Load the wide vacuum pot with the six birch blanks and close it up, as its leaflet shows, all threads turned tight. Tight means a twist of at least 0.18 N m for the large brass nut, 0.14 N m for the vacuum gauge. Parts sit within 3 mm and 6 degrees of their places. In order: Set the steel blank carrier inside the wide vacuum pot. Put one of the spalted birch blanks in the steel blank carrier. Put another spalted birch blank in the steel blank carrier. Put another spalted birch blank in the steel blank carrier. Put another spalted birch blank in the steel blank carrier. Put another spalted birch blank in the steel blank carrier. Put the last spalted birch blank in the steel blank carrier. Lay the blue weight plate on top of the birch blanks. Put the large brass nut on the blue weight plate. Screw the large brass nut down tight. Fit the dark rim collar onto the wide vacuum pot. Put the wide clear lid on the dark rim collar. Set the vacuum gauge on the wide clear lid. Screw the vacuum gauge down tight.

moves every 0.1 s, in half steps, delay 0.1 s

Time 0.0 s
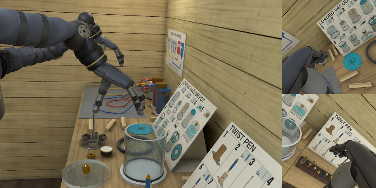C518 R487565430500600500599500515096t515488623i521606624m504606625r487607622l472604602e401509374 L464564572500600499401500484096t515512623i521394624m504394625r487393622l472396602e388558613

hold
B500500503
B501500511
B503500523
L499500504 B505500535
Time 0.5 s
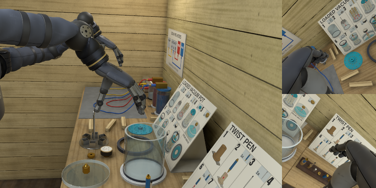C518 R490565436500600500598500520096t515488623i521606624m504606625r487607622l472604602e405509376 L461564577500600500402500480096t515512623i521394624m504394625r487393622l472396602e385558614

R502500506 B506500545
L499502504 B507500554
B508500562
R499498503 B508501569
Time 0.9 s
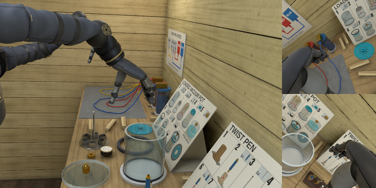C518 R499566463500600500593500536096t515488623i521606624m504606625r487607622l472604602e424509388 L446564597500600499407500464096t515512623i521394624m504394625r487393622l472396602e366558620

L498500501 B509501574
B510501577
B510501579
B510501579
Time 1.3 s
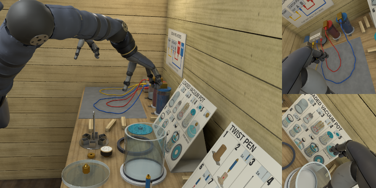C518 R503565497500600500584500554096t515488623i521606624m504606625r487607622l472604602e447509411 L424564617500600499416500446096t515512623i521394624m504394625r487393622l472396602e337558623

B510501577
B509501573
B509501568
B508501562
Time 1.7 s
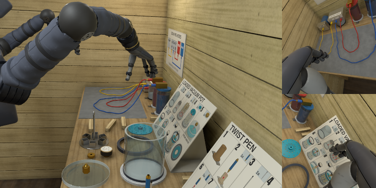C518 R499565533500600500570500571096t515488623i521606624m504606625r487607622l472604602e464509437 L396564633501600499430500428096t515512623i521394624m504394625r487393622l472396602e310558620

B507500554
R501500497 B505500544
L501498497 B504500534
R501500496 B503500524
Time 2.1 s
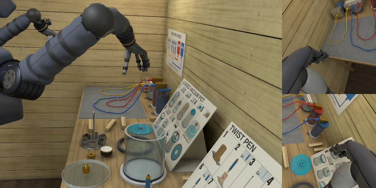C518 R493565555500600500559500580096t515488623i521606624m504606625r487607622l472604602e471509455 L377564639501600499441500419096t515512623i521394624m504394625r487393622l472396602e294558615

B502500512
R503500497 L504500499
hold
hold
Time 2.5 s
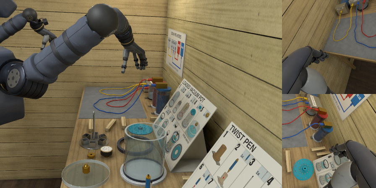C518 R492566558500600500558500582096t515488623i521606624m504606625r487607622l472604602e473509458 L374564640501600500443500418096t515512623i521394624m504394625r487393622l472396602e292558614

hold
hold
hold
hold
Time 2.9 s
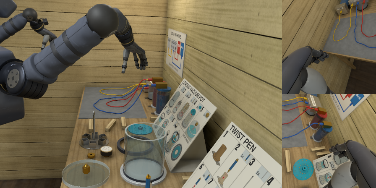C518 R492565558500600500558500582096t515488623i521606624m504606625r487607622l472604602e472509457 L374564640501600500442500418096t515512623i521394624m504394625r487393622l472396602e292558614

hold
R501500497
R504498494
R510494486500502500500
R517490475502506499500
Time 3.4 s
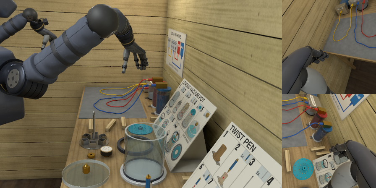C518 R493565557500600500558500581096t515488623i521606624m504606625r487607622l472604602e473510456 L374564640501600500442500418096t515512623i521394624m504394625r487393622l472396602e292558614

R524488465501508497500e496504468
R530488456501508497500e493506460
R532486449502508499500e495512453
R534488443504510499500e497520446
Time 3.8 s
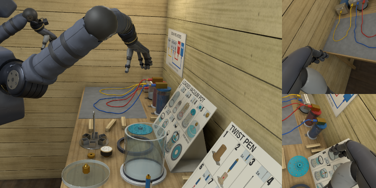C518 R498563549501600501562498578096t515488623i521606624m504606625r487607622l472604602e472512448 L374564640501600500442500418096t515512623i521394624m504394625r487393622l472396602e292558614

R534492436504510501500e496526442
R532496432503510503500e495532441
R529500434503508503500e498540442
R523506436503506503500e498546442
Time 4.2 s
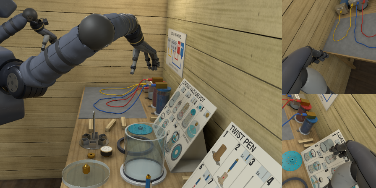C518 R505561535500600505568496573096t515488623i521606624m504606625r487607622l472604602e471519434 L374564640501600500442500418096t515512623i521394624m504394625r487393622l472396602e292558614

R516514440504504505500e499554446
R510520448505502509500e503562453
R503526457505500509500
R494530470505496509500
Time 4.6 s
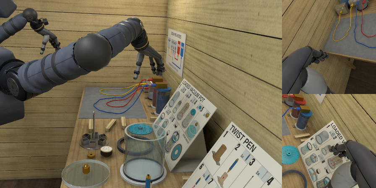C518 R508564523495599509570496571096t515488623i521606624m504606625r487607622l472604602e471533424 L374564640501600500442500418096t515512623i521394624m504394625r487393622l472396602e292558614

R486532484505492509500e513572481
R480532496505488509500e516574492
R473530509504482507500e521572506
R467526521502480506500e524566515
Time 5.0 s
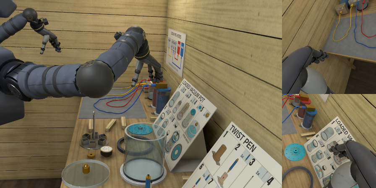C518 R504571521488598513565497576096t515488623i521606624m504606625r487607622l472604602e475549421 L374564640501600500442500418096t515512623i521394624m504394625r487393622l472396602e292558614

R459520530501478504500e530562526
R456516538503474501500e528558535
R453510543501472497500
R449506544501472496500
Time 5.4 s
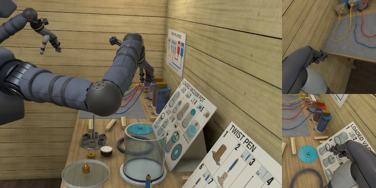C518 R495575528484598512550497586096t515488623i521606624m504606625r487607622l472604602e481562429 L374564640501600500442500418096t515512623i521394624m504394625r487393622l472396602e292558614

R449498544500474494500
R451494542499474492500e521506546
R452492539499474490500e515466527
R454488532499476490500e513472527
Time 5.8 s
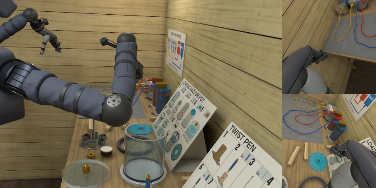C518 R484575538489599508529495595096t515488623i521606624m504606625r487607622l472604602e486566440 L374564640500600500443500418096t515512623i521394624m504394625r487393622l472396602e292558614

R457488529499478490500e514492537
R465492526499482490500e513496538
R470492523499484490500e511496532
R474490517499488492500e508494525
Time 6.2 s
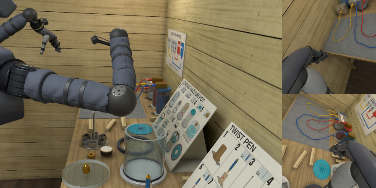C518 R477573543495600506516495599096t515488623i521606624m504606625r487607622l472604602e489564448 L374564640501600500442500418096t515512623i521394624m504394625r487393622l472396602e292558614

R478492511500490494500
R485494507501492496500
R493498504
R499498503499500498500
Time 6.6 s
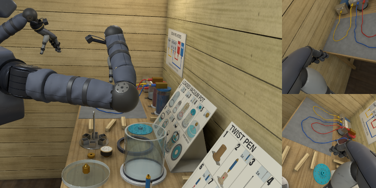C518 R473572546499600506509494599096t515488623i521606624m504606625r487607622l472604602e490564452 L374564640501600500443500418096t515512623i521394624m504394625r487393622l472396602e292558614

hold
hold
hold
R499500498m500499500
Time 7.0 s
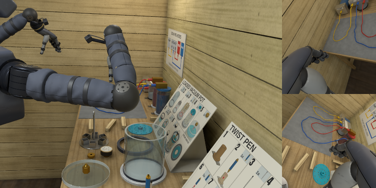C518 R473571546499600505509495599096t515488623i521606624m504606625r487607622l472604602e490564452 L374564640501600500442500418096t515512623i521394624m504394625r487393622l472396602e292558614

Ri498500500m500485500r500492501l500499501
Ri496500500m500453485r500462496l502480507
Ri495500500m501446465r502438471l505448498
Rm502460454r502448450l507438471
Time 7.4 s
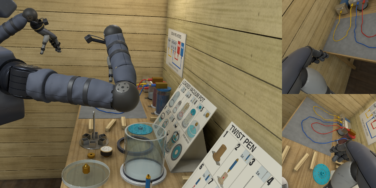C518 R473571546499600505509495599080t515488623i517606624m504560609r487564615l474578609e490564452 L374564640501600500442500418096t515512623i521394624m504394625r487393622l472396602e292558614

Ri498500500m502484466r503476452l505461452
Rl502488465
Rm501499495l500501484
Rr500500498
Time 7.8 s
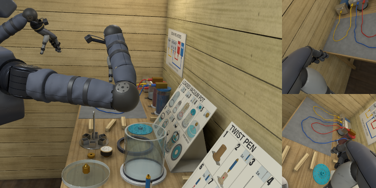C518 R473571546499600505509495599072t515488623i515605624m506544575r490540567l479538563e490564452 L374564640501600500442500418096t515512623i521394624m504394625r487393622l472396602e292558614

R495506497500496500500t500508501i500492501l500501497
R489514493500492500500t500512501i500489501
R478530484502486499500t500513501i500488501
R465548476503478501500t500510497i500486491
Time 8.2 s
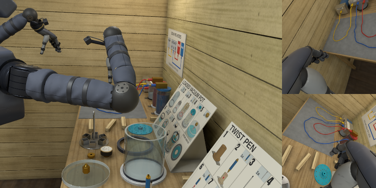C518 R470575544499600506504494600055t515499624i515594625m507544575r490540566l478539560e489565449 L374564640501600500442500418096t515512623i521394624m504394625r487393622l472396602e292558614

R454562469504470501500t500511491i500486486
R448568464504466501500t501513483i501489484
R448570464504466501500i501491491
R451572468503466501500t500511491i501491496
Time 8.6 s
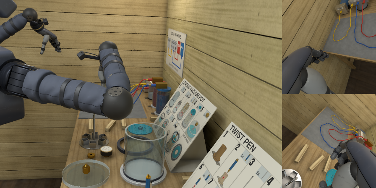C518 R460589537498600508480492598030t517515609i516576609m507544575r490540566l478539560e484564436 L374564640501600500442500418096t515512623i521394624m504394625r487393622l472396602e292558614

R462576475503468501500t499503499i500499499m500500499
R476578485503470501500t500508498i501494498m500500497r500500498l501500498
R487570492503478501500t500503499i500497500m499500500r500500499l501500500
R495550497503488501500t501503499
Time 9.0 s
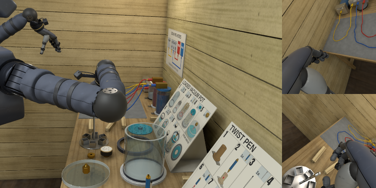C518 R453605534495599509460490591019t516523606i517569607m506544573r490540565l479539559e482564430 L374564640501600500442500418096t515512623i521394624m504394625r487393622l472396602e292558614

R499528498i500500501m500500501r500500501
R499512498500498500500i500498500
R500502500t500506498i501492497m500500498r500500498l500500498
Rt500501500i500501500m500499500r499500500l500499500
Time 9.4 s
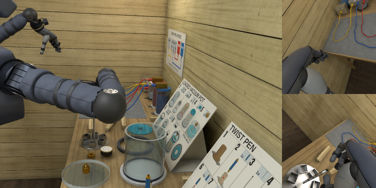C518 R453609533495599510457489590016t517525606i517567607m506544574r490540566l479539559e482564430 L374564640501600500442500418096t515512623i521394624m504394625r487393622l472396602e292558614

Rm500500501r500500501
Rr500500501l500500501
R500502500t500503500i500496500
R501512502499500498500t501505500
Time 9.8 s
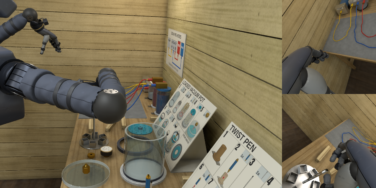C518 R453609534495599510457489590016t517525606i517569608m506544574r490540566l479539560e482564430 L374564640501600500442500418096t515512623i521394624m504394625r487393622l472396602e292558614

R501528502i501495500
R501542502i500495500
R501550502t500501500i501495500
R500542500t500502500i501495500
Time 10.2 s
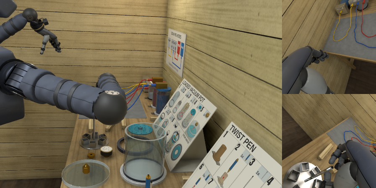C518 R453619534495599509457490590007t518530606i518561608m506544574r490540566l479539560e482566431 L374564640501600500442500418096t515512623i521394624m504394625r487393622l472396602e292558614

R499530498t500503500i501495500
R499516498t500503500i500495500
Rt500504500i500495500
R500500500i500495500
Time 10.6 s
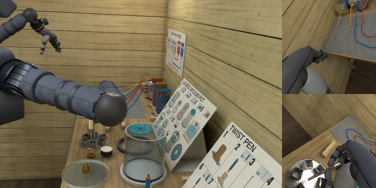C518 R453621534495599509457490590002t518533607i519556608m506544574r490540566l479539560e482567431 L374564640501600500442500418096t515512623i521394624m504394625r487393622l472396602e292558614

Rt500499500i501495500
Rt500502498i500497498m500500499l500500499
Rt501509495i502493494m500500497r500500498l500500498
Rt502516491i503488490r500500497l501500497
Rt502516491i503487491m500500497r500500497
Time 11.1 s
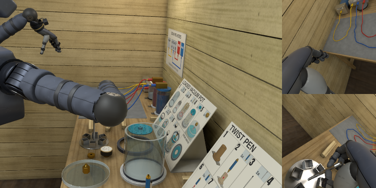C518 R454622534496599509457490590000t518535606i520553607m506544572r490540565l478539558e482567431 L374564640501600500442500418096t515512623i521394624m504394625r487393622l472396602e292558614

Rt502517491i503485490m500500497r500500497l501501497
Rt502515492i503486492m500500497r500500497
Rt501511495i502490495m500500497r500500497l500500498
Rt501508496i501493496m500500497r500500497l500500498
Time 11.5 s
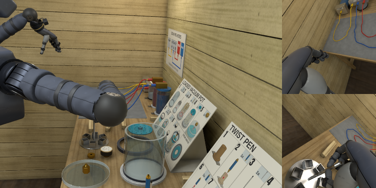C518 R453621534496599509457490590000t517535606i519553608m506544569r490540561l479540555e482567431 L374564640501600500442500418096t515512623i521394624m504394625r487393622l472396602e292558614

Rm500500497l500500498
Rt501509495i502493495m500500497r500501497l500501498
Rt501510495i502492494m500500497l500501498
R500496500
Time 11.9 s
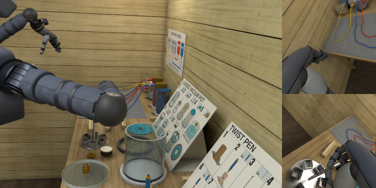C518 R454621534496599509457490590000t518535606i521553608m506544564r490541557l478541552e482567431 L374564640501600500442500418096t515512623i521394624m504394625r487393622l472396602e292558614

R500490500500502500500m500501498r500501499l500501499
R503476497t501511495i499491494
R510462492502504499500t502512493i499489492r499502499
R518446484502508499500t502514492i500487491
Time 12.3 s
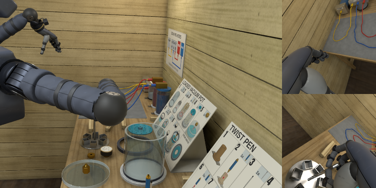C518 R455618533496599509459490591000t517536607i520553609m506545563r490542556l478542551e481565430 L375564640500600500443500418096t515512623i521394624m504394625r487393622l472396602e292558614

R523432475500512500500t503515491i502485489
R533418466500516500500t503517489i503484487
R539412460500520500500t503519489i504482487e462458447
R544412456500522500500e455462447
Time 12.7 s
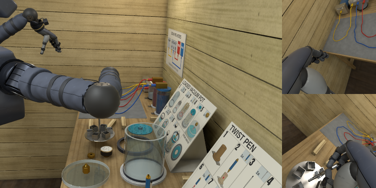C518 R462602526497599510470489595000t518536607i519553609m506545563r490543556l478542551e475555420 L375564640501600500442500418096t515512623i521394624m504394625r487393622l472396602e292558614

R548414453500522500500
R549414452498522501500
R551414451497524499500
R551418451499524498500
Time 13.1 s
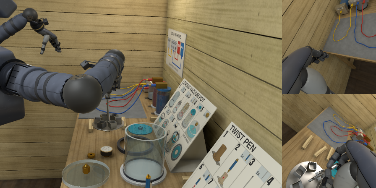C518 R472584516499599510487490599000t518536608i519553610m506545563r490543556l478542551e465549410 L374564640501600500442500418096t515512623i521394624m504394625r487393622l472396602e292558614

R553424449500522500500
R557436443500522500500i504482485
R562450439500524500500
R567464436498524501500
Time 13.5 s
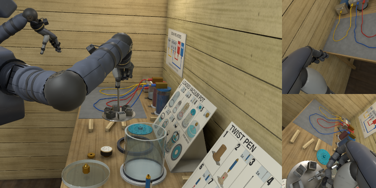C518 R485571504501599511504489599000t518536608i519553610m506545563r490543556l478542551e456546404 L375564640501600500442500418096t515512623i521394624m504394625r487393622l472396602e292558614

R570476433498524501500
R572488430499522498500
R570496433499522498500
R562504439499520498500
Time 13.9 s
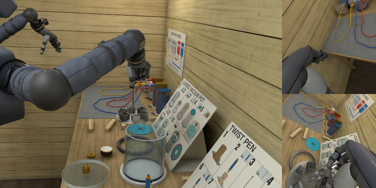C518 R500569489502599511521489597000t518536608i519553610m506545563r490543556l478542551e450545400 L375564640501600500442500418096t515512623i521394624m504394625r487393622l472396602e292558614

R551508450499516498500
R538510462500512500500
R525510475498510501500
R512508485497506499500
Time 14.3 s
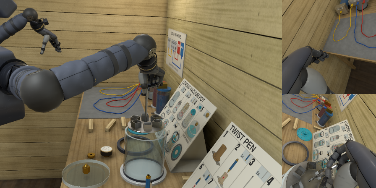C518 R509572480503599510530489595000t518536608i519553610m506545563r490543556l478542551e447545399 L375564640500600500442500418096t515512623i521394624m504394625r487393622l472396602e292558614

R504504494499504498500
hold
hold
hold
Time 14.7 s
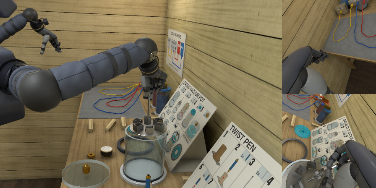C518 R510573479504599510532489594000t518536608i519553610m506545563r490543556l478542551e447545399 L375564640500600500442500418096t515512623i521394624m504394625r487393622l472396602e292558614

hold
hold
R496494499
Rt502518488i504482484
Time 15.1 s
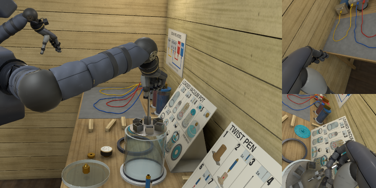C518 R510573479504599510532489594000t518536608i519553610m506545563r490543556l478542551e447545399 L375564640500600500442500418096t515512623i521394624m504394625r487393622l472396602e292558614

R496494501
hold
hold
R496496499
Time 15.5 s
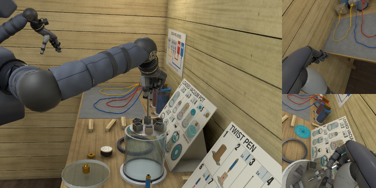C518 R510573479504599510532489594000t518536608i519553610m506545563r490543556l478542551e447545399 L375564640500600500442500418096t515512623i521394624m504394625r487393622l472396602e292558614

R492496501
R490504501
R492516501
R496534499
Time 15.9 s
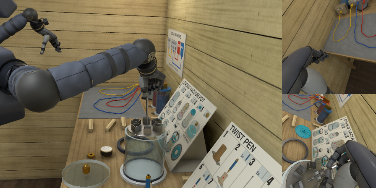C518 R509575480504599510532489594000t518536608i519553610m506545563r490543556l478542551e446545398 L375564640500600500442500418096t515512623i521394624m504394625r487393622l472396602e292558614

R497552499
R499568498501500502500
R500578500
R502584499501498502500
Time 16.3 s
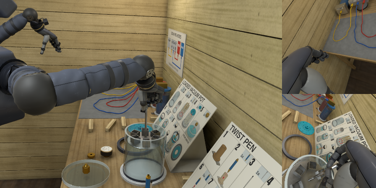C518 R509593480502599510532490594000t518536608i519553610m506545562r490543556l478542551e445547397 L375564640500600500442500418096t515512623i521394624m504394625r487393622l472396602e292558614

R502584499501498502500
R502580499501500502500
R499574498
R497558499500500500500
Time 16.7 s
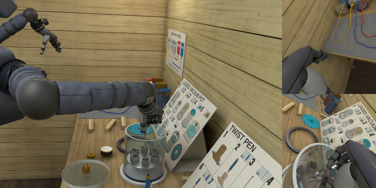C518 R509609479501599511532490594000t518536608i519553610m506545562r490543556l478542551e447550398 L375564640500600500442500418096t515512623i521394624m504394625r487393622l472396602e292558614

R497542499
R498524501500500500500
R498510501
R498500501
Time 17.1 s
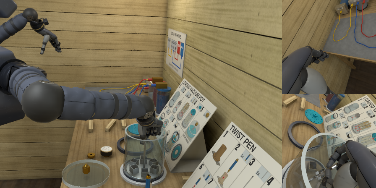C518 R509616479500599511532490594000t518536608i519553610m506545562r490543556l478542551e448551398 L375564640500600500442500418096t515512623i521394624m504394625r487393622l472396602e292558614

R497498499
Rt502518489i505481483
hold
R498500501t501514492i503485488
R500500500500502500500t500505498i501494497
Rt500499500i500501500
R498500501500500500500t500498500i500502500
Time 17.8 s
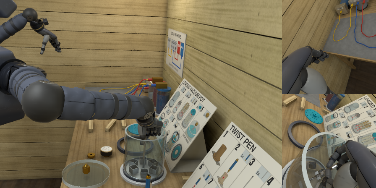C518 R509616479500599511532490594000t518536608i519553610m506545562r490543556l478542551e448551398 L374564640501600500442500418096t515512623i521394624m504394625r487393622l472396602e292558614

R500498500500498500500t500496500i500504500
R499486498t500495501i499505500
R498472501t499490499i498513499m500499505r500500503l501498502
R498450501t499492498i498513498m500499507r500499504l501498503
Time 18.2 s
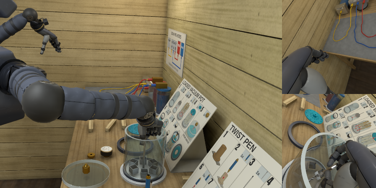C518 R509613479500599511532489594009t518529608i518561610m506544564r490542557l478541552e448551398 L374564640501600500442500418096t515512623i521394624m504394625r487393622l472396602e292558614

R500430500i499509498r500498507l501498506
R499422498m500500506r500500504
R499424498m500500505r500500503
R500442500r500500502l500500502
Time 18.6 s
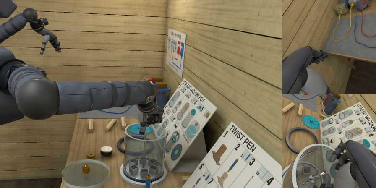C518 R509600479501599511532490594018t517524606i517570608m506544571r490541563l479539557e446548397 L374564640501600500442500418096t515512623i521394624m504394625r487393622l472396602e292558614

R500462500r500500502l500500502
R500482500m500500501r500500502
Rr500499501
Rr500499501
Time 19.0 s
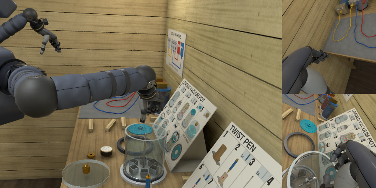C518 R509593479500599511532490594018t517524606i517570608m506544574r490541565l479539559e446548397 L374564640501600500442500418096t515512623i521394624m504394625r487393622l472396602e292558614

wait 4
R503502501
hold
hold
hold
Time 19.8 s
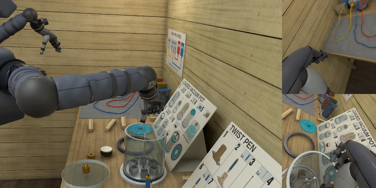C518 R509593479500599511532490594018t517524606i517570608m506544574r490540566l479539559e446548398 L374564640501600500442500418096t515512623i521394624m504394625r487393622l472396602e292558614

hold
Rt500498505i499503506
Rt501489514i498514515
Rt500478517i498527515
Rt499471512i500529508
Rt499477504
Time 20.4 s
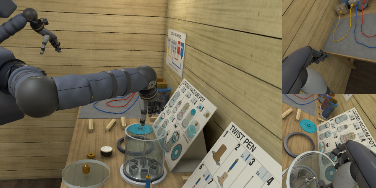C518 R510593480500599511532490594054t517502625i514598625m506544574r490540566l479539559e446548398 L374564640501600500442500418096t515512623i521394624m504394625r487393622l472396602e292558614

Rt498488499i501508499
Rt498494498
hold
R500498500t500507501i500496501
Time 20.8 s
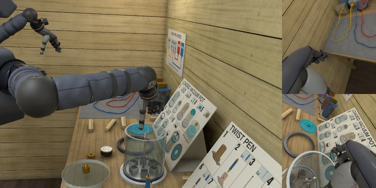C518 R510593479500599511532490594071t515488623i515605624m506544574r490540566l479539559e446548398 L374564640501600500442500418096t515512623i521394624m504394625r487393622l472396602e292558614

R501494510499498498500t500516501i500488501
R502492525499496496500t500515501i500488501
R504492556498494494500t500512500i500490500
R504494583497492492500t500513500i500490500
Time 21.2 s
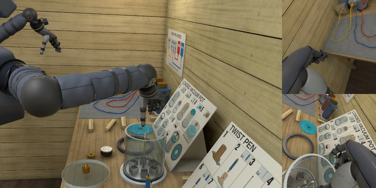C518 R510591485502599510529490595047t515505624i515591626m506544574r490540566l479539559e450548400 L374564640501600500442500418096t515512623i521394624m504394625r487393622l472396602e292558614

R506498601497490491500t500514500i500489500
R508504607496490489500t500512500i500490500
R508514607498490488500t500510500i500489500
R507522605498490488500t500503500
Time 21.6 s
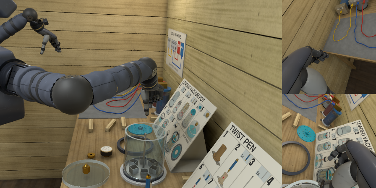C518 R512593508509599508521490597025t515520625i515577626m506544574r490540566l479539559e466551411 L374564640501600500443500418096t515512623i521394624m504394625r487393622l472396602e292558614

R507532603498488488500t500505499i500492499m500500499r500500499
R507538603498488488500t500501500m499500500r500500501
R506542601496490489500t500505499i500492499r501500500
R506542601496490489500t501516496i502483496m500500498r500500498l500500498
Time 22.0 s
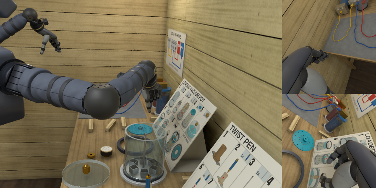C518 R514600530516598506512492599017t515524624i516569625m506544574r490540566l479539559e480561428 L374564640501600500442500418096t515512623i521394624m504394625r487393622l472396602e292558614

R506542601498490488500t500503500i500498500m501500500r499500500l501500500
R506542601498490488500t500495501i499506501m500500501r500500501l500500501e534542590
R506540601498488488500t499491502e527540594
R508538601498488488500e520540599
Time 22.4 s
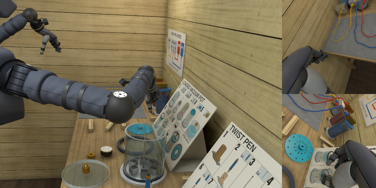C518 R516609552523597506503493600015t515526624i516568625m506544574r490540566l478539560e488572448 L374564640501600500443500418096t515512623i521394624m504394625r487393622l472396602e292558614

R508542601496490489500e512540599
R508542601498490488500e506534601
R508542601498488488500e501524599
R508542601498488486500e493522601
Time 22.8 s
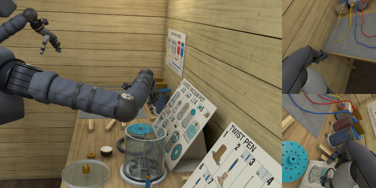C518 R518618574530595506495496600017t515524624i515569625m506544574r490540566l478539560e490579470 L374564640501600500443500418096t515512623i521394624m504394625r487393622l472396602e292558614

R508542601498490486500
R507544599498490488500
R507544590499490490500
R507542578499490490500
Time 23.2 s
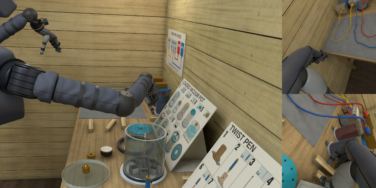C518 R520628595537593506487499599017t515524624i515569625m506544574r490540566l478539560e486584493 L374564640501600500443500418096t515512623i521394624m504394625r487393622l472396602e292558614

R506536551499494492500
R506528525
R504516507
hold
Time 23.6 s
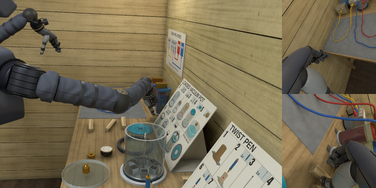C518 R521634603540592507484500599017t515524624i515569625m506544574r490540566l478539560e482585502 L374564640501600500442500418096t515512623i521394624m504394625r487393622l472396602e292558614

R501500497499498498500
hold
R502498499500500500500
R502500499
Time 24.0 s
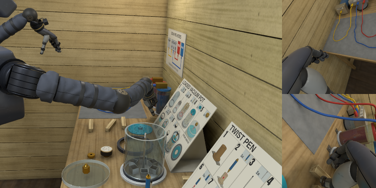C518 R521634603540591507483500599017t515524624i515569625m506544574r490540566l478539560e482585502 L374564640501600500442500418096t515512623i521394624m504394625r487393622l472396602e292558614

R502508499
R502518499
R502528499
R502534499
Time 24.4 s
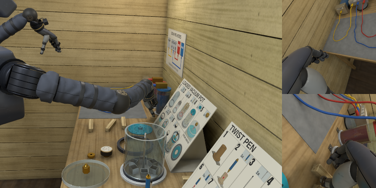C518 R522638603540591507484500599017t515524624i515569625m506544574r490540566l478539560e481587502 L374564640501600500442500418096t515512623i521394624m504394625r487393622l472396602e292558614

R500530500
R500522500
R500510500
hold
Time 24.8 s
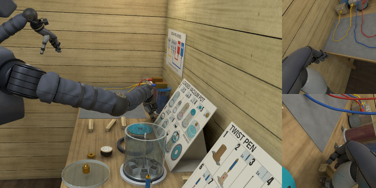C518 R522643603540591507483500599017t515524624i515569625m506544574r490540566l478539560e480589503 L374564640501600500442500418096t515512623i521394624m504394625r487393622l472396602e292558614

hold
Rt500504500i499497500
Rt500505500
Rt500505500i500496500
Rt500504500i500496500
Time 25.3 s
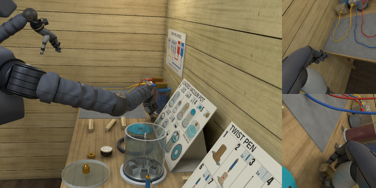C518 R522643603540591507483500599012t515528624i515566625m506543574r490540566l478539560e480589503 L374564640501600500442500418096t515512623i521394624m504394625r487393622l472396602e292558614

Rt500504500i500496500
Rt500504500i500496500
Rt500501500i500498500
Rt501503499i501496499m500500498r500500498l501500498
R500498500m500500497r500500497
R500492500t500505499i500494499m500500497l501500497
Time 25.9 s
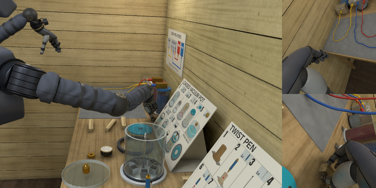C518 R522642603540591507483500599008t515530624i515563626m506544573r490540565l479539559e480589503 L374564640501600500442500418096t515512623i521394624m504394625r487393622l472396602e292558614

R500478500t500506499i500495499m500500497r500500497
R502456499m500500497l500501498
R506434500t500505499r499501498
R511416503e513458502
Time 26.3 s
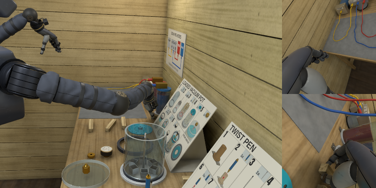C518 R522636603540591507484500599008t515531625i515563626m506544569r491540562l479540556e482586502 L374564640501600500442500418096t515512623i521394624m504394625r487393622l472396602e292558614

R514404504e513450506
R516400503
R515408501500498500500
R511430501
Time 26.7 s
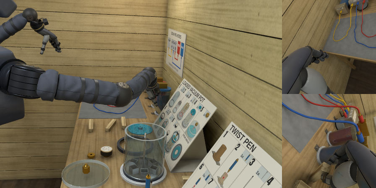C518 R525616603540591507483500599008t515531625i515563626m506544569r490541561l479540555e484576503 L374564640501600500442500418096t515512623i521394624m504394625r487393622l472396602e292558614

R507456502500500500500
R504480501
hold
hold
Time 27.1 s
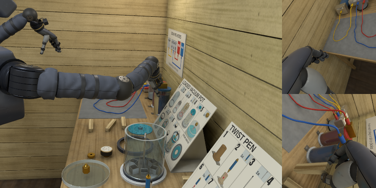C518 R527608603540591507483500599008t515531625i515563626m506544569r490541561l479540555e484573504 L374564640501600500442500418096t515512623i521394624m504394625r487393622l472396602e292558614

hold
R495494491500502500500
R489488480500504500500
R480480458500506500500
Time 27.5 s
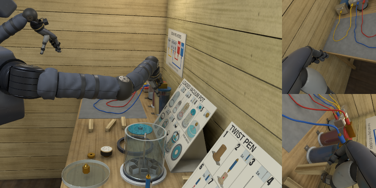C518 R526607602540591507484500599008t515531625i515563626m506544569r490541561l479540555e485573502 L374564640501600500442500418096t515512623i521394624m504394625r487393622l472396602e292558614

R470472440500508500500
R466464423501512502500
R465460413501514502500e524484406
R467458406501514502500
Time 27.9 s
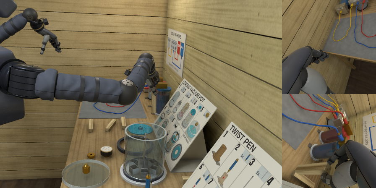C518 R520600589541591504491499600008t515531625i515563626m506544569r490541561l479540555e490572484 L374564640501600499442500418096t515512623i521394624m504394625r487393622l472396602e292558614

R472458404501514502500
R478460402499514503500
R484460400499514503500
R490460400501514502500
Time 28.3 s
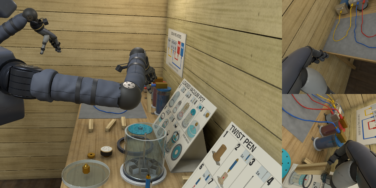C518 R514592568541591501501498600008t515531625i515563626m506544569r490541561l479540555e492568465 L374564640501600500442500418096t515512623i521394624m504394625r487393622l472396602e292558614

R496458400501514502500
R500458399499514503500
R502458398499514503500
R507460399501514502500
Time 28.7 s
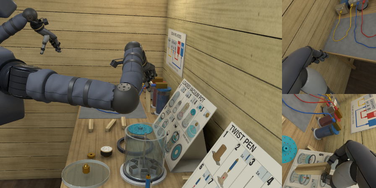C518 R513583546540592497512498599008t515531625i515563626m506544569r490541561l479540555e488564446 L374564640501600499442500418096t515512623i521394624m504394625r487393622l472396602e292558614

R509460400501514502500
R511458399499514503500
R513458399499514503500
R514460401501514502500
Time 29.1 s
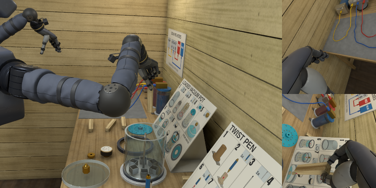C518 R514574524539592494522497597008t515531625i515563626m506544569r490541561l479540555e481560429 L374564640501600500442500418096t515512623i521394624m504394625r487393622l472396602e292558614

R512462401501514502500
R511466399500514500500
R512472397500514500500e447494435
R510482396501514502500
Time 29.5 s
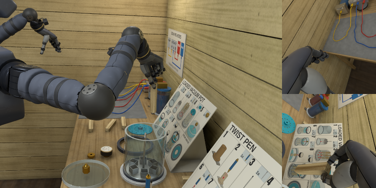C518 R517566502538592491532497595008t515531625i515563626m506544569r490541561l479540555e470557414 L374564640501600500442500418096t515512623i521394624m504394625r487393622l472396602e292558614

R508492396501514502500
R505506406498514501500
R502522417498512501500
R501548441501508502500
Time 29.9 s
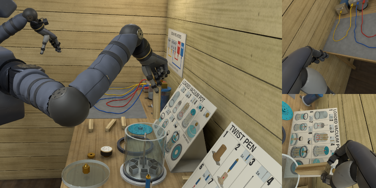C518 R518567479536592486543497590008t515531625i515563626m506544569r490541561l479540555e455556402 L374564640501600500442500418096t515512623i521394624m504394625r487393622l472396602e292558614

R501570464501506502500e449512466
R501590483
R501602496
R500604500
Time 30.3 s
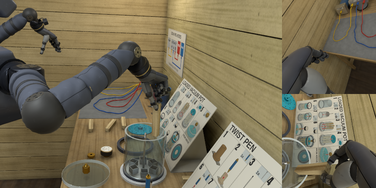C518 R518583474534593486545497589008t515531625i515563626m506544569r490541561l479540555e446558396 L374564640501600500442500418096t515512623i521394624m504394625r487393622l472396602e292558614

R498596501e485504492
R498580501e489504493
R498562501e494506496
R500538500
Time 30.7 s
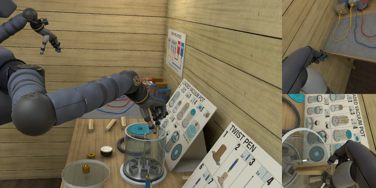C518 R518602474534593486545497589008t515531625i515563626m506544569r490541561l479540555e444558395 L374564640501600500443500418096t515512623i521394624m504394625r487393622l472396602e292558614

R500520500
hold
hold
hold
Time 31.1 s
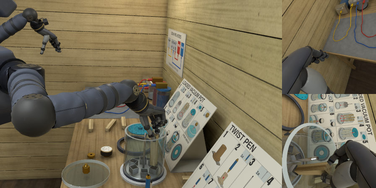C518 R518606474535593486545497589008t515531625i515563626m506544569r490541561l479540555e444558395 L374564640501600500442500418096t515512623i521394624m504394625r487393622l472396602e292558614

R506500500
R513500500
R511502501
R504504501
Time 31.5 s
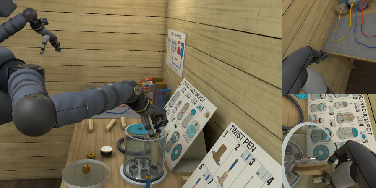C518 R519606474535593486545497589008t515531625i515563626m506544569r490541561l479540555e445558396 L374564640501600500442500418096t515512623i521394624m504394625r487393622l472396602e292558614

R500506500
R498506501
R498510501
R500512500
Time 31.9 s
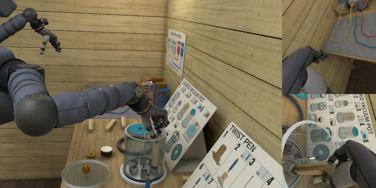C518 R520608474535593486545497589008t515531625i515563626m506544569r490541561l479540555e445558396 L374564640501600500442500418096t515512623i521394624m504394625r487393622l472396602e292558614

R499512498501500497500
R497514499
R496516499501500497500
R496516499t502505499l500500499
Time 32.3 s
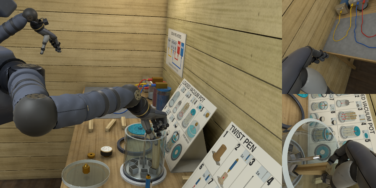C518 R519610474536592486545496589008t514531625i515563626m506544569r490541561l479540555e444558396 L374564640501600500442500418096t515512623i521394624m504394625r487393622l472396602e292558614

R496516499499500498500
R497514499499500498500
R499510498
hold
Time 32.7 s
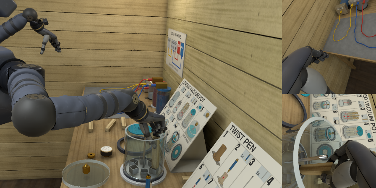C518 R519614474537592486545495589008t516531625i515563626m506544569r490541561l478540555e444559395 L374564640501600500442500418096t515512623i521394624m504394625r487393622l472396602e292558614

hold
hold
R500490500
R500484500
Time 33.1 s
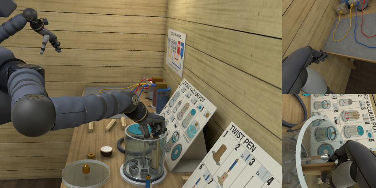C518 R519613473537592486545495589007t516531625i515563626m506544569r490541561l478540555e443558395 L374564640501600500442500418096t515512623i521394624m504394625r487393622l472396602e292558614

R500488500
hold
hold
hold
R498502501
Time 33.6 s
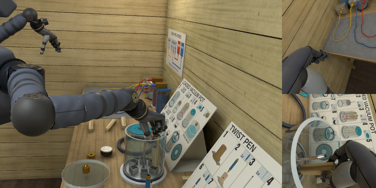C518 R519612473537592486545495589008t516531625i515563626m506544569r490541561l478540555e443558395 L374564640501600500442500418096t515512623i521394624m504394625r487393622l472396602e292558614

R494504502t499505499
R494508502
R498510501
R500512500
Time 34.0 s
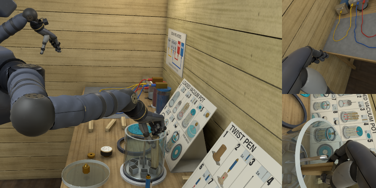C518 R518613474537592486545495589008t515531625i515563626m506544569r490541561l478540555e443558395 L374564640501600500442500418096t515512623i521394624m504394625r487393622l472396602e292558614

R500514500
R502510499
R504506501499498503500
hold
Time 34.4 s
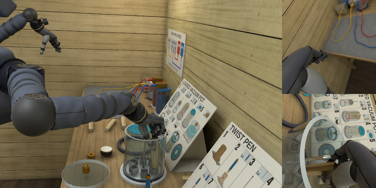C518 R518615474537592487544496590008t514531625i515563626m506544569r490541561l478540555e444558396 L374564640501600500442500418096t515512623i521394624m504394625r487393622l472396602e292558614

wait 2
R501504497
Rt501504499i500497499
R501502497500502500500t500501500i500499500e501508502
R501500497t500499500i500501500
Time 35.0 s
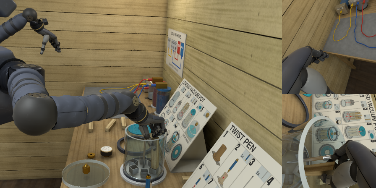C518 R518615474536592486544496590008t514531625i515563626m506544569r490541561l478540555e444558396 L374564640501600500443500418096t515512623i521394624m504394625r487393622l472396602e292558614

Rt500498500i500502500
Rt500497500i500503500
Rt500497500i500503500
hold
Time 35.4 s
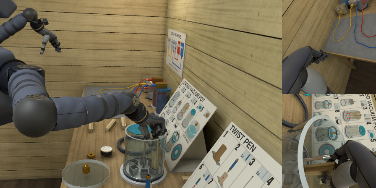C518 R518615474536592486545496589012t514528625i515566626m506544569r490541561l478540555e444559396 L374564640501600500442500418096t515512623i521394624m504394625r487393622l472396602e292558614

hold
R502492499
R502484499
R500488500m500500502r500500502l500500501
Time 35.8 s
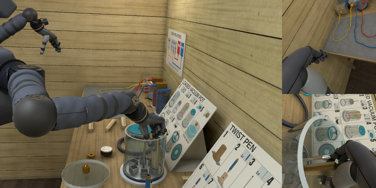C518 R519614474536592486545496589014t514526625i515567626m506544569r490541561l478540555e444559396 L374564640501600500442500418096t515512623i521394624m504394625r487393622l472396602e292558614

Rt501500500l501499502
Ri500499500m500500502r500500502l501499503
Rm500500502r500500502
Rt500497500i499503500m500500502r500500502l500500502
R498498501i500503500m500500502r500500502l500500502
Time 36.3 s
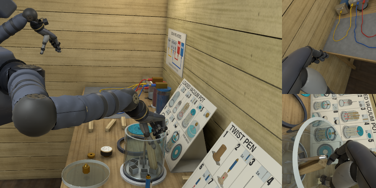C518 R519613474536592486545496589014t515526625i515567626m506543571r490541564l479539558e444558396 L374564640501600500442500418096t515512623i521394624m504394625r487393622l472396602e292558614

R494498502m500500502
R489498506m500500502r500499501
R484496509
R482494510
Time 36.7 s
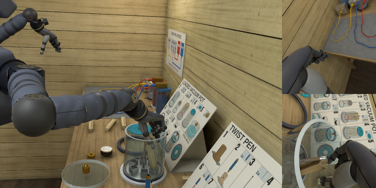C518 R517612475536592486545496589018t515524625i515570626m506543574r490540566l478539559e444558395 L374564640501600500442500418096t515512623i521394624m504394625r487393622l472396602e292558614

R482496510
R482496510
R485496507
R491498505
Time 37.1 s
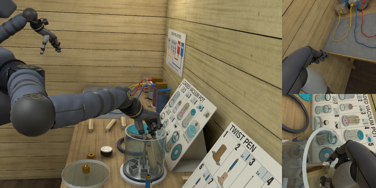C518 R513611477536592486545496589018t515524625i515570626m506543574r490540566l479539559e443558395 L374564640501600500442500418096t515512623i521394624m504394625r487393622l472396602e292558614

hold
hold
hold
R500502500t501507500i500494500
R502504499
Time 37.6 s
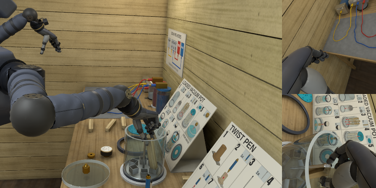C518 R513611477536592486545496589018t515524625i515570626m506543574r490540566l479539559e443558395 L374564640501600500442500418096t515512623i521394624m504394625r487393622l472396602e292558614

Rt500507500i500493500
Rt500506500i500493500
Rt500501499i500497499
Rt501505498i501494498m500500499r500500499l500500499
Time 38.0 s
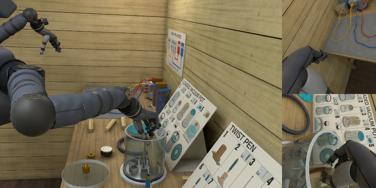C518 R513612477536592486545496589008t515530625i515563627m506543574r490540566l479539559e443558395 L374564640501600500442500418096t515512623i521394624m504394625r487393622l472396602e292558614

Rm500500497r500500497l500500498
Rt500507499l501500497
Rm500500497r500500497
hold
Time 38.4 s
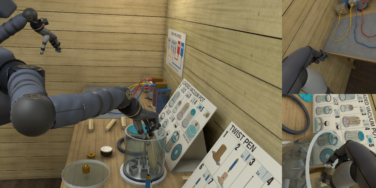C518 R513612477536592486545496589008t515531625i516563626m506544571r490540562l479539556e443558395 L374564640501600500442500418096t515512623i521394624m504394625r487393622l472396602e292558614

Rm500500497r500501498l500501499
R502500499
R505498496
R511498494
R514498491e499506498
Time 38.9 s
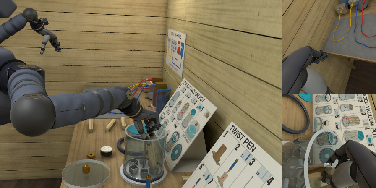C518 R514611476536592486545496589008t515531625i516563626m506544568r490541561l479540556e443558395 L374564640501600500442500418096t515512623i521394624m504394625r487393622l472396602e292558614

R514498491
R514502491
R513506494
R511506494
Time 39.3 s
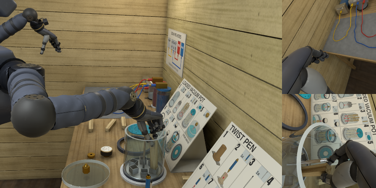C518 R517612475536592486545496589008t515531625i516563626m506544568r490541561l479540556e444559395 L374564640501600500442500418096t515512623i521394624m504394625r487393622l472396602e291558614

R507508496
R505510496
R502510499
R500508500
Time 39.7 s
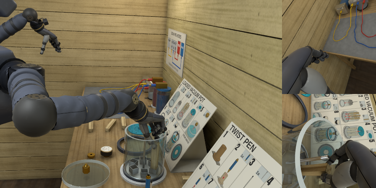C518 R518614474536592486545496589008t515531625i516563626m506544568r490541561l479540556e444559396 L374564640501600500442500418096t515512623i521394624m504394625r487393622l472396602e291558614

R500504500
R499502498
hold
hold
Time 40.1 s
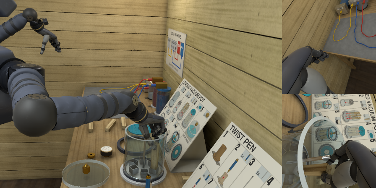C518 R518614474536592486545496589007t515531625i516563626m506544568r490541561l479540556e444559396 L374564640501600500442500418096t515512623i521394624m504394625r487393622l472396602e292558614

R500502500500502500500t501504499i500496499l500500499
R500498500t500501500i500499500l500500499
R500488500t500499500i500501500l500500501
R500476500t500498500i500502500l500500501
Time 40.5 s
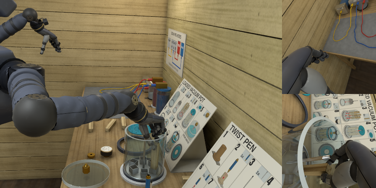C518 R518614474536592486546496589009t515530625i516564626m506544568r490541561l478540555e444558395 L374564640501600500442500418096t515512623i521394624m504394625r487393622l472396602e292558614

R500452500t500497500i500503500
R500432500t500496500i500504500e495500497
R500424500m500500502r500500502l501500501e501502502
R500428500t500498499m500499503l501499503e503502501
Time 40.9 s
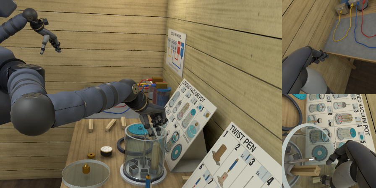C518 R518601474536592486546496589015t515526625i516568626m506544569r490541561l478540556e443558395 L374564640501600500443500418096t515512623i521394624m504394625r487393622l472396602e292558614

R501446502m500499504r500500502
R500464500m500500502r500500502l500500502
R500482500m500500502r500500502l500500501
Rm500501502r500500502
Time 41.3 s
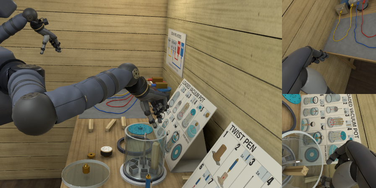C518 R518592474536592486545496589016t515525624i516569626m506543572r490541564l478539559e444558396 L374564640501600500442500418096t515512623i521394624m504394625r487393622l472396602e292558614

Ri499499499
hold
hold
hold
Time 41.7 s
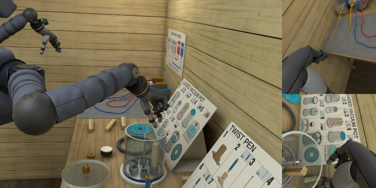C518 R518592474536592486545496589015t515525624i515568625m507544574r490541566l478539559e444558396 L374564640501600500442500418096t515512623i521394624m504394625r487393622l472396602e292558614

Rt512505500i500506501m500500502r500499501
Rt538523493i499535498m498508529r500499516l500499504
Rt549542479i505558486m496548551r497519544l498505526
Rt537555463i509557477m496592535r493569549l488538544
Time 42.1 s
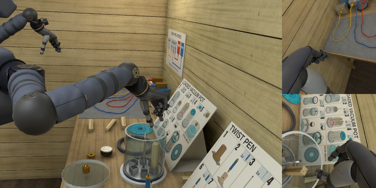C518 R518592474536592486545496589018t553546618i515603623m504554608r490541587l476537568e444558396 L374564640501600500442500418096t515512623i521394624m504394625r487393622l472396602e292558614

Rt504558456i509539476m500599495r493600515l485575526
Rt489540468i507518486r496577489l483576497
Rt487518487i504507493l489544481
Rt493502501i503498502m501497501r500506495
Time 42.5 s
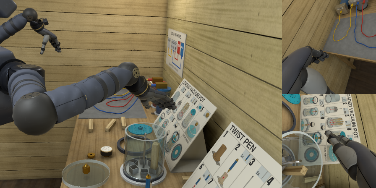C518 R518592474536592486545496589029t559603573i526642600m504652604r483638604l461619589e444558396 L374564640501600500442500418096t515512623i521394624m504394625r487393622l472396602e292558614

Rt497492510i503491509m500452523r501483510l500496503
Rt492485516i503480516m501403505r504429514l504464518
Rt483481516i502475517m501402457r507402477l513425503
Rt478484511i501485509m501443439r506426444l515426466
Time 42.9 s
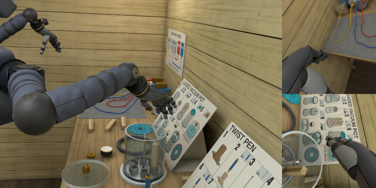C518 R518592474536592486545496589000t548589591i529622616m505553607r487565614l472580604e444558396 L374564640501600500442500418096t515512623i521394624m504394625r487393622l472396602e292558614

Rt485491503i500489505l506458452
Rt493497499i500493503
Rt499497502m500500496r500500493l504501492
Rt500497502r500501496l501500496
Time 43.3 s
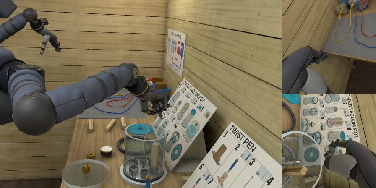C518 R518592474536592486545496589000t533580594i529610621m506540565r490536562l477537557e444558396 L374564640501600500442500418096t515512623i521394624m504394625r487393622l472396602e292558614

R499498511503504501500t500498501
R500496525503510501500l500500498
R497494554503518503500
R493494580506524504500
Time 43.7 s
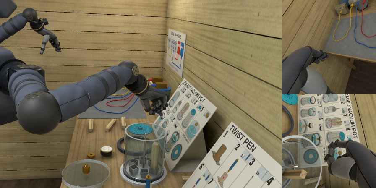C518 R518591480534593485552495585000t533578595i529609621m506540564r490537559l478537555e449557398 L374564640501600500442500418096t515512623i521394624m504394625r487393622l472396602e292558614

R488496597508528506500
R483498602508530506500
R480500604508532506500
R479502602508532506500
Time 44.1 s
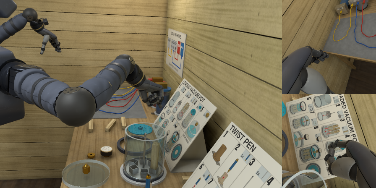C518 R515591501526595484570493571000t533578595i529609621m506540564r490537559l478537555e469558413 L374564640501600500443500418096t515512623i521394624m504394625r487393622l472396602e292558614

R479510602508530506500
R479516602508530504500
R478522600508532506500
R480524599508532506500e551516622
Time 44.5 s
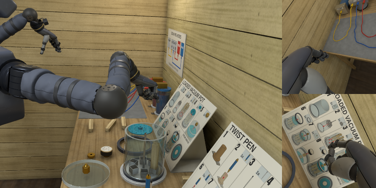C518 R510594523518597485585492553000t533578595i529609621m506540564r490537559l478537555e485562437 L374564640501600500443500418096t515512623i521394624m504394625r487393622l472396602e292558614

R482526599508530506500e538512622
R485524600508530504500
R488526599508532504500
R493524601508532506500
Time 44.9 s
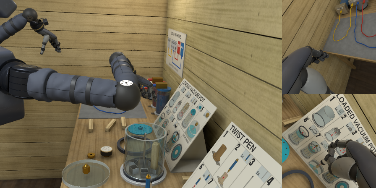C518 R507600545511599487595493531000t533578595i529609621m506540564r490537559l478537555e492566464 L374564640501600500443500418096t515512623i521394624m504394625r487393622l472396602e292558614

R499526599508530506500
R505526599510530505500
R512526599509530503500e481508607
R519524597508530504500
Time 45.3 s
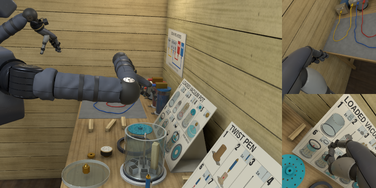C518 R508606567504600491600497508000t533578595i529609621m506540564r490537559l478537555e490569489 L374564640501600500443500418096t515512623i521394624m504394625r487393622l472396602e292558614

R527524594510530505500
R531530589510530505500
R530546572509530503500
R526564554509528503500
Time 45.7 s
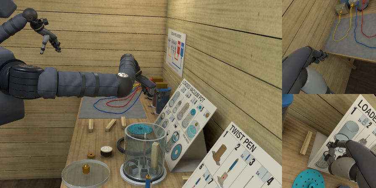C518 R514613585499600497599501485000t533578595i529609621m506540564r490537559l478537555e481571510 L374564640501600500443500418096t515512623i521394624m504394625r487393622l472396602e292558614

R519580532508522504500
R513586515507516502500
R508572506e487526511
R503548501502502499500
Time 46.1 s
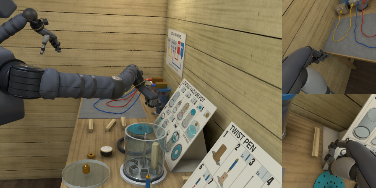C518 R516630590496600501596504473000t533578595i529609621m506540564r490537559l478537555e475578518 L374564640501600500442500418096t515512623i521394624m504394625r487393622l472396602e292558614

R502522499
hold
hold
R500508500
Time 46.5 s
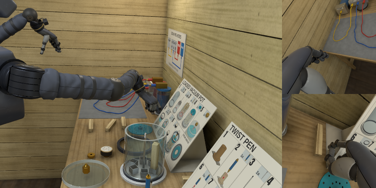C518 R517633590496600501596504473000t533578595i529609621m506540564r490537559l478537555e475579518 L374564640501600500442500418096t515512623i521394624m504394625r487393622l472396602e292558614

R498516501
R496526501
R498530501
R497530499
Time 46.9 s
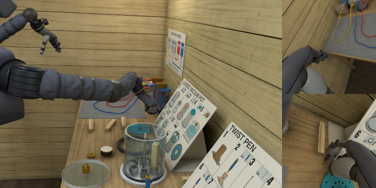C518 R516638591496600501596504473000t533578595i529609621m506540564r490537559l478537555e474581518 L374564640501600500442500418096t515512623i521394624m504394625r487393622l472396602e292558614

R499526498
R500520500
R500512500
R500506500
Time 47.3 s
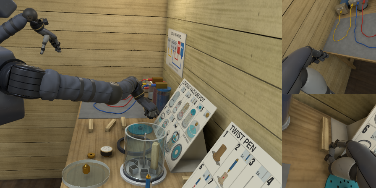C518 R516642591496600501596504473000t533578595i529609621m506540564r490537559l478537555e473583519 L374564640501600500442500418096t515512623i521394624m504394625r487393622l472396602e292558614

hold
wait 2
R499500504
R499500509
R497498516
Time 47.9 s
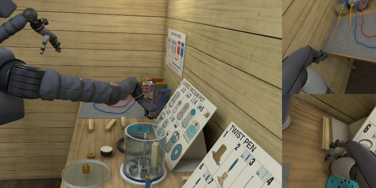C518 R516643591496600501596504473000t533578595i529609621m506540564r490537559l478537555e472584520 L374564640501600500442500418096t515512623i521394624m504394625r487393622l472396602e292558614

R498498520
R497500522
R496500520
R497500516
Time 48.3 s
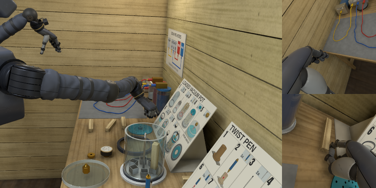C518 R515643595496600501596504473000t533578595i529609621m506540564r490537559l478537555e467582526 L374564640501600500442500418096t515512623i521394624m504394625r487393622l472396602e292558614

R499500511
R500500506
R499498503
R500488500
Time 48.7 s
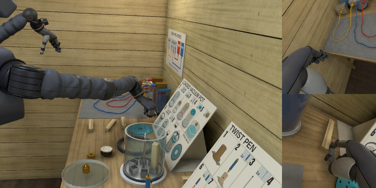C518 R515643598496600501596504473000t533578595i529609621m506540564r490537559l478537555e465582528 L374564640501600500442500418096t515512623i521394624m504394625r487393622l472396602e292558614

R501476497
R501462496
R501454496
R501458497
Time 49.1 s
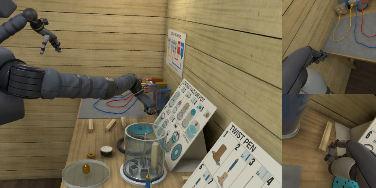C518 R515637597497600501596504473000t533578595i529609621m506540564r490537559l478537555e468579526 L374564640501600500442500418096t515512623i521394624m504394625r487393622l472396602e292558614

R499472498
R499484498
hold
R500500500
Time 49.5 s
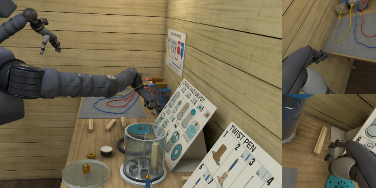C518 R515631597497600501596504473000t533578595i529609621m506540564r490537559l478537555e470578525 L374564640501600500442500418096t515512623i521394624m504394625r487393622l472396602e292558614

hold
hold
Rt500493508i498500501m500500501
Rt497473523i493499502m500501503r500501501
Rt490439531i491497502m501501505l501501501
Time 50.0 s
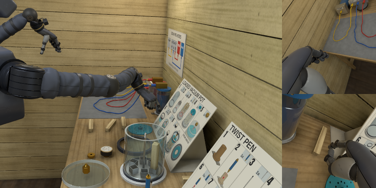C518 R515631597496600501596504473000t531562611i524610623m506541566r490538560l478537555e469578525 L374564640501600500442500418096t515512623i521394624m504394625r487393622l472396602e292558614

Rt487429522i491496502m501503508r500502504l501501503
Rt486439506i493497501m500502507r500501504
Rt490464495i495498500m500502505
Rt495484496r500500502l500500501
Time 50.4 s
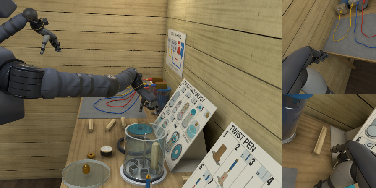C518 R515631597496600501596504473065t517494625i516605624m506543574r490539563l479538558e469578525 L374564640501600500442500418096t515512623i521394624m504394625r487393622l472396602e292558614

hold
Rr500501501l501501501
Rr500501501
Rt500501500i500496501r500501502l500501501
R502500499499496498500t500509501i500484502
R503500501497490499500t500513501i500483501
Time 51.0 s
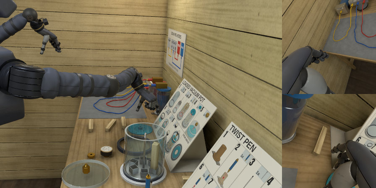C518 R515631597497600501596504473069t515489623i515602624m506543574r490540566l479539559e470578525 L374564640501600500442500418096t515512623i521394624m504394625r487393622l472396602e292558614

R505500503495482497500t500515501i500486501
R508498504494474496500t500512500i500488500e513494483
R508498504494466494500t500513500i500487500
R509498503494464494500t500513500i500489500
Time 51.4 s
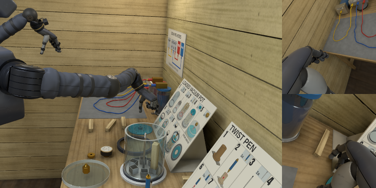C518 R517631597500600497599500488041t515507624i515582626m506543574r490540566l478539559e472577522 L374564640501600500442500418096t515512623i521394624m504394625r487393622l472396602e292558614

R510500505492464494500t500511500i500493500
R510500505491462492500t500510500i500495500
R508500506491462492500t500498500i500498500
R509500503494464494500t500501499i500494499m500500498r500500498l501500499
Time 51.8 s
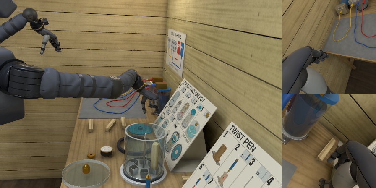C518 R519631598506599491598495517022t515520625i515572625m506543574r490540566l478539559e475578518 L374564640501600500442500418096t515512623i521394624m504394625r487393622l472396602e292558614

R509498503494464494500t500504500i500497500m500501500r500500499l501500500
R511498503492462494500t500505500m500500501
R510498505492462494500t500504500m500500501r500500501l500500501
R510500505494464494500t500503499i500496499m500500499r500500499l500500499
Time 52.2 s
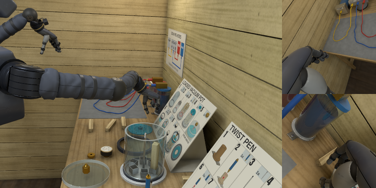C518 R522631599514598488590493544019t515523624i515569625m506543574r490540565l479539559e478578514 L374564640501600500442500418096t515512623i521394624m504394625r487393622l472396602e292558614

R508500504494464494500t500501500i499500500m499500500r500500501l500500501e515492480
R509500501492462494500i500501500
R509498503492462494500m500500501r500500501l500500501
R509500503494464494500
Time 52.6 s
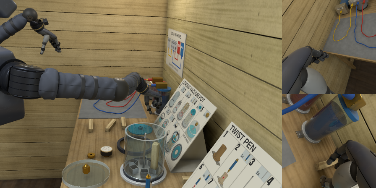C518 R524631600522597487574492567017t515524624i515569625m506543574r490540566l479539560e481576510 L374564640501600500442500418096t515512623i521394624m504394625r487393622l472396602e292558614

R509500503494464494500
R509498503491464492500
R509498503492462494500
R509500503494462494500
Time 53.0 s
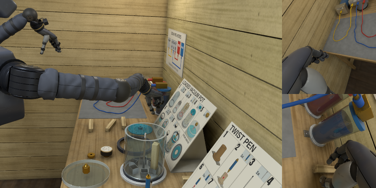C518 R526631600530595488552494585018t515524624i515569625m506543574r490540566l479539560e482576507 L374564640501600500442500418096t515512623i521394624m504394625r487393622l472396602e292558614

R511500501494464494500
R511500501492464494500
R509504503492466494500
R508510504494468494500
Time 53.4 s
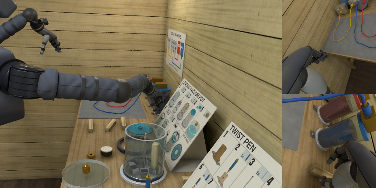C518 R529631601537592492527498596018t515524624i515569625m506543574r490540566l479539560e483576506 L374564640501600500442500418096t515512623i521394624m504394625r487393622l472396602e292558614

R505516503496476495500
R504518499497488499500
R502512499
R500504500500498500500
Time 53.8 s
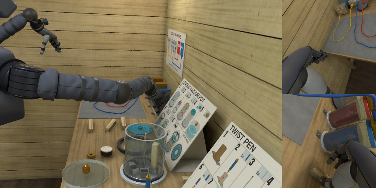C518 R530634601540591495513500599018t515524624i515569625m506543574r490540566l479539560e482578506 L374564640501600500442500418096t515512623i521394624m504394625r487393622l472396602e292558614

hold
hold
R501510497e501496502
R501520497
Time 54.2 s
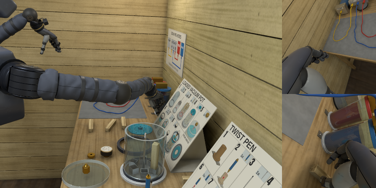C518 R530634602540591495512500599018t515524624i515569625m506543574r490540566l479539560e482578506 L374564640501600500442500418096t515512623i521394624m504394625r487393622l472396602e292558614

R502528499
R500534500
R500530500
R500520500
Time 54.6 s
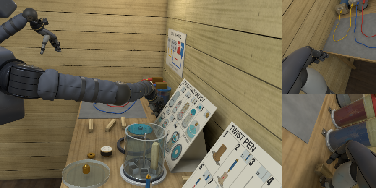C518 R530641601540591495512500599018t515524624i515569625m506543574r490540566l479539560e481580507 L374564640501600500442500418096t515512623i521394624m504394625r487393622l472396602e292558614

R500510500
hold
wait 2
Rt500505500i500496500
hold
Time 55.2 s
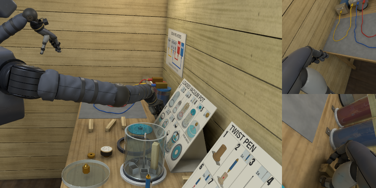C518 R530643601540591495512500599017t515524624i515569625m506543574r490540566l479539560e481581507 L374564640501600500442500418096t515512623i521394624m504394625r487393622l472396602e292558614

Rt500505500i500495500
Rt500504500i500495500
Rt500504500i500495500
Rt500501500i500497500
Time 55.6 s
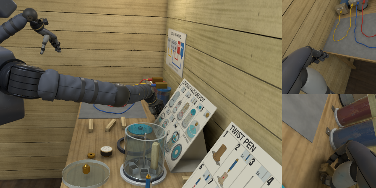C518 R530643601540591495512500599009t515530624i515564626m506543574r490540566l479539560e481581507 L374564640501600500442500418096t515512623i521394624m504394625r487393622l472396602e292558614

Rt500503499i500496499m500500499r500500499l500500499
Rm500500497r500500497l500500497
R499496498t500506499i501494499
R499486498i501495499m500500497r500500497l501500497
R502468499m500500497r500501498l501501498
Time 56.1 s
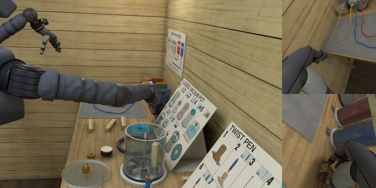C518 R530642601540591495512500599008t515530625i515562626m506544572r490540564l478539557e481581507 L374564640501600500442500418096t515512623i521394624m504394625r487393622l472396602e292558614

R504444501m500500497r500501498
R506422500
R512408498
R516402497
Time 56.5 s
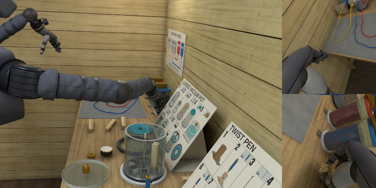C518 R531629601541591495512500599008t515530625i516562626m506544569r490541562l479540556e483574505 L374564640501600500442500418096t515512623i521394624m504394625r487393622l472396602e292558614

R516402499e506452504
R514418498e504458505
R508444499e501470502
R506470498
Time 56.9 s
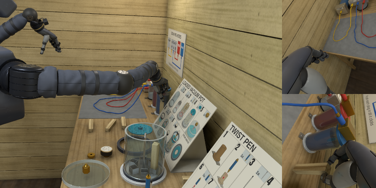C518 R535609601540591495512500599008t515530625i516562626m506544569r490541562l479540555e484566505 L374564640501600500442500418096t515512623i521394624m504394625r487393622l472396602e292558614

hold
hold
R498500501
hold
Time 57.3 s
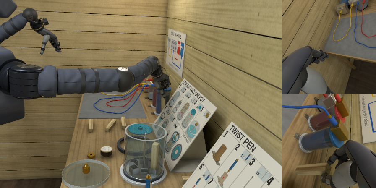C518 R535608601540591495512500599008t515530625i516562626m506544569r490541562l479540555e484565506 L374564640501600500442500418096t515512623i521394624m504394625r487393622l472396602e292558614

hold
hold
Re498514501
Re496532506
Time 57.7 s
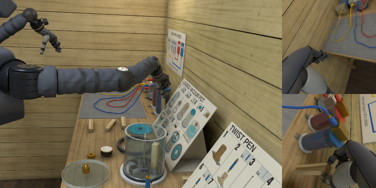C518 R535608601540591495512500599008t515530625i516562626m506544569r490541562l479540555e484566506 L374564640501600500442500418096t515512623i521394624m504394625r487393622l472396602e292558614

Re494534506
Re492534507
Re489536512
Re487536511
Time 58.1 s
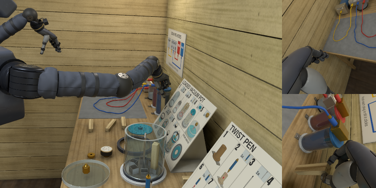C518 R535608601540591495512500599008t515530625i516562626m506544569r490541562l479540555e482574508 L374564640501600500442500418096t515512623i521394624m504394625r487393622l472396602e292558614

Re486532515
Re486528515
Re484528516
Re481528519
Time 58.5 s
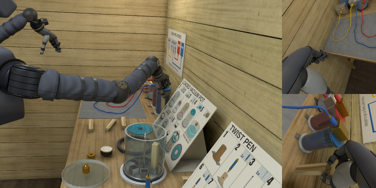C518 R535608601540591495512500599008t515530625i516562626m506544569r490541562l479540555e479580511 L374564640501600500442500418096t515512623i521394624m504394625r487393622l472396602e292558614

Re480526521
Re478524522
R500500500e476522523
Rt501505499r499501499l500500499e474520523
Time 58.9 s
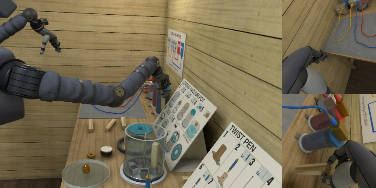C518 R535608601540591495512500599008t515530625i516562626m506544569r490541562l479540555e475586515 L374564640501600500442500418096t515512623i521394624m504394625r487393622l472396602e292558614

Re473518526
Re473514526
Re473512526
Re471510526
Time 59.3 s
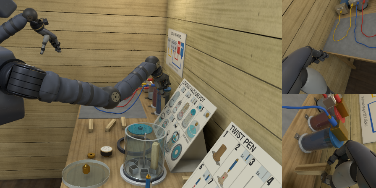C518 R535608601540591495512500599008t515530625i516562626m506544569r490542561l479540555e469589521 L374564640501600500443500418096t515512623i521394624m504394625r487393622l472396602e292558614

R499498498e473506526
R497488497499504498500e482504516
R493476492499508498500e492504507
R488454483500514500500
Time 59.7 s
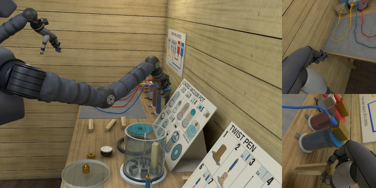C518 R535606600541591494514500599008t515530625i516562626m506544569r490542561l479540555e465590525 L374564640501600500442500418096t515512623i521394624m504394625r487393622l472396602e292558614

R481434475500518500500
R474422465500524500500e505498496
R468420456500526500500e505498496
R465430440500528500500
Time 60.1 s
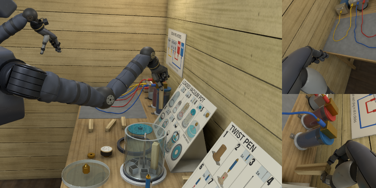C518 R530592594540591489529499596008t515530625i516562626m506544569r490542561l479540555e465590524 L374564640501600500442500418096t515512623i521394624m504394625r487393622l472396602e292558614

R462446428501528502500
R462462416501530502500
R463472407500530500500
R467478399498528501500
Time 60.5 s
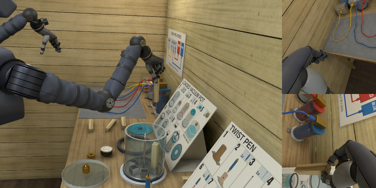C518 R522581577536591482548498588008t515530625i516562626m506544569r490542561l479540555e465597521 L374564640501600499442500418096t515512623i521394624m504394625r487393622l472396602e292558614

R471478398499528503500
R479476406500526500500e483516506
R484478415500524500500e437510557
R486482414499524503500e419498575
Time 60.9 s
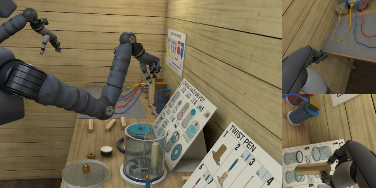C518 R516576554532592477566496575008t515530625i516562626m506544569r490542561l479540555e460601523 L375564640500600500442500418096t515512623i521394624m504394625r487393622l472396602e292558614

R488482405496526501500e435484564
R491480396496528501500e458478545
R495478390498530501500e480474530
R498476391498530501500e496472518
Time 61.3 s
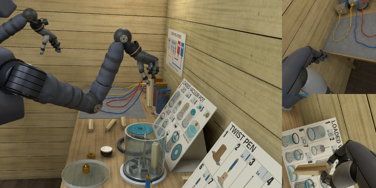C518 R513572532526592471580497560008t515530625i516562626m506544569r490542561l479540555e450597533 L374564640501600500442500418096t515512623i521394624m504394625r487393622l472396602e292558614

R498476393498528501500e509470510
R501476394498528501500e518470504
R503478394497528499500e527470498
R502482392497528499500e529470492
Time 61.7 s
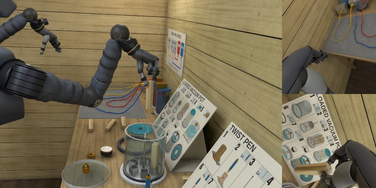C518 R512568512520592467589497545008t515530625i516562626m506544569r490542561l479540555e453591534 L374564640501600500442500418096t515512623i521394624m504394625r487393622l472396602e292558614

R502486390500530500500e525464498
R500490391500530500500e520458502
R496494392498528501500e524464496
R495502396498526501500e534482480
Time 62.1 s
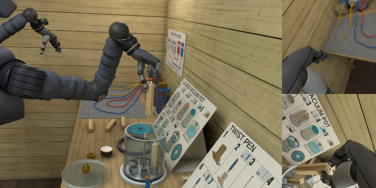C518 R511565489512593464597497524008t515530625i516562626m506544569r490542561l479540555e459583534 L374564640501600500442500418096t515512623i521394624m504394625r487393622l472396602e292558614

R494514405500526500500
R496534423500522500500
R496558449498516501500
R497580472497510499500
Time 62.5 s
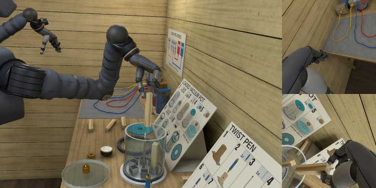C518 R510573469505593463600497506008t515530625i516562626m506544569r490542561l479540555e463587528 L374564640501600500442500418096t515512623i521394624m504394625r487393622l472396602e292558614

R499598490
R499604498
R500602500e443590481
R500590500e453596459
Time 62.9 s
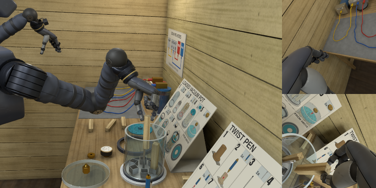C518 R509592468505593462600497504008t515530625i516562626m506544569r490542561l479540555e452605526 L374564640501600500443500418096t515512623i521394624m504394625r487393622l472396602e292558614

R500572500e461590446
R500550500e471566451
R500530500e484538463
R498514501e491520480
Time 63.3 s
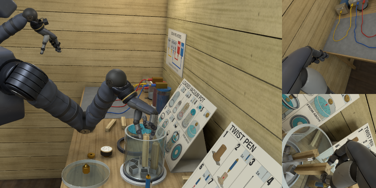C518 R509606468505592462600497504008t515530625i516562626m506544569r490542561l479540555e445620517 L374564640501600500442500418096t515512623i521394624m504394625r487393622l472396602e292558614

hold
hold
hold
L500498500
L500494500
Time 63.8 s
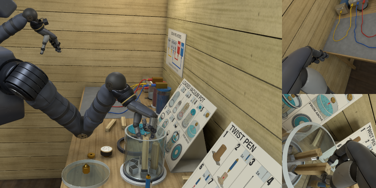C518 R509607468505592462600496504008t515530625i516562626m506544569r490542561l479540555e445621516 L374564640501600500442500418096t515512623i521394624m504394625r487393622l472396602e292558614

R500502500e491494499 L500488500e500488500
Re482488497 L500480500e498478501
Re478486497 L499474498e497474499
Re475484496 L499472498e500472500
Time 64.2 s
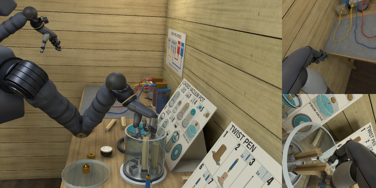C518 R509607468505593462600497504008t515530625i516562626m506544569r490542561l479540555e442619515 L374561640501600500442500418096t515512623i521394624m504394625r487393622l472396602e292554614

Re471482495 L500468500e500466500
Re468478494 L500464500e500462500
Re468476494 L500460500e500460500
Re468476494 L500458500e500460500
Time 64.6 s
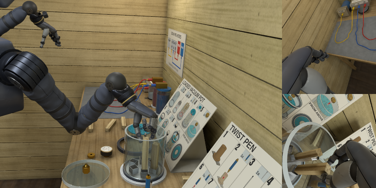C518 R509607468505593462600497504008t515530625i516562626m506544569r490542561l479540555e435615514 L374553640501600500442500418096t515512623i521394624m504394625r487393622l472396602e292546614

Re470476493 L500458500e500460500
Re470474493 L499458498e502462499
Re470472493 L500458500e500462500
Re470470493 L500462500e500460500
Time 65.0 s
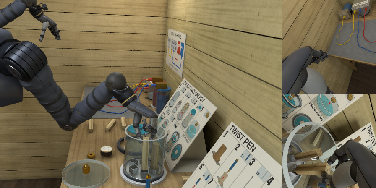C518 R509607468505593462600497504008t515530625i516562626m506544569r490542561l479540555e429609513 L374544640501600500442500418096t515512623i521394624m504394625r487393622l472396602e292538614

Re472470492 L500466500e497462499
R500498500e477472493 L500470500e497466499
Re481476494 L500474500e497472499
Re488482496 L500478500e500478500
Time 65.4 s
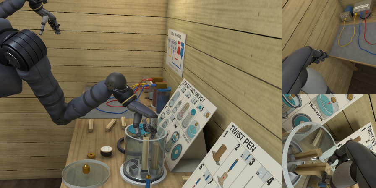C518 R509607468505593462600497504008t515530625i516562626m506544569r490542561l479540555e423603512 L374536640501600500442500418096t515512623i521394624m504394625r487393622l472396602e292530614

L500484500e500484500
L500490500
hold
hold
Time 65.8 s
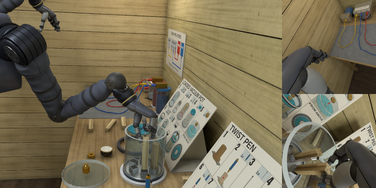C518 R509607468505592462600496504008t515530625i516562626m506544569r490542561l479540555e422602511 L374534640501600500443500418096t515512623i521394624m504394625r487393622l472396602e292528614

hold
R499498498e501502491
R499500496e498508482 L499500498
R499506496e495510478
R499510498e492512477
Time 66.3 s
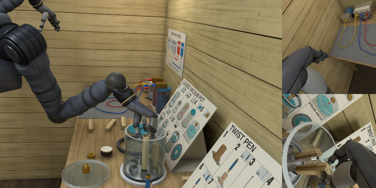C518 R509607468505592462600497504008t515530625i516562626m506544569r490542561l479540555e421604509 L374534640501600500442500418096t515512623i521394624m504394625r487393622l472396602e292528614

R500512500e492512477
R500512500e492512477
R500512500e492510477
R500514500501500502500e494510477
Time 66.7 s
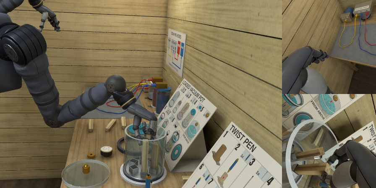C518 R509610468505592462600497504008t515530625i516562626m506544569r490542561l479540555e419606504 L374534640501600500442500418096t515512623i521394624m504394625r487393622l472396602e292528614

R502514499501498502500e496510474
R502516499503498501500e496510474
R501516497e496510474
R501512497501498502500e496510476
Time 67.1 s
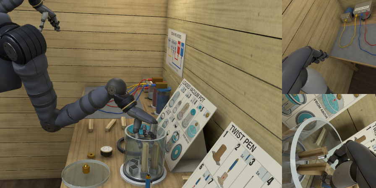C518 R509613468504593463600498505008t515530625i516562626m506544569r490542561l479540555e418609498 L374534640501600500442500418096t515512623i521394624m504394625r487393622l472396602e292528614

R500506500e498506486
hold
hold
hold
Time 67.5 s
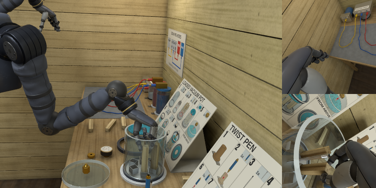C518 R510614468504593463600498506008t515530625i516562626m506544569r490542561l479540555e418609496 L374534640501600500442500418096t515512623i521394624m504394625r487393622l472396602e292528614

R499500498500502500500t500503499i500498499e499502492
R499496498t499500500i500499500e501506483
R499484498t500498500i500501500e508508472
R502466499t500497500i500503500e522508463
R502440499t501496500i500504500e544506448
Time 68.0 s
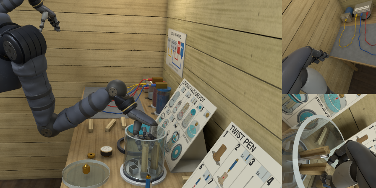C518 R509612467503593463600498505010t515528625i516563626m506544569r490542561l479540555e420611491 L374534640501600500442500418096t515512623i521394624m504394625r487393622l472396602e292528614

R501416502502500499500t500495500i499507500m500500501r500500501l500500501e565500453
R495414510502502499500t500497500i500505500m500500502r500500502l500500502e569490486
R487426525504504501500i500502500m500499503l500500503e556484517
R475450552506504500500m500499503r500500502l500500502
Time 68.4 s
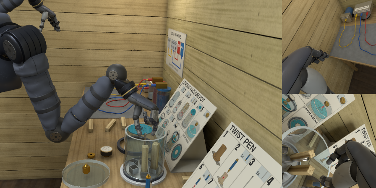C518 R509596469504593464600497504018t515524625i515570626m506544570r490541562l478540556e433609487 L374534640501600500442500418096t515512623i521394624m504394625r487393622l472396602e292528614

R464474575509506501500m500500502r500500502l500500502
R457492588509506501500m500500502r500500502
R457498592511506501500m500501502e471500522
R457504592511506501500r500499501l501499501e478506497
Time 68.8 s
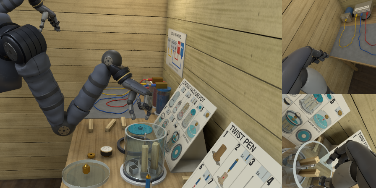C518 R501591486503595470600497500018t515524625i515570626m507543573r490541565l478540558e429608495 L374534640501600500443500418096t515512623i521394624m504394625r487393622l472396602e292528614

R457512588511506501500e485510482
R459528587511506501500r500499501e479510482
R461540585511508501500e478510478
R461548585511508501500e476510478
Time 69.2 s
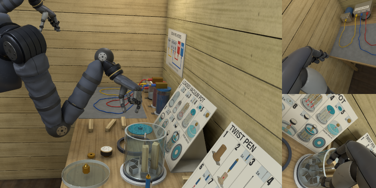C518 R492595505502597477600497495018t515524625i516570626m507544574r490540566l479539559e424610491 L374534640501600500442500418096t515512623i521394624m504394625r487393622l472396602e292528614

R460550583511506501500e479508482
R461550580511506501500e485506486
R461550580511506501500e487504492
R462550582511506501500e492502496
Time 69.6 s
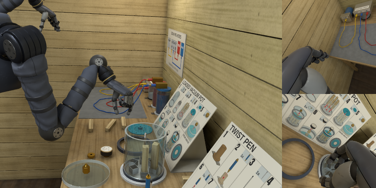C518 R483607526501599484599497489018t515524625i516570626m507544574r490540566l479539559e420611488 L374534640501600500442500418096t515512623i521394624m504394625r487393622l472396602e292528614

R460550583511506503500e498500501
R460550583511506501500e500498506
R462550582513506500500e496498512
R461550580513506500500e501496516
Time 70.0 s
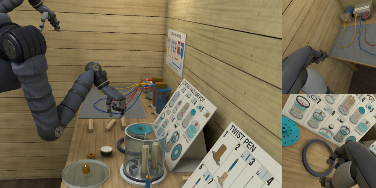C518 R475617542500600491599498485018t515524625i516570626m507544574r490540566l479539559e420611489 L374534640501600500442500418096t515512623i521394624m504394625r487393622l472396602e292528614

R461548580511506501500e508494518
R463550573511506501500e511492520
R468552563509506501500e515494514
R480542540e511496509
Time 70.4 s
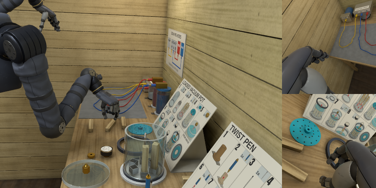C518 R467628559500600498598500480018t515524625i516570626m507544574r490540566l479539559e422610493 L374534640501600500442500418096t515512623i521394624m504394625r487393622l472396602e292528614

R492528520504502501500
R498514507
hold
hold
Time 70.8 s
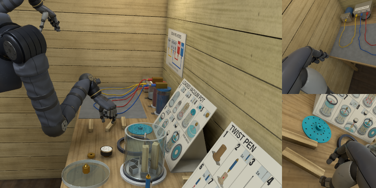C518 R466633563500600500598500479018t515524625i516570626m507544574r490540566l479539559e422609494 L374534640501600500442500418096t515512623i521394624m504394625r487393622l472396602e292528614

hold
R499510498
R499522498498498501500
R499534498
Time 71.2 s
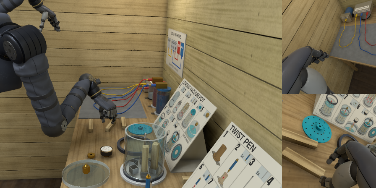C518 R465635563500600500598500479018t515524625i516570626m507544574r490540566l479539559e422610493 L374534640501600500442500418096t515512623i521394624m504394625r487393622l472396602e292528614

R499538498
R497532499
R498522501
R500512500
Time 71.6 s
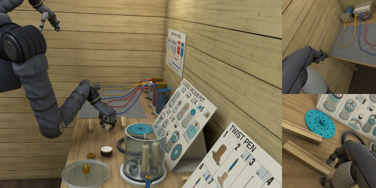C518 R465642563499600500598500479018t515524625i516570626m507544574r490540566l479539559e420610492 L374534640501600500442500418096t515512623i521394624m504394625r487393622l472396602e292528614

hold
hold
hold
Rt500506500i500493500
hold
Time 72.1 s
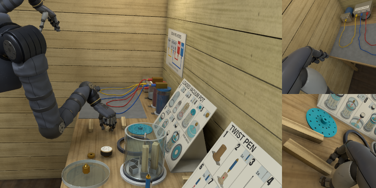C518 R465643563500600500598500479013t515527625i515566626m507544574r490540566l479539559e420610491 L374534640501600500442500418096t515512623i521394624m504394625r487393622l472396602e292528614

Rt500506499i500493499
Rt499506499i500492499
Rt500501499i500497499
Rt500504499i501495499m500500499r500500499l500500499
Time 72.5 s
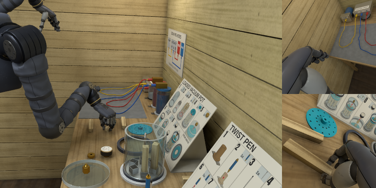C518 R465643563500600500598500479009t515529625i515562626m507544574r490540566l479539559e420610491 L374534640501600500442500418096t515512623i521394624m504394625r487393622l472396602e292528614

Rm500500497r500500497l500500498e523498494
Rt501506499l501500497e555494488
Rm500500497r500500497e576486488
Re581480490
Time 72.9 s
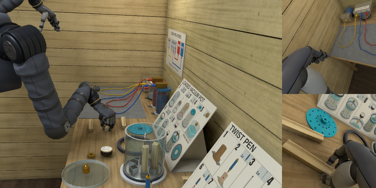C518 R465643563500600500598500479008t515530624i516562626m507544571r490540562l479539556e430609489 L374534640501600500442500418096t515512623i521394624m504394625r487393622l472396602e292528614

Rt500504499i500495498m500500497r500501498l500501499e580476493
Re577472498
Re572466501
R501498502e569462505
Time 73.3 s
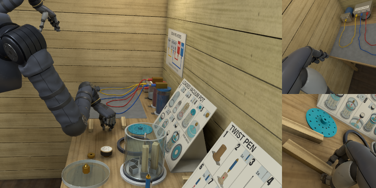C518 R465643563500600500598500479009t515529624i515561625m507544568r490541561l479540555e446603488 L374534640501600500442500418096t515512623i521394624m504394625r487393622l472396602e292528614

Re566460508
Re562458509 L500500500
Re557454513
Re554450516
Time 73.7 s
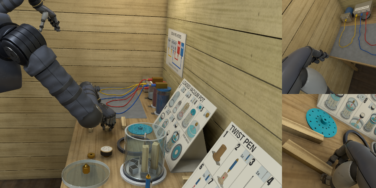C518 R465643563500600500598500479009t515529624i515561625m507544568r490541561l479540555e460594490 L374534640501600500442500418096t515512623i521394624m504394625r487393622l472396602e292528614

Re551448519
Re547446520
Re541446522
Re538444525
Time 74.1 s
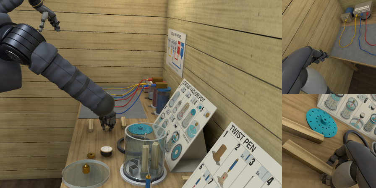C518 R465643563500600500598500479009t515529624i515561625m507544568r490541561l479540555e470583495 L374534640501600500442500418096t515512623i521394624m504394625r487393622l472396602e292528614

Re533442529
Re529440530
Re523438532
R500500500e518438536
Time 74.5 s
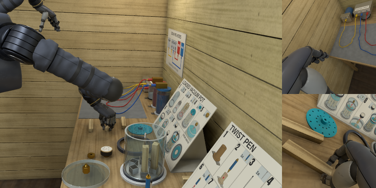C518 R465643563500600500598500479009t515529624i515561625m507544568r490541561l479540555e476570501 L374534640501600500442500418096t515512623i521394624m504394625r487393622l472396602e292528614

Re514436537
Re509436539
Re503436541
Re498432545
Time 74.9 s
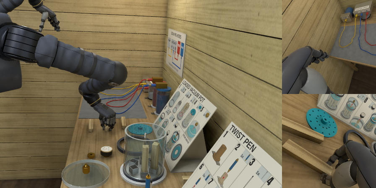C518 R465643563500600500598500479009t515529624i515561625m507544568r490541561l479540555e478556509 L374534640501600500442500418096t515512623i521394624m504394625r487393622l472396602e292528614

R499494498e495444537
R499486498e499464517
R501470502498500501500
R503446508494500502500
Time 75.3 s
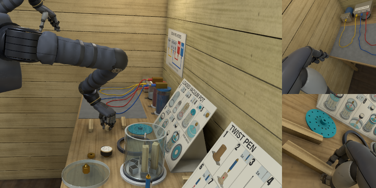C518 R465640563500600500598500479009t515529624i515561625m507544568r490541561l479540555e478547514 L374534640501600500442500418096t515512623i521394624m504394625r487393622l472396602e292528614

R503426516490500501500
R504410526484500503500
R506404532480500504500e492444521
R506404532480500502500t501505499i500496500l500500499
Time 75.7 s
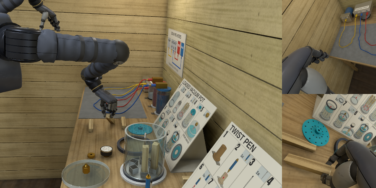C518 R466621568497599489598501479009t515529624i515561625m507544568r490541561l479540555e478537516 L374534640501600500442500418096t515512623i521394624m504394625r487393622l472396602e292528614

R505416528484500501500
R502442520488500502500
R503468509492500503500
R501486504
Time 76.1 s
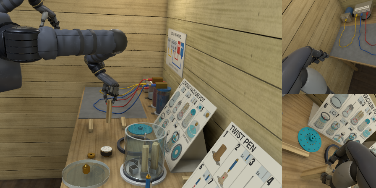C518 R467608572496598480598500479008t516529624i515562626m507544568r490541561l478540555e476531519 L374534640501600500442500418096t515512623i521394624m504394625r487393622l472396602e291528614

hold
R500500500
hold
R503498495
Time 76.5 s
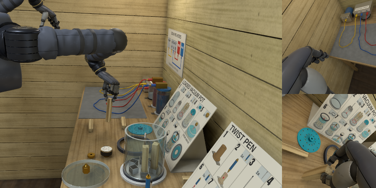C518 R467608572496598480598500479008t516529624i515562626m507544568r490541561l478540555e476530520 L374534640501600500442500418096t515512623i521394624m504394625r487393622l472396602e291528614

R506494487500498500500
R514484472502496499500
R522472453502496499500e530472452
R531462435504494499500e539466432
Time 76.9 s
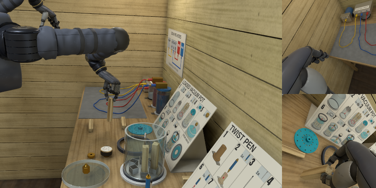C518 R470604566496598481598500481008t516529624i515562626m507544568r490541561l478540555e480527513 L374534640501600499442500418096t515512623i521394624m504394625r487393622l472396602e292528614

R539454422504494499500e541462415
R543452414502492499500
R543450414501492497500
R541450415501492497500
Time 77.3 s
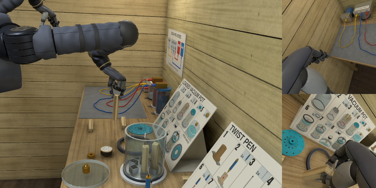C518 R479594549499599483599499487008t516529624i515562626m507544568r490541561l478540555e488520492 L374534640501600500442500418096t515512623i521394624m504394625r487393622l472396602e292528614

R541450415504492499500
R543450414504492499500
R543450412502492499500e501492375
R543450414501492497500e492500374
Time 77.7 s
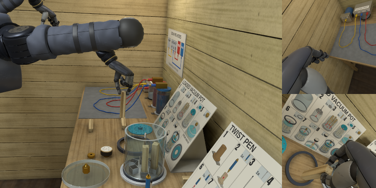C518 R489582528501599486600498494008t516529624i515562626m507544568r490541561l478540555e491517465 L374534640501600500442500418096t515512623i521394624m504394625r487393622l472396602e292528614

R541450415503492497500e483518371
R541450415504492499500e472532370
R543450414502492499500
R543454412501494497500
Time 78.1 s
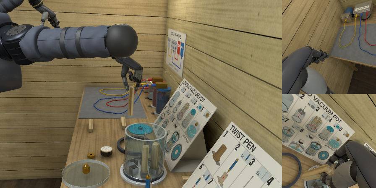C518 R497572512503599489600497500008t516529624i515562626m507544568r490541561l478540555e485524437 L374534640501600499442500418096t515512623i521394624m504394625r487393622l472396602e292528614

R544462412503494497500
R544476416503492497500t500505499i501495498
R539498422501492497500
R531526435502494499500
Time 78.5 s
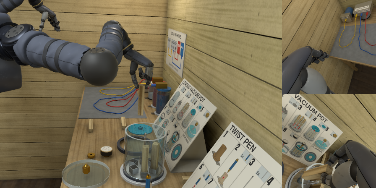C518 R507568491505600492600496505008t515529624i516562626m507544568r490541561l478540555e472538417 L374534640501600500442500418096t515512623i521394624m504394625r487393622l472396602e292528614

R522556457502496499500e451548455
R511578477e464530468
R506596492499498498500e477512480
R501604497e485502488
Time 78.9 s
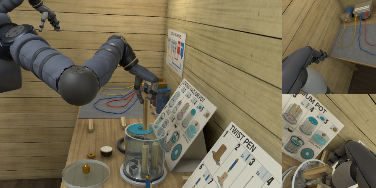C518 R509583487505600492600495507008t515529624i516562626m507544568r490541561l478540555e464545410 L374534640501600500442500418096t515512623i521394624m504394625r487393622l472396602e292528614

R498602501e498484494
R498590501e511464501
R498574501e518466509
R498552501e517476513
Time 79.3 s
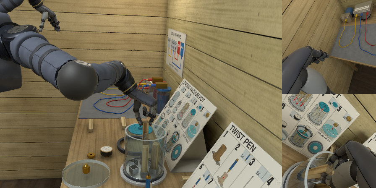C518 R509603487505600492600495507008t515529624i516562626m507544568r490541561l478540555e466540411 L374534640501600500443500418096t515512623i521394624m504394625r487393622l472396602e292528614

R500528500e512482511
R500514500
hold
hold
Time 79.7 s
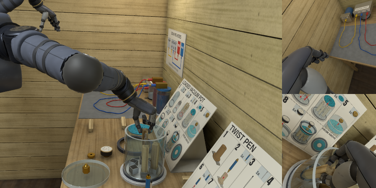C518 R509607487506600492600495507008t515529624i516562626m507544568r490541561l478540555e467537412 L374534640501600500442500418096t515512623i521394624m504394625r487393622l472396602e292528614

hold
R499498503
R496500506
R494500506
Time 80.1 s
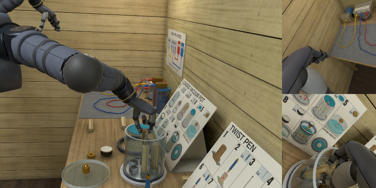C518 R509607487506600492600495507008t515529624i516562626m507544568r490541561l478540555e468537412 L374534640501600500442500418096t515512623i521394624m504394625r487393622l472396602e292528614

R494500506e509490508
hold
hold
R500500500
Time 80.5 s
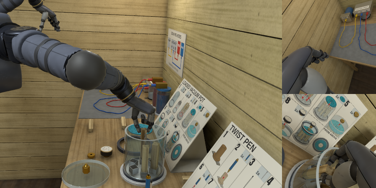C518 R508607488506600492600495507008t515529624i516562626m507544568r490541561l478540555e469536413 L374534640501600500443500418096t515512623i521394624m504394625r487393622l472396602e292528614

hold
hold
R499500503
R499502503
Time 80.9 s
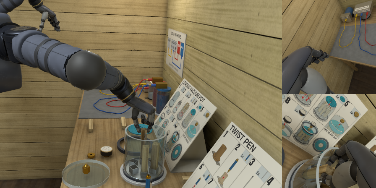C518 R508607488506600492600495507008t515529624i516562626m507544568r490541561l478540555e469536414 L374534640501600500442500418096t515512623i521394624m504394625r487393622l472396602e292528614

R499506503
R500510500
R500512500
R500512500
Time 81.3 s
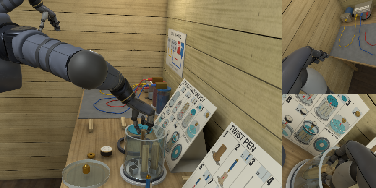C518 R508609489506600492600495507008t515529624i516562626m507544568r490541561l478540555e470536414 L374534640501600500442500418096t515512623i521394624m504394625r487393622l472396602e292528614

R501512502501502502500
R503514503
R504514505501504504500
R504514505501506504500
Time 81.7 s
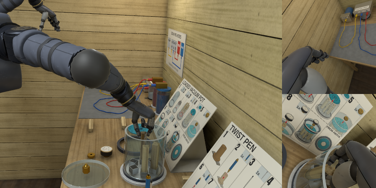C518 R508612489504600493600497506008t515529624i516562626m507544568r490541561l478540555e472535416 L374534640501600500442500418096t515512623i521394624m504394625r487393622l472396602e292528614

R504514505501504504500
R503514503501502504500
R501508502501502502500
hold
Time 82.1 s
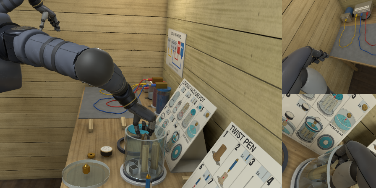C518 R509615490501600493600499503008t515529624i515562626m507544568r490541561l478540555e473535418 L374534640501600500442500418096t515512623i521394624m504394625r487393622l472396602e292528614

R501502502
hold
Rt501503499i500496499
Rt500501500i500499500
R501500502500502500500t500499500i500501500
R499486503t500498500i500502500
R499468503t500497500i500504500
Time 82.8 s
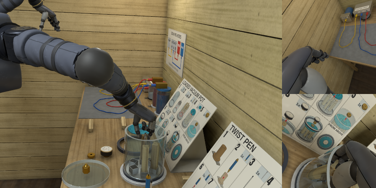C518 R509614490501600494600499502010t514528625i515563626m507544568r490541561l478540555e473535418 L374534640501600500442500418096t515512623i521394624m504394625r487393622l472396602e292528614

R500440500t500496500i500505500
R498418501i500507500m500500502r500500502l500500502
R490414509i500504500r500499503l501499503
R480428521500498500500m500501503r500499503
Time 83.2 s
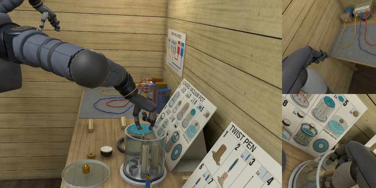C518 R508600491501600494600499502017t514524624i515569626m507544569r490541562l478540556e470535414 L374534640501600500443500418096t515512623i521394624m504394625r487393622l472396602e292528614

R461456542500496500500t501500500m500500502r500500502l501499502
R444484561500496500500m499500502r500500502l500500502
R437510569501496502500m499500502r500500502
R435528570503496501500m500500502
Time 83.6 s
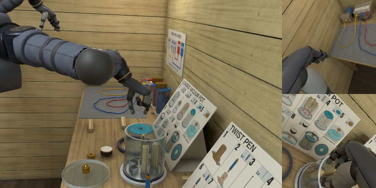C518 R497593503501600495600499505018t515524624i516570626m506544572r490540565l479539559e478533424 L374534640501600500443500418096t515512623i521394624m504394625r487393622l472396602e292528614

R435538570503496501500m500500502
R434544568503496501500
R436546568
R436546568503496501500e532508622
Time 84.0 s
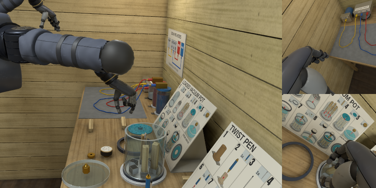C518 R485601516501600496600499507018t515524624i516570626m506544574r490540566l479539559e489532447 L374534640501600500442500418096t515512623i521394624m504394625r487393622l472396602e292528614

R437544569503496501500e524510623
R436544568503496501500e511522623
R436546568503496501500e502528620
R436546568503494501500
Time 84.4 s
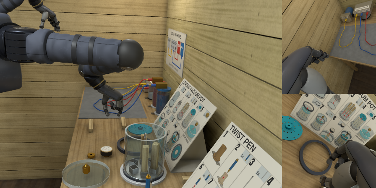C518 R470612533501600498599499510018t515524624i516570626m506544574r490540566l479539559e492536473 L374534640501600500442500418096t515512623i521394624m504394625r487393622l472396602e292528614

R436544568
R436544568503496501500
R436546568503496501500e467540597
R438546567503496501500e461538591
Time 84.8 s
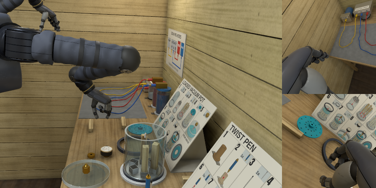C518 R458621546500600499599500513018t515524624i516570626m506544574r490540566l479539559e487545496 L374534640501600500443500418096t515512623i521394624m504394625r487393622l472396602e292528614

R442546561503496501500e459536579
R449546550503496501500
R466538532
R484528516
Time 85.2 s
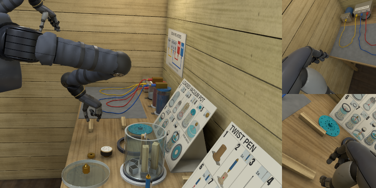C518 R445632559500600500599500516018t515524624i516570626m506544574r490540566l479539559e479553510 L374534640501600500443500418096t515512623i521394624m504394625r487393622l472396602e292528614

R496514506
hold
hold
hold
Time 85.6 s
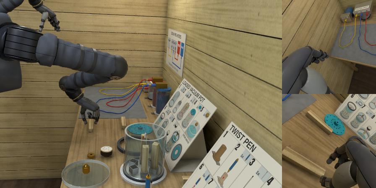C518 R445634560500600500599500516018t515524624i516570626m506544574r490540566l479539559e478554511 L374534640501600500442500418096t515512623i521394624m504394625r487393622l472396602e292528614

R500510500
R500520500499498498500
R501530497
R501536497
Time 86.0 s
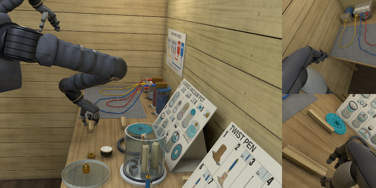C518 R445638560500600500599500517018t515524624i516570626m506544574r490540566l479539559e477557511 L374534640501600500442500418096t515512623i521394624m504394625r487393622l472396602e292528614

R499532498
R500522500
hold
R500502500
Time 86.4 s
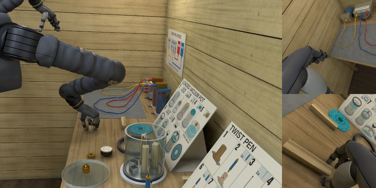C518 R445643559500600500599500517018t515524624i516570626m506544574r490540566l479539559e476560511 L374534640501600500442500418096t515512623i521394624m504394625r487393622l472396602e292528614

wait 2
R500500500t500505500i500494500
hold
Rt500505500i500494500
Rt500505500i500494500
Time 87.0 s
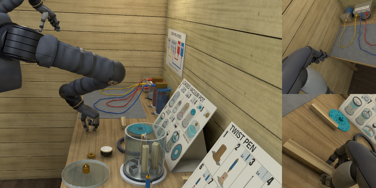C518 R445643560500600500599500517010t515529624i516564626m506544574r490540566l479539559e476560511 L374534640501600500442500418096t515512623i521394624m504394625r487393622l472396602e292528614

Ri500494500
Rt500501499i500496499
Rt500504499i501495498m500500498r500500498l500500499
Rm500500497r500500497l501500497
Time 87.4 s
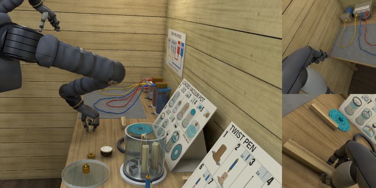C518 R445643560500600500599500517009t515529625i515562626m506544574r490540566l478539559e476560511 L374534640501600500442500418096t515512623i521394624m504394625r487393622l472396602e292528614

R500496500t501508499i501494499m500500497r500500497e501492504
R500486500t500507499m500500497r500500497e505486503
R499468503503500501500m500500497r500501498l500501498e508480499
R498444507504500501500e513472496
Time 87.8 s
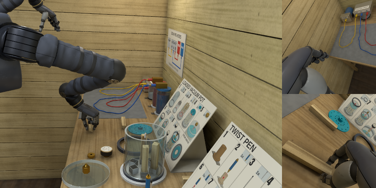C518 R445640560500600501599500517008t515530625i516562626m506544570r490540562l479539556e477557511 L374534640501600500442500418096t515512623i521394624m504394625r487393622l472396602e292528614

R498422513507500502500e514462498
R496410520509500503500e516456497
R496404525511500503500e516452497
R496404525513500502500e512454498
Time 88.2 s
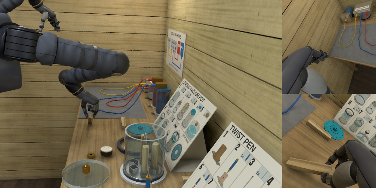C518 R444621564499600508599500517008t515530625i516562626m506544569r490541561l479540555e480548510 L374534640501600500442500418096t515512623i521394624m504394625r487393622l472396602e292528614

R497420522511500503500e509462497
R499446515507500502500e506474498
R499470509504500501500e501484502
R499488503
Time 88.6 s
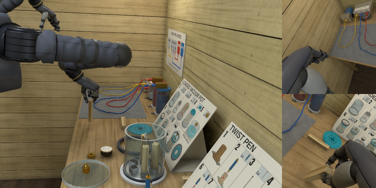C518 R444608568498599514599500517008t515530625i516562626m506544569r490541561l479540555e481542510 L374534640501600500442500418096t515512623i521394624m504394625r487393622l472396602e292528614

hold
hold
hold
R508496497500498500500t502506498r500500499
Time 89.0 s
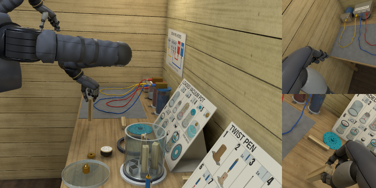C518 R444608568498599514599500517008t515530625i516561626m506544569r490541561l479540555e481541510 L374534640501600500442500418096t515512623i521394624m504394625r487393622l472396602e292528614

R520492491500496500500
R539482483499490498500
R556474473499486498500
R572466463497482499500
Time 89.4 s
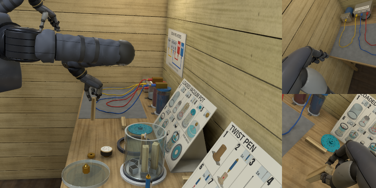C518 R451604565498599513597499523008t516530625i516561626m506544569r490541561l479540555e486538501 L374534640501600499442500418096t515512623i521394624m504394625r487393622l472396602e291528614

R582460454497480499500e536456387
R584456449499478498500e529458372
R582456443499476496500e517468362 Le500500500
R578454436497476497500
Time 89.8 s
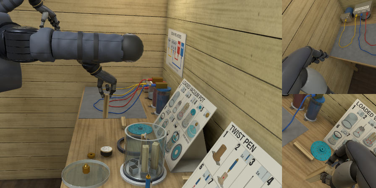C518 R469595554497599511592498539008t516530625i516561626m506544569r490541561l479540555e492530473 L374534640501600499442500418096t515512623i521394624m504394625r487393622l472396602e291528614

R573454434497476497500
R567452429497476497500
R563452424497476497500
R558452420497474499500
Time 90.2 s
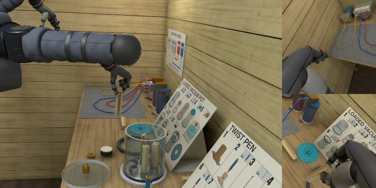C518 R485584536497600508582497557008t516530625i516561626m506544569r490541561l479540555e487528443 L374534640501600499442500418096t515512623i521394624m504394625r487393622l472396602e291528614

R551454418497474499500
R545452413499476496500
R539454409499476496500e428538402
R532456407497474497500
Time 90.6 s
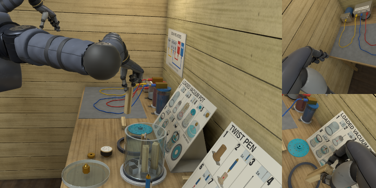C518 R494575519498600507572497569008t516530625i516561626m506544569r490541561l479540555e473534418 L374534640501600500442500418096t515512623i521394624m504394625r487393622l472396602e292528614

R527460405497474497500
R522468400497476497500
R515480400497476497500
R510502408497478497500e431534457
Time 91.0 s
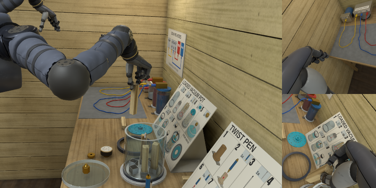C518 R498568498499600505558496581008t516530625i516561626m506544569r490541561l479540555e456542403 L374534640501600500442500418096t515512623i521394624m504394625r487393622l472396602e292528614

R506526422497482499500e439530468
R503554444497486499500t500506499e448524475
R501578466497490499500e458516482
R501594485e471510489
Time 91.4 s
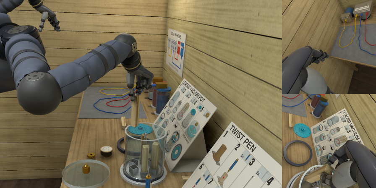C518 R499579485500600504549497587008t516529625i516561626m506544569r490541561l479540555e444547397 L374534640501600500442500418096t515512623i521394624m504394625r487393622l472396602e292528614

R501600496e484506495
R498596501e494506500
R498586501e498506501
R500570500e501506502
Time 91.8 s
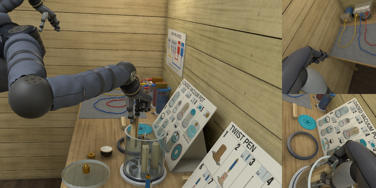C518 R499599485499600504549497587008t516529625i516561626m506544569r490541561l479540555e442549397 L374534640501600500443500418096t515512623i521394624m504394625r487393622l472396602e292528614

R500550500e500504500
R500530500e503502503
R500516500
hold
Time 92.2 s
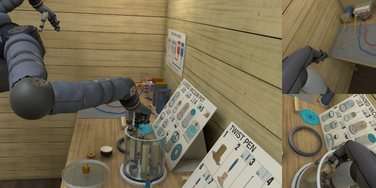C518 R499607485500600504549497587008t516529625i516561626m506544569r490541561l479540555e443549397 L374534640501600500442500418096t515512623i521394624m504394625r487393622l472396602e292528614

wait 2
R501500497
hold
R504500499
R504500499
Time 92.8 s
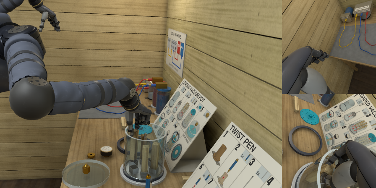C518 R499607484500600504549497587008t516529625i516561626m506544569r490541561l479540555e443549397 L374534640501600500442500418096t515512623i521394624m504394625r487393622l472396602e292528614

hold
hold
R500500500
hold
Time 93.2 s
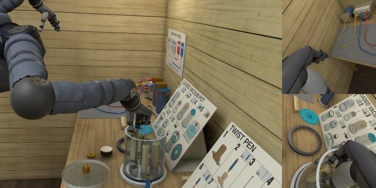C518 R500607484500600504549497587008t516529625i516561626m506544569r490541561l479540555e443549397 L374534640501600500442500418096t515512623i521394624m504394625r487393622l472396602e292528614

hold
R500504500
R501510502
R501512502
R500512500
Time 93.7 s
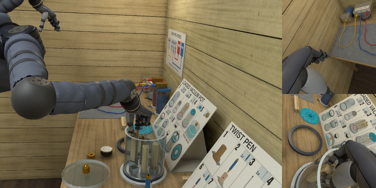C518 R500609484500600504549497587008t516529625i516561626m506544569r490541561l479540555e444549397 L374534640501600500442500418096t515512623i521394624m504394625r487393622l472396602e292528614

R499512498500498500500
R497514499499496498500
R498516501499496498500
R498516501499496498500e497506499
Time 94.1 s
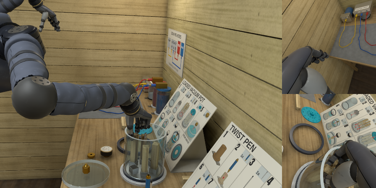C518 R499613484501600503547497588008t516529625i516561626m506544569r490541561l479540555e444549398 L374534640501600500442500418096t515512623i521394624m504394625r487393622l472396602e292528614

R497514499499496498500
R497512499
hold
R500502500
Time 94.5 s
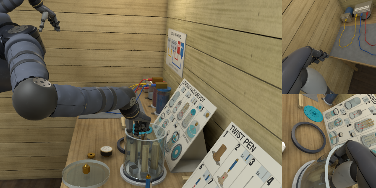C518 R499615484501600503545497589008t516529625i516561626m506544569r490541561l479540555e444550398 L374534640501600500442500418096t515512623i521394624m504394625r487393622l472396602e292528614

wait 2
Rt500505499i501495499
R500498500t500502500i500498500
R500486500t500499500i500501500
R500466500t500498500i500502500
R500436500t500497500i499503500e489496493
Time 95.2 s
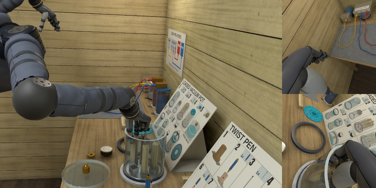C518 R499613484501600503545497589010t515528625i516563627m506544569r490541561l479540555e443549397 L374534640501600500442500418096t515512623i521394624m504394625r487393622l472396602e292528614

R497414503500502500500t500496500i499504500e492496496
R497414516500506500500t500495499i499507499m500500502r500500502l500500502e504496501
R493428536500510500500t500498499r500499504
R490460566500516500500i500503499m500500502
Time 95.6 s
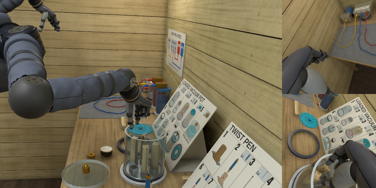C518 R499596487502600503548496588017t515524625i515568626m506544570r490541562l479540556e444548398 L374534640501600500442500418096t515512623i521394624m504394625r487393622l472396602e292528614

R488492590498522501500m500500502l500500502
R485514602498524501500m500500502r500500502e595478559
R484526604500526500500m500500502e602466574
R485534602500528500500m500500502l500500501e609444595
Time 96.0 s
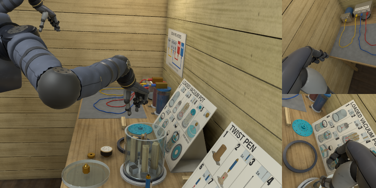C518 R496595506502600502562498579018t515524624i515570625m506544572r490540565l478540558e464542409 L374534640501600500443500418096t515512623i521394624m504394625r487393622l472396602e292528614

R483538601501526502500e608434618
R481540601501526502500l501499501e595446635
R481540603501526502500m500500501e581468648 Le503504503
R481538603500526500500
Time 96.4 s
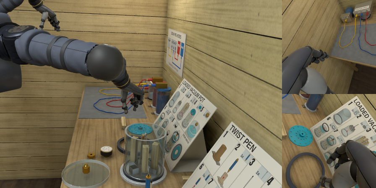C518 R493603527501600501575498566018t515524624i515570625m506544574r490540566l479539559e485531438 L374534640501600500443500418096t515512623i521394624m504394625r487393622l472396602e292529614

R481540603500526500500
R483538602502526499500
R483538601500526500500
R483538601500526500500e496516642
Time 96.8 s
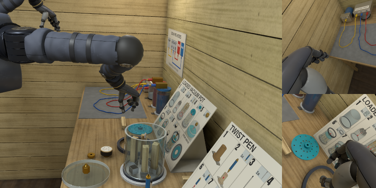C518 R489612550501600501587499550018t515524624i515570625m506544574r490540566l479539559e492532470 L374534640501600500443500418096t515512623i521394624m504394625r487393622l472396602e292529614

R481538601501526502500
R481538601500526500500
R483538601500526500500
R483538601500524500500e453534612
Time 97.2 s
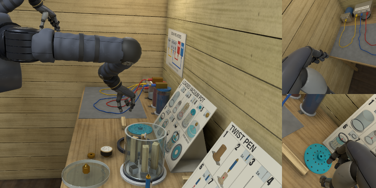C518 R486620572500600500595500532018t515524624i515570625m506544574r490540566l479539559e487538498 L374534640500600500443500418096t515512623i521394624m504394625r487393622l472396602e292529614

R485538600500524500500e443536607
R486540591500522500500e437540597
R488542578500520500500
R492536551500514500500
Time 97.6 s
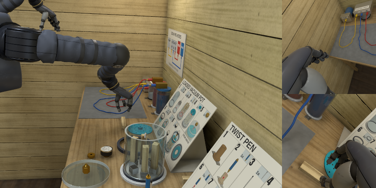C518 R483629592499600499599501515018t515524624i515570625m506544574r490540566l479539559e474547520 L374534640501600500443500418096t515512623i521394624m504394625r487393622l472396602e292528614

R496526525
R503514508501502497500
hold
hold
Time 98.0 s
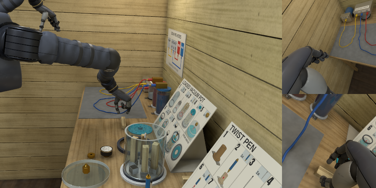C518 R482634598500600499600500510018t515524624i515570625m506544574r490540566l479539559e470550524 L374534640501600500442500418096t515512623i521394624m504394625r487393622l472396602e292528614

hold
R500508500
R500518500
R500530500502498499500
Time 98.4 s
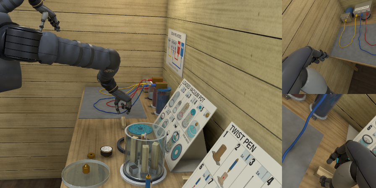C518 R482635598500600499600500510018t515524624i515570625m506544574r490540566l479539559e469552524 L374534640501600500442500418096t515512623i521394624m504394625r487393622l472396602e292528614

R501534502
R500530500
R500520500
hold
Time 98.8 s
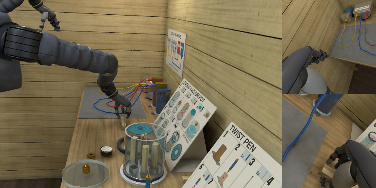C518 R482642598500600500599500511018t515524624i515570625m506544574r490540566l479539559e467556524 L374534640501600500442500418096t515512623i521394624m504394625r487393622l472396602e292528614

hold
R500500500
R500500500
Rt500503500i500496500
Rt500504500i500495500
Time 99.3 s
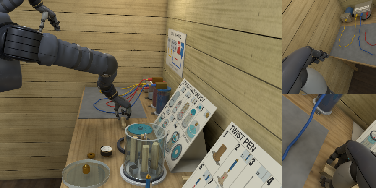C518 R482643598500600500599500511018t515524624i515570625m506544574r490540566l479539559e467556524 L374534640501600500442500418096t515512623i521394624m504394625r487393622l472396602e292528614

Rt500504500i500495500
Rt500503500i500495500
Rt499503500i500495500
Rt499503500i500495500
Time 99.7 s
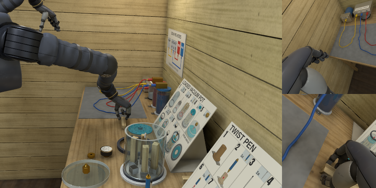C518 R482643598500600500599500511010t515528624i515564626m506544574r490540566l479539559e467556524 L374534640501600500442500418096t515512623i521394624m504394625r487393622l472396602e292528614

Rt500499500i500498500
Rt501503499i501495498m500500498r500501499l500500499
Ri501496498m500500497r500500497l500500498
R500492500t501506499i501496499m500500497l500500497
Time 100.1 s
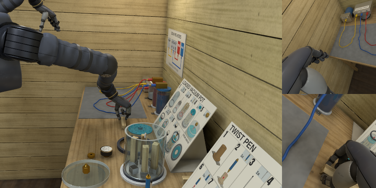C518 R482643598500600500599500511009t515528624i516561625m506544573r491540565l479539559e467556524 L374534640501600500442500418096t515512623i521394624m504394625r487393622l472396602e292528614

R499478498t500506499m500500497r500500497
R501454496496500501500m500500497l500501498e516466499
R503434489492500501500i500495499r499501498e522452495
R504414482487500498500e523446492
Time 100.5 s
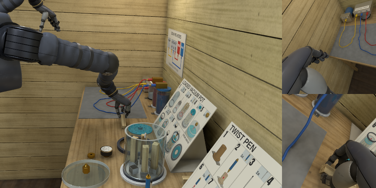C518 R482636597500600499599500511009t515530624i516562626m507544569r491540562l479540556e470549524 L374534640501600500442500418096t515512623i521394624m504394625r487393622l472396602e292529614

R503404478480500498500e519442494
R503402476478500499500e515442495
R503410476480500498500e511448496
R503432482485500499500e507460496
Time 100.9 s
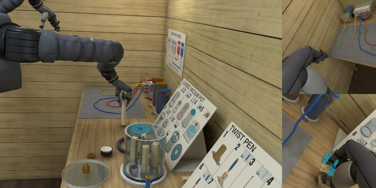C518 R483616592501599486599500511008t515529624i515562626m507544569r490541561l479540555e474537522 L374534640501600500442500418096t515512623i521394624m504394625r487393622l472396602e292529614

R502456487489500499500e503478501
R500478494e499488504
hold
R501500502498500501500
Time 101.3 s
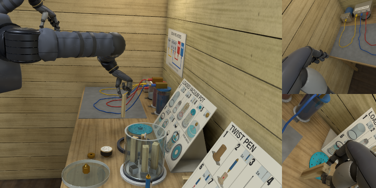C518 R483608589502598480599500511008t515530624i515561626m507544569r490541561l479540555e474534522 L374534640501600500442500418096t515512623i521394624m504394625r487393622l472396602e292529614

R500500500
hold
hold
R502496493500496500500
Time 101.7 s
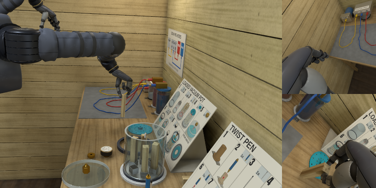C518 R483608589502598479599501511008t515530624i515561626m507544569r490541561l479540555e474534522 L374534640501600500442500418096t515512623i521394624m504394625r487393622l472396602e292529614

R504492482502492499500
R508484466503484501500
R508476449501476504500
R512468435501468504500
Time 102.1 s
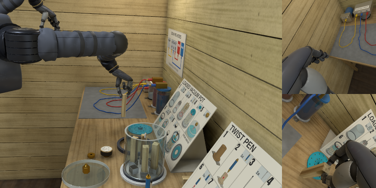C518 R484605584503598480598501519007t515530624i515561626m507544569r490541561l479540555e481531513 L374534640501600499442500418096t515512623i521394624m504394625r487393622l472396602e292529614

R514466428501464502500
R513464426501462502500
R512464427501462504500e535470389
R512466427501462504500e527476386
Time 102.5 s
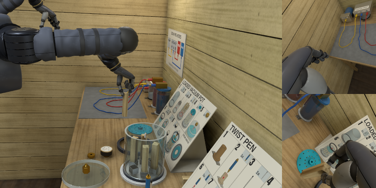C518 R487598569507598483589502545007t515530624i515561626m507544569r490541561l479540555e489525491 L374534640501600499442500418096t515512623i521394624m504394625r487393622l472396602e292529614

R513466424501462504500e518484382
R513466424501464504500
R513464426503464503500
R512464427503462503500
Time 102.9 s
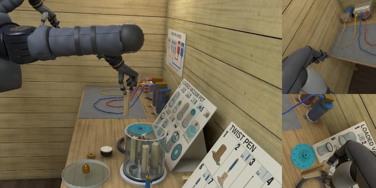C518 R489590553509599486573503568006t515531624i515560625m507544569r490541561l479540555e492523464 L374534640501600499442500418096t515512623i521394624m504394625r487393622l472396602e292529614

R513464426501462504500
R513464426501462502500
R513464426501462502500
R513464426501462504500
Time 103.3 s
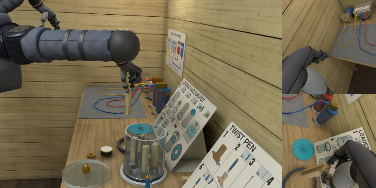C518 R492583537511599491551502586007t515530624i515561626m507544569r490541561l479540555e485527438 L374534640501600499442500418096t515512623i521394624m504394625r487393622l472396602e292529614

R513466426501462504500
R513466424501462504500
R515466425501462502500
R515464425501462502500
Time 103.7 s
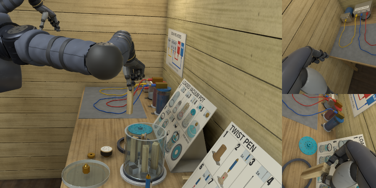C518 R494575521510599495525502597008t515530624i515561626m507544569r490541561l479540555e474535419 L374534640501600499442500418096t515512623i521394624m504394625r487393622l472396602e292529614

R513464426501462504500e457540453
R513468426501460504500
R515472425501460502500
R516480421501462502500t502505499m500500499
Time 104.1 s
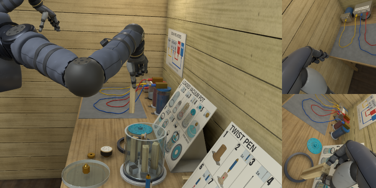C518 R497568505510600501496500600008t515529624i515562626m507544569r490541561l479540555e466542411 L374534640501600500442500418096t515512623i521394624m504394625r487393622l472396602e292528614

R515488419499462504500
R515494419499462504500
R518500420499462503500
R515510425499464503500
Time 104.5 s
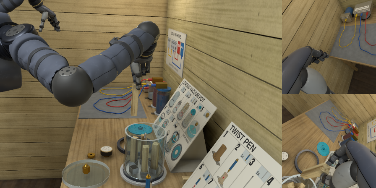C518 R500565488507600505469498595009t516529624i515561626m507544568r490541561l479540555e461546407 L374534640501600500442500418096t515512623i521394624m504394625r487393622l472396602e292528614

R514524434499466503500e495510497
R510546453499474503500e492512496
R506570473498482501500t499505499e490510495
R504590486498490501500e487508492
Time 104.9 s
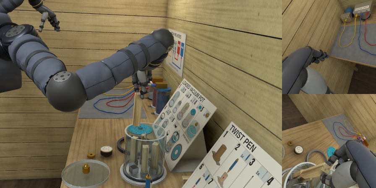C518 R502572476505600507449496586009t516529624i515561626m507544568r490541561l479540555e458548406 L374534640501600500442500418096t515512623i521394624m504394625r487393622l472396602e292529614

R501602496e487512494
R500604500
R500598500
R499582498
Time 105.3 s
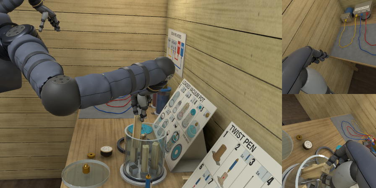C518 R503594475504600506446497584009t515529624i515561626m507544568r490541561l479540555e456550405 L374534640501600500442500418096t515512623i521394624m504394625r487393622l472396602e292529614

R498562501
R498540501
R500520500
R500506500
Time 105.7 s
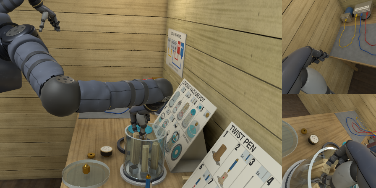C518 R503606475504600506446497584009t515529624i515561626m507544568r490541561l479540555e456550405 L374534640501600500442500418096t515512623i521394624m504394625r487393622l472396602e292529614

hold
hold
R497500499
R497502497e496508499
R496502495
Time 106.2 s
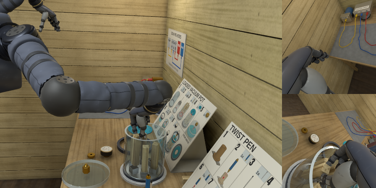C518 R502607475504600507446497584009t515529624i515561626m507544568r490541561l479540555e456550405 L374534640501600500442500418096t515512623i521394624m504394625r487393622l472396602e292529614

R494500496
hold
hold
hold
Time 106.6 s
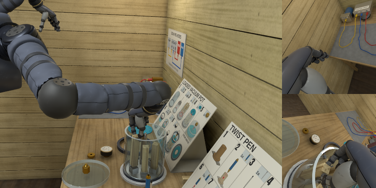C518 R501607474504600507446497584009t515529624i515561626m507544568r490541561l479540555e455551404 L374534640501600500442500418096t515512623i521394624m504394625r487393622l472396602e292529614

R502500499
R504500501
R503504501
R500508500
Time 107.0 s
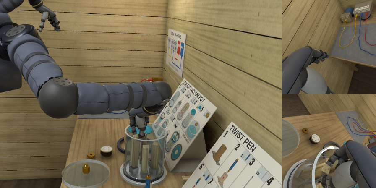C518 R502607474504600506447497584009t515529624i515561626m507544568r490541561l479540555e456551405 L374534640501600500442500418096t515512623i521394624m504394625r487393622l472396602e292529614

R500512500
R500514500
R498512501
R497512499
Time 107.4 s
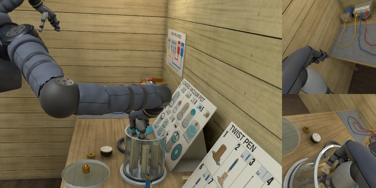C518 R502610474504600506446497584009t515529624i515561626m507544568r490541561l479540555e456551405 L374534640501600500442500418096t515512623i521394624m504394625r487393622l472396602e292529614

R496514499499498498500
R496516499497498499500
R496514499
R497514499
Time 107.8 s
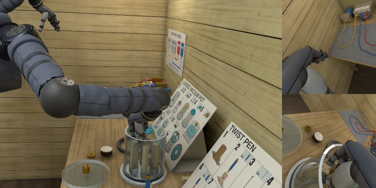C518 R501613474505600505446498584009t515529624i515561626m507544568r490541561l479540555e456551405 L374534640501600500442500418096t515512623i521394624m504394625r487393622l472396602e292529614

hold
hold
hold
Re496512501
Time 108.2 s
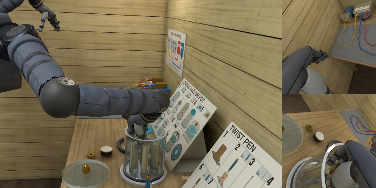C518 R501614474505600505446498584009t515529624i515561626m507544568r490541561l479540555e456551405 L374534640501600500442500418096t515512623i521394624m504394625r487393622l472396602e292529614

Re492524503
Re491528503
Rt501504499e491528503
Rt500502500i500498500
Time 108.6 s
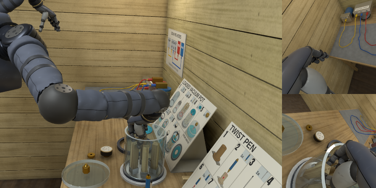C518 R501614474505600506446498584009t515529624i515561626m507544568r490541561l479540555e454556406 L374534640501600500442500418096t515512623i521394624m504394625r487393622l472396602e292529614

R500500500500502500500t500499500i500501500
R500488500t500498500i500502500
R500470500t500497500i500503500
R500442500t500496500i499504500e499496498
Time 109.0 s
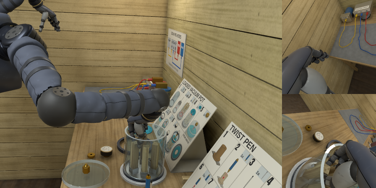C518 R501611474505600506446498584012t515527625i515563626m507544568r490541561l479540555e454556405 L374534640501600500442500418096t515512623i521394624m504394625r487393622l472396602e292529614

R500416500t500496500i500507500m500500502r500500502l500500501e499494498
R514412498501504497500t500498500i500505500l500499502e506488500
R534426493501508496500m500500502r500499503l501499503e515488506
R563454488501512491500m500500502r500500502
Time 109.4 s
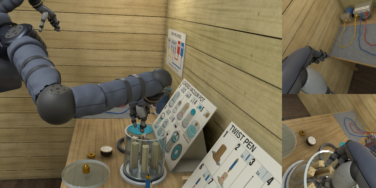C518 R504594473507600506449498586018t515524625i515570626m507544570r490540563l478539557e455555405 L374534640501600500442500418096t515512623i521394624m504394625r487393622l472396602e292529614

R590478485503516489500m500500502r500500502l500500502
R601494481504518486500m500500502r500500502
R605502480504520486500i500500499m499500502l500500501e530488522
R597518481503520484500m499500502
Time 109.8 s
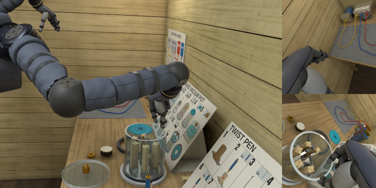C518 R525592469517598507461500592018t515524625i515570626m506544572r490540566l478539559e462551409 L374534640501600500442500418096t515512623i521394624m504394625r487393622l472396602e292529614

R585540484503520484500m500500502
R572566487503518484500
R558586489503518484500
R539600491505520484500e496528506
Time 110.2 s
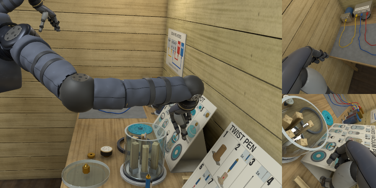C518 R542604466528596506474501596018t515524625i515570625m506544574r490540566l478539560e466550413 L374534640501600500442500418096t515512623i521394624m504394625r487393622l472396602e292529614

R523608494505520484500e482552504
R511602496503518484500e475570506
R506592498502514487500e467600521
R503580501503510491500e464606533
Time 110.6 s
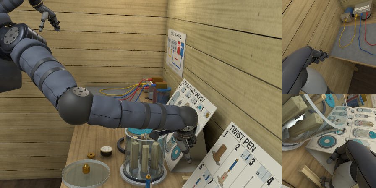C518 R546625465538592504487501599018t515524625i515570625m506544574r490540566l478539560e461565415 L374534640501600500442500418096t515512623i521394624m504394625r487393622l472396602e292529614

R501560504503506495500e475578533
R501538502501504497500e484542522
R498516501499502498500e493518511
hold
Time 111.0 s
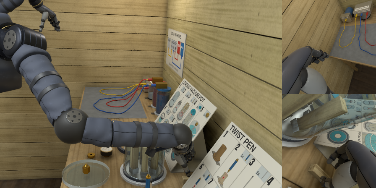C518 R546634465540591504490500600018t515524625i515570625m506544574r490540566l478539560e458576421 L375534640501600500442500418096t515512623i521394624m504394625r487393622l472396602e292529614

R500498500
hold
R502504499
R502512499501500502500e500514513
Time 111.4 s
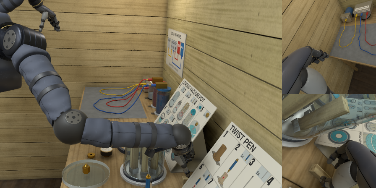C518 R546634465541591504490500600018t515524625i515570625m506544574r490540566l478539560e458576421 L374534640501600500443500418096t515512623i521394624m504394625r487393622l472396602e292529614

R500522500e501524521
R500532500501498502500e501528527
R500534500e501524527
R499528503e499518522
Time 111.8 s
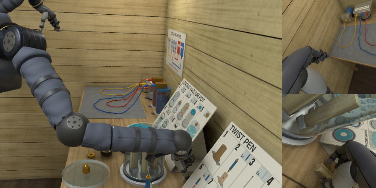C518 R546641465539592505489500599018t515524625i515570625m506544574r490540566l478539560e458582426 L374534640501600500443500418096t515512623i521394624m504394625r487393622l472396602e292529614

R499518503e500512513
hold
hold
hold
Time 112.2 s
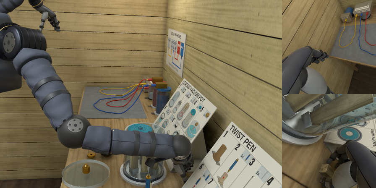C518 R546643466539592504489500599018t515524625i515570625m506544574r490540566l478539560e458583428 L374534640501600500442500418096t515512623i521394624m504394625r487393622l472396602e292529614

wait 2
Rt500503500i500499500
Rt500506500i500496500
hold
Rt500505500i500496500
Rt500505500i500496500
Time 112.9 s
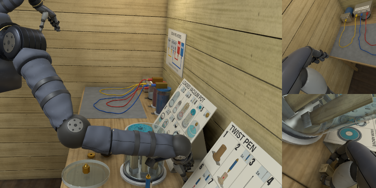C518 R546643466539592504489500599011t515529625i515567625m507544574r490540566l478539560e458583428 L374534640501600500442500418096t515512623i521394624m504394625r487393622l472396602e292529614

Ri500496500
Rt500501500i499500500
Rt500504499i500497499m500500499r500500499l500500499
Rm500500497r500500497l501500497
R500494500t500505499i501495499
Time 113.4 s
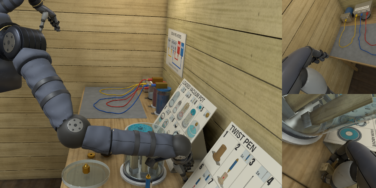C518 R546643465539592504489500599008t515532625i515565625m507544573r490540565l478539558e458583428 L374534640501600500442500418096t515512623i521394624m504394625r487393622l472396602e292529614

R500482500m500500497r500500497l501500497
R502460499m500500497r500501498l500501498
R506438500r500501498
R511418501
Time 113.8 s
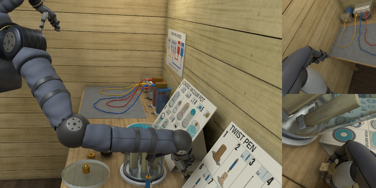C518 R547635465539592504489500599007t515532625i515564625m507544569r490541562l479540555e458580425 L374534640501600500442500418096t515512623i521394624m504394625r487393622l472396602e292529614

R513406502
R515404501499500503500
R517406501e525436473
R513426502e522434472
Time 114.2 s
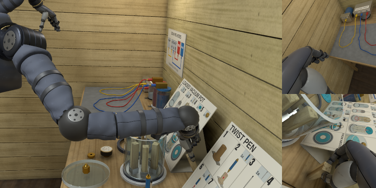C518 R550615466539592504489500599007t515532625i515564625m507544569r490541561l479540555e462570420 L374534640501600500443500418096t515512623i521394624m504394625r487393622l472396602e292529614

R509450501e512448479
R503476501e507472489
Re501490496
hold
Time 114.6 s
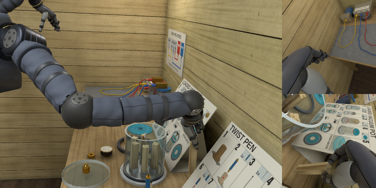C518 R551608466538592504489500599007t515532625i516564625m507544569r490541561l479540555e464563417 L374534640501600500442500418096t515512623i521394624m504394625r487393622l472396602e292529614

hold
R496490501500498500500
R491476503500496500500
R482452508502490499500
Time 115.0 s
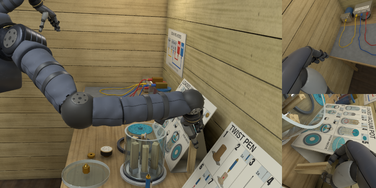C518 R550606466539592504488500599006t515533625i516564625m507544569r490541561l479540555e464562417 L374534640501600500442500418096t515512623i521394624m504394625r487393622l472396602e292529614

R475432513502486499500
R468414519500482500500
R463404521500480500500e507480496
R461400521500478500500e511480501
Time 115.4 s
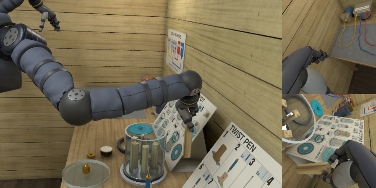C518 R544588470538592510475500597005t515534624i516563625m507544569r490541561l479540555e464559415 L374534640501600500443500418096t515512623i521394624m504394625r487393622l472396602e292529614

R461402521501478502500e514478504
R454412526501478502500e512482504
R446428533501478502500t501504499i500497499m500500499
R437454538500478500500
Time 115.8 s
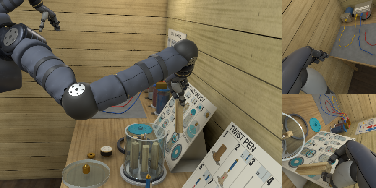C518 R534569476536592516460499592004t515534624i516562625m507544568r490541561l479540555e466555415 L374534640501600500442500418096t515512623i521394624m504394625r487393622l472396602e292529614

R429484540502480499500
R435518534503484501500t500503499e481526494
R452548526501486502500e479532494
R473578515e475534494
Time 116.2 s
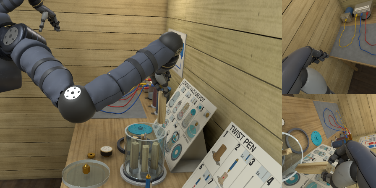C518 R521572484534592521449499586005t515533624i515563625m507544568r490541561l479540555e462559414 L374534640501600500443500418096t515512623i521394624m504394625r487393622l472396602e292529614

R489598506501496502500e472534492
R496604501e473532494
R500598500e476530497
R500582500e481524500
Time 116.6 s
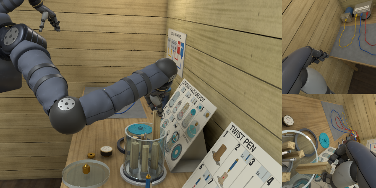C518 R519593485533592522447499585007t515532625i515564625m507544568r490541561l479540555e457566413 L374534640501600500442500418096t515512623i521394624m504394625r487393622l472396602e292529614

R500562500e485518501
R500538500
R500522500
hold
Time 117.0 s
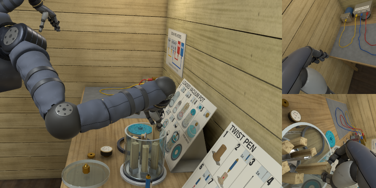C518 R519603485533592522447499585007t515532625i515564625m507544568r490541561l479540555e455569413 L374534640501600500442500418096t515512623i521394624m504394625r487393622l472396602e292529614

hold
hold
hold
R497504499
R495510497
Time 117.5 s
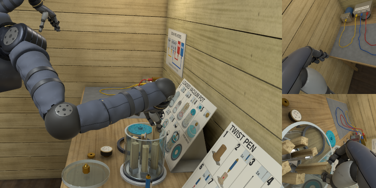C518 R519604485533592522447499585007t515532625i515564625m507544568r490541561l479540555e455569413 L374534640501600500442500418096t515512623i521394624m504394625r487393622l472396602e292529614

R494512496
R494512496
hold
hold
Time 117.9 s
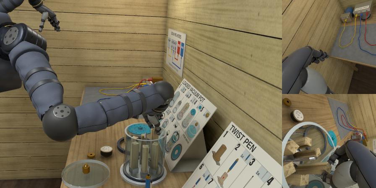C518 R518606484533592522447499585007t515532625i515564625m507544568r490541561l479540555e453570412 L374534640501600500442500418096t515512623i521394624m504394625r487393622l472396602e292529614

hold
R500506500
R498510501
R498512501
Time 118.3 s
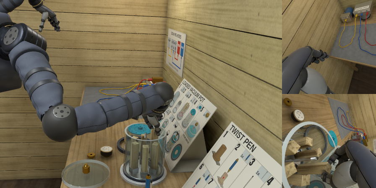C518 R518607484533592522447499585007t515532625i515564625m507544568r490541561l479540555e453570412 L374534640501600500442500418096t515512623i521394624m504394625r487393622l472396602e292529614

R500512500
R500514500
R500514500
R500514500
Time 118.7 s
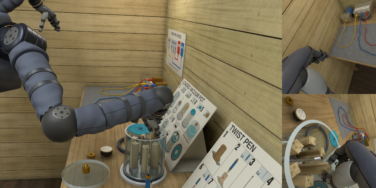C518 R518610484533592522447499585007t515532625i515564625m507544568r490541561l479540555e453571413 L374534640501600500442500418096t515512623i521394624m504394625r487393622l472396602e292529614

R503514501500498500500
R503514503498498501500
R503514503498498501500
R503514503498498501500e507506508
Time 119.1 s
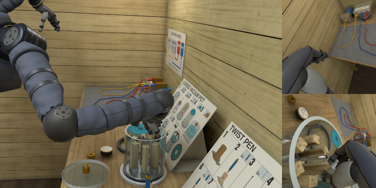C518 R519613485532592521446499584007t515532625i515564625m507544568r490541561l479540555e454571413 L374534640501600500442500418096t515512623i521394624m504394625r487393622l472396602e292529614

R503514501499498503500
hold
hold
hold
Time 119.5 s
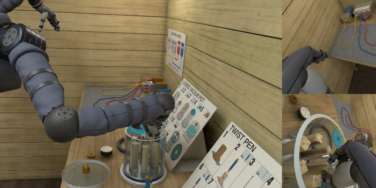C518 R519615485531593522445499584007t515532625i515564625m507544568r490540561l479540555e454572414 L374534640501600500442500418096t515512623i521394624m504394625r487393622l472396602e292529614

hold
Rt500504499i501496499
R503500503t500501500i500499500
R503490503500502500500t500499500i500501500
R503474503t500498500i500502500
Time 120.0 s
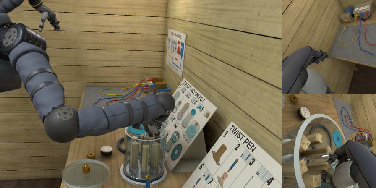C518 R519614485531592522445499584008t515531625i515565625m507544568r490540561l479540555e454571414 L374534640501600500442500418096t515512623i521394624m504394625r487393622l472396602e292529614

R501450502t500497500i500503500
R498432501t500497500i500503500
R498422501t501495500i500501500m500500502r500500502l500500501e514480498
R500424500l500499502e515482501
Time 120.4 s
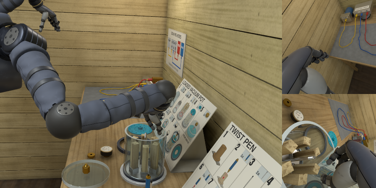C518 R519601485532592522446499584014t515528625i515568625m507544568r490541561l478540555e456567413 L374534640501600500443500418096t515512623i521394624m504394625r487393622l472396602e292529614

R500442500t500498500m500501503r500499503l500499503e511486501
R500464500m500500502r500500502
R500484500m499500502r500500502
Rm499500502r500500502l501500501
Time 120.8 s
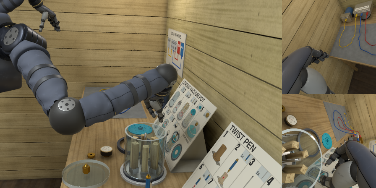C518 R519592485532592522446499584016t515525625i515568625m507544571r490540565l478539558e458565413 L374534640501600500442500418096t515512623i521394624m504394625r487393622l472396602e292529614

R499500498m500500502
Rm500500502
Rl500500501
Rm500500501
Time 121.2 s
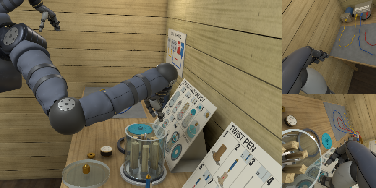C518 R519592485531592521446499584016t515525625i515568625m506544574r490540566l479539560e458565413 L374534640501600500442500418096t515512623i521394624m504394625r487393622l472396602e292529614

hold
Ri500501501m500500501
Rt500494501i500509502m499501506
Rt500481502i501518502m499507528
Rt500472500i504527500m498533546
Rt500471497i504526497m501557541
Rt500480496i506517496m501554520
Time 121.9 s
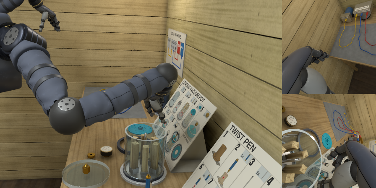C518 R519592485531592521446499584060t515503626i518593627m505562615r490540566l479539560e458565413 L374534640501600500442500418096t515512623i521394624m504394625r487393622l472396602e292529614

Ri503508497m501526503
Ri503505498m501511499
hold
hold
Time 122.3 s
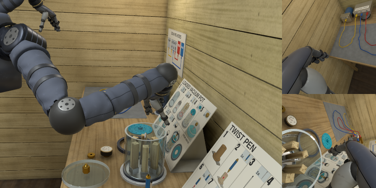C518 R519592485531592521446499584096t515488623i522601626m506604625r490540566l479539560e458565413 L374534640501600500442500418096t515512623i521394624m504394625r487393622l472396602e292529614

hold
hold
R499498511501504502500t500513502i501496500m500492501
R496496525499510504500t500518502i501491500m500487501
R493494549500520506500t500516501m500488500
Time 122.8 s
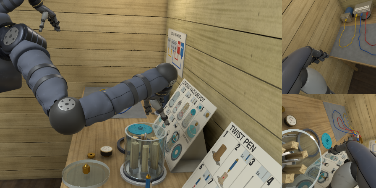C518 R519592486531593521448498585089t515495624i523597627m507601626r490540566l479539560e459565413 L374534640501600500442500418096t515512623i521394624m504394625r487393622l472396602e292529614

R489496569501528508500t500512500i500496498m500489500e521466499
R487500582503532509500t500505500i500494499m500489500e530436496
R487506587503534509500t500507500i500490500m500488500e539418502
R487516587503534509500i500489500m500495500e544412513
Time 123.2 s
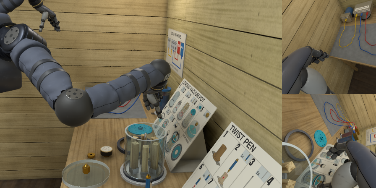C518 R517592501528595515467495594063t515509625i524588626m507586626r490540566l479539560e465552413 L374534640501600500442500418096t515512623i521394624m504394625r487393622l472396602e292529614

R486528585504534511500i500496500m500496500e549414528
R487538582504534511500t500499500i500501500m500499500e552422542
R488544580503534509500t500503500i500499500m500496500r500500498l500500499e556436560
R488546580501534510500t500501500m500499500r500501500l501500500e553448571
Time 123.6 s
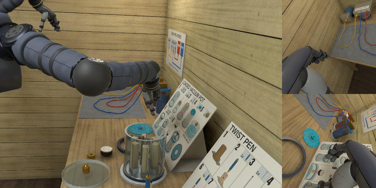C518 R514598519524597509492492599054t515513625i524582626m507581626r490540566l479539560e476535422 L374534640501600500442500418096t515512623i521394624m504394625r487393622l472396602e292529614

R487544580503534509500t500504499m500498499r500500499l500500499e550468580 Le501500502
R487544580503534509500t500499500m500501500r500500501l500500501
R487544580504534511500t500499500
R488544580504534511500m500501500e533516588 Le501500502
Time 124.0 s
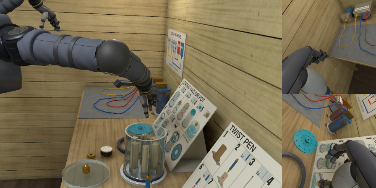C518 R511608536518598505518492598049t515515624i524580626m506579625r490540566l479539560e487529441 L374534640501600500443500418096t515512623i521394624m504394625r487393622l472396602e292529614

R488546580503534509500e526534586 Le501502502
R490548577501536510500e519536590
R491542581503536509500e514532594
R490544579503536509500
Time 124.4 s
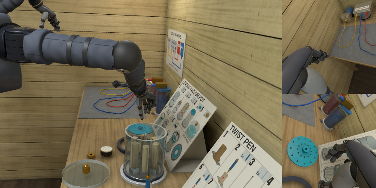C518 R509618553510599503543493590050t515514624i524580626m507580625r490540566l479539560e491536460 L374534640501600500442500418096t515512623i521394624m504394625r487393622l472396602e292529614

R490544577501534510500
R490548571501530508500
R492546559502526506500
R495538537501518504500
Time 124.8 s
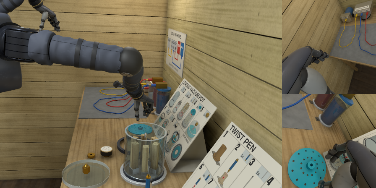C518 R506630570503600502565497576050t515514624i524580626m507580625r490540566l479539560e491544479 L374534640501600500443500418096t515512623i521394624m504394625r487393622l472396602e292529614

R497528518501510502500
R499516504
R500504500
hold
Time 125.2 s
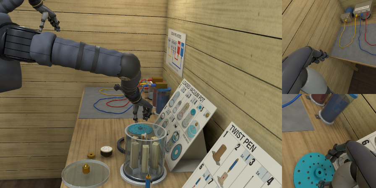C518 R506634573502600502568497573050t515514624i524580626m507580625r490540566l479539560e490547482 L374534640501600500442500418096t515512623i521394624m504394625r487393622l472396602e292529614

hold
R500508500t500504500i500495500m500496500
R500520500t500505500m500495500
R500530500t500505500i500494500m500495500
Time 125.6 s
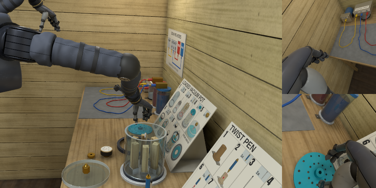C518 R506635573502600502568497573044t515517624i524576626m506576625r490540566l479539560e489548483 L374534640501600500442500418096t515512623i521394624m504394625r487393622l472396602e292529614

R500534500t500504500i500494500m500495500e494516515
R500530500t500504500i500494500m500495500e496512512
R500520500t500504500i500494500m500495500e496510508
R500510500t500504500i500494500m500495500e497508505
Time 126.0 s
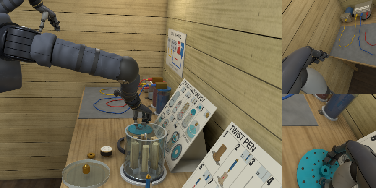C518 R506642573502600502568497573032t515522624i524569626m506570625r490540566l479539560e488551485 L374534640501600500443500418096t515512623i521394624m504394625r487393622l472396602e292529614

Rt500504500i500494500m500495500e499504503
Rt500504500i500494500m500495500
Rt500505500i500493500m500495500
Rt500505500i500493500m500495500
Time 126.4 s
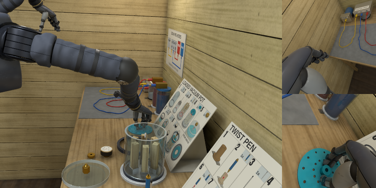C518 R506642573502600502568497573021t515527624i524561626m506564625r490540566l479539560e488551485 L374534640501600500442500418096t515512623i521394624m504394625r487393622l472396602e292529614

Rt500505500i500498499m500495500
Rt500500499m500495500
Rt500507498i499493498m500498499l500500499
Rt501517495i498488497m499494496r500500497l500500497
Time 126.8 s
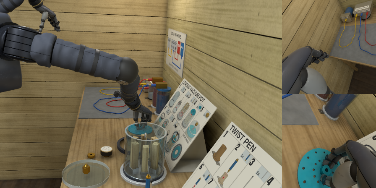C518 R506642573502600502568497573018t515527624i524560626m507561626r490540566l479539560e488551485 L374534640501600500442500418096t515512623i521394624m504394625r487393622l472396602e292529614

Rt502522493i497486496m499492495l501500497
Rr500500497
R499494498m500492497r500500497l501501497
R499484498r500500497
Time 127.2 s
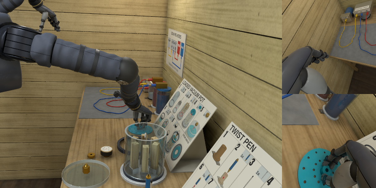C518 R506642573502600502568497573015t514529624i524559626m506560625r490540562l479540556e488551485 L374534640501600500443500418096t515512623i521394624m504394625r487393622l472396602e292529614

R501460497t503522493m500491496r500500497l500500498
R502436493t503524492i497485494m499490495r500500497l500500498
R499416479t504527490i497484493m499488494l500500498e515454461
R499410460t504528489i497483493r500501498l500501498e515450442
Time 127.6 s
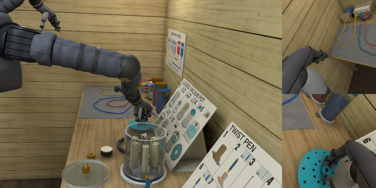C518 R506631570502600502568497573015t514529624i524558626m505560625r491540559l479540553e490545479 L375534640500600499442500418096t515512623i521394624m504394625r487393622l472396602e292529614

R501416441l500501498e512450427
R504426423500500500500r499501498
R505430412
R503434408
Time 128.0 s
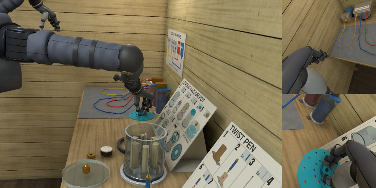C518 R507614555503600503568496573014t514530624i525558626m505560625r490541557l478541551e491536461 L375534640501600499442500418096t515512623i521394624m504394625r487393622l472396602e292529614

R503436406r500502499l500501499
R504436404
R504434404
R504436404
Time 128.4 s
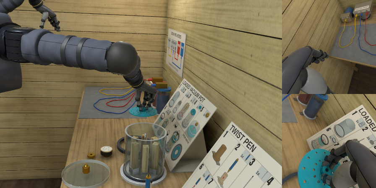C518 R507601535503600503568496573014t514530624i525558626m505560625r490543556l478542551e485533437 L375534640501600499442500418096t515512623i521394624m504394625r487393622l472396602e292529614

R504440404
R503448402
R505462399
R505474395e423514414
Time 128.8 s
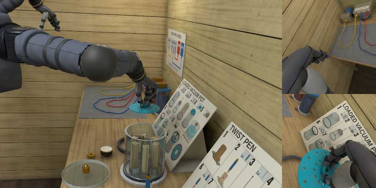C518 R508591514503600503568496573014t514530624i525558626m505560625r490543556l478542551e472533416 L375534640501600499442500418096t515512623i521394624m504394625r487393622l472396602e292529614

R505486389e417516420
R505496389e412510426
R505506395e420504442
R503512408e428506454
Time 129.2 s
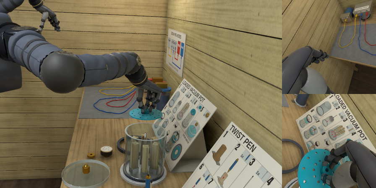C518 R509590488502600503568496573014t514530624i525558626m505560625r490543556l478542551e453535401 L374534640501600500442500418096t515512623i521394624m504394625r487393622l472396602e292529614

R503522432
R502530455
R501530477
R500520494
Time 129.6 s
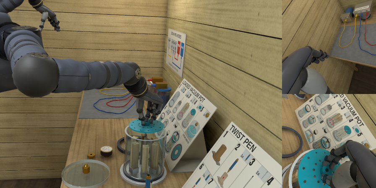C518 R509596479502600503568496573014t514530624i525558626m505560625r490543556l478542551e445535396 L374534640501600500442500418096t515512623i521394624m504394625r487393622l472396602e292529614

R500508500
hold
hold
hold
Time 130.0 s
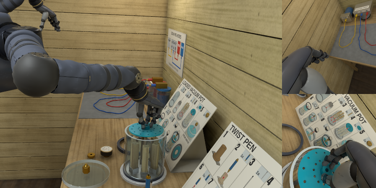C518 R509598479502600503568497573014t514530624i525558626m505560625r490543556l478542551e446535396 L374534640501600500442500418096t515512623i521394624m504394625r487393622l472396602e292529614

hold
R498500501
R497506503t505528490i496482493
R497510503
R498514501
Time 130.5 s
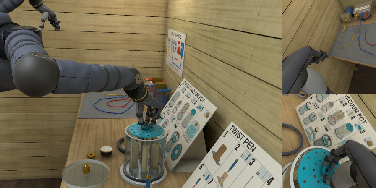C518 R509599479502600503568496573014t515530624i526557626m505560625r490543556l478542551e446535397 L375534640501600500442500418096t515512623i521394624m504394625r487393622l472396602e292529614

R499520498
R499522498503500501500
R497526499503500503500
R500526500505500503500e503506501
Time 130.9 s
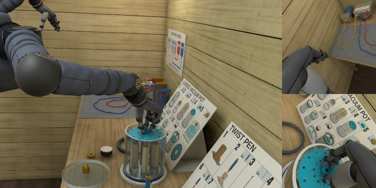C518 R509604479501600504568496573013t516530624i527556626m505560625r490543556l478542551e447535397 L374534640501600500442500418096t515512623i521394624m504394625r487393622l472396602e292529614

R500522500e503510503
R500512500
hold
R498498501
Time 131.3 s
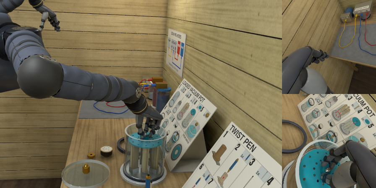C518 R509608479501600505568496573013t516530624i527556626m505560625r490543556l478542551e448537397 L375534640501600500442500418096t515512623i521394624m504394625r487393622l472396602e292529614

Ri493483492m501488494
hold
R500500500t503521493i496487495m500490496
R499500498500502500500t501508498i501494498m499496499
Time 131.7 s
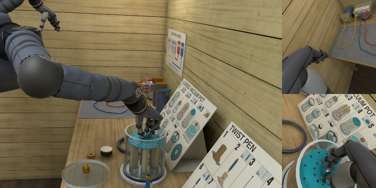C518 R509608480501600506568495573014t516529625i522557626m507561625r490543556l478542551e448537397 L374534640501600500442500418096t515512623i521394624m504394625r487393622l472396602e292529614

Rt499500500i502500500m499500500
Rt499499499i502503500m499501499
R500498500t500498499i502504500m499503499
R500488500t500497500i501505500m499503500
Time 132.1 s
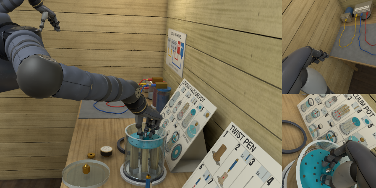C518 R509608479501600506569495572018t515527624i526558626m505563625r490543556l478542551e447537397 L374534640501600500442500418096t515512623i521394624m504394625r487393622l472396602e292529614

R500474500t500489500i500515500m500512501r500498504l500498504
R499454498t500486500i500516500m501516501r500499504l500499503
R498436501t500491500i499515500m501512500r500498507l501498505
R498426501i498508500e487496494
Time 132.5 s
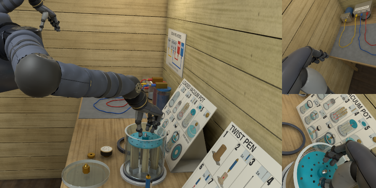C518 R509601479501600506569495572044t515516624i527574626m505577626r490541560l478541554e445535396 L374534640501600500442500418096t515512623i521394624m504394625r487393622l472396602e292529614

R500428500i497504500r500500503l500500502e490500495
R500446500500498500500r500500502l500500502e496504499
R500466500r500500502
R500484500r500500502l500500502
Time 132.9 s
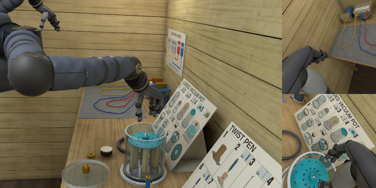C518 R509588479501600505568495573050t515514624i524579626m506579625r490540564l478540557e444535395 L374534640501600500442500418096t515512623i521394624m504394625r487393622l472396602e292529614

hold
R500500500r500500501
Rl501500501
hold
R501500502l501499501
B500500499
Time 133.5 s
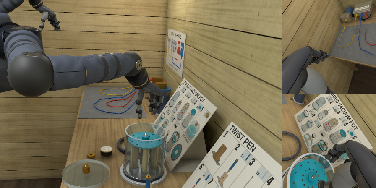C518 R509586479501600505568495573050t515514624i523579626m506579625r490540566l479539559e444535396 L374534640501600500442500418096t515512623i521394624m504394625r487393622l472396602e292529614

R501500504 L502500499 B500500497
L506500500 B500500496
R499500504 L508500499500502500500 B500500495
R500500506500498500500 L506500498 B500500493
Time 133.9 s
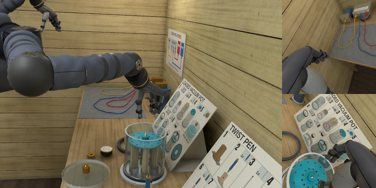C518 R509586479501600505569495572050t515514624i523579626m506579625r490540566l479539560e444535395 L377534640501600500441500419096t515512623i521394624m504394625r487393622l472396602e294529615

R501500508 L506500498 B500500492
R500500513500498500500 L506500498 B500500492
R501500516500498500500 L504498501 B500500491
R502500518500496500500 L503498501500502500500 B500500490
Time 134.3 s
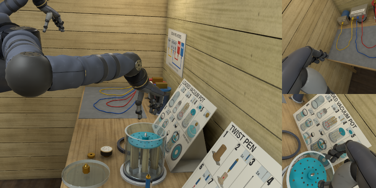C518 R509586478501600505569496572050t515514624i523579626m506579625r490540566l479539560e444535394 L382534639501600500439500421096t515512623i521394624m504394625r487393622l472396602e298529617

R502500518500496500500 L504500499 B500500489
R501500521500496500500 L504500499 B500500488
R501500523500496500500 L506500498 B500500487
R501500523500496500500 L506500498 B500500486
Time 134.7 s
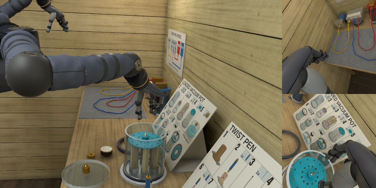C518 R509586476501600505570496572050t515514624i523579626m506579625r490540566l479539560e444534392 L388534637501600499435500424096t515512623i521394624m504394625r487393622l472396602e304529619

R501500527500496500500 L506500498500502500500 B500500485
R501500529500494500500 L504500499 B500500484
R502498531500494500500 L504500499 B500500483
R502498533500494500500 L504500499 B500500482
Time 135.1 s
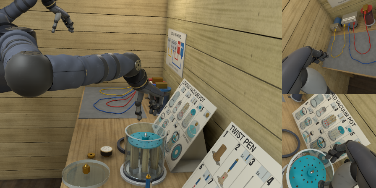C518 R509586475501600505570496571050t515514624i523579626m506579625r490540566l479539560e445534391 L397534635501600499431500428096t515512623i521394624m504394625r487393622l472396602e311529621

R503500535500494500500 L504500499 B500500482
R502500537500492500500 B500500481
R502500539500492500500 L502500499 B500500481
R503500541500492500500 L504500499500502500500 B500500480
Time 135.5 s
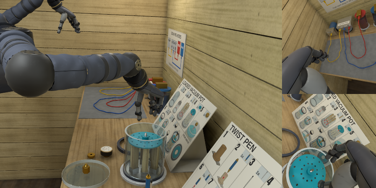C518 R509586474501600505571496571050t515514624i523579626m506579625r490540566l479539560e446533389 L405534632500600499427500431096t515512623i521394624m504394625r487393622l472396602e319529623

R503500541502492499500 B500500479
R503498541502494499500 L504500499 B500500478
R502498544500492500500 L504498499 B500500478
R502500546500492500500 B500500477
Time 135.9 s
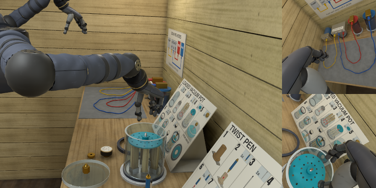C518 R509586473501600505571496570050t515514624i523579626m506579625r490540566l479539560e447532387 L415534629500600499422500437096t515512623i521394624m504394625r487393622l472396602e328529625

R503500547500492500500 L502500499 B500500477
R503500547500492500500 B500500476
R504500549500490500500 L502500499 B500500476
R504500549500490500500 L501500497500502500500 B500500476
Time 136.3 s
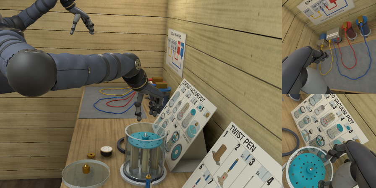C518 R509586473500600505571496570050t515514624i523579626m506579625r490540566l479539560e448532386 L425534624500600499418500443096t515512623i521394624m504394625r487393622l472396602e339529627

R502500550500490500500 B500500476
R502500552500490500500 L502500499 B500500475
R504500551499492498500 B500500475
R504500551501492497500 B500500475
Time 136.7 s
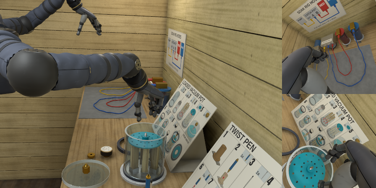C518 R509586472501600505572496570050t515514624i523579626m506579625r490540566l479539560e449532385 L435534618500600499414500450096t515512623i521394624m504394625r487393622l472396602e349529628

R503498554502490499500 B500500475
R503498554500490500500 B500500474
R503500554500490500500 B500500474
R503500554500490500500e536492532 L502500499e499500498 B500500475
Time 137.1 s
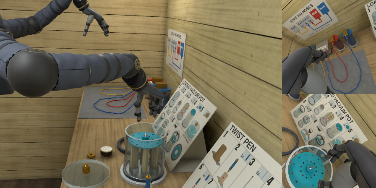C518 R508586472501600505572496569050t515514624i523579626m506579625r490540566l479539560e449531384 L445534611500600499410500456096t515512623i521394624m504394625r487393622l472396602e360529627

R503500554500490500500e538490532 L500500500e496492499 B500500475
R505498553500490500500 Le498498501 B500500475
R503500554500490500500 B500500475
R505500553500490500500 B500500476
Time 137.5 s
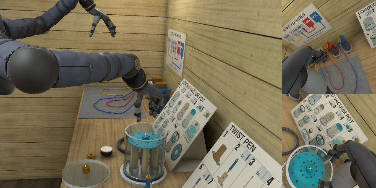C518 R508586472501600505572496569050t515514624i523579626m506579625r490540566l479539560e449529385 L454534604500600499407500463096t515512623i521394624m504394625r487393622l472396602e370528627

R505500553502490499500 B500500476
R504500551502490499500 B500500476
R502500552500490500500 B500500476
R502498550500492500500 L498498501 B500500476
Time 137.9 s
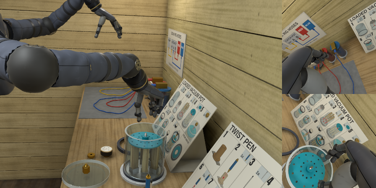C518 R509586472500600505572496570050t515514624i523579626m506579625r490540566l479539560e449529385 L462534596500600499405500470096t515512623i521394624m504394625r487393622l472396602e380528625

R504498549500492500500 B500500477
R504500549499490498500 L496500501 B500500478
R504500549499490498500 L497500503 B500500478
R504500549500492500500 L497500503500498500500 B500500479
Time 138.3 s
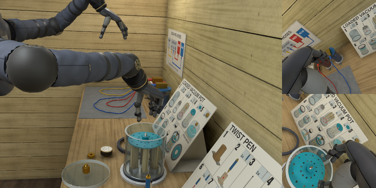C518 R509586472501600505571496570050t515514624i523579626m506579625r490540566l479539560e448530386 L469534589500600499403500477096t515512623i521394624m504394625r487393622l472396602e389528623

R503500547502492499500 B500500479
R502500546502492499500 L498500501 B500500480
R504498543500492500500e523494532 L497500503 B500500481
R504498543500492500500e523490532 B500500482
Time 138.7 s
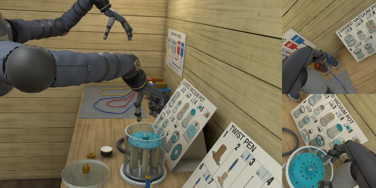C518 R509586473501600505571496570050t515514624i523579626m506579625r490540566l479539560e448529387 L474534582500600499402500482096t515512623i521394624m504394625r487393622l472396602e397528621

R503498541500492500500 L497500503 B500500482
R502500539500492500500 L497498503 B500500483
R502500537500494500500 L497498503500498500500e491494505 B500500484
R501500535500494500500 L497500503 B500500485
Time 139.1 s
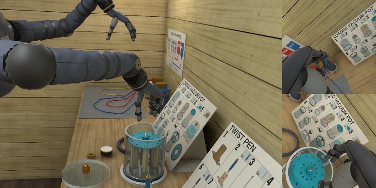C518 R509586474500600505571496570050t515514624i523579626m506579625r490540566l479539560e447529388 L479534576500600499401500487096t515512623i521394624m504394625r487393622l472396602e403528619

R501500534500494500500 B500500485
R502500533500494500500 L497502503 B500500486
R502500531500494500500 L497500503 B500500488
R503500528500494500500 L497500505 B500500489
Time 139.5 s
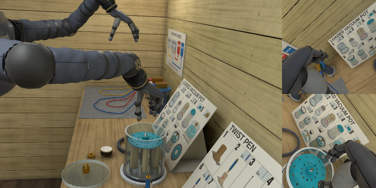C518 R509586474500600505571496570050t515514624i523579626m506579625r490540566l479539560e446529389 L481534572500600499400500490096t515512623i521394624m504394625r487393622l472396602e407528617

R501500527501494497500 L497500505500498500500 B500500490
R500500525501496497500 L497498503 B500500490
R501500523500496500500 L497498503 B500500491
R502498520 L497500503 B500500492
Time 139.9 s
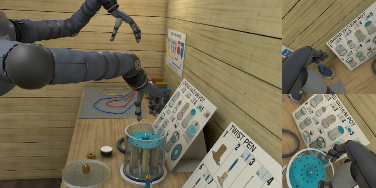C518 R509586475501600505570496571050t515514624i523579626m506579625r490540566l479539560e446529390 L483534569500600499400500492096t515512623i521394624m504394625r487393622l472396602e410528616

R500498519500496500500 L497500505 B500500494
R501500516 L496500508500498500500 B500500495
R501500515500498500500 B500500496
R500500513500498500500 L497500503 B500500497
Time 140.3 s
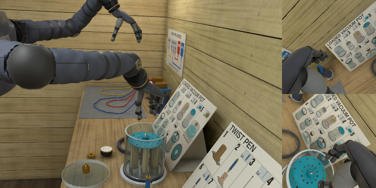C518 R509586476501600505570496571050t515514624i523579626m506579625r490540566l479539560e446530391 L484534568500600499400500493096t515512623i521394624m504394625r487393622l472396602e411528616

R501500508500498500500 L497500503
R500500506 L497500503500498500500 B500500499
R500500506500498500500 L497498503
L497498503
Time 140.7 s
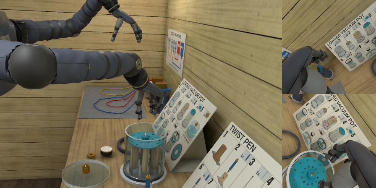C518 R509586477501600505569496572050t515514624i523579626m506579625r490540566l479539560e446530392 L484534568500600499400500492096t515512623i521394624m504394625r487393622l472396602e411528616

R499500503 L497500503
hold
L500500500
R500498500
hold
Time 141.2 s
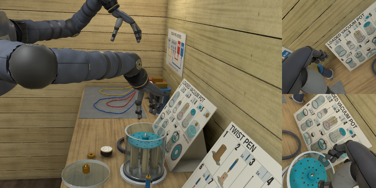C518 R509586478501600505569496572050t515514624i523579626m506579625r490540566l479539560e446530392 L483534569500600499400500492096t515512623i521394624m504394625r487393622l472396602e411528616

hold
R500500500
R498500501t500498500i500502500m501502500
R489502504m501503500
R478506509500498500500t500498500m500502500
R456510519500494500500
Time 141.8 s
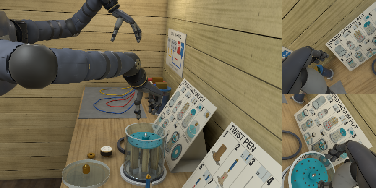C518 R507587479501600505569496573054t515513624i523581626m507582625r490540566l479539560e446530392 L483534569500600499400500492096t515512623i521394624m504394625r487393622l472396602e411528616

R431516527500492500500
R416522534499490498500i500501500
R415526535497490499500
R419536535498490501500e504510507
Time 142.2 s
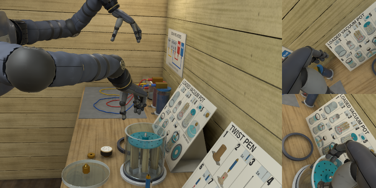C518 R490591486501600504564496577055t515512624i524582626m506582625r490540566l479539560e445532391 L483534569500600499400500492096t515512623i521394624m504394625r487393622l472396602e411528616

R427550533500490500500
R435564528500490500500
R440572524500490500500
R440576524500488500500
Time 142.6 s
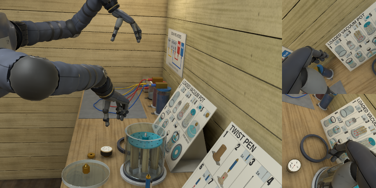C518 R476604492501600504558496582055t515512624i524582626m506582625r490540566l479539560e446539393 L483534569500600499400500492096t515512623i521394624m504394625r487393622l472396602e411529616

R440576524500488500500
R440576524497490499500
R441576526497490499500
R447574524500490500500e493554523
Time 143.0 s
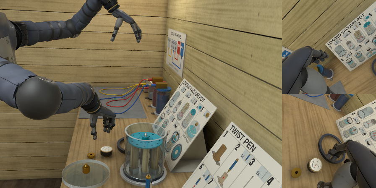C518 R463621498501600503551497586055t515512624i524582626m506582625r490540566l479539560e446552397 L483534569500600499400500492096t515512623i521394624m504394625r487393622l472396602e411529616

R454572519500492500500e490550522
R466558513e490542516
R481542506500498500500
R494520502
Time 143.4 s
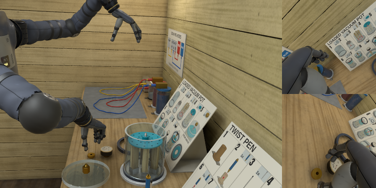C518 R456634501501600503547497588055t515512624i524582626m506582625r490540566l479539560e445561401 L483534569500600499400500492096t515512623i521394624m504394625r487393622l472396602e411528616

hold
hold
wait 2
R500510500t500503500i500498500m500497500
R500520500499498498500t500505500i500496500m500495500
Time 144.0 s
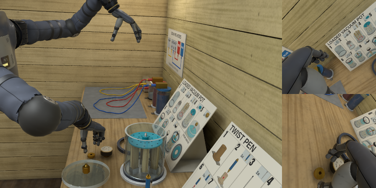C518 R456634501501600503547497588055t515512624i524582626m506582625r490540566l479539560e444562401 L483534569500600499400500492096t515512623i521394624m504394625r487393622l472396602e411528616

R500530500i500495500m500495500
R500534500t500504500i500495500m500495500
R500530500t500504500i500494500m500495500
R500520500502500499500t500504500i500494500m500495500
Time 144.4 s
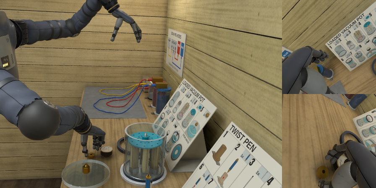C518 R456641501502600503546497589043t516517624i523576626m506575625r490540566l479539560e443566403 L483534569500600499400500492096t515512623i521394624m504394625r487393622l472396602e411528616

R499512498t499504500i500494500m500495500
Rt499504500i500494500m500495500
Rt500504500i500494500m500495500
Rt500504500i500494500m500495500
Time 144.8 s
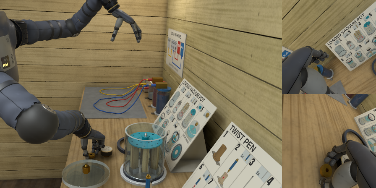C518 R456643501502600503546496589030t515523624i523567626m506568625r490540566l479539560e442567402 L483534569500600499400500492096t515512623i521394624m504394625r487393622l472396602e411528616

Rt500505500i500494500m500495500
Rt500505500i500493500m500495500
Rt500504499i500497499m500498499
Rt501512497i499494498m500495498r500500498l500501498
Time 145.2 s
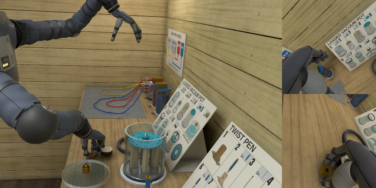C518 R456643501502600503546496589024t515524625i524563626m506564626r490540566l479539560e442567402 L483534569500600499400500492096t515512623i521394624m504394625r487393622l472396602e411528616

Rt502521494i498491496m500492496r500500497l500500497
Rt502523493i498489496m500491496r500500497
Rt503523493i498488496m500489496r500500497l501500497
R500494500r500500497
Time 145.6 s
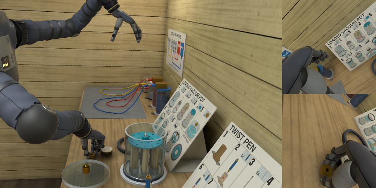C518 R456643501502600503546496589022t514526624i524562625m506564625r490540563l479539557e442567402 L483534569500600499400500492096t515512623i521394624m504394625r487393622l472396602e411528616

R500484500r500500497l501501498
R504464499500496500500r500500497l500500498
R509446497500490500500
R520428491500482500500r500501497l500500498e529418492
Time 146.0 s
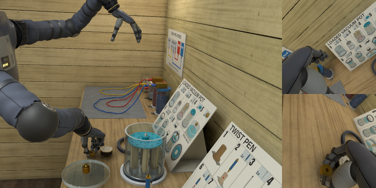C518 R457638501502600503544496589022t515526624i524562626m507563625r490540560l479540554e444561401 L483534569500600499400500492096t515512623i521394624m504394625r487393622l472396602e411528616

R532418487500476500500e534390495
R541420484498474501500e530382503
R544426481498472501500r499501499l500501499e523376505
R549430482500472500500e513394506
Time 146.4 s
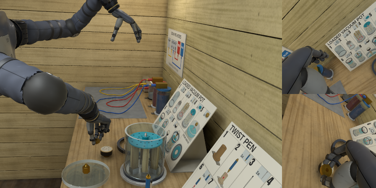C518 R463621498502600503528497596022t515526624i524562626m507563625r490541557l479540552e450537401 L483534569500600499400500492096t515512623i521394624m504394625r487393622l472396602e411529616

R551432481500476500500e499446490
R547432482500476500500r500501499l500501499e491494478
R547430478501472502500e490516476
R558420477501466502500
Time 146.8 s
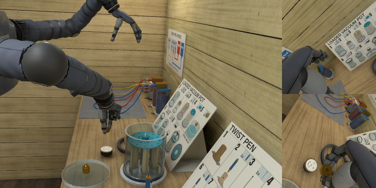C518 R475605493501600504507496600022t515526624i524562626m507563625r490542556l478541551e449532397 L483534569500600499400500492096t515512623i521394624m504394625r487393622l472396602e411529616

R566426476500464500500
R572438474500466500500
R580460469498466501500
R589478464498466501500e523506556
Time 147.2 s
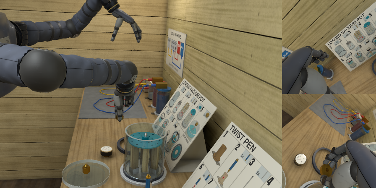C518 R489592488500600504484496599022t515526624i524562626m507563625r490542556l478542551e451534401 L483534569500600499400500492096t515512623i521394624m504394625r487393622l472396602e411529616

R586500467500466500500
R579516470499466498500
R558534477499472498500
R535540486499478498500
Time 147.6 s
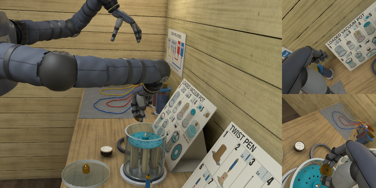C518 R507594480499600504458495591022t515526624i524562626m507563625r490542556l478542551e455538416 L484534569500600500400500492096t515512623i521394624m504394625r487393622l472396602e411529616

R516538492497486499500
R505526496497494499500
R501514497t504522493m499489495r500501500
hold
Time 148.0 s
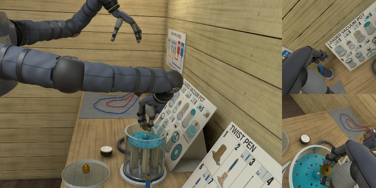C518 R509600479499600504452496588022t515526624i524562626m507563625r490542556l478542551e456542423 L483534569500600499400500492096t515512623i521394624m504394625r487393622l472396602e411529616

hold
hold
R500504500
R500508500
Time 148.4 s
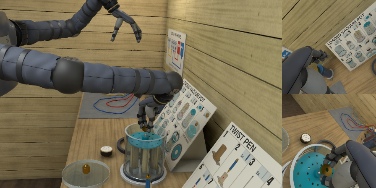C518 R509600479499600503452497588022t516526624i524563626m506563625r490543556l478542551e456542423 L483534569500600499400500492096t515512623i521394624m504394625r487393622l472396602e411529616

R498510501
R500510500
R500512500
R498510501
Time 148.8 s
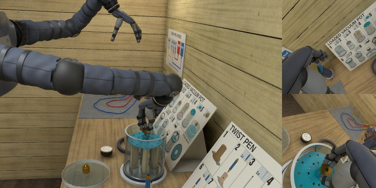C518 R509603479499600503453497588021t516526624i524563626m506563625r490543556l478542551e456543423 L483534569500600499400500492096t515512623i521394624m504394625r487393622l472396602e411529616

R498508501
R500506500499500498500
Rt501522493m500491496
hold
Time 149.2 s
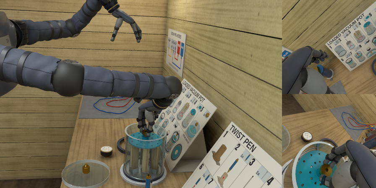C518 R509604479500600503452497588021t517526624i524563626m506563625r490543556l478542551e456544423 L483534569500600499400500492096t515512623i521394624m504394625r487393622l472396602e411529616

hold
R500500500497500499500
R499498498494502500500
R499498498496518499500t500521494m500491497e501488477
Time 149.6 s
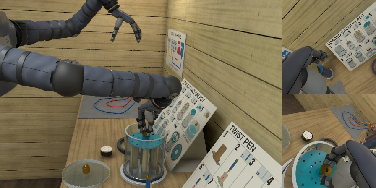C518 R509604479500600501453499588022t516526624i524563626m506563625r490543556l478542551e456543423 L483534569500600499400500492096t515512623i521394624m504394625r487393622l472396602e411529616

R501498497498542501500
R501498497500570500500
R501498497499592498500e479472406
R501498497499592498500e481454422
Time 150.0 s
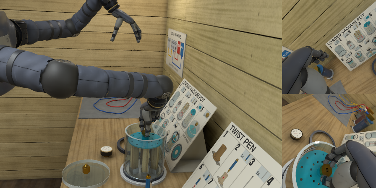C518 R509604479500600499498501600022t514527624i524563626m506564625r490543556l478542551e453540408 L483534569500600499400500492096t515512623i521394624m504394625r487393622l472396602e411528616

R501498497502580499500e486442450
R499498498502572499500
R499498498500564500500
R499498498500554500500t504521494m499490496
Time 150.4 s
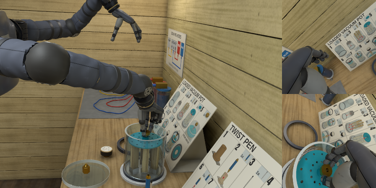C518 R509604479500600500555500584022t513527624i524562626m506564625r490543556l478542551e451527401 L483534569500600499400500492096t515512623i521394624m504394625r487393622l472396602e411528616

R499498498500550500500
R499500498500548500500e504454524
R497500499498550501500e501486510
R497500499498560501500e501522496
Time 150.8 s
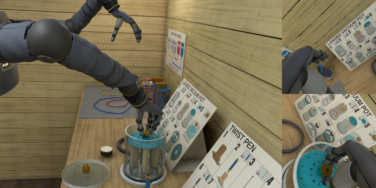C518 R509604479500600500578500563021t513527624i524562626m505564625r490543556l478542551e451518404 L483534569500600499400500492096t515512623i521394624m504394625r487393622l472396602e411528616

R499498498499572498500e504534499
R499498498499580498500t506520494
R500498500498592501500
R500498500498604501500e522510573
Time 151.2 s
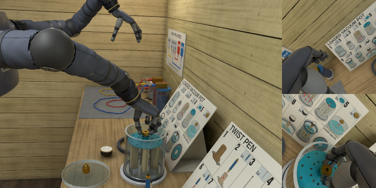C518 R509604479500600501600500509021t516527624i524563626m505563625r490543556l478542551e453524408 L484534569500600500400500492096t515512623i521394624m504394625r487393622l472396602e411528616

R498498501498612501500
R499498503498614501500
R499498503498612501500t502521494e514524599
R499498503498612501500
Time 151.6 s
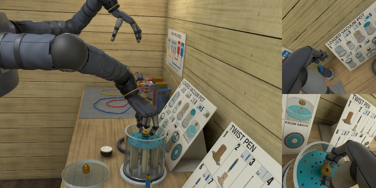C518 R509604478500600501574500433021t515526624i524562626m505563625r490543556l478542551e457528427 L484534569500600499400500492096t515512623i521394624m504394625r487393622l472396602e411529616

R499498503498612501500
R497498503501602502500e497536592
R497498503501562502500
hold
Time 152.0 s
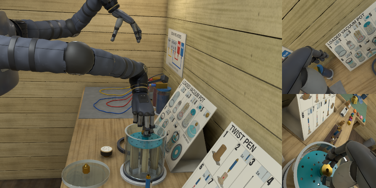C518 R510604479501600500516500401021t514527624i524562626m505564625r490543556l478542551e457535443 L484534569500600499400500492096t515512623i521394624m504394625r487393622l472396602e411528616

R496498501501504502500
hold
Rt503515496i499492497m500493497
R497498503500496500500t500504499i500498499m500498499
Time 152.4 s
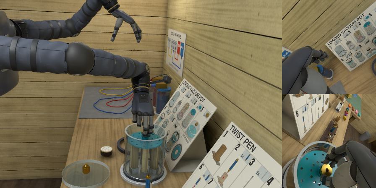C518 R509604479500600500514500401022t515526624i524563626m505563625r490543556l478542551e457535444 L484534569500600500400500492096t515512623i521394624m504394625r487393622l472396602e411528616

R497500503500492500500t499499500i500501500m500501500
R498500501500484500500t499497500i499501500m500502500
R498500501500470500500t500496500i499502500m500503500
R500500500500442500500t500496500i499504500m500504500
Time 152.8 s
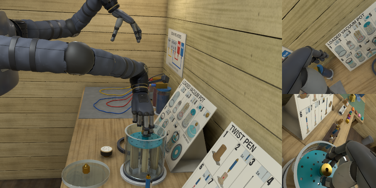C518 R509604479501600500527500404028t514524624i524566626m505567626r490543556l478542551e457534440 L483534569500600499400500492096t515512623i521394624m504394625r487393622l472396602e411528616

R500500500500414500500t500496500i500508500m500507500r500500503l500499501e504468429
R499498498500402500500t500498500i500507499m501505500r500498506l501498505
R499498496500400500500t501500500i500503500r500499504l500499504e494466418
R499500498500400500500m501500500r500498505l500499503 Le500502500
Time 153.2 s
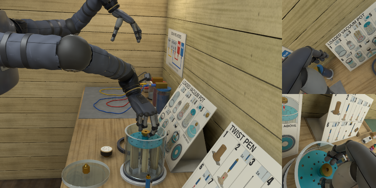C518 R509604479501600500582500443038t514521624i524573625m506573626r490542561l479540555e457527424 L483534569500600499400500492096t515512623i521394624m504394625r487393622l472396602e411529616

R500500500501400502500i500499500l500500502
R500498500501400502500r500498503
R499502498500402500500r500500502l500500502
R501498497502410499500r500500502e481492443
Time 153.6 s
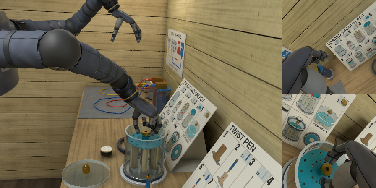C518 R509604479500600499599501514036t515521624i524572625m507572626r490540565l478540557e453524408 L483534569500600499400500492096t515512623i521394624m504394625r487393622l472396602e411528616

R501500497502416499500l500500502e487480466
R502498499502426499500
R502498499503438501500l501500501
R504498499502446499500l501500501
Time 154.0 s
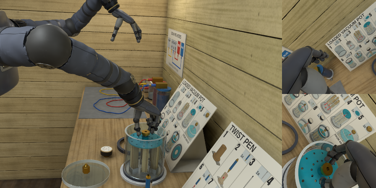C518 R508604479500600499577501564036t515521624i524572625m507572626r490540566l478540559e451521402 L483534569500600499400500492096t515512623i521394624m504394625r487393622l472396602e411528616

R504500501500448500500e497544484
R502500499500446500500e496576480 Le502504499
R499500498500440500500e493592485
R501500497502436499500e497590505
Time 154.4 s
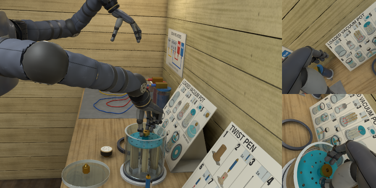C518 R509604479500600500545500589036t515521624i524572625m507572626r490540566l479540559e450535399 L483534569500600499400500492096t515512623i521394624m504394625r487393622l472396602e411528616

R500502500500426500500e504580532
R500502500499414498500
R500500500500406500500
R501498502500404500500
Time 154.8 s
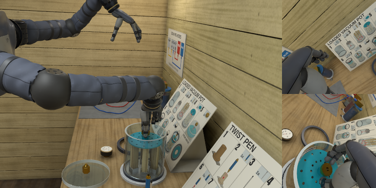C518 R509604479500600500477500597036t515521624i524572625m507572626r490540566l479540559e453547410 L483534569500600500400500492096t515512623i521394624m504394625r487393622l472396602e411528616

R499500503500422500500
R499498503499458498500
hold
R501498496
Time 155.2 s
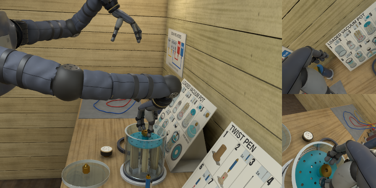C518 R509604479500600501451499587036t515521624i524572625m507572626r490540566l479540559e455547424 L483534569500600499400500492096t515512623i521394624m504394625r487393622l472396602e411528616

hold
Rt500505500i500495500m500494500
R501502502498502501500
R501502502498504501500t500505500i500495500m500494500
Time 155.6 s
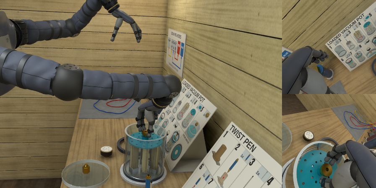C518 R509604479500600500452500588028t515525625i524568625m507567626r490540566l479540559e455547424 L483534569500600499400500492096t515512623i521394624m504394625r487393622l472396602e411528616

R500500500500506500500t500505500i500495500m500494500
R499498498500510500500t500499500i500495500m500494500
R499500498500518500500t500499500i500494500m500499500e497496472
R499500498500540500500t501509498i499497499m500496498r500500499
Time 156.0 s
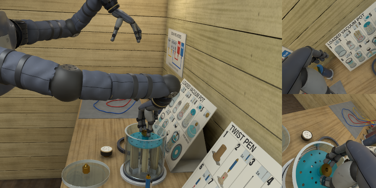C518 R509604479500600500459500591026t515524625i524564626m507564626r490540566l479540559e455546421 L483534569500600499400500492096t515512623i521394624m504394625r487393622l472396602e411528616

R501500497500570500500t502518496i499495498m499493497r500500497l500500498
R501500496500590500500t503524493i499492497m499490495e474492403
R499500498502592499500i499491497r500500497l501500497e476466415
R498498501501586497500t502520494i498490497r500500497e487438443
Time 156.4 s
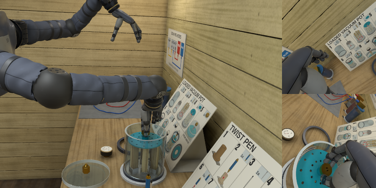C518 R509604479500600499517501599022t515528624i524565626m506564625r490540563l479540557e451543403 L483534569500600499400500492096t515512623i521394624m504394625r487393622l472396602e411528616

R498498501502574499500m500489496r500500497l501500498e497414472
R498498501502562499500r500500497l500500498
R500498500500556500500
R498500501500556500500r500501497l500500498e503460509
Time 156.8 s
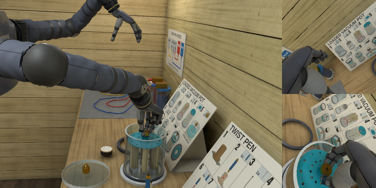C518 R509604479500600500561500579022t515528624i524565625m506564626r490540560l479540554e450528400 L483534569500600499400500492096t515512623i521394624m504394625r487393622l472396602e411528616

R498500501500558500500
R498498501500558500500l500501498
R500500500500560500500t503519494r499501498
R500500500500574500500
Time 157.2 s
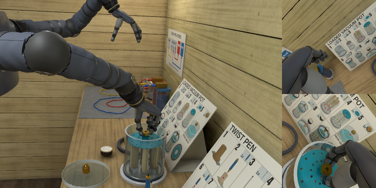C518 R509604479500600500588500547022t514528624i524565625m506565626r490541557l479541552e451525402 L484534569500600499400500492096t515512623i521394624m504394625r487393622l472396602e411528616

R500498500500590500500e516510543
R500500500500598500500r500502499l500501499
R500498500500602500500e523512575
R500498500498602501500 Le498496501
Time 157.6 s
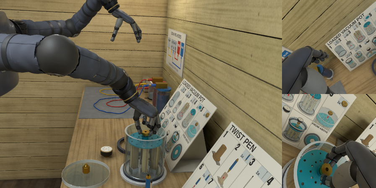C518 R509604479500600501596500471022t515527624i524565625m506564626r490543556l478542551e455528413 L484534569500600499400500492096t515512623i521394624m504394625r487393622l472396602e411528616

R500498500498602501500e516520587
R500498500498602501500
R500498500499602503500e505522591
R498498501501602502500 Le500502500
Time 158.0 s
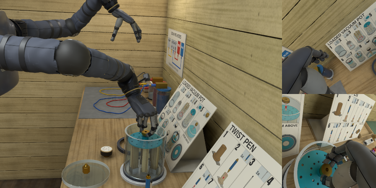C518 R509604479501600501550500414022t515527624i524564625m506564626r490543556l478542551e458533431 L483534569500600499400500492096t515512623i521394624m504394625r487393622l472396602e410527616

R498498501500598500500
R498498501499566503500
hold
R496498499
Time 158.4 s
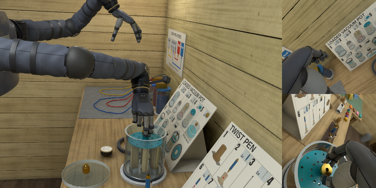C518 R509604479501600500515500401022t515527624i524564625m506564626r490543556l478542551e457538443 L484534569500600499400500492096t515512623i521394624m504394625r487393622l472396602e411528616

hold
hold
R498498501
hold
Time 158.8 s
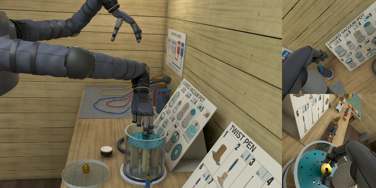C518 R509604479500600500515500401022t515527624i524565625m506564626r490543556l478542551e457538443 L484534569500600499400500492096t515512623i521394624m504394625r487393622l472396602e411528616

Rt501512498i499495499m500494498
R498500501500496500500t500501500i500499500m500499500
R498500501500490500500t500499500i500501500m500501500e502490493
R500500500500482500500t500497500i500502500m500502500
R500500500500464500500t500497500i500503500m500504500
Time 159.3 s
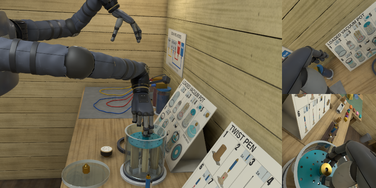C518 R509604479500600500520500402026t516525625i524567626m506565626r490543556l478542551e457536442 L483534569500600499400500492096t515512623i521394624m504394625r487393622l472396602e411528616

R500500500500432500500t500495499i500506499m500508499r500499502l500499501
R499500498500408500500t500497500m500507499r500498504l501498503e504466423
R499500496500400500500i500503500m500504500r500499503l501498505
R499498498500400500500t499500500r500499506l500500504
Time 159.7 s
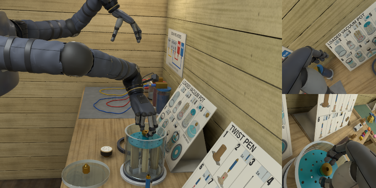C518 R509605479500600500567500426037t516521624i524572625m506573625r490541559l478540553e457531427 L483534569500600499400500492096t515512623i521394624m504394625r487393622l472396602e411528616

R500498500500400500500m500499500l500500502e488478413
R500500500501400502500r500499505l500500502 Le500500500
R500500500503400501500r500500502e478484421
R499502498502404499500r500500502l500500502 Le505506496
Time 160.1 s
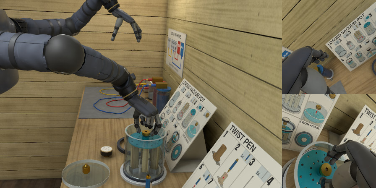C518 R509605479499600499600500492036t515521624i524573626m506573625r490540564l478540557e454527409 L483534569500600499400500492096t515512623i521394624m504394625r487393622l472396602e411529616

R502496499502412499500
R501498497501420502500e487482468
R501502497501430502500l501500501
R504498501502440499500
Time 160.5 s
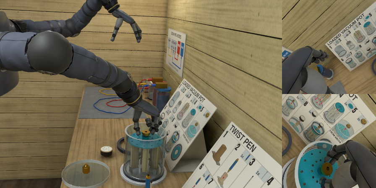C518 R509604479499600499584501554036t515521624i524572626m506572625r490540566l478540559e451523402 L483534569500600500400500492096t515512623i521394624m504394625r487393622l472396602e411528616

R504500499502446499500
R502500499502446499500l500499501e498542488
R502500499500442500500e496574489
R499500498500438500500e494590496
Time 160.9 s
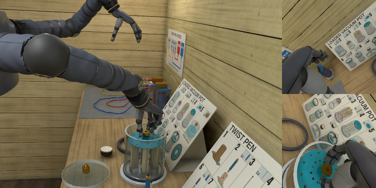C518 R509604479500600500556500583036t515521624i524572626m506572625r490540566l479539560e450532399 L483534569500600499400500492096t515512623i521394624m504394625r487393622l472396602e411528616

R500500500502434499500e498586513
R502500499500420500500e506574544
R500502500498406501500
R499500503500402500500
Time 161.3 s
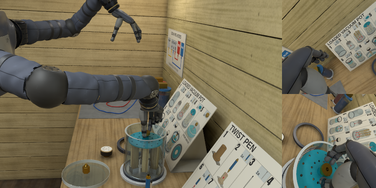C518 R509604478500600500504500600036t515521624i524572626m506572625r490540566l479539560e452547408 L483534569500600500400500492096t515512623i521394624m504394625r487393622l472396602e411528616

R499500503500406500500
R499498503500438500500
R500496500499476498500
hold
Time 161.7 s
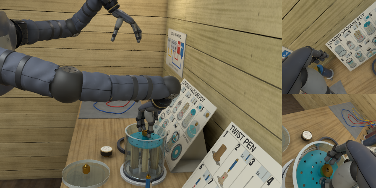C518 R509604479499600501452499588036t515521624i524572626m506572625r490540566l479539560e455547424 L484534569500600499400500492096t515512623i521394624m504394625r487393622l472396602e411528616

hold
R500500500
hold
hold
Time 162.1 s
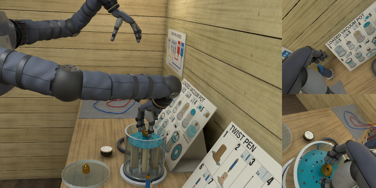C518 R509604479500600501452500587036t515521624i524572626m506572625r490540566l479539560e455547424 L483534569500600500400500492096t515512623i521394624m504394625r487393622l472396602e411528616

R501500502
hold
R500500500
hold
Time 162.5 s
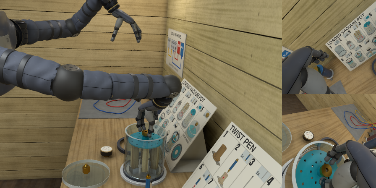C518 R509604479500600500452500587036t515521624i524572626m506572625r490540566l479539560e455547424 L483534569500600499400500492096t515512623i521394624m504394625r487393622l472396602e411528616

hold
Rt500505500i500494500m500495500
R500500500500502500500
R499500498500504500500i500494500m500495500
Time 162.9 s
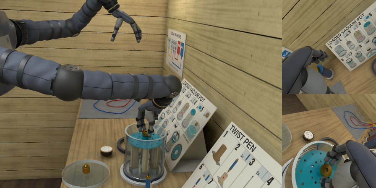C518 R509604479500600500452500588029t515524624i524568626m506569625r490540566l479539560e455547424 L483534569500600499400500492096t515512623i521394624m504394625r487393622l472396602e411528616

R499500498500508500500t500499500i500494500m500495500
R498500501500516500500i500494500m500495500
R500500500500528500500i500499500m500495500e493500458
R501500497500558500500t501508499i499497499m500497499l500500499
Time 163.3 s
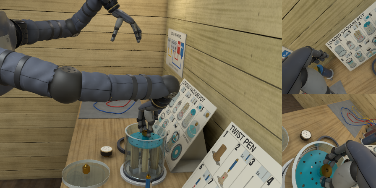C518 R509604480500600500463500593026t514523624i524563626m506564626r490540566l479539560e454548419 L483534569500600499400500492096t515512623i521394624m504394625r487393622l472396602e411528616

R501500497500584500500t502516497i499494498m500495497r500500497l501500497
R499500496502592499500t502522494i498490496m499492495e474488408
R499498498502588499500t502519495r500500497l501501497
R500498500502582499500t503519494i498488496m499489496r500500497l501501497
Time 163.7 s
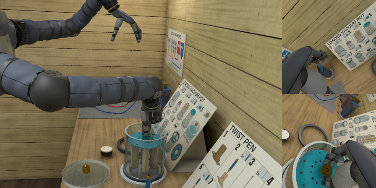C518 R509605479500600499525501597022t514527624i524563625m506564625r490540563l479539557e450545401 L483534569500600499400500492096t515512623i521394624m504394625r487393622l472396602e411528616

R500498500502574499500t504518495m500489496r500500497
R498498501500570500500r500500497l500500498
R497498499500570500500
R497498499500572500500t504519495r500501497l500500498
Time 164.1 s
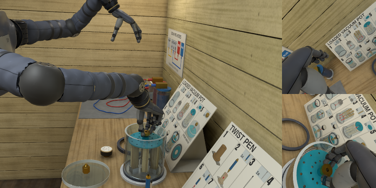C518 R509605479500600500576500565021t514527624i524563625m506564625r490540559l479540554e448540397 L484534569500600499400500492096t515512623i521394624m504394625r487393622l472396602e411528616

R497498499500574500500
R498498501499582498500
R498498501499594498500r499501498l500501499
R499498503498600501500
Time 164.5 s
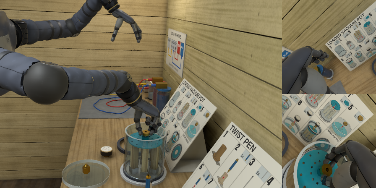C518 R509605479500600501599500517021t514527624i524563625m506564625r490541557l479540552e450542402 L484534569500600500400500492096t515512623i521394624m504394625r487393622l472396602e411528616

R499498503498602501500
R499498503498602501500r500502499l500501499e523512589
R499498503498602501500
R499498503498600501500
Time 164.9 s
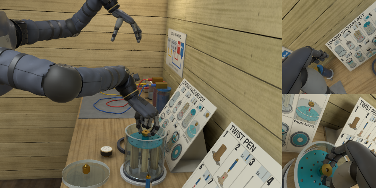C518 R510605479500600501583500445021t514527624i524563625m506564625r490543556l478541551e455545419 L483534569500600500400500492096t515512623i521394624m504394625r487393622l472396602e411528616

R497498503498600501500
R497498503498602501500e502508601
R497498503498598501500
R497498503498564501500
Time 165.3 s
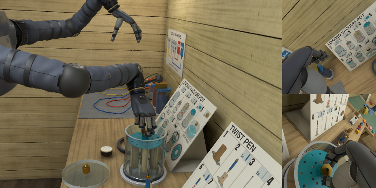C518 R510605479501600500525500403021t514527624i524563625m506564625r490543556l478542551e456548439 L483534569500600500400500492096t515512623i521394624m504394625r487393622l472396602e411528616

R497498503
hold
hold
R499498503501498502500t503516496i498490497m500492497
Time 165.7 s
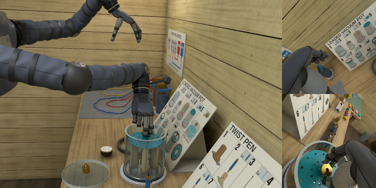C518 R509605479501600500515500401021t514527624i524563625m506563625r490543556l478542551e455549442 L483534569500600500400500492096t515512623i521394624m504394625r487393622l472396602e411528616

R499498503501494502500t501506499i499496499m500497499e503492495
R497498503500486500500t500499500i500501500m500501500e504490488
R499500503500472500500t500498500i500502500m500502500
R500500500500442500500t499497500i500502500m500503500
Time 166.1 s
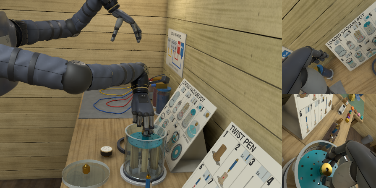C518 R509605479500600500531500405026t515525624i525566626m506567626r490543556l478542551e456547439 L483534569500600499400500492096t515512623i521394624m504394625r487393622l472396602e411528616

R500500500500416500500t499495500i500503500m500503500
R500498500500402500500t500496500i500507499m500506499r500499502l500499501e499482408
R499500498500400500500m500504500r500498506l501498505
R497500499500400500500i499503500r500498504l500499504e488480407
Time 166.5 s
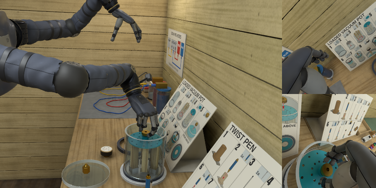C518 R509605479500600500581500441036t514521624i524572625m506572625r490542558l478540553e455544421 L483534569500600499400500492096t515512623i521394624m504394625r487393622l472396602e411528616

R497500499500400500500t501500500r500497504l500499503
R499500498500400500500r500498504l500500502e478484415
R499502498501400502500
R501500497501402502500l501500502
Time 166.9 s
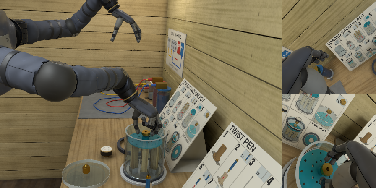C518 R509605479500600499599500512036t515521624i524572626m506572626r490539564l478540556e451541404 L483534569500600499400500492096t515512623i521394624m504394625r487393622l472396602e411528616

R501500497502404499500r500500502e486474456
R502498499502416499500l500500502
R504496499503428501500r500501501l500500502
R504498499503434501500r500501501
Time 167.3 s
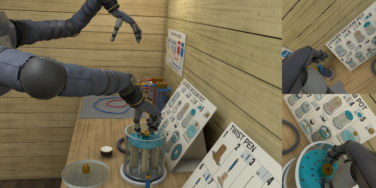C518 R509605479500600499572501569036t515521624i524572626m506572626r490539566l478540559e449537397 L483534569500600499400500492096t515512623i521394624m504394625r487393622l472396602e411528616

R504500499502436499500
R502500499500436500500
R500500500500434500500e501550521
R500500500500426500500e505566540
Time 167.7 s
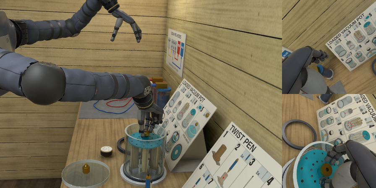C518 R509604479500600500533500595036t515521624i524572626m506572626r490540566l478540559e449544400 L483534569500600499400500492096t515512623i521394624m504394625r487393622l472396602e411528616

R500502500500414500500
R500502500500406500500
R500500500500402500500
R499498503500424500500
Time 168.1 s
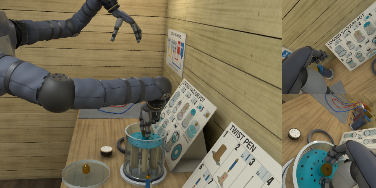C518 R509605479500600500467500594036t515521624i524572626m506572626r490540566l478540559e454550418 L483534569500600500400500492096t515512623i521394624m504394625r487393622l472396602e411528616

R499496503499462498500
R499498498497490499500
hold
hold
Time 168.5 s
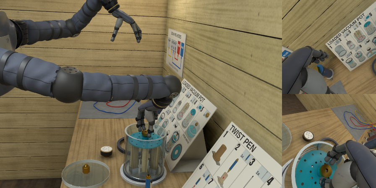C518 R509604479500600500451500587036t515521624i524572626m506572626r490540566l478540559e455549425 L483534569500600499400500492096t515512623i521394624m504394625r487393622l472396602e411528616

Rt500505500i500495500m500494500
R501500502500502500500
R500500500500504500500t500505500i500494500m500494500
R499500498500508500500t500499500i500494500m500494500
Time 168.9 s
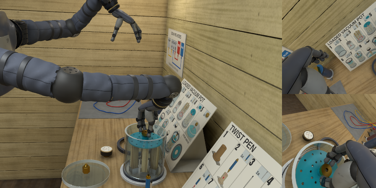C518 R509604479500600500453500588027t515524625i524567626m506566626r490540566l478540559e455549424 L483534569500600499400500492096t515512623i521394624m504394625r487393622l472396602e411528616

R500500500500516500500t500499500i500494500m500494500
R500500500500530500500t500501500i500499500m500499500
R501502497499558498500t501511498i500498499m500497498r500500499e482506422
R501502496499584498500t502519496i499495498m500494497r500500497l500500497
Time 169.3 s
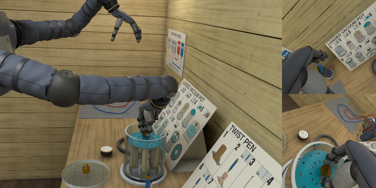C518 R509605479500600499476501597024t515525625i524564626m506564626r490540566l478540559e453550415 L483534569500600499400500492096t515512623i521394624m504394625r487393622l472396602e411528616

R499500496502590499500t502522494i498490497m500491496l501500497
R497498499502588499500r500500497
R498500501502582499500t503519494i498488496m499488495r500500497l501501498e485474448
R498500501502578499500t504519494r500500497l501500498e491476465
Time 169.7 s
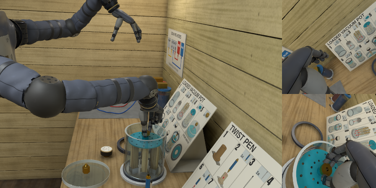C518 R509605479500600499539500592022t513528624i524564626m506564625r490540562l479540556e448548399 L483534569500600499400500492096t515512623i521394624m504394625r487393622l472396602e411528616

R498498501502576499500r500500497l500500498
R498498501500576500500r500500497l500500498
R498498501500576500500
R498498501500580500500r500501498l500501498
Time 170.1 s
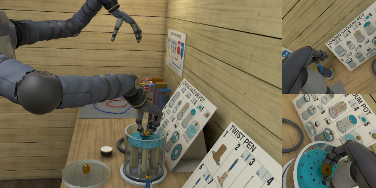C518 R509605479500600500582500557021t514528624i524564625m506564625r490540559l479540553e447545397 L484534569500600499400500492096t515512623i521394624m504394625r487393622l472396602e411528616

R498500501500590500500
R498498501500598500500
R499498503497602499500t504519495m500489496r499501499l500501499
R499498503497602499500
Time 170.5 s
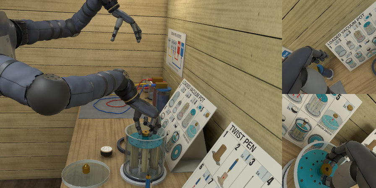C518 R509605479500600501600500491021t514527624i524564625m506563625r490541557l478541552e451550407 L484534569500600500400500492096t515512623i521394624m504394625r487393622l472396602e411528616

R499498503498602501500e522510592
R499498503498602501500t504520494r500501499
R499498503498600501500
R499498503498600501500e505502599
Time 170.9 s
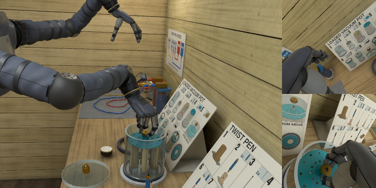C518 R509605479500600501559501420021t514527624i524564625m506563626r490542556l478542551e454553426 L483534569500600500400500492096t515512623i521394624m504394625r487393622l472396602e411528616

R499500503499602503500e508470601
R499498503498586501500e505464587
R499496503498548501500
hold
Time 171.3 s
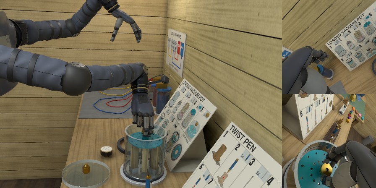C518 R509605479500600500515500401021t515527624i524564625m506563626r490542556l478542551e455548442 L483534569500600499400500492096t515512623i521394624m504394625r487393622l472396602e411528616

R498498501
hold
R499498503500498500500t502512497i499493498m500494497
R501498502500496500500t500502500i500499500m500499500
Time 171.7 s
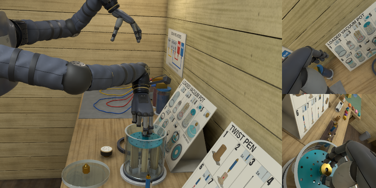C518 R509605479500600500515500401022t515527624i524564625m506563626r490542556l478542551e455548442 L483534569500600499400500492096t515512623i521394624m504394625r487393622l472396602e411528616

R500500500500492500500t499499500i500501500m500501500
R500500500500484500500t500497500i500502500m500502500
R500500500500464500500t500497500i500503500m500503500
R500500500500434500500t500495500i500505500m500508500r500499501l500499501
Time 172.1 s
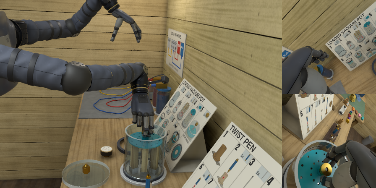C518 R509605479500600500529500404028t515524625i524567626m506566626r490542556l478542551e456548438 L483534569500600499400500492096t515512623i521394624m504394625r487393622l472396602e411528616

R500500500500410500500t500497500i500505500m500508499r500497503l500500503e504482417
R499500498500400500500m501505499r500499506l500498505
R499498498500400500500m501501500r500500505l500499503
R499500498500400500500r500499503l501498504e487482410
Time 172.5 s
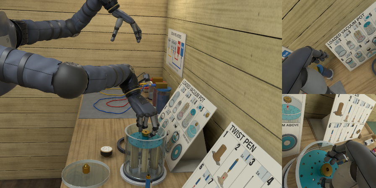C518 R509605479500600500584500446037t515521625i524572626m506573625r490540562l478540556e455545420 L483534569500600499400500492096t515512623i521394624m504394625r487393622l472396602e411528616

R500500500500400500500m500499500r500500502
R500500500501400502500r500500502l501499503
R499500498501400502500r500500502e476486426
R501498497502402499500r500500502
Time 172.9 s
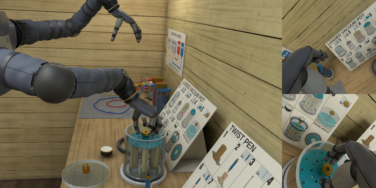C518 R509605479500600499598501518036t515521625i524572626m506573625r490540564l479539559e451542403 L483534569500600499400500492096t515512623i521394624m504394625r487393622l472396602e411528616

R500498500502408499500e487470462
R502500499503420501500
R504498499503432501500
R504498499502436499500
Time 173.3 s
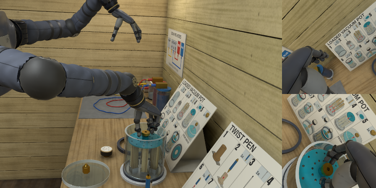C518 R509605479500600499570501571036t515521625i524572626m506573625r490540566l479539559e449538397 L483534569500600499400500492096t515512623i521394624m504394625r487393622l472396602e411528616

R504498499502434499500
R502500499502432499500e501542515
R501500502500430500500e504560532
R500500500498420501500e509560554
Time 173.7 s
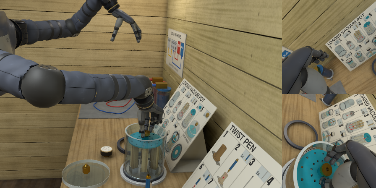C518 R509605479500600500528500596036t515521625i524572626m506573625r490540566l479539559e449546401 L483534569500600500400500492096t515512623i521394624m504394625r487393622l472396602e411528616

R500500500500410500500
R500502500500404500500
R501500502500408500500
R499498503500438500500
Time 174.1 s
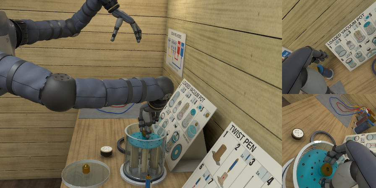C518 R509605479500600501461499592036t515521625i524572626m506573625r490540566l479539559e454550420 L483534569500600500400500492096t515512623i521394624m504394625r487393622l472396602e411528616

hold
R501498496497496499500
hold
Rt500504500i500495500m500496500
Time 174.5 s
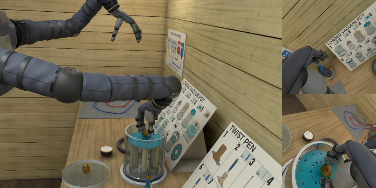C518 R509605479500600500451500587036t515521625i524572626m506572625r490540566l479539559e455549425 L483534569500600500400500492096t515512623i521394624m504394625r487393622l472396602e411528616

Rt500506500i500494500m500495500
R501500502500502500500i500494500m500495500
R500500500500504500500t500505500i499494500m500495500
R499500498500508500500t500500499i499494500m500495500
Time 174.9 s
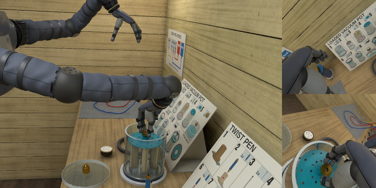C518 R509605479500600500453500589025t515526625i524565626m506566626r490540566l479539559e455549424 L483534569500600499400500492096t515512623i521394624m504394625r487393622l472396602e411528616

R498500501500516500500i500499500m500495500
R500500500500526500500t501506499i500496499m500498499
R501500497500554500500t502516497i499494498m500497498r500501498l500501498e484504427
R501500497500582500500t502519496i499492497m500495497r500500497l501500497
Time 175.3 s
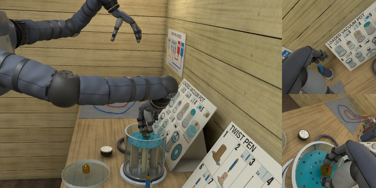C518 R509605479500600499483501598023t514527624i524565626m507565625r490540564l479539558e453550415 L484534569500600499400500492096t515512623i521394624m504394625r487393622l472396602e411528616

R499500498500590500500i498491497m499494497r500500497l501500497
R497500499502588499500t503518495i498489497m499492497r500500497l501500497
R498500501502582499500t503519494i498488496m499491496r500500497e481480443
R500500500500578500500t504520494m500490496r500500497l500500498
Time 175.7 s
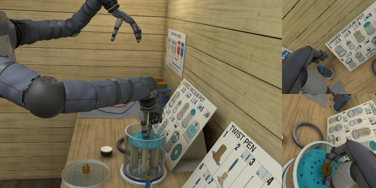C518 R509605479500600500538500593022t514528624i524564626m506565625r490540561l479539555e448548399 L483534569500600499400500492096t515512623i521394624m504394625r487393622l472396602e411528616

R500500500500576500500r500500497l500500498e493486479
R500500500500576500500m500491497l500500498
R498500501500576500500
R498500501500580500500r500501498l500501499
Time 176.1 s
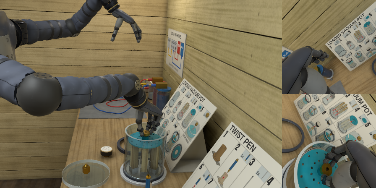C518 R509605479500600500585500552022t514528624i525564626m506565625r491540558l479539553e447547397 L484534569500600499400500492096t515512623i521394624m504394625r487393622l472396602e411528616

R500500500500590500500
R500500500498598501500
R500500500498602501500i497487496r499501499l500501499e523516568
R500500500498602501500
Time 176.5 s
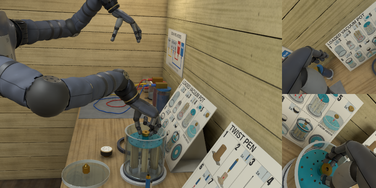C518 R509605479500600501600500493022t515528624i525564626m506565625r490541557l478541552e450550406 L483534569500600500400500492096t515512623i521394624m504394625r487393622l472396602e411528616

R500498500498602501500e522512592
R500498500498602501500r500502499l500501499
R500498500498602501500
R498500501496602501500e509498602
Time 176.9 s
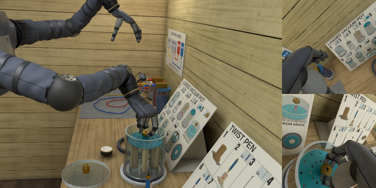C518 R509605479501600502568501427022t515528624i524564626m506565625r490543556l478542551e454554425 L483534569500600500400500492096t515512623i521394624m504394625r487393622l472396602e411528616

R498500501497602503500e511468604
R498498501499590503500e508456588
R498498501498552501500
hold
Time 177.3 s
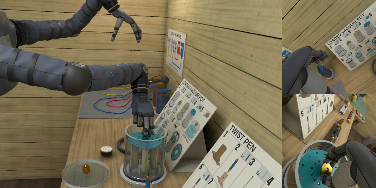C518 R509605479500600500515500401022t515528624i524564626m506565625r490543555l478542550e455548442 L484534569500600499400500492096t515512623i521394624m504394625r487393622l472396602e411528616

R497498499500502500500
hold
hold
R498500501500496500500t501513497i498492498m500495498
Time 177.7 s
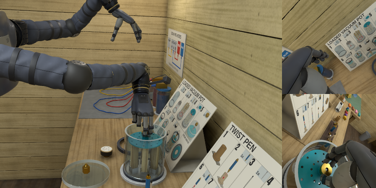C518 R509605479500600500514500401022t516528624i524564626m506564625r490543555l478542550e455548442 L484534569500600499400500492096t515512623i521394624m504394625r487393622l472396602e411528616

R500500500500492500500t500503500i500498500m500499500
R500500500500486500500t500499500i500501500m500501500
R500500500500474500500t500498500i500502500m500502500
R500500500500444500500t500497500i500503500m500503500
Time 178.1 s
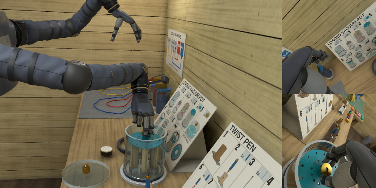C518 R509605479500600500526500403026t516526625i524567626m506566625r490543555l478542550e456548439 L483534569500600499400500492096t515512623i521394624m504394625r487393622l472396602e411528616

R500500500500416500500t500495500i500506500m500505500r500499501l500500501e506480422
R499500498500402500500m500506500r500498504l500498504
R499498496500400500500t499497500r500497505l501498506
R499498498500400500500t499499500i499501499m501502500r500499506l501499503
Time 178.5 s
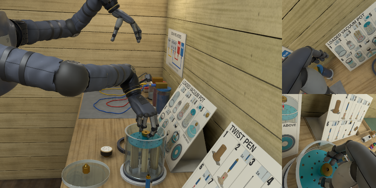C518 R509605479500600500581499441036t516521625i524572626m506573625r490541559l478540554e456544421 L483534569500600499400500492096t515512623i521394624m504394625r487393622l472396602e411528616

R500500500501400502500m501500500l501498503e483480411
R500500500501400502500r500500502l501499503
R500500500502400499500r500500502
R499500498502402499500r500500502e477488436
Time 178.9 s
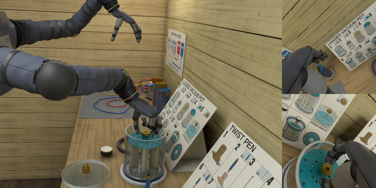C518 R509605479500600499598500521037t515521625i523573625m507573625r490540564l479539558e451541404 L483534569500600499400500492096t515512623i521394624m504394625r487393622l472396602e411528616

R499500498503404501500r500500502l500500502e486472458
R502498499503416501500r500500502
R504496501502430499500l500500501
R504496501502436499500
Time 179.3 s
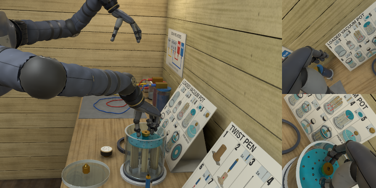C518 R509605479500600499573501569037t515521625i523573625m507573625r490540566l479539560e449537397 L483534569500600499400500492096t515512623i521394624m504394625r487393622l472396602e411528616

R504498499502436499500
R502500499502434499500
R500500500500434500500e501552521
R500500500500426500500e506568542
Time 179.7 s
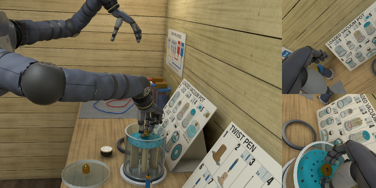C518 R509605479500600500533500594037t515521625i523573625m507573625r490540566l479539560e449544400 L483534569500600499400500492096t515512623i521394624m504394625r487393622l472396602e411528616

R500502500500412500500
R500502500500404500500
R501500502500404500500
R499498503500424500500
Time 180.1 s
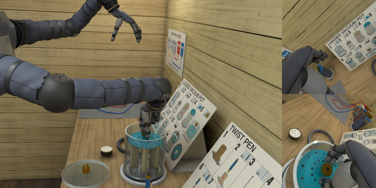C518 R509605479500600501467499594037t515521625i523573625m507573625r490540566l479539560e454550418 L483534569500600500400500492096t515512623i521394624m504394625r487393622l472396602e411528616

R498496501499462498500
R499498498497490499500
R501500496
hold
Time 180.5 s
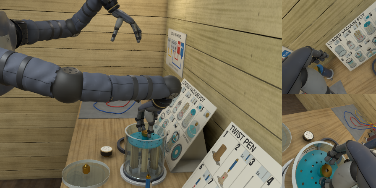C518 R509605479500600501451499587037t515521625i523573625m507573625r490540566l479539560e455549425 L483534569500600499400500492096t515512623i521394624m504394625r487393622l472396602e411528616

hold
hold
hold
R499498498
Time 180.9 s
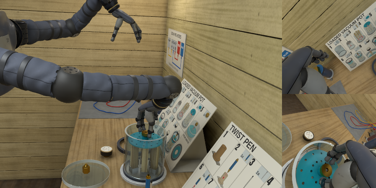C518 R509605479500600500451500587037t515521625i523573625m507573625r490540566l479539560e455549425 L483534569500600499400500492096t515512623i521394624m504394625r487393622l472396602e411528616

hold
R501500497
hold
R500500500
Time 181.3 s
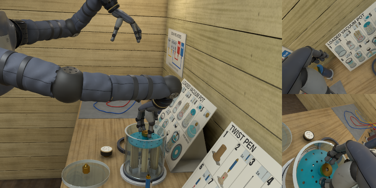C518 R509605479500600500451500587037t515521625i523573625m507573625r490540566l479539560e455549425 L483534569500600499400500492096t515512623i521394624m504394625r487393622l472396602e411528616

Rt500505500i500497500m500496500
Rt500506500i500496500m500495500
R499500498500502500500t500506500i500496500m500495500
R500500500500506500500t500506500i500496500m500495500
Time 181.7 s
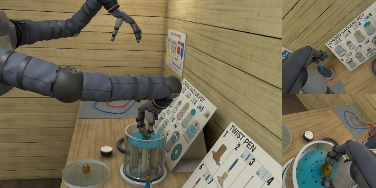C518 R509605479500600500453500588027t515526625i523568625m507568626r490540566l479539560e455549425 L483534569500600499400500492096t515512623i521394624m504394625r487393622l472396602e411528616

R500500500500508500500t500506500i500496501m500495500
R498500501500514500500t500500499i500496500m500500499
R498500501500528500500t500503499i500499500m500498499
R499500498500558500500t501512497i500497499m499494498r500500499l500500499e482506422
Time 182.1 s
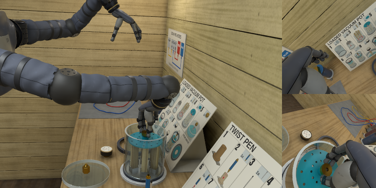C518 R509605479500600500468500595025t514526625i524566626m507567625r490540566l479539560e454550419 L483534569500600499400500492096t515512623i521394624m504394625r487393622l472396602e411528616

R501500497500584500500t502520495i499494498m499491497r500500497l501500497
R499500498502590499500t503524493i499490497m499490497
R498498501502588499500t503522493m500489496r500500497l501500497e476486428
R498498501502582499500r500500497l501500497
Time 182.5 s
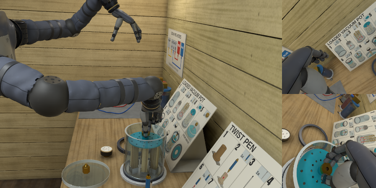C518 R509605479500600500525500597021t514530624i524566625m506566625r490540563l479539557e449549401 L483534569500600499400500492096t515512623i521394624m504394625r487393622l472396602e411528616

R501500502500576500500r500500497
R501500502500572500500r500500497l500500498
R500498500500574500500t504521493r500500497l500500498e497494492
R500498500500574500500
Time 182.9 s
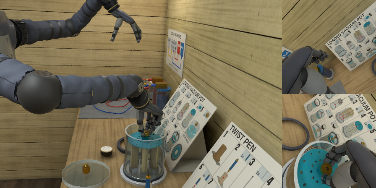C518 R509605479500600500572500569021t514530624i525566625m507566625r491540559l479539554e447545396 L483534569500600499400500492096t515512623i521394624m504394625r487393622l472396602e411528616

R501500502500578500500i497490497r499501498l500501498
R500500500500588500500
R500498500500596500500
R502500499500600500500r500501499l500501499e524510568
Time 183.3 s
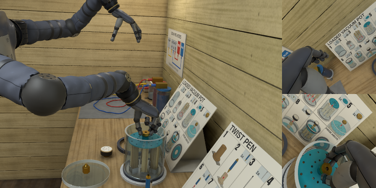C518 R509605479500600500599500513022t515530624i524566625m507566625r490541557l479540552e449549402 L483534569500600499400500492096t515512623i521394624m504394625r487393622l472396602e411528616

R502500499500602500500
R502498499498602501500
R502498499498602501500i499489497r500502499l500501500
R502498499498602501500e512512599
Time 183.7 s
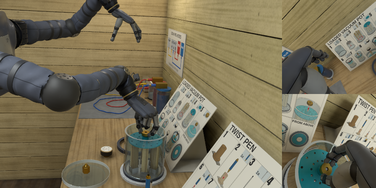C518 R509605479500600501582500442022t515529625i524566625m507565625r490542556l478541551e454552420 L483534569500600499400500492096t515512623i521394624m504394625r487393622l472396602e411528616

R501498497498602501500e507502597
R499500498498602501500e507478599
R499498498498592501500e507462590
R499498498498556501500
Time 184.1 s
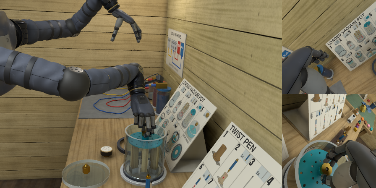C518 R509605479501600500523500403021t515529625i524565625m507565625r490543556l478542551e455549440 L483534569500600499400500492096t515512623i521394624m504394625r487393622l472396602e411528616

hold
R499498496
hold
Rt503516496i498493498m500494498
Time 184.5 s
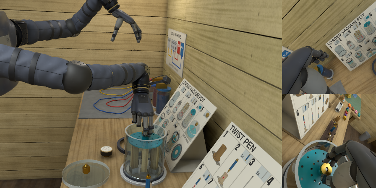C518 R509605479500600500514500401022t515529625i524565625m507565625r490543556l478542551e455548443 L483534569500600499400500492096t515512623i521394624m504394625r487393622l472396602e411528616

R499498498500496500500t501505499i500498499m500498499
R499500498500492500500t500499500i500501500m500501500
R499500498500484500500t499498500i500502500m500502500
R499500498500470500500t499497500i500503500m500503500
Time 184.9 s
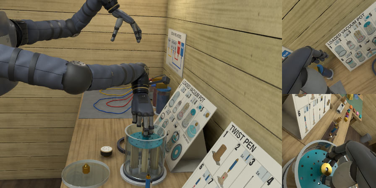C518 R509605479501600500520499402026t515526625i524567625m507567625r490543556l478542551e455548441 L483534569500600499400500492096t515512623i521394624m504394625r487393622l472396602e411528616

R500500500501442502500t500496500i500504500m500505500
R500500500501414502500t500494499i500505500m500505500r500500503l500500503e505482420
R499500498500402500500t500496499r500498506l500499504
R499498498502400499500t500499500r500498504l501497504
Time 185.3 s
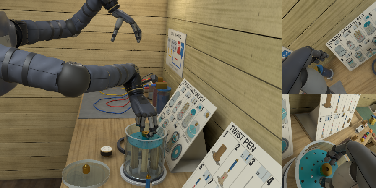C518 R509605479500600499570499428037t515521624i524572625m507572625r490542559l478541554e456545425 L483534569500600499400500492096t515512623i521394624m504394625r487393622l472396602e411529616

R498500501502400499500r500498505l501498504e486484408
R500500500500400500500r500499505l500500503
R500500500500400500500l500500503e479482416
R499500498501400502500
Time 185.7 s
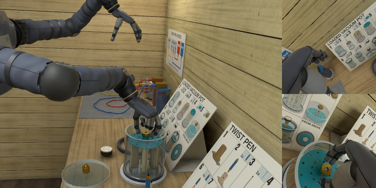C518 R509605479500600499600500495036t515521625i524573625m507572625r490540565l478540558e452542407 L483534569500600499400500492096t515512623i521394624m504394625r487393622l472396602e411528616

R500498500503402501500
R500498500503404501500e483476455
R502498499502416499500
R504496501502430499500
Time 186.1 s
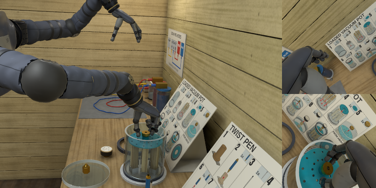C518 R509605479500600499580501560036t515521625i524573625m507572625r490540566l478539559e449538398 L483534569500600499400500492096t515512623i521394624m504394625r487393622l472396602e411528616

R503500501503436501500
R503500501503436501500
R502500499502436499500
R502498499502434499500e504548524
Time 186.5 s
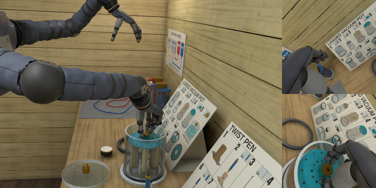C518 R509605479500600500543500590036t515521625i524573625m507572625r490540566l478539559e449542398 L483534569500600499400500492096t515512623i521394624m504394625r487393622l472396602e411528616

R500498500500424500500e506562544
R498502501498412501500
R500502500500404500500
R501500502499402498500
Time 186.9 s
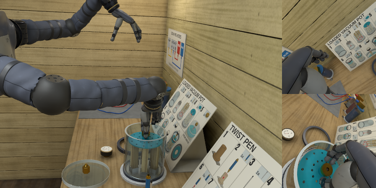C518 R509605479500600500482500598036t515521625i524573625m507572625r490540566l478539559e452550412 L483534569500600500400500492096t515512623i521394624m504394625r487393622l472396602e411528616

R499498503499428498500
R498496501500468500500
R501498496498492501500
R501500496
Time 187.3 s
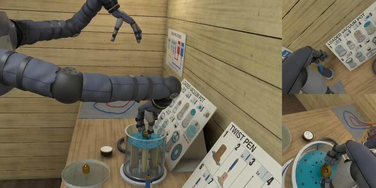C518 R509605479500600501452499587036t515521625i524573625m507572625r490540566l478539559e455549425 L483534569500600499400500492096t515512623i521394624m504394625r487393622l472396602e411528616

hold
Rt500502500i500499500m500499500
Rt500506500i500495500m500495500
R500500500499502498500t500506500m500495500
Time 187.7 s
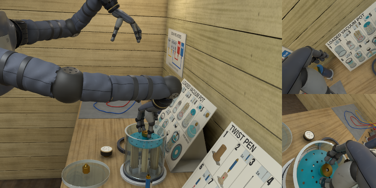C518 R509605479500600500452500587033t515523625i524571625m507571625r490540566l478539559e455549425 L483534569500600499400500492096t515512623i521394624m504394625r487393622l472396602e411528616

R499500498500504500500t500506500i499495500m500495500
R499500498500506500500t500500499i499495500m500495500
R500500500500512500500i500495500m500497500
R501500502500520500500t501503499i500499500m500499499
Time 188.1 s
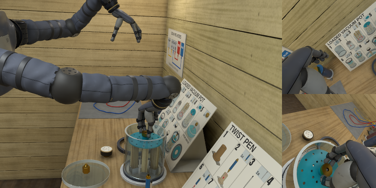C518 R509605479500600500456500590026t515525624i524565626m507566626r490540566l478539559e455549422 L483534569500600499400500492096t515512623i521394624m504394625r487393622l472396602e411528616

R500500500500546500500t501513498i500498499m499496498r500500499l501500499
R501500497500576500500t502520495i499494498m499493497r500500497l501500497e475506405
R499500498502590499500t503523493i499492497m499491496
R497500499502588499500t503520494i498491497m500490496r500500497l501500497
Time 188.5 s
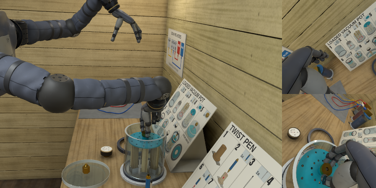C518 R509605479500600499511501599022t514529624i524566625m506566625r490540563l479539556e450550406 L483534569500600499400500492096t515512623i521394624m504394625r487393622l472396602e411528616

R498498501502584499500i498490497r500500497e479478437
R499498503500578500500l500501498
R499498503500574500500r500500497l500500498e492484475
R498498501502572499500
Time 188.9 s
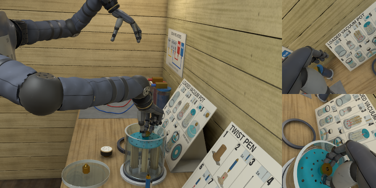C518 R509605479500600499558501581022t513529624i524565625m506566625r490540560l479540554e447546397 L483534569500600499400500492096t515512623i521394624m504394625r487393622l472396602e411528616

R500500500502574499500t505519494r500501497l500501498
R500498500500576500500
R500498500498582501500
R501500502498592501500r499501499l500501499
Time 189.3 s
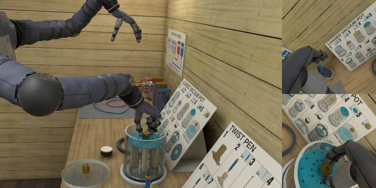C518 R509605479500600500593500538022t514529624i524565625m506566625r490541557l479541552e448547398 L483534569500600499400500492096t515512623i521394624m504394625r487393622l472396602e411528616

R501498502498600501500
R500498500498602501500e523516575
R500498500497604499500r500501499
R500498500497604499500e521510594
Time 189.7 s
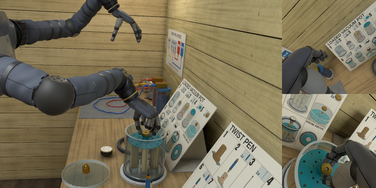C518 R509605479500600501594500465022t515529624i524565625m506565625r490542557l478542551e452552413 L483534569500600500400500492096t515512623i521394624m504394625r487393622l472396602e411528616

R502498499498602501500
R502498499499602503500
R500500500499602503500e508488601
R499500498497600503500e507462599
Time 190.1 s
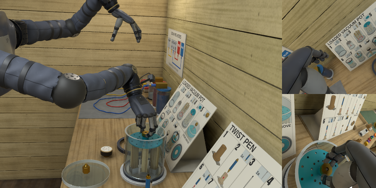C518 R509605479500600501545501411022t514528624i524565625m506565625r490542556l478542551e455552433 L483534569500600500400500492096t515512623i521394624m504394625r487393622l472396602e411528616

R499498498496572501500
R497498499498534501500
hold
hold
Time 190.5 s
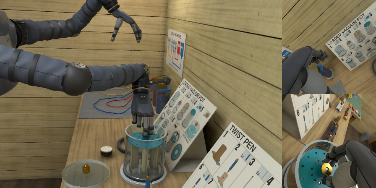C518 R509605479501600500514500401022t515528624i524565625m506565625r490542556l478542551e455549442 L483534569500600499400500492096t515512623i521394624m504394625r487393622l472396602e411528616

hold
R499498498
Rt502513497i499493498m500494498
R500498500500496500500t500503500i500498500m500499500
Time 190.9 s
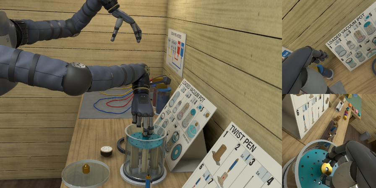C518 R509605479500600500514500401022t515528624i524565625m506565625r490542556l478542551e455549442 L483534569500600499400500492096t515512623i521394624m504394625r487393622l472396602e411528616

R501498502500492500500t500499500i500501500m500501500
R501500502500484500500t500498500i500503500m500502500
R500500500500468500500t500497500i500503500m500503500e504492467
R502500499500438500500t500495500i500505500m500505500r500500501l500500501
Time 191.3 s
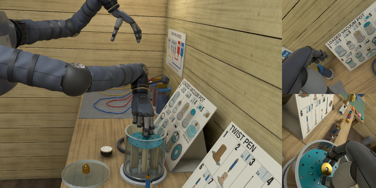C518 R509605479500600500528500404028t515525624i524568625m506568625r490542556l478542551e455549439 L483534569500600499400500492096t515512623i521394624m504394625r487393622l472396602e411528616

R502500499500412500500m500505500r500499502
R499500498500400500500m500503500r500498506l501498505e501480407
R497500499500400500500i499501500r500499504l500499503
R497500499500400500500l501497504
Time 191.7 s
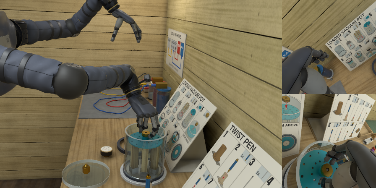C518 R509605479500600500583500444036t515521624i524572625m506572625r490541561l478540555e455545420 L483534569500600499400500492096t515512623i521394624m504394625r487393622l472396602e411528616

R500500500501400502500r500500502l501498503e481484411
R500498500501400502500
R500498500502400499500r500500502e478480427
R499500498502402499500r500500502l500501501
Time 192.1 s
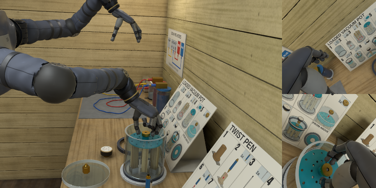C518 R509605479500600499599500516036t515521624i523572625m506572625r490541563l479538558e451542403 L483534569500600499400500492096t515512623i521394624m504394625r487393622l472396602e411528616

R502498499503406501500r500500502e487474460
R502498499503418501500r500500502l500501501
R504498499502430499500
R504500499502436499500l500500501
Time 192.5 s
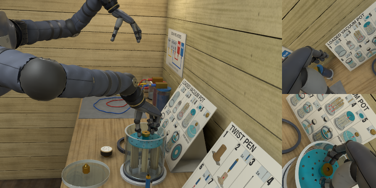C518 R509605479500600499571501571036t515521624i523572625m506572625r490541566l479539559e449538397 L483534569500600499400500492096t515512623i521394624m504394625r487393622l472396602e411528616

R503498501502436499500
R501498502502434499500
R502500499500430500500e503556528
R502500499500420500500e509566552
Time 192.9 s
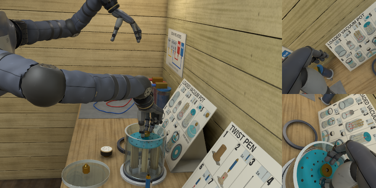C518 R510605479501600500529500596036t515521624i523572625m506572625r490541566l479539560e449545401 L483534569500600499400500492096t515512623i521394624m504394625r487393622l472396602e411528616

R500502500500410500500
R500502500500406500500
R500500500498408501500
R499498503498434501500
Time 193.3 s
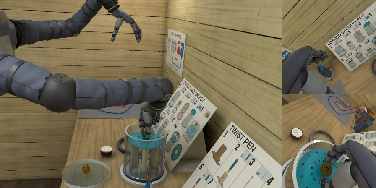C518 R509606479500600501463499593036t515521624i523572625m506572625r490541566l479539560e454550420 L483534569500600500400500492096t515512623i521394624m504394625r487393622l472396602e411528616

hold
R499498498497494499500
hold
R501500497t500502500i500498500m500498500
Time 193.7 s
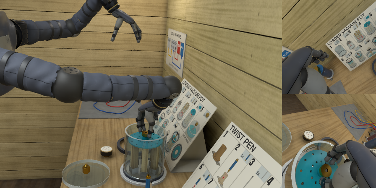C518 R509605479500600500451500587036t515521624i523572625m506572625r490541566l479539560e455549425 L483534569500600500400500492096t515512623i521394624m504394625r487393622l472396602e411528616

Rt500511500i500490500m500490500
R498500501500502500500t500505499i500498499m500498499
R497500499500504500500t501516496i499493498m500493497r500500498l500501498
R497500499500506500500t503525491i499490496m499490495r500500497l501500497
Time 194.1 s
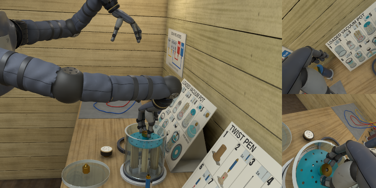C518 R509605479500600500453500588025t514527624i523567625m506567624r490541565l478539559e455549424 L484534569500600499400500492096t515512623i521394624m504394625r487393622l472396602e411528616

R498498501500512500500t504530489i499487496m499487495r500500497l501501497
R497498503500522500500r500500497l501501497
R499498503500550500500i498487497r500500497e483504430
R498498501500582500500r500500497l500500498
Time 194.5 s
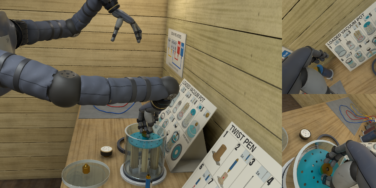C518 R509605479500600499472501596021t515529624i524565624m506565624r490541561l479540555e453550416 L484534569500600499400500492096t515512623i521394624m504394625r487393622l472396602e411528616

R498498501502592499500m500489496r500500497l500500498
R498498501502588499500
R498498501502582499500r500501497l500501498
R499498503502576499500e489472459
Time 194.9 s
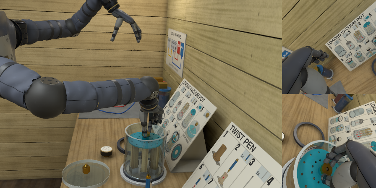C518 R509605479500600500542500591021t514529624i524565625m506565624r490541558l479541552e448549400 L483534569500600499400500492096t515512623i521394624m504394625r487393622l472396602e411528616

R499498503500574500500e492486477
R499500503500568500500i498487495m500488495r499501499l500501499e491518490
R501502502500556500500e492532501
R500504500500544500500
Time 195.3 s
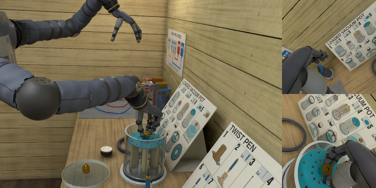C518 R509605479500600501575500566021t514529624i524564625m506565624r490542556l478542551e446551397 L483534569500600499400500492096t515512623i521394624m504394625r487393622l472396602e411528616

R500504500498540501500
R500504500498538501500
R500502500500538500500
R500502500500538500500
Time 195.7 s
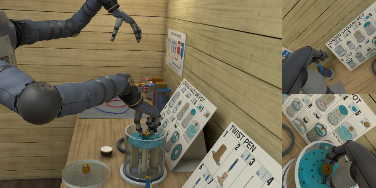C518 R509605479500600501591499542021t514529624i524564624m506565624r490542556l478542551e446553398 L483534569500600499400500492096t515512623i521394624m504394625r487393622l472396602e411528616

R500502500498538501500
R500502500498536501500
R500502500498530501500
R500502500500526500500
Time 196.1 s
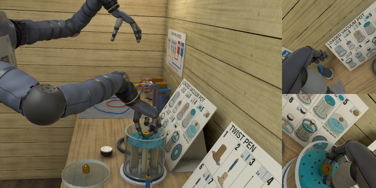C518 R509605479500600500598500517021t514529624i524565624m506565624r490542556l478542551e447555402 L483534569500600499400500492096t515512623i521394624m504394625r487393622l472396602e411528616

R500502500500524500500
R500502500500524500500
R500502500498524501500
R500502500498522501500e508496518
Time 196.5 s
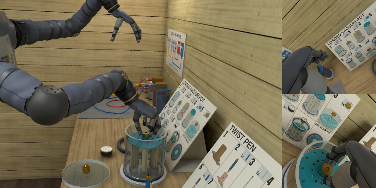C518 R509606479501600500600499500021t513529624i524565624m506566624r490542556l478542551e448556406 L483534569500600499400500492096t515512623i521394624m504394625r487393622l472396602e411528616

R499502498500522500500t507528489i497487496r500501499
R499502498500524500500
R499502498501524502500
R500502500501524502500
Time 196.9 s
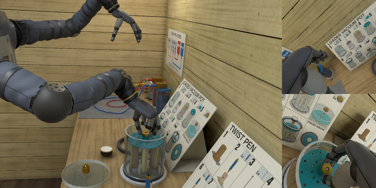C518 R509606479500600501598500481021t514529624i523565625m506566624r490543556l478542551e450556409 L483534569500600499400500492096t515512623i521394624m504394625r487393622l472396602e411528616

R500502500500524500500
R499502498500524500500
R499502498498524501500
R499502498498520501500
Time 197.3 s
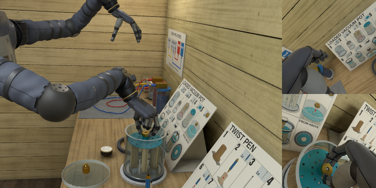C518 R509606479500600500594500466021t514529624i524565625m506566624r490543556l478542551e451557414 L483534569500600499400500492096t515512623i521394624m504394625r487393622l472396602e411528616

R499502498500512500500
hold
hold
R499502498500512500500
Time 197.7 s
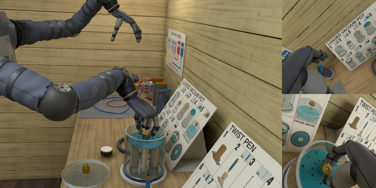C518 R509606479501600500592499461021t513529624i524565625m506566624r490543556l478542551e451558415 L483534569500600499400500492096t515512623i521394624m504394625r487393622l472396602e411528616

R499504498501524502500
R499504498499530503500
R499504498498528501500
R499502498500518500500
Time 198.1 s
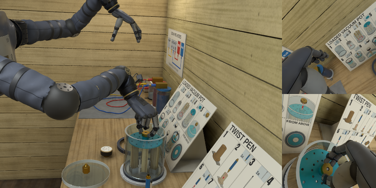C518 R509606480501600500583499444021t512530623i524565625m506566624r490543556l478542551e452559420 L483534569500600499400500492096t515512623i521394624m504394625r487393622l472396602e411528616

Rt509527490i498486495m499486495
hold
hold
R499504496498512501500t510527489e503496509
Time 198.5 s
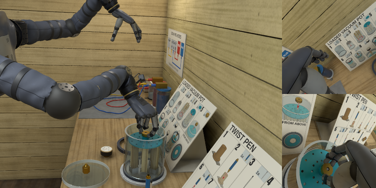C518 R509606479501600500582500443021t512529623i524565624m506566624r490543556l478542551e452559421 L483534569500600499400500492096t515512623i521394624m504394625r487393622l472396602e411528616

R499504498500524500500
R499502498501528502500
R500502500501528502500
R500502500500518500500t511527490i497486495m500486494
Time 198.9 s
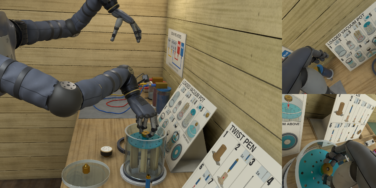C518 R509606479500600500570500429021t512530623i524565624m506566624r490543556l478542551e452559426 L483534569500600499400500492096t515512623i521394624m504394625r487393622l472396602e411528616

hold
hold
R500502500501514502500
R500502500501526502500t513528489
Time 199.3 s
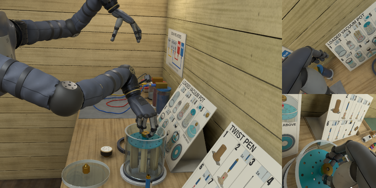C518 R509606479500600500566500425021t512529623i524564624m506566624r490543556l478542551e452559428 L483534569500600499400500492096t515512623i521394624m504394625r487393622l472396602e411528616

R498502501500530500500
R498502501500528500500
R500502500500518500500
hold
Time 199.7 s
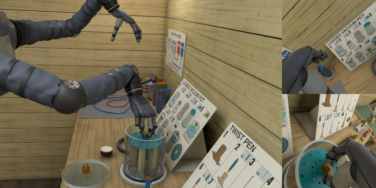C518 R509606479500600500552500415021t513529624i524564624m506566624r490543556l478542551e453559433 L483534569500600499400500492096t515512623i521394624m504394625r487393622l472396602e411528616

hold
Rt509522493i497489497m499490496
Rt503508498i499496499m500496499
Rt500499500i500501500m500501500
R499498498t501498500i500502500m500502500
R500484500t501497500i500503500m500503500e507478496
R500468500t501497500i500504500m500504500e513460494
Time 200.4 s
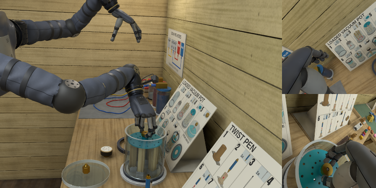C518 R509605479500600500551500414027t513526624i524568625m506568624r490543556l478542551e453558432 L483534569500600499400500492096t515512623i521394624m504394625r487393622l472396602e411528616

R499446503500494500500t501493500i500506500m500505500r500498504l501498503e515446487
R492436509500488500500t501495501i500504501m500503501r500499504l500499503e516436486
R485448524500478500500m500502501r500498507l500498505e513440489
R477470537500470500500t501499500i499501500l500499503e509454495
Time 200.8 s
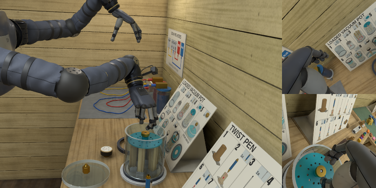C518 R507593482501600500559499419038t514520624i524573625m506573625r490541561l478540555e456546430 L483534569500600499400500492096t515512623i521394624m504394625r487393622l472396602e411528616

R470488548501466502500t501500500r500500503e505468503
R466496556501464502500r500500502l501500502e503482508
R464500558500462500500r500500502
R464502556500462500500r500500502
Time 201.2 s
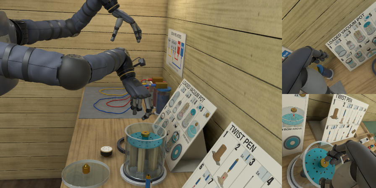C518 R501592492500600500576500435038t515520624i523573625m506573625r490541564l478540557e457541431 L483534569500600499400500492096t515512623i521394624m504394625r487393622l472396602e411528616

R465506554500464500500l500500502
R468514551500464500500r500500501
R474528542500464500500
R477544533501464502500
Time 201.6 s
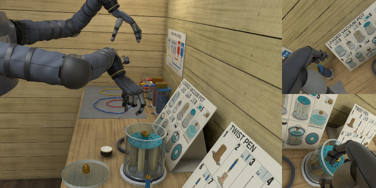C518 R495594503501600500591499458038t515520624i523573625m506573625r490541566l478539559e457543434 L483534569500600499400500492096t515512623i521394624m504394625r487393622l472396602e411528616

R480554528501462502500
R483558527502462499500
R483558527502464499500
R483560527500464500500
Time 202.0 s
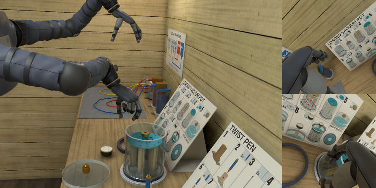C518 R491606509500600500599500485038t515520624i523573625m506573625r490540566l478539560e456549433 L483534569500600499400500492096t515512623i521394624m504394625r487393622l472396602e411528616

R483560527500464500500
R482558527502464499500
R481558525502464499500
R485558524500464500500
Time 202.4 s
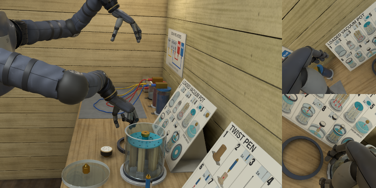C518 R487619516500600500599500512038t515520624i523573625m506573625r490540566l478539560e454555433 L483534569500600499400500492096t515512623i521394624m504394625r487393622l472396602e411528616

R487560523500466500500e493520504
R486558521502472499500e492518503
R490548514502482499500
R494532506502490499500
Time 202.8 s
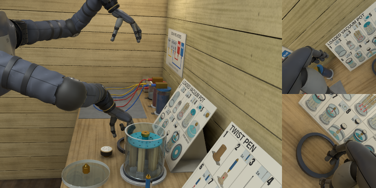C518 R484631520500600500594500535038t515520624i523573625m506573625r490540566l478539560e452559434 L483534569500600499400500492096t515512623i521394624m504394625r487393622l472396602e411528616

R498516501
hold
R500498500500500500500
hold
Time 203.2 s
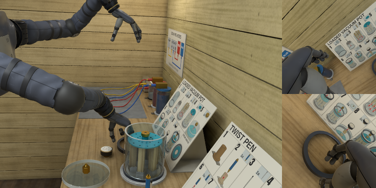C518 R483634521500600500593500538038t515520624i523573625m506573625r490540566l478539560e452561434 L483534569500600499400500492096t515512623i521394624m504394625r487393622l472396602e411528616

R500500500t500505500i500497500m500496500
R500508500i500496500m500495500
R500518500t500505500m500495500
R500530500t500505500i500496500m500495500
R500534500t500504500i500496500m500495500
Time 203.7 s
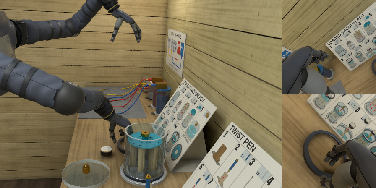C518 R484637521500600500593500538029t515525624i523570625m506568625r490540566l478539560e451563435 L483534569500600499400500492096t515512623i521394624m504394625r487393622l472396602e411528616

R500530500t500504500i500496500m500495500
R500520500t500504500i500496500m500495500
R499512498t500504500i500496500m500495500
Rt500505500i500496500m500495500
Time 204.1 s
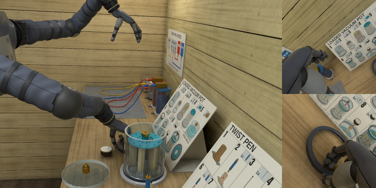C518 R484643521500600500593500537016t515531625i523564625m506561625r490540566l478539560e450566436 L483534569500600499400500492096t515512623i521394624m504394625r487393622l472396602e411528616

Rt500505500i500496500m500495500
Rt500505500i500496500m500495500
Rt500500499i500496500m500499499
Ri500496500m500500499
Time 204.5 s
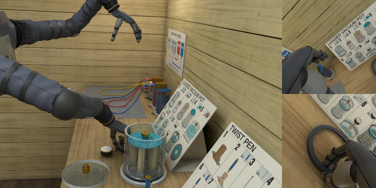C518 R484643521500600500593500537010t515533625i523559625m506558626r490540566l478539560e450566436 L483534569500600499400500492096t515512623i521394624m504394625r487393622l472396602e411528616

Rt500500499i500496500
Ri500499500
Rt501509498i499498499m500496498r500500499l501500499
Rt502517494i499494497m499492496r500500497l501500497
Rt502522492i498491496m499490495
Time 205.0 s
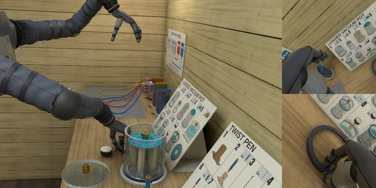C518 R484643521500600500593500537009t515534624i523557625m506557625r490540566l479539559e450566436 L483534569500600499400500492096t515512623i521394624m504394625r487393622l472396602e411528616

Rr500500497l500500497
R498498501t502519493r500500497
R497498499l501500498
Rr500500497l501501498
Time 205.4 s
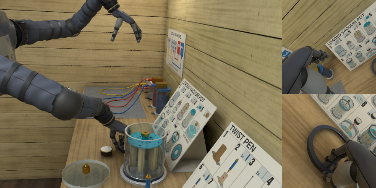C518 R483643521500600500593500538007t515535624i523557625m506557625r490540562l479540556e450566436 L483534569500600499400500492096t515512623i521394624m504394625r487393622l472396602e411528616

hold
Rr500501497l500500498
hold
R500496500r500501498l500500498
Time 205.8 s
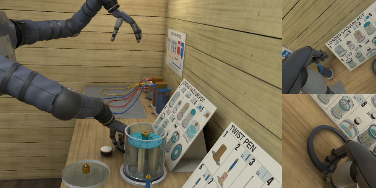C518 R483643521500600500593500538007t515535624i523557625m506557625r490541558l479540553e450566436 L483534569500600499400500492096t515512623i521394624m504394625r487393622l472396602e411528616

R500490500
R501474497e509480497
R501452496t502519493r500501499l500501499
R502428493
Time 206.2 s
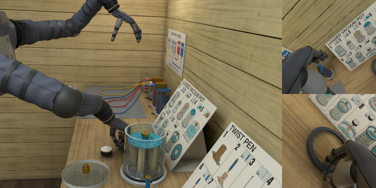C518 R483637520500600500593500537007t515535623i523557625m506557625r490542557l479541551e451562434 L483534569500600499400500492096t515512623i521394624m504394625r487393622l472396602e411528616

R501408489
R502394487e519440475
R503390484499500498500e518432473
R503388484e515434474
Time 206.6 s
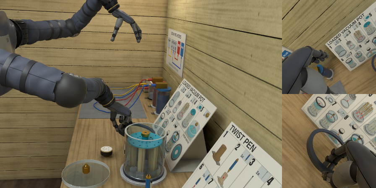C518 R484616517501600500593499537007t515536623i523557625m506557625r490542556l478541551e455550428 L483534569500600499400500492096t515512623i521394624m504394625r487393622l472396602e411528616

R501388485501500497500e510440473
R503394478e506440468
R506408466
R512430448
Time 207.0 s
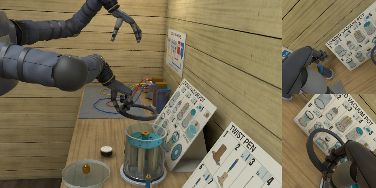C518 R485593512503600501593497537007t515536623i523557625m506557625r490542556l478541551e456538421 L483534569500600499400500492096t515512623i521394624m504394625r487393622l472396602e411528616

R516456427499500498500
R520478409
R520492396502500499500e469488401
R521502392502500499500t501518494i499490496m500490495r499501499l500501500 Le500498500
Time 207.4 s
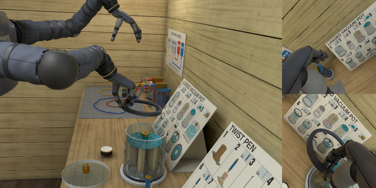C518 R489587494504600501593496537007t515536623i523557625m506557625r490542556l478541551e452534404 L483534569500600499400500492096t515512623i521394624m504394625r487393622l472396602e411529616

R520506394501500497500
R517512410
R512522433
R511522458
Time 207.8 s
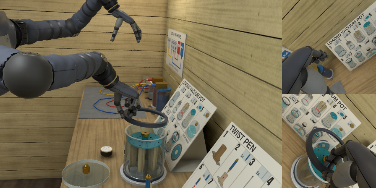C518 R492590474505600502593495537007t515535624i524557625m507557625r490543556l478542551e443535387 L483534569500600500400500492096t515512623i521394624m504394625r487393622l472396602e411528616

R506522481
R502514493
R500504500499500498500
R498500501
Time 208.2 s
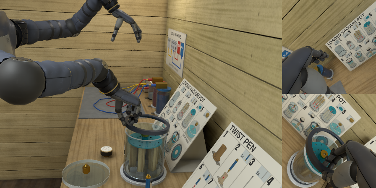C518 R493593472505600502593495537007t515535624i524557625m507557625r490543556l478542551e442536385 L483534569500600499400500492096t515512623i521394624m504394625r487393622l472396602e411528616

hold
hold
R502510499499500503500
R501522497497500505500
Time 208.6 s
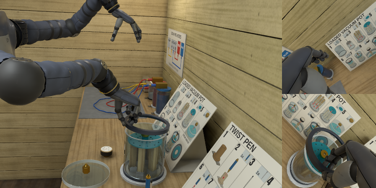C518 R493595472504600501593496537007t515535624i524557625m507557625r490543556l478542551e442536386 L483534569500600499400500492096t515512623i521394624m504394625r487393622l472396602e411528616

R501524497
R500518500500500500500
R496512499501500497500
R492508496503500495500
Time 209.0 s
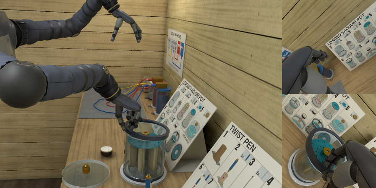C518 R493598471503600501593497537007t515535624i524557625m507557625r490543556l478542551e442539386 L484534569500600499400500492096t515512623i521394624m504394625r487393622l472396602e411528616

R492512496504500492500
R495516497505500490500
R497516497504500488500
R497514499503500491500
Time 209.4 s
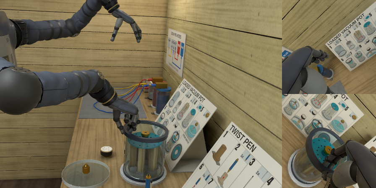C518 R492601471510599503592489537007t515535624i524557625m507557625r490543556l478542551e440542384 L483534569500600499400500492096t515512623i521394624m504394625r487393622l472396602e411528616

R498508501502500493500
hold
hold
R498500501501502502500t502514495i498493497m499491496
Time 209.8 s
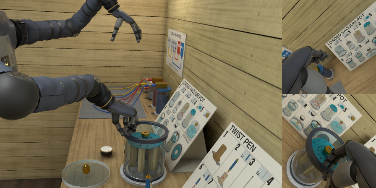C518 R492602471513599504592486537007t515535624i524557625m507557625r490543556l478542551e439543383 L483534569500600499400500492096t515512623i521394624m504394625r487393622l472396602e411528616

Rt501505499i499498499m500497499
R500500500500500500500t500499500i500501500m500501500
R500496500t500498500i501502500m500502500
R499486498t500497500i501503500m500503500
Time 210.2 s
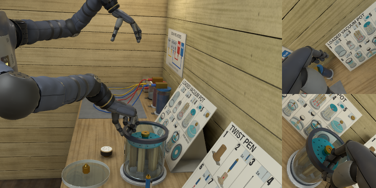C518 R492602471512599504592487537011t515534624i524559625m507559626r490543556l478542551e439543383 L483534569500600499400500492096t515512623i521394624m504394625r487393622l472396602e411528616

R497472499500498500500t500496500i500504500m500504500
R487460498500490500500t500488500i500512500m500512500r500498504l501498503e494472487
R472456497498482501500t500483500i500517500m499517500r500499504l501497504e489464480
R452468495497474503500r500498507l500499503
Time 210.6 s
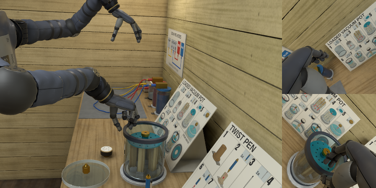C518 R489594471512599505589487543034t515522624i524571625m507571626r490541559l478540553e438538381 L483534569500600499400500492096t515512623i521394624m504394625r487393622l472396602e411528616

R437490494497468503500r500500504l500499502
R436512492499466503500r500500503l500500502
R442530492497464505500i500501500r500500502
R449546494497464505500r500500502l501500502
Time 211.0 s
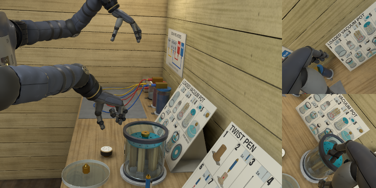C518 R475596469509600505576490564048t515515624i524578625m506578625r490541564l478540556e432537374 L483534569500600499400500492096t515512623i521394624m504394625r487393622l472396602e411529616

R457558497497464503500r500500502
R459564497497464503500l500500502e491506492
R460564494497464503500r500499501l500500502
R460562494499466504500
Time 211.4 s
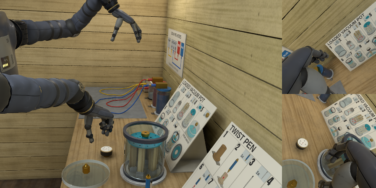C518 R466609468505600504556494582049t515515624i524578625m506578625r490541566l478539558e429539372 L483534569500600499400500492096t515512623i521394624m504394625r487393622l472396602e411528616

R461564496499466504500
R465564497497468503500
R470562497497472503500
R478548499499482503500
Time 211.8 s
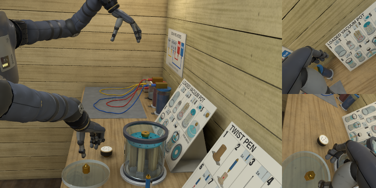C518 R458624468501600503534496594049t515515624i524578625m506578625r490540566l478539559e431541374 L483534569500600499400500492096t515512623i521394624m504394625r487393622l472396602e411528616

R489532499500490500500
R496516499
R499506498
hold
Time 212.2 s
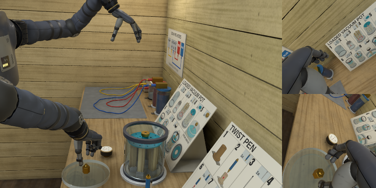C518 R457627468501600504531496595049t515515624i524578625m506578625r490540566l478539559e431543375 L483534569500600499400500492096t515512623i521394624m504394625r487393622l472396602e411528616

hold
R500510500500496500500t500504501i500496501m500495500
R500522500500492500500t500505501
R500534500500492500500t500505500i500495500m500495500
R500538500500494500500t500505500i500493500m500495500
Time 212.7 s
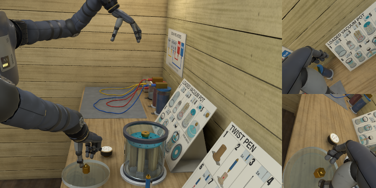C518 R457631468501600504528496596041t515518625i524575626m506574625r490540566l478539559e433543377 L483534569500600499400500492096t515512623i521394624m504394625r487393622l472396602e411528616

R498534501t500505500i500494500m500495500
R500524500t500505500i500494500m500495500
R500512500t500505500i500493500m500495500
Rt500506500i500494500m500495500
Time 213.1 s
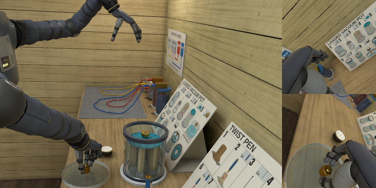C518 R457637468501600503526496596028t515524625i524567626m506568626r490540566l478539559e434546378 L483534569500600499400500492096t515512623i521394624m504394625r487393622l472396602e411528616

Rt500506500i500494500m500495500
Rt500506500i500493500m500494500
Rt500501500i500493500m500494500
Rt500505499i499497499m500497499
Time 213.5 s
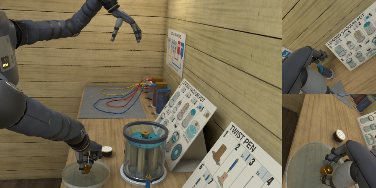C518 R457637468501600504526496596018t515529625i525560626m506563626r490540566l478539559e434546378 L483534569500600499400500492096t515512623i521394624m504394625r487393622l472396602e411528616

Rt501515495i498495497m500494496r500500498l501500499
Rt502524492i498492496m499491495r500500497l501500497
Rt503525491i498490496m499489495r500500497
Ri498489496r500500497l501500498
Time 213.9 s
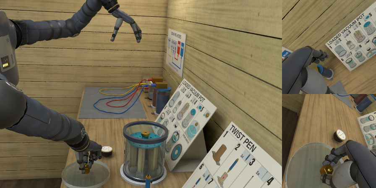C518 R457637468501600504526496596014t515531624i524559625m506562625r490540563l479539557e434546378 L483534569500600499400500492096t515512623i521394624m504394625r487393622l472396602e411528616

Rm500488495r500500497l501500498
Rl500500498
Rr500500497l500500498
hold
R501498502t502523492r500501497l500501498
hold
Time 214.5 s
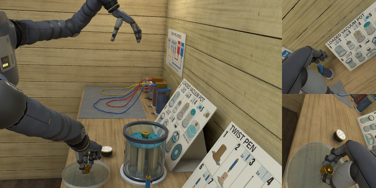C518 R457637468501600504526496596014t515531624i524558625m506562625r490540559l479540554e434546378 L483534569500600499400500492096t515512623i521394624m504394625r487393622l472396602e411528616

hold
Rr500501499l500501499
R500494500
R500488500e505486503
R500474500r500501499l500501499e504476499
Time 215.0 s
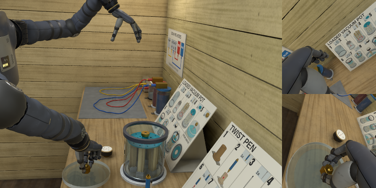C518 R457637468501600503526497596014t515531624i524558625m506562626r490541557l478541552e434545378 L484534569500600499400500492096t515512623i521394624m504394625r487393622l472396602e411528616

R503454501500502500500e497474492
R504430501500508500500e487470481
R507410502500512500500
R509400503500514500500
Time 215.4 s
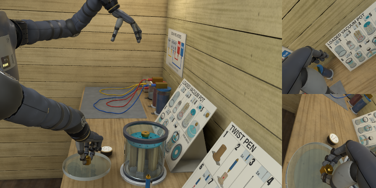C518 R458623468501600504531496595014t515531624i524558625m506562626r490542556l478542551e432539375 L484534569500600499400500492096t515512623i521394624m504394625r487393622l472396602e411528616

R512396504500514500500
R514396504498516501500
R514396504498516501500e491452492 Le500500500
R516400505500516500500e495450497
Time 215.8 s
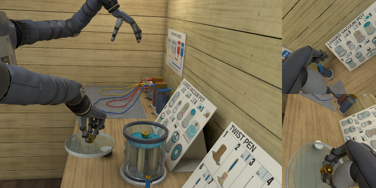C518 R461602468501600503542497591014t515531624i524558625m506562626r490542556l478542551e429530372 L484534569500600499400500492096t515512623i521394624m504394625r487393622l472396602e411528616

R523406507500518500500
R539424510500518500500
R558446515500516500500
R578468519500516500500
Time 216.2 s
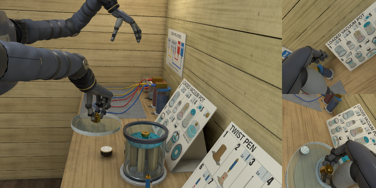C518 R469586470502600503553497585014t515531624i524558625m506562626r490542556l478542551e431522374 L483534569500600500400500492096t515512623i521394624m504394625r487393622l472396602e411528616

R591486520500518500500e537490541
R598496522500518500500m499487494r499501500e541492548
R601496524499516498500e543498553
R596498523501516497500e541502554
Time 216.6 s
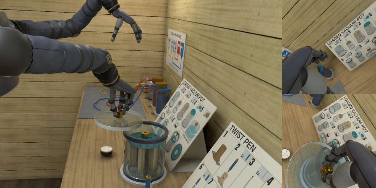C518 R490584475501600502563497577014t515531624i524558625m506562626r490543556l478542551e440521384 L484534569500600499400500492096t515512623i521394624m504394625r487393622l472396602e411528616

R591504520501516497500e537506553
R577510517499514498500e531506549
R557518513499512498500
R534520508499508498500
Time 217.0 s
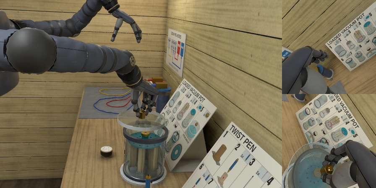C518 R507587479501600502571497570014t515532624i524558625m506562626r490543556l478542551e447523394 L484534569500600499400500492096t515512623i521394624m504394625r487393622l472396602e411528616

R513518502499504498500
R502510499
hold
hold
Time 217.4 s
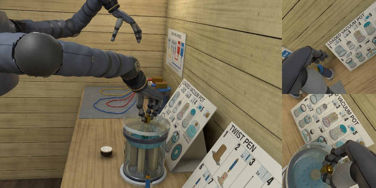C518 R509590479502600502573497569014t515532624i524558625m506562626r490543556l478542551e448525396 L484534569500600499400500492096t515512623i521394624m504394625r487393622l472396602e411528616

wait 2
R497496499
hold
R497496499
hold
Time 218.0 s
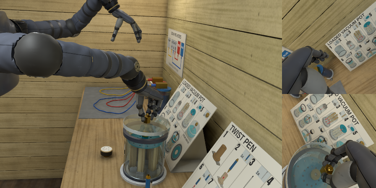C518 R509591479502600502572497569014t515532624i524558625m506562626r490543556l478542551e448525395 L484534569500600499400500492096t515512623i521394624m504394625r487393622l472396602e411528616

hold
R498500501
R497504499
R496510499
R496512499501502497500
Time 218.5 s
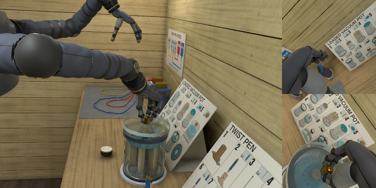C518 R509592479502600502572497569014t515532624i524558625m506562626r490543556l478542551e448526395 L484534569500600499400500492096t515512623i521394624m504394625r487393622l472396602e411528616

R496512501
R498506501501500496500
R498500501
hold
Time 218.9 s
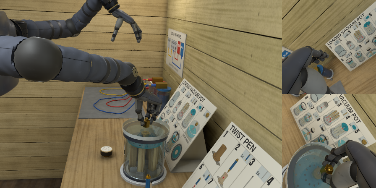C518 R509595479505600503573495568014t515532624i524558625m506562626r490543556l478542551e448527395 L484534569500600499400500492096t515512623i521394624m504394625r487393622l472396602e411528616

hold
R498498501t501511497i499495499m500493497
R498498501500502500500t500501500i500499500m500499500
Rt500499500i500501500m500502500
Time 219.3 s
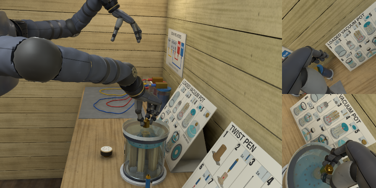C518 R509595479505600503573495568015t515530625i525559626m506563626r490543556l478542551e448527395 L484534569500600499400500492096t515512623i521394624m504394625r487393622l472396602e411528616

R498494501500500500500t500498500i500503500m500503500
R497482499500498500500t500497499i500504499m500504499
R497468499t500493500i500510500m500507500r500499502l500499501
R489452506500498500500t500486500i500517500m500514500r500499504l501498505e498470501
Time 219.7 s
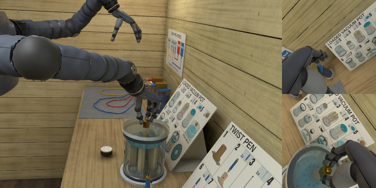C518 R508589479505600503573494569029t515524624i525567625m506570626r490542557l478542552e447525394 L483534569500600499400500492096t515512623i521394624m504394625r487393622l472396602e411528616

R476446516498494501500t500480500i499522501m500520500l500499503
R452466533498490501500t500480500i499521500m500519500r500499506l501498505
R433496547499486503500l500500503
R423526553499484503500m501505500r500499504
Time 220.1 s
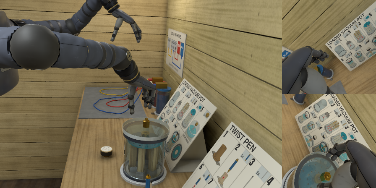C518 R499584486504600502568496573071t515504625i524590626m506590626r490541563l478540557e447521395 L483534569500600499400500492096t515512623i521394624m504394625r487393622l472396602e411528616

R423544553501482502500i500502500r500500502l500500502
R427558552501482502500r500500502e514526525
R432566548501482502500e516532529
R442576540498482501500e516542530
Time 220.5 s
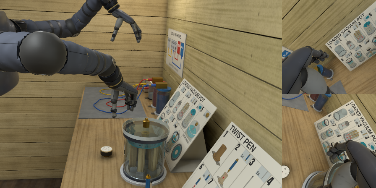C518 R483596497503600503558496582075t515502625i524592626m507591626r490541566l478540559e450526400 L483534569500600499400500492096t515512623i521394624m504394625r487393622l472396602e411528616

R450584533498482501500l501500501e513552532
R461594528501484502500e509556528
R467598521501484502500l501499501
R474598517501484502500
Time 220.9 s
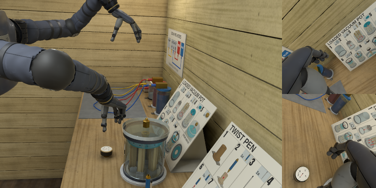C518 R474615503501600502547498588075t515502625i524592626m507591626r490541566l479539560e453538407 L483534569500600499400500492096t515512623i521394624m504394625r487393622l472396602e411528616

R478590516500486500500
R484568509500492500500
R491542505500496500500
R498520501
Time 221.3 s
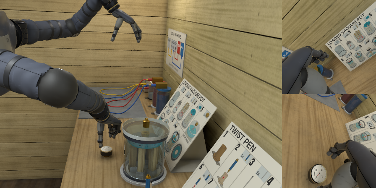C518 R471631506501600502540498592075t515502625i524592626m507591626r490541566l479539560e452548411 L483534569500600499400500492096t515512623i521394624m504394625r487393622l472396602e411528616

hold
hold
hold
R500508500t500503500i500497500m500496500
R502520499500498500500t500504500i500496500m500495500
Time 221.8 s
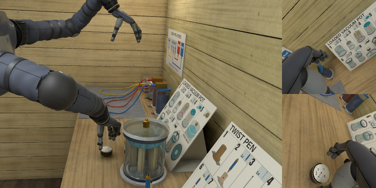C518 R471631506501600502540498592075t515502625i524592626m507591626r490541566l479539560e452549411 L483534569500600499400500492096t515512623i521394624m504394625r487393622l472396602e411528616

R502530499i500496500
R500534500t500504500i500496500m500495500e499516509
R499530498t500504500i500496500m500495500
R499520498t500504500i500496500m500495500
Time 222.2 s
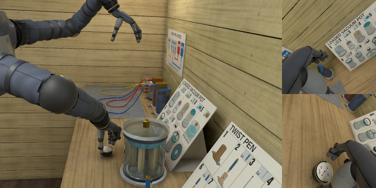C518 R471638506501600502539498592064t515507625i524586626m507585626r490541566l479539560e452552413 L483534569500600499400500492096t515512623i521394624m504394625r487393622l472396602e411528616

R500510500t500504500i500496500m500494500
Rt500504500i500496500m500494500
Rt500504500i500495500m500494500
Rt500504500i500495500m500494500
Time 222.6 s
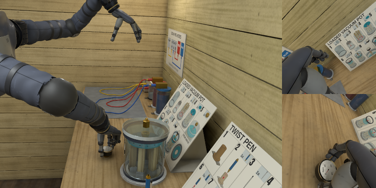C518 R471640506501600502539498592053t515511625i524581626m507577626r490541566l479539560e452553413 L483534569500600499400500492096t515512623i521394624m504394625r487393622l472396602e411528616

Rt500504500i500495500m500494500
Rt500499500i500495500m500499500
Ri500494500m500499499
Ri500494500
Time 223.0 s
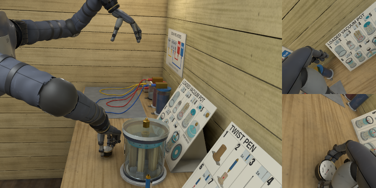C518 R471640506501600502539498592047t515512625i524574626m507574626r490541566l479539560e452553413 L483534569500600499400500492096t515512623i521394624m504394625r487393622l472396602e411528616

Ri500497500
Rt500509499i500498499m500496499r500500499l500500499
Rt501516498i499495498m500493498r500500497l500500497
Rt501520497i499492498m500492498l501500497
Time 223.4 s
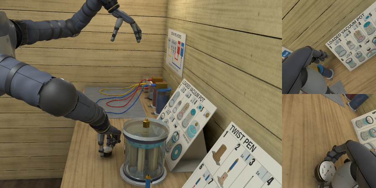C518 R471640506501600502539498592045t515513624i524572625m507573625r490540566l479539559e452553413 L483534569500600499400500492096t515512623i521394624m504394625r487393622l472396602e411528616

Rm499491498r500500497
R500494500t501519497i499490498m499490497r500500497l501501497
R500484500
R503464497500496500500r500500497l500500498
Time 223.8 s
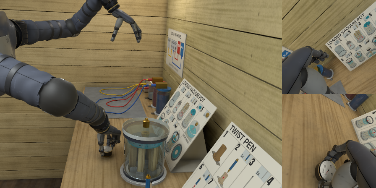C518 R471639506501600502539498592043t515514624i524572625m506572625r490540562l479539555e452552412 L483534569500600499400500492096t515512623i521394624m504394625r487393622l472396602e411528616

R507444496500490500500r500501497l500500498
R512424492500484500500
R515412489500478500500r500501497l500501498
R520406485500476500500e505408490
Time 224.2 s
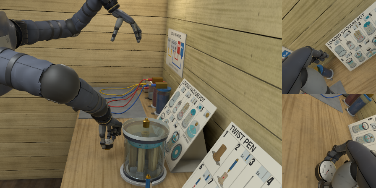C518 R473626504501600502531498595043t515514624i524572625m506572625r490541559l479540553e454536412 L483534569500600499400500492096t515512623i521394624m504394625r487393622l472396602e411528616

R520408485498474501500e494446477 Le498500501
R522406484498470501500r500501499l500501499e490478470
R524402484501468502500e489490468 Le498498501
R525398481501468502500
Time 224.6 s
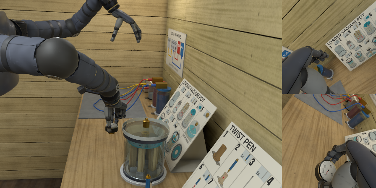C518 R478603500501600502508498600043t515514624i524572625m506572625r490542557l478541551e453528406 L483534569500600499400500492096t515512623i521394624m504394625r487393622l472396602e411528616

R529402480500468500500
R538410475500468500500
R548422467501468502500
R562438458501468502500e506494517
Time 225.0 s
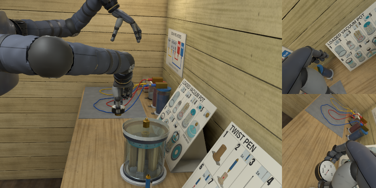C518 R485586496500600502487498599043t515514624i524572625m506572625r490542556l478541551e452527404 L483534569500600499400500492096t515512623i521394624m504394625r487393622l472396602e411528616

R572454451498468501500
R578472449498470501500
R576492450498470501500
R563510456499474498500
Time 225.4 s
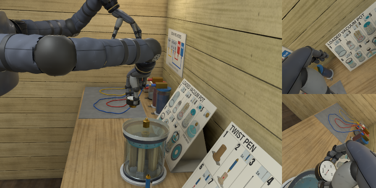C518 R500577485499600502465497594043t515514624i524572625m506572625r490542556l478541551e455528412 L483534569500600500400500492096t515512623i521394624m504394625r487393622l472396602e411528616

R546522468499480498500
R525526481497488499500
R510522492498494501500
R501514497
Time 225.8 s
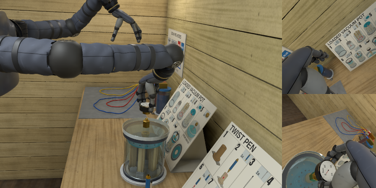C518 R509581479499600502453498588043t515514624i524572625m506572625r490542556l478541551e456531420 L484534569500600500400500492096t515512623i521394624m504394625r487393622l472396602e411528616

hold
R500500500499500498500
hold
hold
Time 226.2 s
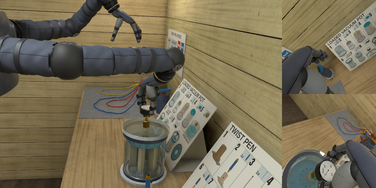C518 R509582479499600502452498588043t515514624i524572625m506572625r490542556l478541551e457532420 L483534569500600499400500492096t515512623i521394624m504394625r487393622l472396602e411528616

hold
R500502500
R498508501
R498512501
R498510501
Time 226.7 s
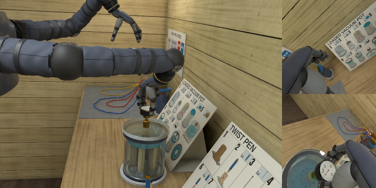C518 R509584479499600502452498588043t515514624i524572625m506572625r490542556l478541551e456533420 L483534569500600499400500492096t515512623i521394624m504394625r487393622l472396602e411528616

R500508500
R498506501
R497504499499500498500
R499504498501500497500
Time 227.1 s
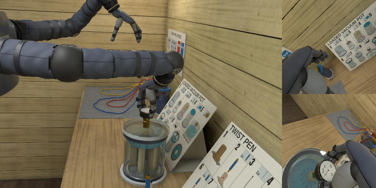C518 R509586479500600502452498588043t515514624i524572625m506572625r490542556l478541551e456533420 L483534569500600499400500492096t515512623i521394624m504394625r487393622l472396602e411528616

hold
hold
hold
R502500499496500501500
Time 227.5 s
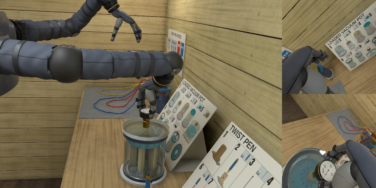C518 R509586479500600502452498588043t515514624i524572625m506572625r490542556l478541551e456534419 L483534569500600499400500492096t515512623i521394624m504394625r487393622l472396602e411528616

R503498497494504500500e504488507
R503498497496520499500
R503498497497540499500
R501498497499566498500e482486422
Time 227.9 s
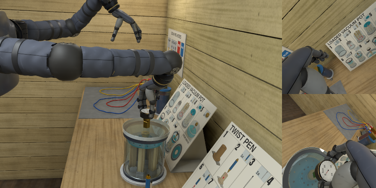C518 R509586479500600499466501594043t515514624i524572625m506572625r490542556l478541551e455532415 L483534569500600499400500492096t515512623i521394624m504394625r487393622l472396602e411528616

R501498496500586500500t500519497m501491497r499501499l500501500
R499498496502592499500e472458423
R499498498501590497500
R497498499499580498500
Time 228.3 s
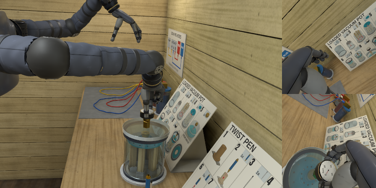C518 R509586479500600499529500596043t514514624i524572625m507572625r489543556l478542551e450524400 L483534569500600499400500492096t515512623i521394624m504394625r487393622l472396602e411528616

R497498499500570500500e485424494
R499498498500564500500
R499498498500562500500t503518497
R497498499500562500500e497446528
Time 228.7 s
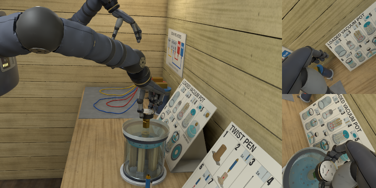C518 R509586479500600500571500570043t513514624i524572625m507572625r489543556l478542551e448509401 L484534569500600499400500492096t515512623i521394624m504394625r487393622l472396602e411528616

R496498499498560501500e502482518
R497498499498566501500e509518510
R497498499498580501500e518528523
R497498499497594499500t503518497
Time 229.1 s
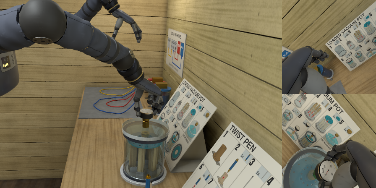C518 R509586479499600500596501527043t514514624i524572625m507573625r489543556l478542551e449509405 L484534569500600499400500492096t515512623i521394624m504394625r487393622l472396602e411528616

R498498501497600499500
R497498503497600499500e521498584
R497498503500600500500e518498593
R498498501498600501500
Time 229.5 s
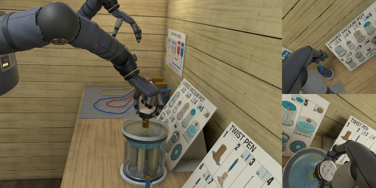C518 R509586478501600501585500447043t515514624i524572625m507572625r489543556l478542551e454509420 L483534569500600500400500492096t515512623i521394624m504394625r487393622l472396602e411528616

R498498501498600501500
R499498503498600501500
R499498503500600500500e506532589
R497498503500588500500t503519497i498491498e499522580
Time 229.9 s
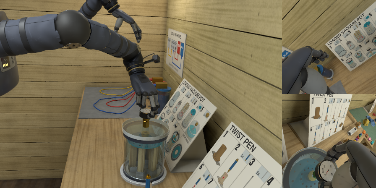C518 R509586478501600500536500407043t515514624i524572625m507572625r489543556l478542551e456515438 L483534569500600500400500492096t515512623i521394624m504394625r487393622l472396602e411528616

R497496503499550503500
R499496503501516502500
hold
R496498501500500500500
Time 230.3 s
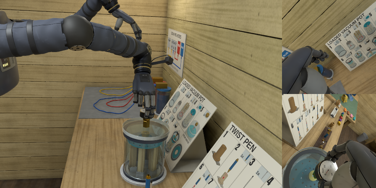C518 R509586478500600500514500401043t515514624i524572625m507572625r489543556l478542551e456517444 L484534569500600500400500492096t515512623i521394624m504394625r487393622l472396602e411528616

hold
hold
R499498503501498502500t501512499i499494499m499494499
R499498504501492502500t500503500i500498500m500498500
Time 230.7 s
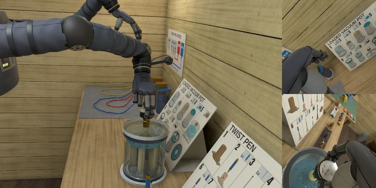C518 R509586478500600499514499401043t516514624i524572625m507572625r489543556l478542551e456517444 L484534569500600499400500492096t515512623i521394624m504394625r487393622l472396602e411528616

R497500505500484500500t500499500i500501500m500501500
R499500503500474500500t500497500i500502500m501502500
R499500503500444500500t500496500i500502500m500503500
R501500502500414500500t500494500i500506500m500506500r500500501l500500501e496464432
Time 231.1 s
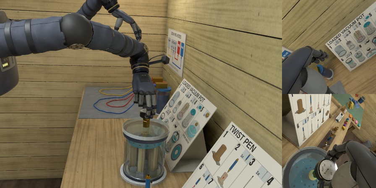C518 R509586479500600499537499407050t516512624i524576626m507576625r489543556l478542551e456515439 L483534569500600499400500492096t515512623i521394624m504394625r487393622l472396602e411528616

R500500500503402501500t499497500i500508500m500508500r500498504l501498503
R499500496501400502500t499500500r500499503l501498505e493490403
R499498498500400500500i500503500m500503500r500498506l500499503
R499500498502400499500r500500504l501498503
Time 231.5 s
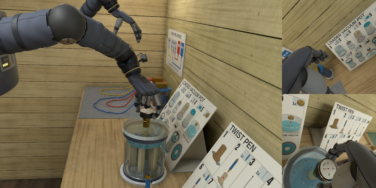C518 R509586479500600499590500457059t516509624i524584626m507584625r490541560l478540555e454511421 L483534569500600499400500492096t515512623i521394624m504394625r487393622l472396602e411528616

R500500500502400499500r500500504l501499504e479500410
R500500500501400502500r500500502l501499503
R499498498501408502500r500500502
R501500497502416499500t500501500l500500501e483512449
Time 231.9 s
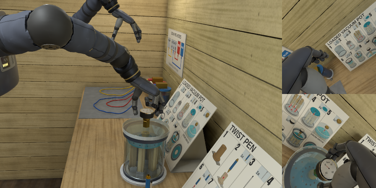C518 R509586479499600498596501528059t515510624i524584626m507584625r490541565l479539559e450512404 L483534569500600499400500492096t515512623i521394624m504394625r487393622l472396602e411528616

R504500499502424499500r500499501
R504498499503430501500
R502500499503434501500
R502500499502434499500e503566484
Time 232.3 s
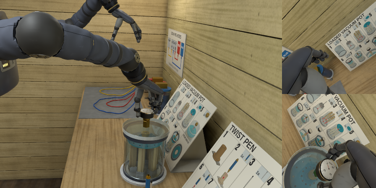C518 R509586479500600499563500578058t516510624i524584626m507584625r490540566l478539559e448517398 L483534569500600499400500492096t515512623i521394624m504394625r487393622l472396602e411528616

R502500499500430500500e506590494
R501502497500426500500e510598511 Le502498499
R499502498500416500500e517580539
R499502498498406501500
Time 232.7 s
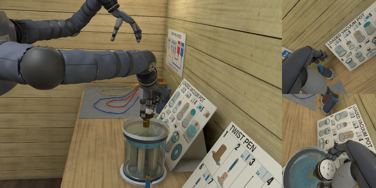C518 R509586479500600499518501598058t516510624i524584626m507584625r490540566l478539559e450536401 L483534569500600500400500492096t515512623i521394624m504394625r487393622l472396602e411528616

R501500502500400500500
R501500502500400500500
R499498503500428500500
R499496503498468501500
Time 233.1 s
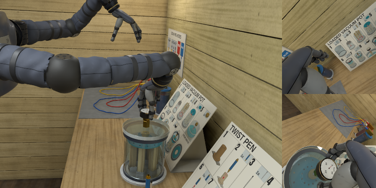C518 R509586479500600501454499589058t516510624i524584626m507584625r490540566l478539559e456539420 L484534569500600499400500492096t515512623i521394624m504394625r487393622l472396602e411528616

R499498498
hold
hold
hold
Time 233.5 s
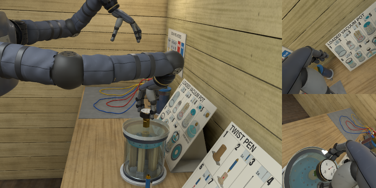C518 R509586479500600500451500587058t516510624i524584626m507584625r490540566l478539559e456538422 L483534569500600500400500492096t515512623i521394624m504394625r487393622l472396602e411528616

hold
R503500501
hold
hold
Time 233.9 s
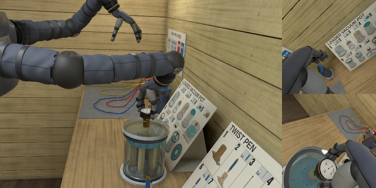C518 R509586479500600499451500587058t516510624i524584626m507584625r490540566l478539559e457538422 L483534569500600499400500492096t515512623i521394624m504394625r487393622l472396602e411528616

R500500500t499502500i500499500m499498500
R500500500500502500500t499505500i500495500m499495500
R500500500500504500500m500495500
R500500500500508500500t500504500i500495500m500495500
R498500501500516500500t500504500i500495500m500495500
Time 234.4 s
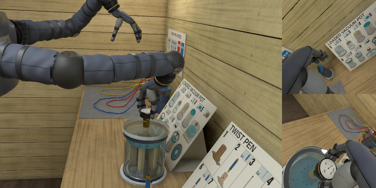C518 R509586479500600499453500588050t515515624i524579626m506579625r490540566l478539559e456538421 L483534569500600499400500492096t515512623i521394624m504394625r487393622l472396602e411528616

R500500500500528500500t500504500i500494500m500495500
R501500497500558500500t500499500i500498500m500495500e482498426
R501500497499584498500t501506499i499497499m500497499
R499500496501592497500t502513498i499495499m500496498r500501498l501501498
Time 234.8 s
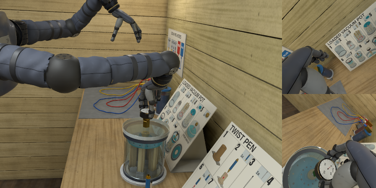C518 R510586479500600498493502600046t514515624i524576626m506575626r490540566l478539559e453538408 L483534569500600499400500492096t515512623i521394624m504394625r487393622l472396602e411528616

R497500497502590499500t502519497i499492499m500493498r500500497
R498498501502586499500m500492498l501501497e479470448
R499498503502580499500t503517497i499489498m500490498r500500497
R499498503501576497500r500500497l500500498
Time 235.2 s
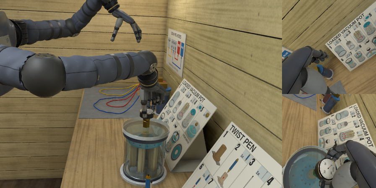C518 R510586479500600499547501588043t514517624i524576626m506575625r490540563l479540557e448533396 L484534569500600499400500492096t515512623i521394624m504394625r487393622l472396602e411528616

R499498503499576498500l500500498
R498498501500578500500t503518497r500501497l500500498
R498500501500584500500
R499498503500594500500i499491499r500501497l500501498
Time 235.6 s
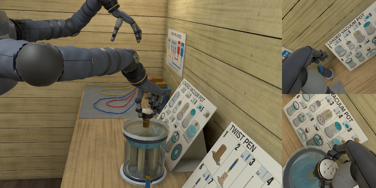C518 R509586479499600500588501548043t514517624i524575625m506575625r490541559l478540554e449529398 L484534569500600499400500492096t515512623i521394624m504394625r487393622l472396602e411528616

R501498502499600498500
R501498504497602499500e526494573
R501498504497602499500t504518497r500501499l500501498
R501498504497602499500
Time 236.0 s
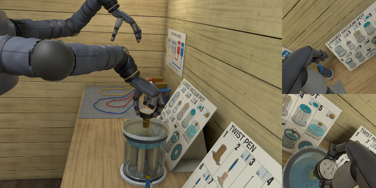C518 R509586479500600500597500477043t514517624i524575626m507575626r490541557l478541552e455529412 L483534569500600500400500492096t515512623i521394624m504394625r487393622l472396602e411528616

R501498502498602501500e519510595
R501498502498600501500r500501499
R501500504498600501500e507498599 Le498500501
R499500503498602501500e500476603 Le500504500
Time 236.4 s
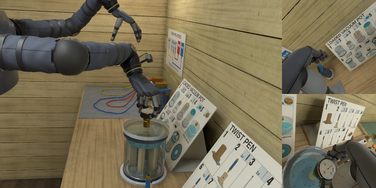C518 R509586479500600500556500417043t514517624i524575626m506575626r490543556l478542551e458530431 L483534569500600500400500492096t515512623i521394624m504394625r487393622l472396602e411528616

R501498502498580501500e495476582
R501498504498540501500
hold
hold
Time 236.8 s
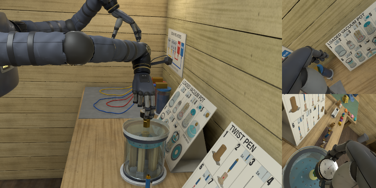C518 R509586479500600499514499401043t513517624i524575626m506575626r490543556l478542551e457527442 L483534569500600499400500492096t515512623i521394624m504394625r487393622l472396602e411529616

hold
R501498502t505518497i498490498
R503498501500498500500t503509499i499495499m500495499
R503500501500496500500t499500500i501500500m500499500
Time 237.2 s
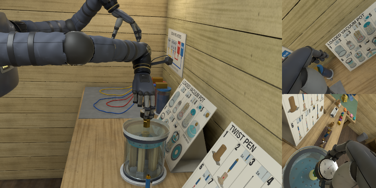C518 R509586479500600500514499401043t514517624i524576626m506575626r490543556l478542551e457527441 L483534569500600499400500492096t515512623i521394624m504394625r487393622l472396602e411529616

R503500501500490500500t500498500i501501500m500501500
R503500501501480502500t500497500i500502500m500503500
R503500501499458503500t501497500i500504500m500504500
R500500500499428503500t501494500i500507500m500507500r500499502l500499501
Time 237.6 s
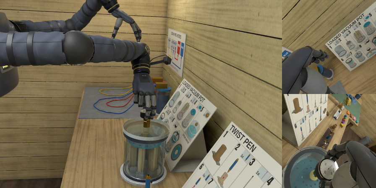C518 R510586479500600500525500403049t513514624i524578626m506578626r490543556l478542551e457526438 L483534569500600499400500492096t515512623i521394624m504394625r487393622l472396602e411529616

R499498498500408500500t501496500i500505500m500505499r500497503l501497503e496470417
R497498497500400500500t501498500r500498506l500499504
R497498499501400502500i499500500r500499504l501499503
R500500500501400502500l501499506e483488409
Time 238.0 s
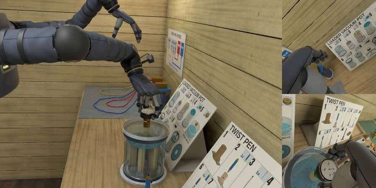C518 R510586479500600499581499441058t514510624i524583626m506583625r490540561l478540554e456522420 L483534569500600499400500492096t515512623i521394624m504394625r487393622l472396602e411529616

R500500500502400499500r500500502
R500500500502400499500r500500502
R499500498501404502500r500500502e477510430
R499500498501410502500r500500502e477500444
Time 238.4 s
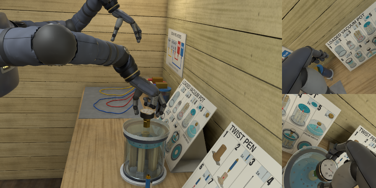C518 R509586479500600499598501520058t515510624i524583626m506584625r490540564l479539559e451522403 L483534569500600499400500492096t515512623i521394624m504394625r487393622l472396602e411529616

R502500499503416501500r500500502e483498461
R502500499503422501500r500500502
R502500499502426499500
R504500499502428499500
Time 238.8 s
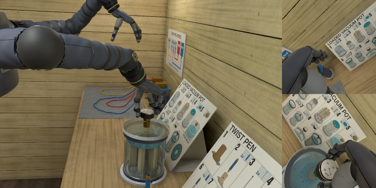C518 R509586479500600499569501572058t515510624i524583626m506584625r490540566l479539559e448524396 L483534569500600499400500492096t515512623i521394624m504394625r487393622l472396602e411529616

R504498499501428502500e506560506
R502500499501426502500e508578518
R500502500500418500500
R500502500500410500500
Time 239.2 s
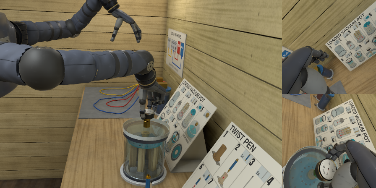C518 R510586479500600499520501598058t515510624i524583626m506584625r490540566l479539559e450537401 L483534569500600499400500492096t515512623i521394624m504394625r487393622l472396602e411528616

R499500503500404500500
R499500503500400500500
R501500502500422500500
R500498500500462500500
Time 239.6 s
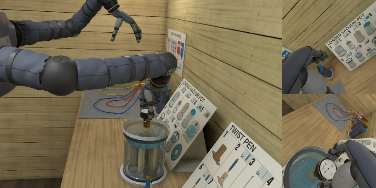C518 R510586479500600501460499592058t515510624i524583626m506584625r490540566l479539559e456539420 L483534569500600500400500492096t515512623i521394624m504394625r487393622l472396602e411529616

R499498498497490499500
hold
hold
hold
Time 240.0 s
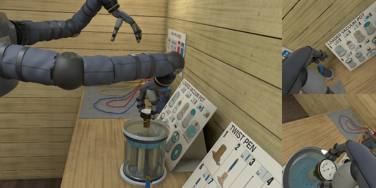C518 R509586479500600500451500587058t515510624i524583626m506584625r490540566l479539559e457539422 L483534569500600500400500492096t515512623i521394624m504394625r487393622l472396602e411529616

Rt500504500i500496499m500496500
R500500500500502500500t500505500i500496500m500495500
R499500498500504500500t500505500i500495500m500495500
R499500498500508500500t500504500i500495500m500495500
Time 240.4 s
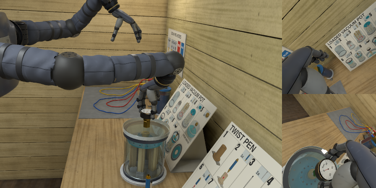C518 R510586479500600500452500588051t515514624i524580625m506580625r490540566l479539559e456539422 L483534569500600499400500492096t515512623i521394624m504394625r487393622l472396602e411529616

R500500500500516500500t500504500i500495500m500495500
R500500500500528500500t500499500i500495500m500495500
R499500498500558500500t501501500i500499500m500499500
R499500498500584500500t501508499i500497499m500498499r500500499l500500499e475494405
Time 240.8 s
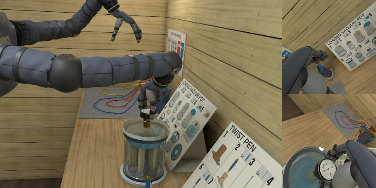C518 R510586479500600499468501595046t514514624i524575626m506575625r490540566l479539559e454540413 L483534569500600499400500492096t515512623i521394624m504394625r487393622l472396602e411529616

R499500496500594500500t502516498i499495499m500496499r500500497l500500498
R499500498502594499500t502519497i499492499m500493498l501500497
R498498501501588497500t502516498i499491499m500492498r500500497
R498498501501582497500t502517497i499489498m500490498r500500497l501501497
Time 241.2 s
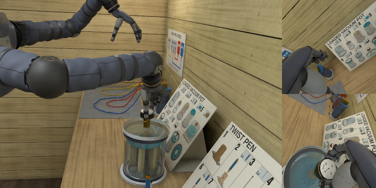C518 R510586479500600499542501591043t514518624i524576626m506576625r490540563l479539557e449536397 L483534569500600499400500492096t515512623i521394624m504394625r487393622l472396602e411529616

R498500501502578499500r500500497
R500498500500578500500r500500497l500500498
R500498500500580500500r500500497l500500498
R499500503500588500500
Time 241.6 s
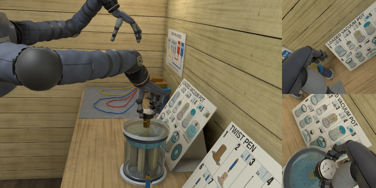C518 R510586479500600500585501553043t514517624i524575625m506575625r491540559l479539554e449530396 L483534569500600499400500492096t515512623i521394624m504394625r487393622l472396602e411529616

R499500503499596498500
R501498502499600498500t503517497r499501498l500501499
R501498502498602501500
R501498502498602501500
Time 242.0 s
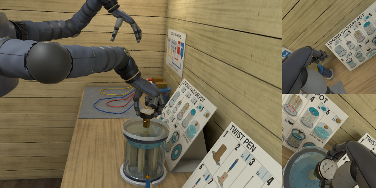C518 R509586479500600501600500492043t514517624i524575625m506575625r490540557l479540552e453530408 L483534569500600500400500492096t515512623i521394624m504394625r487393622l472396602e411529616

R501498502497602499500t503518497r500502499l500501499e523504594
R501498502497602499500
R501498502498602501500e513504597
R499500503498600501500e505482599 Le498502501
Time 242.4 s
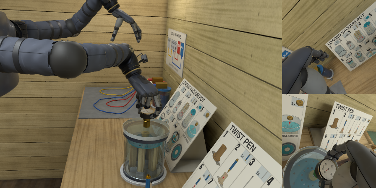C518 R510586479500600500568500426043t514517624i524575625m506575625r490542556l478541551e457532427 L483534569500600500400500492096t515512623i521394624m504394625r487393622l472396602e411528616

R501498502498600501500e500474601 Le498500501
R501498502498572501500
R501498502498532501500
hold
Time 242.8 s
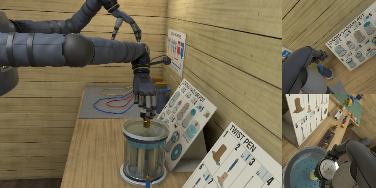C518 R510586479500600500515500401043t513517624i524575625m506575626r490542556l478541551e457529441 L483534569500600499400500492096t515512623i521394624m504394625r487393622l472396602e411528616

R500498500
hold
Rt505516498i498492499m500492498r500501499
R501498502500498500500t502507499i499496499m500496499
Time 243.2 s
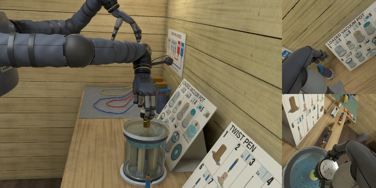C518 R510586479500600500514499401043t514517624i524575625m506575626r490542556l478541551e457529441 L483534569500600499400500492096t515512623i521394624m504394625r487393622l472396602e411528616

R501498502500496500500t500499500i501500500m500501500r500499500
R500500500501488502500t499498500i501501500m500501500r500499500
R500500500499478503500t500497500i500502500m500503500
R500500500499452503500t500496500i500504500m500504500e499480460
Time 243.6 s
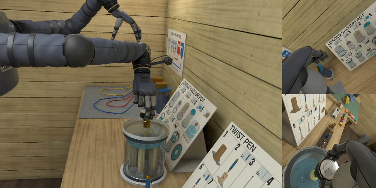C518 R510586479500600500520500402047t514515624i525576625m506577626r490542556l478541551e457529439 L483534569500600499400500492096t515512623i521394624m504394625r487393622l472396602e411528616

R500500500500422500500t500494500i500506500m500507500r500500503l500499502
R497498499500406500500t501497500i500505500r500499503l501498505
R497496499501400502500i499503500m500503500r500499507l500499504e491474410
R499500498501400502500
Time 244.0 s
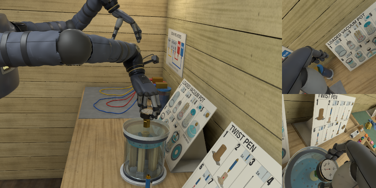C518 R510586479500600499571499430058t514510624i524582625m506584626r490541559l479540554e457523423 L483534569500600499400500492096t515512623i521394624m504394625r487393622l472396602e411529616

R500500500500400500500r500499504l500500502
R500502500500400500500r500500502e477500411
R500500500503400501500m500499499r500500502
R499500498503404501500r500500502l500500502
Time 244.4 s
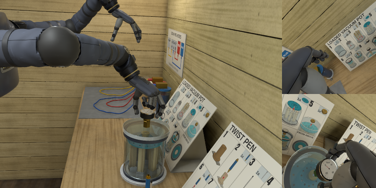C518 R510586479500600499600500497058t515510624i524583625m506584626r490540564l478540557e452523405 L483534569500600499400500492096t515512623i521394624m504394625r487393622l472396602e411529616

R499500498503410501500e479498450
R502500499503418501500
R504498499502424499500l501500501
R504500499502428499500l501499501
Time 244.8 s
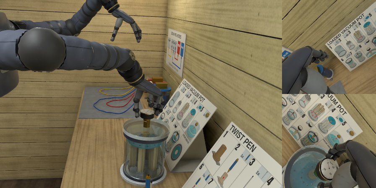C518 R509586479500600499581501559058t515510624i524583625m506583625r490540566l478540559e448524397 L483534569500600499400500492096t515512623i521394624m504394625r487393622l472396602e411529616

R504500499500428500500
R502498499500426500500e508558510 Le500498500
R501500502500424500500e510576524
R500502500501418502500
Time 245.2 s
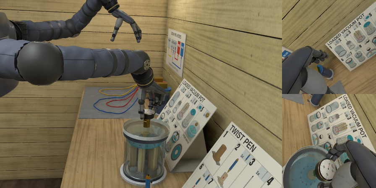C518 R510586479500600499539501592058t515510624i524583625m506583625r490540566l479539560e450536399 L483534569500600500400500492096t515512623i521394624m504394625r487393622l472396602e411529616

R500502500501410502500
R500500500500404500500
R500500500499400498500
R499500503500428500500
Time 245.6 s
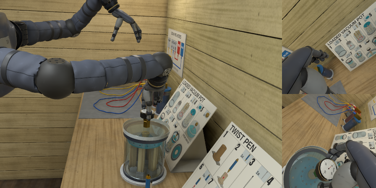C518 R510586479500600500473500596058t515510624i524583625m506583625r490540566l479539560e455540417 L483534569500600500400500492096t515512623i521394624m504394625r487393622l472396602e411529616

R499498503498468501500
hold
hold
hold
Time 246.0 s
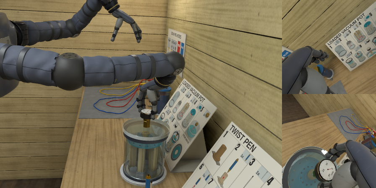C518 R509586479500600500451500587058t515510624i524583625m506583625r490540566l479539560e457539423 L483534569500600499400500492096t515512623i521394624m504394625r487393622l472396602e411529616

hold
R501500502500502500500t500505500i500495500m500495500
R500500500
R499502498500504500500t500505500i500495500
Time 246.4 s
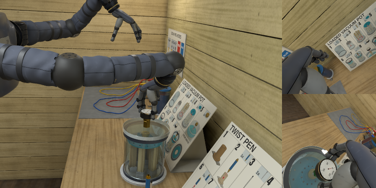C518 R510586479500600500452500588053t515513624i524580625m506580625r490540566l479539560e457539422 L483534569500600499400500492096t515512623i521394624m504394625r487393622l472396602e411529616

R499500498500508500500t500504500i500495500m500496500
R500500500500516500500t500504500i500495500m500496500
R500500500500528500500t500499500i500499500m500496500
R500500500499558498500t501504500i500498500m500499500e484500425
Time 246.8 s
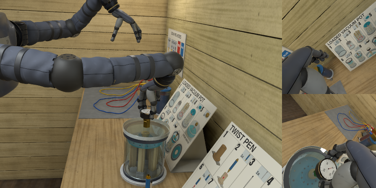C518 R510586479500600499460500592046t514515624i524576626m506576625r490540566l479539560e456540418 L483534569500600499400500492096t515512623i521394624m504394625r487393622l472396602e411529616

R499500498499586498500t502511498i499495499m500497499r500500498l500501498
R499500496502594499500t502519497i499492499m500495499r500500497l501500497
R497500499502592499500m500494498l501500497
R498498501502588499500t502518497i499489498m500491498r500500497l501500497e481466449
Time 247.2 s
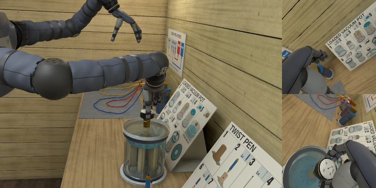C518 R510587479500600499527501596043t514518624i524577626m506576625r491540563l479539557e450539400 L483534569500600500400500492096t515512623i521394624m504394625r487393622l472396602e411528616

R499498503502582499500t503517497r500500497
R499500503500578500500l500500498
R498498501500578500500m500492498r500500497l500500498e499484498 Le500498500
R498498501499580498500
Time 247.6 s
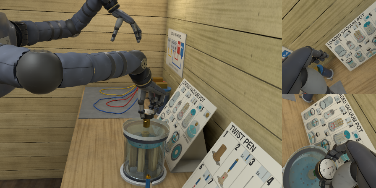C518 R510587479499600500576501564043t514517624i524576625m506575625r491540560l479539554e448532396 L483534569500600499400500492096t515512623i521394624m504394625r487393622l472396602e411528616

R499500503499588498500r499501497l500501498
R501498502499596498500
R501498502499600498500
R501498504497600499500r500501499l500501499e528496577
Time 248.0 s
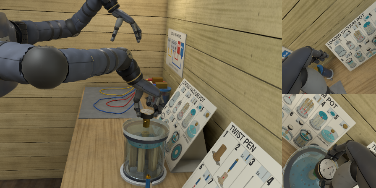C518 R509587479500600500599500511043t514517624i524576625m506575625r490541558l479540552e452532404 L483534569500600500400500492096t515512623i521394624m504394625r487393622l472396602e411528616

R503498503498602501500
R503498501497602499500e524500593
R501498502497602499500t505518497r500501499l500501499
R501498502498602501500e514504599
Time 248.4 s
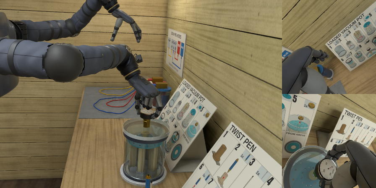C518 R509587479500600500580500440043t513517624i524575625m506575625r490541557l478541551e457532422 L483534569500600500400500492096t515512623i521394624m504394625r487393622l472396602e411528616

R501500502498600501500e506482601 Le502506499
R501498502498600501500e498462604
R501498502498572501500e496470577
R503498501498532501500
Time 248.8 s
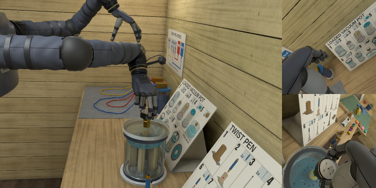C518 R509587479500600500521500402043t514517624i524575625m506575625r490542556l478542551e457528440 L483534569500600499400500492096t515512623i521394624m504394625r487393622l472396602e411529616

hold
hold
R503498501
Rt505517497i499491498m500493498r500501500
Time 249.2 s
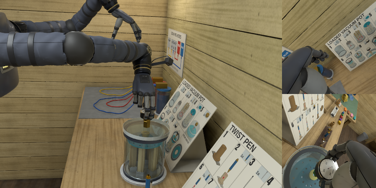C518 R509587479500600500514500401043t514517624i524575625m506575625r490542556l478542551e457528442 L483534569500600500400500492096t515512623i521394624m504394625r487393622l472396602e411529616

R503498501500498500500t502507499i499496499m500497499
R503498501500494500500t500499500i500501500m500501500r500499500
R503498501500488500500t500498500i500501500m500501500r500499500
R503500501498478501500t500497500i500502500m500502500
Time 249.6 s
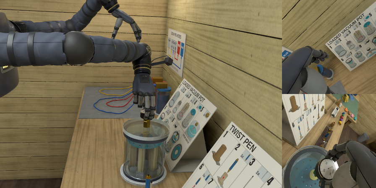C518 R509587479500600500517500401046t513516624i524577625m506576625r490542556l478542551e457527441 L483534569500600499400500492096t515512623i521394624m504394625r487393622l472396602e411529616

R500500500498452501500t500496500i500503500m500503500
R500500500500422500500t501495500i500505500m500506500r500499502l500499501e501476434
R499498498500404500500m501506500r500499506l501498505
R497498497501400502500t501498500i500503500m500503500r500499505l500498504
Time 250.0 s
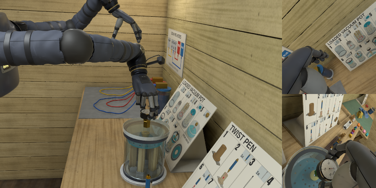C518 R510587479500600500557499418055t514511624i524581625m506581625r490541557l478541551e457523428 L484534569500600499400500492096t515512623i521394624m504394625r487393622l472396602e411529616

R497500499501400502500m500501500l501498504e485480410
R500500500500400500500r500500502l501498503
R500500500500400500500
R500500500501400502500r500500502l500500502e474502416
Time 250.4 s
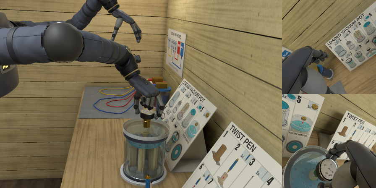C518 R510587479500600499598500479058t514510624i524583625m506584625r490540562l479538557e453521409 L483534569500600499400500492096t515512623i521394624m504394625r487393622l472396602e412529616

R499500498503404501500r500500502
R499498498503412501500e478500446
R502500499502418499500r500500502l500500501
R504498501502424499500
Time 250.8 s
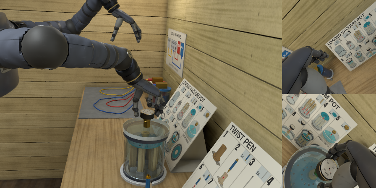C518 R509587479500600499585500553059t514510624i524583625m506584625r491540565l479538558e449522398 L483534569500600499400500492096t515512623i521394624m504394625r487393622l472396602e411529616

R502500499501430502500l500501501
R502500499501432502500
R502500499502430499500e506556504
R502500499502428499500e511574520
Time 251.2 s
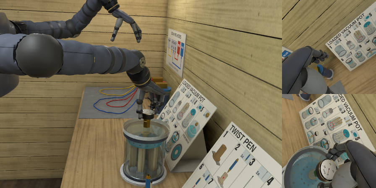C518 R510586479500600499553501585059t514510624i524583625m506584625r491540566l479539559e449530397 L483534569500600499400500492096t515512623i521394624m504394625r487393622l472396602e411529616

R499502498500420500500
R500502500498410501500
R501500502500404500500
R501500502500400500500
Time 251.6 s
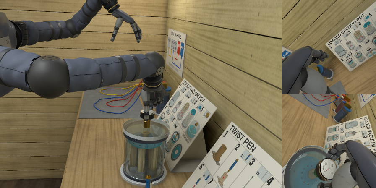C518 R510587479500600499494501600059t514510624i524583625m506584625r491540566l479539559e454539409 L483534569500600500400500492096t515512623i521394624m504394625r487393622l472396602e411529616

R498500501500422500500
R498498501498462501500
R499498498497490499500
hold
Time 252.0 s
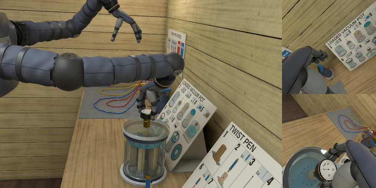C518 R510587479500600500452500587059t514510624i524583625m506584625r491540566l479539559e457539422 L484534569500600499400500492096t515512623i521394624m504394625r487393622l472396602e411529616

hold
hold
Rt501505500i500496500m500496500
R501500502500502500500i500495500m500495500
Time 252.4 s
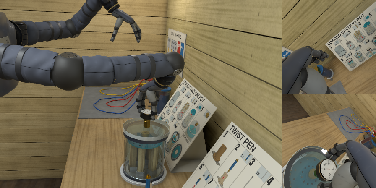C518 R510587479500600500452500587058t514510624i524583625m506583625r491540566l479539559e456539422 L483534569500600499400500492096t515512623i521394624m504394625r487393622l472396602e411529616

R500500500500504500500t500505500i500495500m500495500
R499500498500508500500t500504500i500495500m500495500
R499498498500516500500t500504500i500495500m500495500
R500498500500528500500t500499500i500495500m500495500
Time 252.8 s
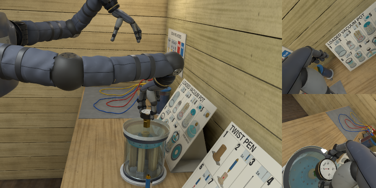C518 R510587479500600500456500590047t515515624i524577625m506577625r491540566l479539559e456539420 L483534569500600499400500492096t515512623i521394624m504394625r487393622l472396602e411529616

R499500498500558500500t501503500i500499500m500499500
R501500497500584500500t501510499i499497499m500497499r500500498l500500499e476494407
R499500496502592499500t502518497i499494499m500495498r500500497l501500497
R499500498502590499500t502518497i499492499m500493498
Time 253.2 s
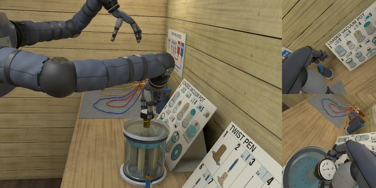C518 R510587479500600499501501600044t515516624i524576625m506575625r491540565l479539559e451538403 L483534569500600499400500492096t515512623i521394624m504394625r487393622l472396602e411529616

R498500501502586499500t502517497i499489498m500490497r500500497l501501497
R499500503499582498500r499500497
R499500503500578500500l500500498
R498498501500578500500t502517497m500491498r500500497l500500498
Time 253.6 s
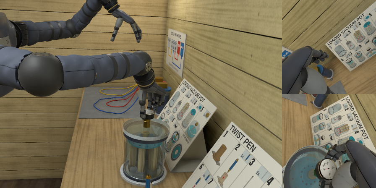C518 R510587479500600499560501580043t514517624i524575625m506575625r490540561l479540555e448532396 L483534569500600499400500492096t515512623i521394624m504394625r487393622l472396602e411529616

R500498500500580500500
R500500500499586498500r500501497l500501498
R500500500499594498500
R501498502499600498500
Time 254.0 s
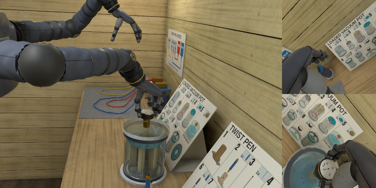C518 R510587479500600500595500531043t514517624i524575625m506575625r490541558l479541553e450530400 L483534569500600499400500492096t515512623i521394624m504394625r487393622l472396602e411529616

R501498502498602501500t503518497i499491499r500501499l500501498
R501498502498602501500e527500588
R501498502497602499500
R501498502497602499500r499501499
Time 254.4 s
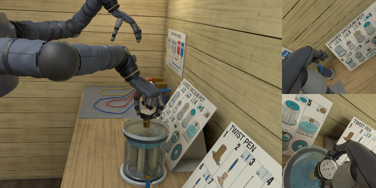C518 R510587479500600501591500458043t514517624i524575625m506575625r490542557l478542551e456530417 L483534569500600500400500492096t515512623i521394624m504394625r487393622l472396602e412529616

R500498500498602501500e513510597
R500500500498602501500e505492599 Le498496501
R500500500498602501500e500476603 Le498496501
R501498502498576501500
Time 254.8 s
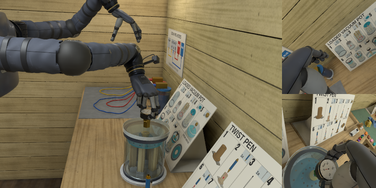C518 R510587479500600500538500408043t514517624i524575625m506575625r490542556l478542551e458529437 L483534569500600500400500492096t515512623i521394624m504394625r487393622l472396602e411529616

R501498502498536501500e497494541
R500498500t505518497r500501500
hold
Rt505517497
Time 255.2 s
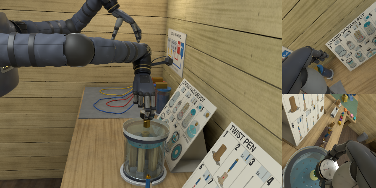C518 R510587479501600500514500401043t514517624i524575626m506575625r490543556l478542551e457529442 L483534569500600500400500492096t515512623i521394624m504394625r487393622l472396602e411529616

R501498502501498502500t502508499i499496499m500496499
R501500502501496502500t499500500i500501500m500501500r500499500
R501500502500488500500t499498500i500501500m500502500
R500500500498480501500t499497500i500502500m500503500
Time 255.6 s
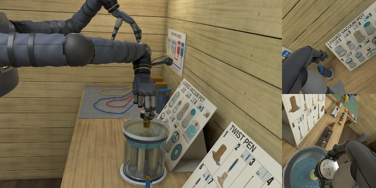C518 R510587479501600500518500402046t514516624i524577626m506577626r490542556l478542551e457528440 L483534569500600499400500492096t515512623i521394624m504394625r487393622l472396602e411529616

R500500500499456503500t500496500i500503500m500503500
R500500500501424502500t500494500i500506500m500506500r500499502l500499502
R499498498500406500500t501496500r500499504l500499503e498474417
R499498496500400500500t501498500m500503500l501498506
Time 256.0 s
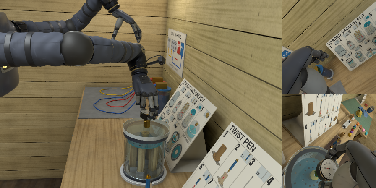C518 R510587479500600500555500417056t514511624i524582626m506582626r490541557l478541552e457525428 L484534569500600499400500492096t515512623i521394624m504394625r487393622l472396602e411528616

R499500498501400502500t501500500r500499506l500499504e487482410
R498502501501400502500l500500503
R500500500500400500500r500499505l500500502e478496415
R500500500502400499500r500500502
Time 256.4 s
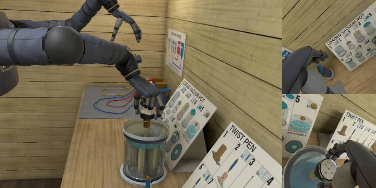C518 R510587479500600499599500486058t515510624i524583626m506583626r490540564l478540557e454522410 L483534569500600499400500492096t515512623i521394624m504394625r487393622l472396602e411528616

R499498498503404501500r500500501l501500501e475504430
R499498498503410501500r500500501l501500501
R501500497503418501500e484496465
R504500499502424499500
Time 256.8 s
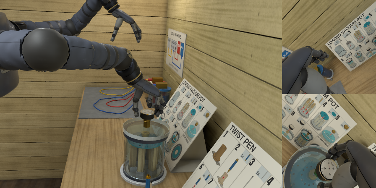C518 R509587479500600499589501545058t515510624i524583626m506583626r490540566l479540558e449523398 L483534569500600499400500492096t515512623i521394624m504394625r487393622l472396602e411529616

R504498501502428499500l500499501
R502500499501428502500
R502500499500426500500e507562508 Le500498500
R502500499500424500500e509582520
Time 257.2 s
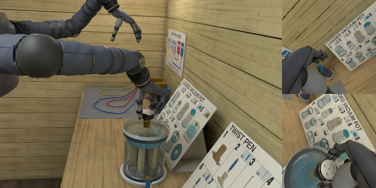C518 R510587479500600499553501585058t515510624i524583626m506583626r490540566l479539559e449530397 L483534569500600499400500492096t515512623i521394624m504394625r487393622l472396602e411528616

R500502500501418502500
R500502500501410502500
R501500502500404500500
R501500502499400498500
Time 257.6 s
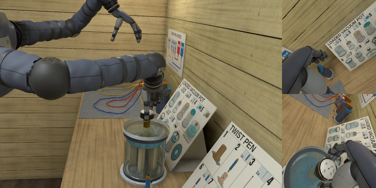C518 R510587479499600500493500600058t515510624i524583626m506583626r490540566l478539559e454540410 L483534569500600500400500492096t515512623i521394624m504394625r487393622l472396602e411529616

R498500501500424500500
R498498501500466500500
R499498498497492499500
hold
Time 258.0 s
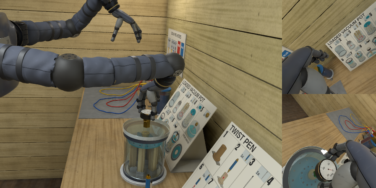C518 R510587479500600501451499587058t515510624i524583626m506583626r490540566l478539559e456540422 L484534569500600499400500492096t515512623i521394624m504394625r487393622l472396602e411529616

hold
hold
Rt500505500i500495500m500495500
R500500500500502500500
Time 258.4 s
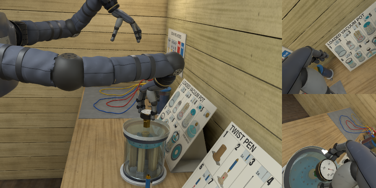C518 R510587479500600500451500587058t515510624i524583626m506583626r490540566l478539559e457539423 L483534569500600499400500492096t515512623i521394624m504394625r487393622l472396602e411529616

R499500498500506500500t500505500i500495500m500495500
R499500498500508500500t500504500i500495500m500495500
R500500500500516500500t500504500i500494500m500494500
R500500500500528500500t500499500i500494500m500494500
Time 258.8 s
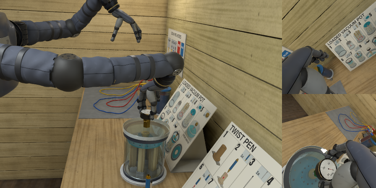C518 R510587479500600500456500590046t514515624i524576626m506577626r490540566l478539559e456540420 L483534569500600499400500492096t515512623i521394624m504394625r487393622l472396602e411529616

R499500498500552500500t501506499i499497499m500497499r500500499e486500433
R501500497500576500500t502520497i498492498m500493497r500500497l500501498
R501500496502588499500t503532492i498488497m500488495l501500497
R499500498501590497500t503532492i498485497m500486496r500500497l501501497
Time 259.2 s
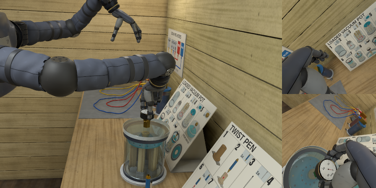C518 R510587479500600499498501600043t515517624i524575625m506575625r490540565l478539558e452540404 L483534569500600499400500492096t515512623i521394624m504394625r487393622l472396602e411529616

R500500500501584497500t503532491i498483496m500484495r500500497l501501498e480468446
R499500503502580499500i498482496r500500497l501501498
R499504503502566499500r500500497l500500498
R501510502502550499500r500500497l500500498
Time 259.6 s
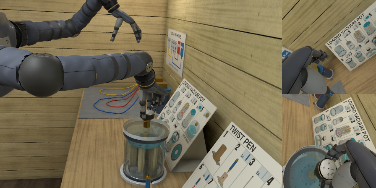C518 R510587479500600499556500583042t514518624i524575625m506575625r490540561l479540555e448533396 L483534569500600499400500492096t515512623i521394624m504394625r487393622l472396602e411529616

R500512500500540500500
R500512500501538502500i498484496r500501497l500501498
R500512500499538503500
R500512500499538503500
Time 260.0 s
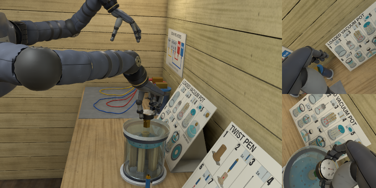C518 R510587479501600500578499562042t513518624i524574625m506575625r490540558l478541553e448531396 L483534569500600499400500492096t515512623i521394624m504394625r487393622l472396602e411529616

R500510500500538500500t505531491r500501499l500501499
R500510500500538500500
R500510500498536501500
R500510500498534501500t506532491m499484495r499502499e508496516
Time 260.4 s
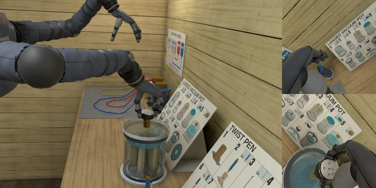C518 R510587479501600500592499539042t513518624i524574625m506575625r490541557l478542551e450531398 L483534569500600499400500492096t515512623i521394624m504394625r487393622l472396602e411529616

R500510500499534503500e508496518
R500510500499534503500e509500520
R500510500498534501500e510500524
R500510500498534501500
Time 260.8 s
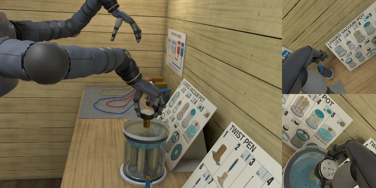C518 R510587479500600500599500515042t513518624i524574625m506575625r490543556l478542551e451530402 L483534569500600499400500492096t515512623i521394624m504394625r487393622l472396602e411528616

R500510500498534501500
R500510500500534500500
R500510500501534502500
R499510498499534503500t509532492
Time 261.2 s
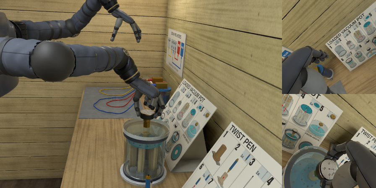C518 R510587479501600501600499491042t511518624i524574625m506575625r490543556l478542551e453530407 L483534569500600499400500492096t515512623i521394624m504394625r487393622l472396602e411529616

R499510498498524501500
R500510500498512501500
Rt511532491
hold
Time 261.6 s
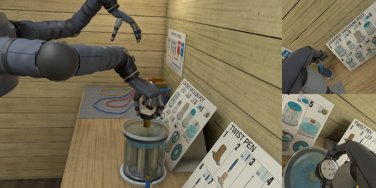C518 R510587479501600500598499478042t511518624i525574625m506575625r490543556l478542551e454530410 L483534569500600499400500492096t515512623i521394624m504394625r487393622l472396602e411529616

hold
R500510500499512503500
R500510500499524503500
R500510500498530501500e508500531
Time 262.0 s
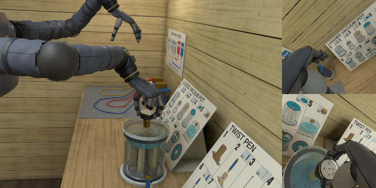C518 R510587479501600500596500473042t513518624i525574625m506575625r490543556l478542551e455530411 L483534569500600500400500492096t515512623i521394624m504394625r487393622l472396602e411529616

R500510500498532501500
R500510500499534503500
R500510500499534503500
R500510500498524501500
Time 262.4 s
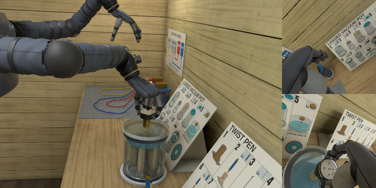C518 R509587479500600500588500452042t514518624i525574625m506574625r490543556l478542551e456530417 L483534569500600499400500492096t515512623i521394624m504394625r487393622l472396602e411529616

R500510500498512501500
hold
Rt511532491i497484496
Rt510529493i497485497m500486496
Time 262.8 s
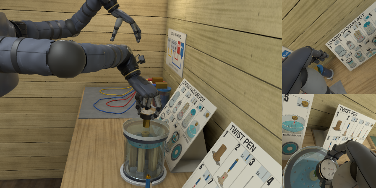C518 R510587479501600500584499446042t513518624i525574625m506575625r490543556l478542551e456531418 L483534569500600499400500492096t515512623i521394624m504394625r487393622l472396602e411529616

R500508500t505513498i499493499m500493498
R500504500499504503500t499500500i501500500m500501500
R500502500t500498500i500502500m500502500
R500500500t500498500i500503500m500503500
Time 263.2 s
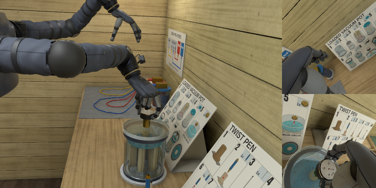C518 R510587479500600500584500445045t512516624i525575625m506576625r490543556l478542551e456531419 L483534569500600499400500492096t515512623i521394624m504394625r487393622l472396602e411529616

R500490500500500500500t500497500i500504500m500503500
R497476499t501491500i500509500m500508500r500499502l500499501
R487458494500498500500t502485500i499516500m500516500r500498506l501497503
R473446490498496501500t502485500i499515500m500516500r500499505l500499503e494464481
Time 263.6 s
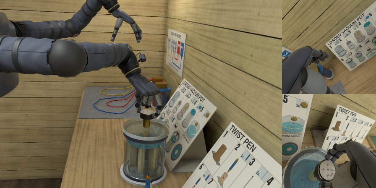C518 R509584479500600500584500446059t513509624i525583625m506583625r490542557l478541552e456528418 L483534569500600499400500492096t515512623i521394624m504394625r487393622l472396602e411529616

R450448483500494500500t501491500m500510500l501499505
R426458474501492502500t501497500r500500502
R414468469501490502500i500501500r500500502l501499504
R414474469498488501500r500500502
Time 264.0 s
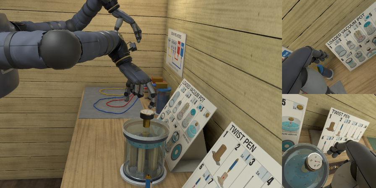C518 R495573474501600500587499451083t515497624i524595625m506596625r490541563l479539558e453523408 L483534569500600499400500492096t515512623i521394624m504394625r487393622l472396602e411529616

R430482475499490503500r500500502e483476461
R453488484499494503500r500500502l500500501e486462475
R475494494e492472488
Rr500499501
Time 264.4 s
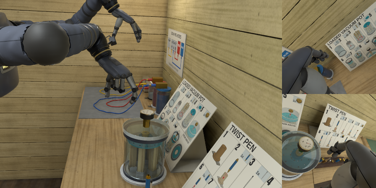C518 R484570470501600499589499455083t515498624i524596625m506596625r490541565l479539559e450517402 L483534569500600499400500492096t515512623i521394624m504394625r487393622l472396602e411528616

R500500500
Rr500499501
hold
hold
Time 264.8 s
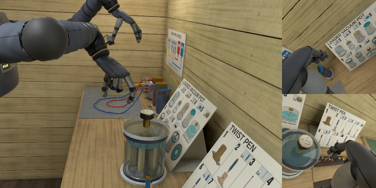C518 R484570470500600499589500455083t515498624i524596625m506596625r490540566l478539560e450517402 L483534569500600499400500492096t515512623i521394624m504394625r487393622l472396602e411528616

hold
R497500499
R497500499
hold
hold
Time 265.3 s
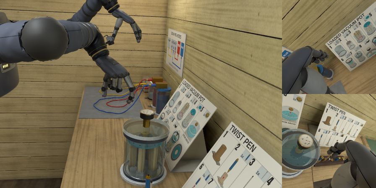C518 R483570470500600499589500455083t515498624i524596625m506596625r490540566l478539560e450517402 L483534569500600499400500492096t515512623i521394624m504394625r487393622l472396602e411528616

hold
hold
hold
hold
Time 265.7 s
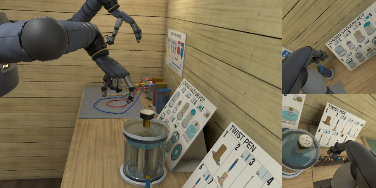C518 R483570470500600499589500455083t515498624i524596625m506596625r490540566l478539560e450517402 L483534569500600499400500492096t515512623i521394624m504394625r487393622l472396602e411528616

hold
hold
hold
hold
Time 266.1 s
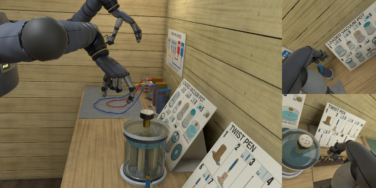C518 R483570470500600499589500455083t515498624i524596625m506596625r490540566l478539560e450517402 L483534569500600499400500492096t515512623i521394624m504394625r487393622l472396602e411528616

done
